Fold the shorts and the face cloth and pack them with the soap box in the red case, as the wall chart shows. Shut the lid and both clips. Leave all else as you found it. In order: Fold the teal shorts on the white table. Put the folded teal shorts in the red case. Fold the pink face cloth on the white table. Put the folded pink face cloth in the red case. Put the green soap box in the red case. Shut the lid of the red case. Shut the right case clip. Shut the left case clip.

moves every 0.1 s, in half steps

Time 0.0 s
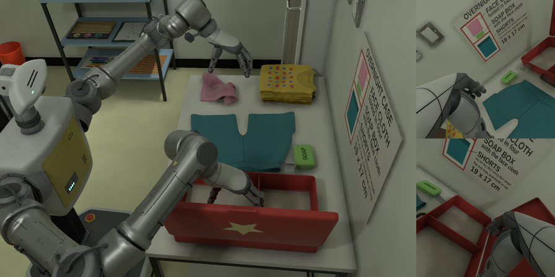C545 R505705397500600500599500484104t509490633i525612635m507613635r489613631e430675332 L506681509500600500401500516103t509510633i525388635m506387635r489387631e442678577

R498498500 L498498500
R498494500 L498494500
R498484500e502490502 L496484498e504488496
R498472498e502476500 L496472498e504474498
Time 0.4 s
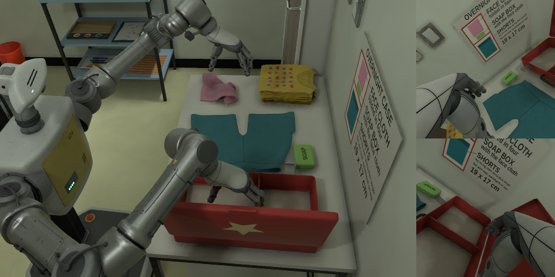C545 R505703397500600500599500484104t509490633i525612635m507613635r489613631e430674332 L506679508500600500401500516103t509510633i525388635m506387635r489387631e442677577

R496460498e502462500 L496460498e504462498
R496450500e502456502 L496450500e504456496
R498444500e502454504 L498444500e507454493
R498448500e502456504 L498446500e507456493
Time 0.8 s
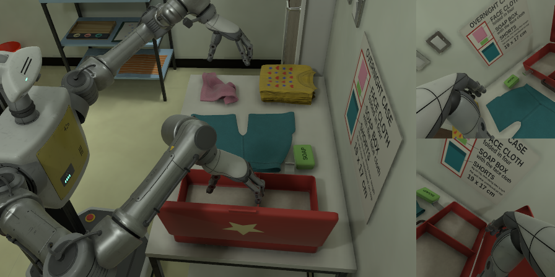C545 R505692397500600500599500484104t509490633i525612635m507613635r489613631e430664332 L506668509500600500401500516103t509510633i525388635m506387635r489387631e442667577

R498458498e502462502 L498456498e504462496
R498464498e502468500 L498464498e504466498
R498462500e504466500 L498462498e504464498
R496456500e504460502 L498454500e504460496
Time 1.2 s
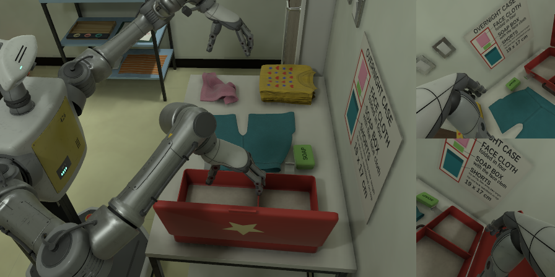C545 R505684397500600500599500484104t509490633i525612635m507613635r489613631e430655332 L506659508500600500401500516103t509510633i525388635m506387635r489387631e442658577

R496456500e502460502 L496454500e504460498
R496456498e502460502 L496456498e504460498
R498454498e502460502 L498456498e504458496
R498458500e502462502 L498458500e504462498
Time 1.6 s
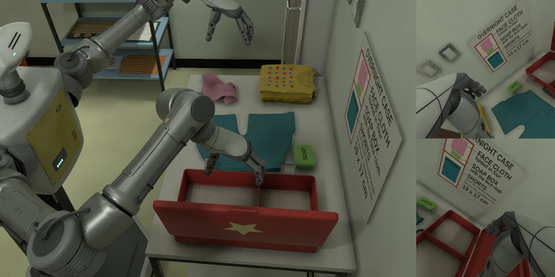C545 R505674397500600500599500484104t509490633i525612635m507613635r489613631e430646332 L506650508500600500401500516103t509510633i525388635m506387635r489387631e442649576

R498458500e504462502 L496458500e504462498
R498464500e502464500 L496462500e502462500
R498472498e502470500 L496472498e500468502
L498486498
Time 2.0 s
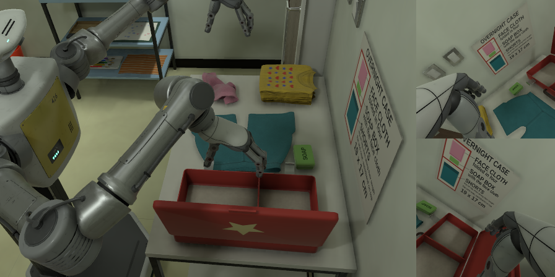C545 R505667397500600500599500484104t509490633i525612635m507613635r489613631e430638332 L506643508500600500401500516103t509510633i525388635m506387635r489387631e441641577

hold
R498498500 L498498500
hold
hold
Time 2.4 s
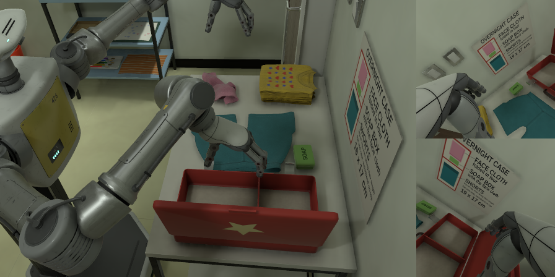C545 R505668397500600500599500484104t509490633i525612635m507613635r489613631e430637332 L506643509500600500401500516103t509510633i525388635m506387635r489387631e441640577

hold
B500506500
B500517500
B500531500
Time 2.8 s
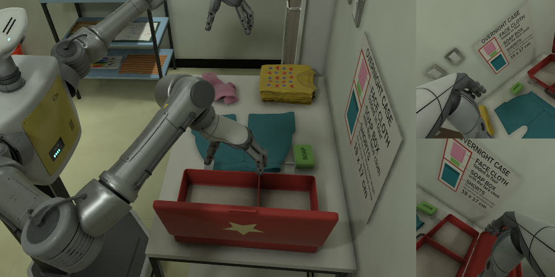C545 R505668400500600501599500484104t509490633i525612635m507613635r489613631e430637335 L507643511500600501401500516103t509510633i525388635m506387635r489387631e442640580

B500544500
B500554500
B500560500
B500560500
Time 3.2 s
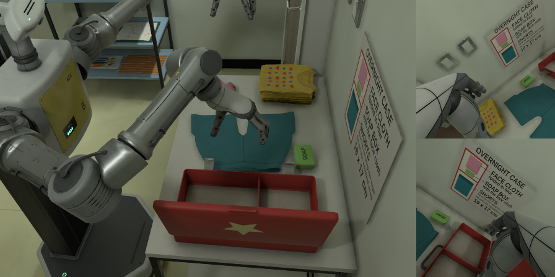C545 R509667426500600500599500484104t509490633i525612635m507613635r489613631e434637357 L511643537500600500401500516103t509510633i525388635m506387635r489387631e445640602

B500558499
B500553499
B500544500
B500532501
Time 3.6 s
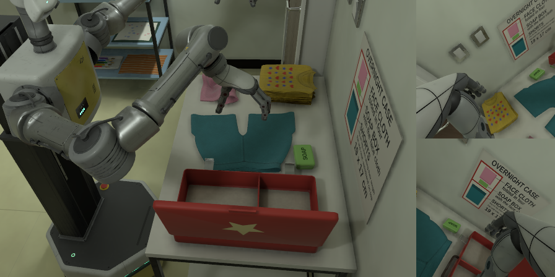C545 R513667447500600499599500484104t509490633i525612635m507613635r489613631e437637379 L514643558500600500401500516103t509510633i525388635m506387635r489387631e449640624

B500518500
hold
hold
hold
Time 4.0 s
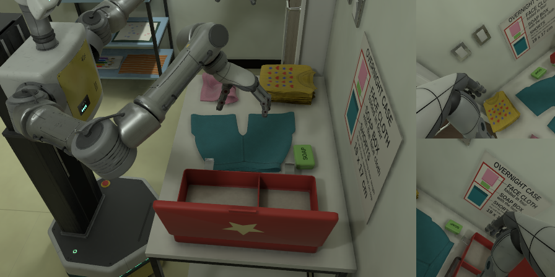C545 R513668447500600500599500484104t509490633i525612635m507613635r489613631e437637383 L514643559500600500401500516103t509510633i525388635m506387635r489387631e451640628

R498498504
hold
hold
hold
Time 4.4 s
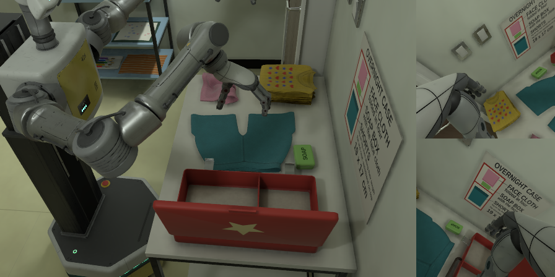C545 R513668449500600500599500484104t509490633i525612635m507613635r489613631e438637384 L515643560500600500401500516103t509510633i525388635m506387635r489387631e450640629

hold
hold
hold
E494502
E475507
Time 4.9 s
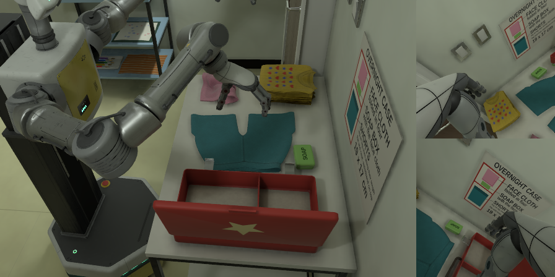C545 R513668448500600500599500484104t509490633i525612635m507613635r489613631e438637384 L515643560500600500401500516103t509510633i525388635m506387635r489387631e450640629

E453513
E442515
E453512
hold
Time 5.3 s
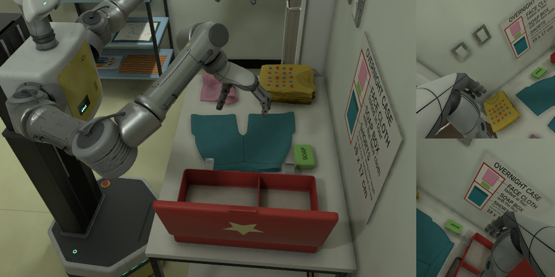C545 R513668448500600500599500484104t509490633i525612635m507613635r489613631e438637384 L515643560500600500401500516103t509510633i525388635m506387635r489387631e450640629

hold
hold
hold
hold
hold
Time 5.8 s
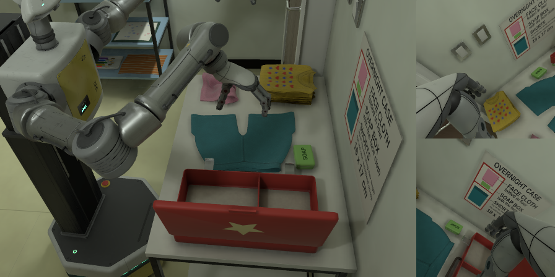C545 R513668448500600500599500484104t509490633i525612635m507613635r489613631e438637384 L515643560500600500401500516103t509510633i525388635m506387635r489387631e450640629

R503504504m500499500r500499500 L507506491t500499500i500501500m500501500r500501500
R510512511502498500500t501504501i500496501m500496500r500496500 L515514483498498500500t501496501i500504501m500504500r500504500
R519520517502496502500t501507501i500493501m500493500r500493500 L528526473498496500500t501493500i500507500m500508500r500507500
R524526520502496502500t502509500i500491500m500490500r500491500 L539534463498496500500t501491500i500509500m500510500r500509500
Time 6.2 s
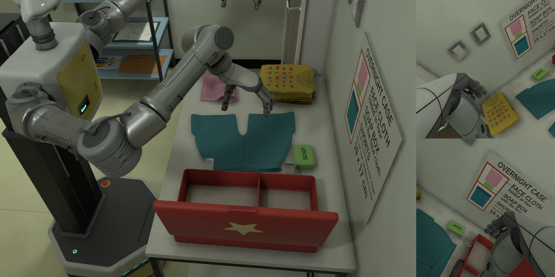C545 R516671451499600501599501486094t510496634i525606636m506607635r489607631e440639385 L519648556499600499401499515093t510504634i525395636m506394635r489393631e453642626

R529534528504496499500t502510500i500490499m500490500r500490500 L547546454496496501500t502490500i500509500m500510500r500510500
R531542531506494499500t502510500i500491499m500489500r500489500 L550554449496494501500t502490500i500509500m500510500r500511500
R531546531506494501500t502510500i500491500m500490500r500489500 L551560451496494501500t502490500i500510500m500510500r500511500
R531546527504494499500t502510500i500490500m500489500r500490500 L549562451496494501500t502490500i500511500m500511500r500510500
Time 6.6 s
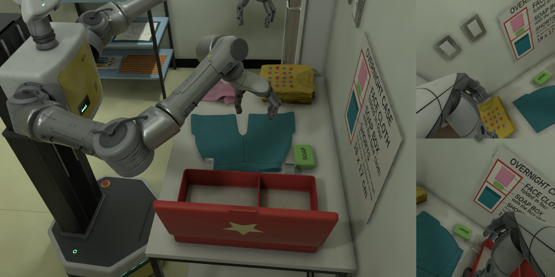C545 R524680458498600504599503490068t512509634i525593635m506593635r489593631e445644390 L531660545497600496401498511067t512491634i525407636m506407635r489407631e462649618

R531546525504494499500t502510500i500489500m500490500r500490500 L547564456t502490500i500511500m500511500r500510500
R529546526504496499500t502510500i500489500m500489500r500490500 L545564456498496500500t502489500i500510500m500511500r500510500
R526548524504496499500t500502500i500498500m500499500r500495500 L544566458496496501500t500497500i500502500m500501500r500506500
R526550522504496499500t501513498i500493499m500496499r500496500 L540568461496496499500t501486498i500508499m500504499r500505500
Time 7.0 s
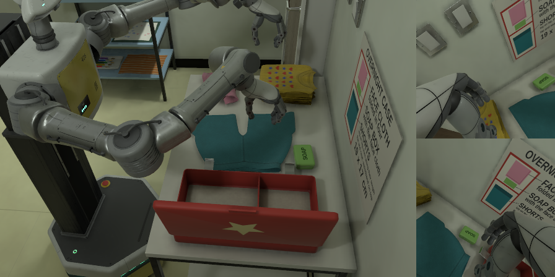C545 R530691464497600507600503493049t513518634i525583635m506584635r489583631e449651395 L541674536496600494400497508048t513481634i525417636m506416635r489418631e469656610

R525550518504496499500t500499500i500498500m500497500 L539570463498496498500t500501500i500503500m500503500r500502500
R523550516t500501500i500498500r500498500 L537570466498496498500t500500501
R520550513502498500500t500507499i500496500m500498500 L533572468498496500500t500493499i500505499m500502499e517536467
R520550511t502521496i499489498m500496499 L532574470t500500501i500499500m500501500
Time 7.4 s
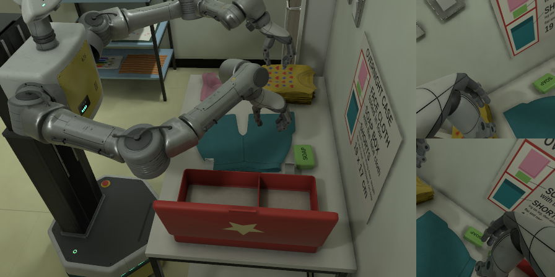C545 R536702467496600508600504496036t515526633i525577635m506580635r489581631e452657400 L549690529495600493400496505035t515474633i525423635m506421634r489419631e473665603

R517552507t500499500i500501500m500499500 L530572473498498498500t500502500i500498500
R515554508t498491502m500501501 L526574475m500499501
R515554504502500498500 L525576478
R512556502m500501500 L523576480
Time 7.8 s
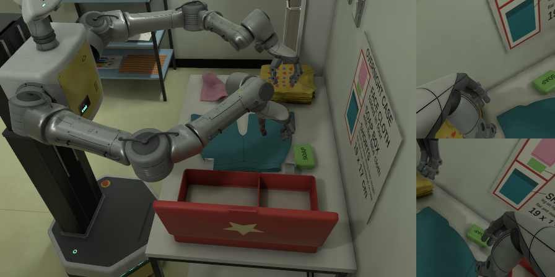C545 R540715469497600509600504496041t514522634i525580635m506579636r489581631e454664402 L556707524496600492400496504042t514478634i525420635m506420635r489419631e475674597

R512556500 L519578483
R512556500 L518578485e504540473
R510554500 L514576488e502536475
R506550501 L511568490e500536478
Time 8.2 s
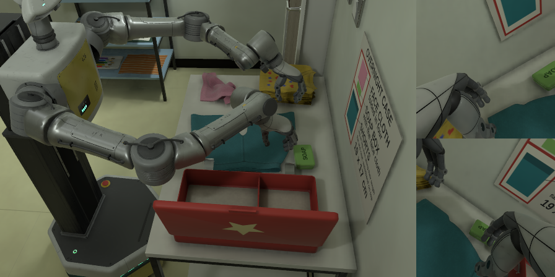C545 R543727469497600509600504496042t514522634i525580635m506580635r489581631e455670405 L560724521496600492400496505042t514478634i525420635m506420635r489419631e475682592

R504542499 L507560491e500534478
R504532499 L505548493
R502524500 L503534495
R500516500 L502522500
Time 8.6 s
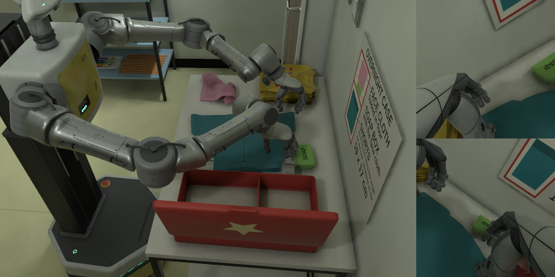C545 R544734469497600509600503496042t514522634i525580635m506580635r489581631e455675406 L562734519496600492400496504042t514478634i525420635m506420635r489419631e475688589

R498506500 L498508498
hold
L498498498
hold
L498498500
hold
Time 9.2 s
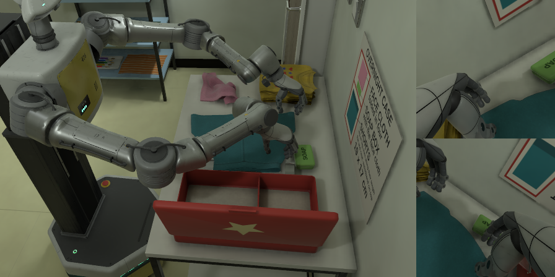C545 R544735469497600509600503496042t514522634i525580635m506580635r489581631e455675407 L562735519496600492400497504042t514478634i525420635m506420635r489419631e475689589

R496496501 L496496501
R496494499 L496494501
hold
hold
hold
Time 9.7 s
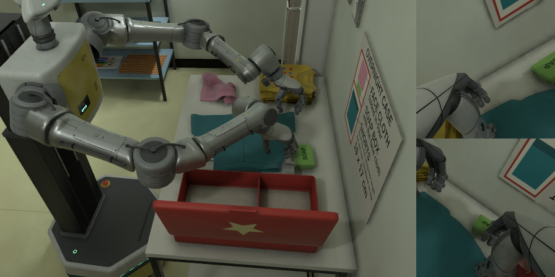C545 R544735469497600509600503496042t514522634i525580635m506580635r489581631e455675406 L562735520496600491400497504042t514478634i525420635m506420635r489419631e475689589

R498508500 L498508498
R498518500 L498518498
R500524500 L498522500
R500522500 L498522500
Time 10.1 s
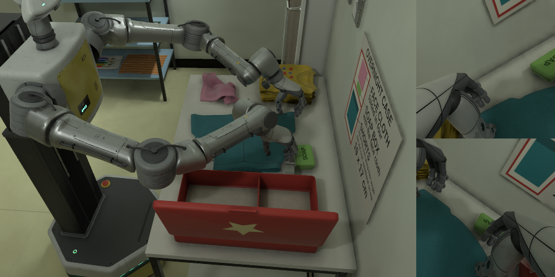C545 R544738469497600509600503496042t514522634i525580635m506580635r489581631e455677407 L562738519496600491400497504042t514478634i525420635m506420635r489419631e474690589

R498522498 L498522500
R498520498 L500520500
R498518498 L500516500
R500512500e502520512 L498512500
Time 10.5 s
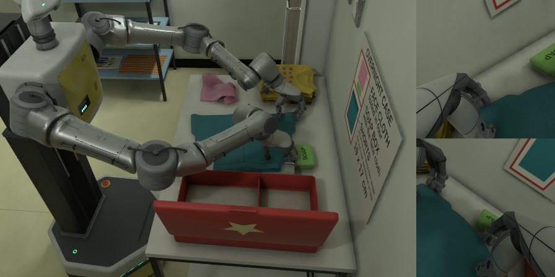C545 R544743469497600509600503496042t514522634i525580635m506580635r489581631e455679408 L562743519496600491400497505042t514478634i525420635m506420635r489419631e474693588

R498508500 L498508500
R498506498 L498506498
R498502498
hold
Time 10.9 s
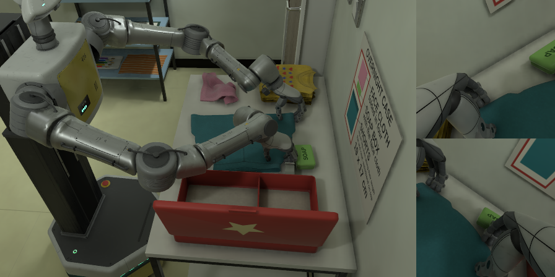C545 R545744469497600509600503496042t514522634i525580635m506580635r489581631e455681408 L562744519496600492400497504042t514478634i525420635m506420635r489419631e474694588

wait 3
L498500498
hold
hold
R498504500 L498502498
R498506500 L498504498
Lm501500500
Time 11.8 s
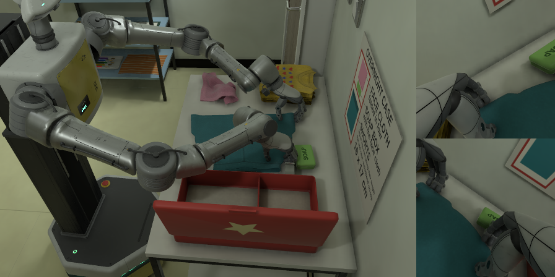C545 R545745469498600509600503496042t514521634i525580635m506579635r489581631e455681408 L562744519497600492400497504042t514478634i525420635m506420635r489419631e474694588

hold
Rm500501501 L498504498
hold
R496504499t501503499i500499500m500500501r500498500 L496504499t500499500i500501500m500500501r500502500
R494504499t501506500i500496501m500496501r500495500 L494504499t501496500i500504500m500504501r500505500
R492504499r500495500 L492504499r500505500
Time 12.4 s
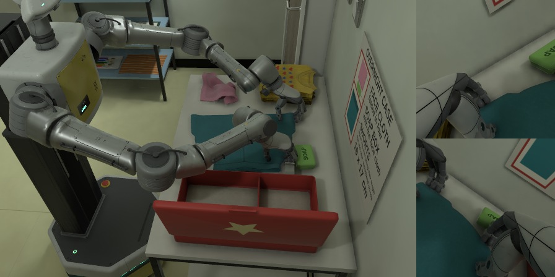C545 R545744469498600509600502496039t514524634i525579635m506579635r489578631e455681408 L562745519497600492400497504040t514477634i525422635m507421635r489422631e473694588

R492504499i500495500r500495500 L492504499t501496500i500504500r500505500
R492504499t501504500i500493499m500495500r500495500 L492504501t501497500i500504500m500504500r500505500
R490504500t501505500i500493500m500495500r500495500 L492504501t500497500i500504500m500505500r500505500
R490504500i500495500m500495500r500495500 L492504499t500497500i500504500r500505500
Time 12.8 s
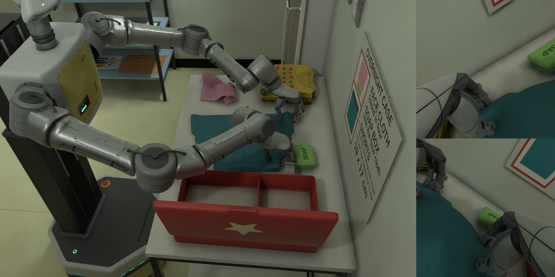C545 R543745469498600509600503496027t515529634i525571635m506574635r489571631e454681407 L561745519497600492400497504030t515473634i525427635m507425635r489428631e473695589

R492504499t501504500i500495500m500496500r500495500 L492502499t500497500i500504500m500504500r500505500
R492504499t501504500i500494500m500496501r500495500 L492502501t500497500i500504500m500504500r500505500
R492504499t501504500i500494500m500496501r500495500 L492502501t500497500i500504500r500505500
R492504499t501505500i500494500m500496501r500495500 L492502501t500497501i500505500m500504501r500505500
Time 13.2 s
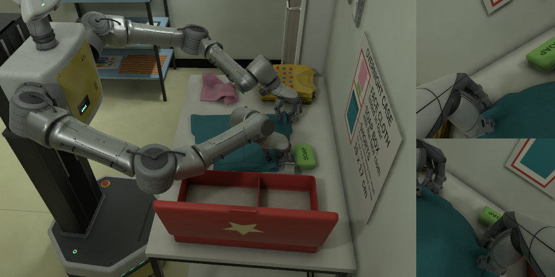C545 R542744469498600509600503496017t516534634i525565636m506569635r489565632e454681406 L560745519497600492400497505022t515469634i525432635m507430634r489435631e473695589

R490504500t501505500i500493500m500495500r500495500 L492502501t500497501i500505500r500505500
R490504500t501505500i500493500m500495500r500494500 L492502501t501496500i500505500m500504500r500505500
R492504499t501505500i500492499m500495500r500494500 L492504501t501495500i500505500m500505500r500505500
R492504499t501505500i500492498m500495500r500494500 L492502501t501495500i500505500r500506500
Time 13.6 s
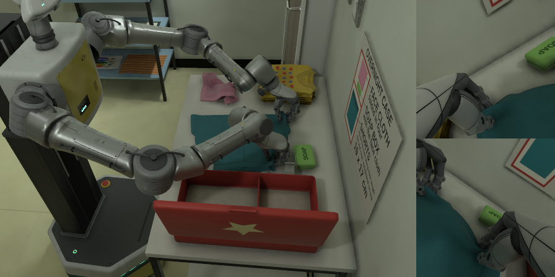C545 R541744469498600509600503496006t516538635i526558637m506563635r489559632e454681406 L558745519497600492400497505011t516464634i525438636m507435635r489441632e472695590

R492504499t501506500i499493498m500495500r500494499 L492502501t501496500i500506500m500504500r500506500
R492504499i499497499m500495500r500494499 L494502501t501495500i500506500m500505500r500506500e502496500
Rt500502499m500495500 L494502501t501495500i500507499
Rm500494500 Lt501495500i500507498m499505500
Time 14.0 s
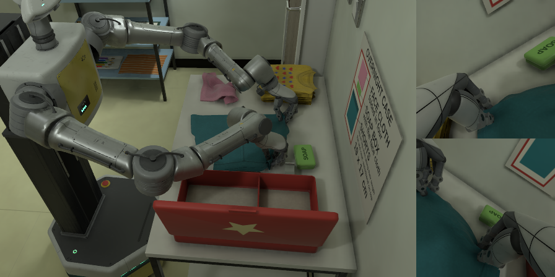C545 R540744469497600509600503496002t517540636i526558637m507558636r489552631e453681405 L557744519497600491400497504002t517460635i526443636m507440635r489448632e472694591

Rm500494500 Lt501493500i499505499m499506500
Rt501510498i498494498m500498499 L498504500t500498499i499502499
Rt503524492i496487495m499495497 Lm500507499
Rt505536484i495480491m499492494 Lt502488497i498506498m500504498
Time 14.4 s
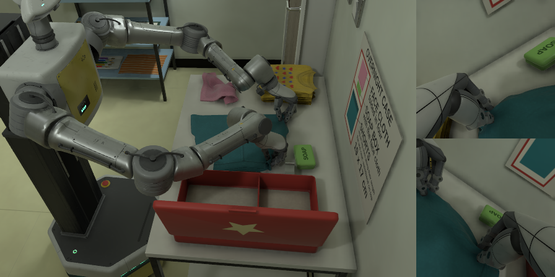C545 R540744469497600509600503496001t517539635i525557636m506556636r489551631e453681405 L557744519497600491400497504001t517461635i526444636m506444636r489449632e472694591

Rt505539481i494477490m499489494 Lt503474491i497513495m500506496
Rt505538481i495477489 Lt505462484i495519492m499509495
Rt505536482i495477489 Lt505460481i494521490m499511494
Rt505536482 Lt505461481
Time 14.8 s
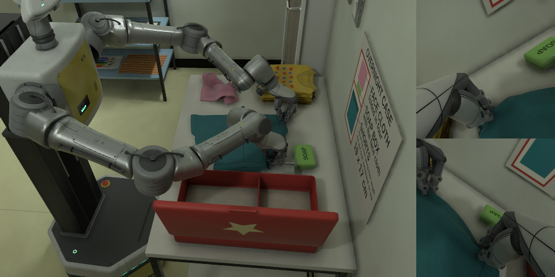C545 R540744469497600509600503496000t517543634i527556636m506556636r489551631e453681405 L557744519496600491400497504000t517457635i526445636m506443636r489449632e472694591

Rt505536482i493479490 Lt505461481
R498504498t505536482 L498504500t505461481
R498498498t505535482 L498496500t505461481m500512494
R498490498t504535482 L498484500t505461481
R498480498t504535483 L496468501t505462481i493522490
R494470499t504535483 L492454501t505461481
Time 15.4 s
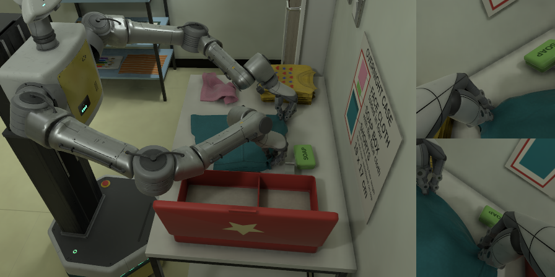C545 R540743469497600509600503496000t517543634i527556636m506556636r489551631e453680405 L557741519496600491400497504000t517457635i526445636m509443636r489449632e473693592

R490468500t504535483 L490452502t505461480
R490470500t504535483 L488454500t505460480m497513493
R492472499t504535483 L486456500t505460480
R490472500t504535483 L484458501t505460480
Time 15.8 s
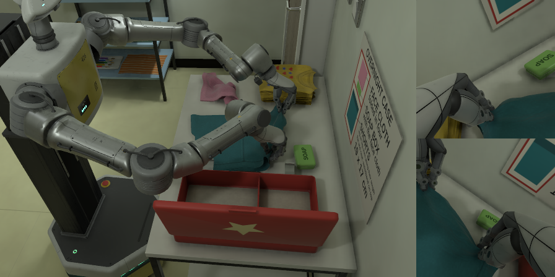C545 R539737469497600509600503496000t517543634i527556636m506556636r489551631e453677403 L555732519497600491400497504000t517457635i526445636m507444636r489449632e473689594

R486474500499500496500t504535482 L480458501500500498500t505460480
R484474499499500494500t504535482i493478490 L478460502499498496500t505460480
R484476499t504535482 L476462500501500494500t505460480
R484478501500500498500t504535482 L476466500501500496500t505460480e498484512
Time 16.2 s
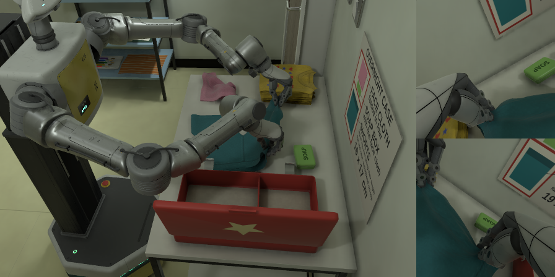C545 R536731469500600509600500496000t517543634i527556636m506556636r489551631e452674400 L551723520500600491400500504000t517457635i526445636m506444636r489449632e473686597

R486482500499500496500t505535482 L480474499500500498500t505460480
R490488500t505535482 L486482500t505460480
R494494501t505535482 L492490501t505460480
Rt505535482 L496496501t505460480
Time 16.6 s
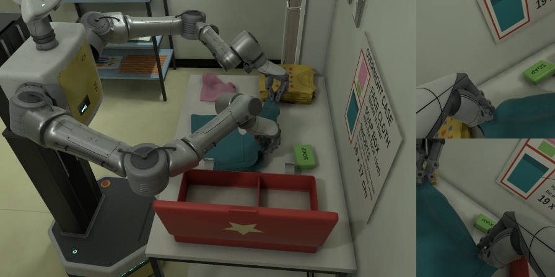C545 R534729469502600508600498496000t517543634i527556636m506556636r489551631e451672399 L548719520501600491400501504000t517457635i526445636m506444636r489449632e472684599

Rt505535482 Lt505460480
R498498498t505535482 Lt505460480
Rt505535482 Lt505460480
Rt505535482 Lt505460480
Rt505535482 Lt505460480
Rt505535482 L498496498t505460480
R494494499t505535482 L494492499500500498500t505460480
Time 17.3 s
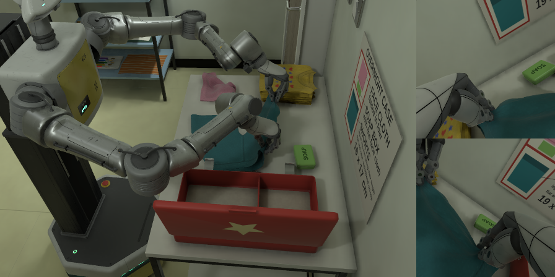C545 R534729469502600508600499496000t517543634i527556636m506556636r489551631e451672399 L548719520501600491400501504000t517457635i526445636m506444636r489449632e472684599

R490490500502500498500t505535482 L488486500t505460480
R486486500t505535482 L480478501502500498500t505460480
R484482501500500498500t505535482 L474472500501500496500t505460480
R480480501499500496500t505535482 L468470501499500496500t505460480
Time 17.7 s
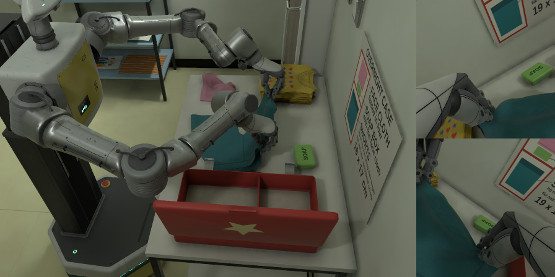C545 R532726469504600509600497496000t517543634i527556636m506556636r489551631e451671397 L544715520503600491400504504000t517457635i526445636m506444636r489449632e472682601

R474480502499500494500t505535482 L462468502499500496500t505460480
R470480503t505535482 L456468501499500496500t505460480
R468480501499500496500t505535482 L450470502499500494500t505461480
R468482501501500496500t505535482 L448474502501500496500t505461480
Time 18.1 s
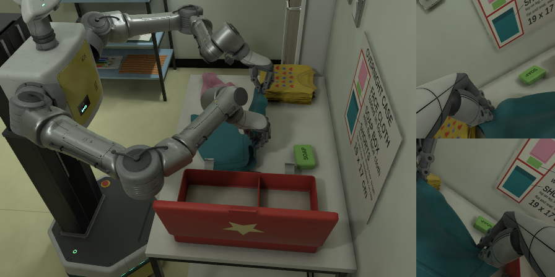C545 R526722470508599508600493496000t517543634i527556636m506556636r489551631e449668393 L534709520507599491400508504000t517457635i526445636m506444636r489449632e469681606

R466484502501500494500t505535482 L447476501501500496500t505460480e493490517
R466488502499500494500t505535482 L447478501499500496500t505460480
R464490502499500496500t505535482 L445482501499500496500t505461480
R464492502499500496500t505535482 L444488503501500496500t505461480
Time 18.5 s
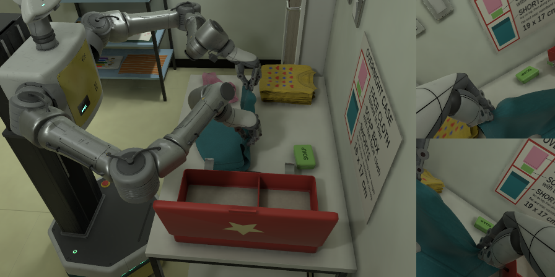C545 R519720470512599509599488496000t517543634i527556636m506556636r489551631e446667390 L523705521511599491401512504000t517457635i526445636m506444636r489449632e467680610

R464494502499500496500t505535482 L443494501501500496500t505461480
R464500502499500496500t505535482 L443502501499500496500t505460480
R464504502499500494500t505535482e492512491 L443508501499500496500t505461480
R466508502499500494500t505535482e492514491 L443514501501500496500t505461480
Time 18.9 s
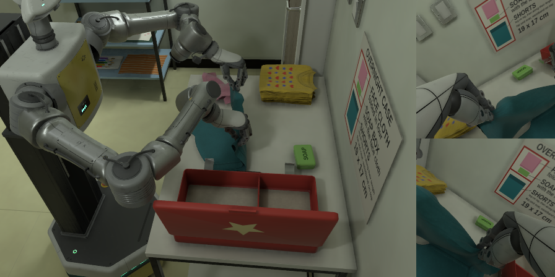C545 R512720471516598508599484496000t517543634i527556636m506556636r489551631e444668387 L511706521515598490401516504000t517457635i526445636m506444636r489449632e465682613

R466510502499500496500t505535482e492516489 L443518501501500496500t505461480
R464514502499500496500t505535482e492516489 L445522501501500496500t505461480
R466514502499500496500t505535482e492514491 L448524503499500496500t505461480
R470514503499500496500t505535482e495512493 L451522500499502496500t505461480
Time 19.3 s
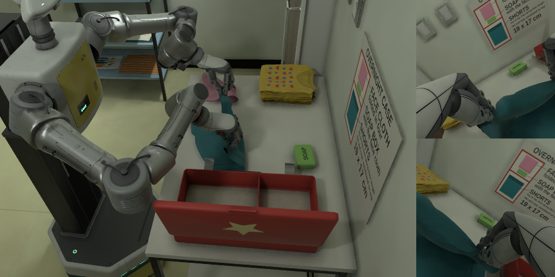C545 R505723471519598508598481496000t517543634i527556636m506556636r489551631e443670385 L500711522519598490402519504000t517457635i526445636m506444636r489449632e463686614

R474514502499500496500t505535482e495512495 L456520493501504494500t505461480e478620467
R474514500499500496500t504535482 L459522495501502494500t505461480e447724411
R474514500499500494500t504535482 L460530503499498496500t505461480e407758367
R472516501499500494500t504535482 L457534507501496496500t505461480e385716353
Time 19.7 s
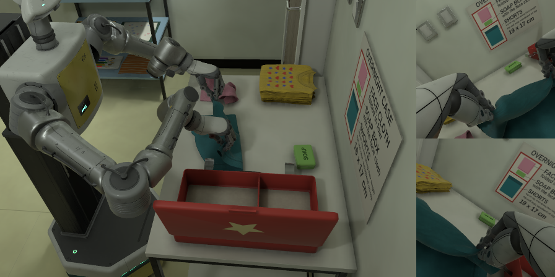C545 R500727472523597507597477496000t517543634i527556636m506556636r489551631e442673384 L492716521522597489403523505000t517457635i526445636m506444636r489449632e452724598

R472518501501500494500t504535482 L456536505501498496500t505461480e380662364
R476518500t504535482 L460534503503498495500t505461480e386616387
R478518502499500496500t504535482 L466534502503498493500t505461480e392582410
R482518501499500496500t504535482 L472532503t505461480e404558437
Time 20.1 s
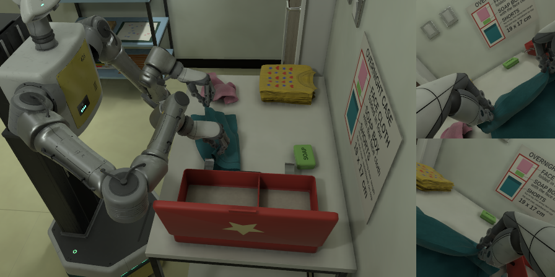C545 R495731472527596508596474496000t517543634i527556636m506556636r489551631e440677383 L484723522526596490404527504000t517457635i526445636m506444636r489449632e427751574

R484516503499500496500t504535482 L476530504501500496500t505461480e423540462
R488512502499500496500t504535482 L482524501501500496500t505461480e443524485
R490512502499500496500t504535482 L486520500t505461480e460514501
R494510499t504535482 L490516500500498498500t505461480
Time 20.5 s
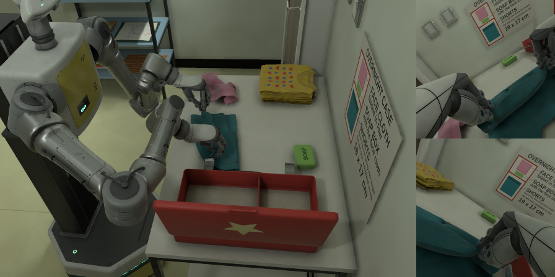C545 R493734472529595508596471496000t517543634i527556636m506556636r489551631e440680383 L480729522528595490404529504000t517457635i526445636m506444636r489449632e413758569

R496506501500500498500t504535482 L492512501500500498500t505461480
R496502501t504535482 L494506501500500498500t505461480
Rt504535482 Lt505461480
Rt504535482 Lt505461480
Rt504535482 Lt505461480
Rt504535482 Lt505461480
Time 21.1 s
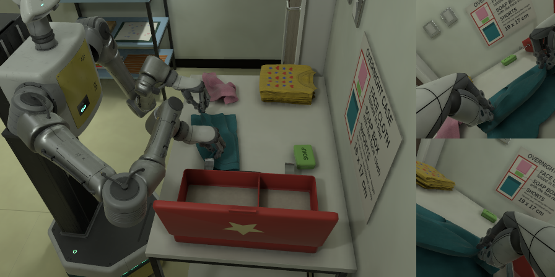C545 R492735472530595508595470496000t517543634i527556636m506556636r489551631e439681383 L480730522529595490405530504000t517457635i526445636m506444636r489449632e410758571

Rt504535482 Lt505461480
Rt504535482 Lt505461480
R500498502t504535482 L498498502t505461480
Rt504535482 Lt505461480
Rt504535482 Lt505461480
Rt504535482 L498500502t505461480
Rt504535482 Lt505461480
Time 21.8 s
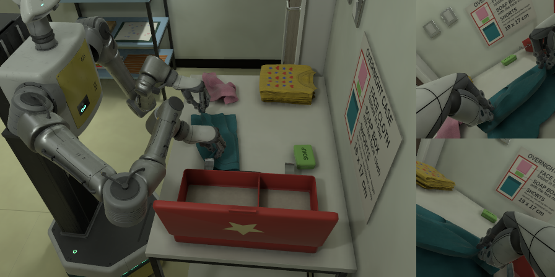C545 R493735472530595508595470496000t517543634i527556636m506556636r489551631e439681383 L480730523529595490405530504000t517457635i526445636m506444636r489449632e410758571

Rt504535482 Lt505461480
Rt504535482 L498500500t505461480
R496504501500500498500t504535482 L496510501500500498500t505461480
R494510501499500496500t504535482 L492520501499500496500t505461480
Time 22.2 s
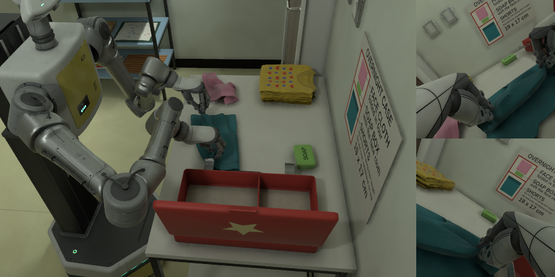C545 R492736472530595508595470496000t517543634i527556636m506556636r489551631e439681383 L480732522530595490405530504000t517457635i526445636m506444636r489449632e409759572

R492512499499500496500t504535482 L490526502501500496500t505461480
R492514499499500496500t504535482 L490526502501500496500t505461480
R494514499499500496500t504535482 L490526502499500496500t505461480
R494514501499500496500t504535482 L490526502499500496500t505461480
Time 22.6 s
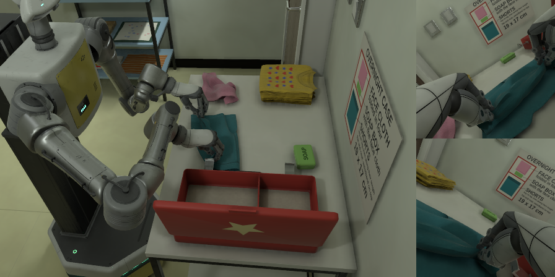C545 R491739472533594507594467497000t517543634i527556636m506556636r489551631e438684383 L478737523533594490406533504000t517457635i526445636m506444636r489449632e400760576

R494510501t504535482 L492520501t505461480
R496506501502502498500t504535482 L494514501500500498500t505461480
Rt504535482 Lt505461480
R498500500t504535482 Lt505461480
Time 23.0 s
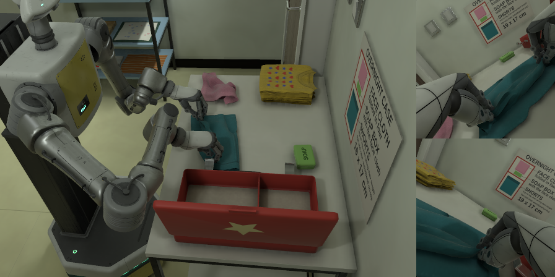C545 R491740472534594508594466496000t517543634i527556636m506556636r489551631e438686383 L477740523534594490406534504000t517457635i526445636m506444636r489449632e396761578

Rt504535482 Lt505461480
Rt504535482 Lt505461480
Rt504535483r500501500 Lt505461481m499512494
R498498500t502524489i495487494m500495496r500506501 L496498501t503473487i496511495m500505496r500494500
R496496501t499502497i498504499m501508499r500511501 L494498501t500497496i499496499m501492499r500486500
R494496501t498486500i499510499m501515500r500523502 L494496501t498514499i499485500m501485500r500484500
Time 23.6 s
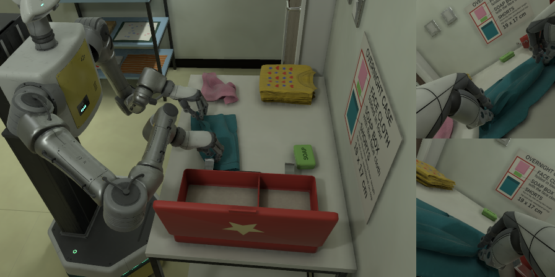C545 R490740472534594508594466496001t517543633i525560636m506561635r489560632e438686383 L477740523534594490406534504000t518456634i525440636m506439635r489439632e396761578

R492496499t497482501i499517500m501514500r500517500 L494496501t497518500i499483499m500486500r500483500
R492496499t497484501i499516499m500510500r500510499 L494496501t497517501i499485499m500489500r500490500
R494494501t499494500i500507499m500504500 L494496501t499506500i500495499m500495500
R494494503t500499500 L494496501m500499500
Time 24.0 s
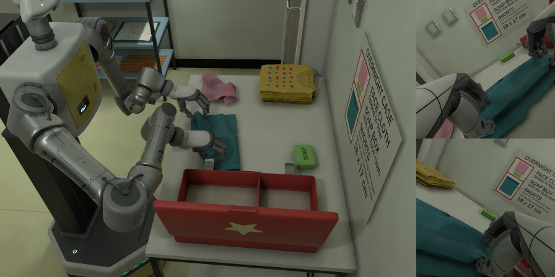C545 R489739472534594508594466496032t515526634i525575635m507574635r489574632e438686383 L476739523534594490406534504031t515473634i525425635m506426635r489426632e395761578

R494496501t500501500 L494496501
R494496501i500499501 L494496501
R494496501t500501500 L494496501
L494496501
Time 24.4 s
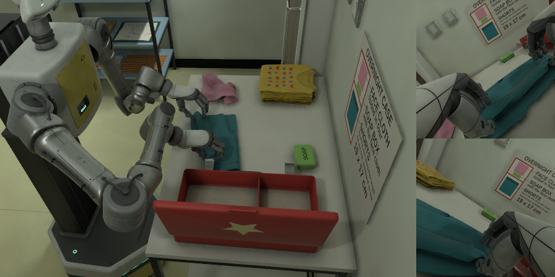C545 R488739472534594508594466496030t515527634i525574636m507574635r489574631e438685383 L475739523534594490406534504030t515473634i525426635m506426635r489426632e395761577

hold
hold
hold
Le517494519
Le540486546
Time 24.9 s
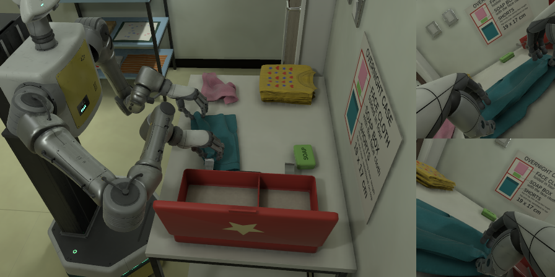C545 R488739472534594508594466496030t515528634i525574636m507574635r489574631e438685383 L475739523534594490406534504030t515473634i525426635m506426635r489426632e396760579

L500498500e552478560
Le557472562
Le551472554
hold
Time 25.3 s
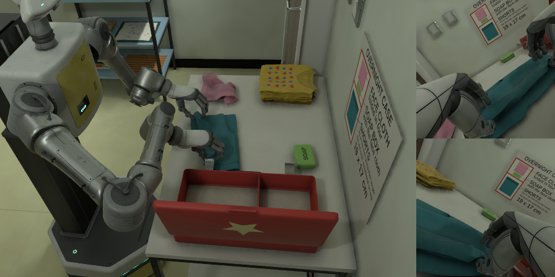C545 R488739472534594508594466496030t515528634i525574636m507574635r489574631e438685383 L475739523534594490406534504030t515473634i525426635m506426635r489426632e407755591

hold
L498498500
hold
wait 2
R502498500 L502498500 B498500500
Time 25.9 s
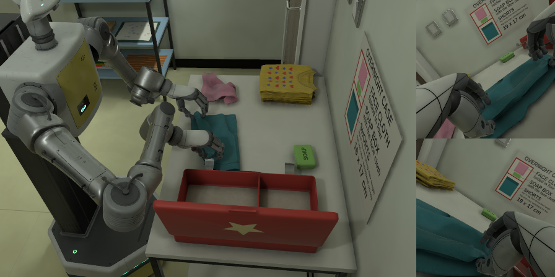C545 R488739472534594508594466496030t515528634i525574636m507574635r489574631e438685383 L475739523534594490406534504030t515473634i525426635m506426635r489426632e408755592

R506498499 L508498499 B496500500
R510498498 L510498498 B493500500
R516498497 L514498498 B491500500
R520498497 L520498497 B489500500
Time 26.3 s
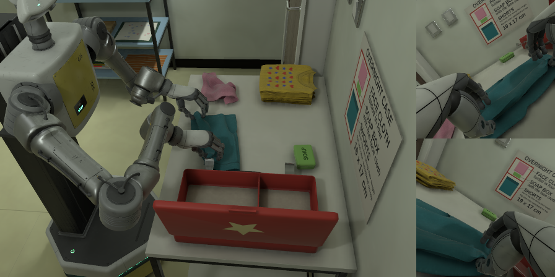C545 R488739472534594508594466496030t515528634i525574636m507574635r489574631e435685383 L475739523534594490406534504030t515473634i525426635m506426635r489426632e407754592

R524498496 L524498496e523492502 B487500500
R526498496 L526500496 B486500500
R528496495 L528498495 B485500500
R528496495 L528498495 B485500500
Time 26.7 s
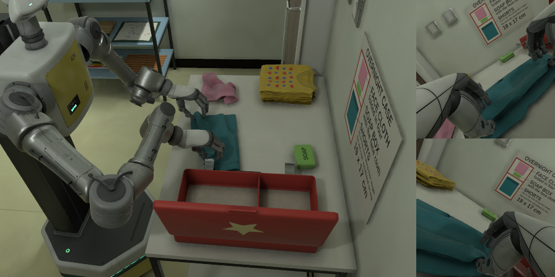C545 R489739472534594508594466496030t515528634i525574636m507574635r489574631e430684384 L475739523533594490406534504030t515473634i525426635m506426635r489426632e406753592

R528498495 L528498495 B485500500
R526498496 L524498496 B486500500
R522498496 L522498496 B488500500
R518498497 L520498497 B489500500
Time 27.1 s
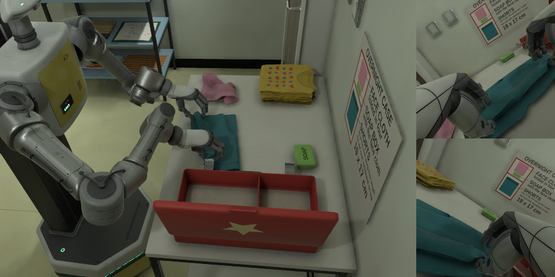C545 R488738472534594508594466496030t515528634i525574636m507574635r489574631e425682386 L475739523534594490406534504030t515473634i525426635m506426635r489426632e403752592

R516500497 L516498497 B491500500
R510498498 L510498498 B494500500
R504498499 L504498499 B497500500
hold
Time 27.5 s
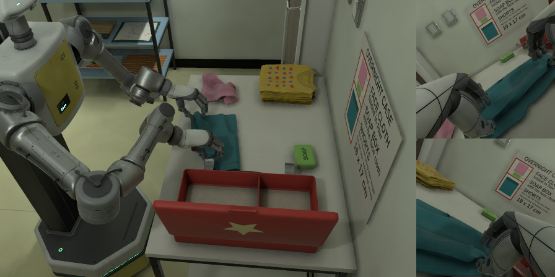C545 R488739472534594508594466496030t515528634i525574636m507574635r489574631e422682386 L475739523534594490406534504030t515473634i525426635m506426635r489426632e402751592

hold
R498498500
hold
hold
Le514490514
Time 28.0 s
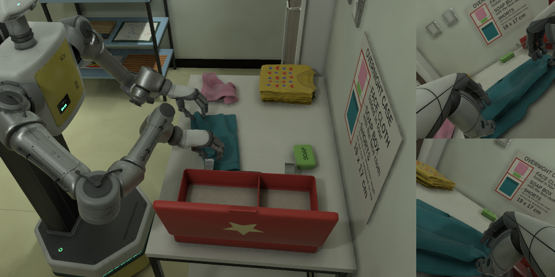C545 R488739472534594508594466496030t515528634i525574636m507574635r489574631e422682386 L475739523534594490406534504030t515473634i525426635m506426635r489426632e402752592

Le544462547
Le569436572
L498498500e577420573
Le577412564
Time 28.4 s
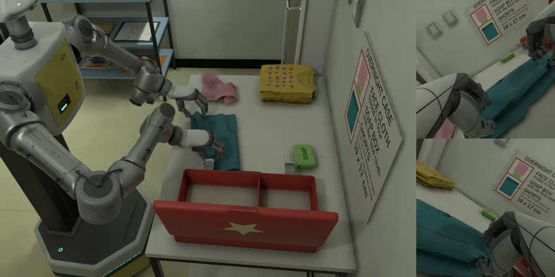C545 R488739472534594508594466496030t515528634i525574636m507574635r489574631e422682386 L475739523534593491406535503030t515473634i525426635m506426635r489426632e414740605

Le576406556
Le573402547
Le569400535
Le565398526
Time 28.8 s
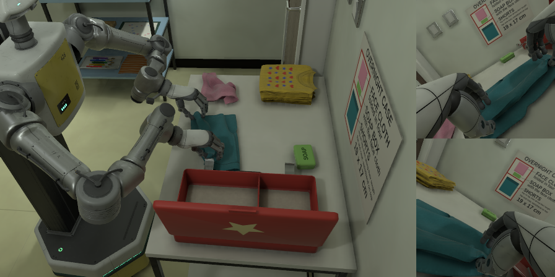C545 R488739472534594508594466496030t515528634i525574636m507574635r489574631e422682386 L475739523534593490406535503030t515473634i525426635m506426635r489426632e429720615

Le561398516
Le558398507
Le551406500
Le532438499
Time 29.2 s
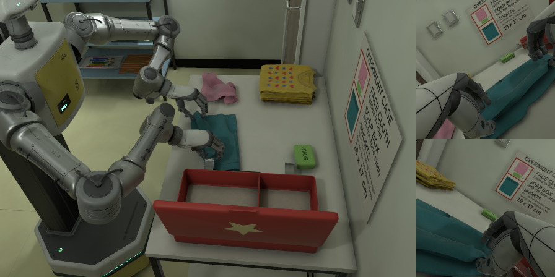C545 R488739472534594508594466496030t515528634i525574636m507574635r489574631e422682386 L475739523534593490406535503030t515473634i525426635m506426635r489426632e441699617

L498498500
hold
hold
R494498501500500502500t500499500i500501500 L494498499501500504500t500502500i500499500m500498500r500498500
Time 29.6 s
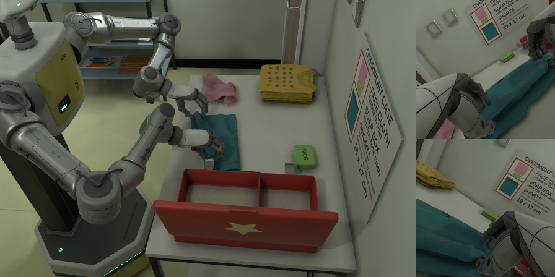C545 R488739472534594508594466496030t515528634i525574636m507574635r489574631e422682386 L475739523533594490406534504030t515473634i525426635m506426635r489426632e443696617

R488496502501500506500t499496500i500504500m500504500r500504500 L488496500501502508500t499505500i500495500m500495500r500495500
R482494503500500510500t499495500i500505500m500505500r500505500 L482492501500502512500t499504500
R479490506500500512500 L480490501501502516500
R481486505500500514500 L482486501501504518500
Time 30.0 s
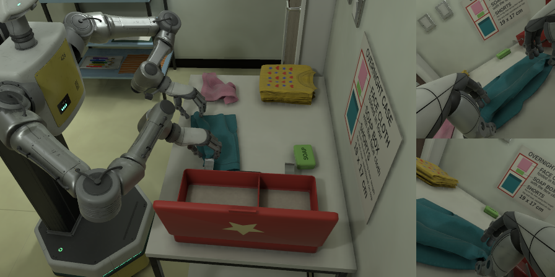C545 R484737473527596508596473496039t514523634i525579636m507579635r489579632e423680386 L471738523523597490403524505039t514477634i525421635m506422635r489421632e443694617

R487480504501500516500 L488480500501506518500e494496511
R494472503501500516500 L496474501501506518500e469560507
R500464502501500516500 L503468508503506520500e461586498
R502454502501502516500 L510462514503506520500e473558498
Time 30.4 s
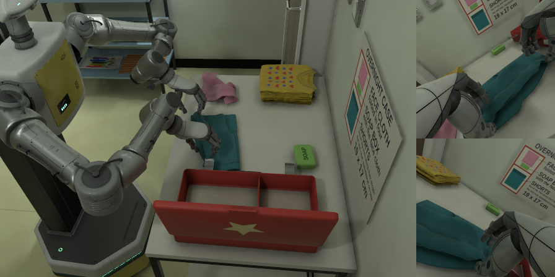C545 R483731474515599508599485495040t514523634i525579636m507579635r489579632e424674387 L470732524508599491401509510039t514477634i525421635m506422635r489421632e438702619

R504446501501504516500 L515456518503508516500e493502507
R504444499500504514500 L517454519502510514500e503466520
R504446499500504512500 L520456521500510512500e504450526
R505448493500504510500 L524460522499514508500e497452531
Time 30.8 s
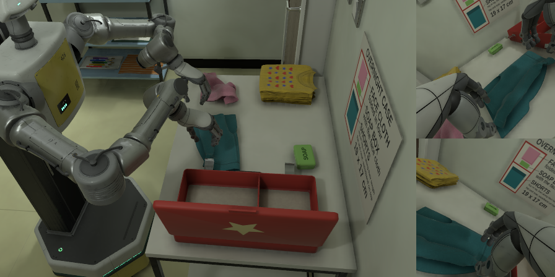C545 R484720474505600508600495492040t514523634i525579636m507579635r489579632e426666389 L474723529497600491402499518039t514477634i525421635m506422635r489421632e437698622

R510452486500502510500 L528462524501518506500
R515456477499502508500 L536464524501522504500
R519456468499502506500 L543466525501524504500
R524458460499502506500 L549468526501528504500
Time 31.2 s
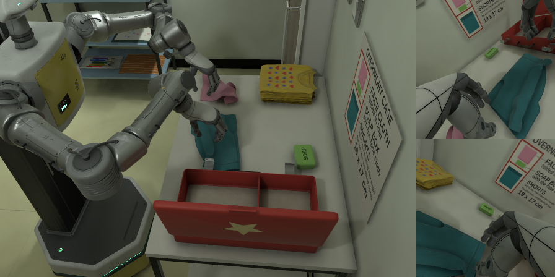C545 R488711468499600507600501491040t514523634i525579636m507579635r489579632e425660388 L483716534492599493406494535039t514477634i525421635m506422635r489421632e436688629

R525458453499502504500 L553468528503530504500
R523464456498502502500 L551472526502528502500
R520472462498502502500 L542480521500524500500
R516480471 L531486517500518498500
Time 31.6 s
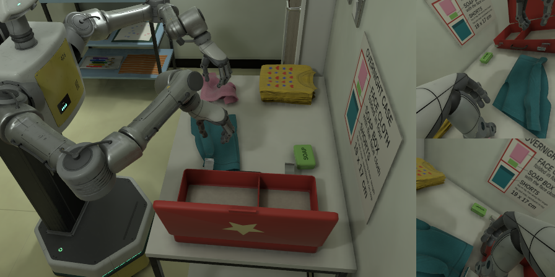C545 R493704459497600506599504489040t514523634i525579636m507579635r489579632e423656385 L493711540489599496415493553039t514477634i525421635m506422635r489421632e435680631

R509486480498500500500 L520490511500514498500
R502492489
L500496500
L498498500
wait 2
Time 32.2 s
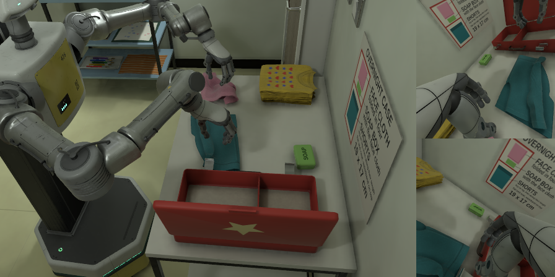C545 R494703457497600505599504489040t514523634i525579636m507579635r489579632e422655384 L495710541489599497418493556039t514477634i525421635m506422635r489421632e435679632

hold
R498500498
L497500496
hold
R498498498
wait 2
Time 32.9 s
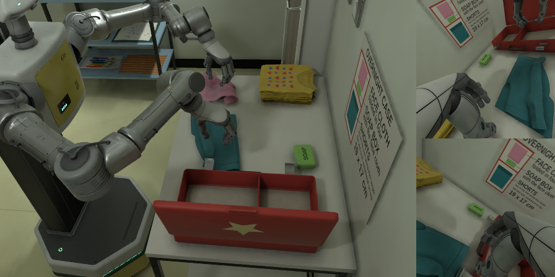C545 R494703457497600505599504489040t514523634i525579636m507579635r489579632e422655384 L495711541489599497418493556039t514477634i525421635m506422635r489421632e435679631

L492498491500494500500t501496500i500502500m500503500r500504500
L487498484500486500500t501495500i500503500m500505500r500506500
L482502475500478498500i500503500
L476508467500472498500i500503500m500503500
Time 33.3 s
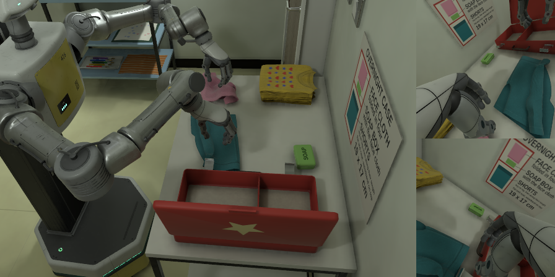C545 R494703457497600505599504489040t514523634i525579636m507579635r489579632e422655384 L493711537490599495413494548031t515472634i525424635m506426635r489427632e437681630

L474514464500466498500t500499500i500503500
L476518463500466498500t500498500i500500501
L478524465500466498500t501489497i499504499m500503499
L478528467500468498500t500499500i500501500m500500501
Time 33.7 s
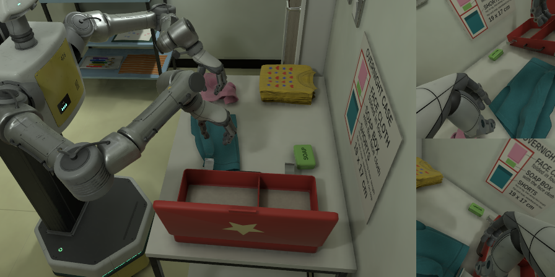C545 R494703457497600505599504489040t514523634i525579636m507579635r489579632e422655384 L488715530493599493403495524025t516468633i525426635m506428635r489427632e441688622

L479530471500470498500t499503500i500501500m500499500
L481534473502470498500t499506502
L484540476502470498500
L486542478500472500500t500501500
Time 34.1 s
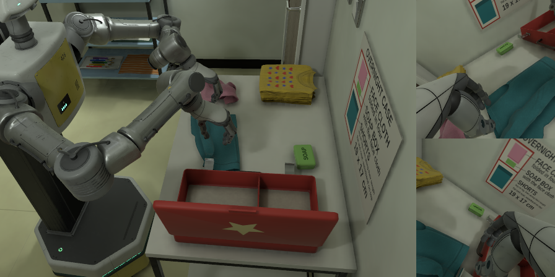C545 R494703457497600505599504489040t514523634i525579636m507579635r489579632e422655384 L485723524497600491400497501028t515472634i525427635m506427635r489427632e445696613

L487544482500474500500
L490544486500476500500e505532467
L492546489500482500500
L492546491500486500500
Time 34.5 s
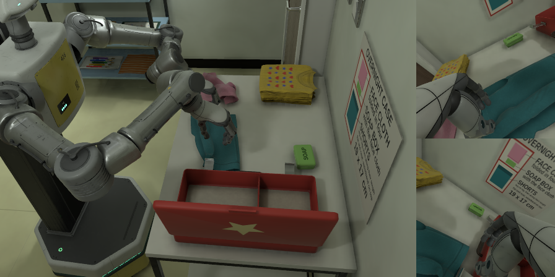C545 R494703457497600506599504489040t514523634i525579636m507579635r489579632e422655384 L483733521498600490401496484028t515472634i525427635m506427635r489427632e445704607

L493544493500488500500
L495538495500490500500
L497530496500492500500
L498520498500494500500
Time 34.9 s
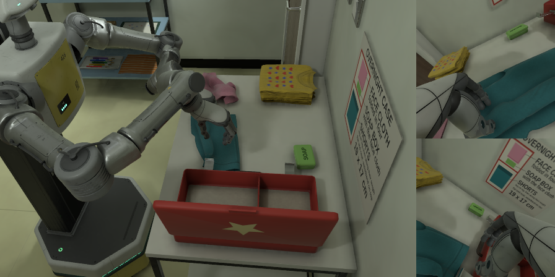C545 R494703457497600506599504489040t514523634i525579636m507579635r489579632e422655384 L483741519498600490403496476028t515472634i525427635m506427635r489427632e444710604

L498510500
hold
Lt500496500i500501500r500502500
Lt501491498i500504499m500502499r500504500
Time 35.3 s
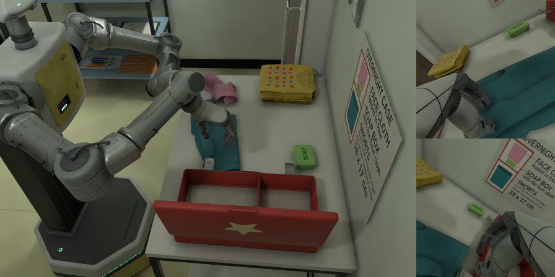C545 R494703457497600506599504489040t514523634i525579636m507579635r489579632e422655384 L483743519498600490403496475027t515471634i525427635m506427635r489428632e443711603

Lt501486497i499507498m500504499r500504500
Lt500491498i500505499r500503500
Lt499499500i500501500m500501500r500502500
Lt499504501m500500501r500503500
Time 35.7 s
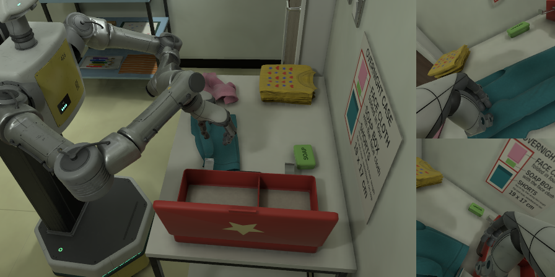C545 R494703457497600506599504489040t514523634i525579636m507579635r489579632e422655384 L483743519498600490403496475012t517460632i524433634m506431634r489432632e443711603

Lt499504501i500499501
Lt499504501i500499501
Lt499503501
Lr500501500
hold
Lt500501500i500499500
hold
Lt500494498i500504499m500502499
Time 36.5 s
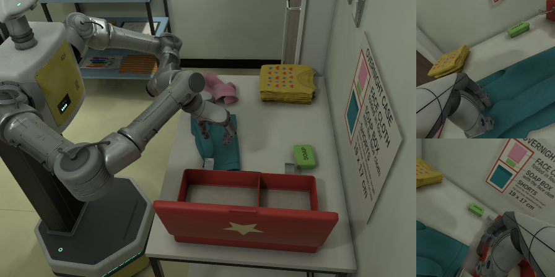C545 R494703457497600506599504489040t514523634i525579636m507579635r489579632e422655384 L483743519498600490403496475019t516466633i524431635m506430635r489435632e443711603

L496500501t501482494i499510497m500506498
L494500499t503472489i498516494m500509497
L494500499t502476490i498514495m500508498r500501500
L494498499t500485493r500502500
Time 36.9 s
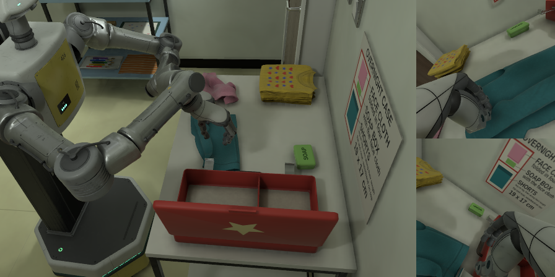C545 R494703457497600506599504489040t514523634i525579636m507579635r489579632e422655384 L482743519498600490403496475000t519448628i523439633m506439632r489435632e443711603

L492498499t500486493i499513495m500504499r500503500
L492498499t500485493i499515495m500504499r500503500
L494498499t500485492r500503500
L496498499t501484492i498516494m500504499r500503500
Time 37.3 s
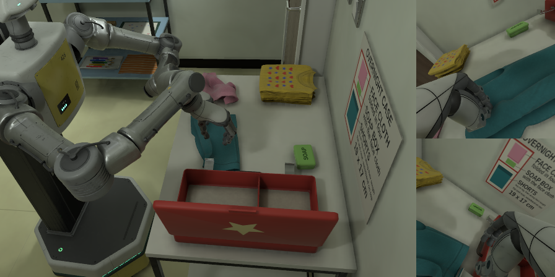C545 R494703457497600506599504489040t514523634i525579636m507579635r489579632e422655384 L481743519498600490403496475000t520447628i525439634m507442632r489439632e443712603

Lt501483492i497517493r500503500
Lt501483492m499504499
Lt501483491i497517493m499504499r500502500
Lt501482491i497519493m500504499
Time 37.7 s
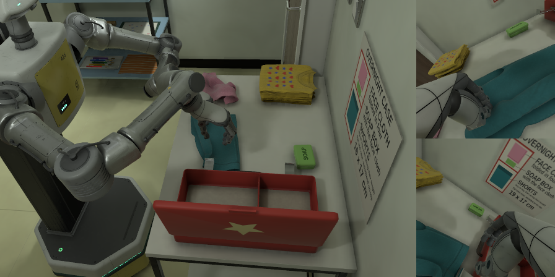C545 R494703457497600506599504489040t514523634i525579636m507579635r489579632e422655384 L481743519498600490403496475000t520446629i525439635m506445632r489442632e443712603

Lt501482491i497519492r500502500
Lt501482491m500504499
Lt501481490i498520491r500502500
Lt501481489
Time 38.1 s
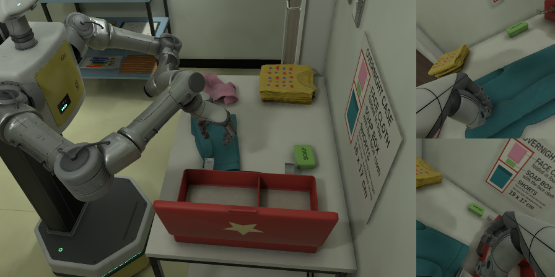C545 R494703457497600506599504489040t514523634i525579636m507579635r489579632e422655384 L481743519498600490403496475000t520445629i527439635m506446632r489445632e443712603

Lt501481489i496520491m500504498
Lt501481490i494520492r500501500
L498494500t501481490
L502486500502502498500t501481490
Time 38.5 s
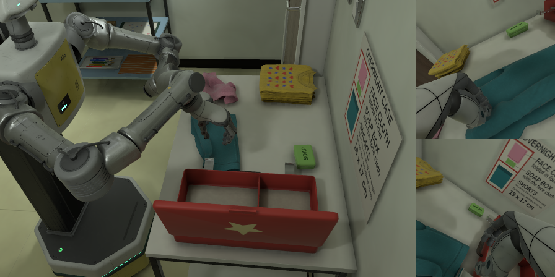C545 R494703457497600506599504489040t514523634i525579636m507579635r489579632e422655384 L481742519499600490403496475000t520446630i520438636m506448632r489446632e443712603

L504478499502504498500t502480489i500523490e511480502
L504472501502506498500t502479489r500501500
L504470501500506498500t502479489m500503499
L506472499499506496500t502480489
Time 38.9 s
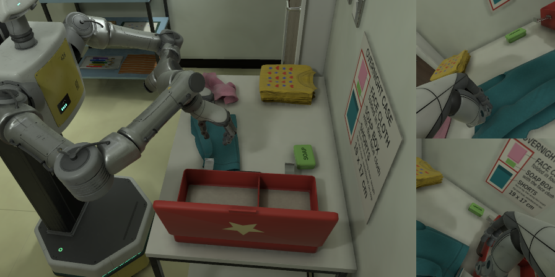C545 R494703457497600506599504489040t514523634i525579636m507579635r489579632e422655384 L482737519500600491402498479000t520445630i524438636m506448632r489446632e445708604

L506474499t502480489i497523490r500498499
L506478501500504498500t502480488m499504498
L502484502t502480488
Lt501483491i491514494
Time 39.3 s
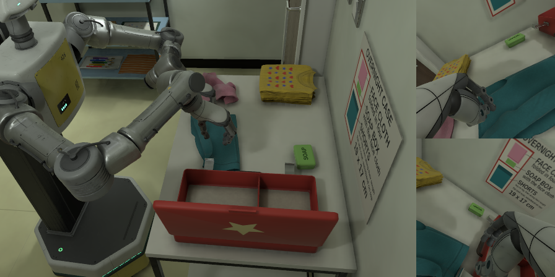C545 R494703457497600506599504489040t514523634i525579636m507579635r489579632e422655384 L484733519501600491402499482000t520441628i531445634m506450631r489445631e446705604

Lt502492496i492510496m500500501
L498498500t500499499i495508498m500497502
L498498498t499505500i497506498m501493503r499496501
L495498497501498504500t496522503i498491501m501484503r499486502
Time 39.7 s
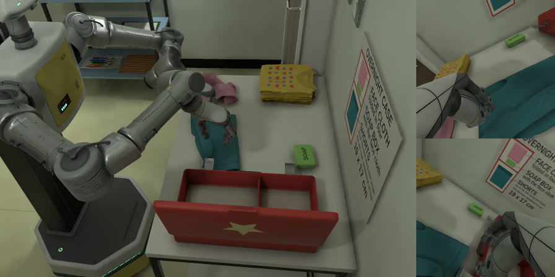C545 R494703457497600506599504489040t514523634i525579636m507579635r489579632e422655384 L483733519501600491402499481000t520445629i528442636m506446633r489442631e446705604

L495498495499498506500t494532504i498475501m501473503r500476501
L495496493499498508500t494535503i500475501m500472501r500482500e511484494
L495496493499498508500t496523501i499483500e515476493
L495496493499496508500t498511500i499494499m500493500r500492499e515476493
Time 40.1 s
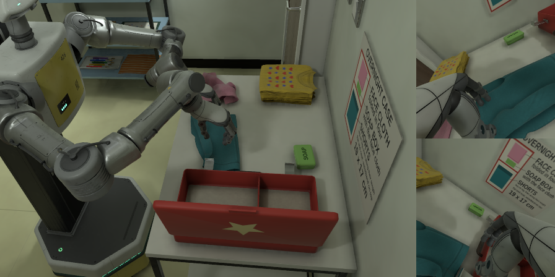C545 R494703457497600506599504489040t514523634i525579636m507579635r489579632e422655384 L482733517495599491402493480050t513482633i527415637m506416635r488421632e448703603

L495496493500496510500e513478492
L493496493500498510500i499500499e513478490
L492496491500498510500t500500501e513480492
L494496491500496510500t500499501e513480492
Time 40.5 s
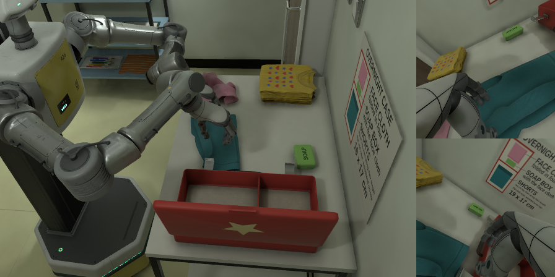C545 R494703457497600506599504489040t514523634i525579636m507579635r489579632e422655384 L481733515487599490404486477053t513484633i526415636m507416635r488415631e451698601

L494496491499496508500i499501499e513478490
L493496493499498508500e509482494
L495496495499498508500e510480496
L497498496e509478494
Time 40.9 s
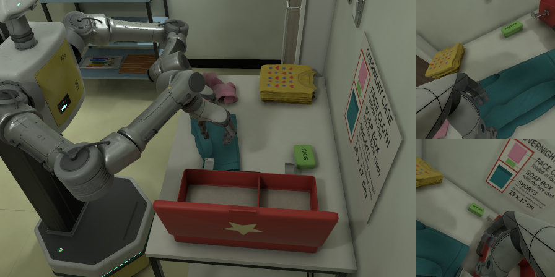C545 R494703457497600506599504489040t514523634i525579636m507579635r489579632e422655384 L480732514482598489405480475051t513483634i525416635m507416635r488415631e453693600

L496504499500500502500e506482499
L496510501e502486502
L496518501e501490504
L498520500e502490502
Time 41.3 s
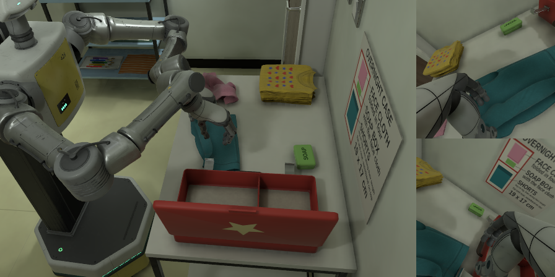C545 R494703457497600506599504489040t514523634i525579636m507579635r489579632e422655384 L480735513481598490405479475051t513483634i525416635m507416635r488415631e454690601

L498520500
L498518500
L498516500
L498514500
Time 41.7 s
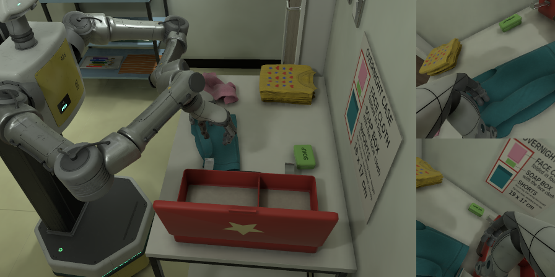C545 R494703457497600506599504489040t514523634i525579636m507579635r489579632e422655384 L480739513481598490405479475051t513483634i525416635m507416635r488415631e453691601

L498510500
L498508500
hold
hold
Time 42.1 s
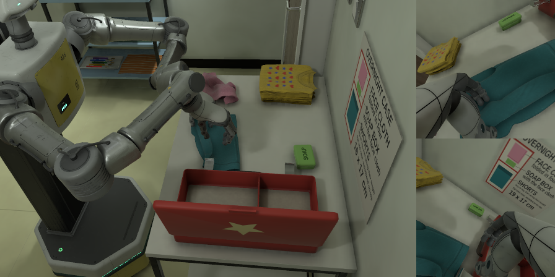C545 R494703457497600506599504489040t514523634i525579636m507579635r489579632e422655384 L480741513481598490405479475051t513483634i525416635m507416635r488415631e453692601

hold
L496500501t500498500i500502500m500503500r500502500
L494502499t501495500i500505500m500505500r500505500
L492502499m500505500r500505500
L492500499t501496500i500504500m500505500r500505500
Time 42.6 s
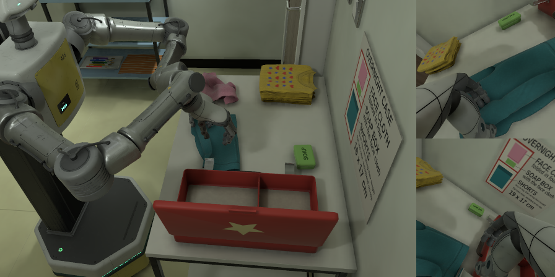C545 R494703457497600506599504489040t514523634i525579636m507579635r489579632e422655384 L479742513481598490405479475042t514479634i525420635m507421635r489420631e453693601

L492500499t501497500i500504500m500505500r500505500
L492500499t500497500i500504500m500505500r500505500
L492500499t501497500i500504500m500505500r500505500
L492500499t501497500i500504500m500505500r500505500
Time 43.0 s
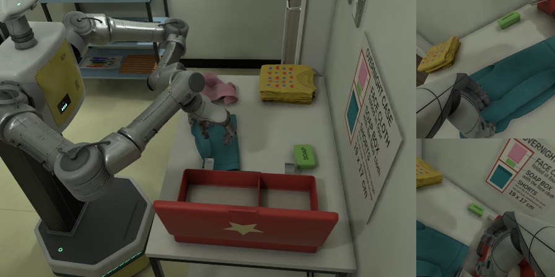C545 R494703457497600506599504489040t514523634i525579636m507579635r489579632e422655384 L477742513481598490405479475033t514475634i525425635m507427635r489426631e453693601

L493500497t501496500i500504500m500505500r500505500
L493500497i500504500m500505500r500505500
L492500499t501497500i500504500m500505500r500505500
L492500499t501496500i500504500m500505500r500505500
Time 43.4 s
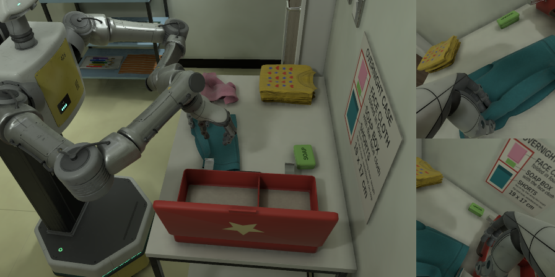C545 R494703457497600506599504489040t514523634i525579636m507579635r489579632e422655384 L476742513482598490405479475023t515472634i525430635m507434635r489433631e453694600

L492500499i500504500m500505500r500505500
L491500497t501496500i500504500m500505500r500505500
L491500497t501496500i500504500m500505499r500505500
L492500499i500504500m500506499r500505500
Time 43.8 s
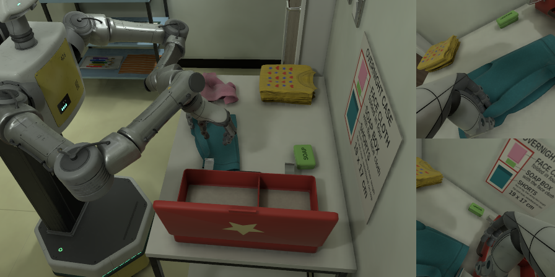C545 R494703457497600506599504489040t514523634i525579636m507579635r489579632e422655384 L475743512482598490405479475013t516467634i525435635m507440635r489439631e453695600

L492500499t501496500i500505500m500505500r500505500
L492500499t501496500i500505500m500504500r500505500
Lt501496500i500505500m500505500r500506500
Lt501496500i500505500m500505500r500506500
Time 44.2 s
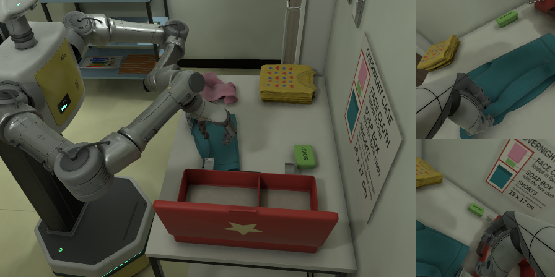C545 R494703457497600506599504489040t514523634i525579636m507579635r489579632e422655384 L474743512481598490405479475003t516463634i525441636m507445636r489446632e452695600

Lt501496500i500505500m500505500
Lt501495500i500506499
Lt501494500i500506499
Lt501493500
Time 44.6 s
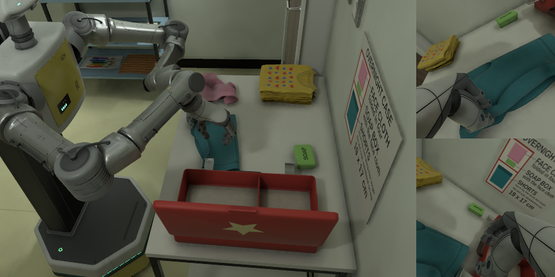C545 R494703457497600506599504489040t514523634i525579636m507579635r489579632e422655384 L474743512481598490405479475000t516462635i526446636m507447637r489449632e452695600

Lt501493498i499502499m500503498
Lt502487496i498506498m499505497
Lt502481493i497509496m499507496
Lt502481494
Lt502482494
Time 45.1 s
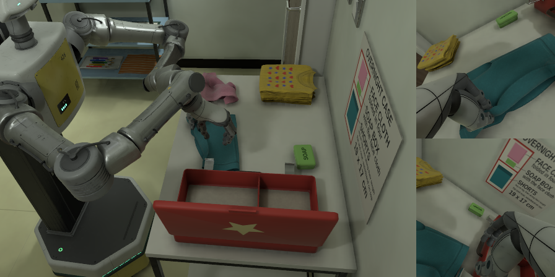C545 R494703457497600506599504489040t514523634i525579636m507579635r489579632e422655384 L474743512481598490405479475000t517460635i525446635m507447636r489449632e452695600

Lt502482494
L498498500t502482494
L502494500t502482494
L506486499501502496500t502482494
L512478498501504494500t502482494
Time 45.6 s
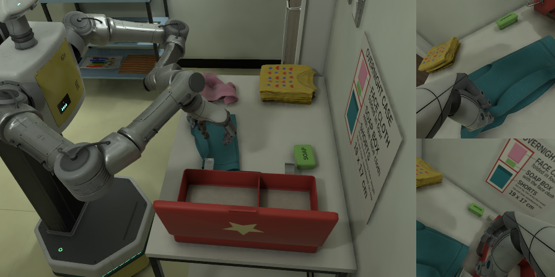C545 R494703457497600506599504489040t514523634i525579636m507579635r489579632e422655384 L475741512483598490405481476000t517460635i525446635m507447636r489449632e453694600

L518472497501506492500t502482494
L524468498503506491500t502482494
L526464498503506491500t502482494e512470496
L530462497501506494500t502482494
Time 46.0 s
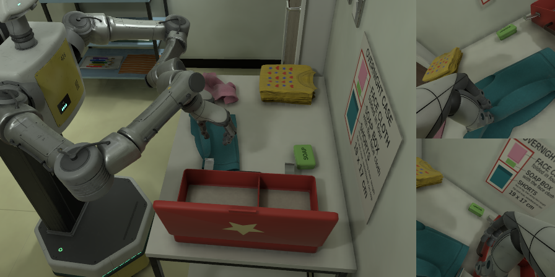C545 R494703457497600506599504489040t514523634i525579636m507579635r489579632e422655384 L481734511488599492403487481000t517460635i525446635m507447636r489449632e455689599

L530464497501506496500t502482494
L532464497499506496500t502482494
L532464497499506494500t502482494
L532464499499506494500t502482494
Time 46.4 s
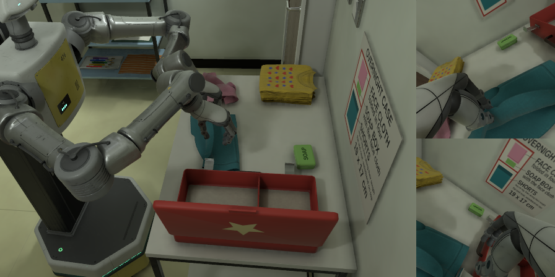C545 R494703457497600506599504489040t514523634i525579636m507579635r489579632e422655384 L488727511491599493402490485000t517460635i525446635m507447636r489449632e456684599

L532466497499506496500t502482494
L534466498501506496500t502483494
L534466498501506496500t502483494
L534468496499506496500t502482494
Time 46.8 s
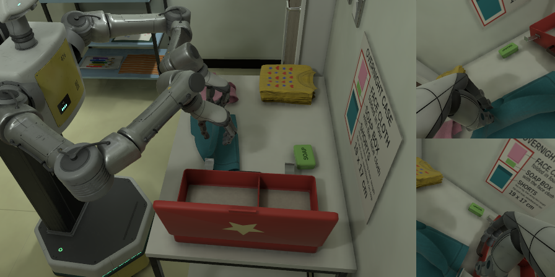C545 R494703457497600506599504489040t514523634i525579636m507579635r489579632e422655384 L496720510493600494401492490000t517460635i525446635m507447636r489449632e457679598

L534466496499506496500t502483494
L534466498499506494500t502483494e505476495
L534468498499506494500t502483494
L534468498501506494500t502483494
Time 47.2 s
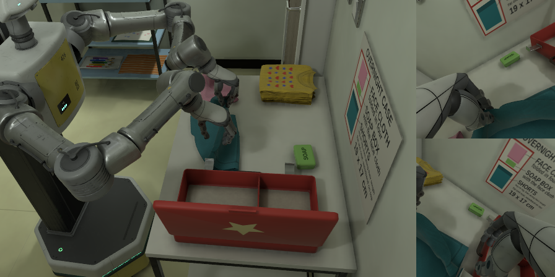C545 R494703457497600506599504489040t514523634i525579636m507579635r489579632e422655384 L504713509496600494400496494000t517460635i525446635m507447636r489449632e458674598

L534470498501506496500t502483494
L534470496499506496500t502483494
L530474497499504496500t502483494
L526478500499504496500t502482494
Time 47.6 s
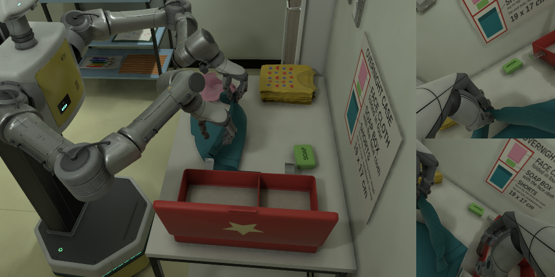C545 R494703457497600506599504489040t514523634i525579636m507579635r489579632e422655384 L512708509498600495400498498000t517460635i525446635m507447636r489449632e459671596

L520480499499504496500t502482494
L514484500499502496500t502483494
L508490499500502498500t502483494
L504494499t502483494
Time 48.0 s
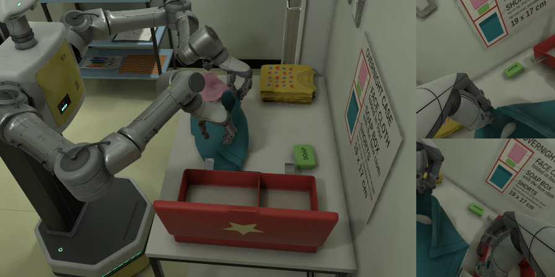C545 R494703457497600506599504489040t514523634i525579636m507579635r489579632e422655384 L515705508500600495400500500000t517460635i525446635m507447636r489449632e460670595

Lt502483494
Lt502483494
Lt502483494
Lt502483494
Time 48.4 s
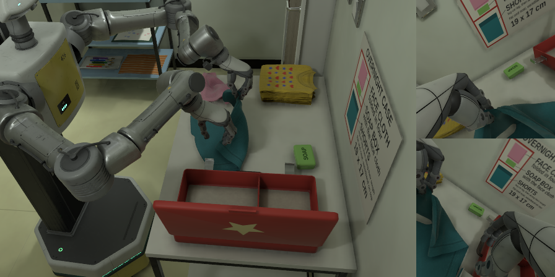C545 R494703457497600506599504489040t514523634i525579636m507579635r489579632e422655384 L515705508500600495400500500000t517460635i525446635m507447636r489449632e460669595

Lt502483494
Lt502482494
Lt502482494
Lt502483494
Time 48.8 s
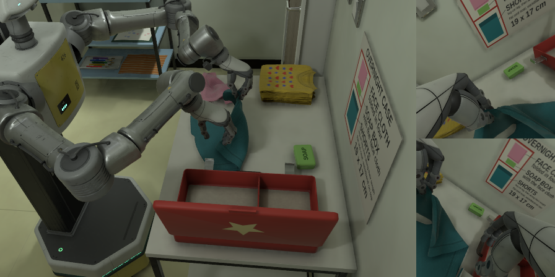C545 R494703457497600506599504489040t514523634i525579636m507579635r489579632e422655384 L515705508500600495400500500000t517460635i525446635m507447636r489449632e460669595

Lt502483494
Lt502483494
Lt502482494
Lt502482494
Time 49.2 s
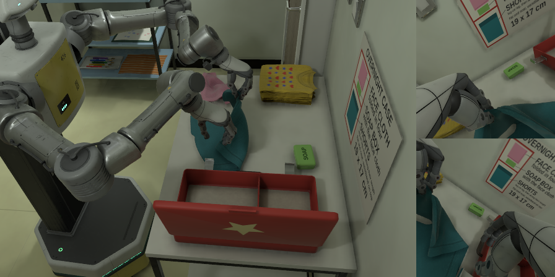C545 R494703457497600506599504489040t514523634i525579636m507579635r489579632e422655384 L515705508500600495400500500000t517460635i525446635m507447636r489449632e460669595

Lt502483494
Lt502483494
Lt502483494
Lt502482494
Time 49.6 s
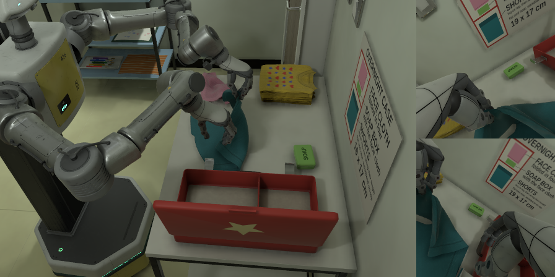C545 R494703457497600506599504489040t514523634i525579636m507579635r489579632e422655384 L515705508500600495400500500000t517460635i525446635m507447636r489449632e460669595

Lt502482494
Lt502483494
Lt502483494
Lt502483494
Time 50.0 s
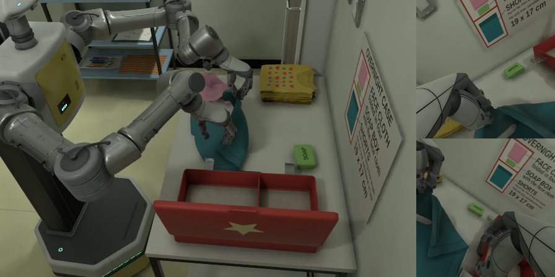C545 R494703457497600506599504489040t514523634i525579636m507579635r489579632e422655384 L515705508500600495400500500000t517460635i525446635m507447636r489449632e460669595

L498502500t502482494
L498508500t502482494
L498516500t502483494
L498524500t502483494
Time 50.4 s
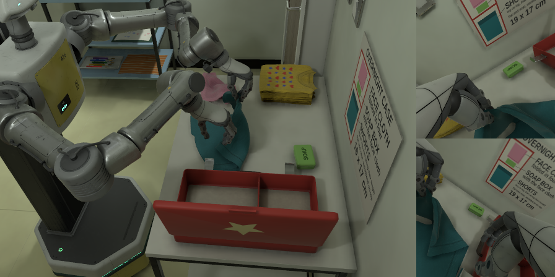C545 R494703457497600506599504489040t514523634i525579636m507579635r489579632e422655384 L515708508500600495400500500000t517460635i525446635m507447636r489449632e460671595

L496528501t502483494
L496532501t502482494
L490532502499500496500t502482494e496520503
L480530501499498494500t502483494e495518507
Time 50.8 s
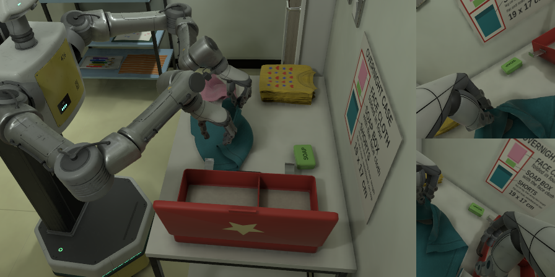C545 R494703457497600506599504489040t514523634i525579636m507579635r489579632e422655384 L514715508502600495400502500000t517460635i525446635m507447636r489449632e459675596

L472528501501498492500t502483494
L470528501501498492500t502483494
L467524499499498492500t502482494
L467522499501498494500t502483494
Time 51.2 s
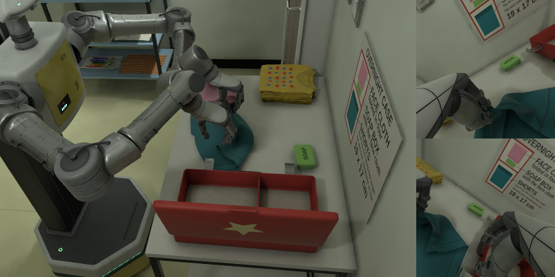C545 R494703457497600506599504489040t514523634i525579636m507579635r489579632e422655384 L508721508507600494400507498000t517460635i525446635m507447636r489449632e457680598

L466522502501498494500t502483494
L466520502501498492500t502483494
L464518502501498492500t502483494
L464518500499498494500t502483494
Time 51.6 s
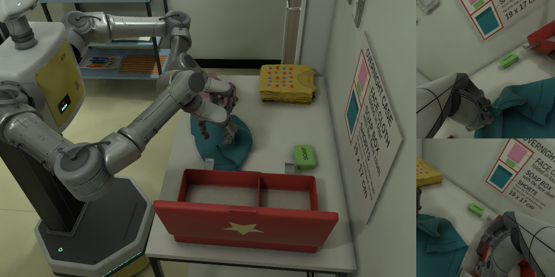C545 R494703457497600506599504489040t514523634i525579636m507579635r489579632e422655384 L501726509513599495401513497000t517460635i525446635m507447636r489449632e456685599

L464518500499498494500t502483494e494518503
L464518500501500492500t502483494e496516499
L464516502501500492500t502483494
L464516502501498494500t502483494
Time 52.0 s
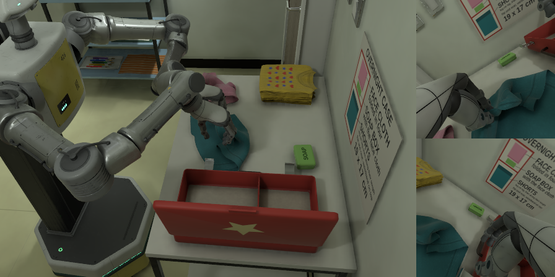C545 R494703457497600506599504489040t514523634i525579636m507579635r489579632e422655384 L494730509519598495402519496000t517460635i525446635m507447636r489449632e455689599

L468512501501498494500t502483494
L474512500t502483494
L480508499500500498500t502483494
L484504501502498498500t502483494
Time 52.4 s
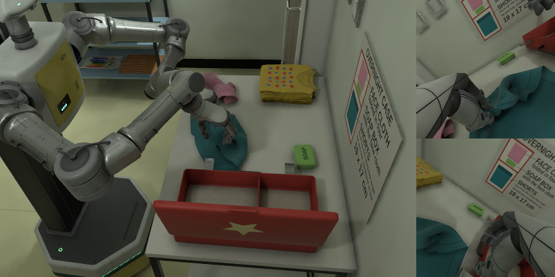C545 R494703457497600506599504489040t514523634i525579636m507579635r489579632e422655384 L489732509522597495403522496000t517460635i525446635m507447636r489449632e454693599

Lt502483494
L496500499500500500500t502483494
Lt502483494
Lt502483494
Lt502483494
L496500501500500498500t502483494
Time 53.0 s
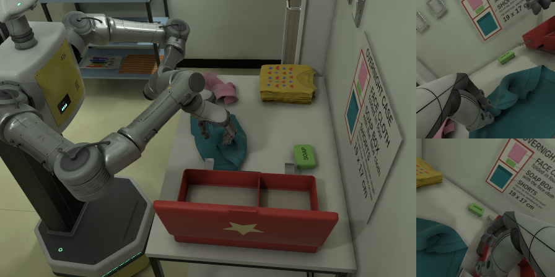C545 R494703457497600506599504489040t514523634i525579636m507579635r489579632e422655384 L488732509522597496403522495000t517460635i525446635m507447636r489449632e454693598

L490504502499500496500t502483494
L484508503501500494500t502483494
L480512503501500492500t502483494
L478512502501500492500t502483494e496512499
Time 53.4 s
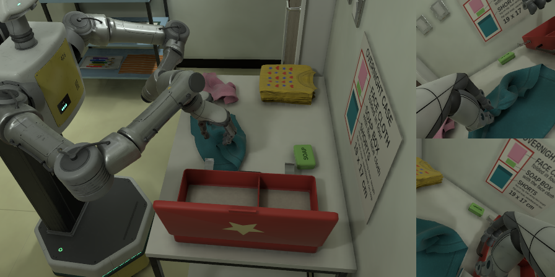C545 R494703457497600506599504489040t514523634i525579636m507579635r489579632e422655384 L486734509527596496404526495000t517460635i525446635m507447636r489449632e453696598

L478512502501500492500t502483494e497510496
L480512501501500492500t502483494
L482514501501500492500t502483494
L484514501501500492500t502483494
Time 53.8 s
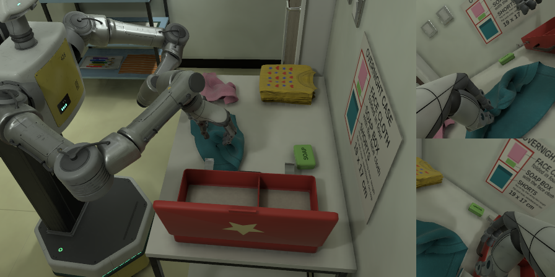C545 R494703457497600506599504489040t514523634i525579636m507579635r489579632e422655384 L482737509533594496406532495000t517460635i525446635m507447636r489449632e452699598

L484514503501500492500t502483494
L484512503501500492500t502483494
L486512502501500492500t502483494
L488510502501500494500t502483494
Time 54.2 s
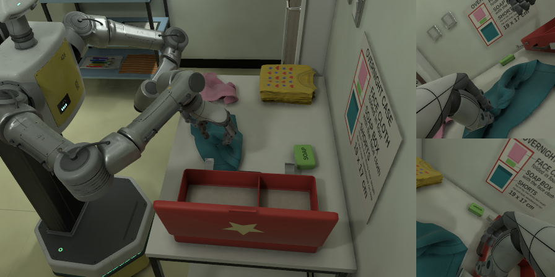C545 R494703457497600506599504489040t514523634i525579636m507579635r489579632e422655384 L479740509539592497408538496000t517460635i525446635m507447636r489449632e450703597

L492506501499500496500t502483494
L496504501499500496500t502483494
Lt502483494
L498498500t502483494
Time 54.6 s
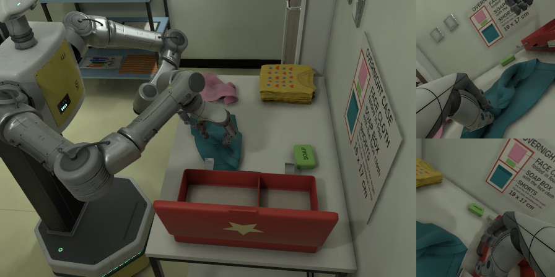C545 R494703457497600506599504489040t514523634i525579636m507579635r489579632e422655384 L479741510541591497409541496000t517460635i525446635m507447636r489449632e450704597

Lt502483494
Rt500502500i500498500m500499500r500499500 Lt502483494
R497502507500496500500t501505500i500495500m500496500r500496500 Lt502483494
R495508517500492498500t501506500i500493500m500495500r500495500 Lt502483494
R492516528500486498500t501505500i500494500m500495500r500495500 Lt502483494
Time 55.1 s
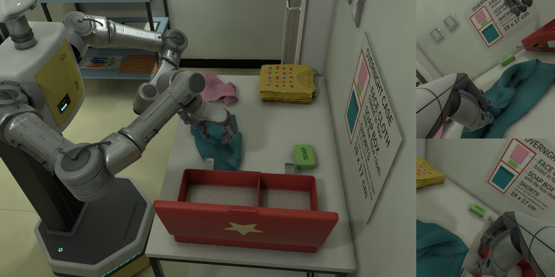C545 R494704459497600505600503492031t515527634i525574636m507575635r489576632e422656384 L479741510541591497409541496000t517460635i525446635m507447636r489449632e450704597

R490526538500478498500t501504500m500495500r500495500 Lt502483494
R489534546499474496500t500504499i500496499m500498499 Lt502483494
R490540548499474496500t500501500i500499500m500498500 Lt502483494
R493544544500474498500t500501500i500499500m500499500 Lt502483494
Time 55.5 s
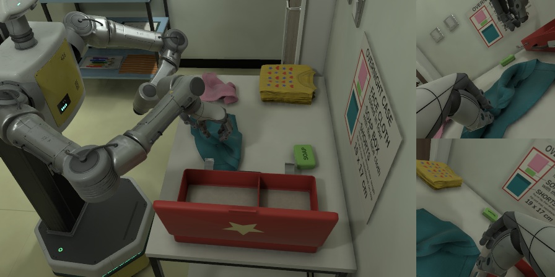C545 R492711468498600504600501510022t515531634i525569635m507571635r489571632e425660387 L479741510541591497409541496000t517460635i525446635m507447636r489449632e450704597

R494546539500476498500t500505499i500497499m500498500 Lt502483494
R495546533500478498500t500501500i500499500m500499500 Lt502483494
R497548531500478498500t500499500i500502500 Lt502483494
R500552526500478498500m500501500 Lt502483494
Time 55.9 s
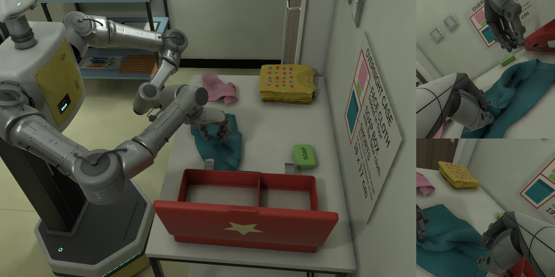C545 R492722475498600503596501527020t516533634i525569635m506570635r489571631e427667390 L479741510541591497409541496000t517460635i525446635m507447636r489449632e450704597

R502554522500478500500 Lt502483494
R503556516500482500500 Lt502483494
R504554512502484500500 Lt502483494
R504548510502488500500 Lt502483494
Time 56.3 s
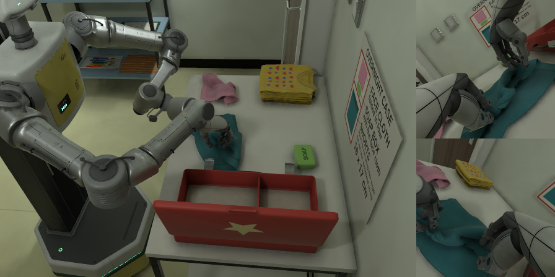C545 R493734479498600503591501541022t515532634i525570635m507571635r489571631e428675392 L479741510541591497409541496000t517460635i525446635m507447636r489449632e450704597

R506540509 Lt502483494
R505534507500498498500 Lt502483494
R507528505 Lt502483494
R507520503 Lt502483494
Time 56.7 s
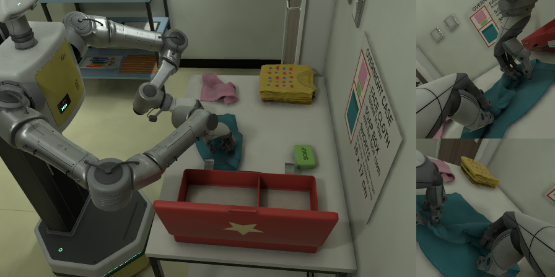C545 R494742481498600503590500544022t515532634i525570635m507571635r489571631e428679394 L479741510541591497409541496000t517460635i525446635m507447636r489449632e450704597

R505514503 Lt502483494
R502506502 Lt502483494
Lt502483494
R498502500m500501501 Lt502483494
Lt502483494
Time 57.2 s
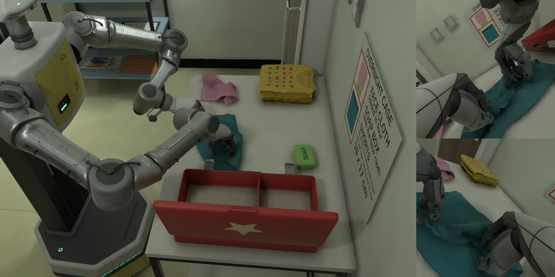C545 R495744481499600503590500544021t515532634i525569635m506569635r489571631e429681395 L479741510541591497409541496000t517460635i525446635m507447636r489449632e450704597

Rt500499501i500502501r500499500 Lt502483494
R500502500t500502501i500498501m500498501r500496500 Lt502483494
R500504502t501504500i500496500m500496500r500495500 Lt502483494
R502504502t501506500i500495500m500496501r500495500 Lt502483494
R502504502t501505500i500495500m500496501r500494500 Lt502483494
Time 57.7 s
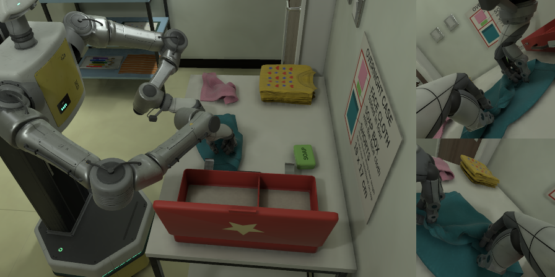C545 R496744482499600503590500544012t516536634i525564635m506564635r489565632e429681395 L479741510541591497409541496000t517460635i525446635m507447636r489449632e450704597

R500504502t501505500i500496500m500496500r500494500 Lt502483494
R500504500t501505500i500495500m500496500r500494500 Lt502483494
R500504500t501505500i500495500m500496500r500494500 Lt502483494
R500504502t501505500i500495500m500496501r500494500 Lt502483494
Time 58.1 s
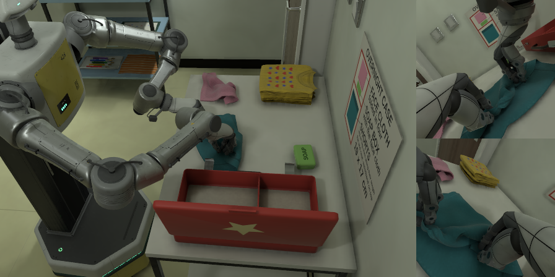C545 R497744482499600503590500544001t517542635i525558636m506559635r489557632e429681396 L479741510541591497409541496000t517460635i525446635m507447636r489449632e450704597

Rt501505500i500495500m500496501r500494500 Lt502483494
Rt501505500i500495500m500496501r500495499 Lt502483494
R498506498t501506500i500495499m500495500 Lt502483494
Ri500498499m500499499 Lt502483494
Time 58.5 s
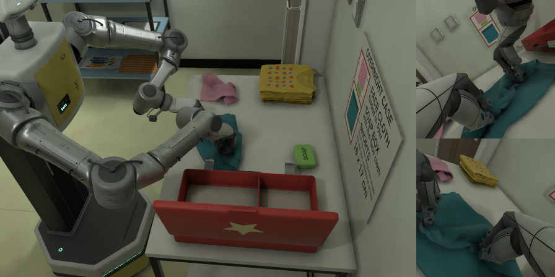C545 R497744482499600503590500544000t517544636i525554636m507554636r489551631e430681396 L479741510541591497409541496000t517460635i525446635m507447636r489449632e450704597

R496506499t501510497i499495498m500498499 Lt502483494
Rt502516494i498492497m500496498 Lt502483494
Rt502519493i498491497m500495499 Lt502483494
Rt502519493m499495498 Lt502483494
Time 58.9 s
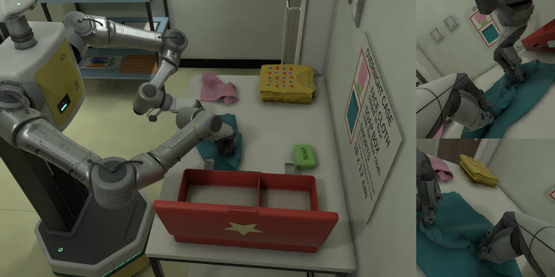C545 R497744482499600503590500544000t518545635i526553635m507552634r489551631e430681396 L479741510541591497409541496000t517460635i525446635m507447636r489449632e450704597

Rt502518493 Lt502483494
Rt502518494 Lt502483494
Rt502517493 Lt502483494
Rt502517493 Lt502483494
Rt502517493 Lt502483494
R496498499500498502500t502517494 Lt502483494
R495492495498496502500t502517494 Lt502483494
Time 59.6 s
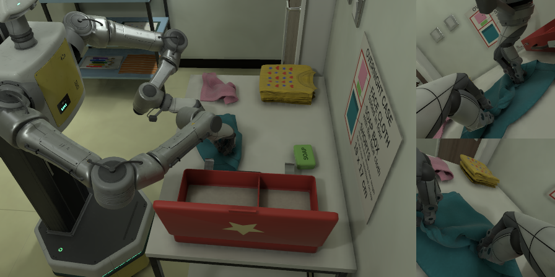C545 R497744482498600503590500544000t518546635i526553635m506551634r489551631e430681396 L479741510541591497409541496000t517460635i525446635m507447636r489449632e450704597

R495484493498496502500t502517494 Lt502483494
R493480493498496502500t502516494 Lt502483494
R493480493498496502500t502516494 Lt502483494
R495482495498496502500t502516494i496490496 Lt502483494
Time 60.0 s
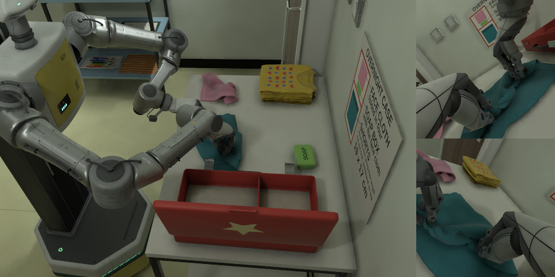C545 R496741480496600502588503547000t518547635i527554636m506552634r489551631e429678395 L479741510541591497409541496000t517460635i525446635m507447636r489449632e450704597

R495486497500496502500t502516494 Lt502483494
Rt502516494 Lt502483494
Rt502516494 Lt502483494
Rt500499500i498501500m501503501r500504500 Lt502483494
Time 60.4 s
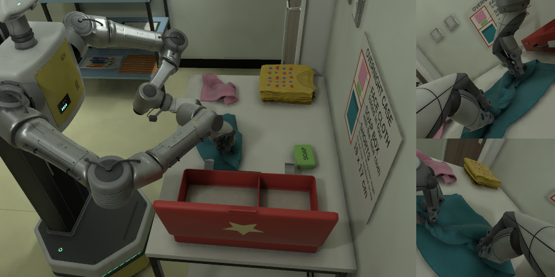C545 R496739480495600502587503548000t518547635i526554636m506552634r489551631e429677394 L479741510541591497409541496000t517460635i525446635m507447636r489449632e450704597

Lt502483494
Lt502483494
Rt500502499i500498499 Lt502483494
Lt502483494
Rt500503499 Lt502483494
Ri499497499 Lt502483494
Rt500503499 Lt502483494
Lt502483494
Lt502483494
Lt502483494
Ri499498499 Lt502483494
Lt502483494
Lt502483494
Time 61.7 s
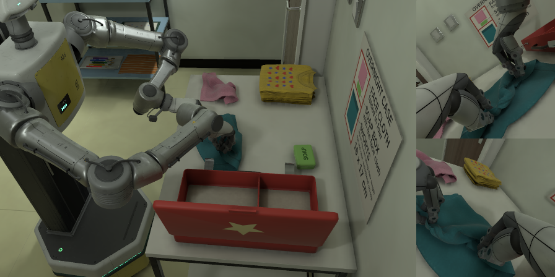C545 R496739480495600502588503548000t518546635i526556636m507553635r489555631e429677394 L479741510541591497409541496000t517460635i525446635m507447636r489449632e450704597

Ri500497499m500500501 Lt502483494
Rm500500501 Lt502483494
Lt502483494
Rt500502499i499498500m500501500 Lt502483494
Lt502483494
Ri499498499 Lt502483494
Lt502483494
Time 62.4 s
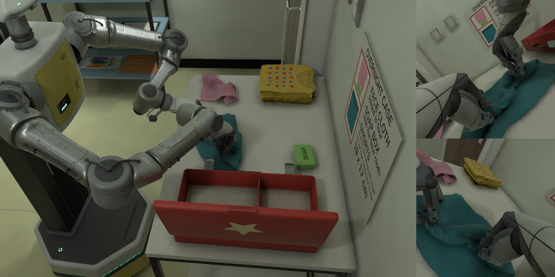C545 R496739480495600502588503548000t518545634i525556636m506554635r489555631e429677394 L479741510541591497409541496000t517460635i525446635m507447636r489449632e450704597

Rt501503499i500498499 Lt502483494
Rt501504499m499500500 Lt502483494
Ri499497499m500499500 Lt502483494
Rm501500500 Lt502483494
Rm501500500 Lt502483494
Rt501503499 Lt502483494
Ri500498499 Lt502483494
Lt502483494
Lt502483494
Ri499497499 Lt502483494
Lt502483494
Lt502483494
Lt502483494
Lt502483494
Lt502483494
Lt502483494
Lt502483494
Lt502483494
Lt502483494
Lt502483494
Lt502483494
Lt502483494
Lt502483494
Lt502483494
Lt502483494
Lt502483494
Lt502483494
Lt502483494
Lt502483494
Ri499498499 Lt502483494
Lt502483494
Lt502483494
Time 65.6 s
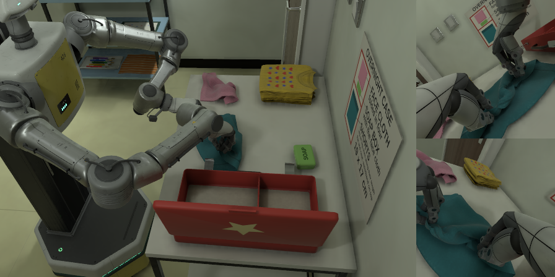C545 R496739480495600502588503548000t518546634i525557636m507554635r489555631e429677394 L479741510541591497409541496000t517460635i525446635m507447636r489449632e450704597

Lt502483494
Lt502483494
Lt502483494
Rm499500500 Lt502483494
R496496499t500500499i500499500m500502500r500502501 L500496500500500502500t502483494
R493494495t498490500i501509501m500512501r500510501 L504492499501500504500t502483494
R490488487500502500500t497479500i500519500m500518502r500519501 L508488501499500508500t502483494
R487484482500502498500t496478500i500519500m500517500r500521500 L514484500500500512500t502483494e509476507
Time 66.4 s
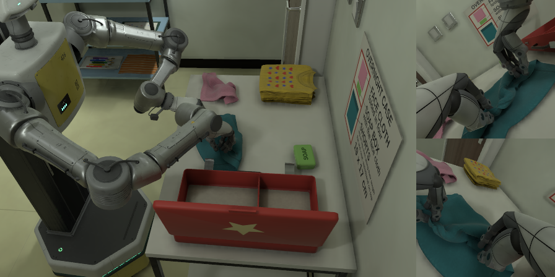C545 R495738479495600502588503548013t516536634i526566636m507565636r489566632e428677393 L480740510538593496407538496000t517460635i525446635m507447636r489449632e450703597

R483482483502502498500i499514500m500514500r500513499 L518476499498500514500t502483494e511468506
R481482481502504498500t499494500i500506500r500506499 L522472500498500514500t502483494
R481480481502504498500m500504500 L527468502498500514500t502483494
R483480483502502498500 L529468501501500516500t502483494
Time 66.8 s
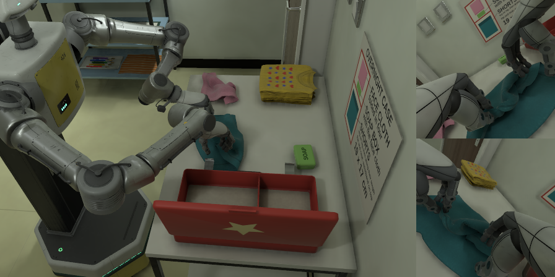C545 R491734474497600503589501546041t514522634i525579636m507578636r489579631e425674388 L485735510527596496404527495000t517460635i525446635m507447636r489449632e452696599

R483480485501502496500t500501500 L531464501500500514500t502483494
R484480486i499499499 L533464501498502512500t502483494
R482482489502504498500 L535462500498502512500t502483494
R482482489501504496500 L537460502500502512500t502483494e511458504
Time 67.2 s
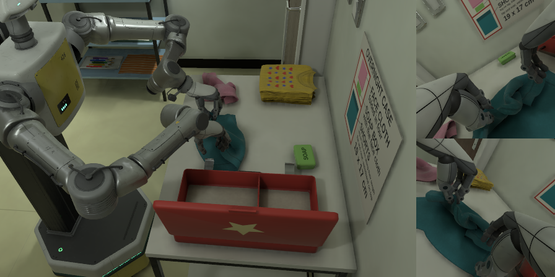C545 R488731471500600504590498544039t514523634i525578635m507578635r489579631e421672383 L492728510517599495401516496000t517460635i525446635m507447636r489449632e454689600

R485484492501502496500 L537458502500504510500t502483494e511456502
R487486494501502496500 L537458502499504508500t502483494
R489490498502502498500 L537458504499504508500t502483494
R492492499502502498500 L537460504499504508500t502483494
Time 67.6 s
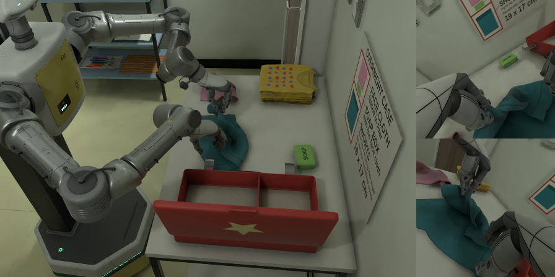C545 R486728470503600505590495542039t514523634i525578635m507578635r489579631e419671381 L500719510509599495400509499000t517460635i525446635m507447636r489449632e456680601

R494494499502504498500 L537460502499502508500t502483494
R494494501502504498500 L537460502501502506500t502483494
R494494501502502498500 L535460502501504504500t502483494
R494496501500502498500 L533460503499504504500t502483494
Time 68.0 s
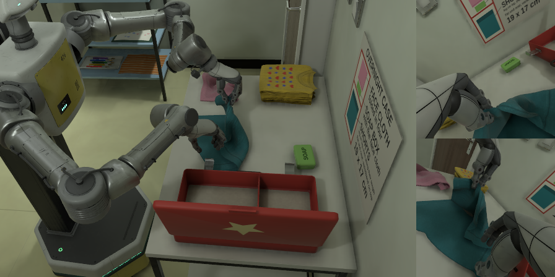C545 R485727470505600506591493540039t514523634i525578635m507578635r489579631e418671380 L508711510503600495400503501000t517460635i525446635m507447636r489449632e458674600

R494496501500502498500 L529464503499504504500t502483494
L525470504t502483494
L519478503500502502500t502483494
L512484502t502483494
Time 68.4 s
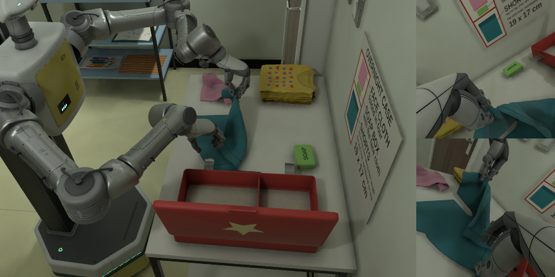C545 R485727470506600506592492539039t514523634i525578635m507578635r489579631e418671380 L514705511500600495400500504000t517460635i525446635m507447636r489449632e458670599

R498498500500502498500 L506488501t502483494
Lt502483494e502490498
R498498500500500500500 Lt502483494
L498498500t502483494
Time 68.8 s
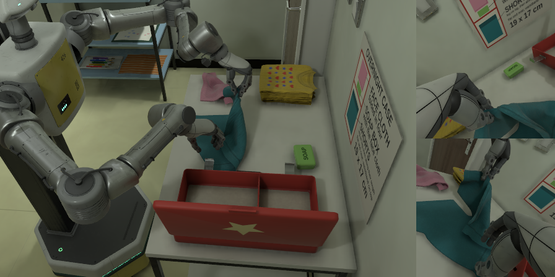C545 R485727470507600506592492539039t514523634i525578635m507578635r489579631e418671380 L515704511500600495400500504000t517460635i525446635m507447636r489449632e459668598

Lt502483494
Lt502483494
Lt502483494
Lt502483494
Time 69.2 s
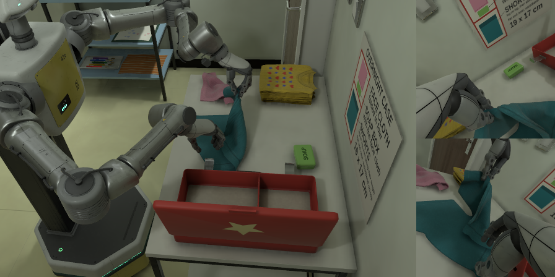C545 R485727470506600506592492539039t514523634i525578635m507578635r489579631e418671380 L515704511500600495400500504000t517460635i525446635m507447636r489449632e459668598

Lt502483494
R497498505t499497500i500504500m500504500r500503500 Lt502483494
R493500509498498500500t499493500i500508500m500507500r500507500 Lt502483494
R490500516494496501500 Lt502483494
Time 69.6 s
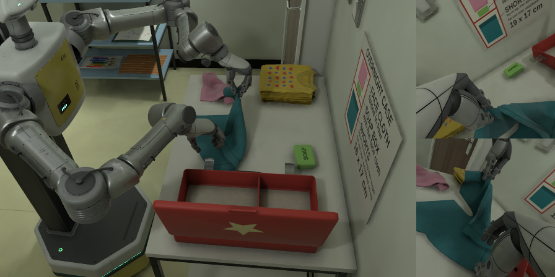C545 R484727471506600506592492539046t513520634i525582635m507582635r489583631e418671380 L515704511500600495400500504000t517460635i525446635m507447636r489449632e459668598

R489500520492496499500 Lt502483494
R486502527490494500500 Lt502483494
R483504533488492500500 Lt502483494
R486504537486492500500 Lt502483494
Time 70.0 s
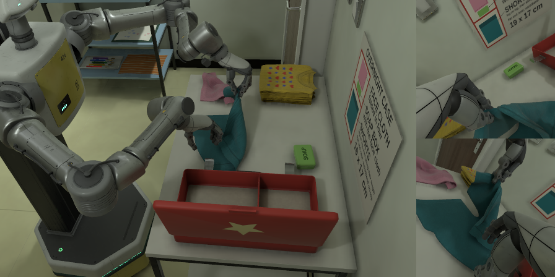C545 R482728476506600499590495544053t513516634i525586635m507585635r489586631e423670385 L515704511500600495400500504000t517460635i525446635m507447636r489449632e459668598

R488504536486492500500 Lt502483494
R488506536484490499500 Lt502483494
R491506534484490499500 Lt502483494
R493506534486490498500 Lt502483494
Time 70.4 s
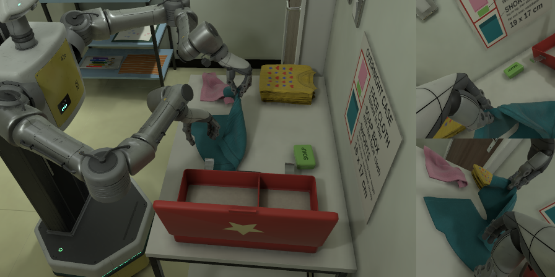C545 R480729483507599487587500550053t513516634i525586635m507585635r489586631e430668393 L515704511500600495400500504000t517460635i525446635m507447636r489449632e459668598

R497506531486492498500 Lt502483494
R499508529486490498500 Lt502483494
R503506530486490498500 Lt502483494
R505508530483488497500 Lt502483494
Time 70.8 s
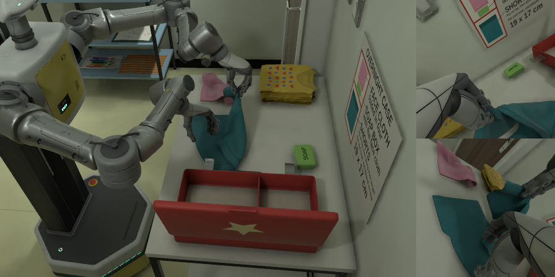C545 R480731489509597477583505556053t513516634i525586635m507585635r489586631e435667402 L515704511500600495400500504000t517460635i525446635m507447636r489449632e459668598

R509508529483488495500 Lt502483494
R509508531483488495500 Lt502483494
R511508529483486495500 Lt502483494
R514510524483486495500 Lt502483494
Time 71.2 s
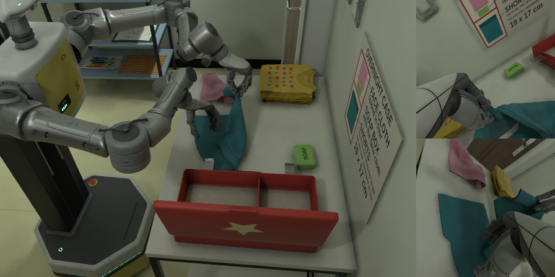C545 R483733495515593466577511563053t513516634i525586635m507585635r489586631e440665413 L515704511500600495400500504000t517460635i525446635m507447636r489449632e459668598

R515510520485490494500 Lt502483494
R517510515489492494500 Lt502483494
R516510512493492495500 Lt502483494
R518510501495496497500e502518510 Lt502483494
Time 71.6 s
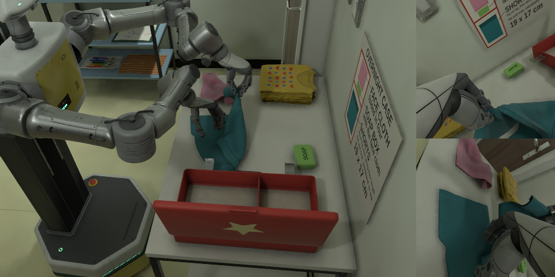C545 R487736499521589459573514567053t513516634i525586635m507585635r489586631e442665420 L515704511500600495400500504000t517460635i525446635m507447636r489449632e459668598

R523512490498498498500e500516498 Lt502483494
R525512480e496514490 Lt502483494
R530510471e493514481 Lt502483494
R529506469e493508481 Lt502483494
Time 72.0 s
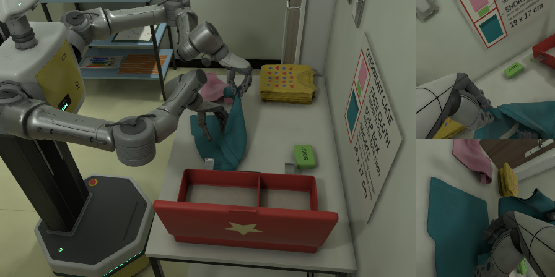C545 R494738495522588458573514567053t513516634i525586635m507585635r489586631e442667418 L515704511500600495400500504000t517460635i525446635m507447636r489449632e459667598

R524508472e496504487 Lt502483494
R520504476e496506488 Lt502483494
R517500479 Lt502483494
R510500484 Lt502483494
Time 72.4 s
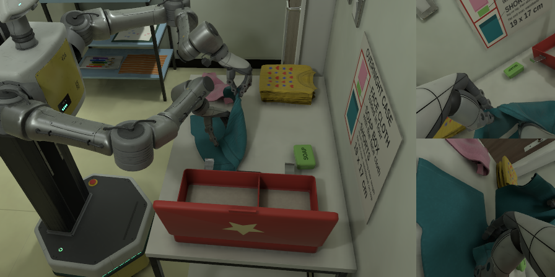C545 R499740490522588458573514567053t513516634i525586635m507585635r489586631e441668415 L515704511500600495400500504000t517460635i525446635m507447636r489449632e459668598

R506500489 Lt502483494
R503498493 Lt502483494
R501498496 Lt502483494
Lt502483494
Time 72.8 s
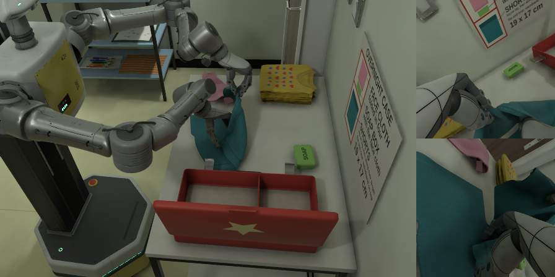C545 R500740488522588458573514567053t513516634i525586635m507585635r489586631e440668414 L515704511500600495400500504000t517460635i525446635m507447636r489449632e459668598

R498498498 Lt502483494
Lt502483494
Lt502483494
Lt502483494
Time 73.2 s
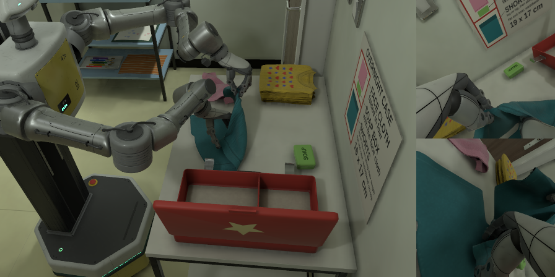C545 R500740488522588458573514567053t513516634i525586635m507585635r489586631e440668414 L515704511500600495400500504000t517460635i525446635m507447636r489449632e459668598

Lt502483494
Rt500502500m500499500 Lt502483494
Rt501505500i500497500m500496500r500496500 Lt502483494
R500500498t501506500i500496500m500495500r500495500 Lt502483494
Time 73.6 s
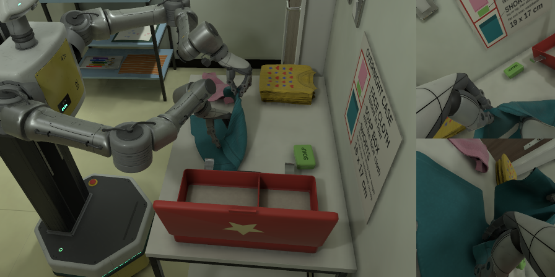C545 R500740488522588458573514567048t513519634i525584635m507583635r489584631e440668414 L515704511500600495400500504000t517460635i525446635m507447636r489449632e459668598

Ri500496500m500495500r500495500 Lt502483494
R500500498t501504500i500496500m500495500r500495500 Lt502483494
R500500500t501504500i500496500m500495500r500495500 Lt502483494
R500500500i500496500m500495500r500495500 Lt502483494
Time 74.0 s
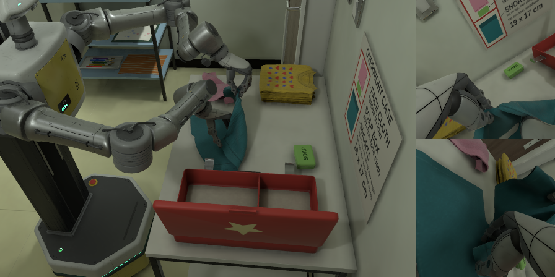C545 R500741488522588458573514567037t514524634i525579635m507576635r489577631e440668414 L515704511500600495400500504000t517460635i525446635m507447636r489449632e459668598

R500498498t501504500i500496500m500495500r500495500 Lt502483494
R500498498t501504500i500496500m500495500r500495500 Lt502483494
R502498498t501504500i500496500m500495500r500495500 Lt502483494
Rt501504500i500496500m500495500r500495500 Lt502483494
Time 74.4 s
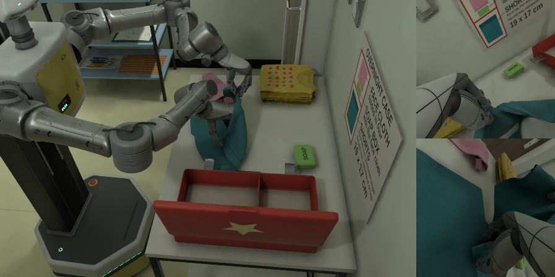C545 R501741488522588458573514567027t515529634i525574635m507570635r489571631e440668414 L515704511500600495400500504000t517460635i525446635m507447636r489449632e459668598

Rt501504500i500496500m500495500r500495500 Lt502483494
Rt501504500i500496500m500495500r500495500 Lt502483494
Rt501504500i500496500m500495500r500495500 Lt502483494
Rt501504500i500496500m500494500r500495500 Lt502483494
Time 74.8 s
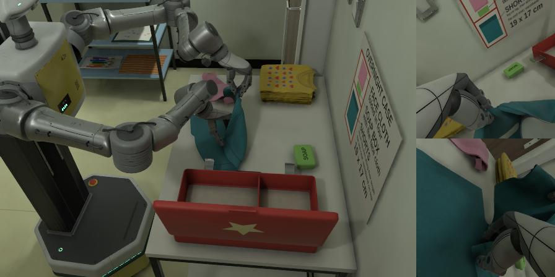C545 R501741488522588458573514567016t516534634i525569635m507563636r489565631e440668414 L515704511500600495400500504000t517460635i525446635m507447636r489449632e459668598

Rt501504500i500496500m500494500r500495500 Lt502483494
Rt501504500i500496500m500494499r500495500 Lt502483494
Rt501504500i500496500m500494499r500495500 Lt502483494
Rt501504500i500496500m500495500r500495500 Lt502483494
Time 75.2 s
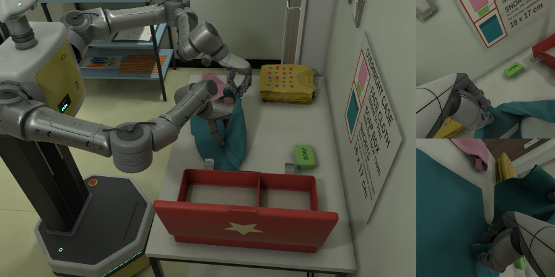C545 R501741488522588458573514567005t517538634i525564635m507556635r489558631e440668414 L515704511500600495400500504000t517460635i525446635m507447636r489449632e459668598

Rt501504500i500496500m500496500r500495500 Lt502483494
Rt501505500i500496500m500496500r500495500 Lt502483494
Rt501506500i500496500r500495500 Lt502483494
Rt501507499i500495500 Lt502483494
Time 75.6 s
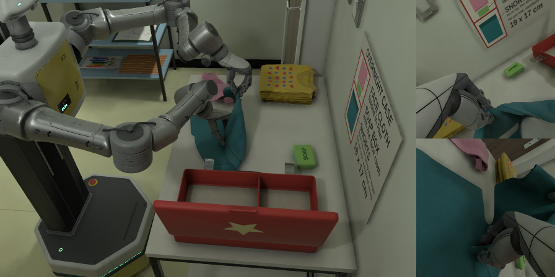C545 R501741488522588458573514567001t517540635i525559635m507555637r489552632e440668414 L515704511500600495400500504000t517460635i525446635m507447636r489449632e459668598

Rt501507499i500495500 Lt502483494
Rt501503499i500494500 Lt502483494
Ri500494499 Lt502483494
Rt501510498i499496499m499495498 Lt502483494
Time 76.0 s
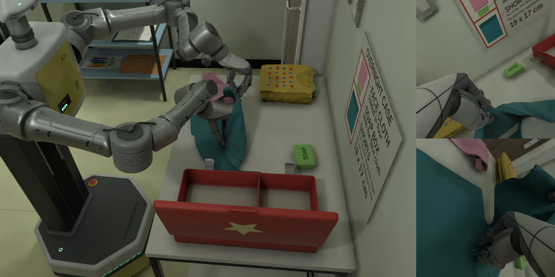C545 R501741488522588458573514567000t516539636i526555636m507554637r489551632e440668414 L515704511500600495400500504000t517460635i525446635m507447636r489449632e459668598

Rt502516495i498495497m499494497 Lt502483494
Rt503522493i498492496m499492496 Lt502483494
Rt503521493 Lt502483494
Rt503522493 Lt502483494
Rt503522493 Lt502483494
R498496498t503522493 Lt502483494
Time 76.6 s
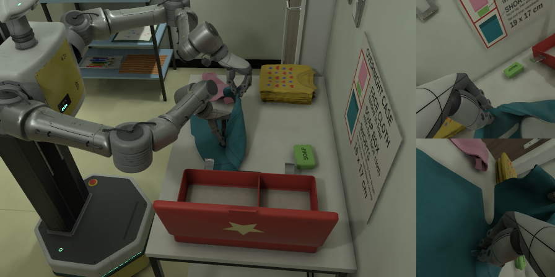C545 R501741488522588458573514567000t517540636i525554635m506554637r489551632e440668414 L515704511500600495400500504000t517460635i525446635m507447636r489449632e459668598

R497494496t503522493i497492497 Lt502483494
R499492492500502502500t503522493 Lt502483494
R498490490t503522493 L498498498t502483494
R498486488500504500500t503522492 Lt502483494
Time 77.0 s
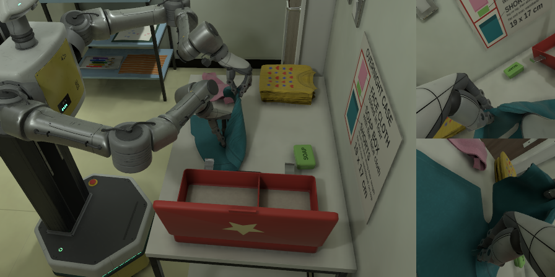C545 R501739486521588458573515567000t517541636i524554636m506554637r489551632e440667413 L515704511500600495400500504000t517460635i525446635m507447636r489449632e459668598

R498484486500504500500t503522492 Lt502483494
R499482484500504502500t503522492 L497498496t502483494
R501480484501504504500t503522492 Lt502483494
R505478481501506504500t503522492 L497498496t502483494
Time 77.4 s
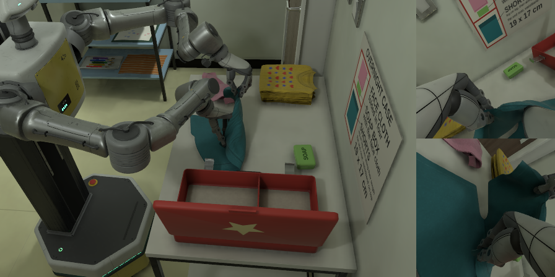C545 R502735483518589457575516564000t517540636i524554636m506554637r489551632e440665411 L515704511500600495400500504000t517460635i525446635m507447636r489449632e459668598

R507476479500506502500t503522492 Lt502483494
R506474477500506502500t503522493 L498500498t502483494
R506474477501508504500t503522493 L497500496t502483494
R512474476501508504500t503522493 L497500496t502483494
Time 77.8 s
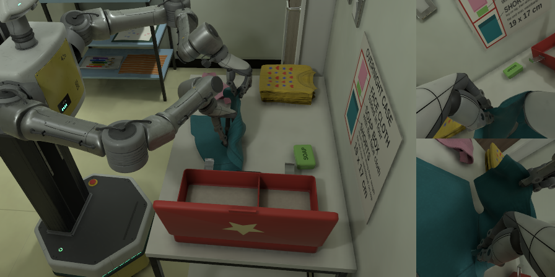C545 R503730478513589457578518560000t517541636i524555636m506554637r489551632e439662409 L515705510500600495400500504000t517460635i525446635m507447636r489449632e459668598

R520472474501508504500t503522492 L499500496t502483494
R524470474503510506500t503522492 L499502496t502483494
R526470473503510506500t503522492 L500504498500498500500t502483494
R526476473503510504500t503522492 L498506498t502483494i498510496
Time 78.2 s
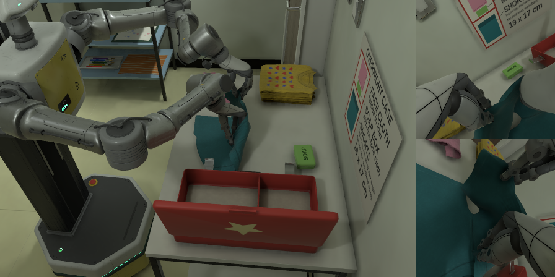C545 R509724473507590457581520556000t517541636i524554636m506554637r489551632e438659409 L515705509500600494400500503000t517459635i525445636m507447636r489449632e459669597

R520484474503510504500t503522492 L498508500500498500500t502483494
R513492478505508505500t503522493 L498514500t502483494
R509500480505508507500t503522493 L496520503502498500500t502484495
R505506481505508507500t503522492 L496526503502496500500t502484495
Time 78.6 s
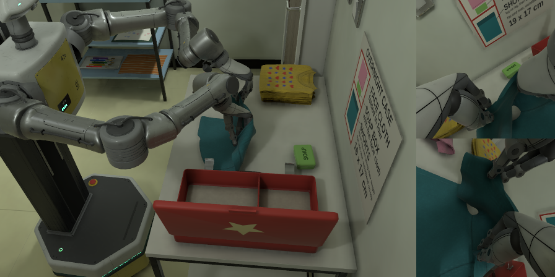C545 R511724470502590457581524553000t517541636i524555636m506554637r489552632e439659410 L515709508500600494400501502000t517458635i526444636m507446636r489449632e459671596

R503510483505508505500t503522492 L497532505t502484495
R499512484505506505500t503521492 L493532505502498500500t502484495
R493512485t503522493 L487530506502498498500t502485494
R490512486t503522493 L481530507501498496500t502485494
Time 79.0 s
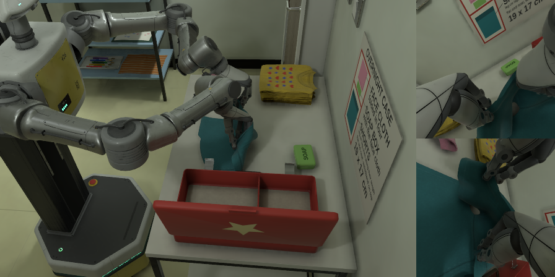C545 R510726469500590456580526553000t517541636i524555636m506554637r489552632e439660410 L514715507502600494400502500000t517458635i526443636m507446637r489449632e459675595

R486514486504506501500t503522493 L475530506501498496500t501485494
R482516489504504501500t503521492r499497499 L471528509503498495500t501485495
R482516489505504503500t503521492 L471528509503498493500t501485495
R484514488t503521493 L471526509501498494500t501485495
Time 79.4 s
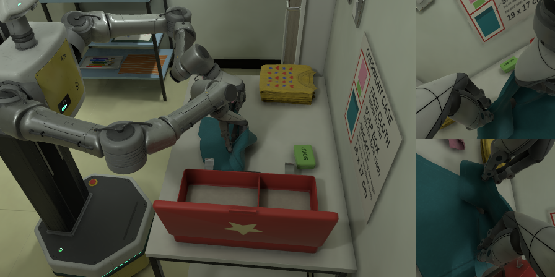C545 R506730469499589455579528555000t517540636i524555636m506554637r489551631e438661408 L510720507507600494400507498000t517457634i526443636m507446637r489449632e458679597

R484512488505506503500t503522493 L469524509501498496500t501485494
R484512488t503522493 L469522509503498495500t501485494
R484512490505504503500t503522493 L467522507503500495500t501486495
R482512491t503521492 L467522507503500495500t501486495e493516507
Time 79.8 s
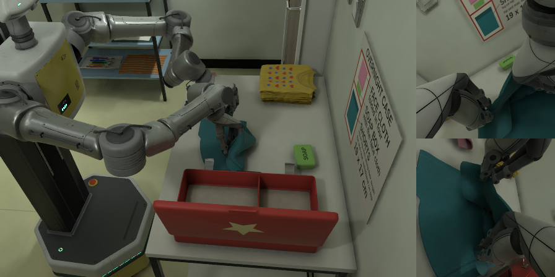C545 R502733469499589454577530556000t517541636i524555636m506554637r489551631e438663407 L504723507511599494401511498000t517457634i527442637m507445637r489449632e457683598

R482512489504506501500t503521492 L469520507503498495500t501486495e495512507
R484512488504506501500t503521493r500499499 L469520509503498495500t501486495e495514505
R484512490505504503500t503522493 L467520507501498496500t501486495e493518507
R485510492t503522493 L469518507501500496500t501486495
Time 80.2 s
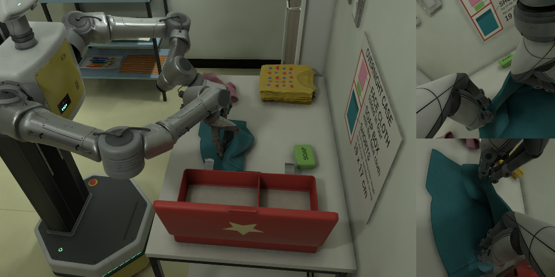C545 R499736469499588453576531557000t517541636i524555636m506554637r489551631e437664405 L498727508516599494401515496000t517457634i527442637m507445637r489449632e456686598

R484510490t503522493 L471516509503500495500t501486495
R486508490504506501500t503521492 L475516508503498495500t501486495
R489508492t503521492 L477516508t501486495
R490506491507506503500t503521493 L479514508502500498500t501486495
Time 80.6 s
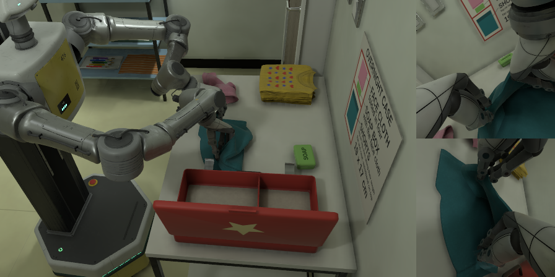C545 R495738469499588453575532557000t517541636i524555636m506554637r489551631e436664404 L494729508519598494402519496000t517457634i527442637m507445637r489449632e455689598

R492504491507506503500t503522493 L481512507502500498500t501486495
R492504491t503522493 L481510507t501486495
R494502491504506501500t503521493 L483510507504498499500t501486495
R496502490t503521492 L487508506t501486495
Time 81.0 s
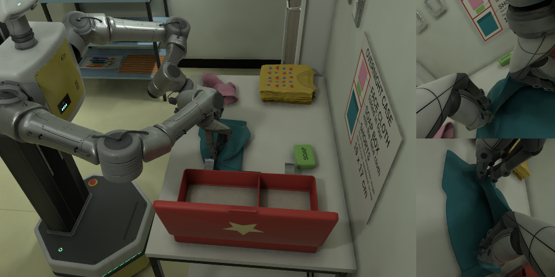C545 R493739469499588453574533558000t517541636i524555636m506554637r489551631e436665404 L492730508521598495402521495000t517457634i527442637m507445637r489449632e454691598

Rt503521492 L489508506502500500500t501486495
R501500492t503521493 L491506508t501486495
Rt503522493 Lt501486495
Rt503522493 Lt501486495
Rt503522493 Lt501486495
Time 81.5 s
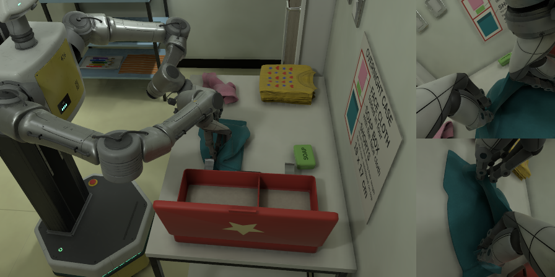C545 R493740469499588453574533558000t517541636i524555636m506554637r489551631e436665404 L491731508521598495402521495000t517457634i527442637m507445637r489449632e454692598

Rt503521493 Lt501486495
Rt502518494i499493497m500495497r499502500 Lt501486495
R503498495t500506497i500503500m500504499r499509501 Lt501486495
Rt499494498i500512500m500516501r499516501 Lt501486495
Rt499491499i500514500m500515500r500511500 Lt501486495
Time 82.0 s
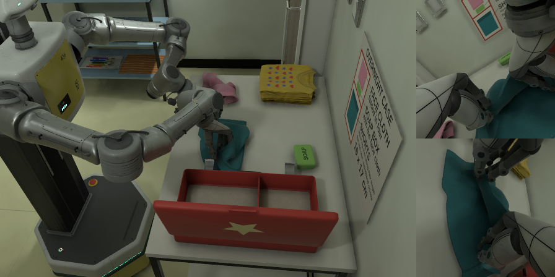C545 R494739469498588453575532558007t517539634i524561637m507564637r489563632e436665404 L491731509521598495402521495000t517457634i526444636m507445637r489449632e454692598

R499498496t498488499i500512498m500511498r500511499 Lt501486495
R498498500t499494500i501506499m500503498 Lt501486495
R494496499r500504500 Lt501486495
R489496496500500498500t500501500 Lt501486495
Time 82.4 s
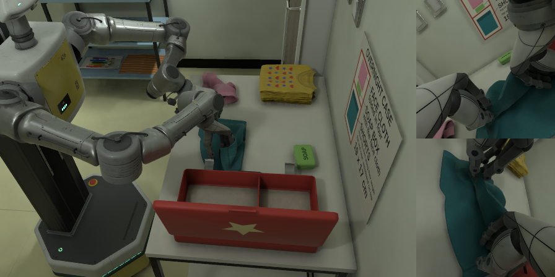C545 R493739468497589455576532557023t515531634i525570635m507570635r489571631e436665403 L491731509521598496402521495000t517457634i526444636m507445637r489449632e454692599

R481492493t500501500 Lt501486495
R475488494498498498500 Lt501486495
R469486497498498498500 Lt501486495
R467486495498500498500 Lt501486495
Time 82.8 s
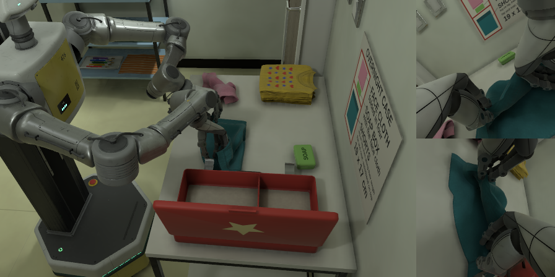C545 R488737467499588453576531557022t515531634i525570635m507570635r489571631e434663400 L491731509521598496402521495000t517457634i526444636m507445637r489449632e454692599

R469484495 Lt501486495
R469482495e494496487 Lt501486495
R468478493502500502500e489496482 Lt501486495
R468476493505502503500e489496482 Lt501486495
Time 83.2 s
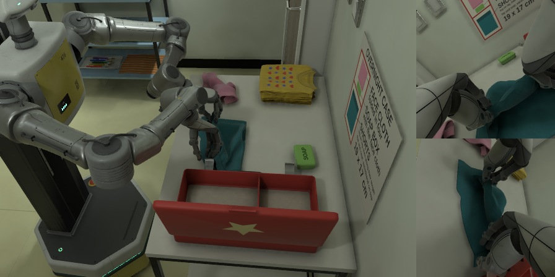C545 R482733466499589454576531557022t515531634i525570635m507570635r489571631e432661396 L491731509521598496402521495000t517457634i526444636m507445637r489449632e454692599

R470476493507504503500 Lt501486495
R474476492509506505500 Lt501486495
R476476492509506505500 Lt501486495
R478476489509506505500 Lt501486495
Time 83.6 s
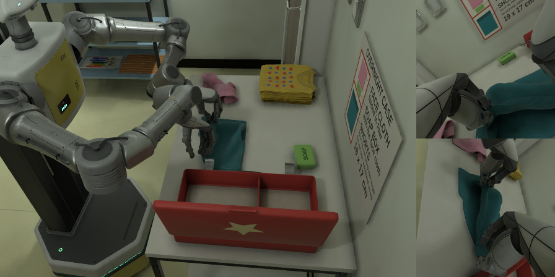C545 R476728464495591460578529556022t515531634i525570635m507570635r489571631e428659391 L491731509521598496402521495000t517457634i526444636m507445637r489449632e454692599

R480478489509506505500 Lt501486495
R482480489509506505500 Lt501486495
R482480489511506504500 Lt501486495
R484480488511508504500 Lt501486495
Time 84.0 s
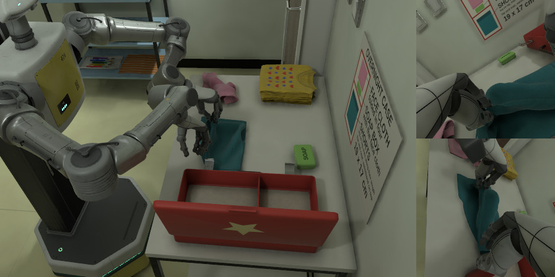C545 R472724462490594467579527554022t515531634i525570635m507570635r489571631e424658386 L491731509521598496402521495000t517457634i526444636m507445637r489449632e454692599

R488484488511508504500 Lt501486495
R490488489509506505500 Lt501486495
R492490491507504503500 Lt501486495
R495492495504504501500 Lt501486495
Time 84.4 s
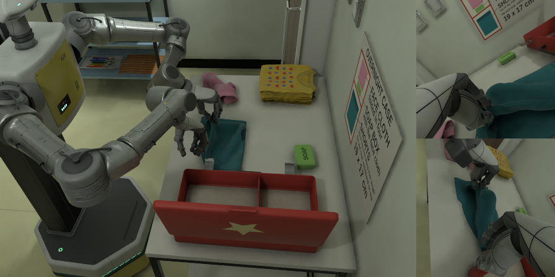C545 R471722460487595474581526553022t515531634i525570635m507570635r489571631e421658382 L491731509521598496402521495000t517457634i526444636m507445637r489449632e454692599

R496494499502502502500 Lt501486495
Lt501486495
Lt501486495
Lt501486495
Lt501486495
L494502501500502498500t501486495
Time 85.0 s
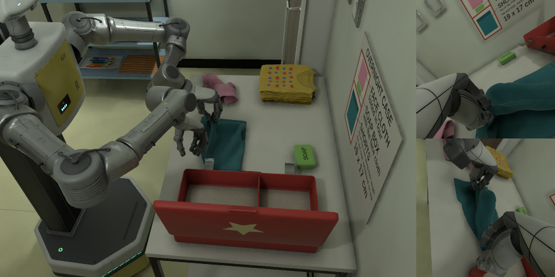C545 R470722460486596474581526552022t515531634i525570635m507570635r489571631e420658382 L491731509521598496402521495000t517457634i526444636m507445637r489449632e454692599

L488508500501506494500t501486495
L484514501500510490500t501486495
L480516501500512488500t501486495
L480518501500510488500t501486495e490512512
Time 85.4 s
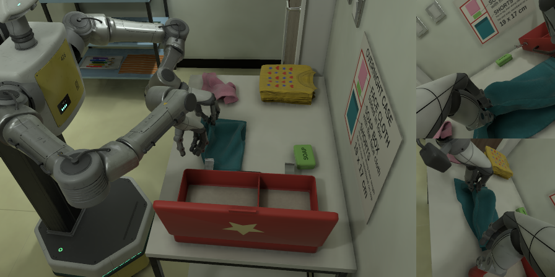C545 R470722460486596474581526552022t515531634i525570635m507570635r489571631e420658382 L488734509527596494404527502000t517457634i526444636m507445637r489449632e452694601

L480520501498510488500t501486495e488512512
L482520499498512486500t501486495
L484522501500510486500t501486495
L486518500498508488500t501486495
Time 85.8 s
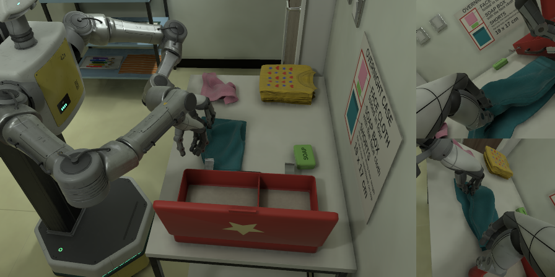C545 R470722460486596474581526552022t515531634i525570635m507570635r489571631e420658382 L485739508536593492407536509000t517457634i526444636m507445637r489449632e450698603

L488514500498506490500t501486495
L492508499499504494500t501486495
Lt501486495
Lt501486495
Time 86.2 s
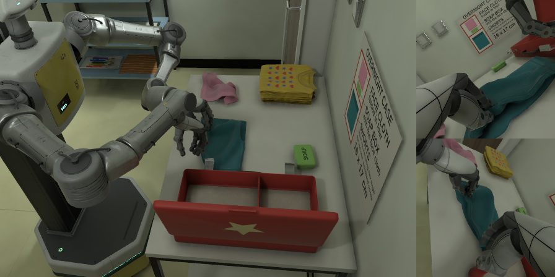C545 R470722460486596474581526552022t515531634i525570635m507570635r489571631e420658382 L484741508540591490409541511000t517457634i526444636m507445637r489449632e448700604

Lt501486495
L498498500t501486495
Lt501489496i497509497m499505497r500497500
L496498501t499501499i499497500m500494499r500492500
L492498503500500502500t498512500i500486501m500486500r500481500
L488496504501500504500t497515500i500483500m500483500r500477501
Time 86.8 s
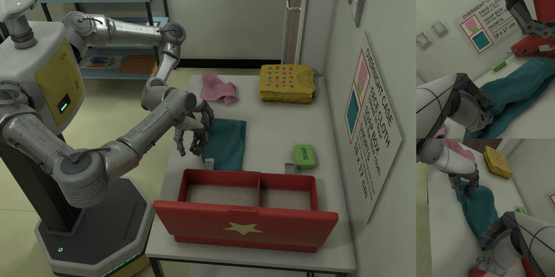C545 R470722460486596474581526552022t515531634i525570635m507570635r489571631e420658382 L483741508539591490409540511005t517460634i525440637m507439636r489439632e448700605

L487496504501500504500t498514500i500483500m500487499r500486500
L485496505501500504500t499506500i499493499m500493499r500494499
L485496505501500506500
L483494505501502508500
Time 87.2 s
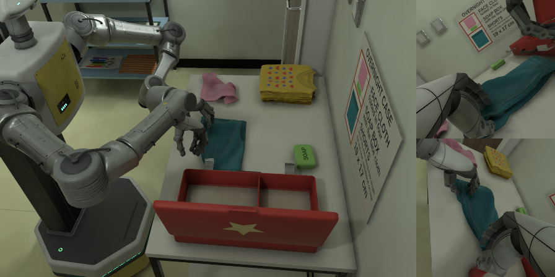C545 R470722460486596474581526552022t515531634i525570635m507570635r489571631e420658382 L480740509536593490408537512031t515473634i525425636m507426635r489425631e448700605

L481494505501502508500e505486505
L481492505502502510500
L485492505502502512500
L487490504502502512500
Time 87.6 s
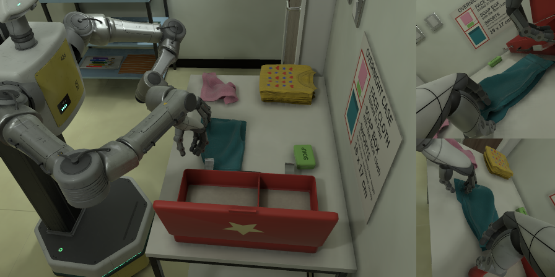C545 R470722460486596474581526552022t515531634i525570635m507570635r489571631e420658382 L476739510529595491405530513031t515473634i525425636m507426635r489424631e448697607

L487484506502504514500
L489478510503506518500
L492472511503506520500
L496468511503508520500
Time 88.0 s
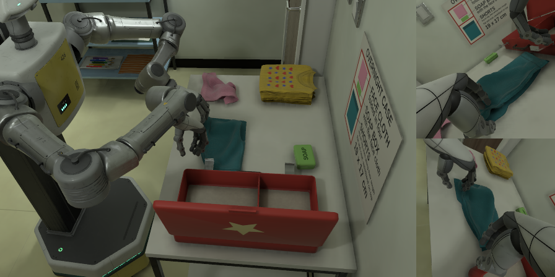C545 R470722460486596474581526552022t515531634i525570635m507570635r489571631e420658382 L474735512516598492403517517031t515473634i525425636m507426635r489424631e449691610

L500466514503510518500
L505464517502512514500
L512464522502514512500
L516462526502518512500e486438537
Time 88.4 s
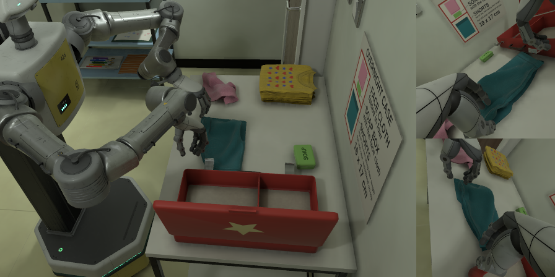C545 R470722460486596474581526552022t515531634i525570635m507570635r489571631e420658382 L475728516504600493404506526031t515473634i525425636m507426635r489424631e448680616

L521462529504520510500e482436539
L525460530501520508500e480440536
L528462532501520508500
L528464532501522506500
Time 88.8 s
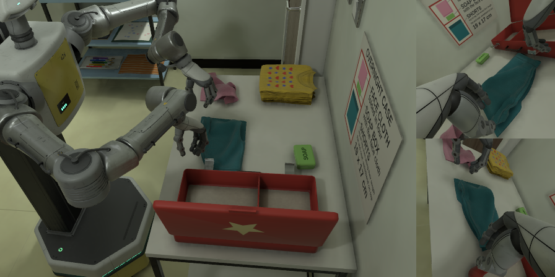C545 R470722460486596474581526552022t515531634i525570635m507570635r489571631e420658382 L480720523496600495409498541031t515473634i525425636m507426635r489424631e443667624

L530468532501524506500
L529472530501524504500
L531472529500526502500
L531476531503528504500
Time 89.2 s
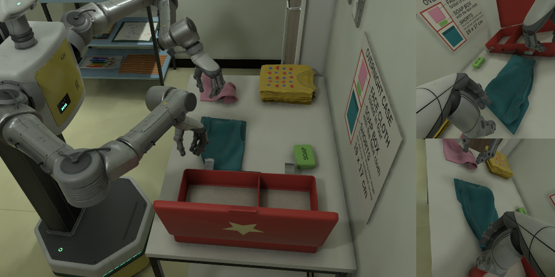C545 R470722460486596474581526552022t515531634i525570635m507570635r489571631e420658382 L487714529492600497418495557031t515473634i525425636m507426635r489424631e438659630

L531478527502526502500
L528482524500524500500
L523486518500520500500
L516490514502514500500
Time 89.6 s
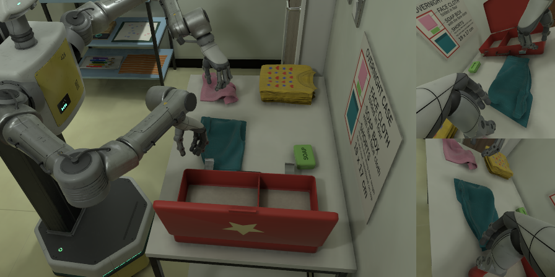C545 R470722460486596474581526552022t515531634i525570635m507570635r489571631e420658382 L493711535490600499430494571031t515473634i525425636m507426635r489424631e437654631

L508494509
L501496504500502500500
L498498500
hold
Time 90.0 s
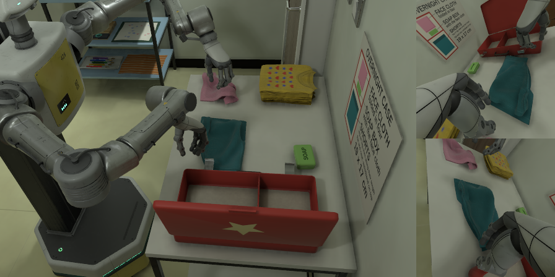C545 R470722460486596474581526552022t515531634i525570635m507570635r489571631e420658382 L494710536490600500432494573031t515473634i525425636m507426635r489424631e436653631

hold
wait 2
L496500499
L496500499502500500500
L498498498
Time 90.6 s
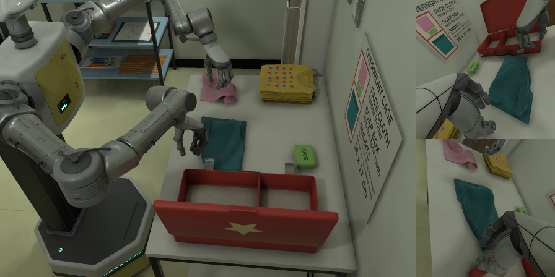C545 R470722460486596474581526552022t515531634i525570635m507570635r489571631e420658382 L494711536490600500432493573031t515473634i525425636m507426635r489424631e437653631

hold
hold
R492482491504504497500
R487460480508508497500
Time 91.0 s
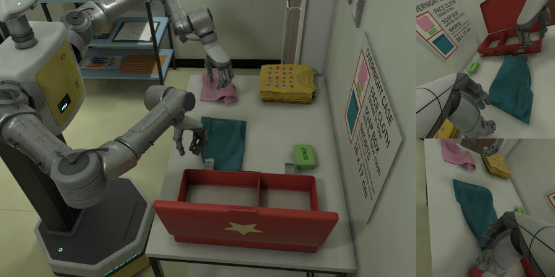C545 R470719459486596476582525551022t515531634i525570635m507570635r489571631e419657381 L494711536490600500432493573031t515473634i525425636m507426635r489424631e437653631

R478436465510512496500
R470420454512516496500
R465416447512518496500
R461422446510518496500
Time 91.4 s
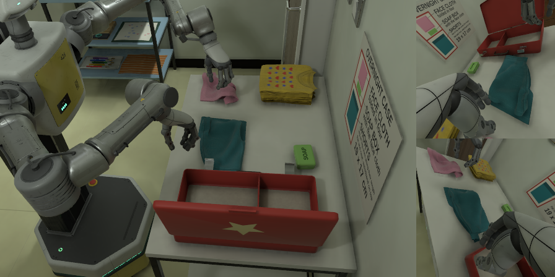C545 R464703450487598486589518543022t515531634i525570635m507570635r489571631e407650371 L494710536490600500432493573031t515473634i525425636m507426635r489424631e437653631

R456426444508516497500
R452428443508516497500
R448432442508516497500
R444434440506516497500
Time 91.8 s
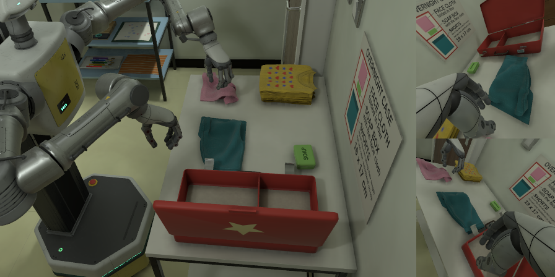C545 R453688438490599493594512533022t515531634i525570635m507570635r489571631e389642362 L494710536490600500432493573031t515473634i525425636m507426635r489424631e437653631

R439436437504516499500
R437440437504514499500
R433444436504514499500
R430446434504514499500
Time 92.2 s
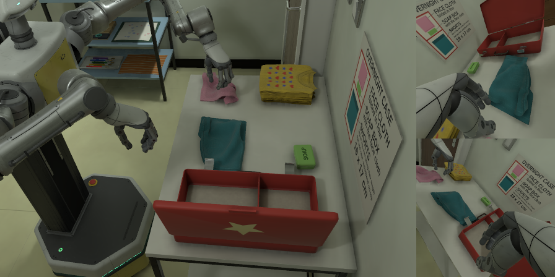C545 R440675424491600497597509522022t515531634i525570635m507570635r489571631e365636356 L494710536490600500432493573031t515473634i525425636m507426635r489424631e437653631

R433454438502512500500
R438464445500510500500
R453474459500508500500
R467482473
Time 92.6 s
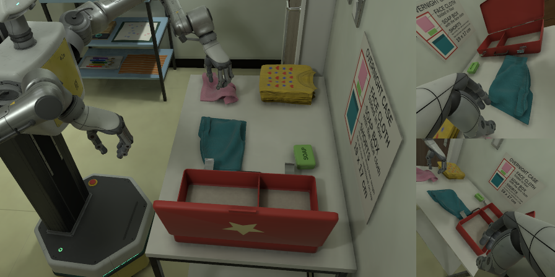C545 R428668413492600499598508516022t515531634i525570635m507570635r489571631e341631357 L494710536490600500432493573031t515473634i525425636m507426635r489424631e437653631

R484492486500502502500
hold
hold
hold
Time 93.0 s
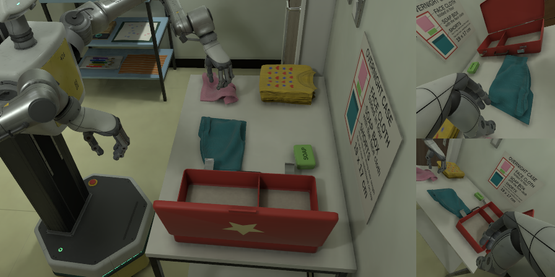C545 R427668412491600499598509515022t515531634i525570635m507570635r489571631e338630358 L494710536490600501432493573031t515473634i525425636m507426635r489424631e437654631

B501499500
B505492500
B512480500
B520467500
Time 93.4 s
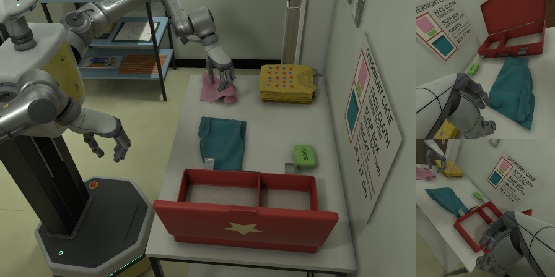C545 R429667408491600498598509515022t515531634i525570635m507570635r489571631e340630354 L496710531490600500432494573031t515473634i525425636m507426635r489424631e439654627

B525458500
B525457500
B523461500
B517471500
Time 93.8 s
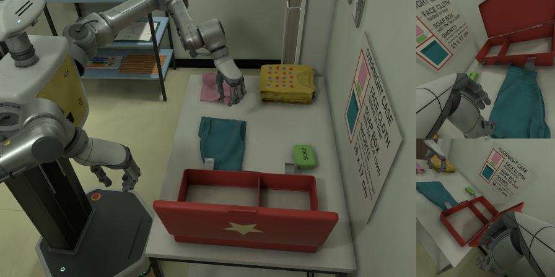C545 R437669386491600499598509515022t515531634i525570635m507570635r489571631e347630335 L504710509490599501432492573031t515473634i525425636m507426635r489424631e446654607

B509485500
hold
hold
hold
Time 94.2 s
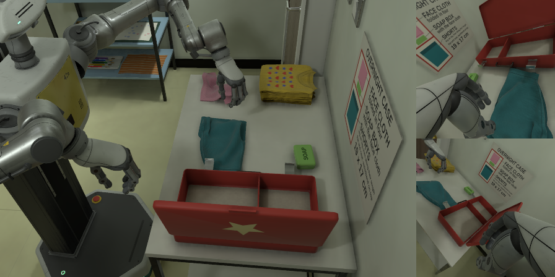C545 R437667386491600498598509515022t515531634i525570635m507570635r489571631e349630330 L505710509490600500432493573031t515473634i525425636m507426635r489424631e447653604

hold
hold
hold
hold
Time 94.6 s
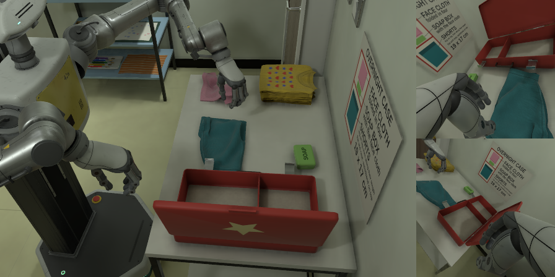C545 R438668385491600499598509515022t515531634i525570635m507570635r489571631e349630331 L505710508490600501432493573031t515473634i525425636m507426635r489424631e448654603

hold
hold
L498498498500504500500
L495500495500510500500t499504500i500497500m500496500r500497500
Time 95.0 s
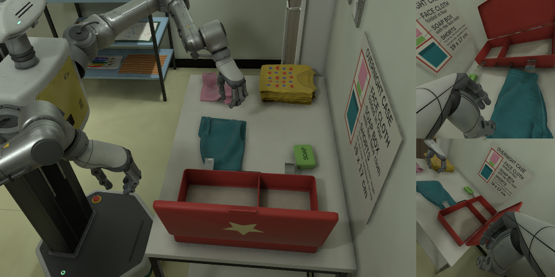C545 R438668385491600499598509515022t515531634i525570635m507570635r489571631e349630331 L505710508490600501434493575031t515473634i525425636m507425635r489424631e448653603

L492500489500514500500t499507500i500493500m500493500r500493500
L490500487500518500500t498510500i500490500m500490500r500491500
L487504484500524498500t498510500i500489500m500490500r500490500
L487506480498528498500t498510500i500490500m500489500r500490500
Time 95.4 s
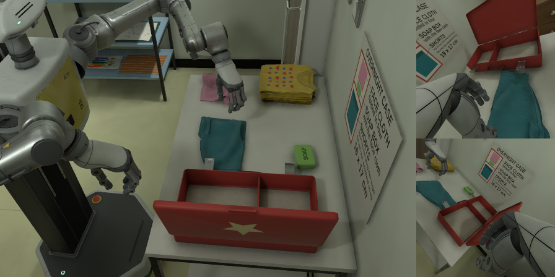C545 R438668385491600499598509515022t515531634i525570635m507570635r489571631e349630331 L503711505491600502446493584055t513485634i525413636m507413636r488413631e449654602

L487510480498530498500t498510500i500490500m500489500r500489500
L489512480498528498500t498510500i500490500m500490500r500490500
L489514480500528500500r500493500
L487514480500528500500
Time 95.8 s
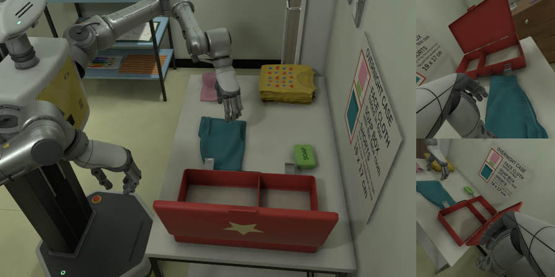C545 R438668385491600499598509515022t515531634i525570635m507570635r489571631e349630331 L501714500492600503466494594077t511496634i525402636m507402636r488401631e452656599

L489516480498528498500
L489518480498528498500
L491520479498528498500
L490522477498530498500
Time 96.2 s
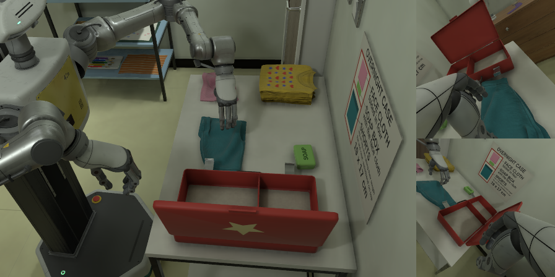C545 R438668385491600499598509515022t515531634i525570635m507570635r489571631e349630331 L499719495494600503486496599079t511497634i525401636m507402636r488401631e456660595

L490528475496532499500
L490534473494532499500e521524470
L490544473493532497500
L492548477493530497500
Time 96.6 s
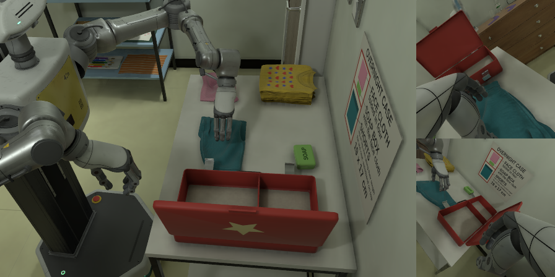C545 R438668385491600499598509515022t515531634i525570635m507570635r489571631e349630331 L497727489496600500511500599079t511497634i525401636m507402636r488401631e460665589

L493550485496522499500
L494546491498512500500
L495544497498506500500
L498538500
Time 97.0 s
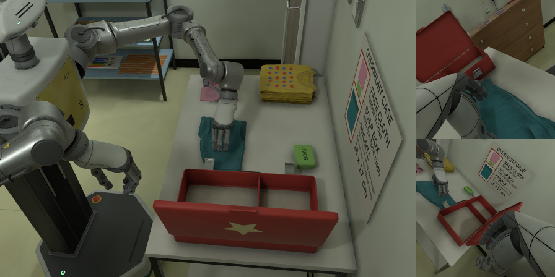C545 R438668385491600499598509515022t515531634i525570635m507570635r489571631e349630331 L496738487496600499520502598079t511497634i525401636m507402636r488401631e462673586

L498536502
L498530502
L498522502
L498516502
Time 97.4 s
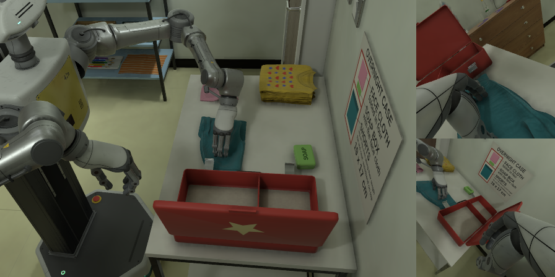C545 R438668385491600499598509515022t515531634i525570635m507570635r489571631e349630331 L496744487496600498520502598079t511497634i525401636m507402635r488401631e461677585

L498508500t500497500m500501500r500503500
Lt500491500i500503500m500503500r500505500
Lt500485500i500507500m500505500
Lt500487500r500503500
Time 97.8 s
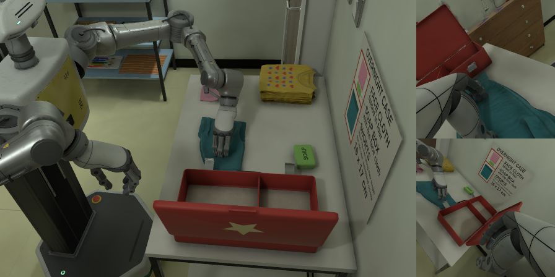C545 R438668385491600499598509515022t515531634i525570635m507570635r489571631e349630331 L496744487496600499520502598068t512490634i525406636m507405635r488405631e461678585

L498504502t500492500m500505500r500504500
Lt500496500i500503500m500505500r500506500
Lt500497500r500506500
Lt500498500i500501500
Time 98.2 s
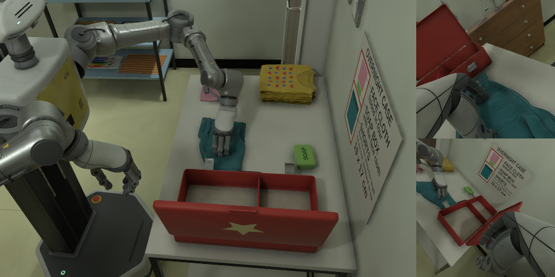C545 R438668385491600499598509515022t515531634i525570635m507570635r489571631e349630331 L496744487496600499520502598063t512488634i525409636m507408635r489412631e461678585

Lt500499500r500503500
Lm500502500
Lt500497500i500501500m500503500
Lt500490499i500505499m500505499
Lt501481498i500510499m499507499
Lt501477497i499512499m499509499r500502500
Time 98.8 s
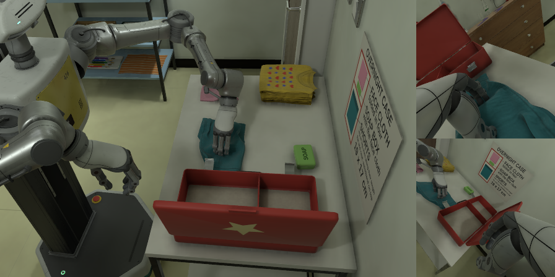C545 R438668385491600499598509515022t515531634i525570635m507570635r489571631e349630331 L496744487496600499520502598047t514478634i525416635m506414635r489414631e461678585

Lt501481497i499510499m500509499r500505500
Lt500491499m500508500r500508500
Lt499499500i500504500m500507500r500509500
Lt499503501i501502501r500507500
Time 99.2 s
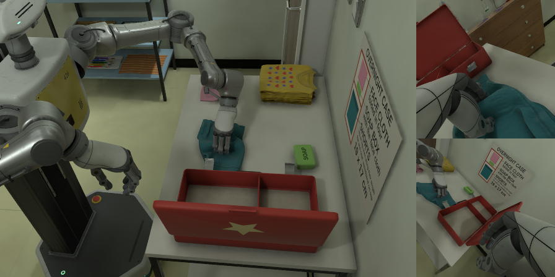C545 R438668385491600499598509515022t515531634i525570635m507570635r489571631e349630331 L496744487496600498520502598028t516468632i524424635m506423634r489423631e461678585

Lt499503501r500505500
Lt499504501m500502501r500504500
Lm500502501r500503500
Lt499504501r500502500
Lm500502500r500502500
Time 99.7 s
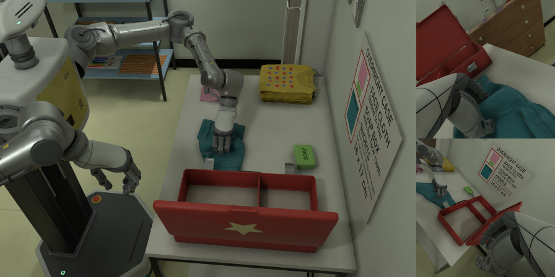C545 R438668385491600499598509515022t515531634i525570635m507570635r489571631e349630331 L496744487496600498520502598030t515471633i525425635m506424635r489429631e461678585

L498504502502500500500t499500501i500501500m500503500
L498504502506500499500t500493499i500505499m500505499
L498506502510500498500t501485496i499509498m500507498r500501500
L498506498t501482494i499511497m500508498r500502500
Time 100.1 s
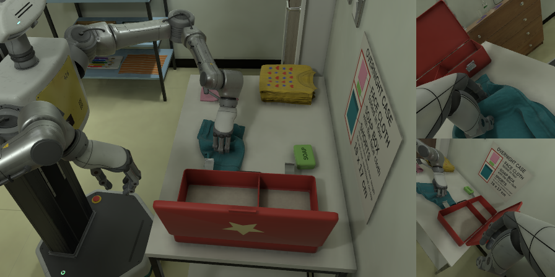C545 R438668385491600499598509515022t515531634i525570635m507570635r489571631e349630331 L496744487497600502520498598015t517462632i524431634m506430634r489431631e462677584

L497506496t501485495m500506499r500502500
L497504496t500491498i500506499m500504500r500502500
L497504496t499493498m500504500
L497504494t500492498i500505500m500504500r500502500
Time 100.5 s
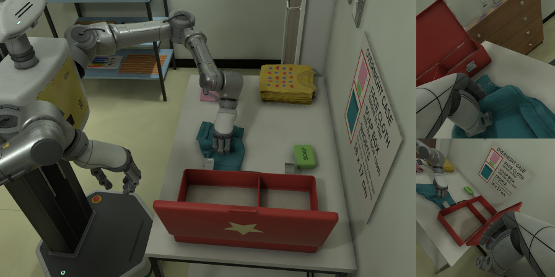C545 R438668385491600499598509515022t515531634i525570635m507570635r489571631e349630331 L496744486497600503520498598006t517458631i524436633m506434633r489433631e463677583

L495504495t500490497i499505499m500504500r500503500
L495504495t500489497i499505499m500504500
L497504494t500488496i500505498m500504499r500502500
Lt500487495i500506498m500505499r500502500
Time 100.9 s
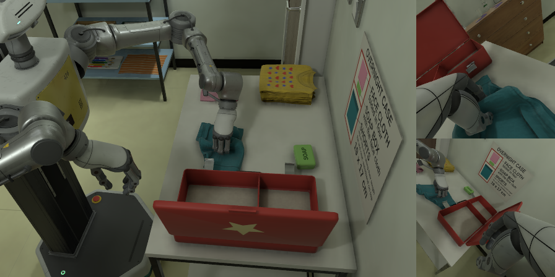C545 R438668385491600499598509515022t515531634i525570635m507570635r489571631e349630331 L496744484497600503520498598005t517458632i524437633m507436634r489437631e463677582

Lt501487495
Lt501487495
Lt501487495i499506498r500501500
Lt501487495
Lt501487495
Lt501487495r500501500
Lt501487495i500507498
Lt501487495
Lt501486495
Lt501486495m499505499r500501500
Lt501486495
Lt501486495i499507498
L498498502t501485495r500501500e502490500
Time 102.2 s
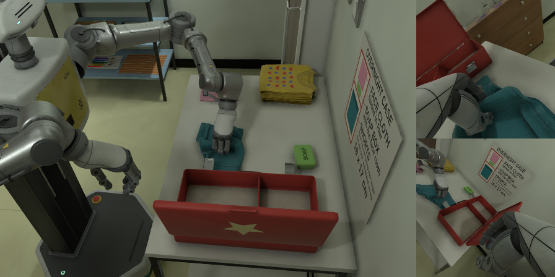C545 R438668385491600499598509515022t515531634i525570635m507570635r489571631e349630331 L496744484497600503520498598004t517458632i524438634m506437634r489439631e463677582

L498490502t501485495m500505499e502488500
L499480504500500498500t501485494i499508497r500502500
L497472507498500498500t501485494m500506498
L497470507498500498500t501485494
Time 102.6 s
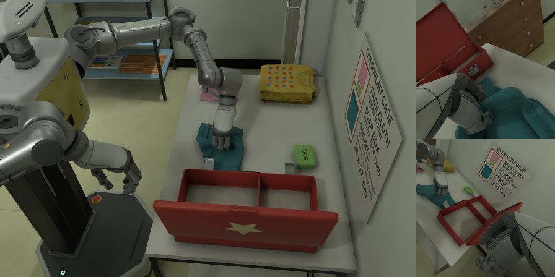C545 R438668385491600499598509515022t515531634i525570635m507570635r489571631e349630331 L496740485498600502520498598003t517457632i525438634m506438635r489440632e463674583

L499470504t501485494
L499470504498500498500t501485494
L499470504t501485494
L499470506498500498500t501485494
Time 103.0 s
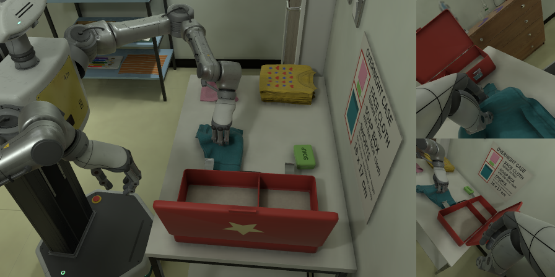C545 R438668385491600499598509515022t515531634i525570635m507570635r489571631e349630331 L496734485499600501520499598003t517457632i525438634m506438635r489440632e462672585

L499472506t501485494
L499478504t501485494
L498486502t501485494r500501500
L498492502t501485494
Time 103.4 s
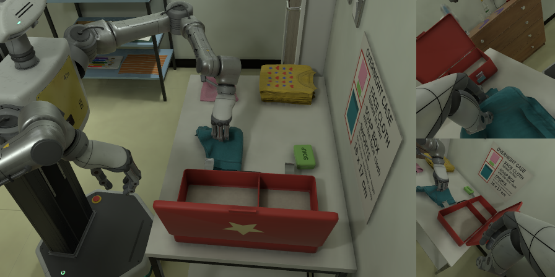C545 R438668385491600499598509515022t515531634i525570635m507570635r489571631e349630331 L496730486499600500520500598003t517457632i525438634m506438635r489440632e462670586

Lt501484494
Lt501484494
Lt501484494i499509497m500506498
Lt501484494r500501499
Lt501484494
Lt501484494i498510497r500502500
L498498502t501484494
Lt501484494m500507498
Lt501483493
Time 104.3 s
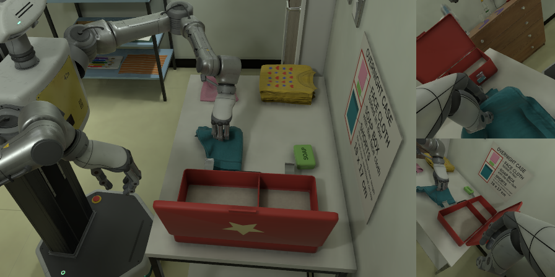C545 R438668385491600499598509515022t515531634i525570635m507570635r489571631e349630331 L496730486499600500520500598003t517458633i524438635m507439635r489442632e462669586

Lt501483493i499510496m500507497
L500500502500500498500t501482493r500502499
Lt501482493
L498492502t501482493
L499484504t502482493i498510496
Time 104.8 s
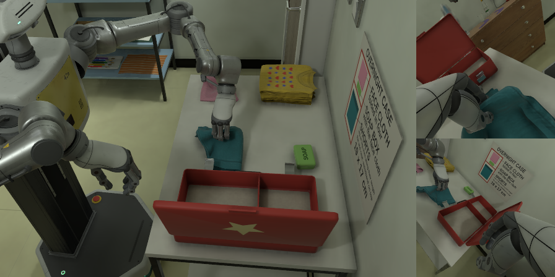C545 R438668385491600499598509515022t515531634i525570635m507570635r489571631e349630331 L496730486500600500520500598002t517458633i525438635m507439635r489442631e462669586

L499474506t502482493r500501500
L499466506t501482493
L501458506t501482493
L503452506t502482493e502472500
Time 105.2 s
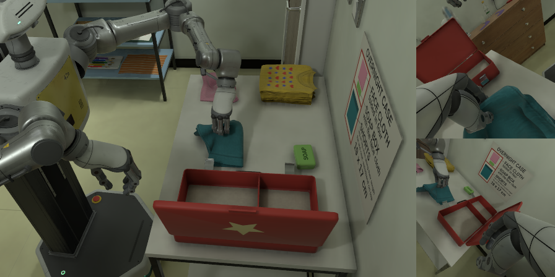C545 R438668385491600499598509515022t515531634i525570635m507570635r489571631e349630331 L497723487500600500520500598002t517458633i524438635m507439635r489443632e461666587

L503448506t502482493
L503444504t502482493
L504444501500496500500t501482493
L508448499498492500500t502482493
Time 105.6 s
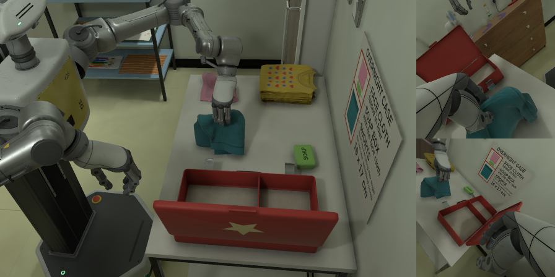C545 R438668385491600499598509515022t515531634i525570635m507570635r489571631e349630331 L498712488500600500519500598002t517458633i524438635m507439635r489443632e461660587

L510452496498484500500t502482493
L512454496500476500500t502482493
L511456494500472500500t502482493
L513460490500468500500t502482493e499468496
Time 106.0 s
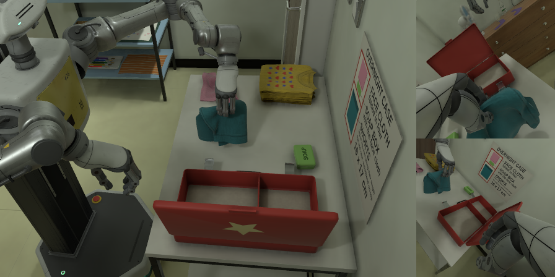C545 R438668385491600499598509515022t515531634i525570635m507570635r489571631e349630331 L501702487500600500503500600002t517458633i524438635m507439635r489443632e461655588

L512468488500468500500t502482493
L512472488500468500500t502482493
L513478490500470500500t502482493
L512480488500474498500t502482493
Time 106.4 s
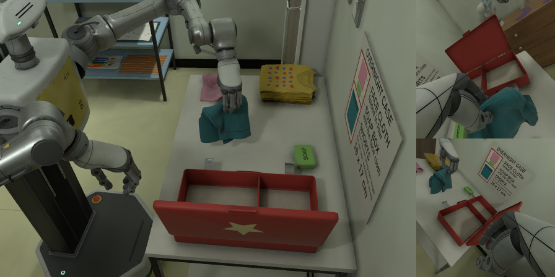C545 R438668385491600499598509515022t515531634i525570635m507570635r489571631e349630331 L504696484499600500479500598002t517458633i524438635m507439635r489443632e461649587

L512484486500474498500t502482493
L512484486500474500500t502482493
L512486484498474500500t502482493
L513486482500474498500t502482493
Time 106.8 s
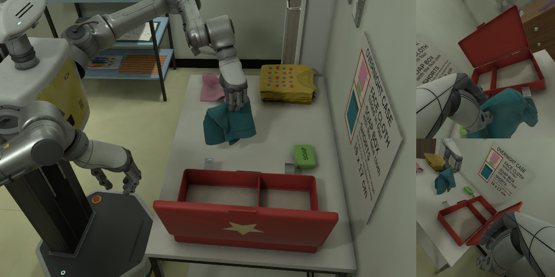C545 R438668385491600499598509515022t515531634i525570635m507570635r489571631e349630331 L507693480499600500460500592002t517458633i524438635m507439635r489443632e462647584

L511488480500474498500t502482493
L511488478500474498500t502482493
L512490476500474498500t502482493
L512490476500474500500t502482493
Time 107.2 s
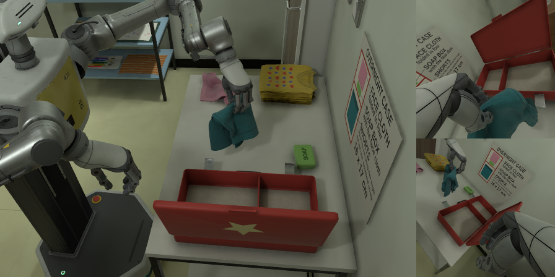C545 R438668385491600499598509515022t515531634i525570635m507570635r489571631e349630331 L510691475500600500443500582002t517458633i524438635m507439635r489443632e464646579

L512490476500474500500t502482493
L514492473500474498500t502482493e515494467
L514492471500474498500t502482493e516492461
L513492469500474500500t502482493i499511496
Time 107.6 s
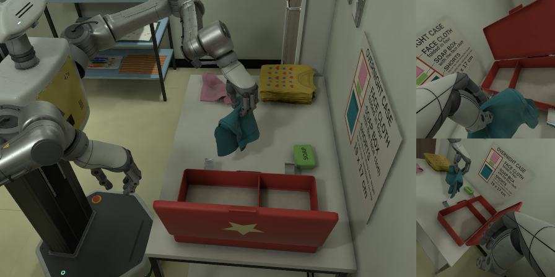C545 R438668385491600499598509515022t515531634i525570635m507570635r489571631e349630331 L513690469500600500428500569002t517457633i524438635m507439635r489443632e468645572

L515492467500474500500t502482493
L515494465500474498500t502482493m499507497
L514494461500474498500t502482493
L515494455500476498500t502482493
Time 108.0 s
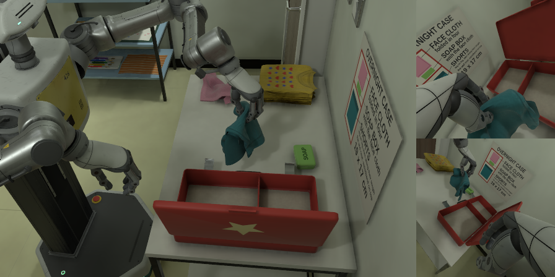C545 R438668385491600499598509515022t515531634i525570635m507570635r489571631e349630331 L517689461500600500416500554002t517458633i525439635m506439635r489443632e471644561

L516494449500476498500t502482493
L515496445500476500500t502482493
L516494447500476500500t502482493
L514494451500478498500t502482493
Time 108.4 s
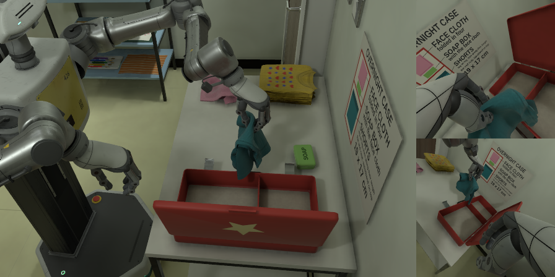C545 R438668385491600499598509515022t515531634i525570635m507570635r489571631e349630331 L521688449499600500407499538002t517458633i525439635m506439635r489443632e474644546

L511496454500482498500t502482493e503494435
L509496458500484498500t502482493e500494441
L507496466500486498500t502482493e500498449
L506498473500490498500t502482493
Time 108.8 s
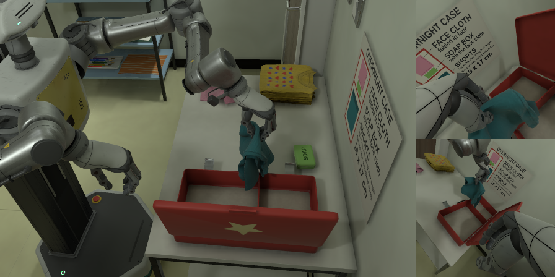C545 R438668385491600499598509515022t515531634i525570635m507570635r489571631e349630331 L523688439500600500403500526002t517457633i525439635m506439635r489443632e475642533

L505498479500492498500t502482493
L503498483500494500500t502482493
L501496492500496500500t502482493
Lt502482493
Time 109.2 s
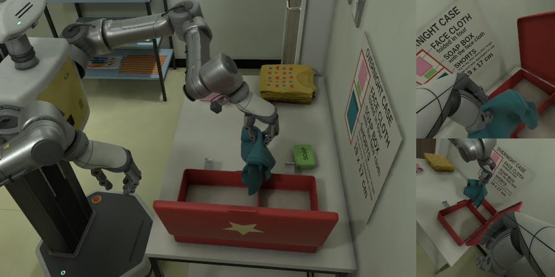C545 R438668385491600499598509515022t515531634i525570635m507570635r489571631e349630331 L525688435500600501402499521002t517457633i525439635m506439635r489443632e474642527

Lt502482493
Lt502482493
L498498502t502482493r500501500
Lt502482493
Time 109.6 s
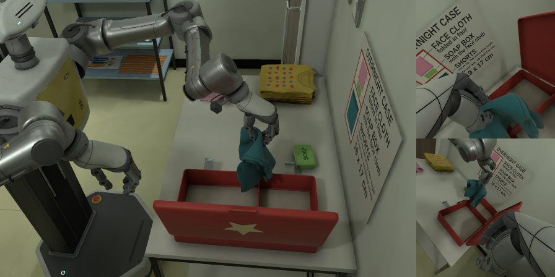C545 R438668385491600499598509515022t515531634i525570635m507570635r489571631e349630331 L525688435500600500402500521002t517457633i525439635m506439635r489443632e474642528

Lt502482493
Lt502482493
Lt502482493
Lt502482493
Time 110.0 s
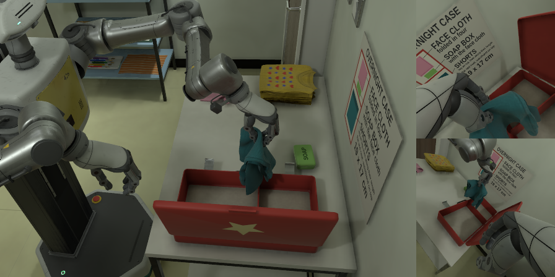C545 R438668385491600499598509515022t515531634i525570635m507570635r489571631e349630331 L525688435500600500402500521002t517457633i525439635m506439635r489443632e474642527

Lt502482493
Lt502482493
Lt502482493
Lt502482493
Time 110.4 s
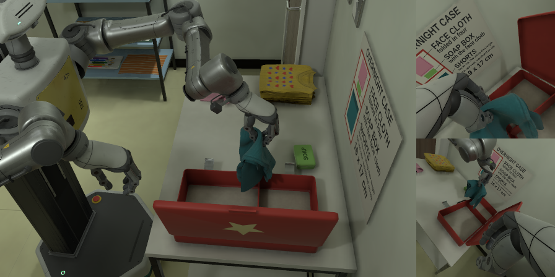C545 R438668385491600499598509515022t515531634i525570635m507570635r489571631e349630331 L525688435500600500402500521002t517457633i525439635m506439635r489443632e474642527

Lt502482493
Lt502482493
Lt502482493
Lt502482493
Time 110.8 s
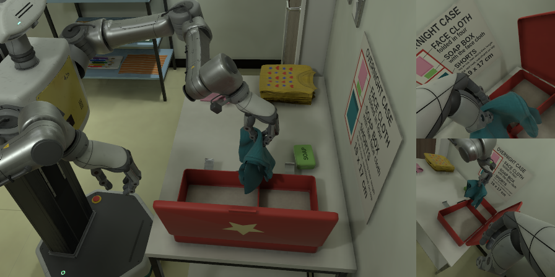C545 R438668385491600499598509515022t515531634i525570635m507570635r489571631e349630331 L525688435500600500402500521002t517457633i525439635m506439635r489443632e474642528

Lt502482493
Lt502482493
Lt502482493
Lt502482493
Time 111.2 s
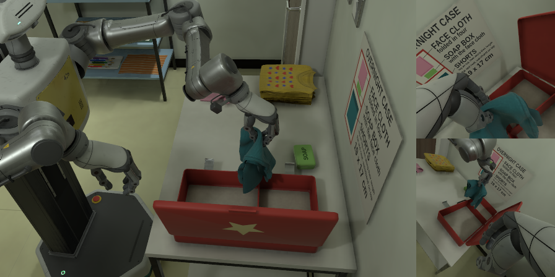C545 R438668385491600499598509515022t515531634i525570635m507570635r489571631e349630331 L525688435500600500402500521002t517457633i525439635m506439635r489443632e474642528

Lt502482493
Lt502482493
Lt502482493
Lt502482493
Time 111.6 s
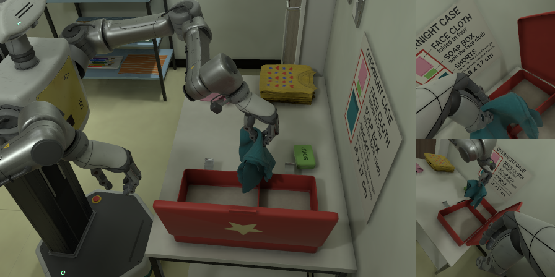C545 R438668385491600499598509515022t515531634i525570635m507570635r489571631e349630331 L525688435500600500402500521002t517457633i525439635m506439635r489443632e474642528

Lt502482493
Lt502482493
Lt502482493
Lt502482493
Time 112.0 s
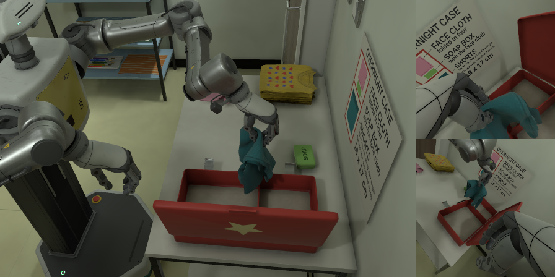C545 R438668385491600499598509515022t515531634i525570635m507570635r489571631e349630331 L525688435500600500402500521002t517457633i525439635m506439635r489443632e474642527

Lt502482493
Lt502482493
Lt502482493
Lt502482493
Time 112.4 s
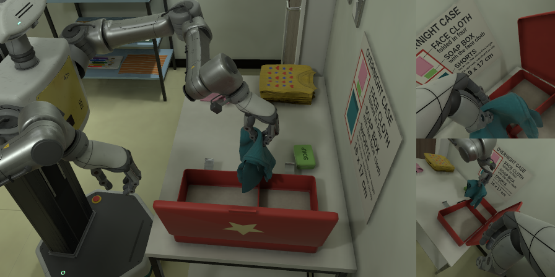C545 R438668385491600499598509515022t515531634i525570635m507570635r489571631e349630331 L525688435500600500402500521002t517457633i525439635m506439635r489443632e474642527

L496496501t502482493
L493496497501498504500t502482493
L489498494502498510500t502482493
L482498487503498518500t502482493
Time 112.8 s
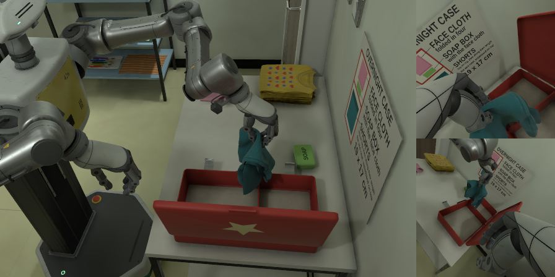C545 R438668385491600499598509515022t515531634i525570635m507570635r489571631e349630331 L524688434496600501402496521002t517457633i525439635m506439635r489443632e474642526

L477498482504498524500t502482493
L474496480504498524500t502482493
L474498480504496524500t502482493
L474498480504496526500t502482493
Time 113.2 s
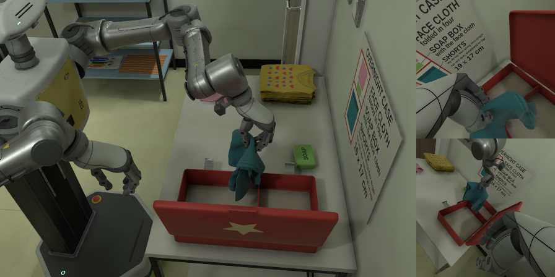C545 R438668385491600499598509515022t515531634i525570635m507570635r489571631e349630331 L518688429479598504404478518002t517458633i525439635m506439635r489443632e473642517

L474498480504498526500t502482493
L473498482504498526500t502482493
L473498482504496526500t502481493
L474498480504496524500t502481493
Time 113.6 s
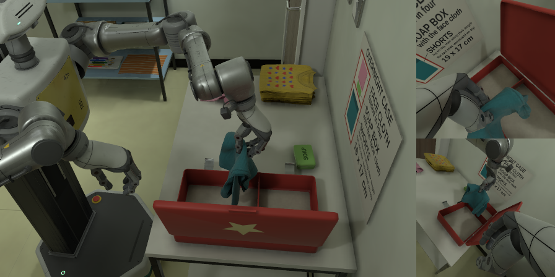C545 R438668385491600499598509515022t515531634i525570635m507570635r489571631e349630331 L512688425460591506410459515002t517458633i525439635m506439635r489443632e470642507

L474500480504498524500t502481492m500507497
L472500480504498526500t502481492i498511496r500501499
L473500482504498524500t502481492
L475500484504498522500t502481492
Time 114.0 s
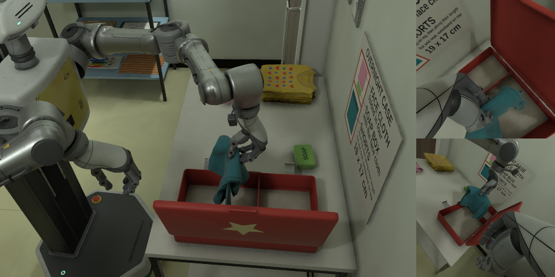C545 R438668385491600499598509515022t515531634i525570635m507570635r489571631e349630330 L506688420443582508419443512002t517458634i525439635m507440635r489444631e466643495

L480500487505498519500t502481492r500501500
L482498491502498514500t502481492
L487498496501498508500t502481492
L492498501t502481492
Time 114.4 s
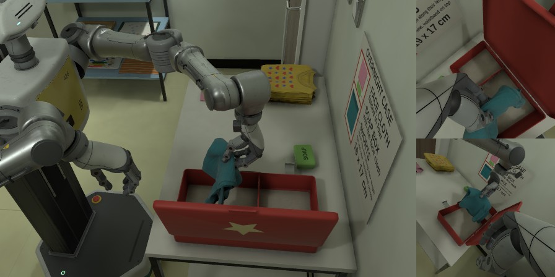C545 R438668385491600499598509515022t515531634i525570635m507570635r489571631e349630330 L503688417434575508426434509002t517458634i525439635m507440635r489444632e461644485

Lt502481492
Lt502481492
Lt502481492
Lt502481492
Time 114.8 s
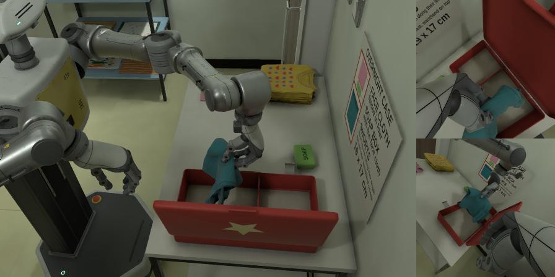C545 R438668385491600499598509515022t515531634i525570635m507570635r489571631e349630330 L502688417434575508426433509002t517458634i525439635m507440635r489444632e460644485

Lt502481492
L495498507t502481492
L493498509t502481492
L493498509t502481492
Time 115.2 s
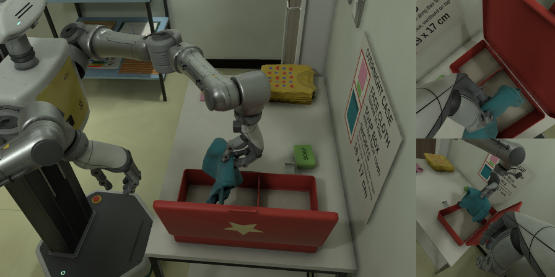C545 R438668385491600499598509515022t515531634i525570635m507570635r489571631e349630330 L502688417434575509426434509002t517458634i525439635m507440635r489444632e461644486

Lt502481492
L497496505500500502500t502481492
Lt502481492
L494498503t502481492
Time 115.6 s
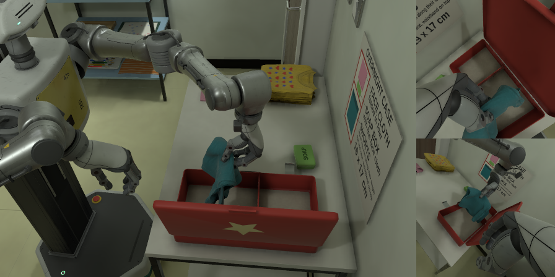C545 R438668385491600499598509515022t515531634i525570635m507570635r489571631e349630330 L502688417433574509426433509002t517458634i525439635m507440635r489444632e461644485

Lt502481492
Lt502481492
Lt502481492
Lt502481492
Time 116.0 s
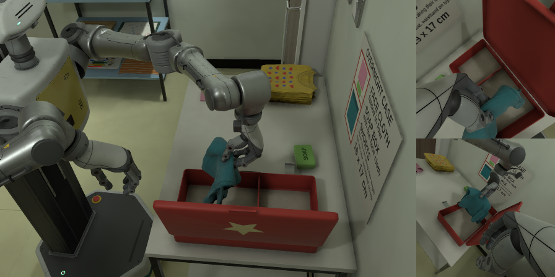C545 R438668385491600499598509515022t515531634i525570635m507570635r489571631e349630330 L502688417433574509426433509002t517458634i525439635m507440635r489444632e461644485

Lt502481492
Lt502481492
Lt502481492
Lt502481492
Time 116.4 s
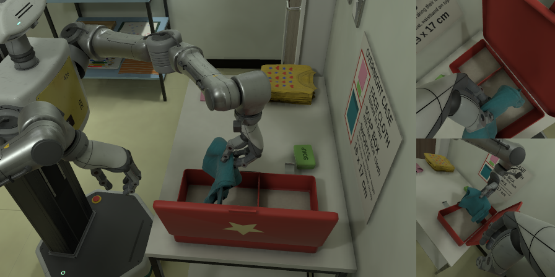C545 R438668385491600499598509515022t515531634i525570635m507570635r489571631e349630330 L502688417433574509426433509002t517458634i525439635m507440635r489444632e461644485

Lt502481492
Lt502481492
Lt502481492
Lt502481492
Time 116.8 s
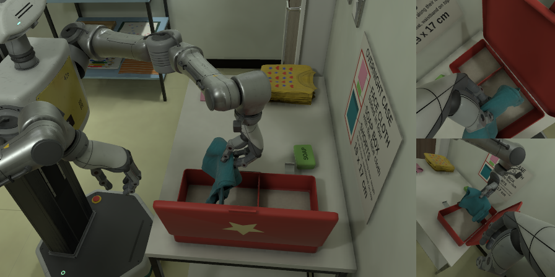C545 R438668385491600499598509515022t515531634i525570635m507570635r489571631e349630330 L502688417433574509426433509002t517458634i525439635m507440635r489444632e461644485

Lt502481492
Lt502481492
Lt502481492
Lt502481492
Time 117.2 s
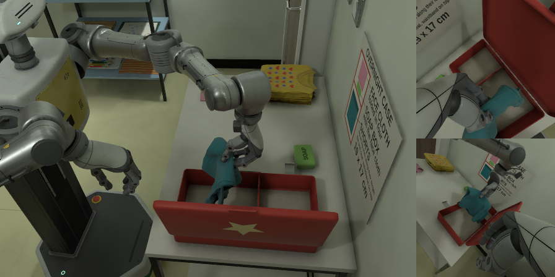C545 R438668385491600499598509515022t515531634i525570635m507570635r489571631e349630330 L502688417433574509426433509002t517458634i525439635m507440635r489444632e461644485

Lt502481492
Lt502481492
Lt502481492
Lt502481492
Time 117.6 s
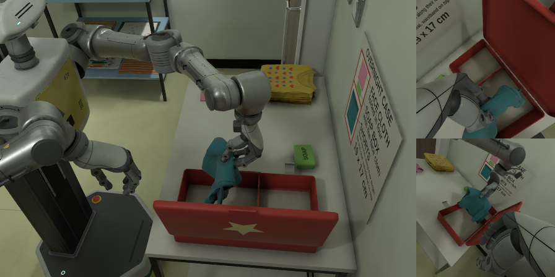C545 R438668385491600499598509515022t515531634i525570635m507570635r489571631e349630330 L502688417433574509426433509002t517458634i525439635m507440635r489444632e461644485

Lt502481492
Lt502481492
Lt502481492
Lt502481492
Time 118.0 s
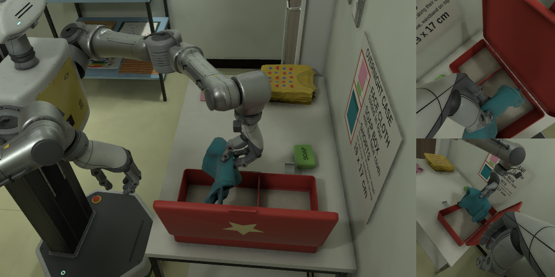C545 R438668385491600499598509515022t515531634i525570635m507570635r489571631e349630330 L502688417433574509426433509002t517458634i525439635m507440635r489444632e461644485

Lt502481492
Lt502481492
Lt502481492
Lt502481492
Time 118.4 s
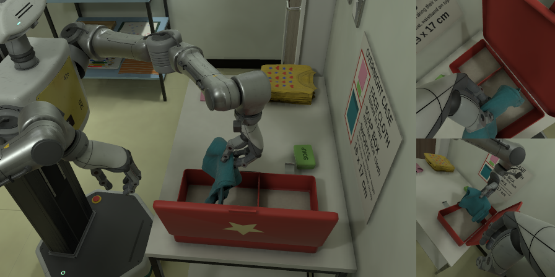C545 R438668385491600499598509515022t515531634i525570635m507570635r489571631e349630330 L502688417433574509426433509002t517458634i525439635m507440635r489444632e461644485

Lt502481492
L495498507t502481492 B500499500
L496498511t502481492 B501497500
L494498515t502481492 B502495500
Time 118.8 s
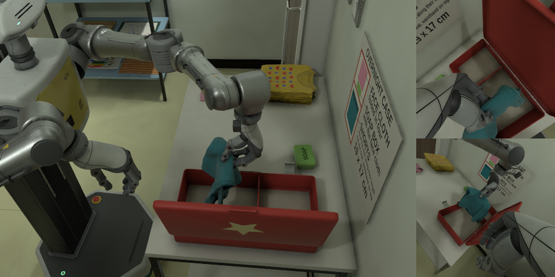C545 R438668384491600499598509515022t515531634i525570635m507570635r489571631e349630330 L502688418434574509426433509002t517458634i525439635m507440635r489444632e462644486

L495498517t502481492 B502494500
L495498519t502481492e510496525 B502493500
L494496523t502481492 B503491500
L492496526t502481492 B504489500
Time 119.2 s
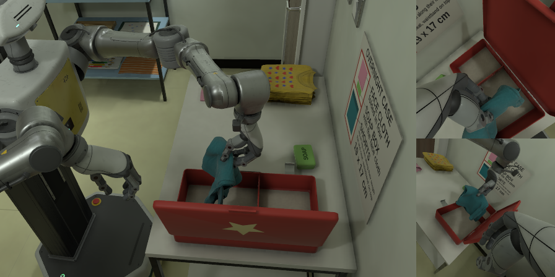C545 R438668381491600499598509515022t515531634i525570635m507570635r489571631e349630327 L502688418434574509426433509002t517458634i525439635m507440635r489444632e466643490

L494498525t502481492 B504488500
L495498529t502481492 B504487500
L493498532t502481492 B504486500
L491496534t502481492 B505486500
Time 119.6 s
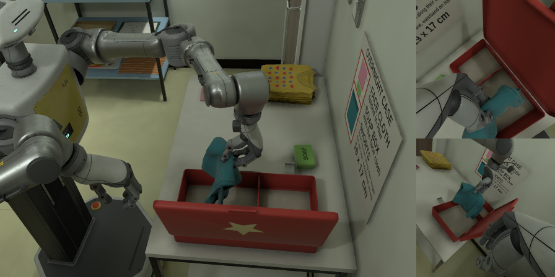C545 R439668374491600499598509515022t515531634i525570635m507570635r489571631e350630321 L502688418434574509426433509002t517458634i525439635m507440635r489444632e470643493

L491496534t502481492 B505485500
L493498534t502481492 B505485500
L493498534t502481492 B505484500
L491498534t502481492 B505485500
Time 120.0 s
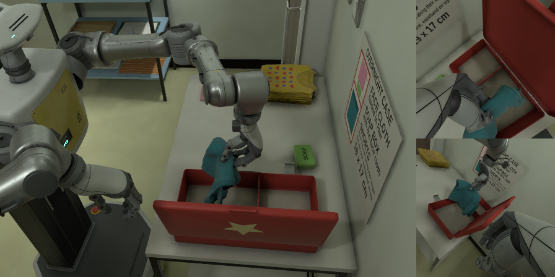C545 R441668367491600499598509515022t515531634i525570635m507570635r489571631e351630314 L502688417434574509426433509002t517458634i525439635m507440635r489444632e474644495

L494498535t502481492 B505485500
L494498535t502481492 B505485500
L493496534t502481492e503494530 B505485500
L493498530t502481492 B504486500
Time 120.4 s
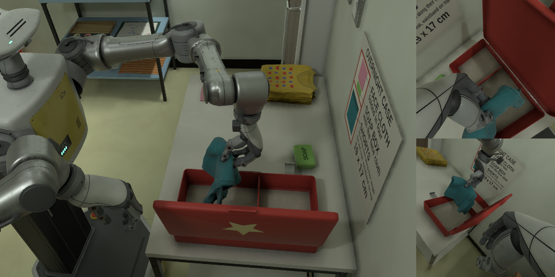C545 R442668361491600499598509515022t515531634i525570635m507570635r489571631e352630307 L502688417434574509426433509002t517458634i525439635m507440635r489444632e477643497

L494496527500500500500t502481492 B504487500
L494496525t502481492 B504489500
L496498525t502481492 B503490500
L495500521t502481492 B503491500
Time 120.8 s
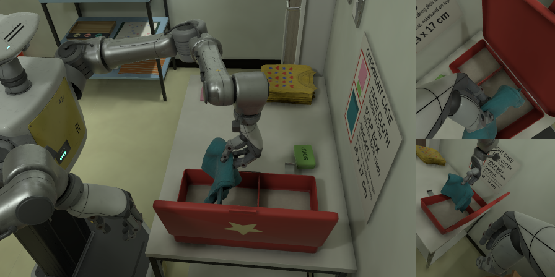C545 R442668356491600499598509515022t515531634i525570635m507570635r489571631e353630302 L502688417434574508426433509002t517458634i525439635m507440635r489444632e479643497

L495496519t502481492 B503492500
L496496513t502481492 B502494500
L498498511t502481492 B501496500
Lt502481492 B501497500
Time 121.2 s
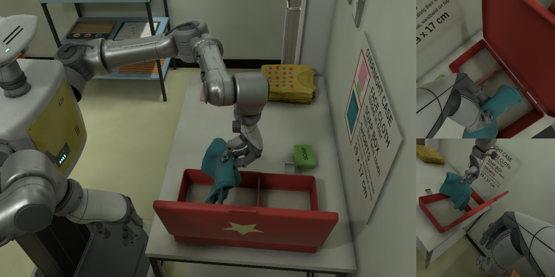C545 R443668353491600499598509515022t515531634i525570635m507570635r489571631e354630299 L502688417434574509426433509002t517458634i525439635m507440635r489444632e479643497

L497498507t502481492
Lt502481492
Lt502481492
Lt502481492
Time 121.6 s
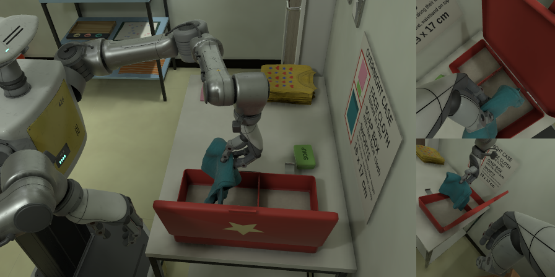C545 R443668353491600499598509515022t515531634i525570635m507570635r489571631e354630299 L502688417434574509426433509002t517458634i525439635m507440635r489444632e479643497

Lt502481492
Lt502481492
Lt502481492
Lt502481492
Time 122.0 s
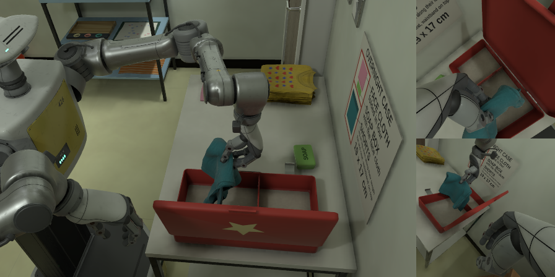C545 R443668353491600499598509515022t515531634i525570635m507570635r489571631e354630299 L502688417434574509426433509002t517458634i525439635m507440635r489444632e479643497

Lt502481492
Lt502481492
Lt502481492
Lt502481492
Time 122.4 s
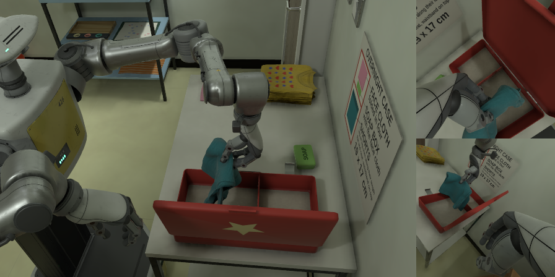C545 R443668353491600499598509515022t515531634i525570635m507570635r489571631e354630299 L502688417434574509426433509002t517458634i525439635m507440635r489444632e479643497

Lt502481492
Lt502481492
L502498502t502481492
L507498503t502481492
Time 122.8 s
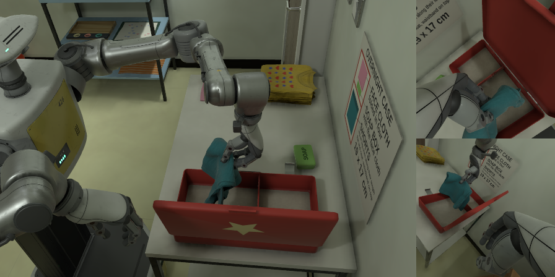C545 R443668353491600499598509515022t515531634i525570635m507570635r489571631e354630299 L502688417434574509426433509002t517458634i525439635m507440635r489444632e479644497

L511498502t502481492
L514498502t502481492
L518498501500500498500t502481492
L522498500t502481492
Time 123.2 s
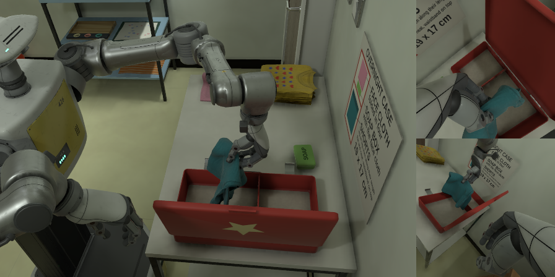C545 R443668353491600499598509515022t515531634i525570635m507570635r489571631e354630299 L506688417434575509426433509002t517458634i525439635m507440635r489444632e479644495

L528498499500500498500t502481492
L533498501499500496500t502481492
L535500500499500494500t502481492
L536500498t502481492
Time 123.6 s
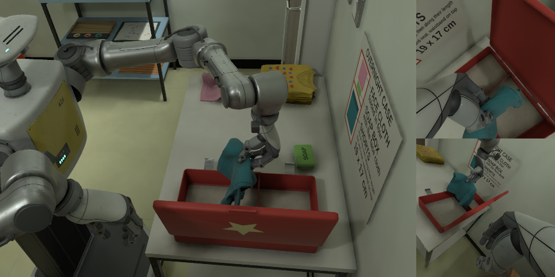C545 R443668353491600499598509515022t515531634i525570635m507570635r489571631e354630299 L514689416436576508424435509002t517458634i525439635m507440635r489444632e479644491

L536500500499500496500t502481492
L536500500499500494500t502481492
L536502500499500492500t502481492
L536502500499500492500t502481492
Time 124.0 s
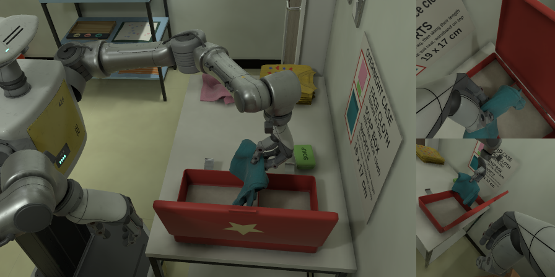C545 R443668353491600499598509515022t515531634i525570635m507570635r489571631e354630299 L523689415439579508422438510002t517458634i525439635m507440635r489444632e478645485

L538502500499500492500t502481492
L542502497498500490500t502481492
L542504497498500488500t502481492
L540506497498500488500t502481492
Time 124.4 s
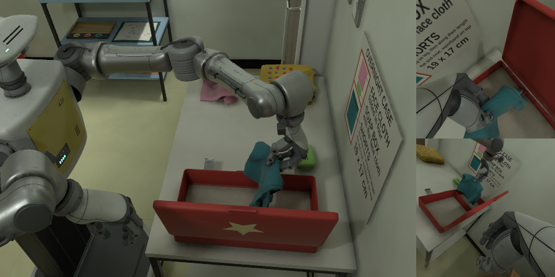C545 R443668353491600499598509515022t515531634i525570635m507570635r489571631e354630299 L533691414444583507418444511002t517458633i525439635m507440635r489444632e476645477

L538508498498500488500t502481493
L535510500498500488500t502481493
L527512502498500488500t502481492
L516514501498500490500t502481492m499508497
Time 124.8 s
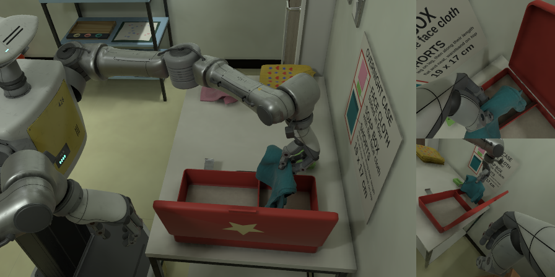C545 R443668353491600499598509515022t515531634i525570635m507570635r489571631e354630299 L540693414451587506414450511002t517457634i525438635m507439635r489444632e474647471

L509522505499500492500t502481492i498512496
L505532505499500494500t502481493
L501538506499498494500t502481493e509518515
L498542502t502480492r500502500
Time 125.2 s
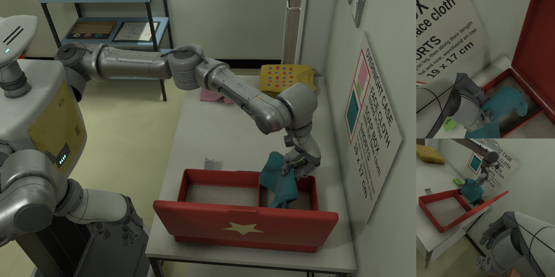C545 R443668353491600499598509515022t515531634i525570635m507570635r489571631e354630299 L542701414454589506412454511002t517458634i524439635m506440636r489444632e476650474

L494536503500500498500t502480492i498512495
L487528504t502480492
L474520504t502480492
L464518504t502480492
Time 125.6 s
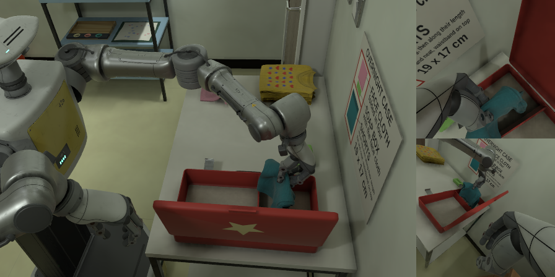C545 R443668353491600499598509515022t515531634i525570635m507570635r489571631e354630299 L539708414455589506412454511002t517458634i524439635m506440636r489445632e478654480

L458518505498500502500t502480492
L454518505t502480492
L456516503500500502500t502480492
L460516503t502480492
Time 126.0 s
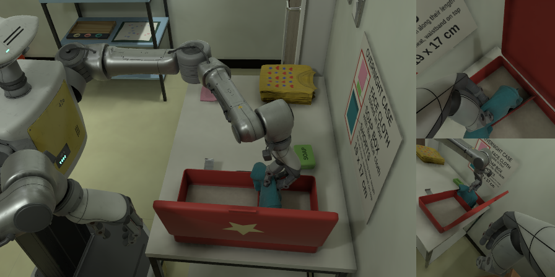C545 R443668353491600499598509515022t515531634i525570635m507570635r489571631e354630299 L530712414454589506412454511002t517458634i524439635m506440636r489445632e480656489

L462518504t502480492
L462518504500500500500t502480492
L464518506500500498500t502480492e503508520
L466516504t502480492e501506518
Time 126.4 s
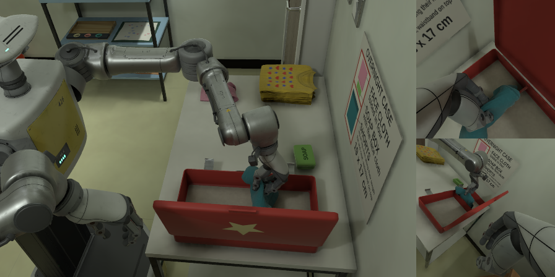C545 R443668353491600499598509515022t515531634i525570635m507570635r489571631e354630299 L522716415455589506412455511002t517458634i524439635m506440636r489445632e481658495

L468512503500500498500t502480492e500502514
L472514503t502480492e500510512
L476510504500500498500t502480492e501510508
L479508506t502480492e500506512
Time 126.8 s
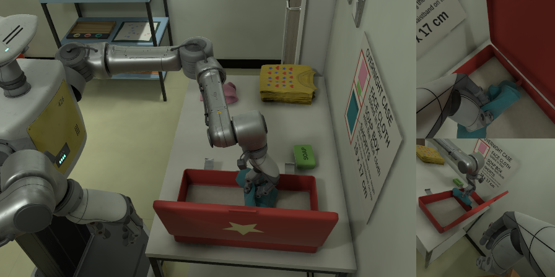C545 R443668353491600499598509515022t515531634i525570635m507570635r489571631e354630299 L517719415457590506411456511002t517458634i524439635m506440636r489445632e481659499

L481508505500500498500t502480492
L484504503t502480492
L486504502t502480492
L490502502t502480492
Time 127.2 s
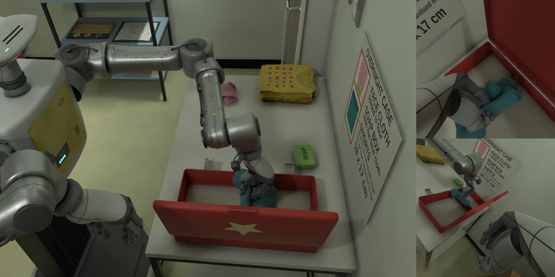C545 R443668353491600499598509515022t515531634i525570635m507570635r489571631e354630299 L514721415457590506410457511002t517458634i524439635m506440636r489445632e481660501

L492500501500500498500t502480492
Lt502480492
Lt502480492
Lt502480492
Lt502480492
Lt502480492
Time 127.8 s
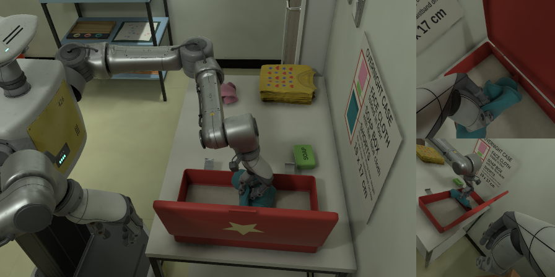C545 R443668353491600499598509515022t515531634i525570635m507570635r489571631e354630299 L514721415458591506410458511002t517458634i524439635m506440636r489445632e481660501

L500498502t502480492
Lt502480492
L500498500t502480492
Lt502480492
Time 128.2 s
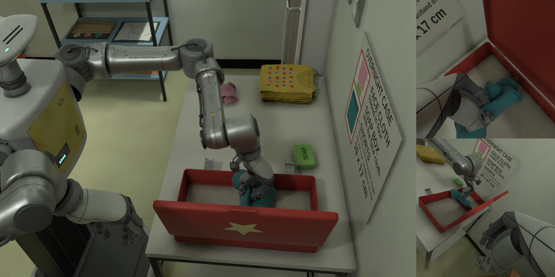C545 R443668353491600499598509515022t515531634i525570635m507570635r489571631e354630299 L514721415458591506410458511002t517458634i524439635m506440636r489445632e481660500

Lt502480492
Lt502480492
Lt502480492
L494498503t502480492
L490500504498500498500t502480492
L483506505499500494500t502480492
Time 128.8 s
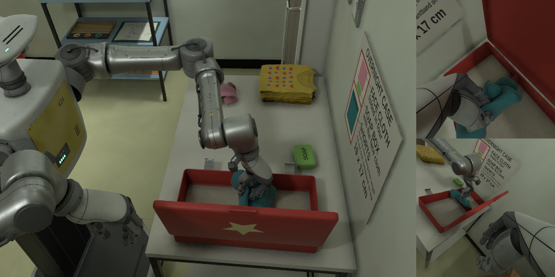C545 R443668353491600499598509515022t515531634i525570635m507570635r489571631e354630299 L513721415459591505410459512002t517458634i524439635m506440636r489445632e481660501

L474510504499500492500t502480492
L468514505498500490500t502480492
L466518506498500490500t502480492
L464518504498500490500t502480492
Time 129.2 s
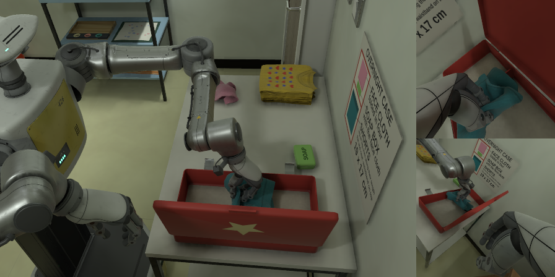C545 R443668353491600499598509515022t515531634i525570635m507570635r489571631e354630299 L507725415466594504407466512002t517458634i524439635m506440636r489445632e481662505

L462516504498500488500t502480492
L463518506498500488500t502480492
L464520506498500488500t502480492
L464518506498500488500t502480492e500510502
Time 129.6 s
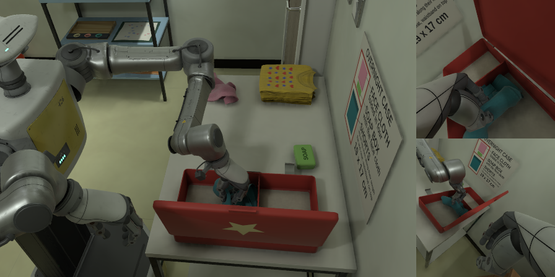C545 R443668353491600499598509515022t515531634i525570635m507570635r489571631e354630299 L500729416475597503404475513002t517458634i524439635m506440636r489445632e481665508

L464518506498500488500t502480492
L464518506498500488500t502480492
L464518506498500488500t502480492
L464518506498500488500t502480492
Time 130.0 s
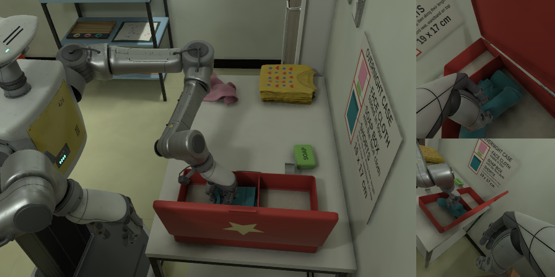C545 R443668353491600499598509515022t515531634i525570635m507570635r489571631e354630299 L493734417484599501402484513002t517458634i524439635m506440636r489445632e481668509

L464520506500500488500t502480492
L464520506500500488500t502480492
L468518505498500488500t502480492
L476512504498500490500t502480492
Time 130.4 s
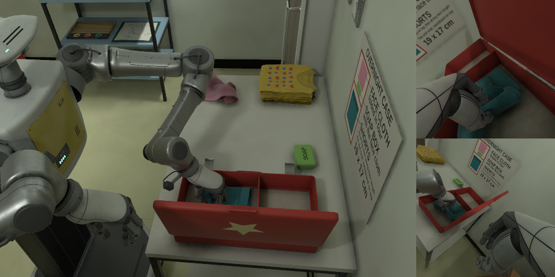C545 R443668353491600499598509515022t515531634i525570635m507570635r489571631e354630299 L486738418494600501401494513002t517458634i524439635m506440636r489445632e481673508

L483508505499500494500t502480492
L488504504499500496500t502480492e499504496
L492502503t502480492e500500498
Lt502480492e500500498
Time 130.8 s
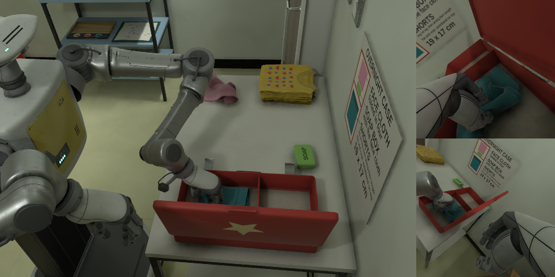C545 R443668353491600499598509515022t515531634i525570635m507570635r489571631e354630299 L485739418496600500401496513002t517458634i524439635m506440636r489445632e480674508

Lt502480492
Lt502480492
Lt502482493i499511496m500507497r500500499
Lt500492496i500504498m500500498r500493500
Lt498507499i500493499m501491499r500487500
Lt498514500i500488500m500487499r500483500
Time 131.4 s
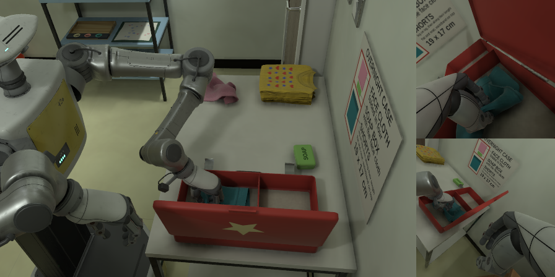C545 R443668353491600499598509515022t515531634i525570635m507570635r489571631e354630299 L485739418496600500401496513006t517459633i525437635m506437635r489438632e480674508

Lt497515501i500488500m500488500
Li500494501m500494501
Lt499503500
Lm500501500
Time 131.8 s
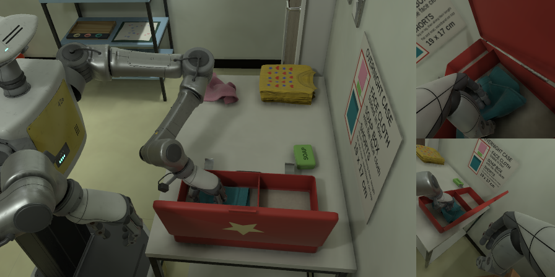C545 R443668353491600499598509515022t515531634i525570635m507570635r489571631e354630299 L484739418496600500401496513031t515473634i525426636m506426635r489426632e480674508

Lt500499500
L496498503
hold
L494496503
L494496503
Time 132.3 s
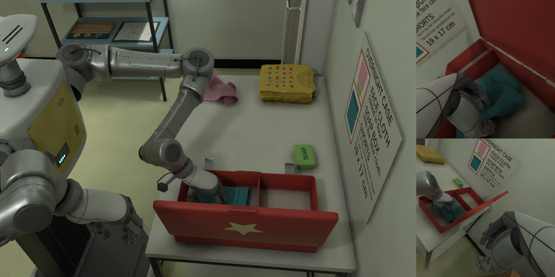C545 R443668353491600499598509515022t515531634i525570635m507570635r489571631e354630299 L484739418496600500401496513030t515472634i525426636m506426635r489426632e480674508

L494496503
L494496503
L494494503
L494494501
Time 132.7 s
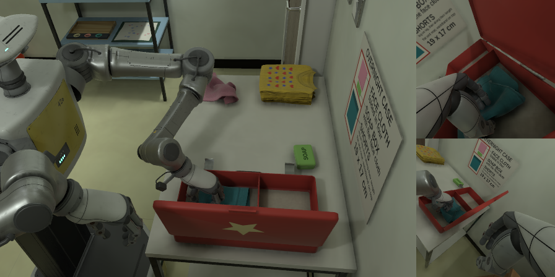C545 R443668353491600499598509515022t515531634i525570635m507570635r489571631e354630299 L483738418496600500401496513030t515472634i525426636m506426635r489426632e480674508

L492494501
L492492503500500502500
L492490503501500504500
L490488504501500506500
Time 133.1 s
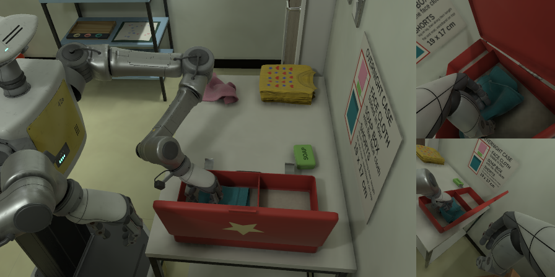C545 R443668353491600499598509515022t515531634i525570635m507570635r489571631e354630299 L481737418494600501401494513030t515472634i525426636m506426635r489426632e481673508

L490488504501500506500
L490488504501500504500
L490488504501500504500
L490486504501500506500
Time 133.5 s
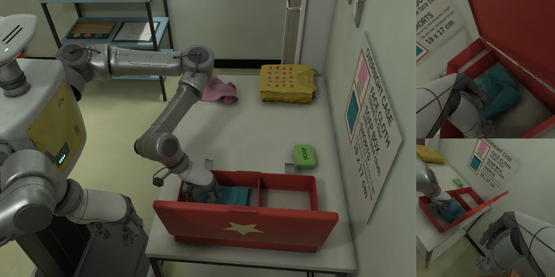C545 R443668353491600499598509515022t515531634i525570635m507570635r489571631e354630299 L479735419490600501401490513030t515472634i525426636m506426635r489426632e481672508

L490484504501500506500e502482500
L490482504499500506500
L490482504
L490478504500500502500
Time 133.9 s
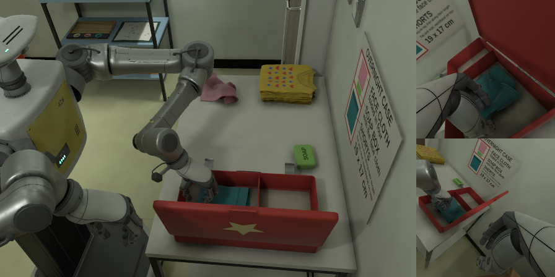C545 R443668353491600499598509515022t515531634i525570635m507570635r489571631e354630299 L477731419487599501402487513030t515472634i525426636m506426635r489426632e481669509

L490472504
L491468506
L493464507
L495460509
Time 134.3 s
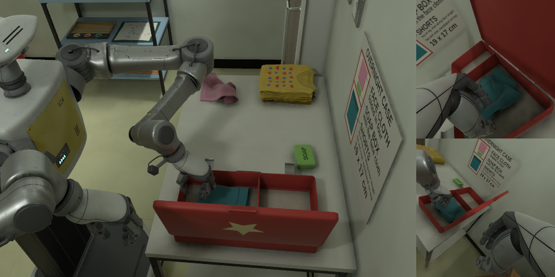C545 R443668353491600499598509515022t515531634i525570635m507570635r489571631e354630299 L476724420487599501402486513030t515472634i525426636m506426635r489426632e481665509

L500456514
L505452528500504498500
L509448543500508498500
L516446558499510496500
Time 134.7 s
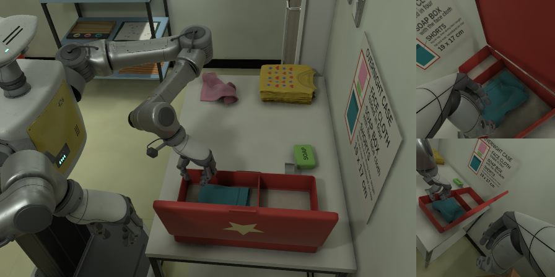C545 R443668353491600499598509515022t515531634i525570635m507570635r489571631e354630299 L478714427488599502402488517030t515472634i525426636m506426635r489426632e480658516

L521448567499512494500e483462582
L522452571499514494500e476464587
L520460572499512496500e472472586
L520468570500510498500
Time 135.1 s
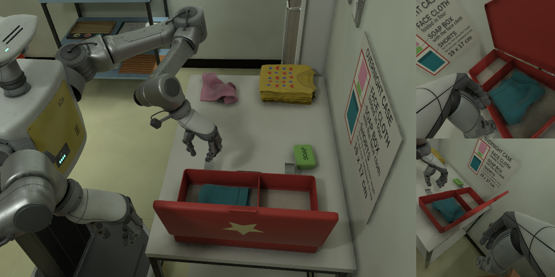C545 R443668353491600499598509515022t515531634i525570635m507570635r489571631e354630299 L483704442492600502404492526030t515472634i525426636m506426635r489426632e476651535

L522472569499512496500
L522478569499512496500
L521480567500510498500
L518486562500508498500
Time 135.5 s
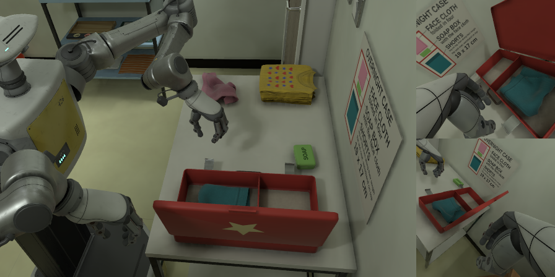C545 R443668353491600499598509515022t515531634i525570635m507570635r489571631e354630299 L488700456494600502406494534030t515472634i525426636m506426635r489426632e467648552

L511490545500506498500
L507494529500504500500
L504498513500502500500
hold
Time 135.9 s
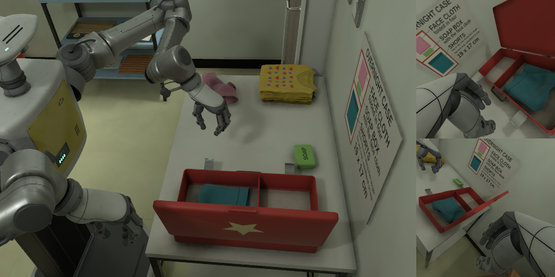C545 R443668353491600499598509515022t515531634i525570635m507570635r489571631e354630299 L490699461495600502407495536030t515472634i525426636m506426635r489426632e462648560

hold
hold
B500501500
B499506500
B497514500
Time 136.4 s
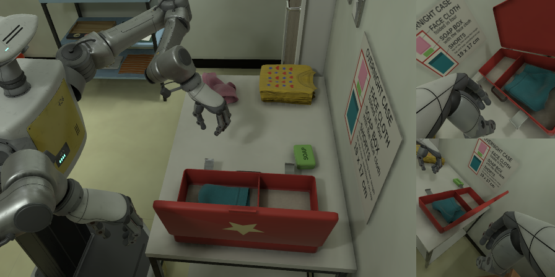C545 R443668354491600499598509515022t515531634i525570635m507570635r489571631e354630300 L490699462495600502407495536030t515472634i525426636m506426635r489426632e462648561

B494523500
B492531500
B491539500
B490546499
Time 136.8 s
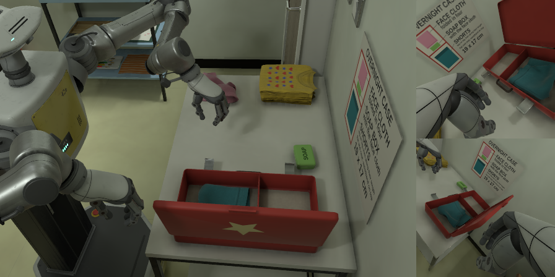C545 R442668367491600499598509515022t515531634i525570635m507570635r489571631e353630313 L489699475495600502407495536030t515472634i525426636m506426635r489426632e461648574

B488552499
B486557500
B485561500
B485564499
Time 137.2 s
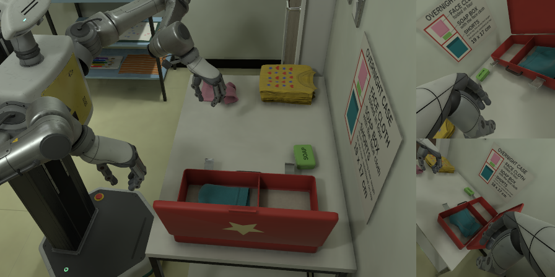C545 R440668392491600499598509515022t515531634i525570635m507570635r489571631e351630338 L487699500495600502407495536030t515472634i525426636m506426635r489426632e459648599

B485567499
B484569500
B484569500
B484567500
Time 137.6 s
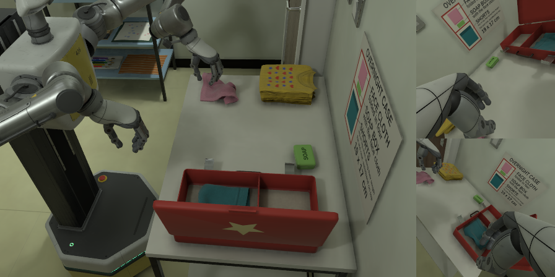C545 R438668422491600499598509515022t515531634i525570635m507570635r489571631e349630368 L485699530495600502407495536030t515472634i525426636m506426635r489426632e458648628

B484566500
B485562500
L498498500 B487558499
B488554499
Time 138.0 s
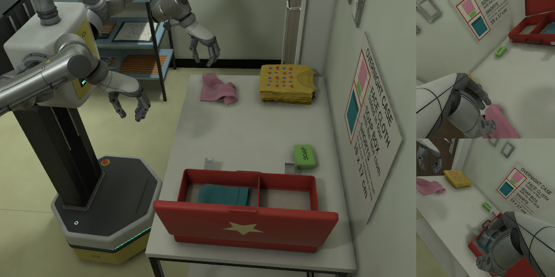C545 R436668450491600499598509515022t515531634i525570635m507570635r489571631e347630396 L483699558495600502407495537030t515472634i525426636m506426635r489426632e456648656

B489549500
B490541500
B492534500
B493526500
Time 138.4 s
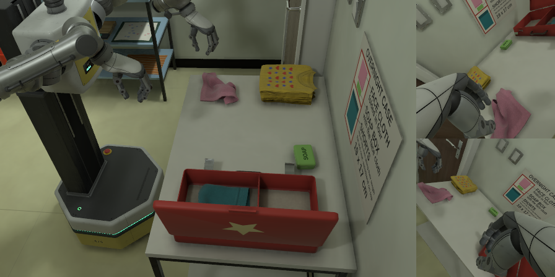C545 R435668469491600499598509515022t515531634i525570635m507570635r489571631e346630415 L482699577495600501407495537030t515472634i525426636m506426635r489426632e455648675

B495518500
B498509500
hold
hold
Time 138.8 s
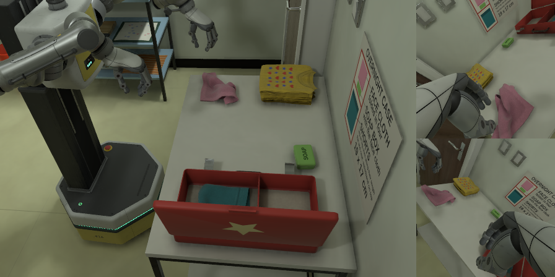C545 R435668474491600499598509515022t515531634i525570635m507570635r489571631e345630420 L482699582495600502407495537030t515472634i525426636m506426635r489426632e455648680

hold
hold
hold
hold
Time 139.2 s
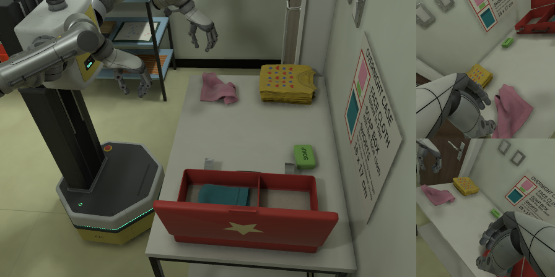C545 R434668474491600499598509515022t515531634i525570635m507570635r489571631e345630420 L482699581495600502407495537030t515472634i525426636m506426635r489426632e455648680

hold
hold
R502502512t499496500i500504500m500504500r500504500 L499500504t499504500i500496500m500496500r500496500
R508504525t499493500i500507500m500507500r500507500 L497502509500502498500t499507500i500493500m500493500r500493500
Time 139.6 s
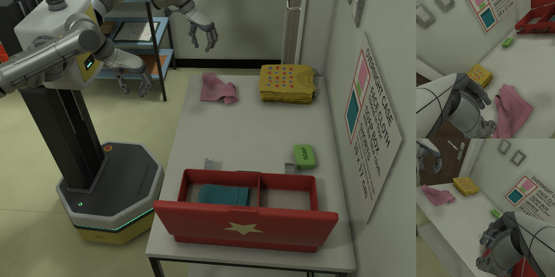C545 R435669475491600499598509515027t515529634i525572635m507573635r489573631e346630420 L482699582495600502407495537034t514475634i525424636m506424635r489423632e455648680

R515508538t499491500i500509500m500509500r500508500 L500504512t499507500i500493500m500493500r500493500
R518512548502498500500 L501506516500502498500
R524518559r500503500 L499508518499504496500
R527522566502498498500 L497510521497506496500
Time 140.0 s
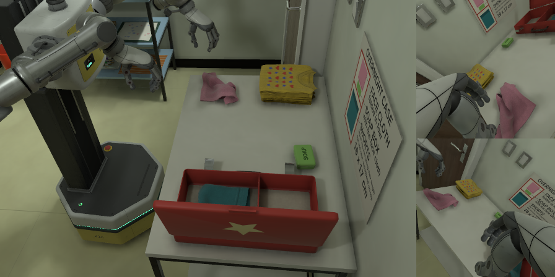C545 R440672486491600500598509516042t514522634i525580635m507580635r489580631e360633418 L482701585498600502408497539045t514480634i525418636m506419635r489418632e452649684

R533526574 L499512520497506494500
R533528578502498498500 L499514518497506492500e490580524
R532528572e600512518 L498514512497508492500e499672504
R528526560500498498500 L499514516497506494500e497724480
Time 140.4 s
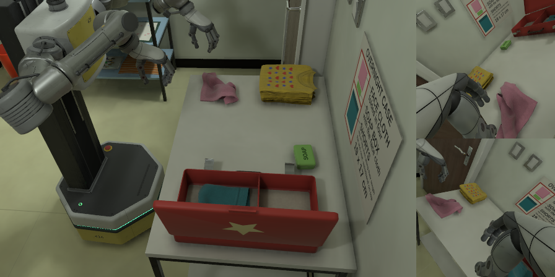C545 R448678501492600501598508517042t514522634i525580635m507580635r489580631e382636420 L483704588502600499410503544045t514480634i525418636m506419635r489418632e450667688

R525524555502498498500 L499514520497504494500e484722456
R526530558502498498500 L497518519497506494500e471724424
R532536568502498498500 L497520517497506492500e457718390
R539542573502496498500 L497524517496508490500e444692374
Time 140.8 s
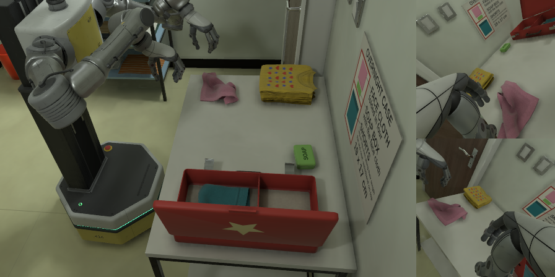C545 R455686515493600501598507519042t514522634i525580635m507580635r489580631e400639426 L483707592507600495413509548045t514480634i525418636m506419635r489418632e444714673

R541544572502496498500 L497526517496508490500e438656371
R538544571501498496500 L494528515496508489500e434622375
R536546571501498496500 L494528513496508489500e433598381
R538548569501496496500 L494528511496508489500e433576390
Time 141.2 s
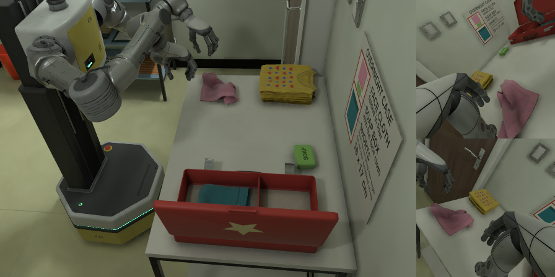C545 R463696530494600502598505521042t514522634i525580635m507580635r489580631e419645437 L483713595515598490417518553045t514480634i525418636m506419635r489418632e429742647

R539548564501496496500 L493530507496508489500e434558396
R543554564503496495500 L493530505494512487500e429550378
R546560567503496493500 L493532505489514484500e423540357
R548564567501496494500 L493538505487514482500e422526361
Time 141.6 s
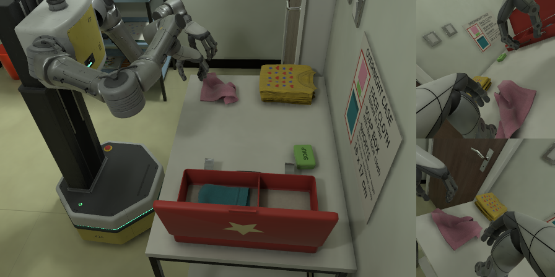C545 R473709545497600503597502524042t514522634i525580635m507580635r489580631e433653450 L482720596524595481425531558045t514480634i525418636m506419635r489418632e414754621

R547566563501496494500 L491542508487516482500e426516397
R544566557503496493500 L491542508487514484500e430516459
R537564549 L493540505489510486500e434522517
R526560536501498496500 L494536503492508491500e443522544
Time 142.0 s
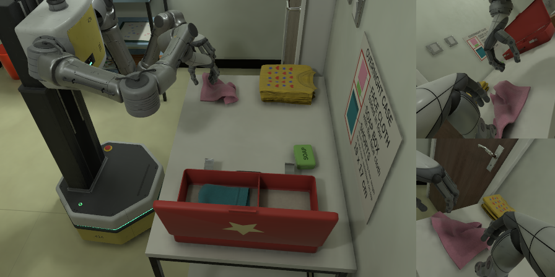C545 R482723557499600504596500527042t514522634i525580635m507580635r489580631e441663461 L481729597532590470435544562045t514480634i525418636m506418635r489418632e398758611

R516552524 L496534503495504495500e454516550
R510548512 L498532500e462512549
R506546509 L498530498e467510546
R503542508 L500528498e474506539
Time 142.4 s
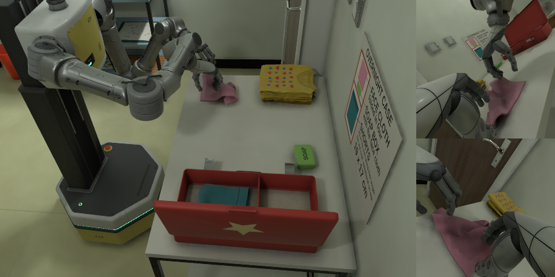C545 R485734560500600504596499527042t514522634i525580635m507580635r489580631e443670466 L481736597533589469436545562045t514480634i525418636m506418635r489418632e389761621

R503538506 L500526498e479504530
R501532504 L500518498e484502525
R498526502 L500512498e492500524
R498520500 L503506495e499500520
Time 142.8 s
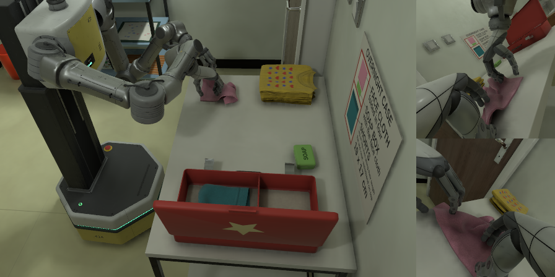C545 R485740561500600504596498527042t514522634i525580635m507580635r489580631e443675467 L482740596533589468436545562045t514480634i525418636m506418635r489418632e385762627

R500518498 L505504493e503498520
R500514498 L507502491e507498519
R498512498 L507500491e507498519
R496508501m500499500 L507500493e509498519
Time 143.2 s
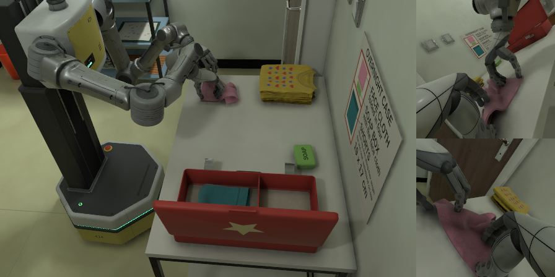C545 R485744561501600504596498527042t514522634i525580635m507580635r489580631e443677467 L484741594533589468436545562045t514480634i525418636m506418635r489418632e385762631

R498506500 L505498493e509498519
R498504500 L503498493e508496521
R498504500 L503498495e506496521
Le505498515
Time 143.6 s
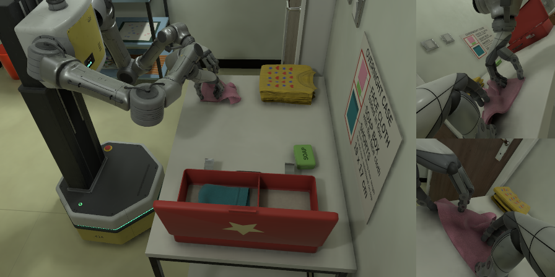C545 R485744561501600504596498527042t514521634i525580635m507580635r489580631e443678467 L485741593533589469436545562045t514480634i525418636m506418635r489418632e387761636

Rm500500501
Ri499500501
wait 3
Rt500501500
L499500496
Ri500500499
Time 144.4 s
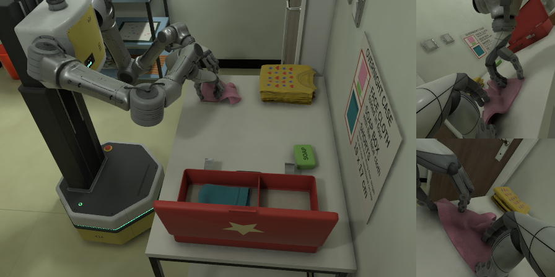C545 R485744561501600504596498527042t514522634i524580636m507579635r489580631e443678467 L485741593533589468436546562045t514480634i525418636m506418635r489418632e387761636

hold
hold
hold
R500504500t500503500i500498500m500497500r500498500 L502498498t500497500i500503500m500502500r500503500e508498509
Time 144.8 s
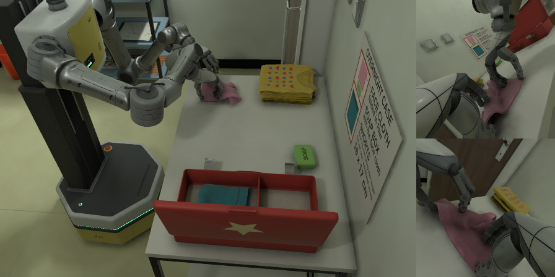C545 R485744561501600504596498527042t514522634i524580635m507579635r489580631e443678467 L485741593533589468436546562045t514480634i525418636m506419635r489418632e387761636

Rt501505500i500496500m500495500r500495500 L505498495t501494500i500506500m500505500r500506500e511496518
R502506502m500495500 L507500493i500506500e512494520
R504506501t501505500i500496500m500495500r500495500 L507500493t501496500i500506500m500505500r500506500e511494518
Rt501505500i500496500m500496500r500495500 L507500491t501497500i500506500m500505500r500506500e511496518
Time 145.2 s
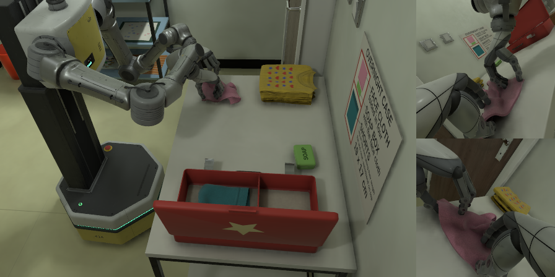C545 R486744561501600504596498527032t514525634i524575635m507573635r489574631e443678468 L486741591533589468436545562032t515474634i525426636m506425635r489426632e388760640

R502504500t501505500i500496500m500496500r500495500 L505500493t500497500i500506500m500505500r500506500e511496518
R504504501t501505500i500496500m500496500r500495500 L503500495t501497500i500506499m500505500r500506500e508494521
R504506501t501505500i500496501m500496501r500495500 Lt501496500i500506499m500505500r500506500e506494521
R502504502t501506500i500496501m500496501r500495500 L498500500i500505500m500505500r500506500
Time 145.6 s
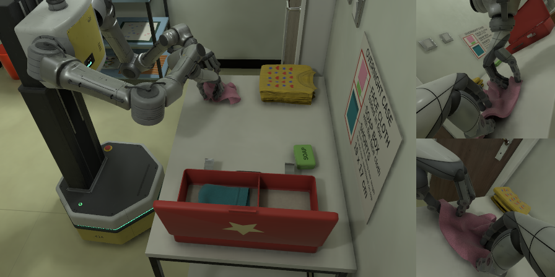C545 R487744562500600504596498527023t515529635i524570636m507568635r489567631e443678468 L487742591533589469436545562021t515470634i525434635m506431635r489434632e390759645

R502504500t501506500i500495500m500496500r500495500 Lt501496500i500504500m500505500r500506500
R504506501t501506500i500493500m500495500r500495500 L500500500t501496500i500504500m500505500r500506500
R504506501t501506500i500493500m500495500r500495500 Lt501496500i500505500m500505500r500506500
R504506499t501506499i500494499m500496500r500495500 L498500500t501496500m500505500r500506500
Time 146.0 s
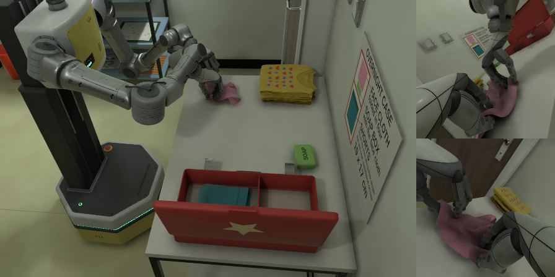C545 R488744562501600504596498527010t516535635i524562636m507561635r489561631e444678469 L487742591533589468436546562011t516465634i525439636m506438635r489441632e390759645

R504506499t501507499i500493499m500495500r500495500 L498502498t501496500i500505500m500505500r500506499
Rt501506500i500494500r500495500 Lt501496500i500505500m500505500r500506499
R502504500t500503500i500495500m500496500r500495500 Lt501495500i500506500m500506500
Rt500501499i500493499m500495500r500495500 Lt501495500i500506499m500506499
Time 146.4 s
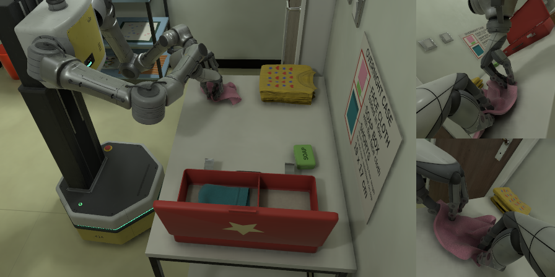C545 R489744562500600504596498527005t516536635i525557636m507557635r489555632e444678469 L487742591533589468436546562003t516463635i525444636m506442637r489448631e389759645

R500506500t500501499m500495500r500496500 Lt501494500i500506498m500507499
Rm500494499 Lt501493500
Rt501509498i499497499m500499499 L498498500t501490497i498505498m500504497
Rt502516496i498494497m499498498 Lt502483494i497509497m499507496
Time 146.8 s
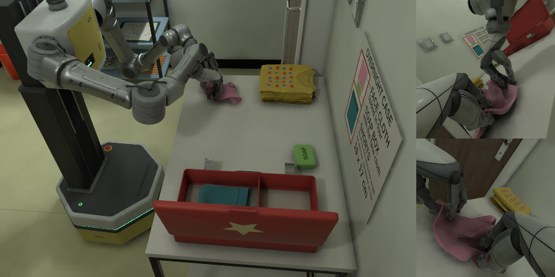C545 R490744562501600504596498527004t516535635i525554636m507555635r489552632e444678469 L487742591533589468436546562001t516462636i526446636m507444637r489448631e389759645

Rt503522493i497490496m499496497 Lt503477491i496512495m499510495
Rt503522493 Lt503477492i497512495m499509496
Rt502521493 Lt503478492
Rt502521493 Lt503478492
Rt502521493 Lt503478492
Rt502521493 Lt503478492
Rt502521493 Lt503478492
Rt502521493 Lt503478492e506496511
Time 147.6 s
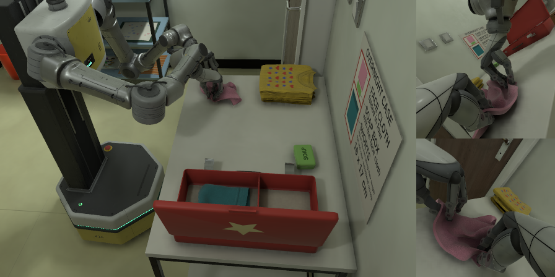C545 R489744562501600504596498527003t516536635i525554636m506556635r489552632e444678469 L487742591533589468436546562000t516461635i527448635m506445636r489448631e389759645

Rt502521493 Lt503478492e513482563
Rt502521493 L500498500t503478492e524460616
Rt502521493 Lt503478492e533444632
Rt502521493 Lt503478492e537432626
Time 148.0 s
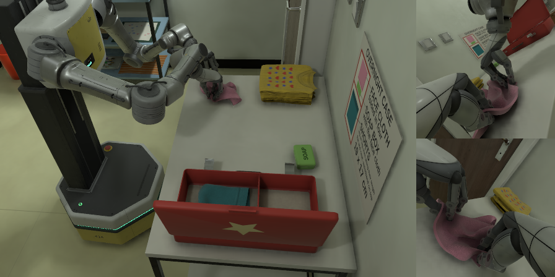C545 R489744562501600504596498527003t516536635i525554636m506556635r489552632e444678469 L487742591533589469436545562000t516461635i527448635m506445636r489448631e394752665

Rt502521493 Lt503478492e540424615
Rt502521493 Lt503478492e544416604
Rt502521493 Lt503478492e548412589
Rt502521493 Lt503478492e547410575
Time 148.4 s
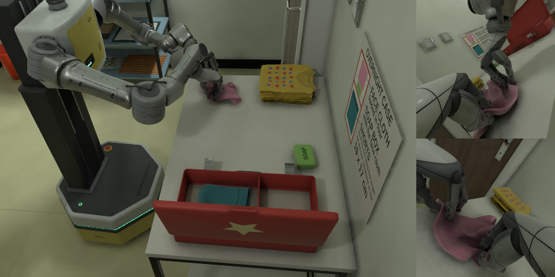C545 R489744562501600504596498527003t516536635i525554636m506556635r489552632e444678469 L487742591533589469436545562000t516461635i527448635m506445636r489448631e403735687

Rt502521493 Lt503478492e547412563
Rt502521493 Lt503478492e549414551
Rt502521493 Lt503478492e547416541
Rt502521493 Lt503478492e546416533
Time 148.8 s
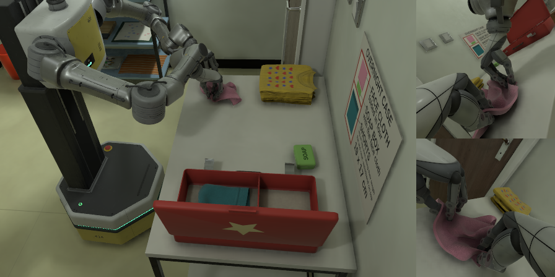C545 R489744562500600504596498527003t516536635i525554636m506556635r489552632e444678469 L487742591533589469436546562000t516461635i527448635m506445636r489448631e412716699

Rt502521493 L498500498t503478492e544420523
Rt502521493 Lt503478492e545422517
Rt502521493 Lt503478492e544426511
Rt502521493 Lt503478492e534444506
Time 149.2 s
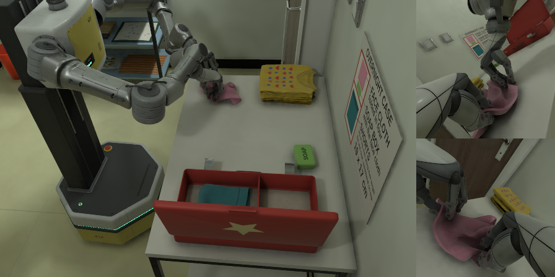C545 R489744562500600504596498527003t516536635i525554636m506556635r489552632e444678469 L487742591533589469436546562000t516461635i527448635m506445636r489448631e422700703

Rt502521493 Lt503478492
Rt502521493 Lt503478492
Rt502521493 Lt503478492
Rt502521493 Lt503478492
Rt502521493 Lt503478492
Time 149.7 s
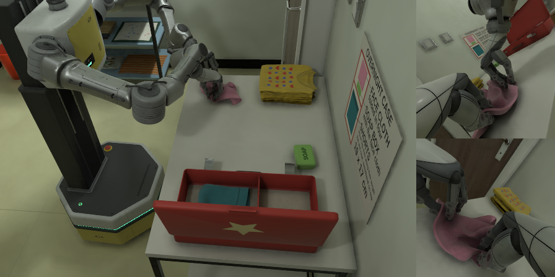C545 R489744562500600504596498527003t516536635i525554636m506556635r489552632e444678469 L487742591533589468436546562000t516461635i527448635m506445636r489448631e423697703

R498500498t502521493 L500492500502500502500t503478492
R497492496t502521493 L502484502505500503500t503478492
R497482496t502521493 L504474501505498505500t503478492
R497472494500502502500t502521493 L504464501507498507500t503478492
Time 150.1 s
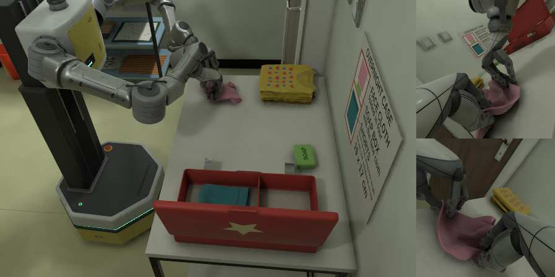C545 R489743562500600504596498527002t516536635i525555636m506556635r489552632e444677469 L488739591531590470434543562000t517461635i527448635m506445636r489448631e426692704

R497462492t502521493 L504454499510496509500t503478492
R494454491502502502500t502521493 L506446499510496509500t503478492
R496448489502502502500t502521493 L508442499510496510500t503478492
R496444487t502521493 L508438497510496512500t503478492
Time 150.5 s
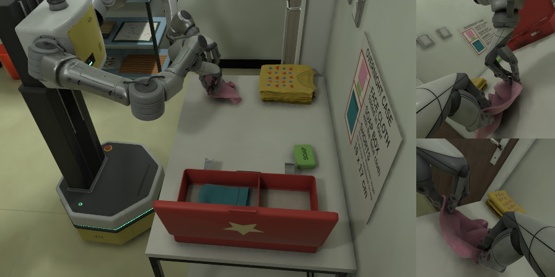C545 R489733560499600505597500526002t516536635i525555636m506556635r489552632e444671467 L490729592525594477430534563000t517461635i527447635m506445636r489448631e432678703

R495442485500502502500t502521493 L507432491508494513500t503478492
R495438483t502521493 L506430487508494513500t503478492e533424480
R495434481502502500500t502521493 L505430483508494513500t503478492
R494432477502502500500t502521493 L505428479507492515500t503478492
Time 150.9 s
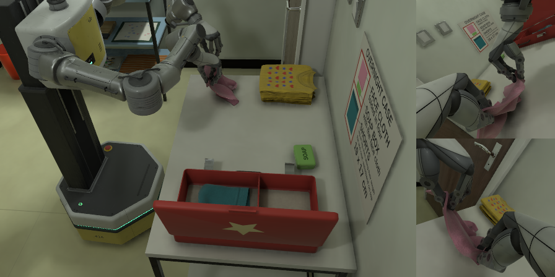C545 R488720557499600506597500524002t516537635i525555636m506556635r489552632e442663463 L491715590516597484425523562000t517461635i527448635m506445636r489448631e439663699

R494434475t502521493 L500428474507492515500t503478492
R493436473500502502500t502521493 L499432470506494513500t503478493
R493442471502504502500t502521493 L499438468506494511500t503478493
R493448469t502521493 L499444468506494509500t503478492
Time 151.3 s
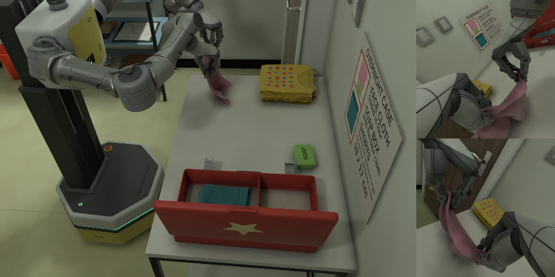C545 R487707552498600507597500523002t516537635i525555636m506556635r489552632e439655458 L491701584507599488420512558000t517461635i527447635m506445636r489448631e445651692

R492452463500502500500t502521493 L494448465506496509500t502478492
R489454459t502521493 L491452459504496510500t502478492
R486456452500504500500t502521493 L490454453503494508500t502478492
R485460448t502521493 L489456447503494508500t502478492e535466443
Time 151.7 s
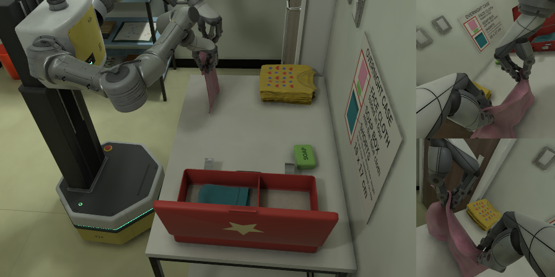C545 R485697543499600507598500521002t516537635i525555636m506556635r489552632e433649451 L490691576500600492417505555000t517461635i527447635m506445636r489448631e452644683

R484464444500502500500t502521493 L486460443503496508500t502478492
R482468440498502500500t502521493 L484466442503496506500t502478492
R482476440t502521493 L486474442503496504500t502478492
R482482442500502500500t502521493 L484482442502496502500t502478492
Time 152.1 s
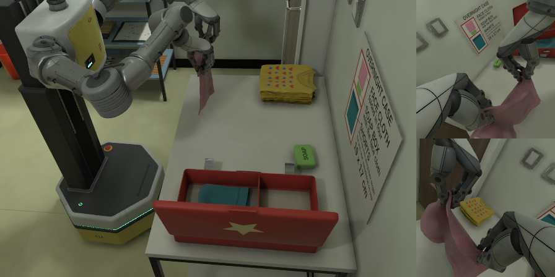C545 R482690530499600507598500519002t516537635i525555636m506556635r489552632e424646441 L487684563496600494415500553000t517461635i527447635m506445636r489448631e459638670

R482488442t502521493 L484488442t502478492
R480492441t502521493 L482492442500496500500t502478492
R482494444t502521493 L481494446t502478492
R484496452t502521493 L482496452500498498500t502478492e518492448
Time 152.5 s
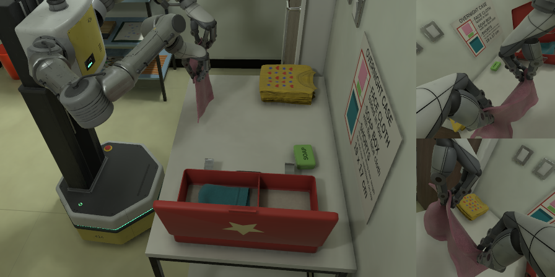C545 R479689518499600507598499519002t516537635i525555636m506556635r489552632e413646432 L484682551495600494414499550000t517461635i527447635m506445636r489448631e465636657

R485496460t502521493i498489495 L485496462500498498500t502479492
R486496468t502521493 L489496469t502479492
R490498477t502521493 L490498477t502479492
R493500485t502520493m500493497 L491498485t502478492
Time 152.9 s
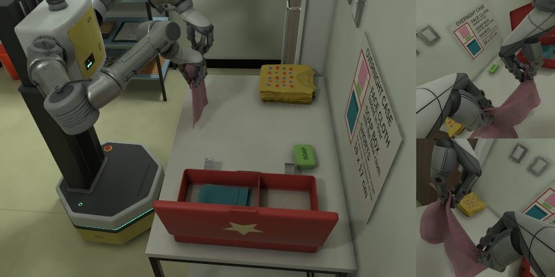C545 R476688510499600507598499519002t516538635i526555636m506557636r489552632e406645428 L481682543496600494413500550000t517461635i527447635m506445636r489448631e467635649

R497498492t502520493 L495498493500498500500t502478492
Rt502520493i496489496 Lt502478492
Rt502520493 Lt502478492
Rt502520493 Lt502478492
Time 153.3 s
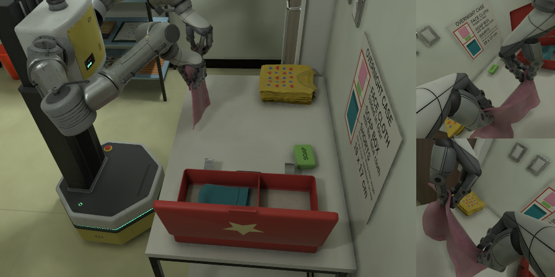C545 R476688509499600507598500519002t516537635i525555636m507557636r489552632e405645427 L481682542496600494413499549000t517461635i527447635m506445636r489448631e467635647

Rt502520493i497488495 Lt502478492
Rt502521493 Lt502478492
Rt502521493 Lt502478492
Rt502521493 L497498505t502478492
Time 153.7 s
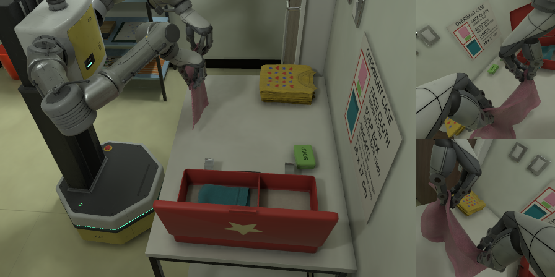C545 R476688509499600507598500519002t516537635i525555636m507557636r489552632e405645427 L481682542496600494413500549000t517461635i527447635m506445636r489448631e467635647

Rt502521493 Lt502478492
Rt502521493 L499498504t502478492
Rt502520493 Lt502478492
R498498502t502520493 Lt502478492
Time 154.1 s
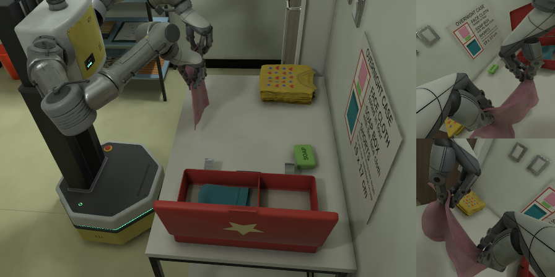C545 R476688509499600507598500519002t516537635i525555636m507557636r489552632e405645427 L481682542496600494413500549000t517461635i527447635m506445636r489448631e467635648

Rt502520493 Lt502478492
Rt502521493 Lt502478492
Rt502521493 Lt502478492
Rt502520493 Lt502478492
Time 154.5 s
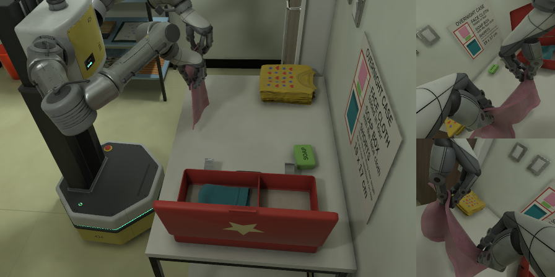C545 R476688509499600507598500519002t516537635i525555636m507557636r489552632e405645427 L481682542496600494413500549000t517461635i527447635m506445636r489448631e467635648

Rt502520493 Lt502478492
Rt502520493 Lt502478492
Rt502521493 Lt502478492
R496500501t502521493 L498500500t502478492
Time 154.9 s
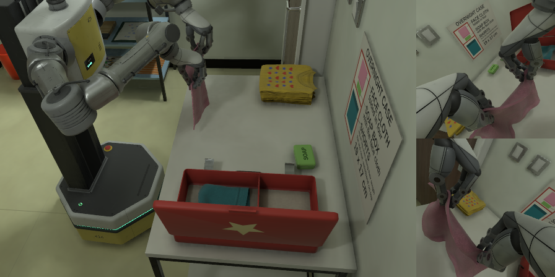C545 R476688509499600507598500519002t516537635i525555636m507557636r489552632e405645427 L481682542496600494413500549000t517461635i527447635m506445636r489448631e467635648

R497506496498500502500t502520493 L497506496500498500500t502478492
R496512490498502502500t502520493 L497512492500496502500t502478492
R497518482500504502500t502520493 L500522486500492502500t502478492
R498526476501504504500t502521493 L501528480501490504500t502478492
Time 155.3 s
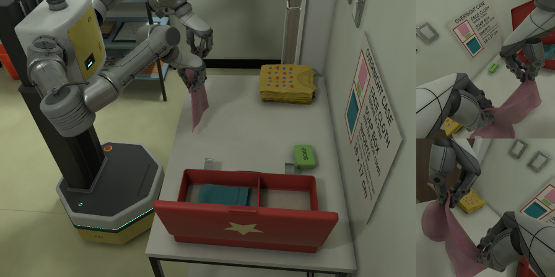C545 R476691507498600507599501517002t516537635i525555636m507557636r489552632e404646426 L481685540495600494411498546000t517461635i527447635m506445636r489448631e468636645

R500534476499504504500t502521493 L506536477503494506500t502478492
R506538477499502506500t502521493 L512540478503496506500t502478492
R517540479497502507500t502521493 L523540480503498506500t502478492
R527538481497500507500t502521493 L533540482503500506500t502478492
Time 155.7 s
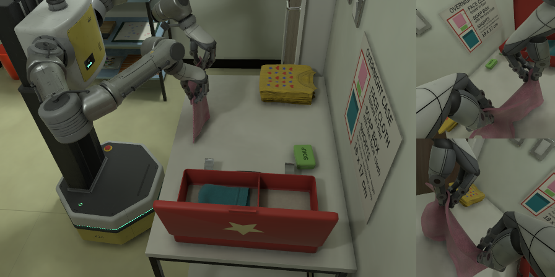C545 R477699501493600506599506515002t516537635i525555636m507557636r489552632e403650425 L484693535491600497410493543000t517461635i527447635m506445636r489448631e471641638

R535538482499500506500t502521493 L540538485503500506500t502478492e507520479
R538538483499500506500t502521493 L540536487501500506500t502478492
R538536487497500507500t502521493 L541534489501500506500t502478492
R537534490497500507500t502521493 L541536491503500506500t502478492
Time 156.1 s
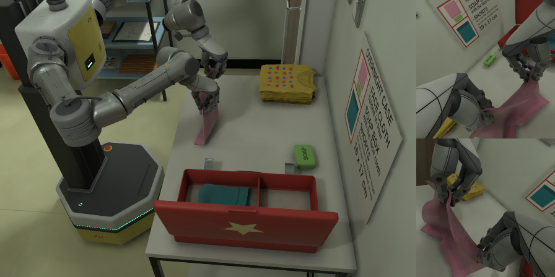C545 R486708497488599505598511515002t516537635i526555636m507557636r489552632e407655427 L492702531486599499410488543000t517461635i527447635m506445636r489448631e472646633

R539534491499500506500t502521493 L543536493503500506500t502478492
R539534491499500506500t502521493 L543534493503500504500t502478492
R541532491499500504500t502521493 L546532494503500504500t502478492
R541532493498500502500t502521493 L546532494t502478492
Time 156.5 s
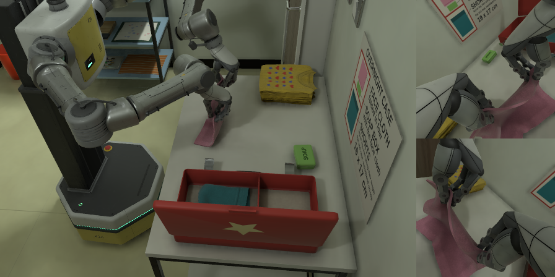C545 R494716495482598505597517515002t516537635i526555636m507557636r489552632e413660431 L502710529481598501411483542000t517461635i527447635m506445636r489448631e473651628

R541530493t502521493 L546530496t502478492
R543528493498500500500t502521493 L544530497t502478492
R543528493t502521493 L546530496t502478492
R544528495t502521493 L548530496t502478492
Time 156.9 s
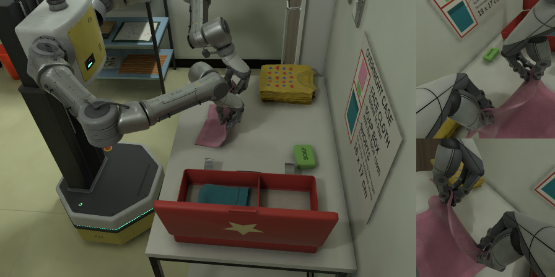C545 R504722493481598504597518515002t516537635i526555636m507557636r489552632e419665435 L512717527481598501411482542000t517461635i527447635m506445636r489448631e474656624

R546524494t502521493 L548526498t502478492e500516476
R546520494t502521493 L548522498t502478492
R543514493499500496500t502521493 L548514496t502478492
R539508493t502521493 L542510497497500496500t502478492
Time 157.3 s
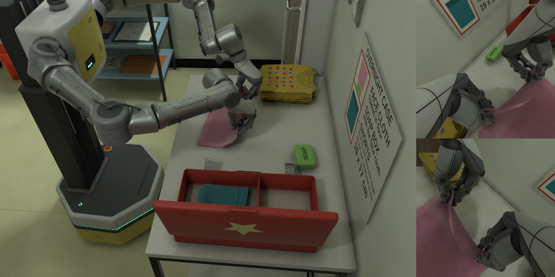C545 R514728492481598505597518515002t516537635i526555636m507557636r489552632e424669440 L522722525481598501411482542000t517461635i527447635m506445636r489448631e474659618

R534504494499500494500t502521493m499493497 L536506500t502478492
R528502497t502521493 L529502501497500494500t502478492
R520500497499500496500t502521493 L520500501t502478492
R512498500501500496500t502521493 L515500504t502478492
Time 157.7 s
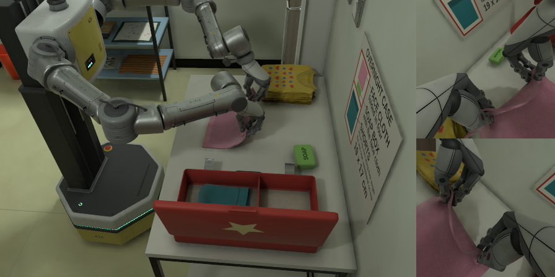C545 R520729491484599505598516515002t516537635i526555636m506556636r489552632e427670443 L529724524483599500411485542000t517461635i527447635m506445636r489448631e473662616

Rt502521493 L509498503t502478492
R500496502t502521493 L503496504500500498500t502478492
Rt502521493 Lt502478492
Rt502521493 Lt502478492
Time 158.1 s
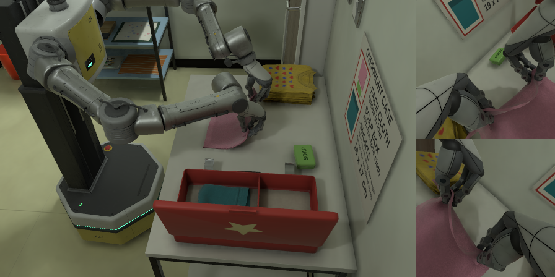C545 R521729491485599505598514515002t516537635i526555636m506556636r489552632e428671444 L530724524484599500411485543000t517461635i527447635m506445636r489448631e473662615

Rt502521493 Lt502478492
Rt502521493 L499496504t502478492
R494494501t502521493 L493492505500500498500t502478492
R490494502500500498500t502521493 L485490507497498494500t502478492
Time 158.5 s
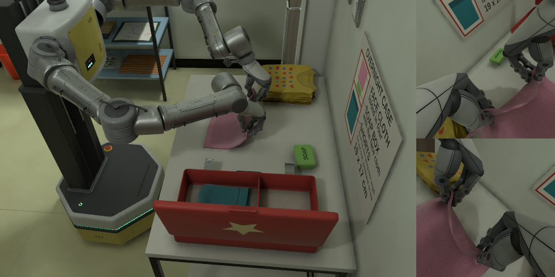C545 R521729491485599505598514515002t516537635i526555636m506556636r489552632e427671443 L529723524485599499410487542000t517461635i527447635m506445636r489448631e473662616

R485494505t502521493 L477488510497498492500t502478492
R481494505499500496500t502521493 L472486513496498490500t502478492
R477494506499500496500t502521493 L466488514494496487500t502478492
R475496506499500496500t502521493 L462492513494496487500t502479492e502500534
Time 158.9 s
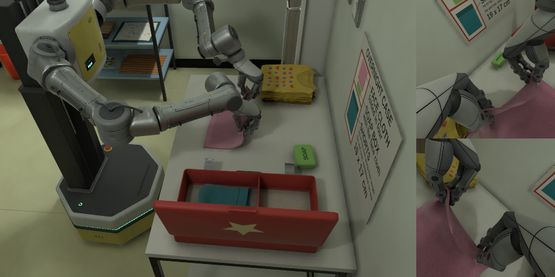C545 R517729491488599505598511515002t516537635i526555636m506556636r489552632e425670441 L523721525493600495409496540000t517461635i527447635m506445636r489448631e474662623

R473498507t502521493 L460496513494496487500t502479492
R472498505502500498500t502521493 L458498513493498485500t502479492
R470500505501498496500t502521493 L458504515493498483500t502479492
R469504507t502521493 L458510513493496483500t502479492
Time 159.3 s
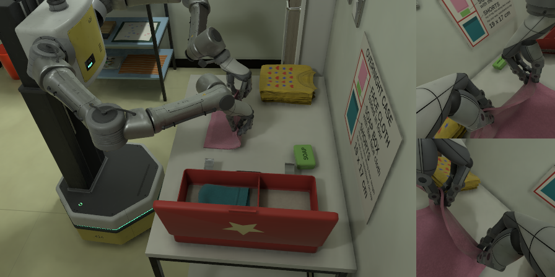C545 R512729493490599506598509516002t516537635i526555636m506557636r489552632e421670437 L515722527505599490408509538000t517461635i527447635m506445636r489448631e474664630

R470504505500498498500t502521493 L458514513493496483500t502479492
R470506505500498498500t502521493 L458516513493498483500t502479493
R473506507500498498500t502521493 L459516511493498483500t502479493
R473508507502498498500t502521493 L461520511495498485500t502479492e495534509
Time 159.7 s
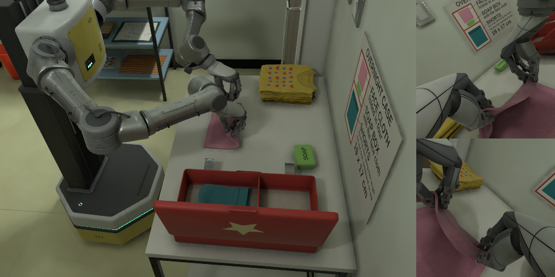C545 R506731494492600506598507517002t516537635i526555636m506557636r489552632e417670434 L507726529519597485409523535000t517461635i527447635m506445636r489448631e473672635

R475508506502498498500t502521493 L461526511495498485500t502479492e495532507
R476508504500498498500t502521493 L463528510493498485500t502479492
R476510504500498498500t502521493 L465532510494498487500t502479492
R479510506t502521493 L469532509496500487500t502479492
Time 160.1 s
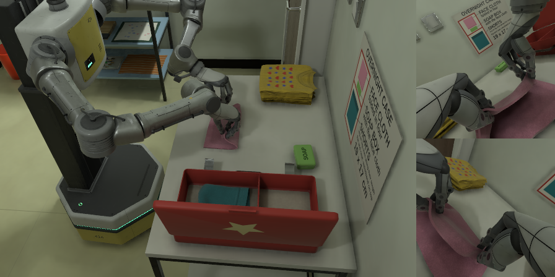C545 R501734495493600506598505519002t516538635i526555636m506557636r489552632e414671431 L500732530529594481412534533000t517460635i527447635m506445636r489448631e471680636

R481508505500498500500t502521493 L471530507496500489500t502479492
R482506503t502521493 L475528506496498489500t502479492
R486504502500498500500t502521493 L481526507496498490500t502479492
R488504502t502521493 L487520506499498492500t502479492
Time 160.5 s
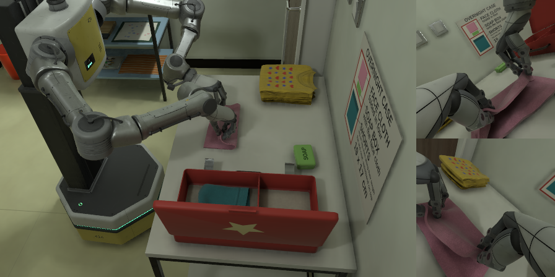C545 R498736495493600506598505520002t516538635i526556636m506557636r489552632e412672430 L495738531537591479415542531000t517460635i527447635m506445636r489448631e469689636

Rt502521493 L491514506499498496500t502479492e497512496
R494498501t502521493 L492508503499498496500t502479492e499504496
Rt502521493 Lt502479493
R498496500t502521493 Lt502479493
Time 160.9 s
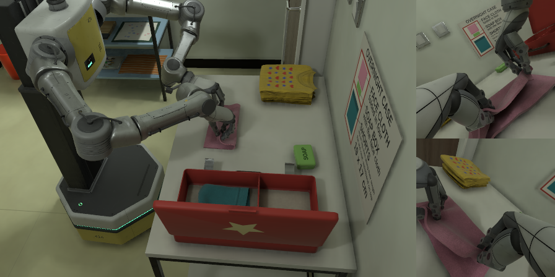C545 R497737495493600506598506520002t516538635i526556636m506557636r489552632e412672430 L494739531539589479415544530000t517460635i527446636m506445636r489448631e469691635

Rt502521493 Lt502479492
Rt502521493 L501500504t502480492
Rt502521493 L503500504t502480492
R500494500t502521493 L509498503t502480493
R502494500t502521493 L514496502500498502500t502480493
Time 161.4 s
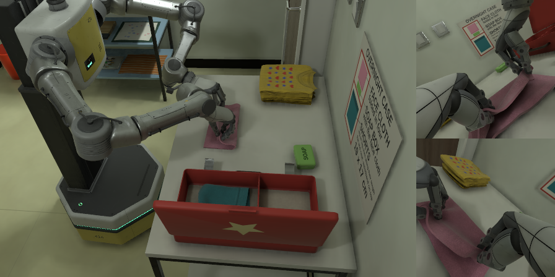C545 R498737495493600506598506520002t516538635i526556636m506557636r489552632e412672430 L495739531539590479415544529000t517460635i527447636m506445636r489448631e469691635

R504496499t502521493 L516494501500496502500t502480493
R504496501t502521493 L516494501500496500500t502480492
Rt502521493 L516494501t502480492
R502494500t502521493 L514494502502498500500t502480492
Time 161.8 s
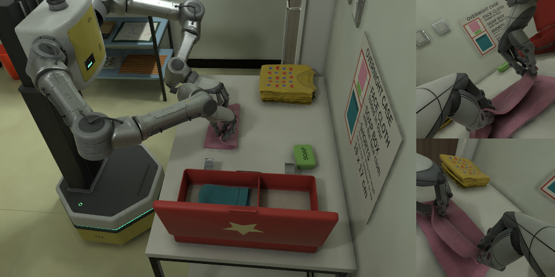C545 R499737495493600506598506520002t516538635i526556636m506557636r489552632e412672430 L499739530539590480414544528000t517460635i527447635m506446636r489448631e469690635

R500494500t502521493 Lt502479493
Rt502521493 L502496502500498500500t502479493
Rt502521493 Lt502479493
Rt502521493 L501498504t502480492
Rt502520493i497488495 Lt502481493i495511496
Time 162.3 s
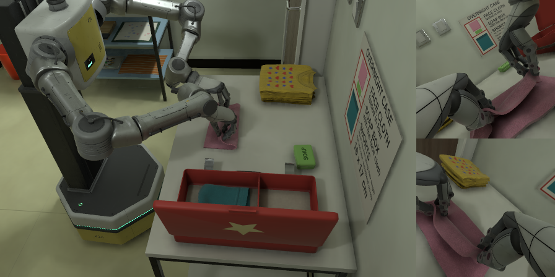C545 R499737495493600506598506520002t516538635i526556636m506557636r489552632e412672430 L499739530539590480414544527000t517460635i527446636m506445636r489448631e469690634

Rt501511496i498497499m500501499r500508501 Lt501490496i497502499m500499498r500492501
R496496501t499495498i500514501m500512499r500520501 L499498504t498506499i499487501m501488500r500481502
R494496501t498486499i500520499m500516499r500524500 L497498505t497516499i500477500m501474501r500479501
R492494499498498502500t497483500i499519499m500514499r500515499 L495496505t497519500i500482498m500478500r500487499
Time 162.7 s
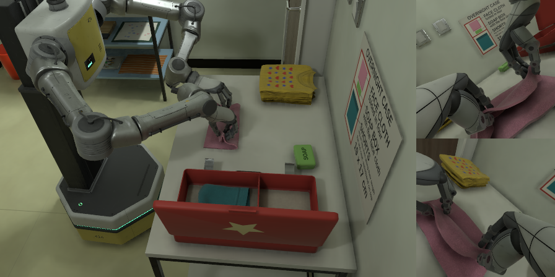C545 R498737495493600506598506520018t516533634i526568637m506567635r489570632e412672430 L499739531539590480414543527015t516466634i525435636m507432636r489431632e469690635

R490494502t498489500i499512498m500512500r500509499 L490496504t498512500i499485499m500488499r500491499
R490494502500500502500i499504499 L490496504500500502500i499494500m500498499r500494499
R490494502500500502500m500503501 L489496504
R488494500498500502500 L489496504r500498500
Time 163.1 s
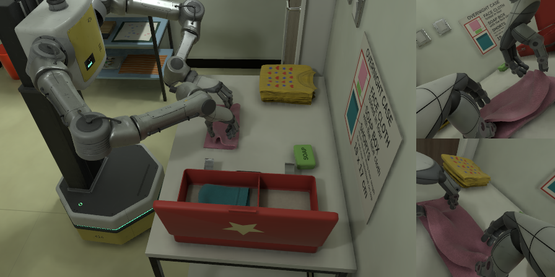C545 R496736494491599506598507521040t514522634i524579635m506579635r489579631e411671430 L497738531539590481414543527040t514477634i524421635m507421635r489422631e469691635

R488494500499500504500 L487496506500500502500e502492500
R486494500499500504500 L487496506501500504500
R486494498499500504500 L485494507503502504500
R484492499499500504500 L481494507503502506500
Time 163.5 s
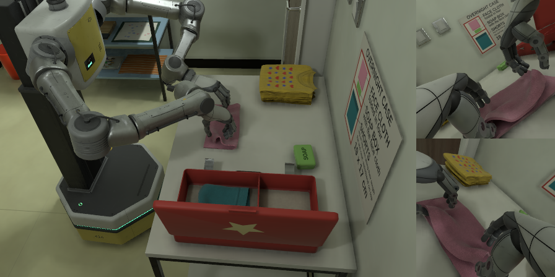C545 R494735494488599505597510521040t514522634i524579635m506579636r489579631e410670429 L495738532537591481413541528040t514478634i524421635m507421635r489421631e469689635

R482490499499500506500 L479492508501502508500
R479488497 L479492508502502510500
R479486497498500502500 L481490507504502510500
R479484495 L481486509504504511500
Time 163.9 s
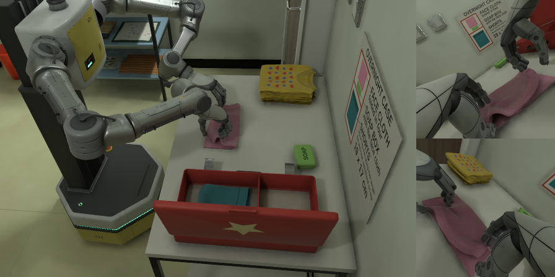C545 R490733493486599504597513520040t514522634i524579635m506579636r489579631e408668428 L490736533530594482411534530040t514478634i524421635m507421635r489421631e469688637

R477478494500502502500 L480482512505506515500
R476472492 L482476511507510517500
R474468492500502500500 L486470511507512517500e507454519
R474466490 L490468514507512517500e507446519
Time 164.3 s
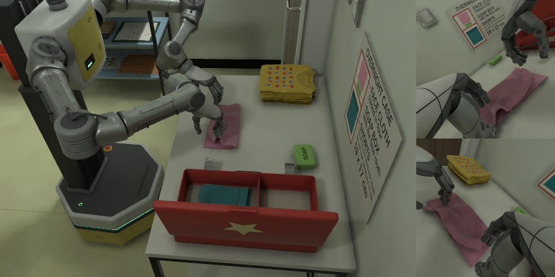C545 R485728491485599504597514519040t514522634i524579635m506579636r489579631e404664425 L486732535518597485410522537040t514478634i524421635m507421635r489421631e471681640

R474466490 L496468515506514513500e504454522
R472466489500502500500 L500470514506516511500e500462526
R472464489 L503470516506516509500e499462529
R469464487498502500500 L505470519505516507500e497460531
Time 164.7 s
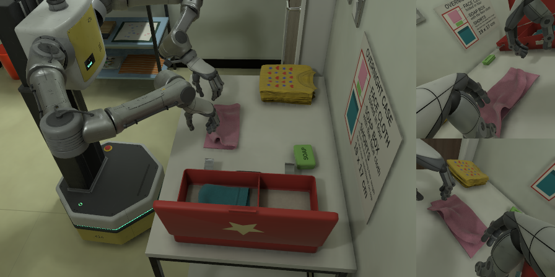C545 R479721488486599505598513518040t514522634i524579635m506579636r489579631e398660422 L486726538508599488413512548040t514478634i524421635m507421635r489421631e471671645

R469462485 L508470521505518507500e495458531
R469460485500500498500 L510468523505520507500
R467460485499502496500 L515468526505520507500
R467460483 L515468528505522507500
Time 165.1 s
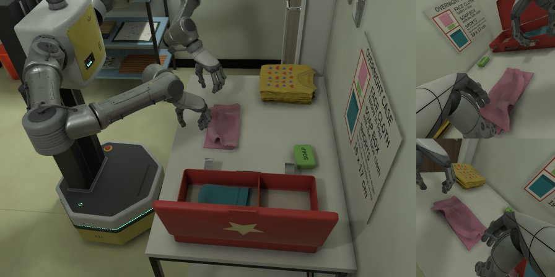C545 R473713484488599504598511517040t514522634i524579635m506579636r489579631e390654419 L488720543501600492420505560040t514478634i524421635m507421635r489421631e470662652

R466458481498500498500 L519466529505524505500
R464458482497500496500 L521466529505524503500
R467460483 L521468527503520504500
R474466488500502498500 L518474523502518502500
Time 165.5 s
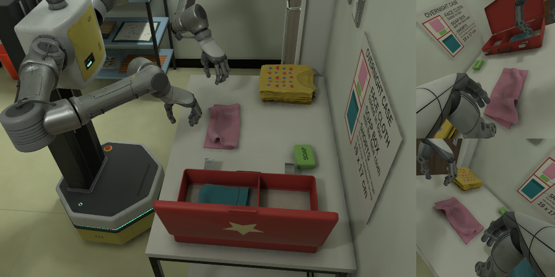C545 R466704480490599503598509516040t514522634i524579635m506579636r489579631e380648417 L492713549496600496432501573040t514478634i524421635m507421635r489421631e467652659

R480476491 L515482518500514502500
R487484494498500500500 L510488512500508500500
L505492507500504500500
hold
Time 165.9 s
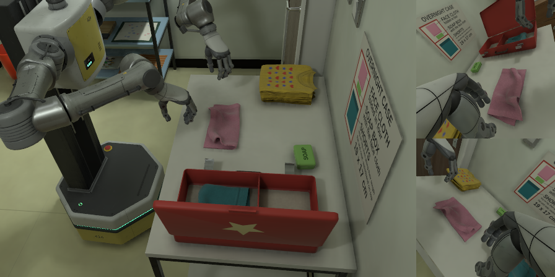C545 R463700478491600502598509515040t514522634i524579635m506579636r489579631e377645416 L495710551495600496438500578040t514478634i524421635m507421635r489421631e466649661

R498498502
hold
R494492501
R478474500
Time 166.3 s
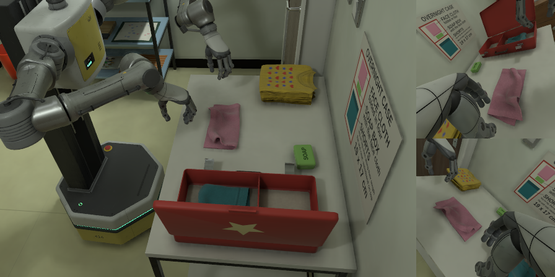C545 R462700478490600502598509515040t514522634i524579635m506579636r489579631e376645416 L495710551495600496438500578040t514478634i524421635m507421635r489421631e466649661

R459454499
R444434495498500498500
R436424495
R432420493498500500500
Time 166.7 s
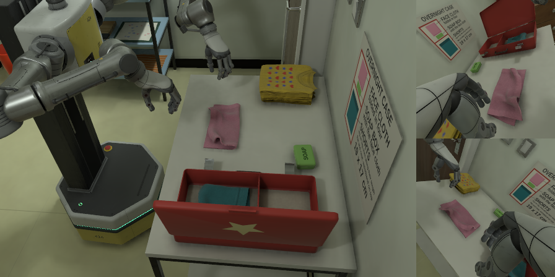C545 R450686477492600501599508515040t514522634i524579635m506579636r489579631e365638416 L495710551495600496438500578040t514478634i524421635m507421635r489421631e466649661

R432420493
R432420493498500500500
R436424495
R447438497498500502500
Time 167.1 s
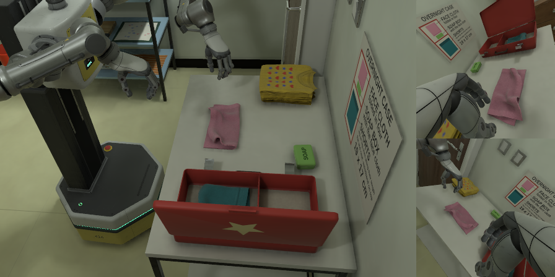C545 R437669475492600499599508515040t514522634i524579635m506579636r489579631e349630419 L495710551495600496438500578040t514478634i524421635m507421635r489421631e466649661

R463456498
R482476499
hold
hold
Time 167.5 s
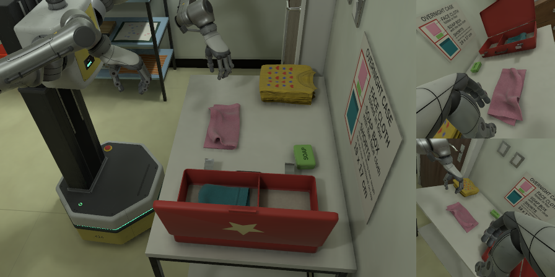C545 R433665474491600499598509515040t514522634i524579635m506579636r489579631e344628420 L495710551495600496438500578040t514478634i524421635m507421635r489421631e466649661

hold
R496498503 B500499500
B502494500
B505486500
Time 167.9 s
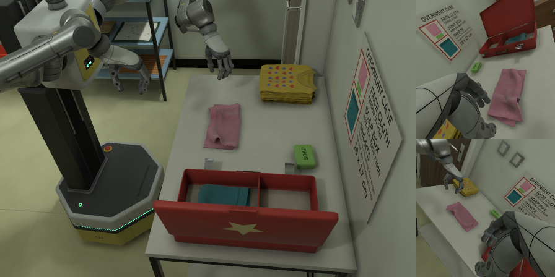C545 R433665473491600499598509515040t514522634i524579635m506579636r489579631e344628419 L495710550495600496438500578040t514478634i524421635m507421635r489421631e466649660

B509476500
B512467500
B515459500
B518452500
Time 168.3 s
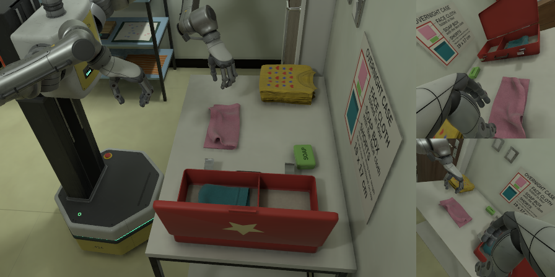C545 R436665457491600499598509515040t514522634i524579635m506579636r489579631e347629405 L498710534495600496438500578040t514478634i524421635m507421635r489421631e469649646

B520445500
B521440500
B522438500
B524436500
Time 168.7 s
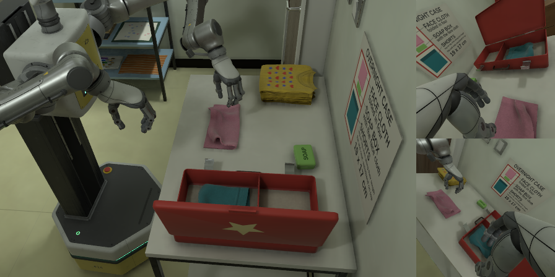C545 R441665429491600499598509515040t514522634i524579635m506579636r489579631e351628379 L503710506495600496438500578040t514478634i524421635m507421635r489421631e473649620

B524435501
B523437501
B522440500
B520445499
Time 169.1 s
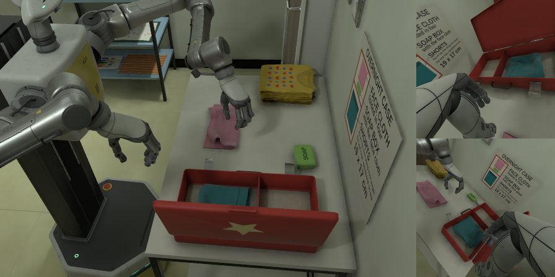C545 R447666401491600499598509515040t514522634i524579635m506579636r489579631e357628350 L508710478495600497438500578040t514478634i524421635m507421635r489421631e478649591

B518449500
B515456500
B513464500
B510473500
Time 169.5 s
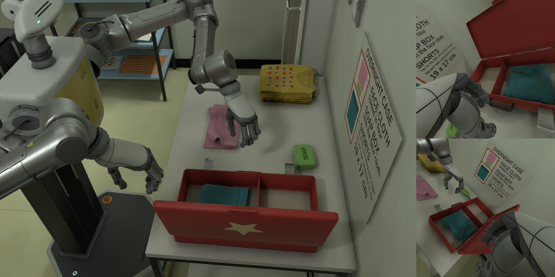C545 R450666382491600500598509515040t514522634i524579635m506579636r489579631e361628330 L512710459495600497438500578040t514478634i524421635m507421635r489421631e482649571

B507483500
B503492500
hold
hold
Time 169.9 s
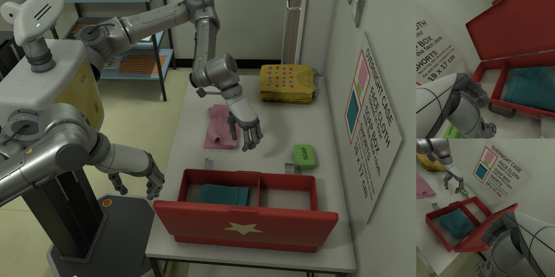C545 R450665379491600499598509515040t514522634i524579635m506579636r489579631e362629325 L512710457495600496438500578040t514478634i524421635m507421635r489421631e483649566

hold
hold
L496500511500502500500t500501500i500499500m500499500r500499500
R498498502 L492498528500506500500t499504500i500495500m500496500r500495500
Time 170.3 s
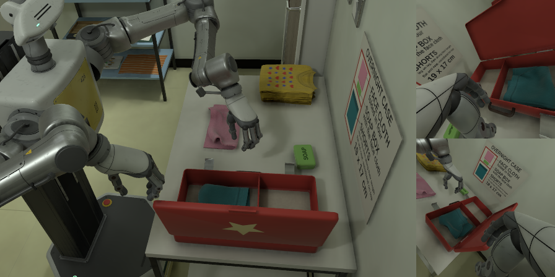C545 R451666379491600499598509515040t514522634i524579635m506579636r489579631e361628325 L512710458495600497439500579041t514478634i524421635m507420635r489420631e483649567

L489498544500510500500t499508500i500492500m500492500r500492500
L485500555500512500500t498510500i500490500m500490500r500490500
L483504566500516498500
L482506574500520500500r500496500
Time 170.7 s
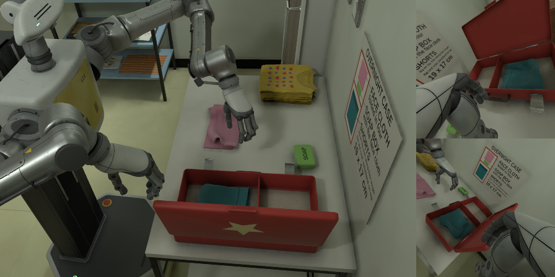C545 R450665379491600499598509515040t514522634i524579635m506579636r489579631e361628325 L509711470496600497447501585062t512488634i524410636m507410635r489410631e477648577

L482508576500520500500
L482510574500520500500
L481512570502522500500e461478545
L483514566502524500500
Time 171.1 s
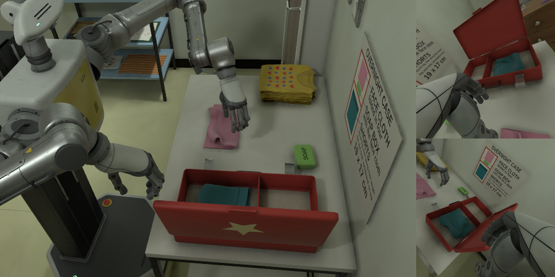C545 R450665379491600499598509515040t514522634i524579635m506579636r489579631e361629325 L505714486496600498462501592063t512489634i524410636m507410635r489409631e468645590

L484514562502524500500
L486516559500522500500
L485516557500522500500
L485518555502524500500
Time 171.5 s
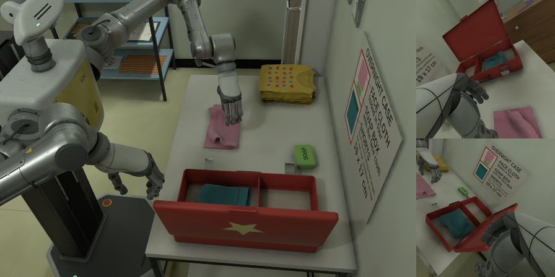C545 R450665379491600499598509515040t514522634i524579635m506579636r489579631e362629325 L502717498497600498478501598063t512489634i524410636m507410635r489409631e460643597

L487522553502526500500
L488526551502528500500
L488532551502532498500
L488538549502534498500
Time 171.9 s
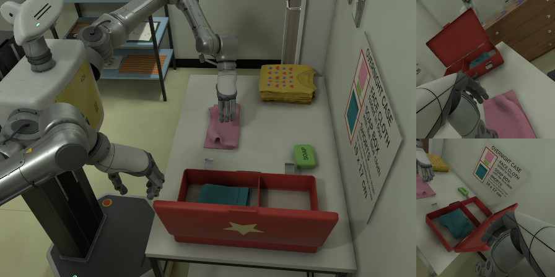C545 R451665379491600499598509515040t514522634i524579635m506579636r489579631e362629325 L500724509498600500500500600063t512489634i524410636m507410635r489409631e456645602

L489542540502530500500
L491544532502524500500
L495544521502516500500
L498540511502508500500e513516492
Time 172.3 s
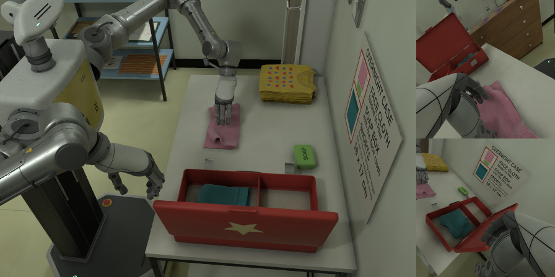C545 R451665379491600499598509515040t514522634i524579635m506579636r489579631e362629325 L499734515498600501516500599063t512489634i524410636m507410635r489409631e456650603

L499538504e509512494
L498534500e509516494
L498532500e509516494
L498526500
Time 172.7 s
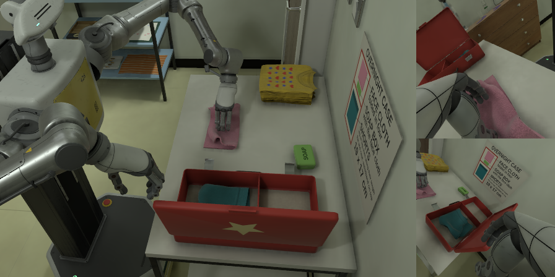C545 R451665379491600499598509515040t514522634i524579635m506579636r489579631e362629325 L499741516498600501516499599063t512489634i524410636m507410635r489409631e458653602

L498520500
L498514500
L498508500
hold
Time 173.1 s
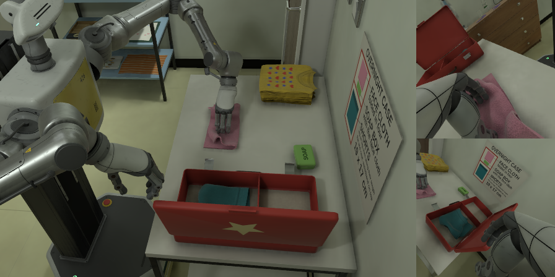C545 R450665379491600499598509515040t514522634i524579635m506579636r489579631e362628325 L499743515498600501516499599063t512489634i524410635m507410635r489409631e458655601

hold
L498506502500500500500t500497500i500501500m500501500r500502500
L499508504498500500500t501494500i500505500m500505500r500505500
hold
Li500505500r500505500
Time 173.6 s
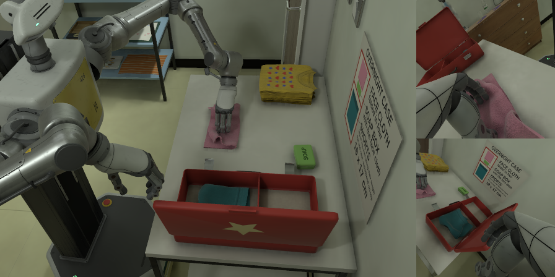C545 R450665379491600499598509515040t514522634i524579635m506579636r489579631e362628325 L499744515498600500516501599058t512487634i525412635m507413635r489413631e458655602

Lt501495500i500505500m500504501r500505500
Li500505500m500504501r500505500
Li500505500m500505500r500505500
Lt501495500i500505500m500505500r500505500
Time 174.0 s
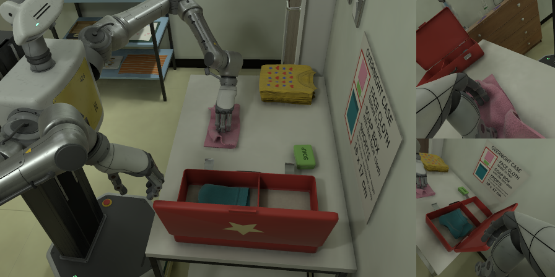C545 R450665379491600499598509515040t514522634i524579635m506579636r489579631e362628325 L499744515498600500516501599053t513485634i525416636m507416635r489419631e458655602

Li500505500m500505500r500505500
Lt501495500i500505500m500505500r500505500
Lt501495500i500506500m500505500r500505500
Lt501495500i500506500m499504500r500505500
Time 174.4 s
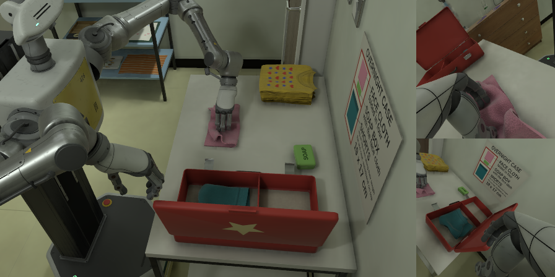C545 R450665379491600499598509515040t514522634i524579635m506579636r489579631e362628325 L499744515498600500516501599046t513483634i525420636m507421635r489425631e458655602

Lt501494500i500506500m499504501r500505500
Li500506500m500504501r500505500
L498508502t501494500i500506500m500504500r500505500
Lt501494500i500507500m500505500r500506500
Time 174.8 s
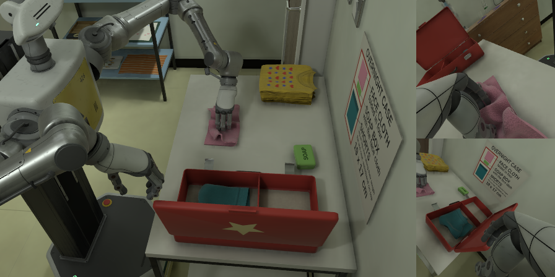C545 R450665379491600499598509515040t514522634i524579635m506579636r489579631e362628325 L499744515498600500516501599037t514479634i525426636m507426635r489431632e458655601

Lt501494500i500507499m500505500r500506500
Lt501493500i500507500r500506500
L496510503t501493500i500506500m500504501r500506500
Lt501493500i500506500m500504501r500506499
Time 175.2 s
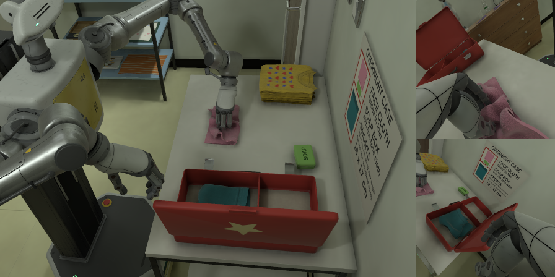C545 R450665379491600499598509515040t514522634i524579635m506579636r489579631e362628325 L499744515498600500516500599026t514475635i525432636m507432635r489438632e458655601

Lt501492499i500508499m500505500r500507499
L497510505t501492499i500508499m500505500r500506499
Lt501492499i500507499m500505500r500506500
Lt500498500i500506500m500505501r500505500
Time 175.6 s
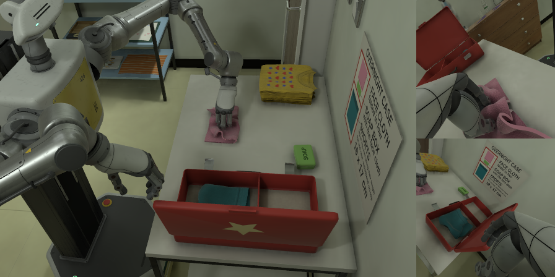C545 R450665379491600499598509515040t514522634i524579635m506579636r489579631e362628325 L499744515498600500516500599015t515471635i525440636m507438635r489444632e458655601

Li500506500m500505500
Li500507499m500506500r500503499
Li500503499m500506499
Lt501493499i499503499m499501499
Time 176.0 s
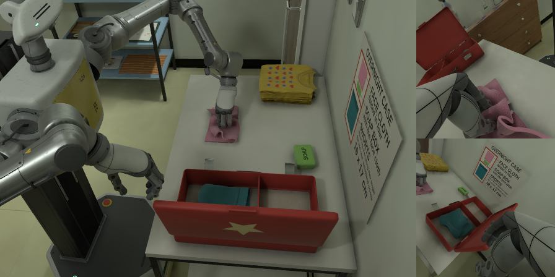C545 R450665379491600499598509515040t514522634i524579635m506579636r489579631e362628325 L499743515498600500516500599012t515472635i525446636m507443636r489447632e458655601

Lt502485497i498507498m499503498
Lt503476494i497510496m499505497
Lt503472492i497514494m500507497
Lt503473492
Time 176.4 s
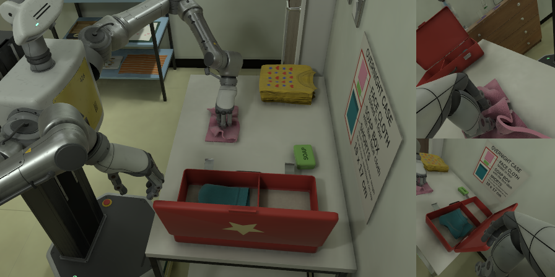C545 R450665379491600499598509515040t514522634i524579635m506579636r489579631e362628325 L499744516498600500516500599009t515469635i526446636m507442635r489447632e458655601

Lt503474492
Lt503473492i494512495m499508497
Lt503473492
L497504505t503473492m499509497
L497498505t503473491
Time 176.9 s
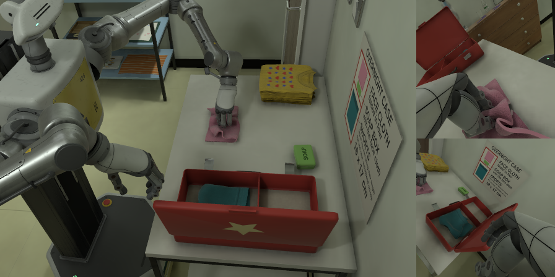C545 R450665379491600499598509515040t514522634i524579635m506579636r489579631e362629325 L499743516498600500516500599008t515469635i527448635m507442636r489447632e458655602

L499490504t503473491m499510496
L499480506500500498500t503472491
L499470506t503472491
L497464505t503472491
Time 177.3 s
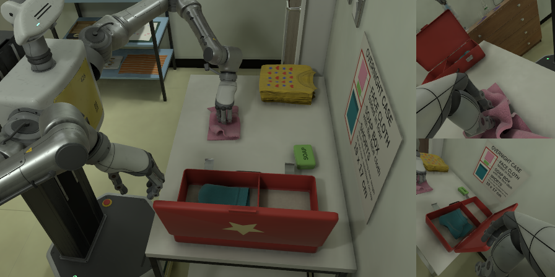C545 R450665379491600499598509515040t514522634i524579635m506579636r489579631e362628325 L499739517499600500516500599007t515468635i527448635m506443637r489447632e456653603

L496460503t503472491
L498456502500500498500t503472491
L500450500t503472491m500510495
L500446498500498500500t503472491e496474499
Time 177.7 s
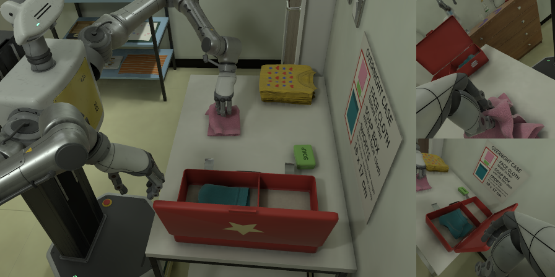C545 R450665379491600499598509515040t514522634i524579635m506579636r489579631e362628325 L499729517500600500516500599007t515468635i527447635m507442637r489447632e454649604

L501444496502496500500t503472491
L505442491502492500500t503472491
L510442484502486500500t503472491
L513442480504482499500t503472491
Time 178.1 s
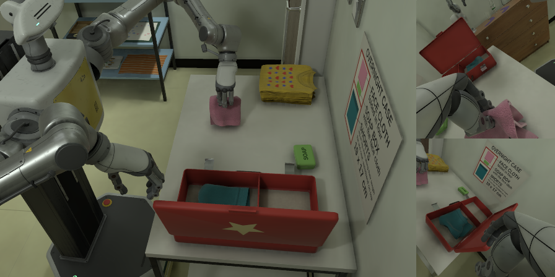C545 R450665379491600499598509515040t514522634i524579635m506579636r489579631e362628325 L501716514500600502508498600007t515468635i527447635m508442637r489447632e453643604

L512446478504480501500t503472491
L514452475504478501500t503472491
L514462473504478499500t503472491
L512470474504480499500t503472491e513482484
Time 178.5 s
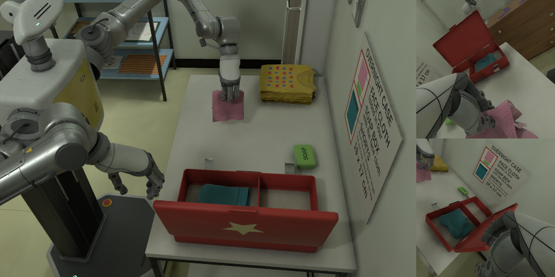C545 R451665379491600499598509515040t514522634i524579635m506579636r489579631e362628325 L504707509499600505492495600006t515468635i527447635m508443637r489447632e454639602

L510476474502480500500t503472490i494513494e513484484
L508478474502480500500t503472490e513486484
L508482474502480500500t503473491
L508482472502480500500t503473491
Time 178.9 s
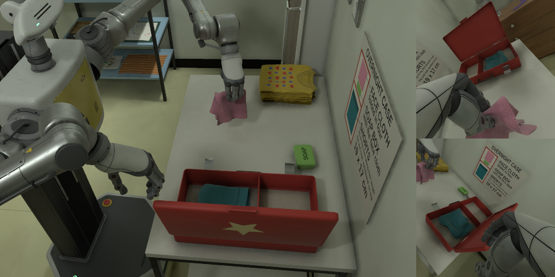C545 R450665379491600499598509515040t514522634i524579635m506579636r489579631e362628325 L506703503498600507478493597007t515468635i522446636m508443636r489448632e457636598

L507484470502480500500t503473491i499515494
L507484470502480500500t503473491
L507486470502478500500t503473491
L507486470504478499500t503472491
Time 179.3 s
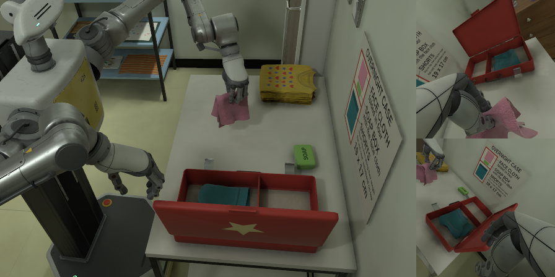C545 R451665379491600499598509515040t514522634i524579635m506579636r489579631e362628325 L508700496496600509463491592007t515468635i524447635m508443636r489448632e461634594

L507488468504478501500t503472491m498510496
L509488466502478500500t503472491
L507490466502478500500t503472491
L505490467502478500500t503472490
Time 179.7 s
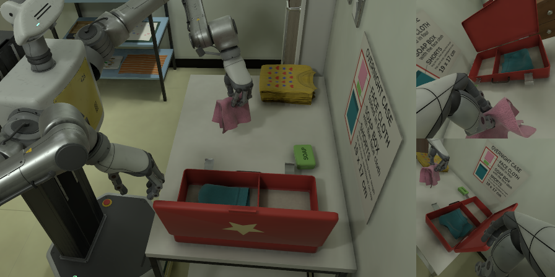C545 R451665379491600499598509515040t514522634i524579635m506579636r489579631e362628325 L510698489494599510448488585006t515468636i524447635m506444637r489448632e466633588

L507490466500478500500t503472490
L506490464500478500500t503472490e524490461
L506492464502478502500t503472490
L507492466502478502500t503472490
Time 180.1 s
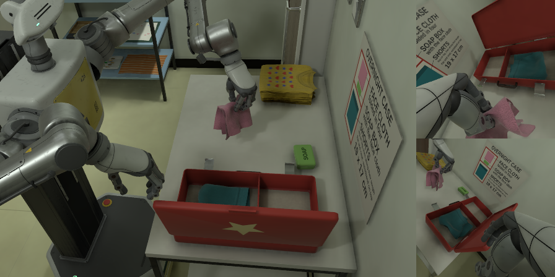C545 R450665379491600499598509515040t514522634i524579635m506579636r489579631e362628325 L512696481491599510435486575006t515468635i524447635m506444637r489448632e471631580

L508492464500478500500t503472491
L506492464500480500500t503472491
L506494464502480500500t503472490
L506492463502478500500t503472490
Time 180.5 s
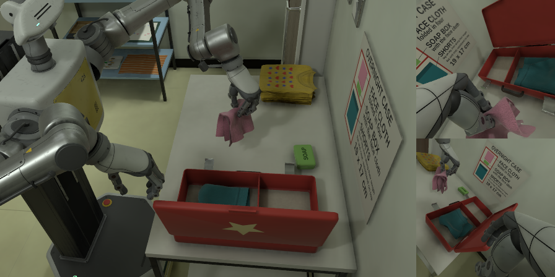C545 R450665379491600499598509515040t514522634i524579635m506579636r489579631e362628325 L514695473489599510425485564006t515468635i524447635m506444637r489448632e476630572

L506494461500478500500t503472490
L506494461500478500500t503472490
L506494463500480500500t503472491
L506494461500480500500t503472491e516490449
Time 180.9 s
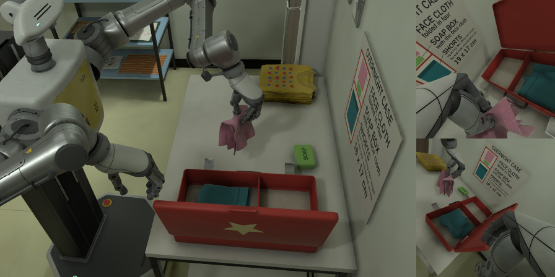C545 R450665379491600499598509515040t514522634i524579635m506579636r489579631e361628325 L515694464487599508416485551006t515468635i524447635m506444637r489448632e480629562

L506494461500480500500t503472491
L504494461502480502500t503472490
L504496465502482502500t503472490
L505496467500482500500t503472490
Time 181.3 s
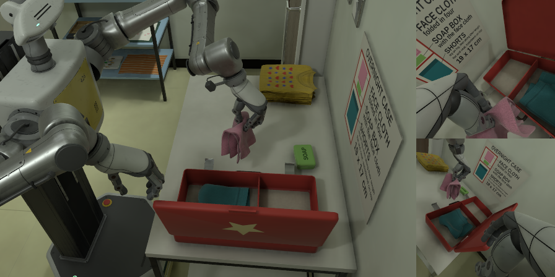C545 R450665379491600499598509515040t514522634i524579635m506579636r489579631e362628325 L517693455484598507409483539005t515467635i524447635m506444637r489448632e483627551

L504496473500484500500t503472490
L502496475500486500500t503473490
L500498478500488498500t503473490
L501498480500490498500t503473491
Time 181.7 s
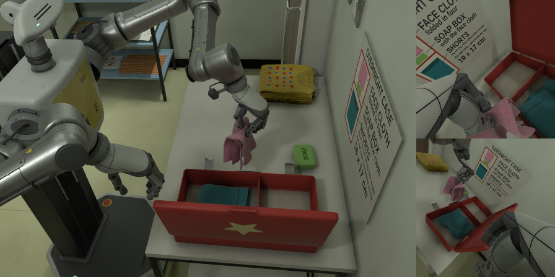C545 R450665379491600499598509515040t514522634i524579635m506579636r489579631e362628325 L517693449484599505406483530005t516467635i524447635m506444637r489448632e484627543

L501498484500492500500t503473491
L502498486500492500500t503473491
L498498490500494500500t503473491
L499498494500496500500t503473491
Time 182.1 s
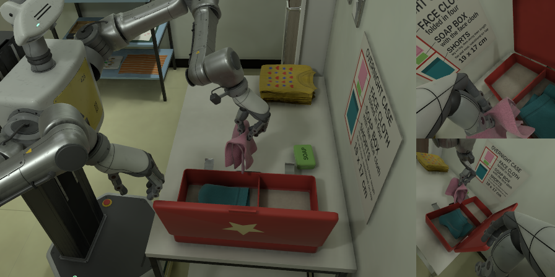C545 R450665379491600499598509515040t514522634i524579635m506579636r489579631e362628325 L518693446483598505405483525005t515467635i524447635m506444637r489448632e485627539

Lt503473491
Lt503473491
Lt503473491
Lt503473491
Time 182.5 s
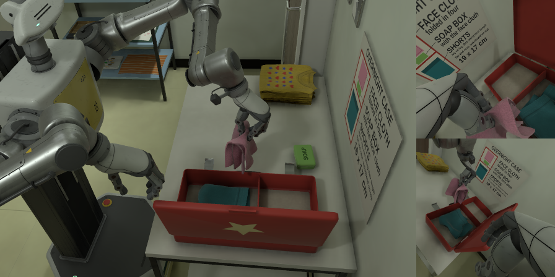C545 R450665379491600499598509515040t514522634i524579635m506579636r489579631e362628325 L518693446483598505405483525005t515467635i524447635m506444637r489448632e485627538

Lt503473491
Lt503473491
Lt503473491
Lt503473491
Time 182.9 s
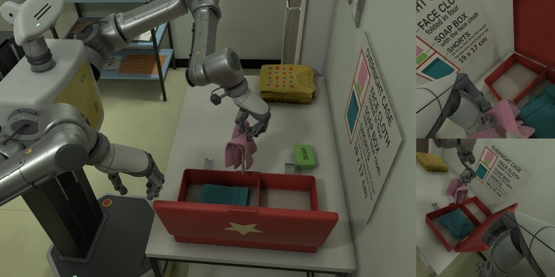C545 R450665379491600499598509515040t514522634i524579635m506579636r489579631e362628325 L518693446483598505405483525005t515467635i524447635m506444637r489448632e485627538

Lt503473491
Lt503473491
Lt503473491
Lt503473491
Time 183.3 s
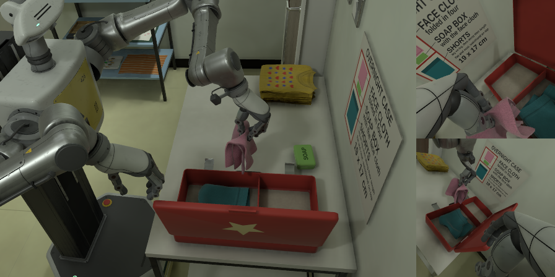C545 R450665379491600499598509515040t514522634i524579635m506579636r489579631e362628325 L518693446483598505405483525005t515467635i524447635m506444637r489448632e485627538

Lt503473491
Lt503473491
Lt503473491
L498498498498498500500t503473491
L497498492t503473491
L496498487500498500500t503473491
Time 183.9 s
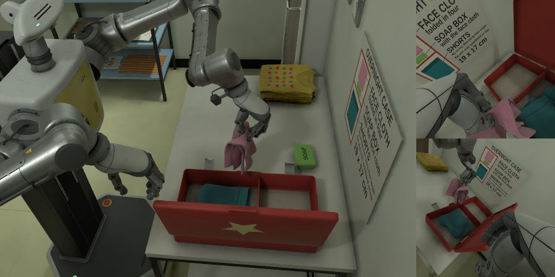C545 R450665379491600499598509515040t514522634i524579635m506579636r489579631e362628325 L518693445483598504405483524005t515467635i524447635m506444637r489448632e485627537

L493498483500496500500t503473491
L492498479t503473491
L494498477500496500500t503473491e501496467
L491500471500496498500t503473491e500496462
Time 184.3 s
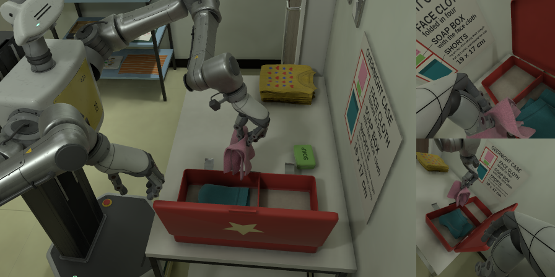C545 R450665379491600499598509515040t514522634i524579635m506579636r489579631e362628325 L517693440483598504404482522005t515467635i524447635m506444637r489448632e485627532

L490500465500496498500t503473491
L489502461500496498500t503473491
L487504462500494498500t503473491
L487504462499494496500t503473491
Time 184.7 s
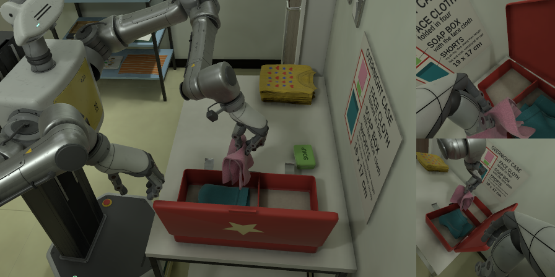C545 R450665379491600499598509515040t514522634i524579635m506579636r489579631e362629325 L515694431484599503403484519005t515467635i524447635m506444637r489448632e485627523

L487504462499496496500t503473491
L487504460497496496500t503473491
L487506460497496496500t503473491
L487508460499496496500t503473491e494504450
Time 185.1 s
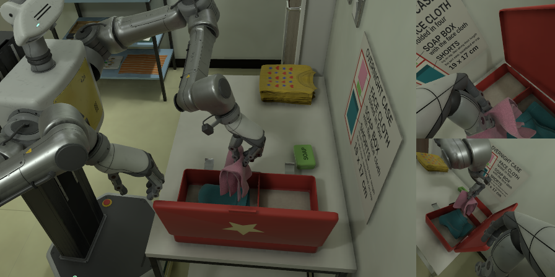C545 R450665379491600499598509515040t514522634i524579635m506579636r489579631e362629325 L513696422486599502402486516005t515467635i524447635m506444637r489448632e485628514

L484510456499496496500t503473491e491504447
L482512454499496494500t503473491
L483518456499496492500t503473491
L486518464499498492500t503473491
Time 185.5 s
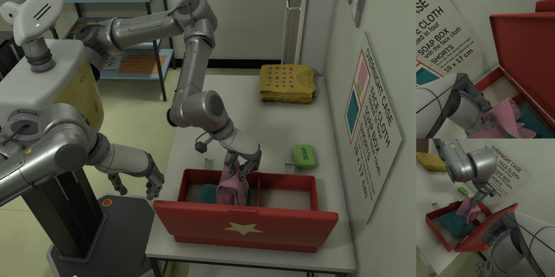C545 R450665379491600499598509515040t514522634i524579635m506579636r489579631e362629325 L510699412490600502401490513005t516467635i524447635m506444637r489448632e483630504

L489520471497498492500t503473491m500509495
L497520482496498490500t503473491
L504522489498500488500t503473491
L517526493498500488500t503473491
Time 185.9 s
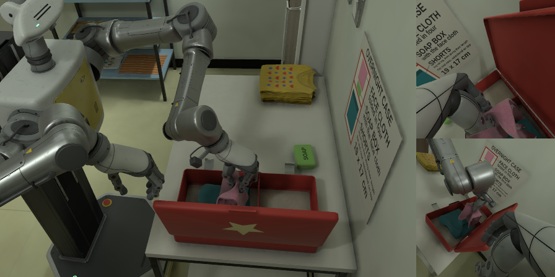C545 R450665379491600499598509515040t514522634i524579635m506579636r489579631e362629325 L510704407497600501401497513005t516467635i524447635m506444637r489448632e482633499

L529528493498500486500t503473491
L536528494498500486500t503473491
L536526494498500488500t503473491e499522484
L532524497498500490500t503473491
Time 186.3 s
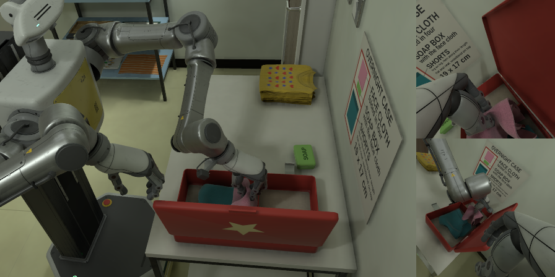C545 R451665379491600499598509515040t514522634i524579635m506579636r489579631e362629325 L517710405506600500401506513005t516466635i524446635m506444637r489448632e482638496

L532522497498500490500t503474491
L532524499498498490500t503474491
L532524499496500490500t503474491
L532524499497500492500t503474491
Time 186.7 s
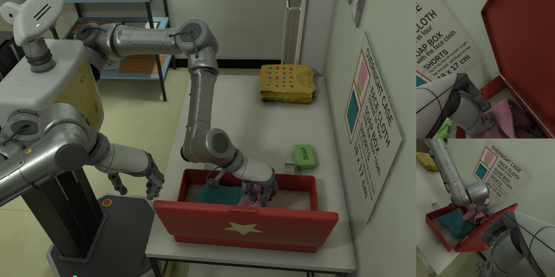C545 R450665379491600499598509515040t514522634i524579635m506579636r489579631e362629325 L525716403512599499402512513005t516466635i524446636m506444637r489448632e483643494

L532524499499500492500t503474491
L532526497499500492500t503474491
L532526497499500492500t503474491e497528480
L532526499t503474491
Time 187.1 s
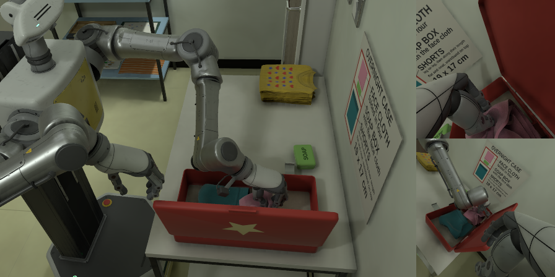C545 R450665379491600499598509515040t514522634i524579635m506579636r489579631e362628325 L533722402517599498402517513005t516466635i524446636m506444637r489448632e483649492

L530526499499500494500t503474491
L530526497t503474491
L530526497497500494500t503474491
L528526497t503474491
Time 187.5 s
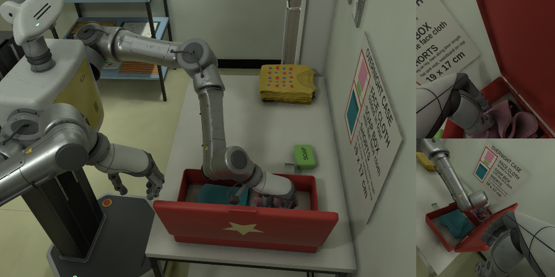C545 R450665379491600499598509515040t514522634i524579635m506579636r489579631e362628325 L540728401520598498403520513005t516466635i524446636m506444637r489448632e482656489

L526524500t503474491
L522522500t503474491
L520520501t503474491
L518518499t503474491
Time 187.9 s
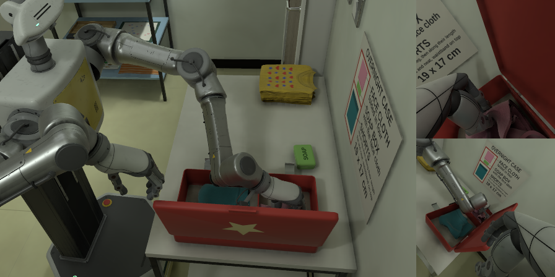C545 R450665379491600499598509515040t514522634i524579635m506579636r489579631e362628325 L546734401520598497403520513005t516466635i524446636m506444637r489448632e481662487

L514514500t503474491
L510512500t503474491
L509510503t503474491
L507508503t503474491
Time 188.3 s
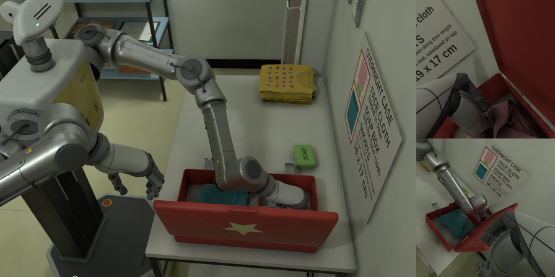C545 R450665379491600499598509515040t514522634i524579635m506579636r489579631e362628325 L549737400520598497403520513005t516466635i524446636m506444637r489448632e480666485

L504506501t503474491
L502502502t503474491
Lt503474491
Lt503474491
Lt503474491
Lt503474491
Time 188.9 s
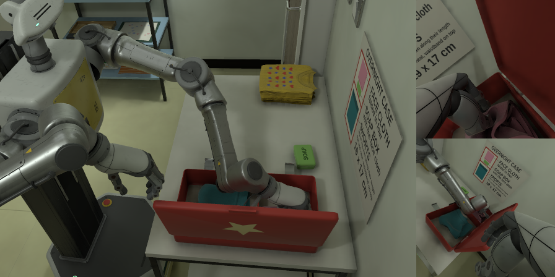C545 R450665379491600499598509515040t514522634i524579635m506579636r489579631e362628325 L549738400520598497403521513005t516466635i524446636m506444637r489448632e480667484

L498500502500500500500t503474491e494498491
L498504502500500502500t503474491
L498506502501500504500t503474491
L500508502501500504500t503474491
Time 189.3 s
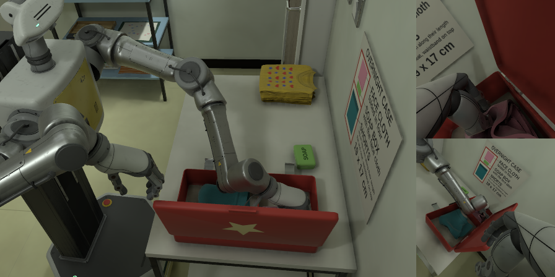C545 R450665379491600499598509515040t514522634i524579635m506579636r489579631e362629325 L549739400519598498403519513005t516466635i524446636m506444637r489448632e479667483

L498506502t503474491
Lt503474491
Lt503474491
Lt503474491
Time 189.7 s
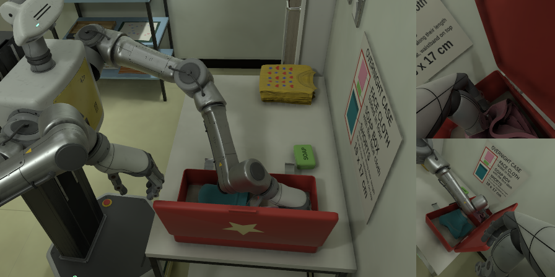C545 R450665379491600499598509515040t514522634i524579635m506579636r489579631e362629325 L550740400518598498402518513005t516466635i524446636m506444637r489448632e479667483

L498500502500500502500t503474491
L496500503t502480493i499509496m500505496r500497500
Lt500493497i501493501m500493499r500488501
L494500503t499505499i501483500m500485499r500484500
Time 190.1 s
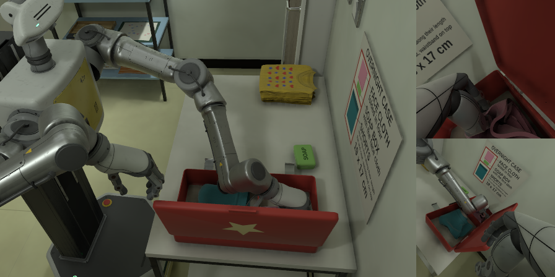C545 R450665379491600499598509515040t514522634i524579635m506579636r489579631e362629325 L549740400517599498402517513008t516465634i525442637m507439636r489440632e479667483

Lt499508500i500481501r500481500
L496498503t498510500i499482498m500487499r500489499
L496496501t498509500i500491498m500494499r500494500
Lt499508501i500499499m500498500r500498500
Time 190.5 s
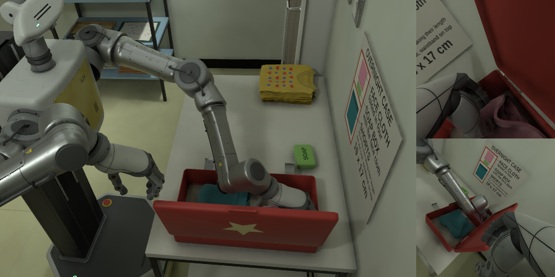C545 R450665379491600499598509515040t514522634i524579635m506579636r489579631e362629325 L549740400517599498402517513032t515473633i525423635m507425635r489425632e479667483

L496494503t499506501
L498492502t500499500i500500501r500502500
L500490502t501491498i500502499m500502499r500504500
L502486502t501485498i500505499m500503499
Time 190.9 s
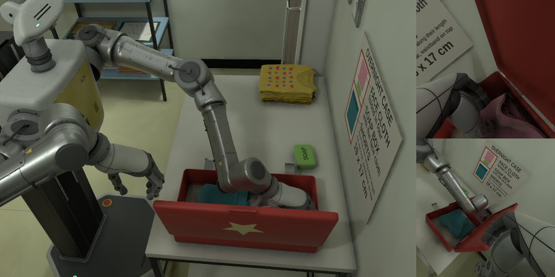C545 R450665379491600499598509515040t514522634i524579635m506579636r489579631e362629325 L549738400517599498402517513027t515470633i525426635m507426635r489428632e479666483

L503482504t501488498
L505480503t500495500r500502500
L505478503t499500500m500502500r500503500
L507472503t498510502i500498501m500499501r500497500
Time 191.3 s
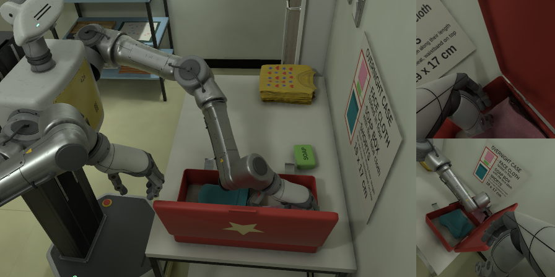C545 R450665379491600499598509515040t514522634i524579635m506579636r489579631e362629325 L551734400517599498402517513017t517463632i525429635m507429635r489430632e479665483

L507468503t498511502i500496501m500497501r500495500
L505464505
L503460508
L500456512500502498500e506470511
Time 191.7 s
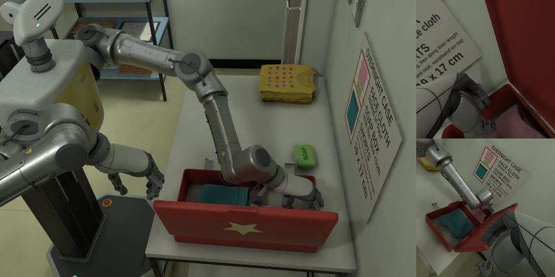C545 R450665379491600499598509515040t514522634i524579635m506579636r489579631e362629325 L552727400517599498402517513030t515473634i525426636m507426635r489425632e480660484

L497454517500504500500t500501500e508462521
L496452525500506500500
L497454531500508500500
L498456537500510500500
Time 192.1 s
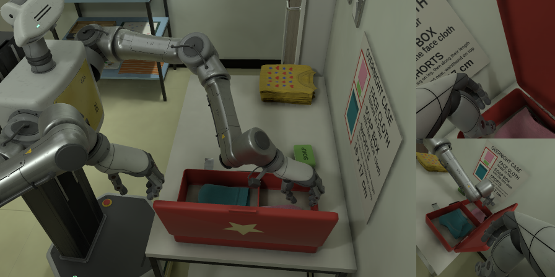C545 R450665379491600499598509515040t514522634i524579635m506579636r489579631e362629325 L552717406518598497403518518031t515473634i525426636m507426635r489425632e483651492

L497462541500514502500
L495466545502518502500
L493468554505524503500e515464564
L490472562505528503500e513462575
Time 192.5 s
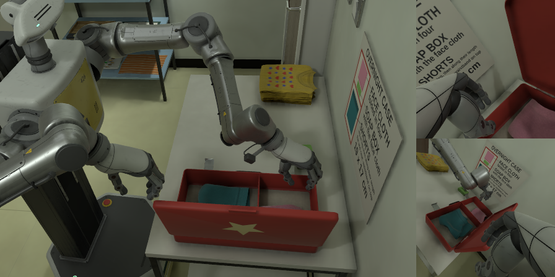C545 R451665379491600499598509515040t514522634i524579635m506579636r489579631e362629325 L551710416516599497407516533031t515473634i525426636m507426635r489425632e487643506

L489474569507532503500
L489480569509534505500
L493482564507532505500
L493486552505526503500
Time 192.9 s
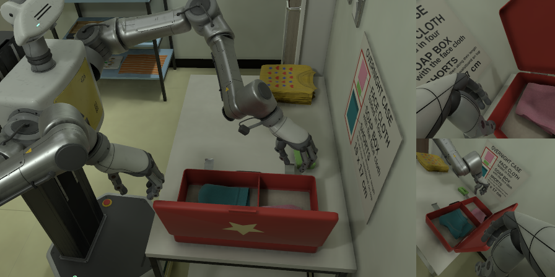C545 R450665379491600499598509515040t514522634i524579635m506579636r489579631e362629325 L549706429514599498417512555031t515473634i525426636m507426635r489425632e488637523

L494490537505518503500
L495494519502510502500
L497498507
hold
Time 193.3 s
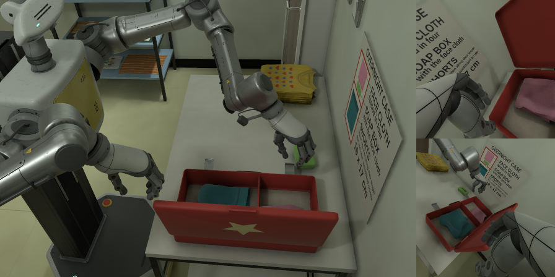C545 R450665379491600499598509515040t514522634i524579635m506579636r489579631e361629325 L549705433513599499421511560031t515473634i525426636m507426635r489425632e488635529

hold
L499498508502502500500m500499500r500499500
L500498512502506500500t499504500i500496500m500496500r500496500
L503498516500508500500t499507500i500492500m500492500r500492500e499494506
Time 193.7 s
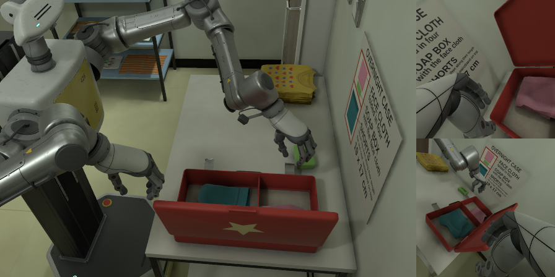C545 R450665379491600499598509515040t514522634i524579635m506579636r489579631e362629325 L549705434513599499423510563036t514475634i525423636m507423635r489422632e488635530

L503500520500510500500t498510500i500490500m500490500r500490500
L504500524502514500500t498511500i500490500m500490500r500490500
L507502529502518500500t498511500i500490500m500490500r500490500
L509500531502520500500t498511500i500489500m500490500r500489500
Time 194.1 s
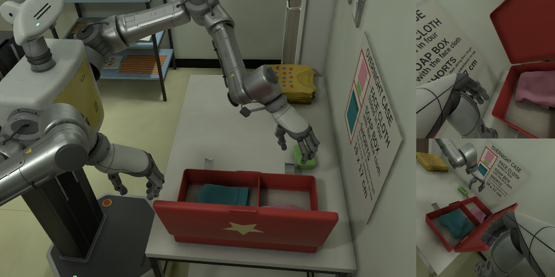C545 R450665379491600499598509515040t514522634i524579635m506579636r489579631e361628325 L551706439513599499430510571063t512489634i525409636m507409636r488409632e487633534

L507500531502520500500t498510500i500489500m500489500r500489500
L507502531502520500500t498510500i500489500m500489500r500489500
L509504531502520500500t498510500i500490500m500489500r500490499
L509504531502520500500t498510499i500490500m500490500r500490499
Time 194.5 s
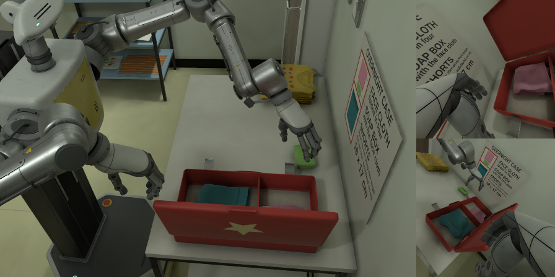C545 R450665379491600499598509515040t514522634i524579635m506579636r489579631e361628325 L553707445513599499442509581092t510503634i525394636m507395636r488395631e487633538

L509504531502518500500t499509499i500494500m500491500r500491500
L509504529502518500500i500495499
L507506529502520500500
L507506529504522499500
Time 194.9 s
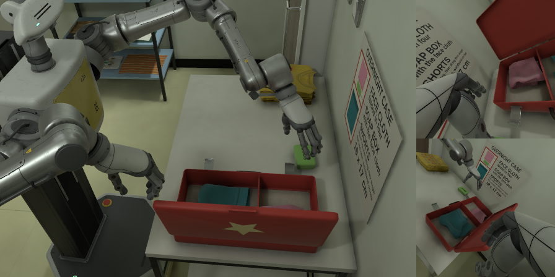C545 R450665379491600499598509515040t514522634i524579635m506579636r489579631e361628325 L555709451513599498455507589103t509510633i525388635m507388636r488387632e487634542

L509508529504520499500
L509508529504520499500
L509508529504520499500
L511510529502522500500
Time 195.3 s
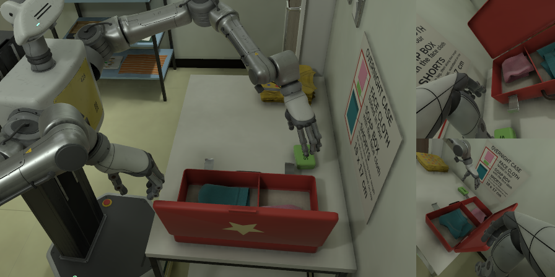C545 R450665379491600499598509515040t514522634i524579635m506579636r489579631e361628325 L558711457514599499469505595103t509510633i525387635m507388636r488387632e487640545

L511514531502524500500
L512518533504524499500
L514522532506524499500
L513526530506524499500
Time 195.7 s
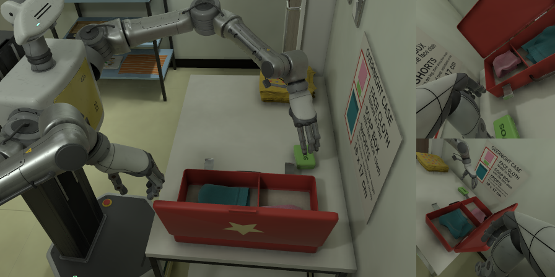C545 R450665379491600499598509515040t514522634i524579635m506579636r489579631e361628325 L561715464514599499487502599103t509510633i525387635m507388636r488387632e489649547

L511528527504524499500
L510530525504520499500
L509534519502516500500e508530472
L506536513502510500500
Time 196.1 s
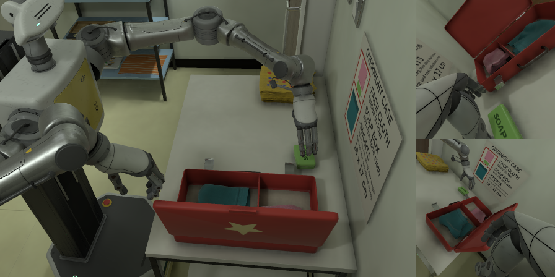C545 R450665379491600499598509515040t514522634i524579635m506579636r489579631e361628325 L564723468514599499501500600103t509510633i525387635m507388636r488387632e490657544

L505532505
L502532502
L501534504
L498530502
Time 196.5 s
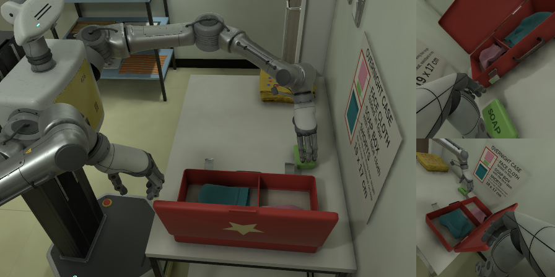C545 R450665379491600499598509515040t514522634i524579635m506579636r489579631e361628325 L564730468514599500502500600103t509510633i525387635m507388636r488387632e490662542

L500526502
L500520502
L498512502
hold
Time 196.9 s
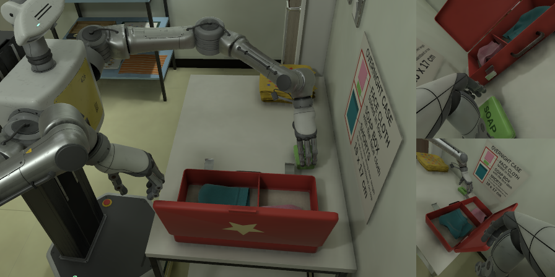C545 R451665379491600499598509515040t514522634i524579635m506579636r489579631e361628325 L565734468514599500502500600103t509510633i525387635m507388636r488387632e490665540

L496500503
hold
L498498502500502500500
hold
hold
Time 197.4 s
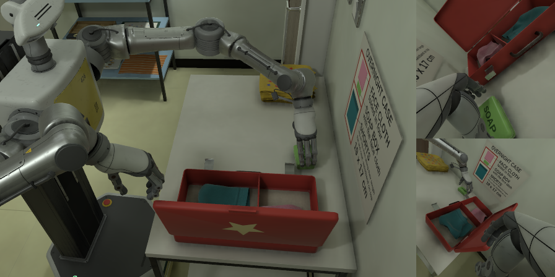C545 R450665379491600499598509515040t514522634i524579635m506579636r489579631e361628325 L565735468514599500503500600103t509510633i525387635m507388636r488387632e490665540

L496506501
L496514501
L498518502
L498520502
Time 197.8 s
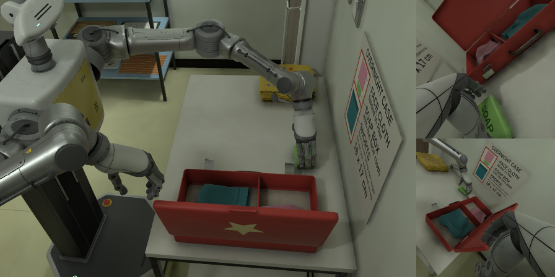C545 R450665379491600499598509515040t514522634i524579635m506579636r489579631e361628325 L565737468514599500503500600103t509510633i525387635m507388636r488387632e490667540

L496522503
L496520503
L498516502
L498512502e498504488
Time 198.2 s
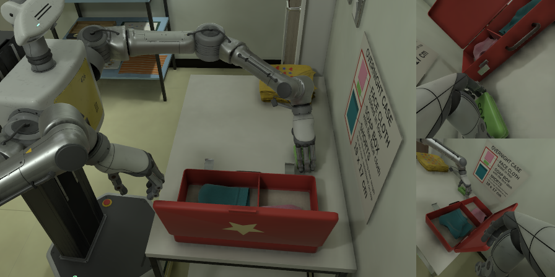C545 R450665379491600499598509515040t514522634i524579635m506579636r489579631e361628325 L565742468514599500503500600103t509510633i525387635m507388636r488387632e490670539

L496506503
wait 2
L498498502
hold
Li500501500
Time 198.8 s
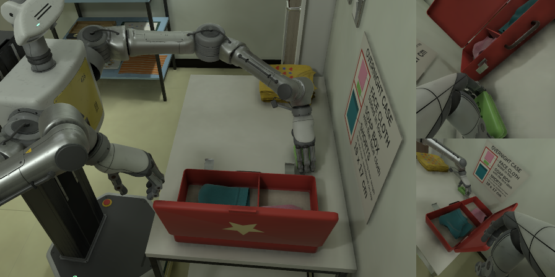C545 R450665379491600499598509515040t514522634i524579635m506579636r489579631e361628325 L565743468514599500503500600103t509510633i525387635m507388636r488387632e490670538

Lt501496501i500502501m500501500r500501500
Lt501493501i500505501m500504500r500505500
Li500506500
Lt500501500i500501500m500504500r500504500
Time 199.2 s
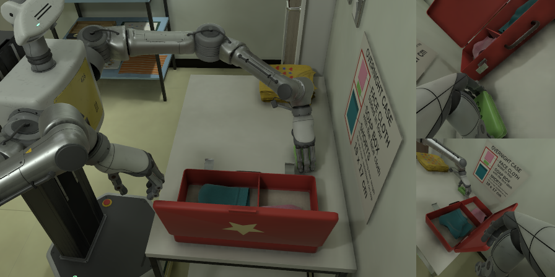C545 R450665379491600499598509515040t514522634i524579635m506579636r489579631e361628325 L565743468514599500503500600097t509505634i525392635m507391636r488391632e490670538

Li500498500m500504500r500504500
Lm500504500r500504500
Lm500504499r500504500
Lm500504499r500504500
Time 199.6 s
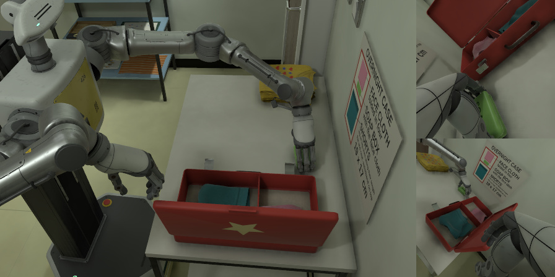C545 R450665379491600499598509515040t514522634i524579635m506579636r489579631e361628325 L565743468514599500503500600100t509509633i525389635m507395635r488396631e490670538

Lt500497501i500502501m500499500r500502500
Lt500490502i500505501m500500501
Lt500484503i499508502m500502501
Lt500483503i499508502m500504500r500502500
Lt500486502m500505500r500503500
Lt499487502i500508502
Lt499487502i500509502r500504500
Lt499487502
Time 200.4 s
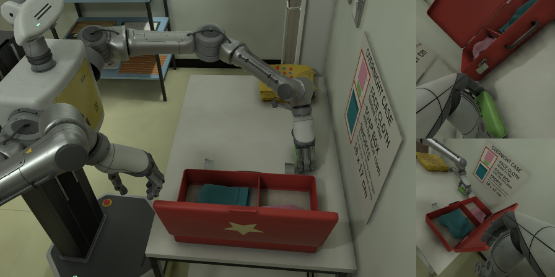C545 R450665379491600499598509515040t514522634i524579635m506579636r489579631e361628325 L565743468514599500503500600095t509505634i525392636m507396636r488397631e490670538

Lt499487502
Lt499487502i500507502
Lt499487502
Lt499487502
Lt498487502i499510502m500503500
Lt498487502
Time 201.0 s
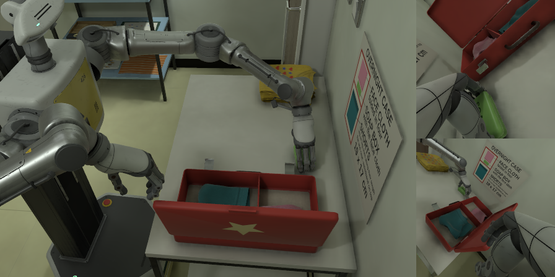C545 R450665379491600499598509515040t514522634i524579635m506579636r489579631e361628325 L565743468514599500503500600095t509506634i525392636m507396636r488397631e490670538

Lt498486502i499508502
Lt498486502i500506501r500504501
L496488503t498487502
L497478505t498487502
L499468504t498487502i500505501m500504500r501503500
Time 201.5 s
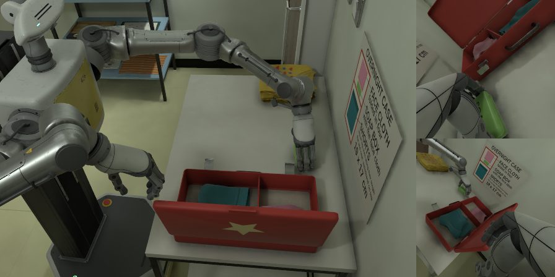C545 R451665379491600499598509515040t514522634i524579635m506579636r489579631e361628325 L564741468514599500503500600094t509505634i525393636m507396636r488397631e490668539

L499460504t498487502
L496452503t498487502
L494448503500498500500t498487502
L492448501500496500500t498487502
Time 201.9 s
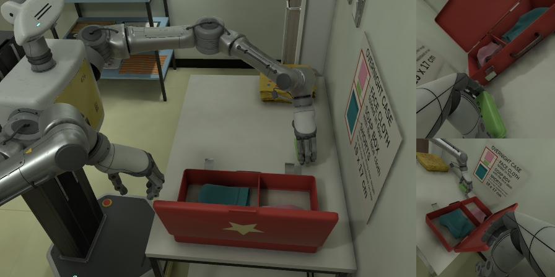C545 R450665379491600499598509515040t514522634i524579635m506579636r489579631e361628325 L564732469514599500502500600094t509505634i525393636m507396636r489396631e490663542

L491448497500492500500t497487502r500504501e499466508
Re508502499 L488452490500482500500t497487502e498456511
L487452484500474500500t497487502e495450509
L482460479500470500500t497487502r500503500e493450507
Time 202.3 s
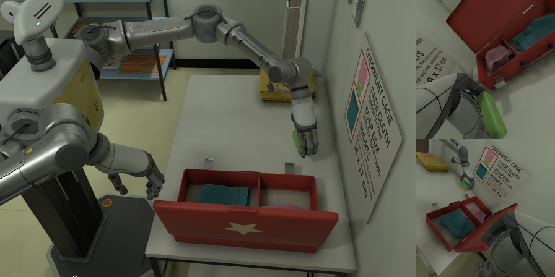C545 R450666379491600499598509515040t514522634i524579635m506579636r489579631e361628325 L562722466513599502490499599094t509505634i525393636m507396636r489396632e489654545

L484462476498468498500t497487502r500502500e494444501
L482476477498468500500t497487502
L484484478498470500500t497487502r500503500
L484490478500474500500t497487502
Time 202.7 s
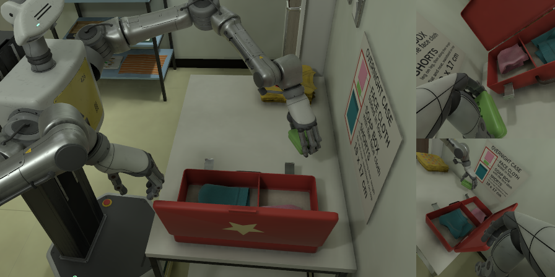C545 R450665379491600499598509515040t514522634i524579635m506579636r489579631e361628325 L559717461513599505467500594094t509505634i525393636m507396636r489396631e488642544

L486494478500474500500t497487502
L486494476500474500500t497487502
L484494474500474498500t497487502r500504501
L484496474500474498500t497487502
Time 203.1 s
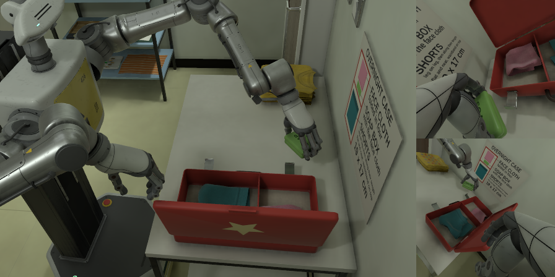C545 R451665379491600499598509515040t514522634i524579635m506579636r489579631e361628325 L557716456512599508449500586095t509506634i525393636m507396636r489396631e487634539

L485496474498474500500t497487502e499484468
L485496474498474500500t497487502r500502500
L485496472500474500500t497487502
L485496474500474500500t497487502
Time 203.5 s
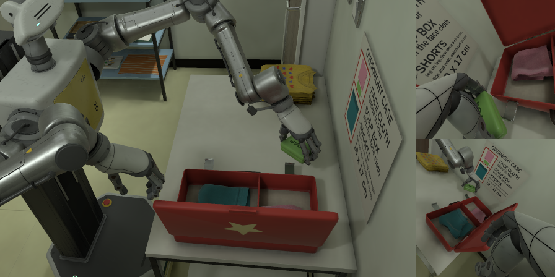C545 R450665379491600499598509515040t514522634i524579635m506579636r489579631e361628325 L554716450510599509433500574095t509506634i525393636m507396636r489396632e487632533

L485496472500474500500t497487502r500503500
L485498472500474498500t497487502
L485498472500474498500t497487502
L485498472500474500500t497487502
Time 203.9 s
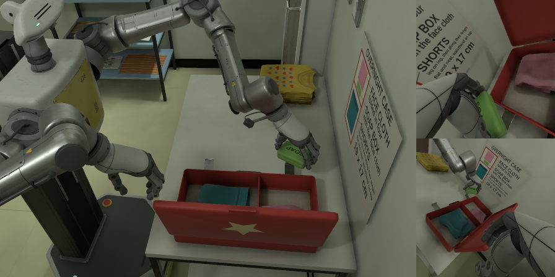C545 R450665379491600499598509515040t514522634i524579635m506579636r489579631e361628325 L551716443509599511420500560095t509506634i525393636m507396636r489396631e487632527

L485496472500474500500t497487501r500504501e498500450
L485498472500474500500t496487501e496500450
L487498472500474500500t496488501e496504450
L487502472500474500500t496489502r500503500
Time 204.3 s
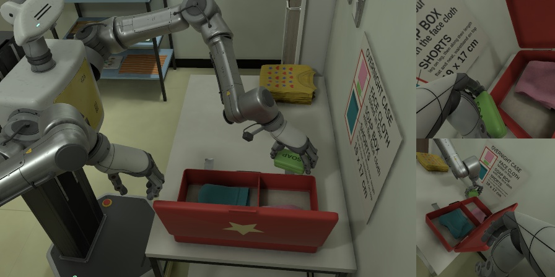C545 R450665379491600499598509515040t514522634i524579635m506579636r489579631e362628325 L549716437506599513410500543093t510504634i525393636m507396636r489397632e486632517

L487506472500476498500t496489502i501505501r500502500
L487508474500478498500t496488502
L488508476500478500500t496487502i500504501
L488508480500480500500t496487502
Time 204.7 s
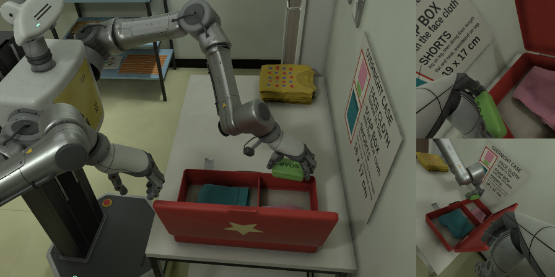C545 R450665379491600499598509515040t514522634i524579635m506579636r489579631e362628325 L546718430503599513403500526095t509506634i526393636m507396636r489396632e485634508

L489508482500484500500t496487501
L493506485500488500500t496487501
L494504489500490498500t496488501
L495502493502492498500t496489501r500504500
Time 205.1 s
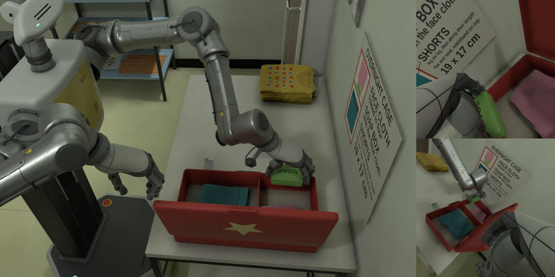C545 R450665379491600499598509515040t514522634i524579635m506579636r489579631e362628325 L545720426502599513401500516093t510504634i525393636m507396636r489396632e484637502

L495500495500494500500t496489501
Lt496489501
Lt496489501
Lt495489501
Lt495489502
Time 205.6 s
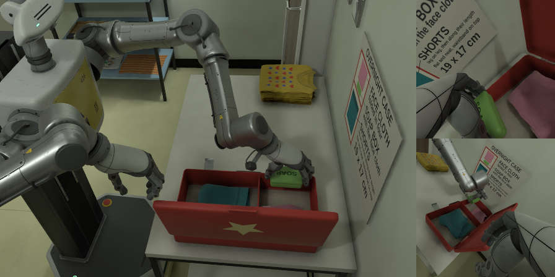C545 R450665379491600499598509515040t514522634i524579635m506579636r489579631e362628325 L544720426502599514401500513093t510504634i525393636m507396636r489397631e484637500

L498500502t495489502
L498506500t495488502
L496514501t495487501e500512486
L496524499t496487501e499516482
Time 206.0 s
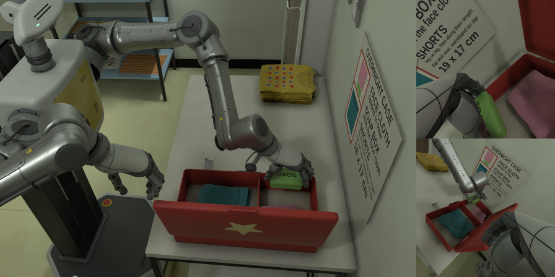C545 R450665379491600499598509515040t514522634i524579635m506579636r489579631e362628325 L544722425502599514401500513094t509505634i525393636m507396636r489396631e484638499

L496530499t495488501
L496536501t495489501r500504501
L498538502t495489501
L498536502t495489501
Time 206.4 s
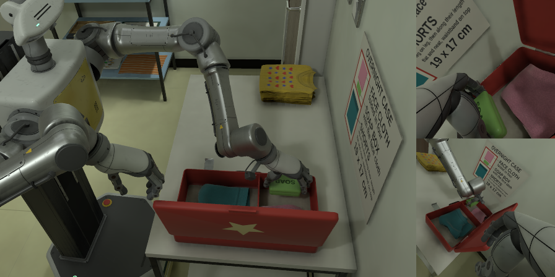C545 R450665379491600499598509515040t514522634i524579635m506579636r489579631e362628325 L544730425502599514401500513093t510505634i525393636m507396636r489397632e484643498

L498534502t495489501r500503500
L498534502t495489501
L498530502t495489501
L496524503t495489501
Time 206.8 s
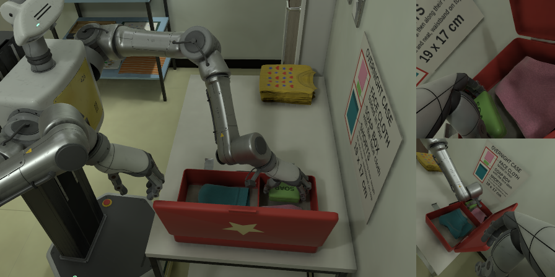C545 R450665379491600499598509515040t514522634i524579635m506579636r489579631e362628325 L544738425502599514401500513093t510505634i525393636m507396636r489397632e485649497

L498518502t495489501e498516488
L498512502t495489501
L498506502t495489501
L496504503t495489501
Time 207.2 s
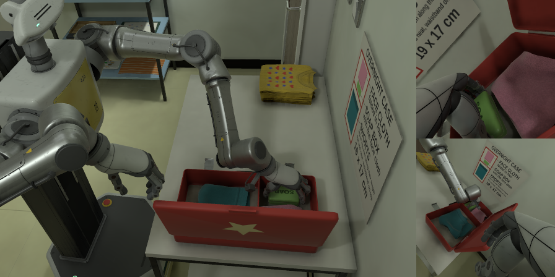C545 R450665379491600499598509515040t514522634i524579635m506579636r489579631e362628325 L544742425502599514401500513093t510505634i525393636m507396636r489397632e485651496

Lt495489501
Lt494489501
Lt494489501
Lt496492501i500503501m500503500
L498498502t499497500i500501500m500501500r500501500
L498500502t500501500i500500501m500499500r500499500
Li500499500
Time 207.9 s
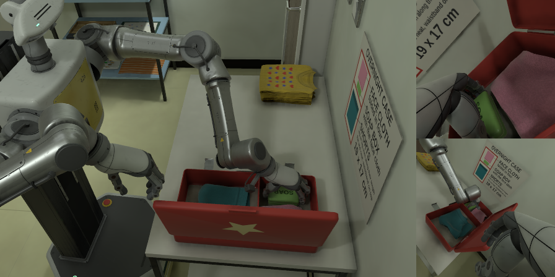C545 R450665379491600499598509515040t514522634i524579635m506579636r489579631e362628325 L544742425502599514401500513095t509506633i525392636m507396635r489396631e485651496

Li500499500m500499500r500499500
Lt500500501m500498500r500498500
L498496502t500502500i500499500m500496500r500496500
L498488502t500502500i500499500m500496500r500496500
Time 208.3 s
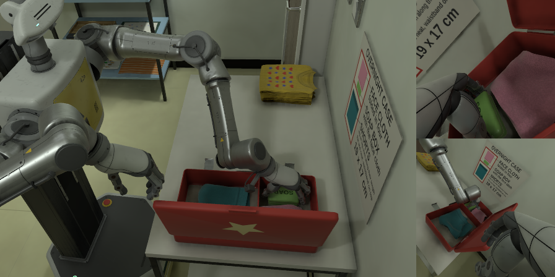C545 R450665379491600499598509515040t514522634i524579635m506579636r489579631e362628325 L544742425502599514401500513102t509510633i525390636m507394636r489394632e485651496

L498478502m500497500
L498464502
L498454502i500499500m500497500r500497500
L498444502m500497500r500496500e496468501
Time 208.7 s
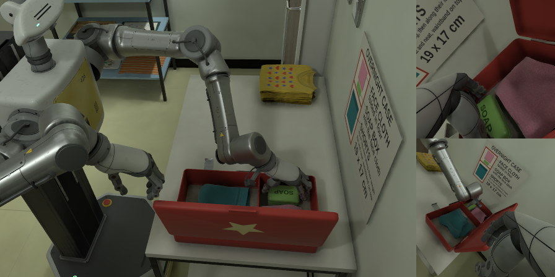C545 R450665379491600499598509515040t514522634i524579635m506579636r489579631e362628325 L544735425502599514401500513103t509510633i525390636m507390636r489391632e485647497

L499434504i499498499r500496500e494458499
L499426504
L497424509
L493430521500506500500
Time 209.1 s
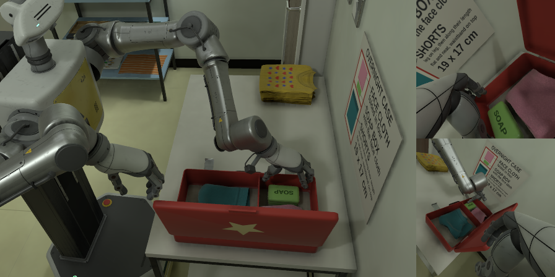C545 R450665379491600499598509515040t514522634i524579635m506579636r489579631e362629325 L544721425502599513401500513103t509510633i524392636m507388636r489387632e483637500

L491440540498512500500
L482446560494518503500e503448581
L477454579494524503500
L472460588494528503500m499499500
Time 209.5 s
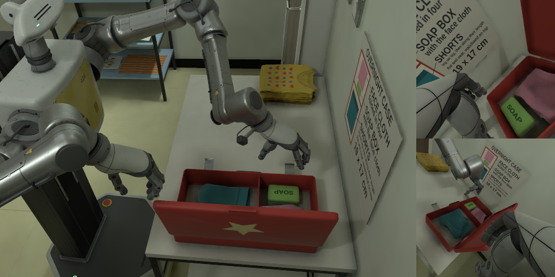C545 R451665379491600499598509515040t514522634i524579635m506579636r489579631e362629325 L541709437503599510403500526103t509510633i524392636m507388636r489387632e484625517

L469472590492530503500
L470486584494530503500e491484613
L471496580495528505500e488492595
L470500576497528505500e483498594
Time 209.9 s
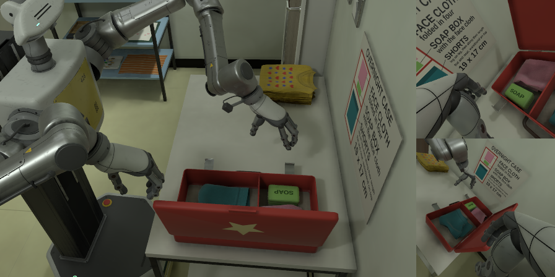C545 R450665379491600499598509515040t514522634i524579635m506579636r489579631e361628325 L535705454504600505411501546103t509510633i524392636m506387636r489387632e482621542

L470502576497528505500e479500591
L469502578497528505500e474500587
L467500581497528505500e468494587
L465500579497530505500
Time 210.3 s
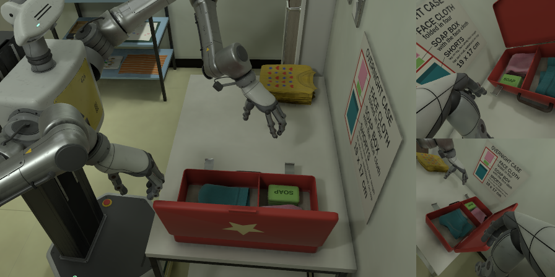C545 R450665379491600499598509515040t514522634i524579635m506579636r489579631e361629325 L528705470502600502423500564103t509510633i524392636m506387636r489387632e476621562

L464500577497530505500
L469500568498526502500
L473500559498522502500
L481500544499518504500
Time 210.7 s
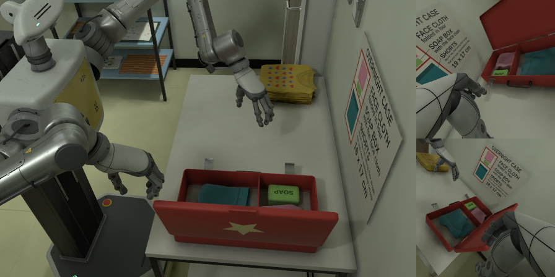C545 R450665379491600499598509515040t514522634i524579635m506579636r489579631e361628325 L522705485501600500437501578103t509510633i524392636m506387636r489387632e468619577

L487500529500512502500
L492498513
hold
L498500502500500502500
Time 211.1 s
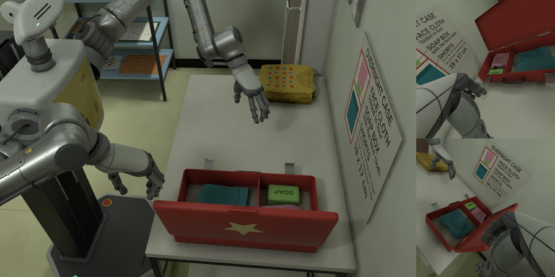C545 R450665379491600499598509515040t514522634i524579635m506579636r489579631e362628325 L520705488501600500442500581103t509510633i524392636m506387636r489387632e465618579

hold
hold
B500499500
B500491500
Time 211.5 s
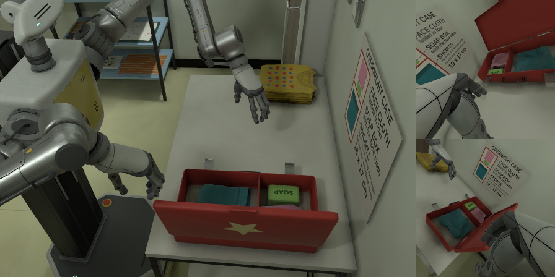C545 R450665379491600499598509515040t514522634i524579635m506579636r489579631e362628325 L520706488500600500442500581103t509510633i524392636m506387636r489387632e465617579

L498498500 B500476500
B500461500
B500451500
B500448499
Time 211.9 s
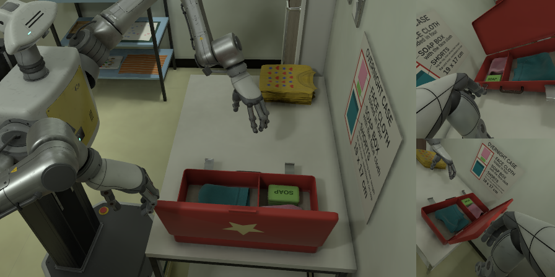C545 R448665365491600499598509515040t514522634i524579635m506579636r489579631e359628310 L517705474500600500442500581103t509510633i524392636m506387636r489387632e463617564

B500452500
B500462500
B500478500
hold
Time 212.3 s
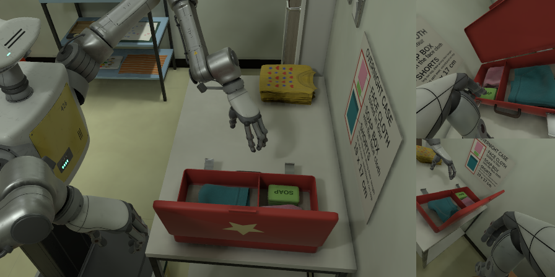C545 R445666347491600500598509515040t514522634i524579635m506579636r489579631e357629294 L514705456500600501442499581103t509510633i524392636m506387636r489387632e460617548

hold
hold
hold
hold
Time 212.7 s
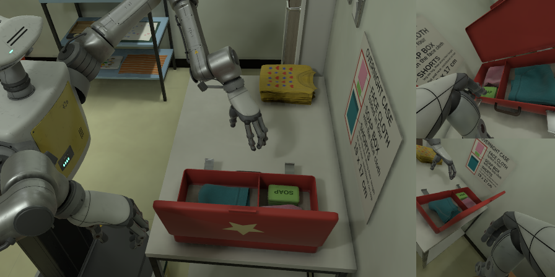C545 R445665349491600499598509515040t514522634i524579635m506579636r489579631e356628294 L515706458500600500442500581103t509510633i524392636m506387636r489387632e460617548

hold
hold
hold
L497488496498504500500t501496501i501497499m500501500r500501500
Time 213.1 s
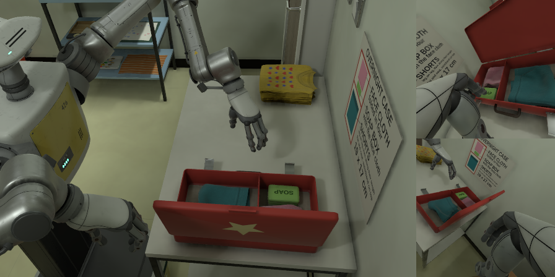C545 R445665348491600499598509515040t514522634i524579635m506579636r489579631e356628294 L515705457500600500442500581103t509510633i524392636m506387636r489387632e460617548

L498476486498508498500t501492501i501500499m500505500r500505500
L496462476497512496500t502490501i500504499m500508500r500508500
L496454466495516497500t502490500i500506499m500510500r500510500
L497442456494520499500t502490500m500510500r500510500
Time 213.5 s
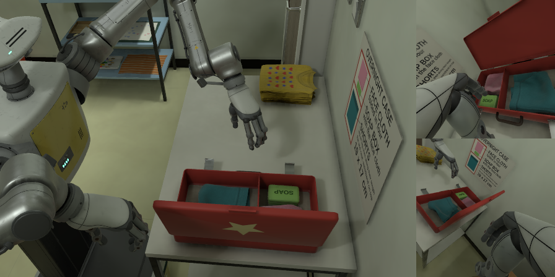C545 R445665348491600499598509515040t514522634i524579635m506579636r489579631e356628294 L515698452501600497449503586086t510499634i524398636m506396636r489395632e459613545

L496438450494522499500t502490500i500506499m500511500r500510500
L495436446495522497500t502490500i500508500m500511500r500510500
L495438444495522497500t502490500i500510500m500511500r500511500
L494442440496522499500t502490500i500510500m500510500r500511500
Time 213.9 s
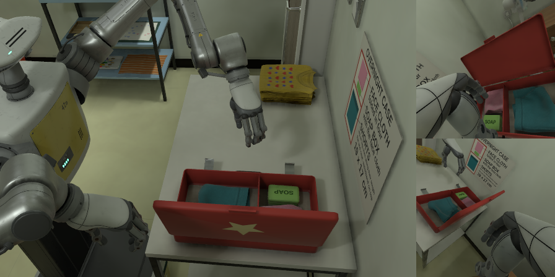C545 R445665348491600499598509515040t514522634i524579635m506579636r489579631e356628294 L514685440502600493464507593061t513486634i525407636m506410636r489409632e461611539

L496448440496522499500t501491500i500510500m500510500r500511500e526508461
L495452436498520498500t501491500i500510500m500510500r500510500
L495456434500520498500t500497500i500511500m500506500r500505500
L495460432500520500500t500498500i500505500m500505500r500505500
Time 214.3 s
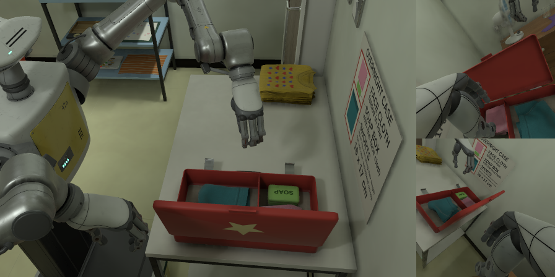C545 R445665348491600499598509515040t514522634i524579635m506579636r489579631e356628294 L513675426502600492480508598038t514476634i525421636m506422636r489422632e467612530

L494460430500518500500t500501500m501501500
L496460428500518500500t500492499i500504499m500503499e525504429
L495462424500518500500t500499500i500502500m500501500e523504421
L493466420502518500500t500499500i500501500m500501500e520508415
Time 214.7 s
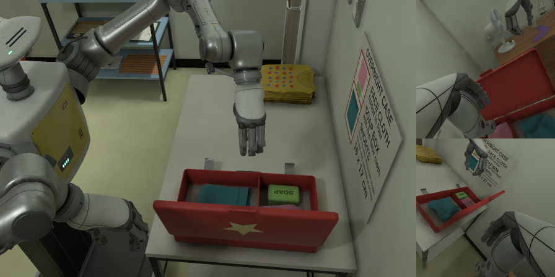C545 R445665348491600499598509515040t514522634i524579635m506579636r489579631e356628294 L513666409500600492494508600030t515472634i525425635m506425635r489425632e472613515

L493472420502516500500t501490498i500506499m500504499e518512414
L493478420502514500500t500500501i500501500m500501500e513512411
L491486422502512500500t500503500i500499500m500499500e509512409
L489492421504510499500t499505501e504514406
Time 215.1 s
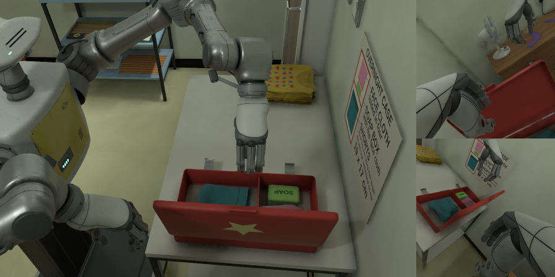C545 R445665348491600499598509515040t514522634i524579635m506579636r489579631e356629294 L511662391499600495505505600028t515471634i525427635m506426635r489425632e475615496

L489496421504508499500e500516403
L488500427506508497500e494514404
L489502433508506497500e488514407
L490500443506504497500e486514417
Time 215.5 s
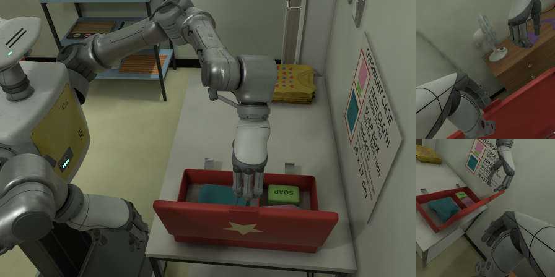C545 R445665348491600499598509515040t514522634i524579635m506579636r489579631e356628294 L509662375499600500511500599031t515473634i525426635m506425635r489425632e473617476

L490500455504504499500e484514430
L491500469504502499500
L495500481
L497500492
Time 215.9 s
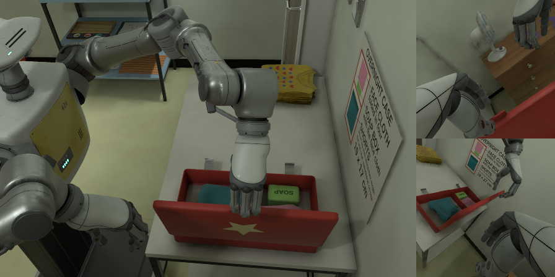C545 R445665348491600499598509515040t514522634i524579635m506579636r489579631e357628294 L508662367500600503513497599031t515473634i525426635m506425635r489425632e470619465

hold
hold
hold
L499512504
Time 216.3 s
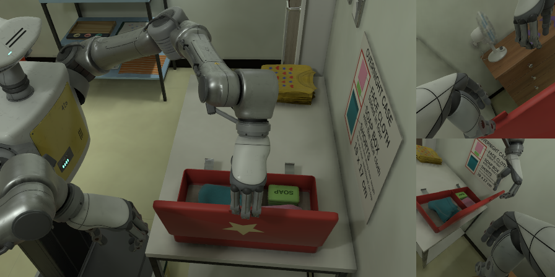C545 R445665348491600499598509515040t514522634i524579635m506579636r489579631e357628294 L508663366500600503513497599031t515473634i525426635m506425635r489425632e470619465

L501526504
L503534506
L501538508
L500540512
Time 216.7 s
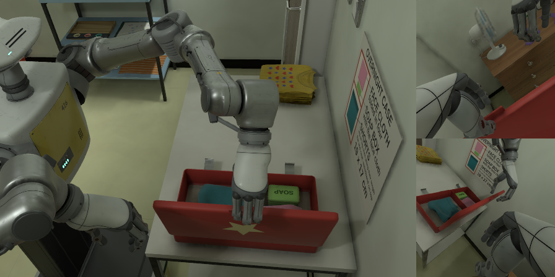C545 R445665348491600499598509515040t514522634i524579635m506579636r489579631e356628294 L509670367500600503513497599031t515473634i525426635m506425635r489425632e473622467

L498538514
L498530514e507510507
L498524512
L497512509
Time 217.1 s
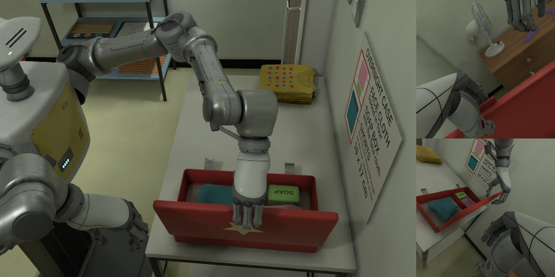C545 R445665348491600499598509515040t514522634i524579635m506579636r489579631e356629294 L509677369500600503513497599031t515473634i525426635m506425635r489425632e474624470

hold
hold
hold
L499496508
L498494514498500500500
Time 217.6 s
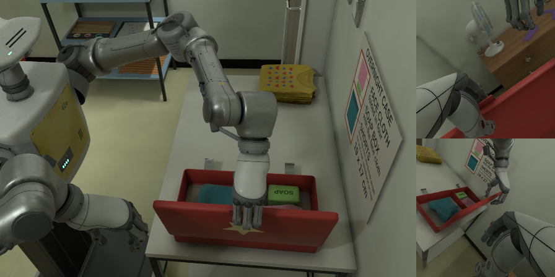C545 R445665348491600499598509515040t514522634i524579635m506579636r489579631e356629294 L509678370500600503513497599031t515473634i525426635m506425635r489425632e475624471

L500492522494500501500
L501492530492500499500
L502490536492500499500
L503490542490500502500
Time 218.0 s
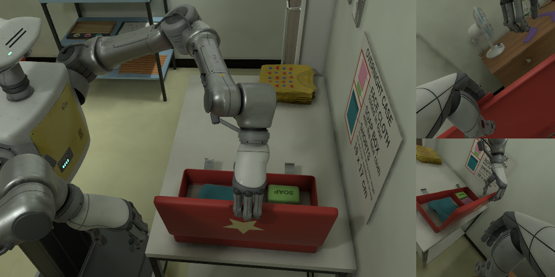C545 R445665348491600499598509515040t514522634i524579635m506579636r489579631e356629294 L510676375500600498512502599031t515473634i525425635m506425635r489425632e477624479

L504492548488500502500e512506557
L505494552486500502500e511506563
L503496554486500502500e511512565
L503498556486500502500e509518567
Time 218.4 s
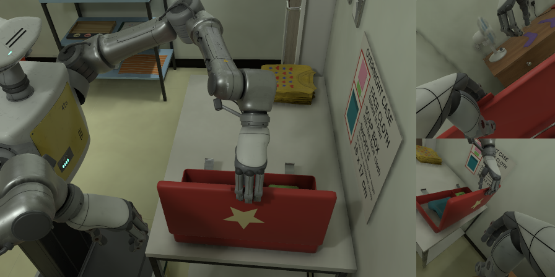C545 R445665348491600499598509515040t514522634i524579635m506579636r489579631e356628294 L511675385499599488512512599031t515473634i525425635m506425635r489425632e479624494

L505500556486500502500e507522566
L505504554484500503500e507526564
L505506554484502503500e506530560
L505508554486502502500
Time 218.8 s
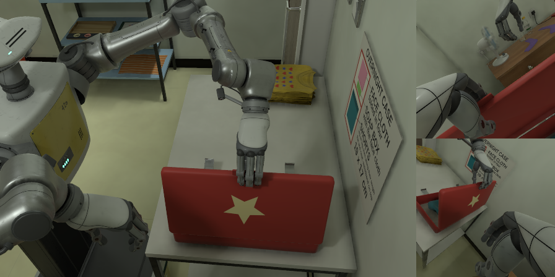C545 R445665348491600499598509515040t514522634i524579635m506579636r489579631e356628294 L512676396498597477512523597031t515473634i525425635m506425635r489425632e480629509

L505512554486500502500
L505514552484500503500
L505516552484500503500
L505518552484500503500e497546553
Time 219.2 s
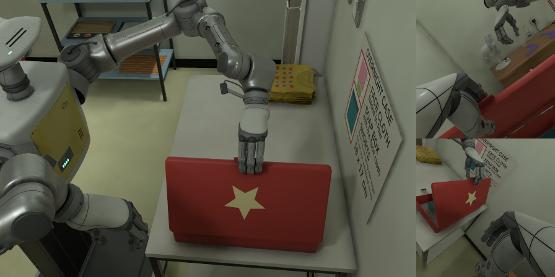C545 R445665348491600499598509515040t514522634i524579635m506579636r489579631e356628294 L514679406496594466512534593031t515473634i525425635m506425635r489425632e479637523

L502522550482500503500e495548552
L502524548482500503500e494550548
L504524546484500503500
L505522540486502502500
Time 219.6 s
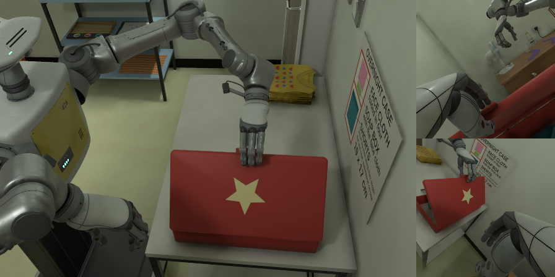C545 R445665348491600499598509515040t514522634i524579635m506579636r489579631e356628294 L515684416495589455511546588032t515473634i525425635m506425635r489425632e477646535

L504522534488502504500
L501518528492500503500
L499512518494500501500
L498506512
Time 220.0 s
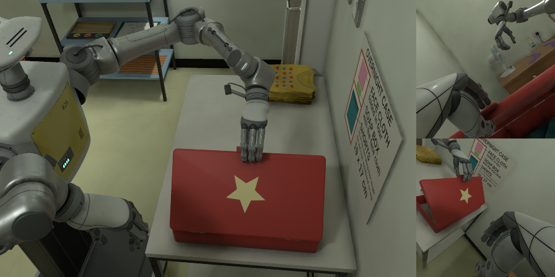C545 R445665348491600499598509515040t514522634i524579635m506579636r489579631e356628294 L516688422493586449511552585032t515474634i525425635m506425635r489425632e476654540

L499504508498500500500
hold
Lt500500499
hold
hold
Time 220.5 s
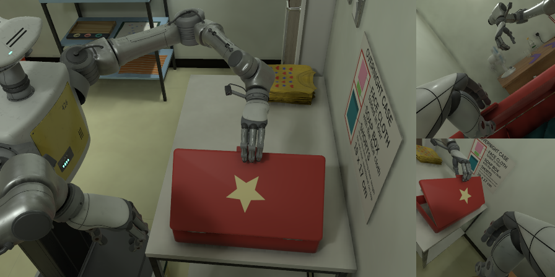C545 R445665348491600499598509515040t514522634i524579635m506579636r489579631e356629294 L516689422493585448511553584033t515474634i525425635m506425635r489425632e476656541

Lt500499500
L499500504
L499502508498500500500
L500506512496500501500t500498500
L499512516494500499500
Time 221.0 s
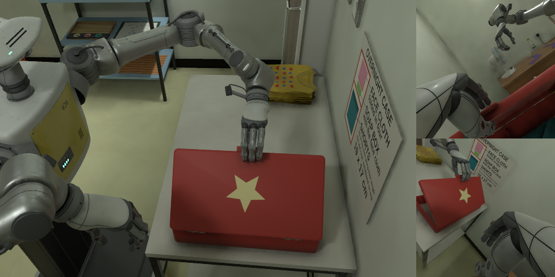C545 R445665348491600499598509515040t514522634i524579635m506579636r489579631e356629294 L516690424493584446511554583032t515473634i525425635m506425635r489425632e475657542

Re504502499 L500518522492500499500e492542515
L501522528492500501500e490554516
Re508502499 L501526530492500501500e490550516
L501526530490500502500e489542516
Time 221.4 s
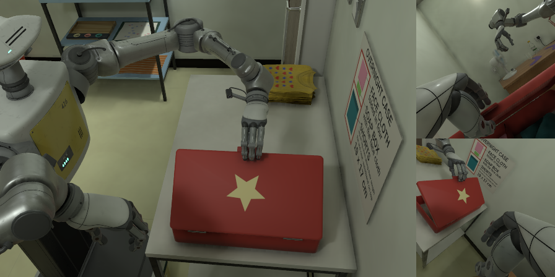C545 R445666348491600499598509515040t514522634i524579635m506579636r489579631e356628294 L517696429493581441510559580031t515473634i525425635m506425635r489425632e473666546

L503528530490500502500e488546514
L503528528492500501500e488556510
L500530526492500501500e485562509
L500532526492500501500e487550506
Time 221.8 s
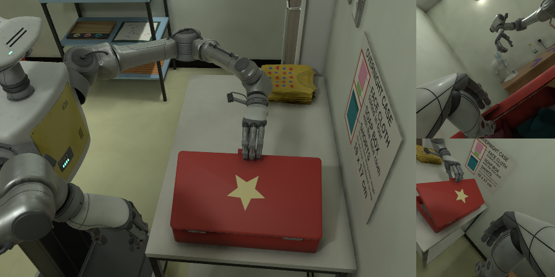C545 R445665348491600499598509515040t514522634i524579635m506579636r489579631e356628294 L517702435492577436510564576031t515473634i525425635m506425635r489425632e469677550

L502532524492500501500e487546504
L502534522492500501500e486556500
L499534520492500501500e486556498
L499536520492500501500t500499500e486548498
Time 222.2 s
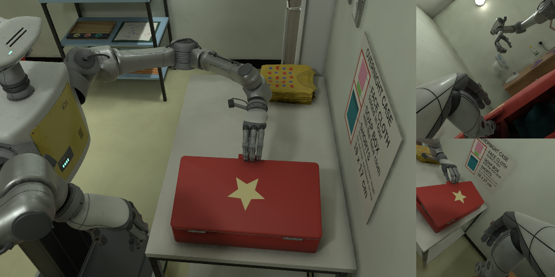C545 R445665348491600499598509515040t514522634i524579635m506579636r489579631e356628294 L518709439491573432509569572032t515473634i525425635m506425635r489425632e466688551

L501536518492500501500e489538496
L500538514494500501500
L500536510496500501500
L497530509496500499500
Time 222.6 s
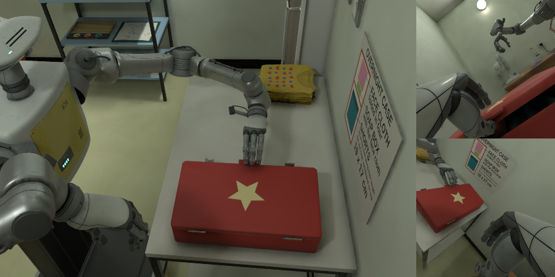C545 R445665348491600499598509515040t514522634i524579635m506579636r489579631e356628294 L518718442491569429508572569032t515473634i525425635m506425635r489425632e463696551

L497528507496500499500
L499524506496500501500
L499520504e494528489
L498516502498500500500t500501500e494530487
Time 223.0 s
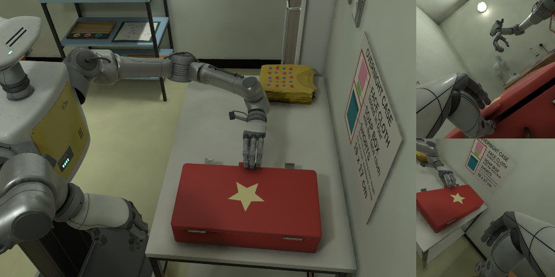C545 R445665348491600499598509515040t514522634i524579635m506579636r489579631e356628294 L518723443491568427508574567031t515473634i525425635m506425635r489425632e461701550

L498514502e496524488
L498510502498500500500
L498506500
hold
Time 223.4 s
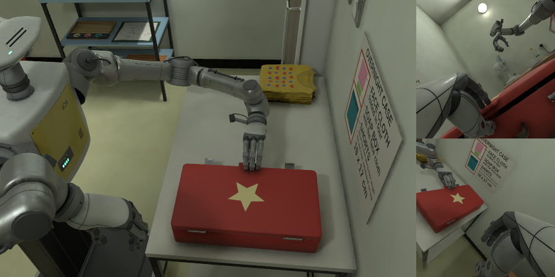C545 R445665348491600499598509515040t514522634i524579635m506579636r489579631e356628294 L518725443490567426508575566032t515474634i525425635m506425635r489425632e460705549

Lm500501500
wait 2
Rt500503501i501504501m500501500
Rt503518500i502522500m500513502r500506501
Rt508546493i503545492m500538503r498527501 Li501500501
Rt513568475i503561476m499568487r496549494 Lm500502500
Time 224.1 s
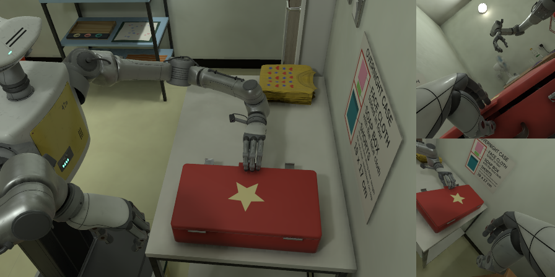C545 R445665348491600499598509515041t517543634i527604634m507596639r488590633e356628294 L518725443490567426508575566032t515474634i525425635m506425635r489425632e460705549

Rt513559470i502548473m498566474r494560479
Rt508535475i501522484m498543473r494545475
Rt503512490i500508492r496523482
Rt500502499i499500501m500504496 Li499501499
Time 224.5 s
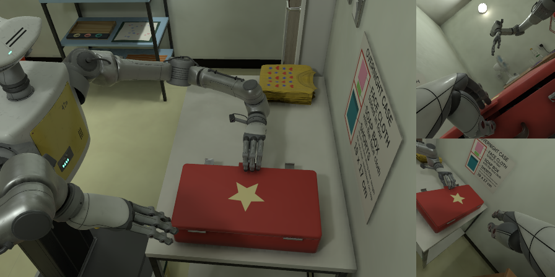C545 R445665348491600499598509515040t529601605i529650610m505664612r481652609e356628294 L518725443490567426508575566032t515474634i526425636m506425635r489425632e460705549

Rt499493502i493477518m499478517r500493507
Rt497479497i489441530m499426523r503450523
Rt495461486i492417522m501394488r506404502
Rt495457479i498429505m503418454r507408459
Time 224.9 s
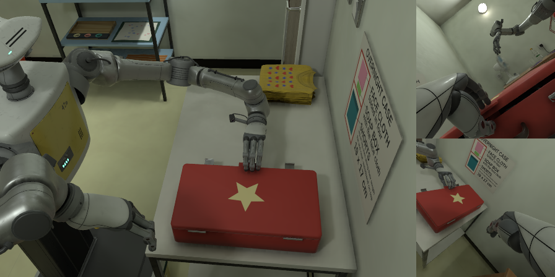C545 R445665348491600499598509515000t527588613i516604637m504584631r484594629e356628294 L518725443491567426508575566032t515474634i525425635m506425635r489425632e460705549

Rt496461475i502453499m502463450r505450443
Rt497465471i504463498r502488464 Lm500502500
Rt497467470i504467498
Rt497467470i504469497r500499497
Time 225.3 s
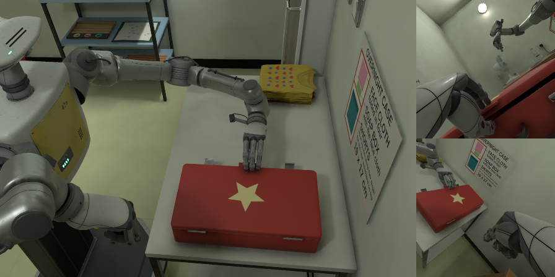C545 R445665348491600499598509515000t523573626i514580639m507548581r489543573e356628294 L518725443491567426508575566032t515474634i525425635m506425636r489425632e460705549

R503500504t499473462 L498500502
R510502511t501490477i501493497r500500499 L499498506
R517502519500498498500t500496496i500496498 L500496510m500502499
R527504528499498496500t500498498i501494498 L500494514
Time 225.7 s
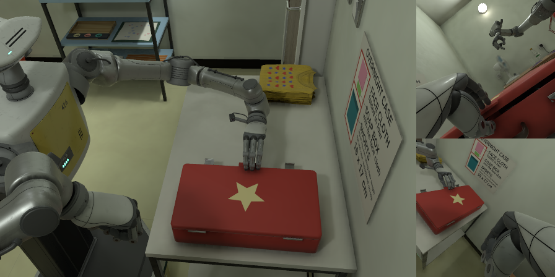C545 R448666350492600499598508516000t522547590i517560635m506547581r489543572e361630293 L519724444491567426508574566032t515474634i525425635m506425636r489425632e460705549

R534508535501498496500t500499497e567516491 L501494518
R542512542501496496500 L499492520
R548514547501496494500 L500492522m500499500
R551518552501496494500t500501500 L500496526
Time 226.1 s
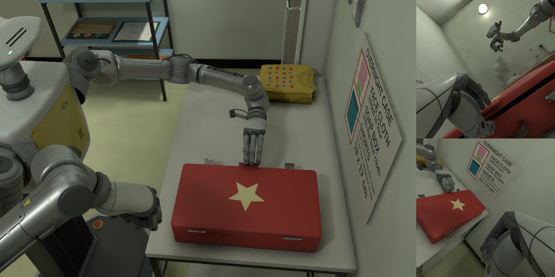C545 R457669359495600500598505518000t522546587i518555633m506547581r489543572e377634291 L519723448491567426508574566031t515474634i525426635m506427635r489425632e459704551

R554520554501496494500t500501500 L499498533
R554520556501496492500 L496498535
R552520556501496492500 L490498534498500500500
R550522554501496492500 L488496535e480514514
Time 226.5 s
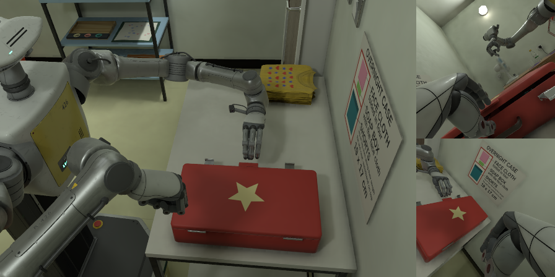C545 R469673370499600500598501521000t522547587i518555633m506547581r489543572e397639294 L518723455491566426508575566031t515474634i525426635m506426635r489425632e456704555

R549526553501496492500 L487498531498498500500e480518512
R550526554501496492500 L484500525
R548526555501496494500 L481500519
R545526553501496494500 L480498515498498500500
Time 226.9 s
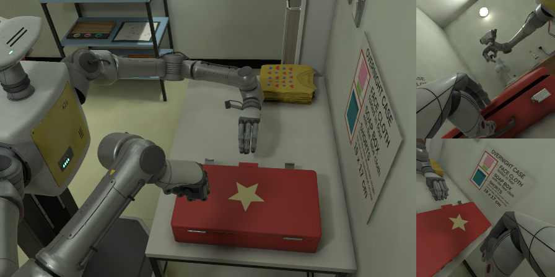C545 R481679382503600501597497524000t522547587i518555633m506547581r489543572e414644300 L516723460491566425507575565031t515474634i525426635m506426635r489425632e451706559

R545528553503496491500e560518532 L476500514
R545530553503496491500 L472500515
R544528554503498491500 L470502513
R544530554503498491500 L468504514
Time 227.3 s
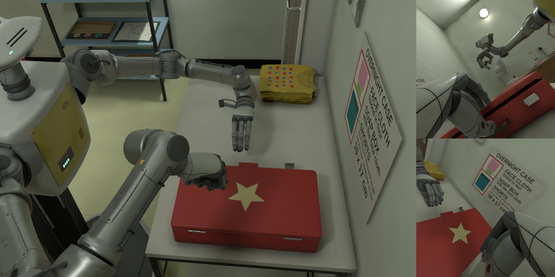C545 R491686394508600502596492526000t522547587i518555633m506547581r489543572e427648307 L510724464492565425506576565031t515474634i525426635m506426635r489425632e446707564

R544530555501496492500 L465506512498498500500
R545532559503496491500 L465504510
R545534561503496491500 L465504510e472514513
R545536561503496491500 L465506510500498500500e469520509
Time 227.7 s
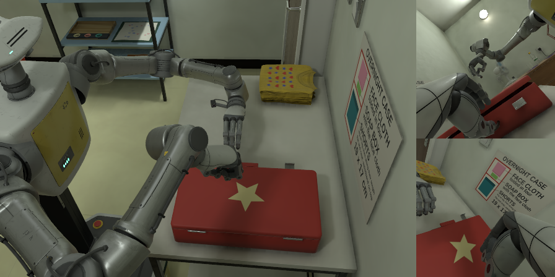C545 R502693407513599504595486529000t522547587i518555633m506547581r489543572e439653317 L503725466493565424506576564031t515474634i525426635m506426635r489425632e440708568

R540536558502496489500 L465508508
R535536551503496491500 L466508506
R529536542503498493500 L468506503498500500500
R526536532503498493500 L470506503498498500500
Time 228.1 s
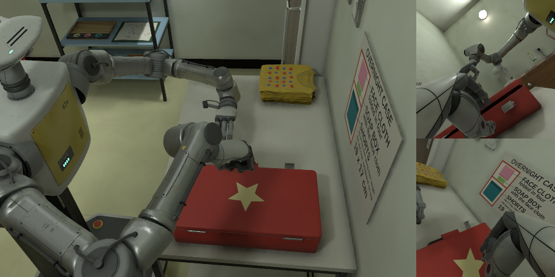C545 R510701419518598505593482531000t522547587i518555633m506547581r489543572e447659326 L496727468494564424505577564031t515474634i525426635m506426635r489425632e433710571

R520536523 L472508501
R513534516 L473508498
R510534511 L477508498498500500500
R507532507 L480508499
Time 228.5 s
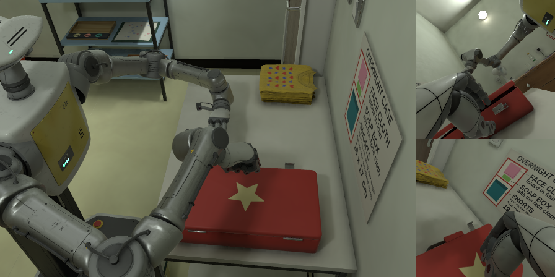C545 R514709424519598506593480532000t522547587i518555633m506547581r489543572e450665330 L491729468495563423504577563031t515474634i525426635m506426635r489425632e428712573

R503530506 L482506499
R500528502 L484504499e494500503
R500522500 L488504498500498498500e496500503
R502516500 L491502497
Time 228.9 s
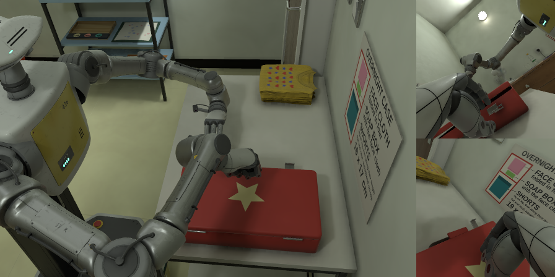C545 R515715425520598506593479531000t522547587i518555633m506547581r489543572e451668331 L488731468495563423504578563031t515474634i525426635m506426635r489425632e426712574

R500510500 L493500497498500500500
hold
hold
hold
hold
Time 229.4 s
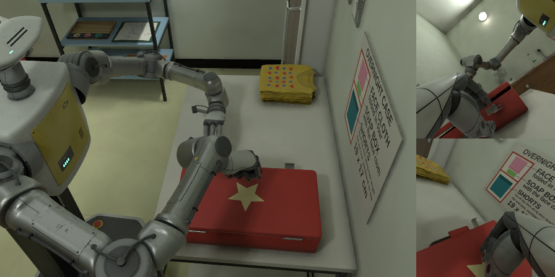C545 R516717425520598506593479531000t522547587i518555633m506547581r489543572e451669332 L488731468495562422504578562031t515474634i525426635m506426635r489425632e425713574

hold
R497498494 L497498496
L497498494
hold
hold
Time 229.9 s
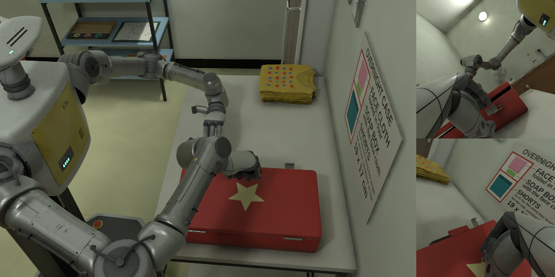C545 R516717424520598506593479531000t522547587i518555633m506547581r489543572e450669331 L488731467495562422504578562031t515474634i525426635m506426635r489425632e426713574

hold
R498504498
R498512498
R498514498
R498514498
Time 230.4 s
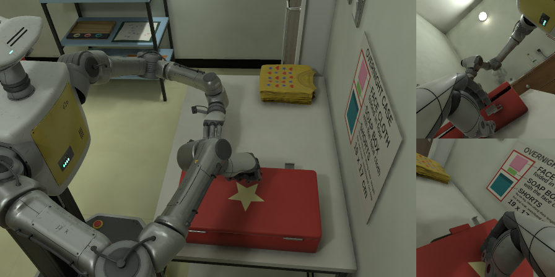C545 R516719424520598506593479531000t522547587i518555633m506547581r489543572e450671331 L488731467495562422504578562031t515474634i525426635m506426635r489425632e426713574

R498514498
R498512498
R498514498
R498516498i500499500
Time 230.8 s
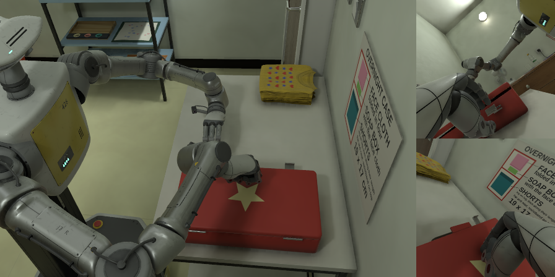C545 R516721424520598507593479531000t522547587i518555633m506547581r489543572e450672331 L487731467495562422504578562031t515474634i525426635m506426635r489425632e426713574

R498518498
R498520498i500499499
R496522499i500499499
Ri500496499
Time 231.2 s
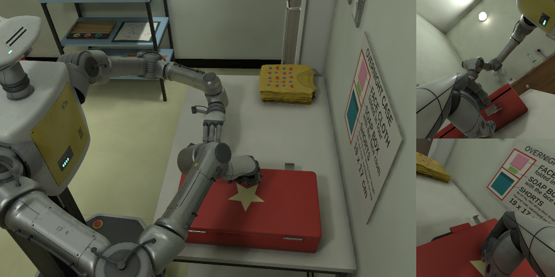C545 R516722425521598507592478531000t522547587i519554632m506547581r489543572e450673331 L487731467495562422504578562031t515474634i525426635m506426635r489425632e426713574

Ri501494498 L500498498
Ri501492497
Ri501490496
Ri502488495
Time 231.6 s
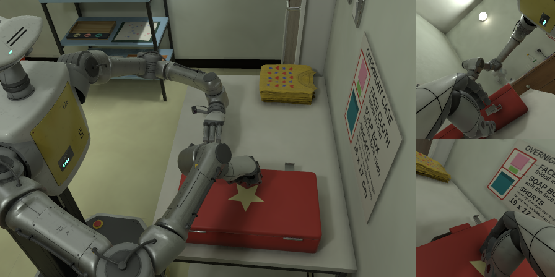C545 R516722425521598507592478531000t522547587i519550631m506547581r489543572e450673331 L488731467495562422504578562031t515474634i525426635m506426635r489425632e426713574

Ri502489495
Ri501492497 L497498494
Ri501495499 L496498490
Ri500500501 L497498484
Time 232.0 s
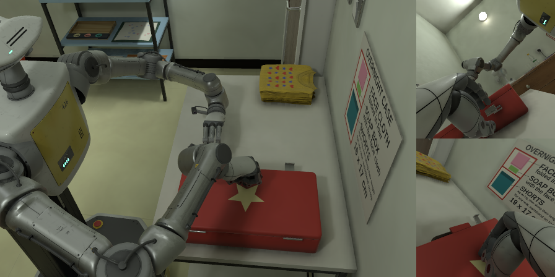C545 R516722425520598507593479531000t522547587i521543629m506547581r489543572e450673331 L487731466495562422504578562031t515474634i525426635m506426635r489425632e426713574

Ri501496499 L497498480
R496512499i500495499 L496500478
Ri500495499 L496500476
L496498474
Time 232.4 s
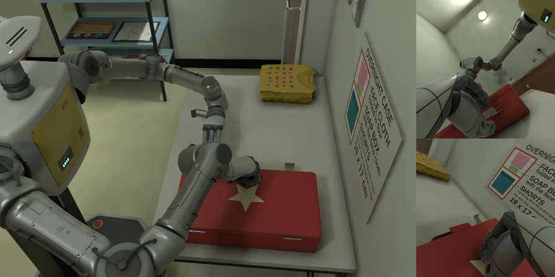C545 R516722425520598507593479531000t522547587i521538628m506547581r489543572e450673331 L487731461495562422504578562031t515474634i525426635m506426635r489425632e428714572

Ri501496498 L496498474
Ri501498499 L496498474e515498493
Rt500501500 L494498475
Ri500499500 L496494478
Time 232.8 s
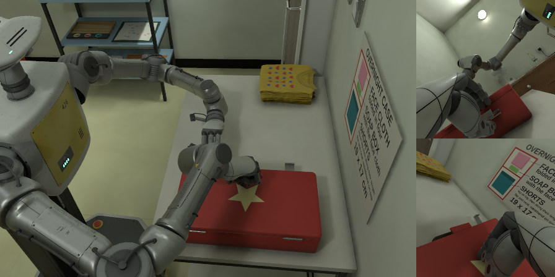C545 R516722425520598507593479531000t522547587i521537628m506547581r489543572e450673331 L486731456495562422504578562031t515474634i525426635m506426635r489425632e430714571

Ri500500501 L497492480
Ri500501501 L498484486
Ri499502501 L496478490
Ri499503501 L499476492t500499500
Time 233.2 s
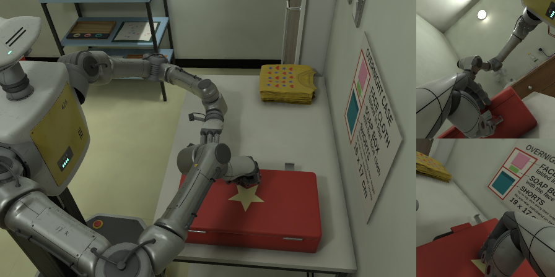C545 R515722425520598507593479531000t522546587i521540630m506547581r489543572e450673331 L486727454495563422504578562032t515474634i525426635m506426635r489425632e432713570

Ri498504501 L500476490
Ri498507503 L498478488
L495480485
Ri497509504 L495482485t500499500
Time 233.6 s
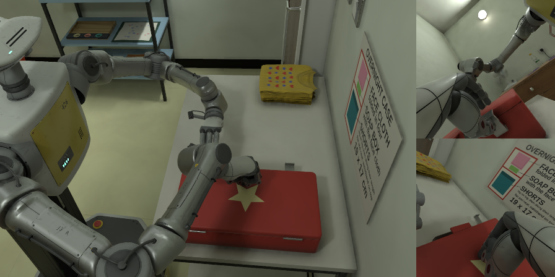C545 R515722425520598507593479531000t522547587i521540629m506547581r489543572e450673331 L485723451495562422504578562031t515474634i525426635m506426635r489425632e434711570

L497484484
Ri497509504 L497488484
Ri496510504 L497490484
L498494486
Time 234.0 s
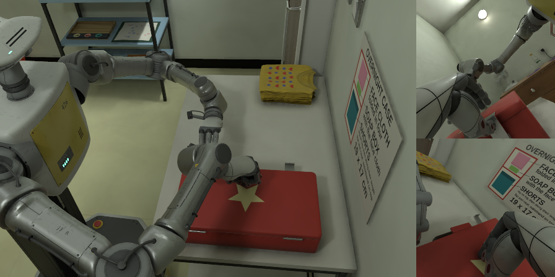C545 R515722425520598507593479531000t522547587i521541629m506547581r489543572e450673331 L485721448495562422504578562031t515473634i525426635m506426635r489425632e436710569

L498496488
L498496490
L498496490
L498498490
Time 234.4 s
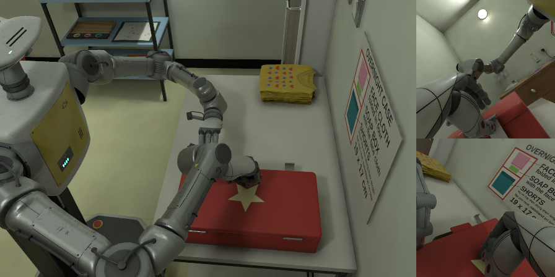C545 R515722425520598507593479531000t522548587i521541629m506547581r489543572e450673331 L485720447495563422504578562032t514475634i525426635m506426635r489425632e437710569

Le508492499
hold
L499500494
Ri497509504 L499500494500500500500
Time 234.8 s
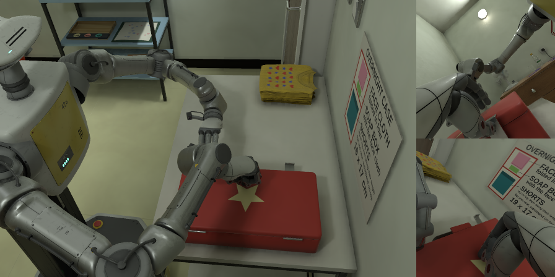C545 R515722425520598507593479532000t522548587i521541629m506547581r489543572e450673331 L485720446495563422504578563033t514476634i525426635m506426635r489425632e438708569

Lt501496499
L499500496
L501500504t501495499
Ri497508504 L503500516
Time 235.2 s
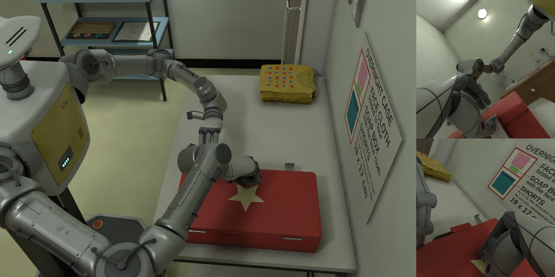C545 R515722425520598507593479531000t522548587i521541629m506547581r489543572e450673331 L485720447495563422504578563031t515473634i525426635m506426635r489425632e438708569

L505500532t501496500
L509498541t500500501
L515498542t500502500
L525500540t500502500
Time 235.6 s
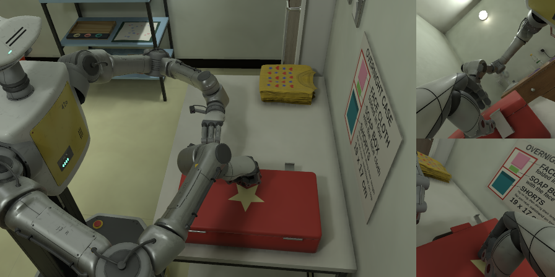C545 R515722425520598507593479531000t522548587i521541629m506547581r489543572e450673331 L488720456496563422504578562030t515472634i525426635m506426635r489425632e434709572

L544500533500498500500
L561500524500496500500e524500484
L572500516502496500500e535498478
L575498510502496500500e540500471
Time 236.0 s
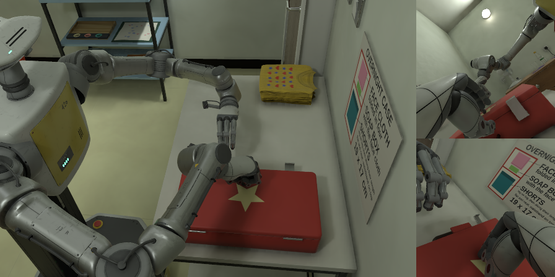C545 R515722425520598507593479531000t522548587i521541629m506547581r489543572e450673331 L502720461497563422502578563030t515473634i525426635m506426635r489425632e437709569

Ri497508504 L574500506500494500500e539502467
L572502504500494500500
L569502501
L569504501502496500500
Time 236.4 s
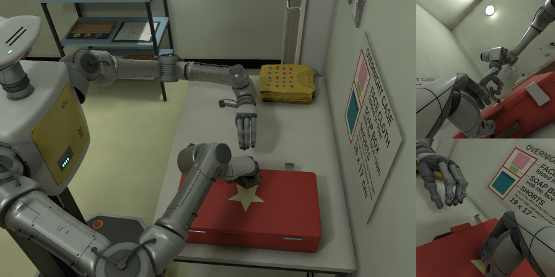C545 R515722425520598507593479531000t522547587i521541629m506547581r489543572e450673331 L517721462499562422500578562030t515473634i525426635m506426635r489425632e446710562

L571506498502494500500
Ri497509504 L570506496500494500500e544494458
L568506495500494500500
Ri497510504 L568510495502494498500
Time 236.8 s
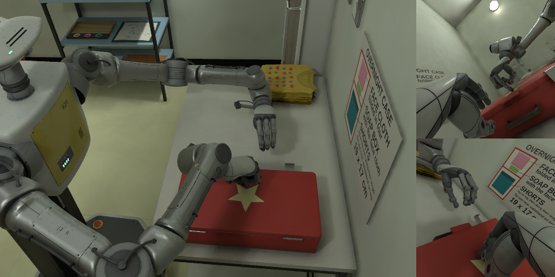C545 R515722425520598507593479531000t522547587i521540629m506547581r489543572e450673331 L533723462502562422498578562030t515473634i525426635m506426635r489425632e455709552

L565512491
L563514489502494500500
L555518489
L547522490500496500500
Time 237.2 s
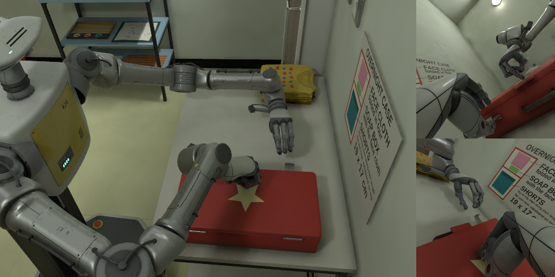C545 R515722425520598507593479531000t522548587i521541629m506547581r489543572e450673331 L546726460504563422496578562030t515473634i525426635m506426635r489425632e463708541

L537522492500496498500
L527520493502496498500
Ri497509504 L519514495502496500500e520486474
Ri497508504 L514510498
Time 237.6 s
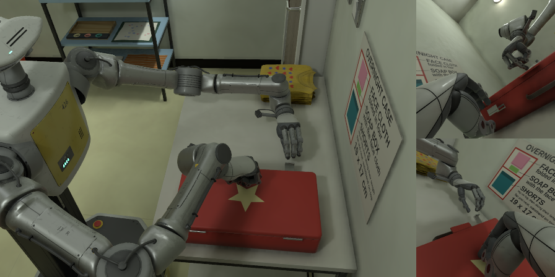C545 R515722425520598507593479531000t522548587i521541629m506547581r489543572e450673331 L552731459506563422495578562030t515473634i525426635m506426635r489425632e468706533

L508502499
L502500498
hold
Ri497507504
hold
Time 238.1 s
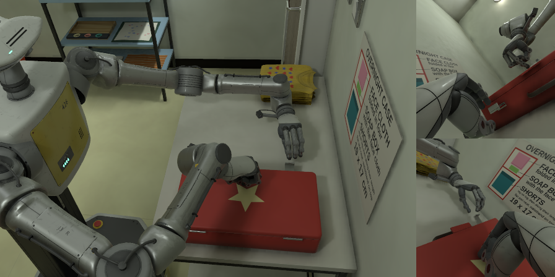C545 R515722425520598507593479531000t522547587i521541629m506547581r489543572e450673331 L553731459506563422495578563030t515473634i525426635m506426635r489425632e469705532

L497498496
Ri498507503 L496498490
L495500485
Ri497508503 L495500481
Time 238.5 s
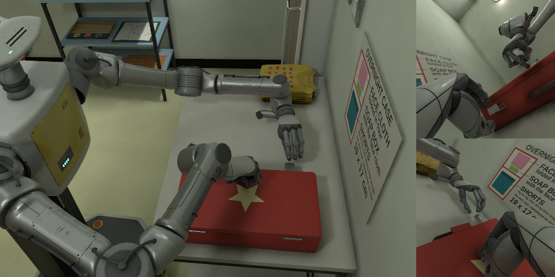C545 R515722425520598507593479531000t522547587i521540629m506547581r489543572e450673331 L553731457506563422495578563030t515473634i525426635m506426635r489425632e469706531

Ri497510504 L492500479
Ri497511505 L492498477
L494498475
L494498475
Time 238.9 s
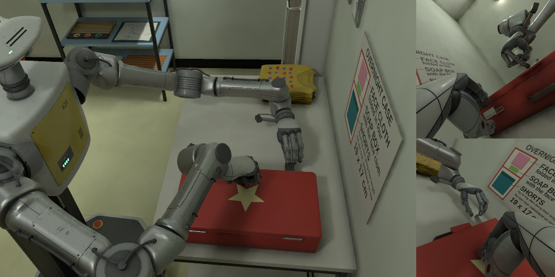C545 R515722425520598507593479531000t522547587i521541630m506547581r489543572e450673331 L551731452506563422495578563030t515473634i525426635m506426635r489425632e468707531

Ri496511504 L496500474
Ri496512505 L496500474
L496494476
L495490485
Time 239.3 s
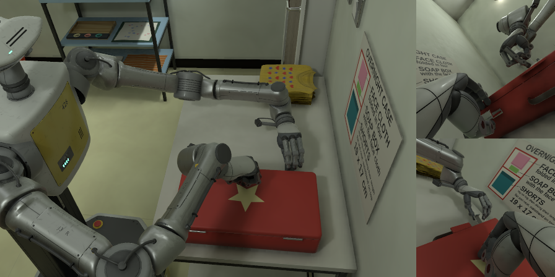C545 R515722425520598507593479532000t522547587i521541630m506547581r489543572e450673331 L551731447506563422495578563031t515473634i525426635m506426635r489425632e468708529

Ri496513505 L496482490
L499478494
Ri496514505 L499476492
L498478490
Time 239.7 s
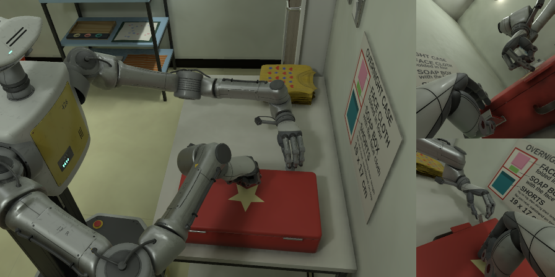C545 R515722425520598507593479532000t522548587i521541629m506547581r489543572e450673331 L551727446506563422495578563031t515473634i525426635m506426635r489425632e469708530

L498478486e506488499
L497480484e508486499
Ri496513505 L497482484
Ri496512505 L495486485t500500501
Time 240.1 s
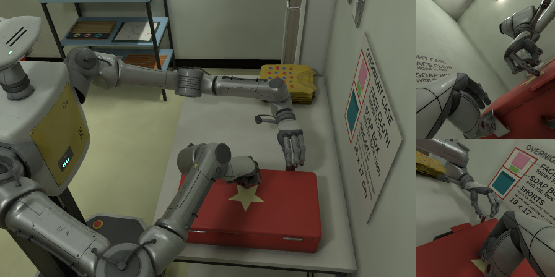C545 R515722425520598507593479532000t522548587i520542629m506547581r489543572e450673331 L550723443506563422495578563031t515473634i525426635m506426635r489425632e469706530

L498488486
L498492486
Ri497511505 L498494486t500500499
Ri497510505 L496496487
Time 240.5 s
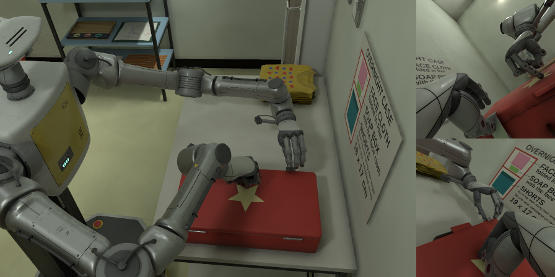C545 R515722425520598507593479532000t522548587i521542629m506547581r489543572e450673331 L550721440506563422495578563031t515473635i525426635m506426635r489425632e470705530

Ri497509505 L496496488
Ri497509504 L499498492
Ri497509504 L499498492t500499500
Ri497510504 Lt500498500
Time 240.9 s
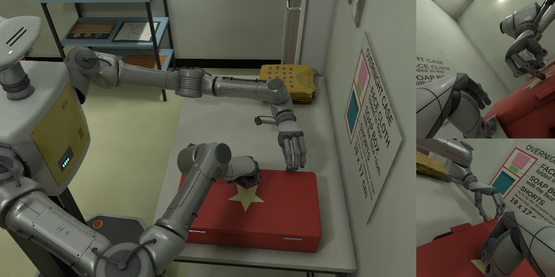C545 R515722425520598507593479532000t522548587i521541629m506547581r489543572e450673331 L550720438506563422495578563033t514475634i525426635m506426635r489425632e470705529

hold
L497500494t501496500
hold
Lt501495500
Lt500497500i500497500m500497500r500497500
R500504498 L498500502t500501500i500493500m500493500r500494500
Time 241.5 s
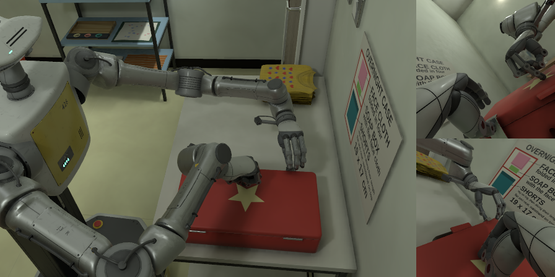C545 R515722425520598507593479532000t522548587i521541629m506547581r489543572e450673331 L550720438506563423495578563036t514476635i525424635m507424635r489423632e470705529

R499494496 L499498508t499506499i500490500m500490500r500491500
R497482496 L499496518t498511499i500490500m500490500r500490500
R496470499i498504502 L499494529t498513499i500490500m500490500r500489500
R492458499i500500501 L496490537t498512500i500490500m500490500r500489500
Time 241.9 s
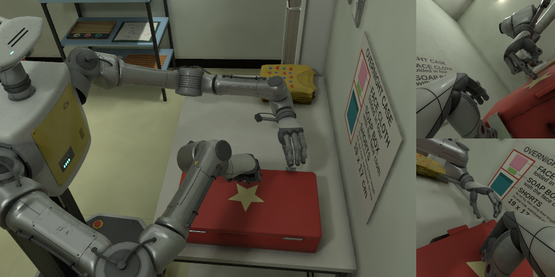C545 R515718424520598507593479531000t522548587i519552634m506547581r489543572e450670331 L550720443506563422495578563061t512488634i525411635m507411635r489409632e469705531

R491452497 L493488540t498511500i500489500m500489500r500490500
R491452493i500499500 L491486544t498510500i500489500m500489500r500490499
R486452490i500501500 L490486546t498510500i500489500m500489500r500490499e491488530
R478452479 L482480550504498499500t498510500i500490500m500490500r500489500
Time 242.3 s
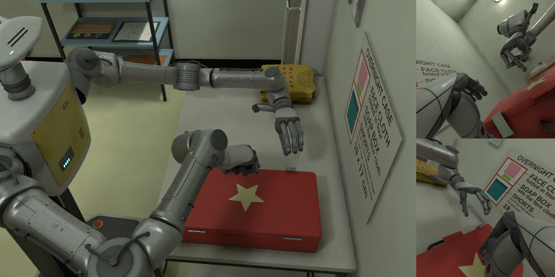C545 R513708423520598506593479531000t522548587i519551634m506547581r489543572e449664329 L548717453506563423494578563090t510502634i525395635m507396635r489396631e467704538

R472452466500502502500 L474474551506498501500t498510499m500490500r500489500
R462452458 L466472550508496501500i500497500m500493500
R457456450499504504500 L461470547508496501500i500496499
R456460446e465480461 L459470545508496501500
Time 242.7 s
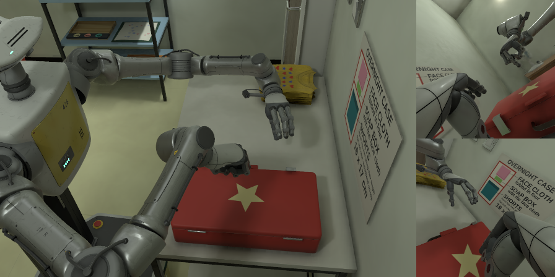C545 R505698413519598506594481529000t522548587i519552634m506547581r489543572e443657321 L541711464509568427492574567103t509510633i525389635m507388635r489387631e460700552

R456464446499502504500 L459470545508494501500i500498500
R455468447499502504500 L457472544511494502500
R455470449498502502500 L456472542509496503500
R455472451498502502500 L456474540506496501500e466464548
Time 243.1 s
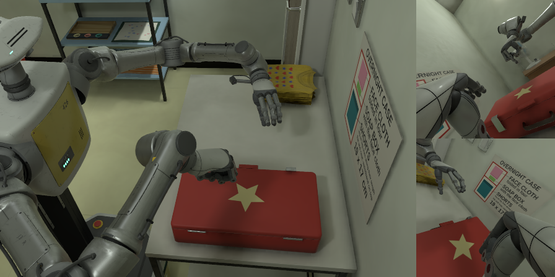C545 R496691402517598505594482528000t522548587i519552634m506547581r489543572e434653312 L533706474511573432488569572103t509510633i525388635m507388635r489387631e452694565

R456474453499502504500 L454476538508496501500
R454476453 L452476539509496503500
R452478453500502502500 L451478537507496503500
R452480453498504502500 L451478535506496501500
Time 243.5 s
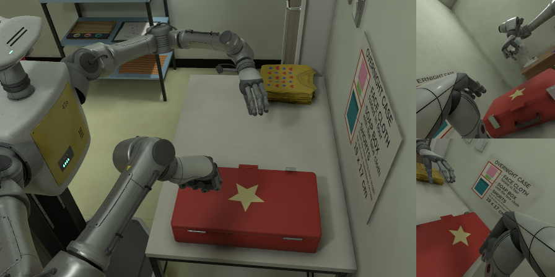C545 R486686392516599504595484527000t522548587i519552634m506547581r489543572e422648303 L523701483513576437484564575103t509510633i525388635m507388635r489387631e442685577

R454480455 L453480532508494501500
R459484460 L456482528507496503500
R461488464501500504500 L459484523505496503500e466460526
R468492469501502504500 L465488518504496501500
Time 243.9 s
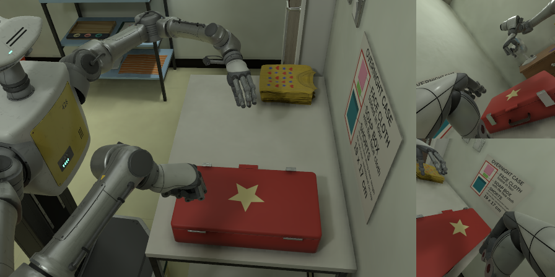C545 R478683384514599504595485526000t522548587i519552634m506547581r489543572e409645297 L514698489514580441481561577103t509510633i525388635m507388635r489387631e432676584

R474494476 L470490515504498501500
R481496483 L480492512
R486496488 L485494509502500500500
R491498493
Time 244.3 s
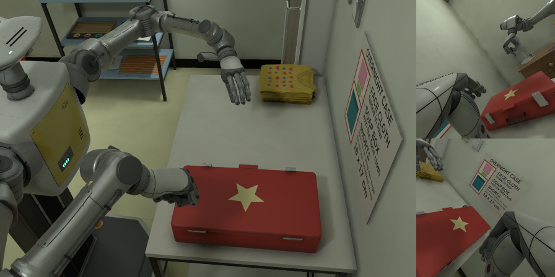C545 R474683380514599504596486525000t522548587i519552634m506547581r489543572e403643295 L510697491515581443480559578103t509510633i525388635m507388635r489387631e427671587

hold
L498498498
hold
Ri500498500
R498498498t499501508i499507502m500500504r500500501
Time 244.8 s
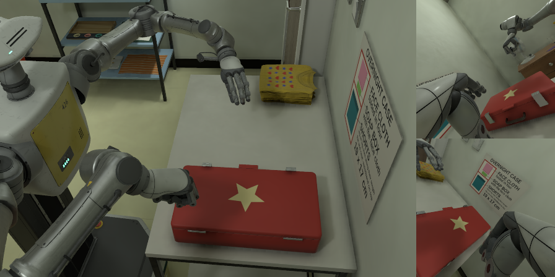C545 R474683380514599504596486525000t522548587i519551634m506547581r489543572e402643295 L510697491515581443480559578103t509510633i525388635m507388635r489387631e427671587

Rt496492531i500528505m499501521r500498514
Rt490467545i500548503m499523544r499508539
Rt488448534i504544499m500557546r498548556
Rt491455513i505530496m501559528r499567541
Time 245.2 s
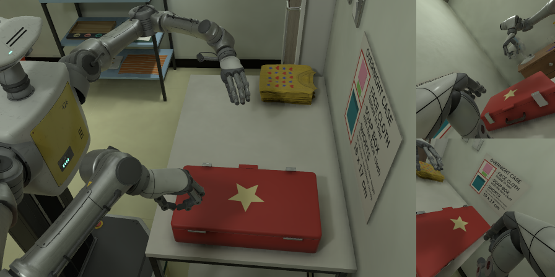C545 R474683380514599504596486525052t513517634i519597638m505572628r488556617e402643295 L510697491515581443480559578103t509510633i525388635m507388635r489387631e427671587

Rt496474500i504516497r501554515
Ri503507498m501515500
Rt499496499r501510499
hold
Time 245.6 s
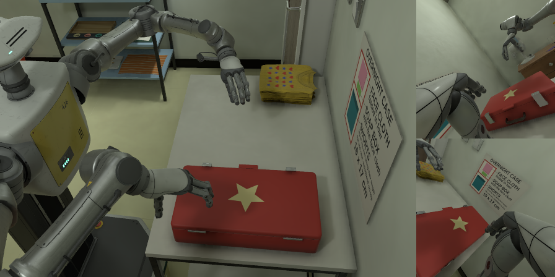C545 R474683380514599504596486525103t509491633i524609636m507612635r489611632e402643295 L510697491515581443480559578103t509510633i525388635m507388635r489387631e427671587

Ri501504499
hold
hold
hold
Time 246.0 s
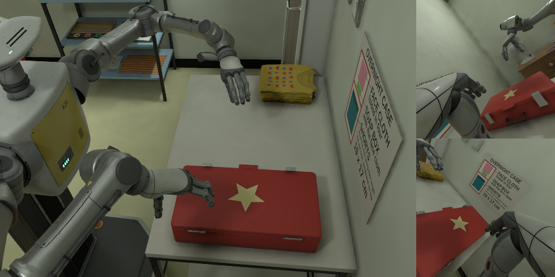C545 R474683380514599504596486525104t509490633i525612635m507612635r489614632e402643295 L510697491515581443480559578103t509510633i525388635m507388635r489387631e427671587

hold
hold
hold
hold
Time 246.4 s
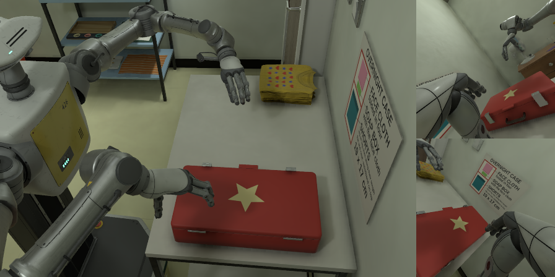C545 R474683380514599504596486525104t509490633i525612635m507612635r489614632e402643295 L510697491515581443480559578103t509510633i525388635m507388635r489387631e427671587

hold
hold
hold
hold
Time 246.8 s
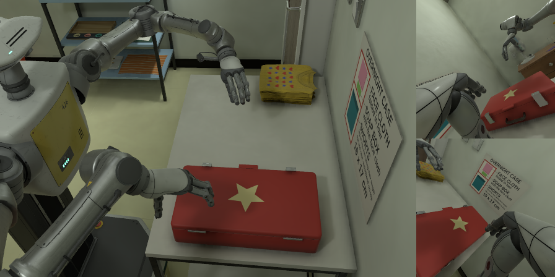C545 R474683380514599504596486525104t509490633i525612635m507612635r489614632e402643295 L510697491515581443480559578103t509510633i525388635m507388635r489387631e427671587

done
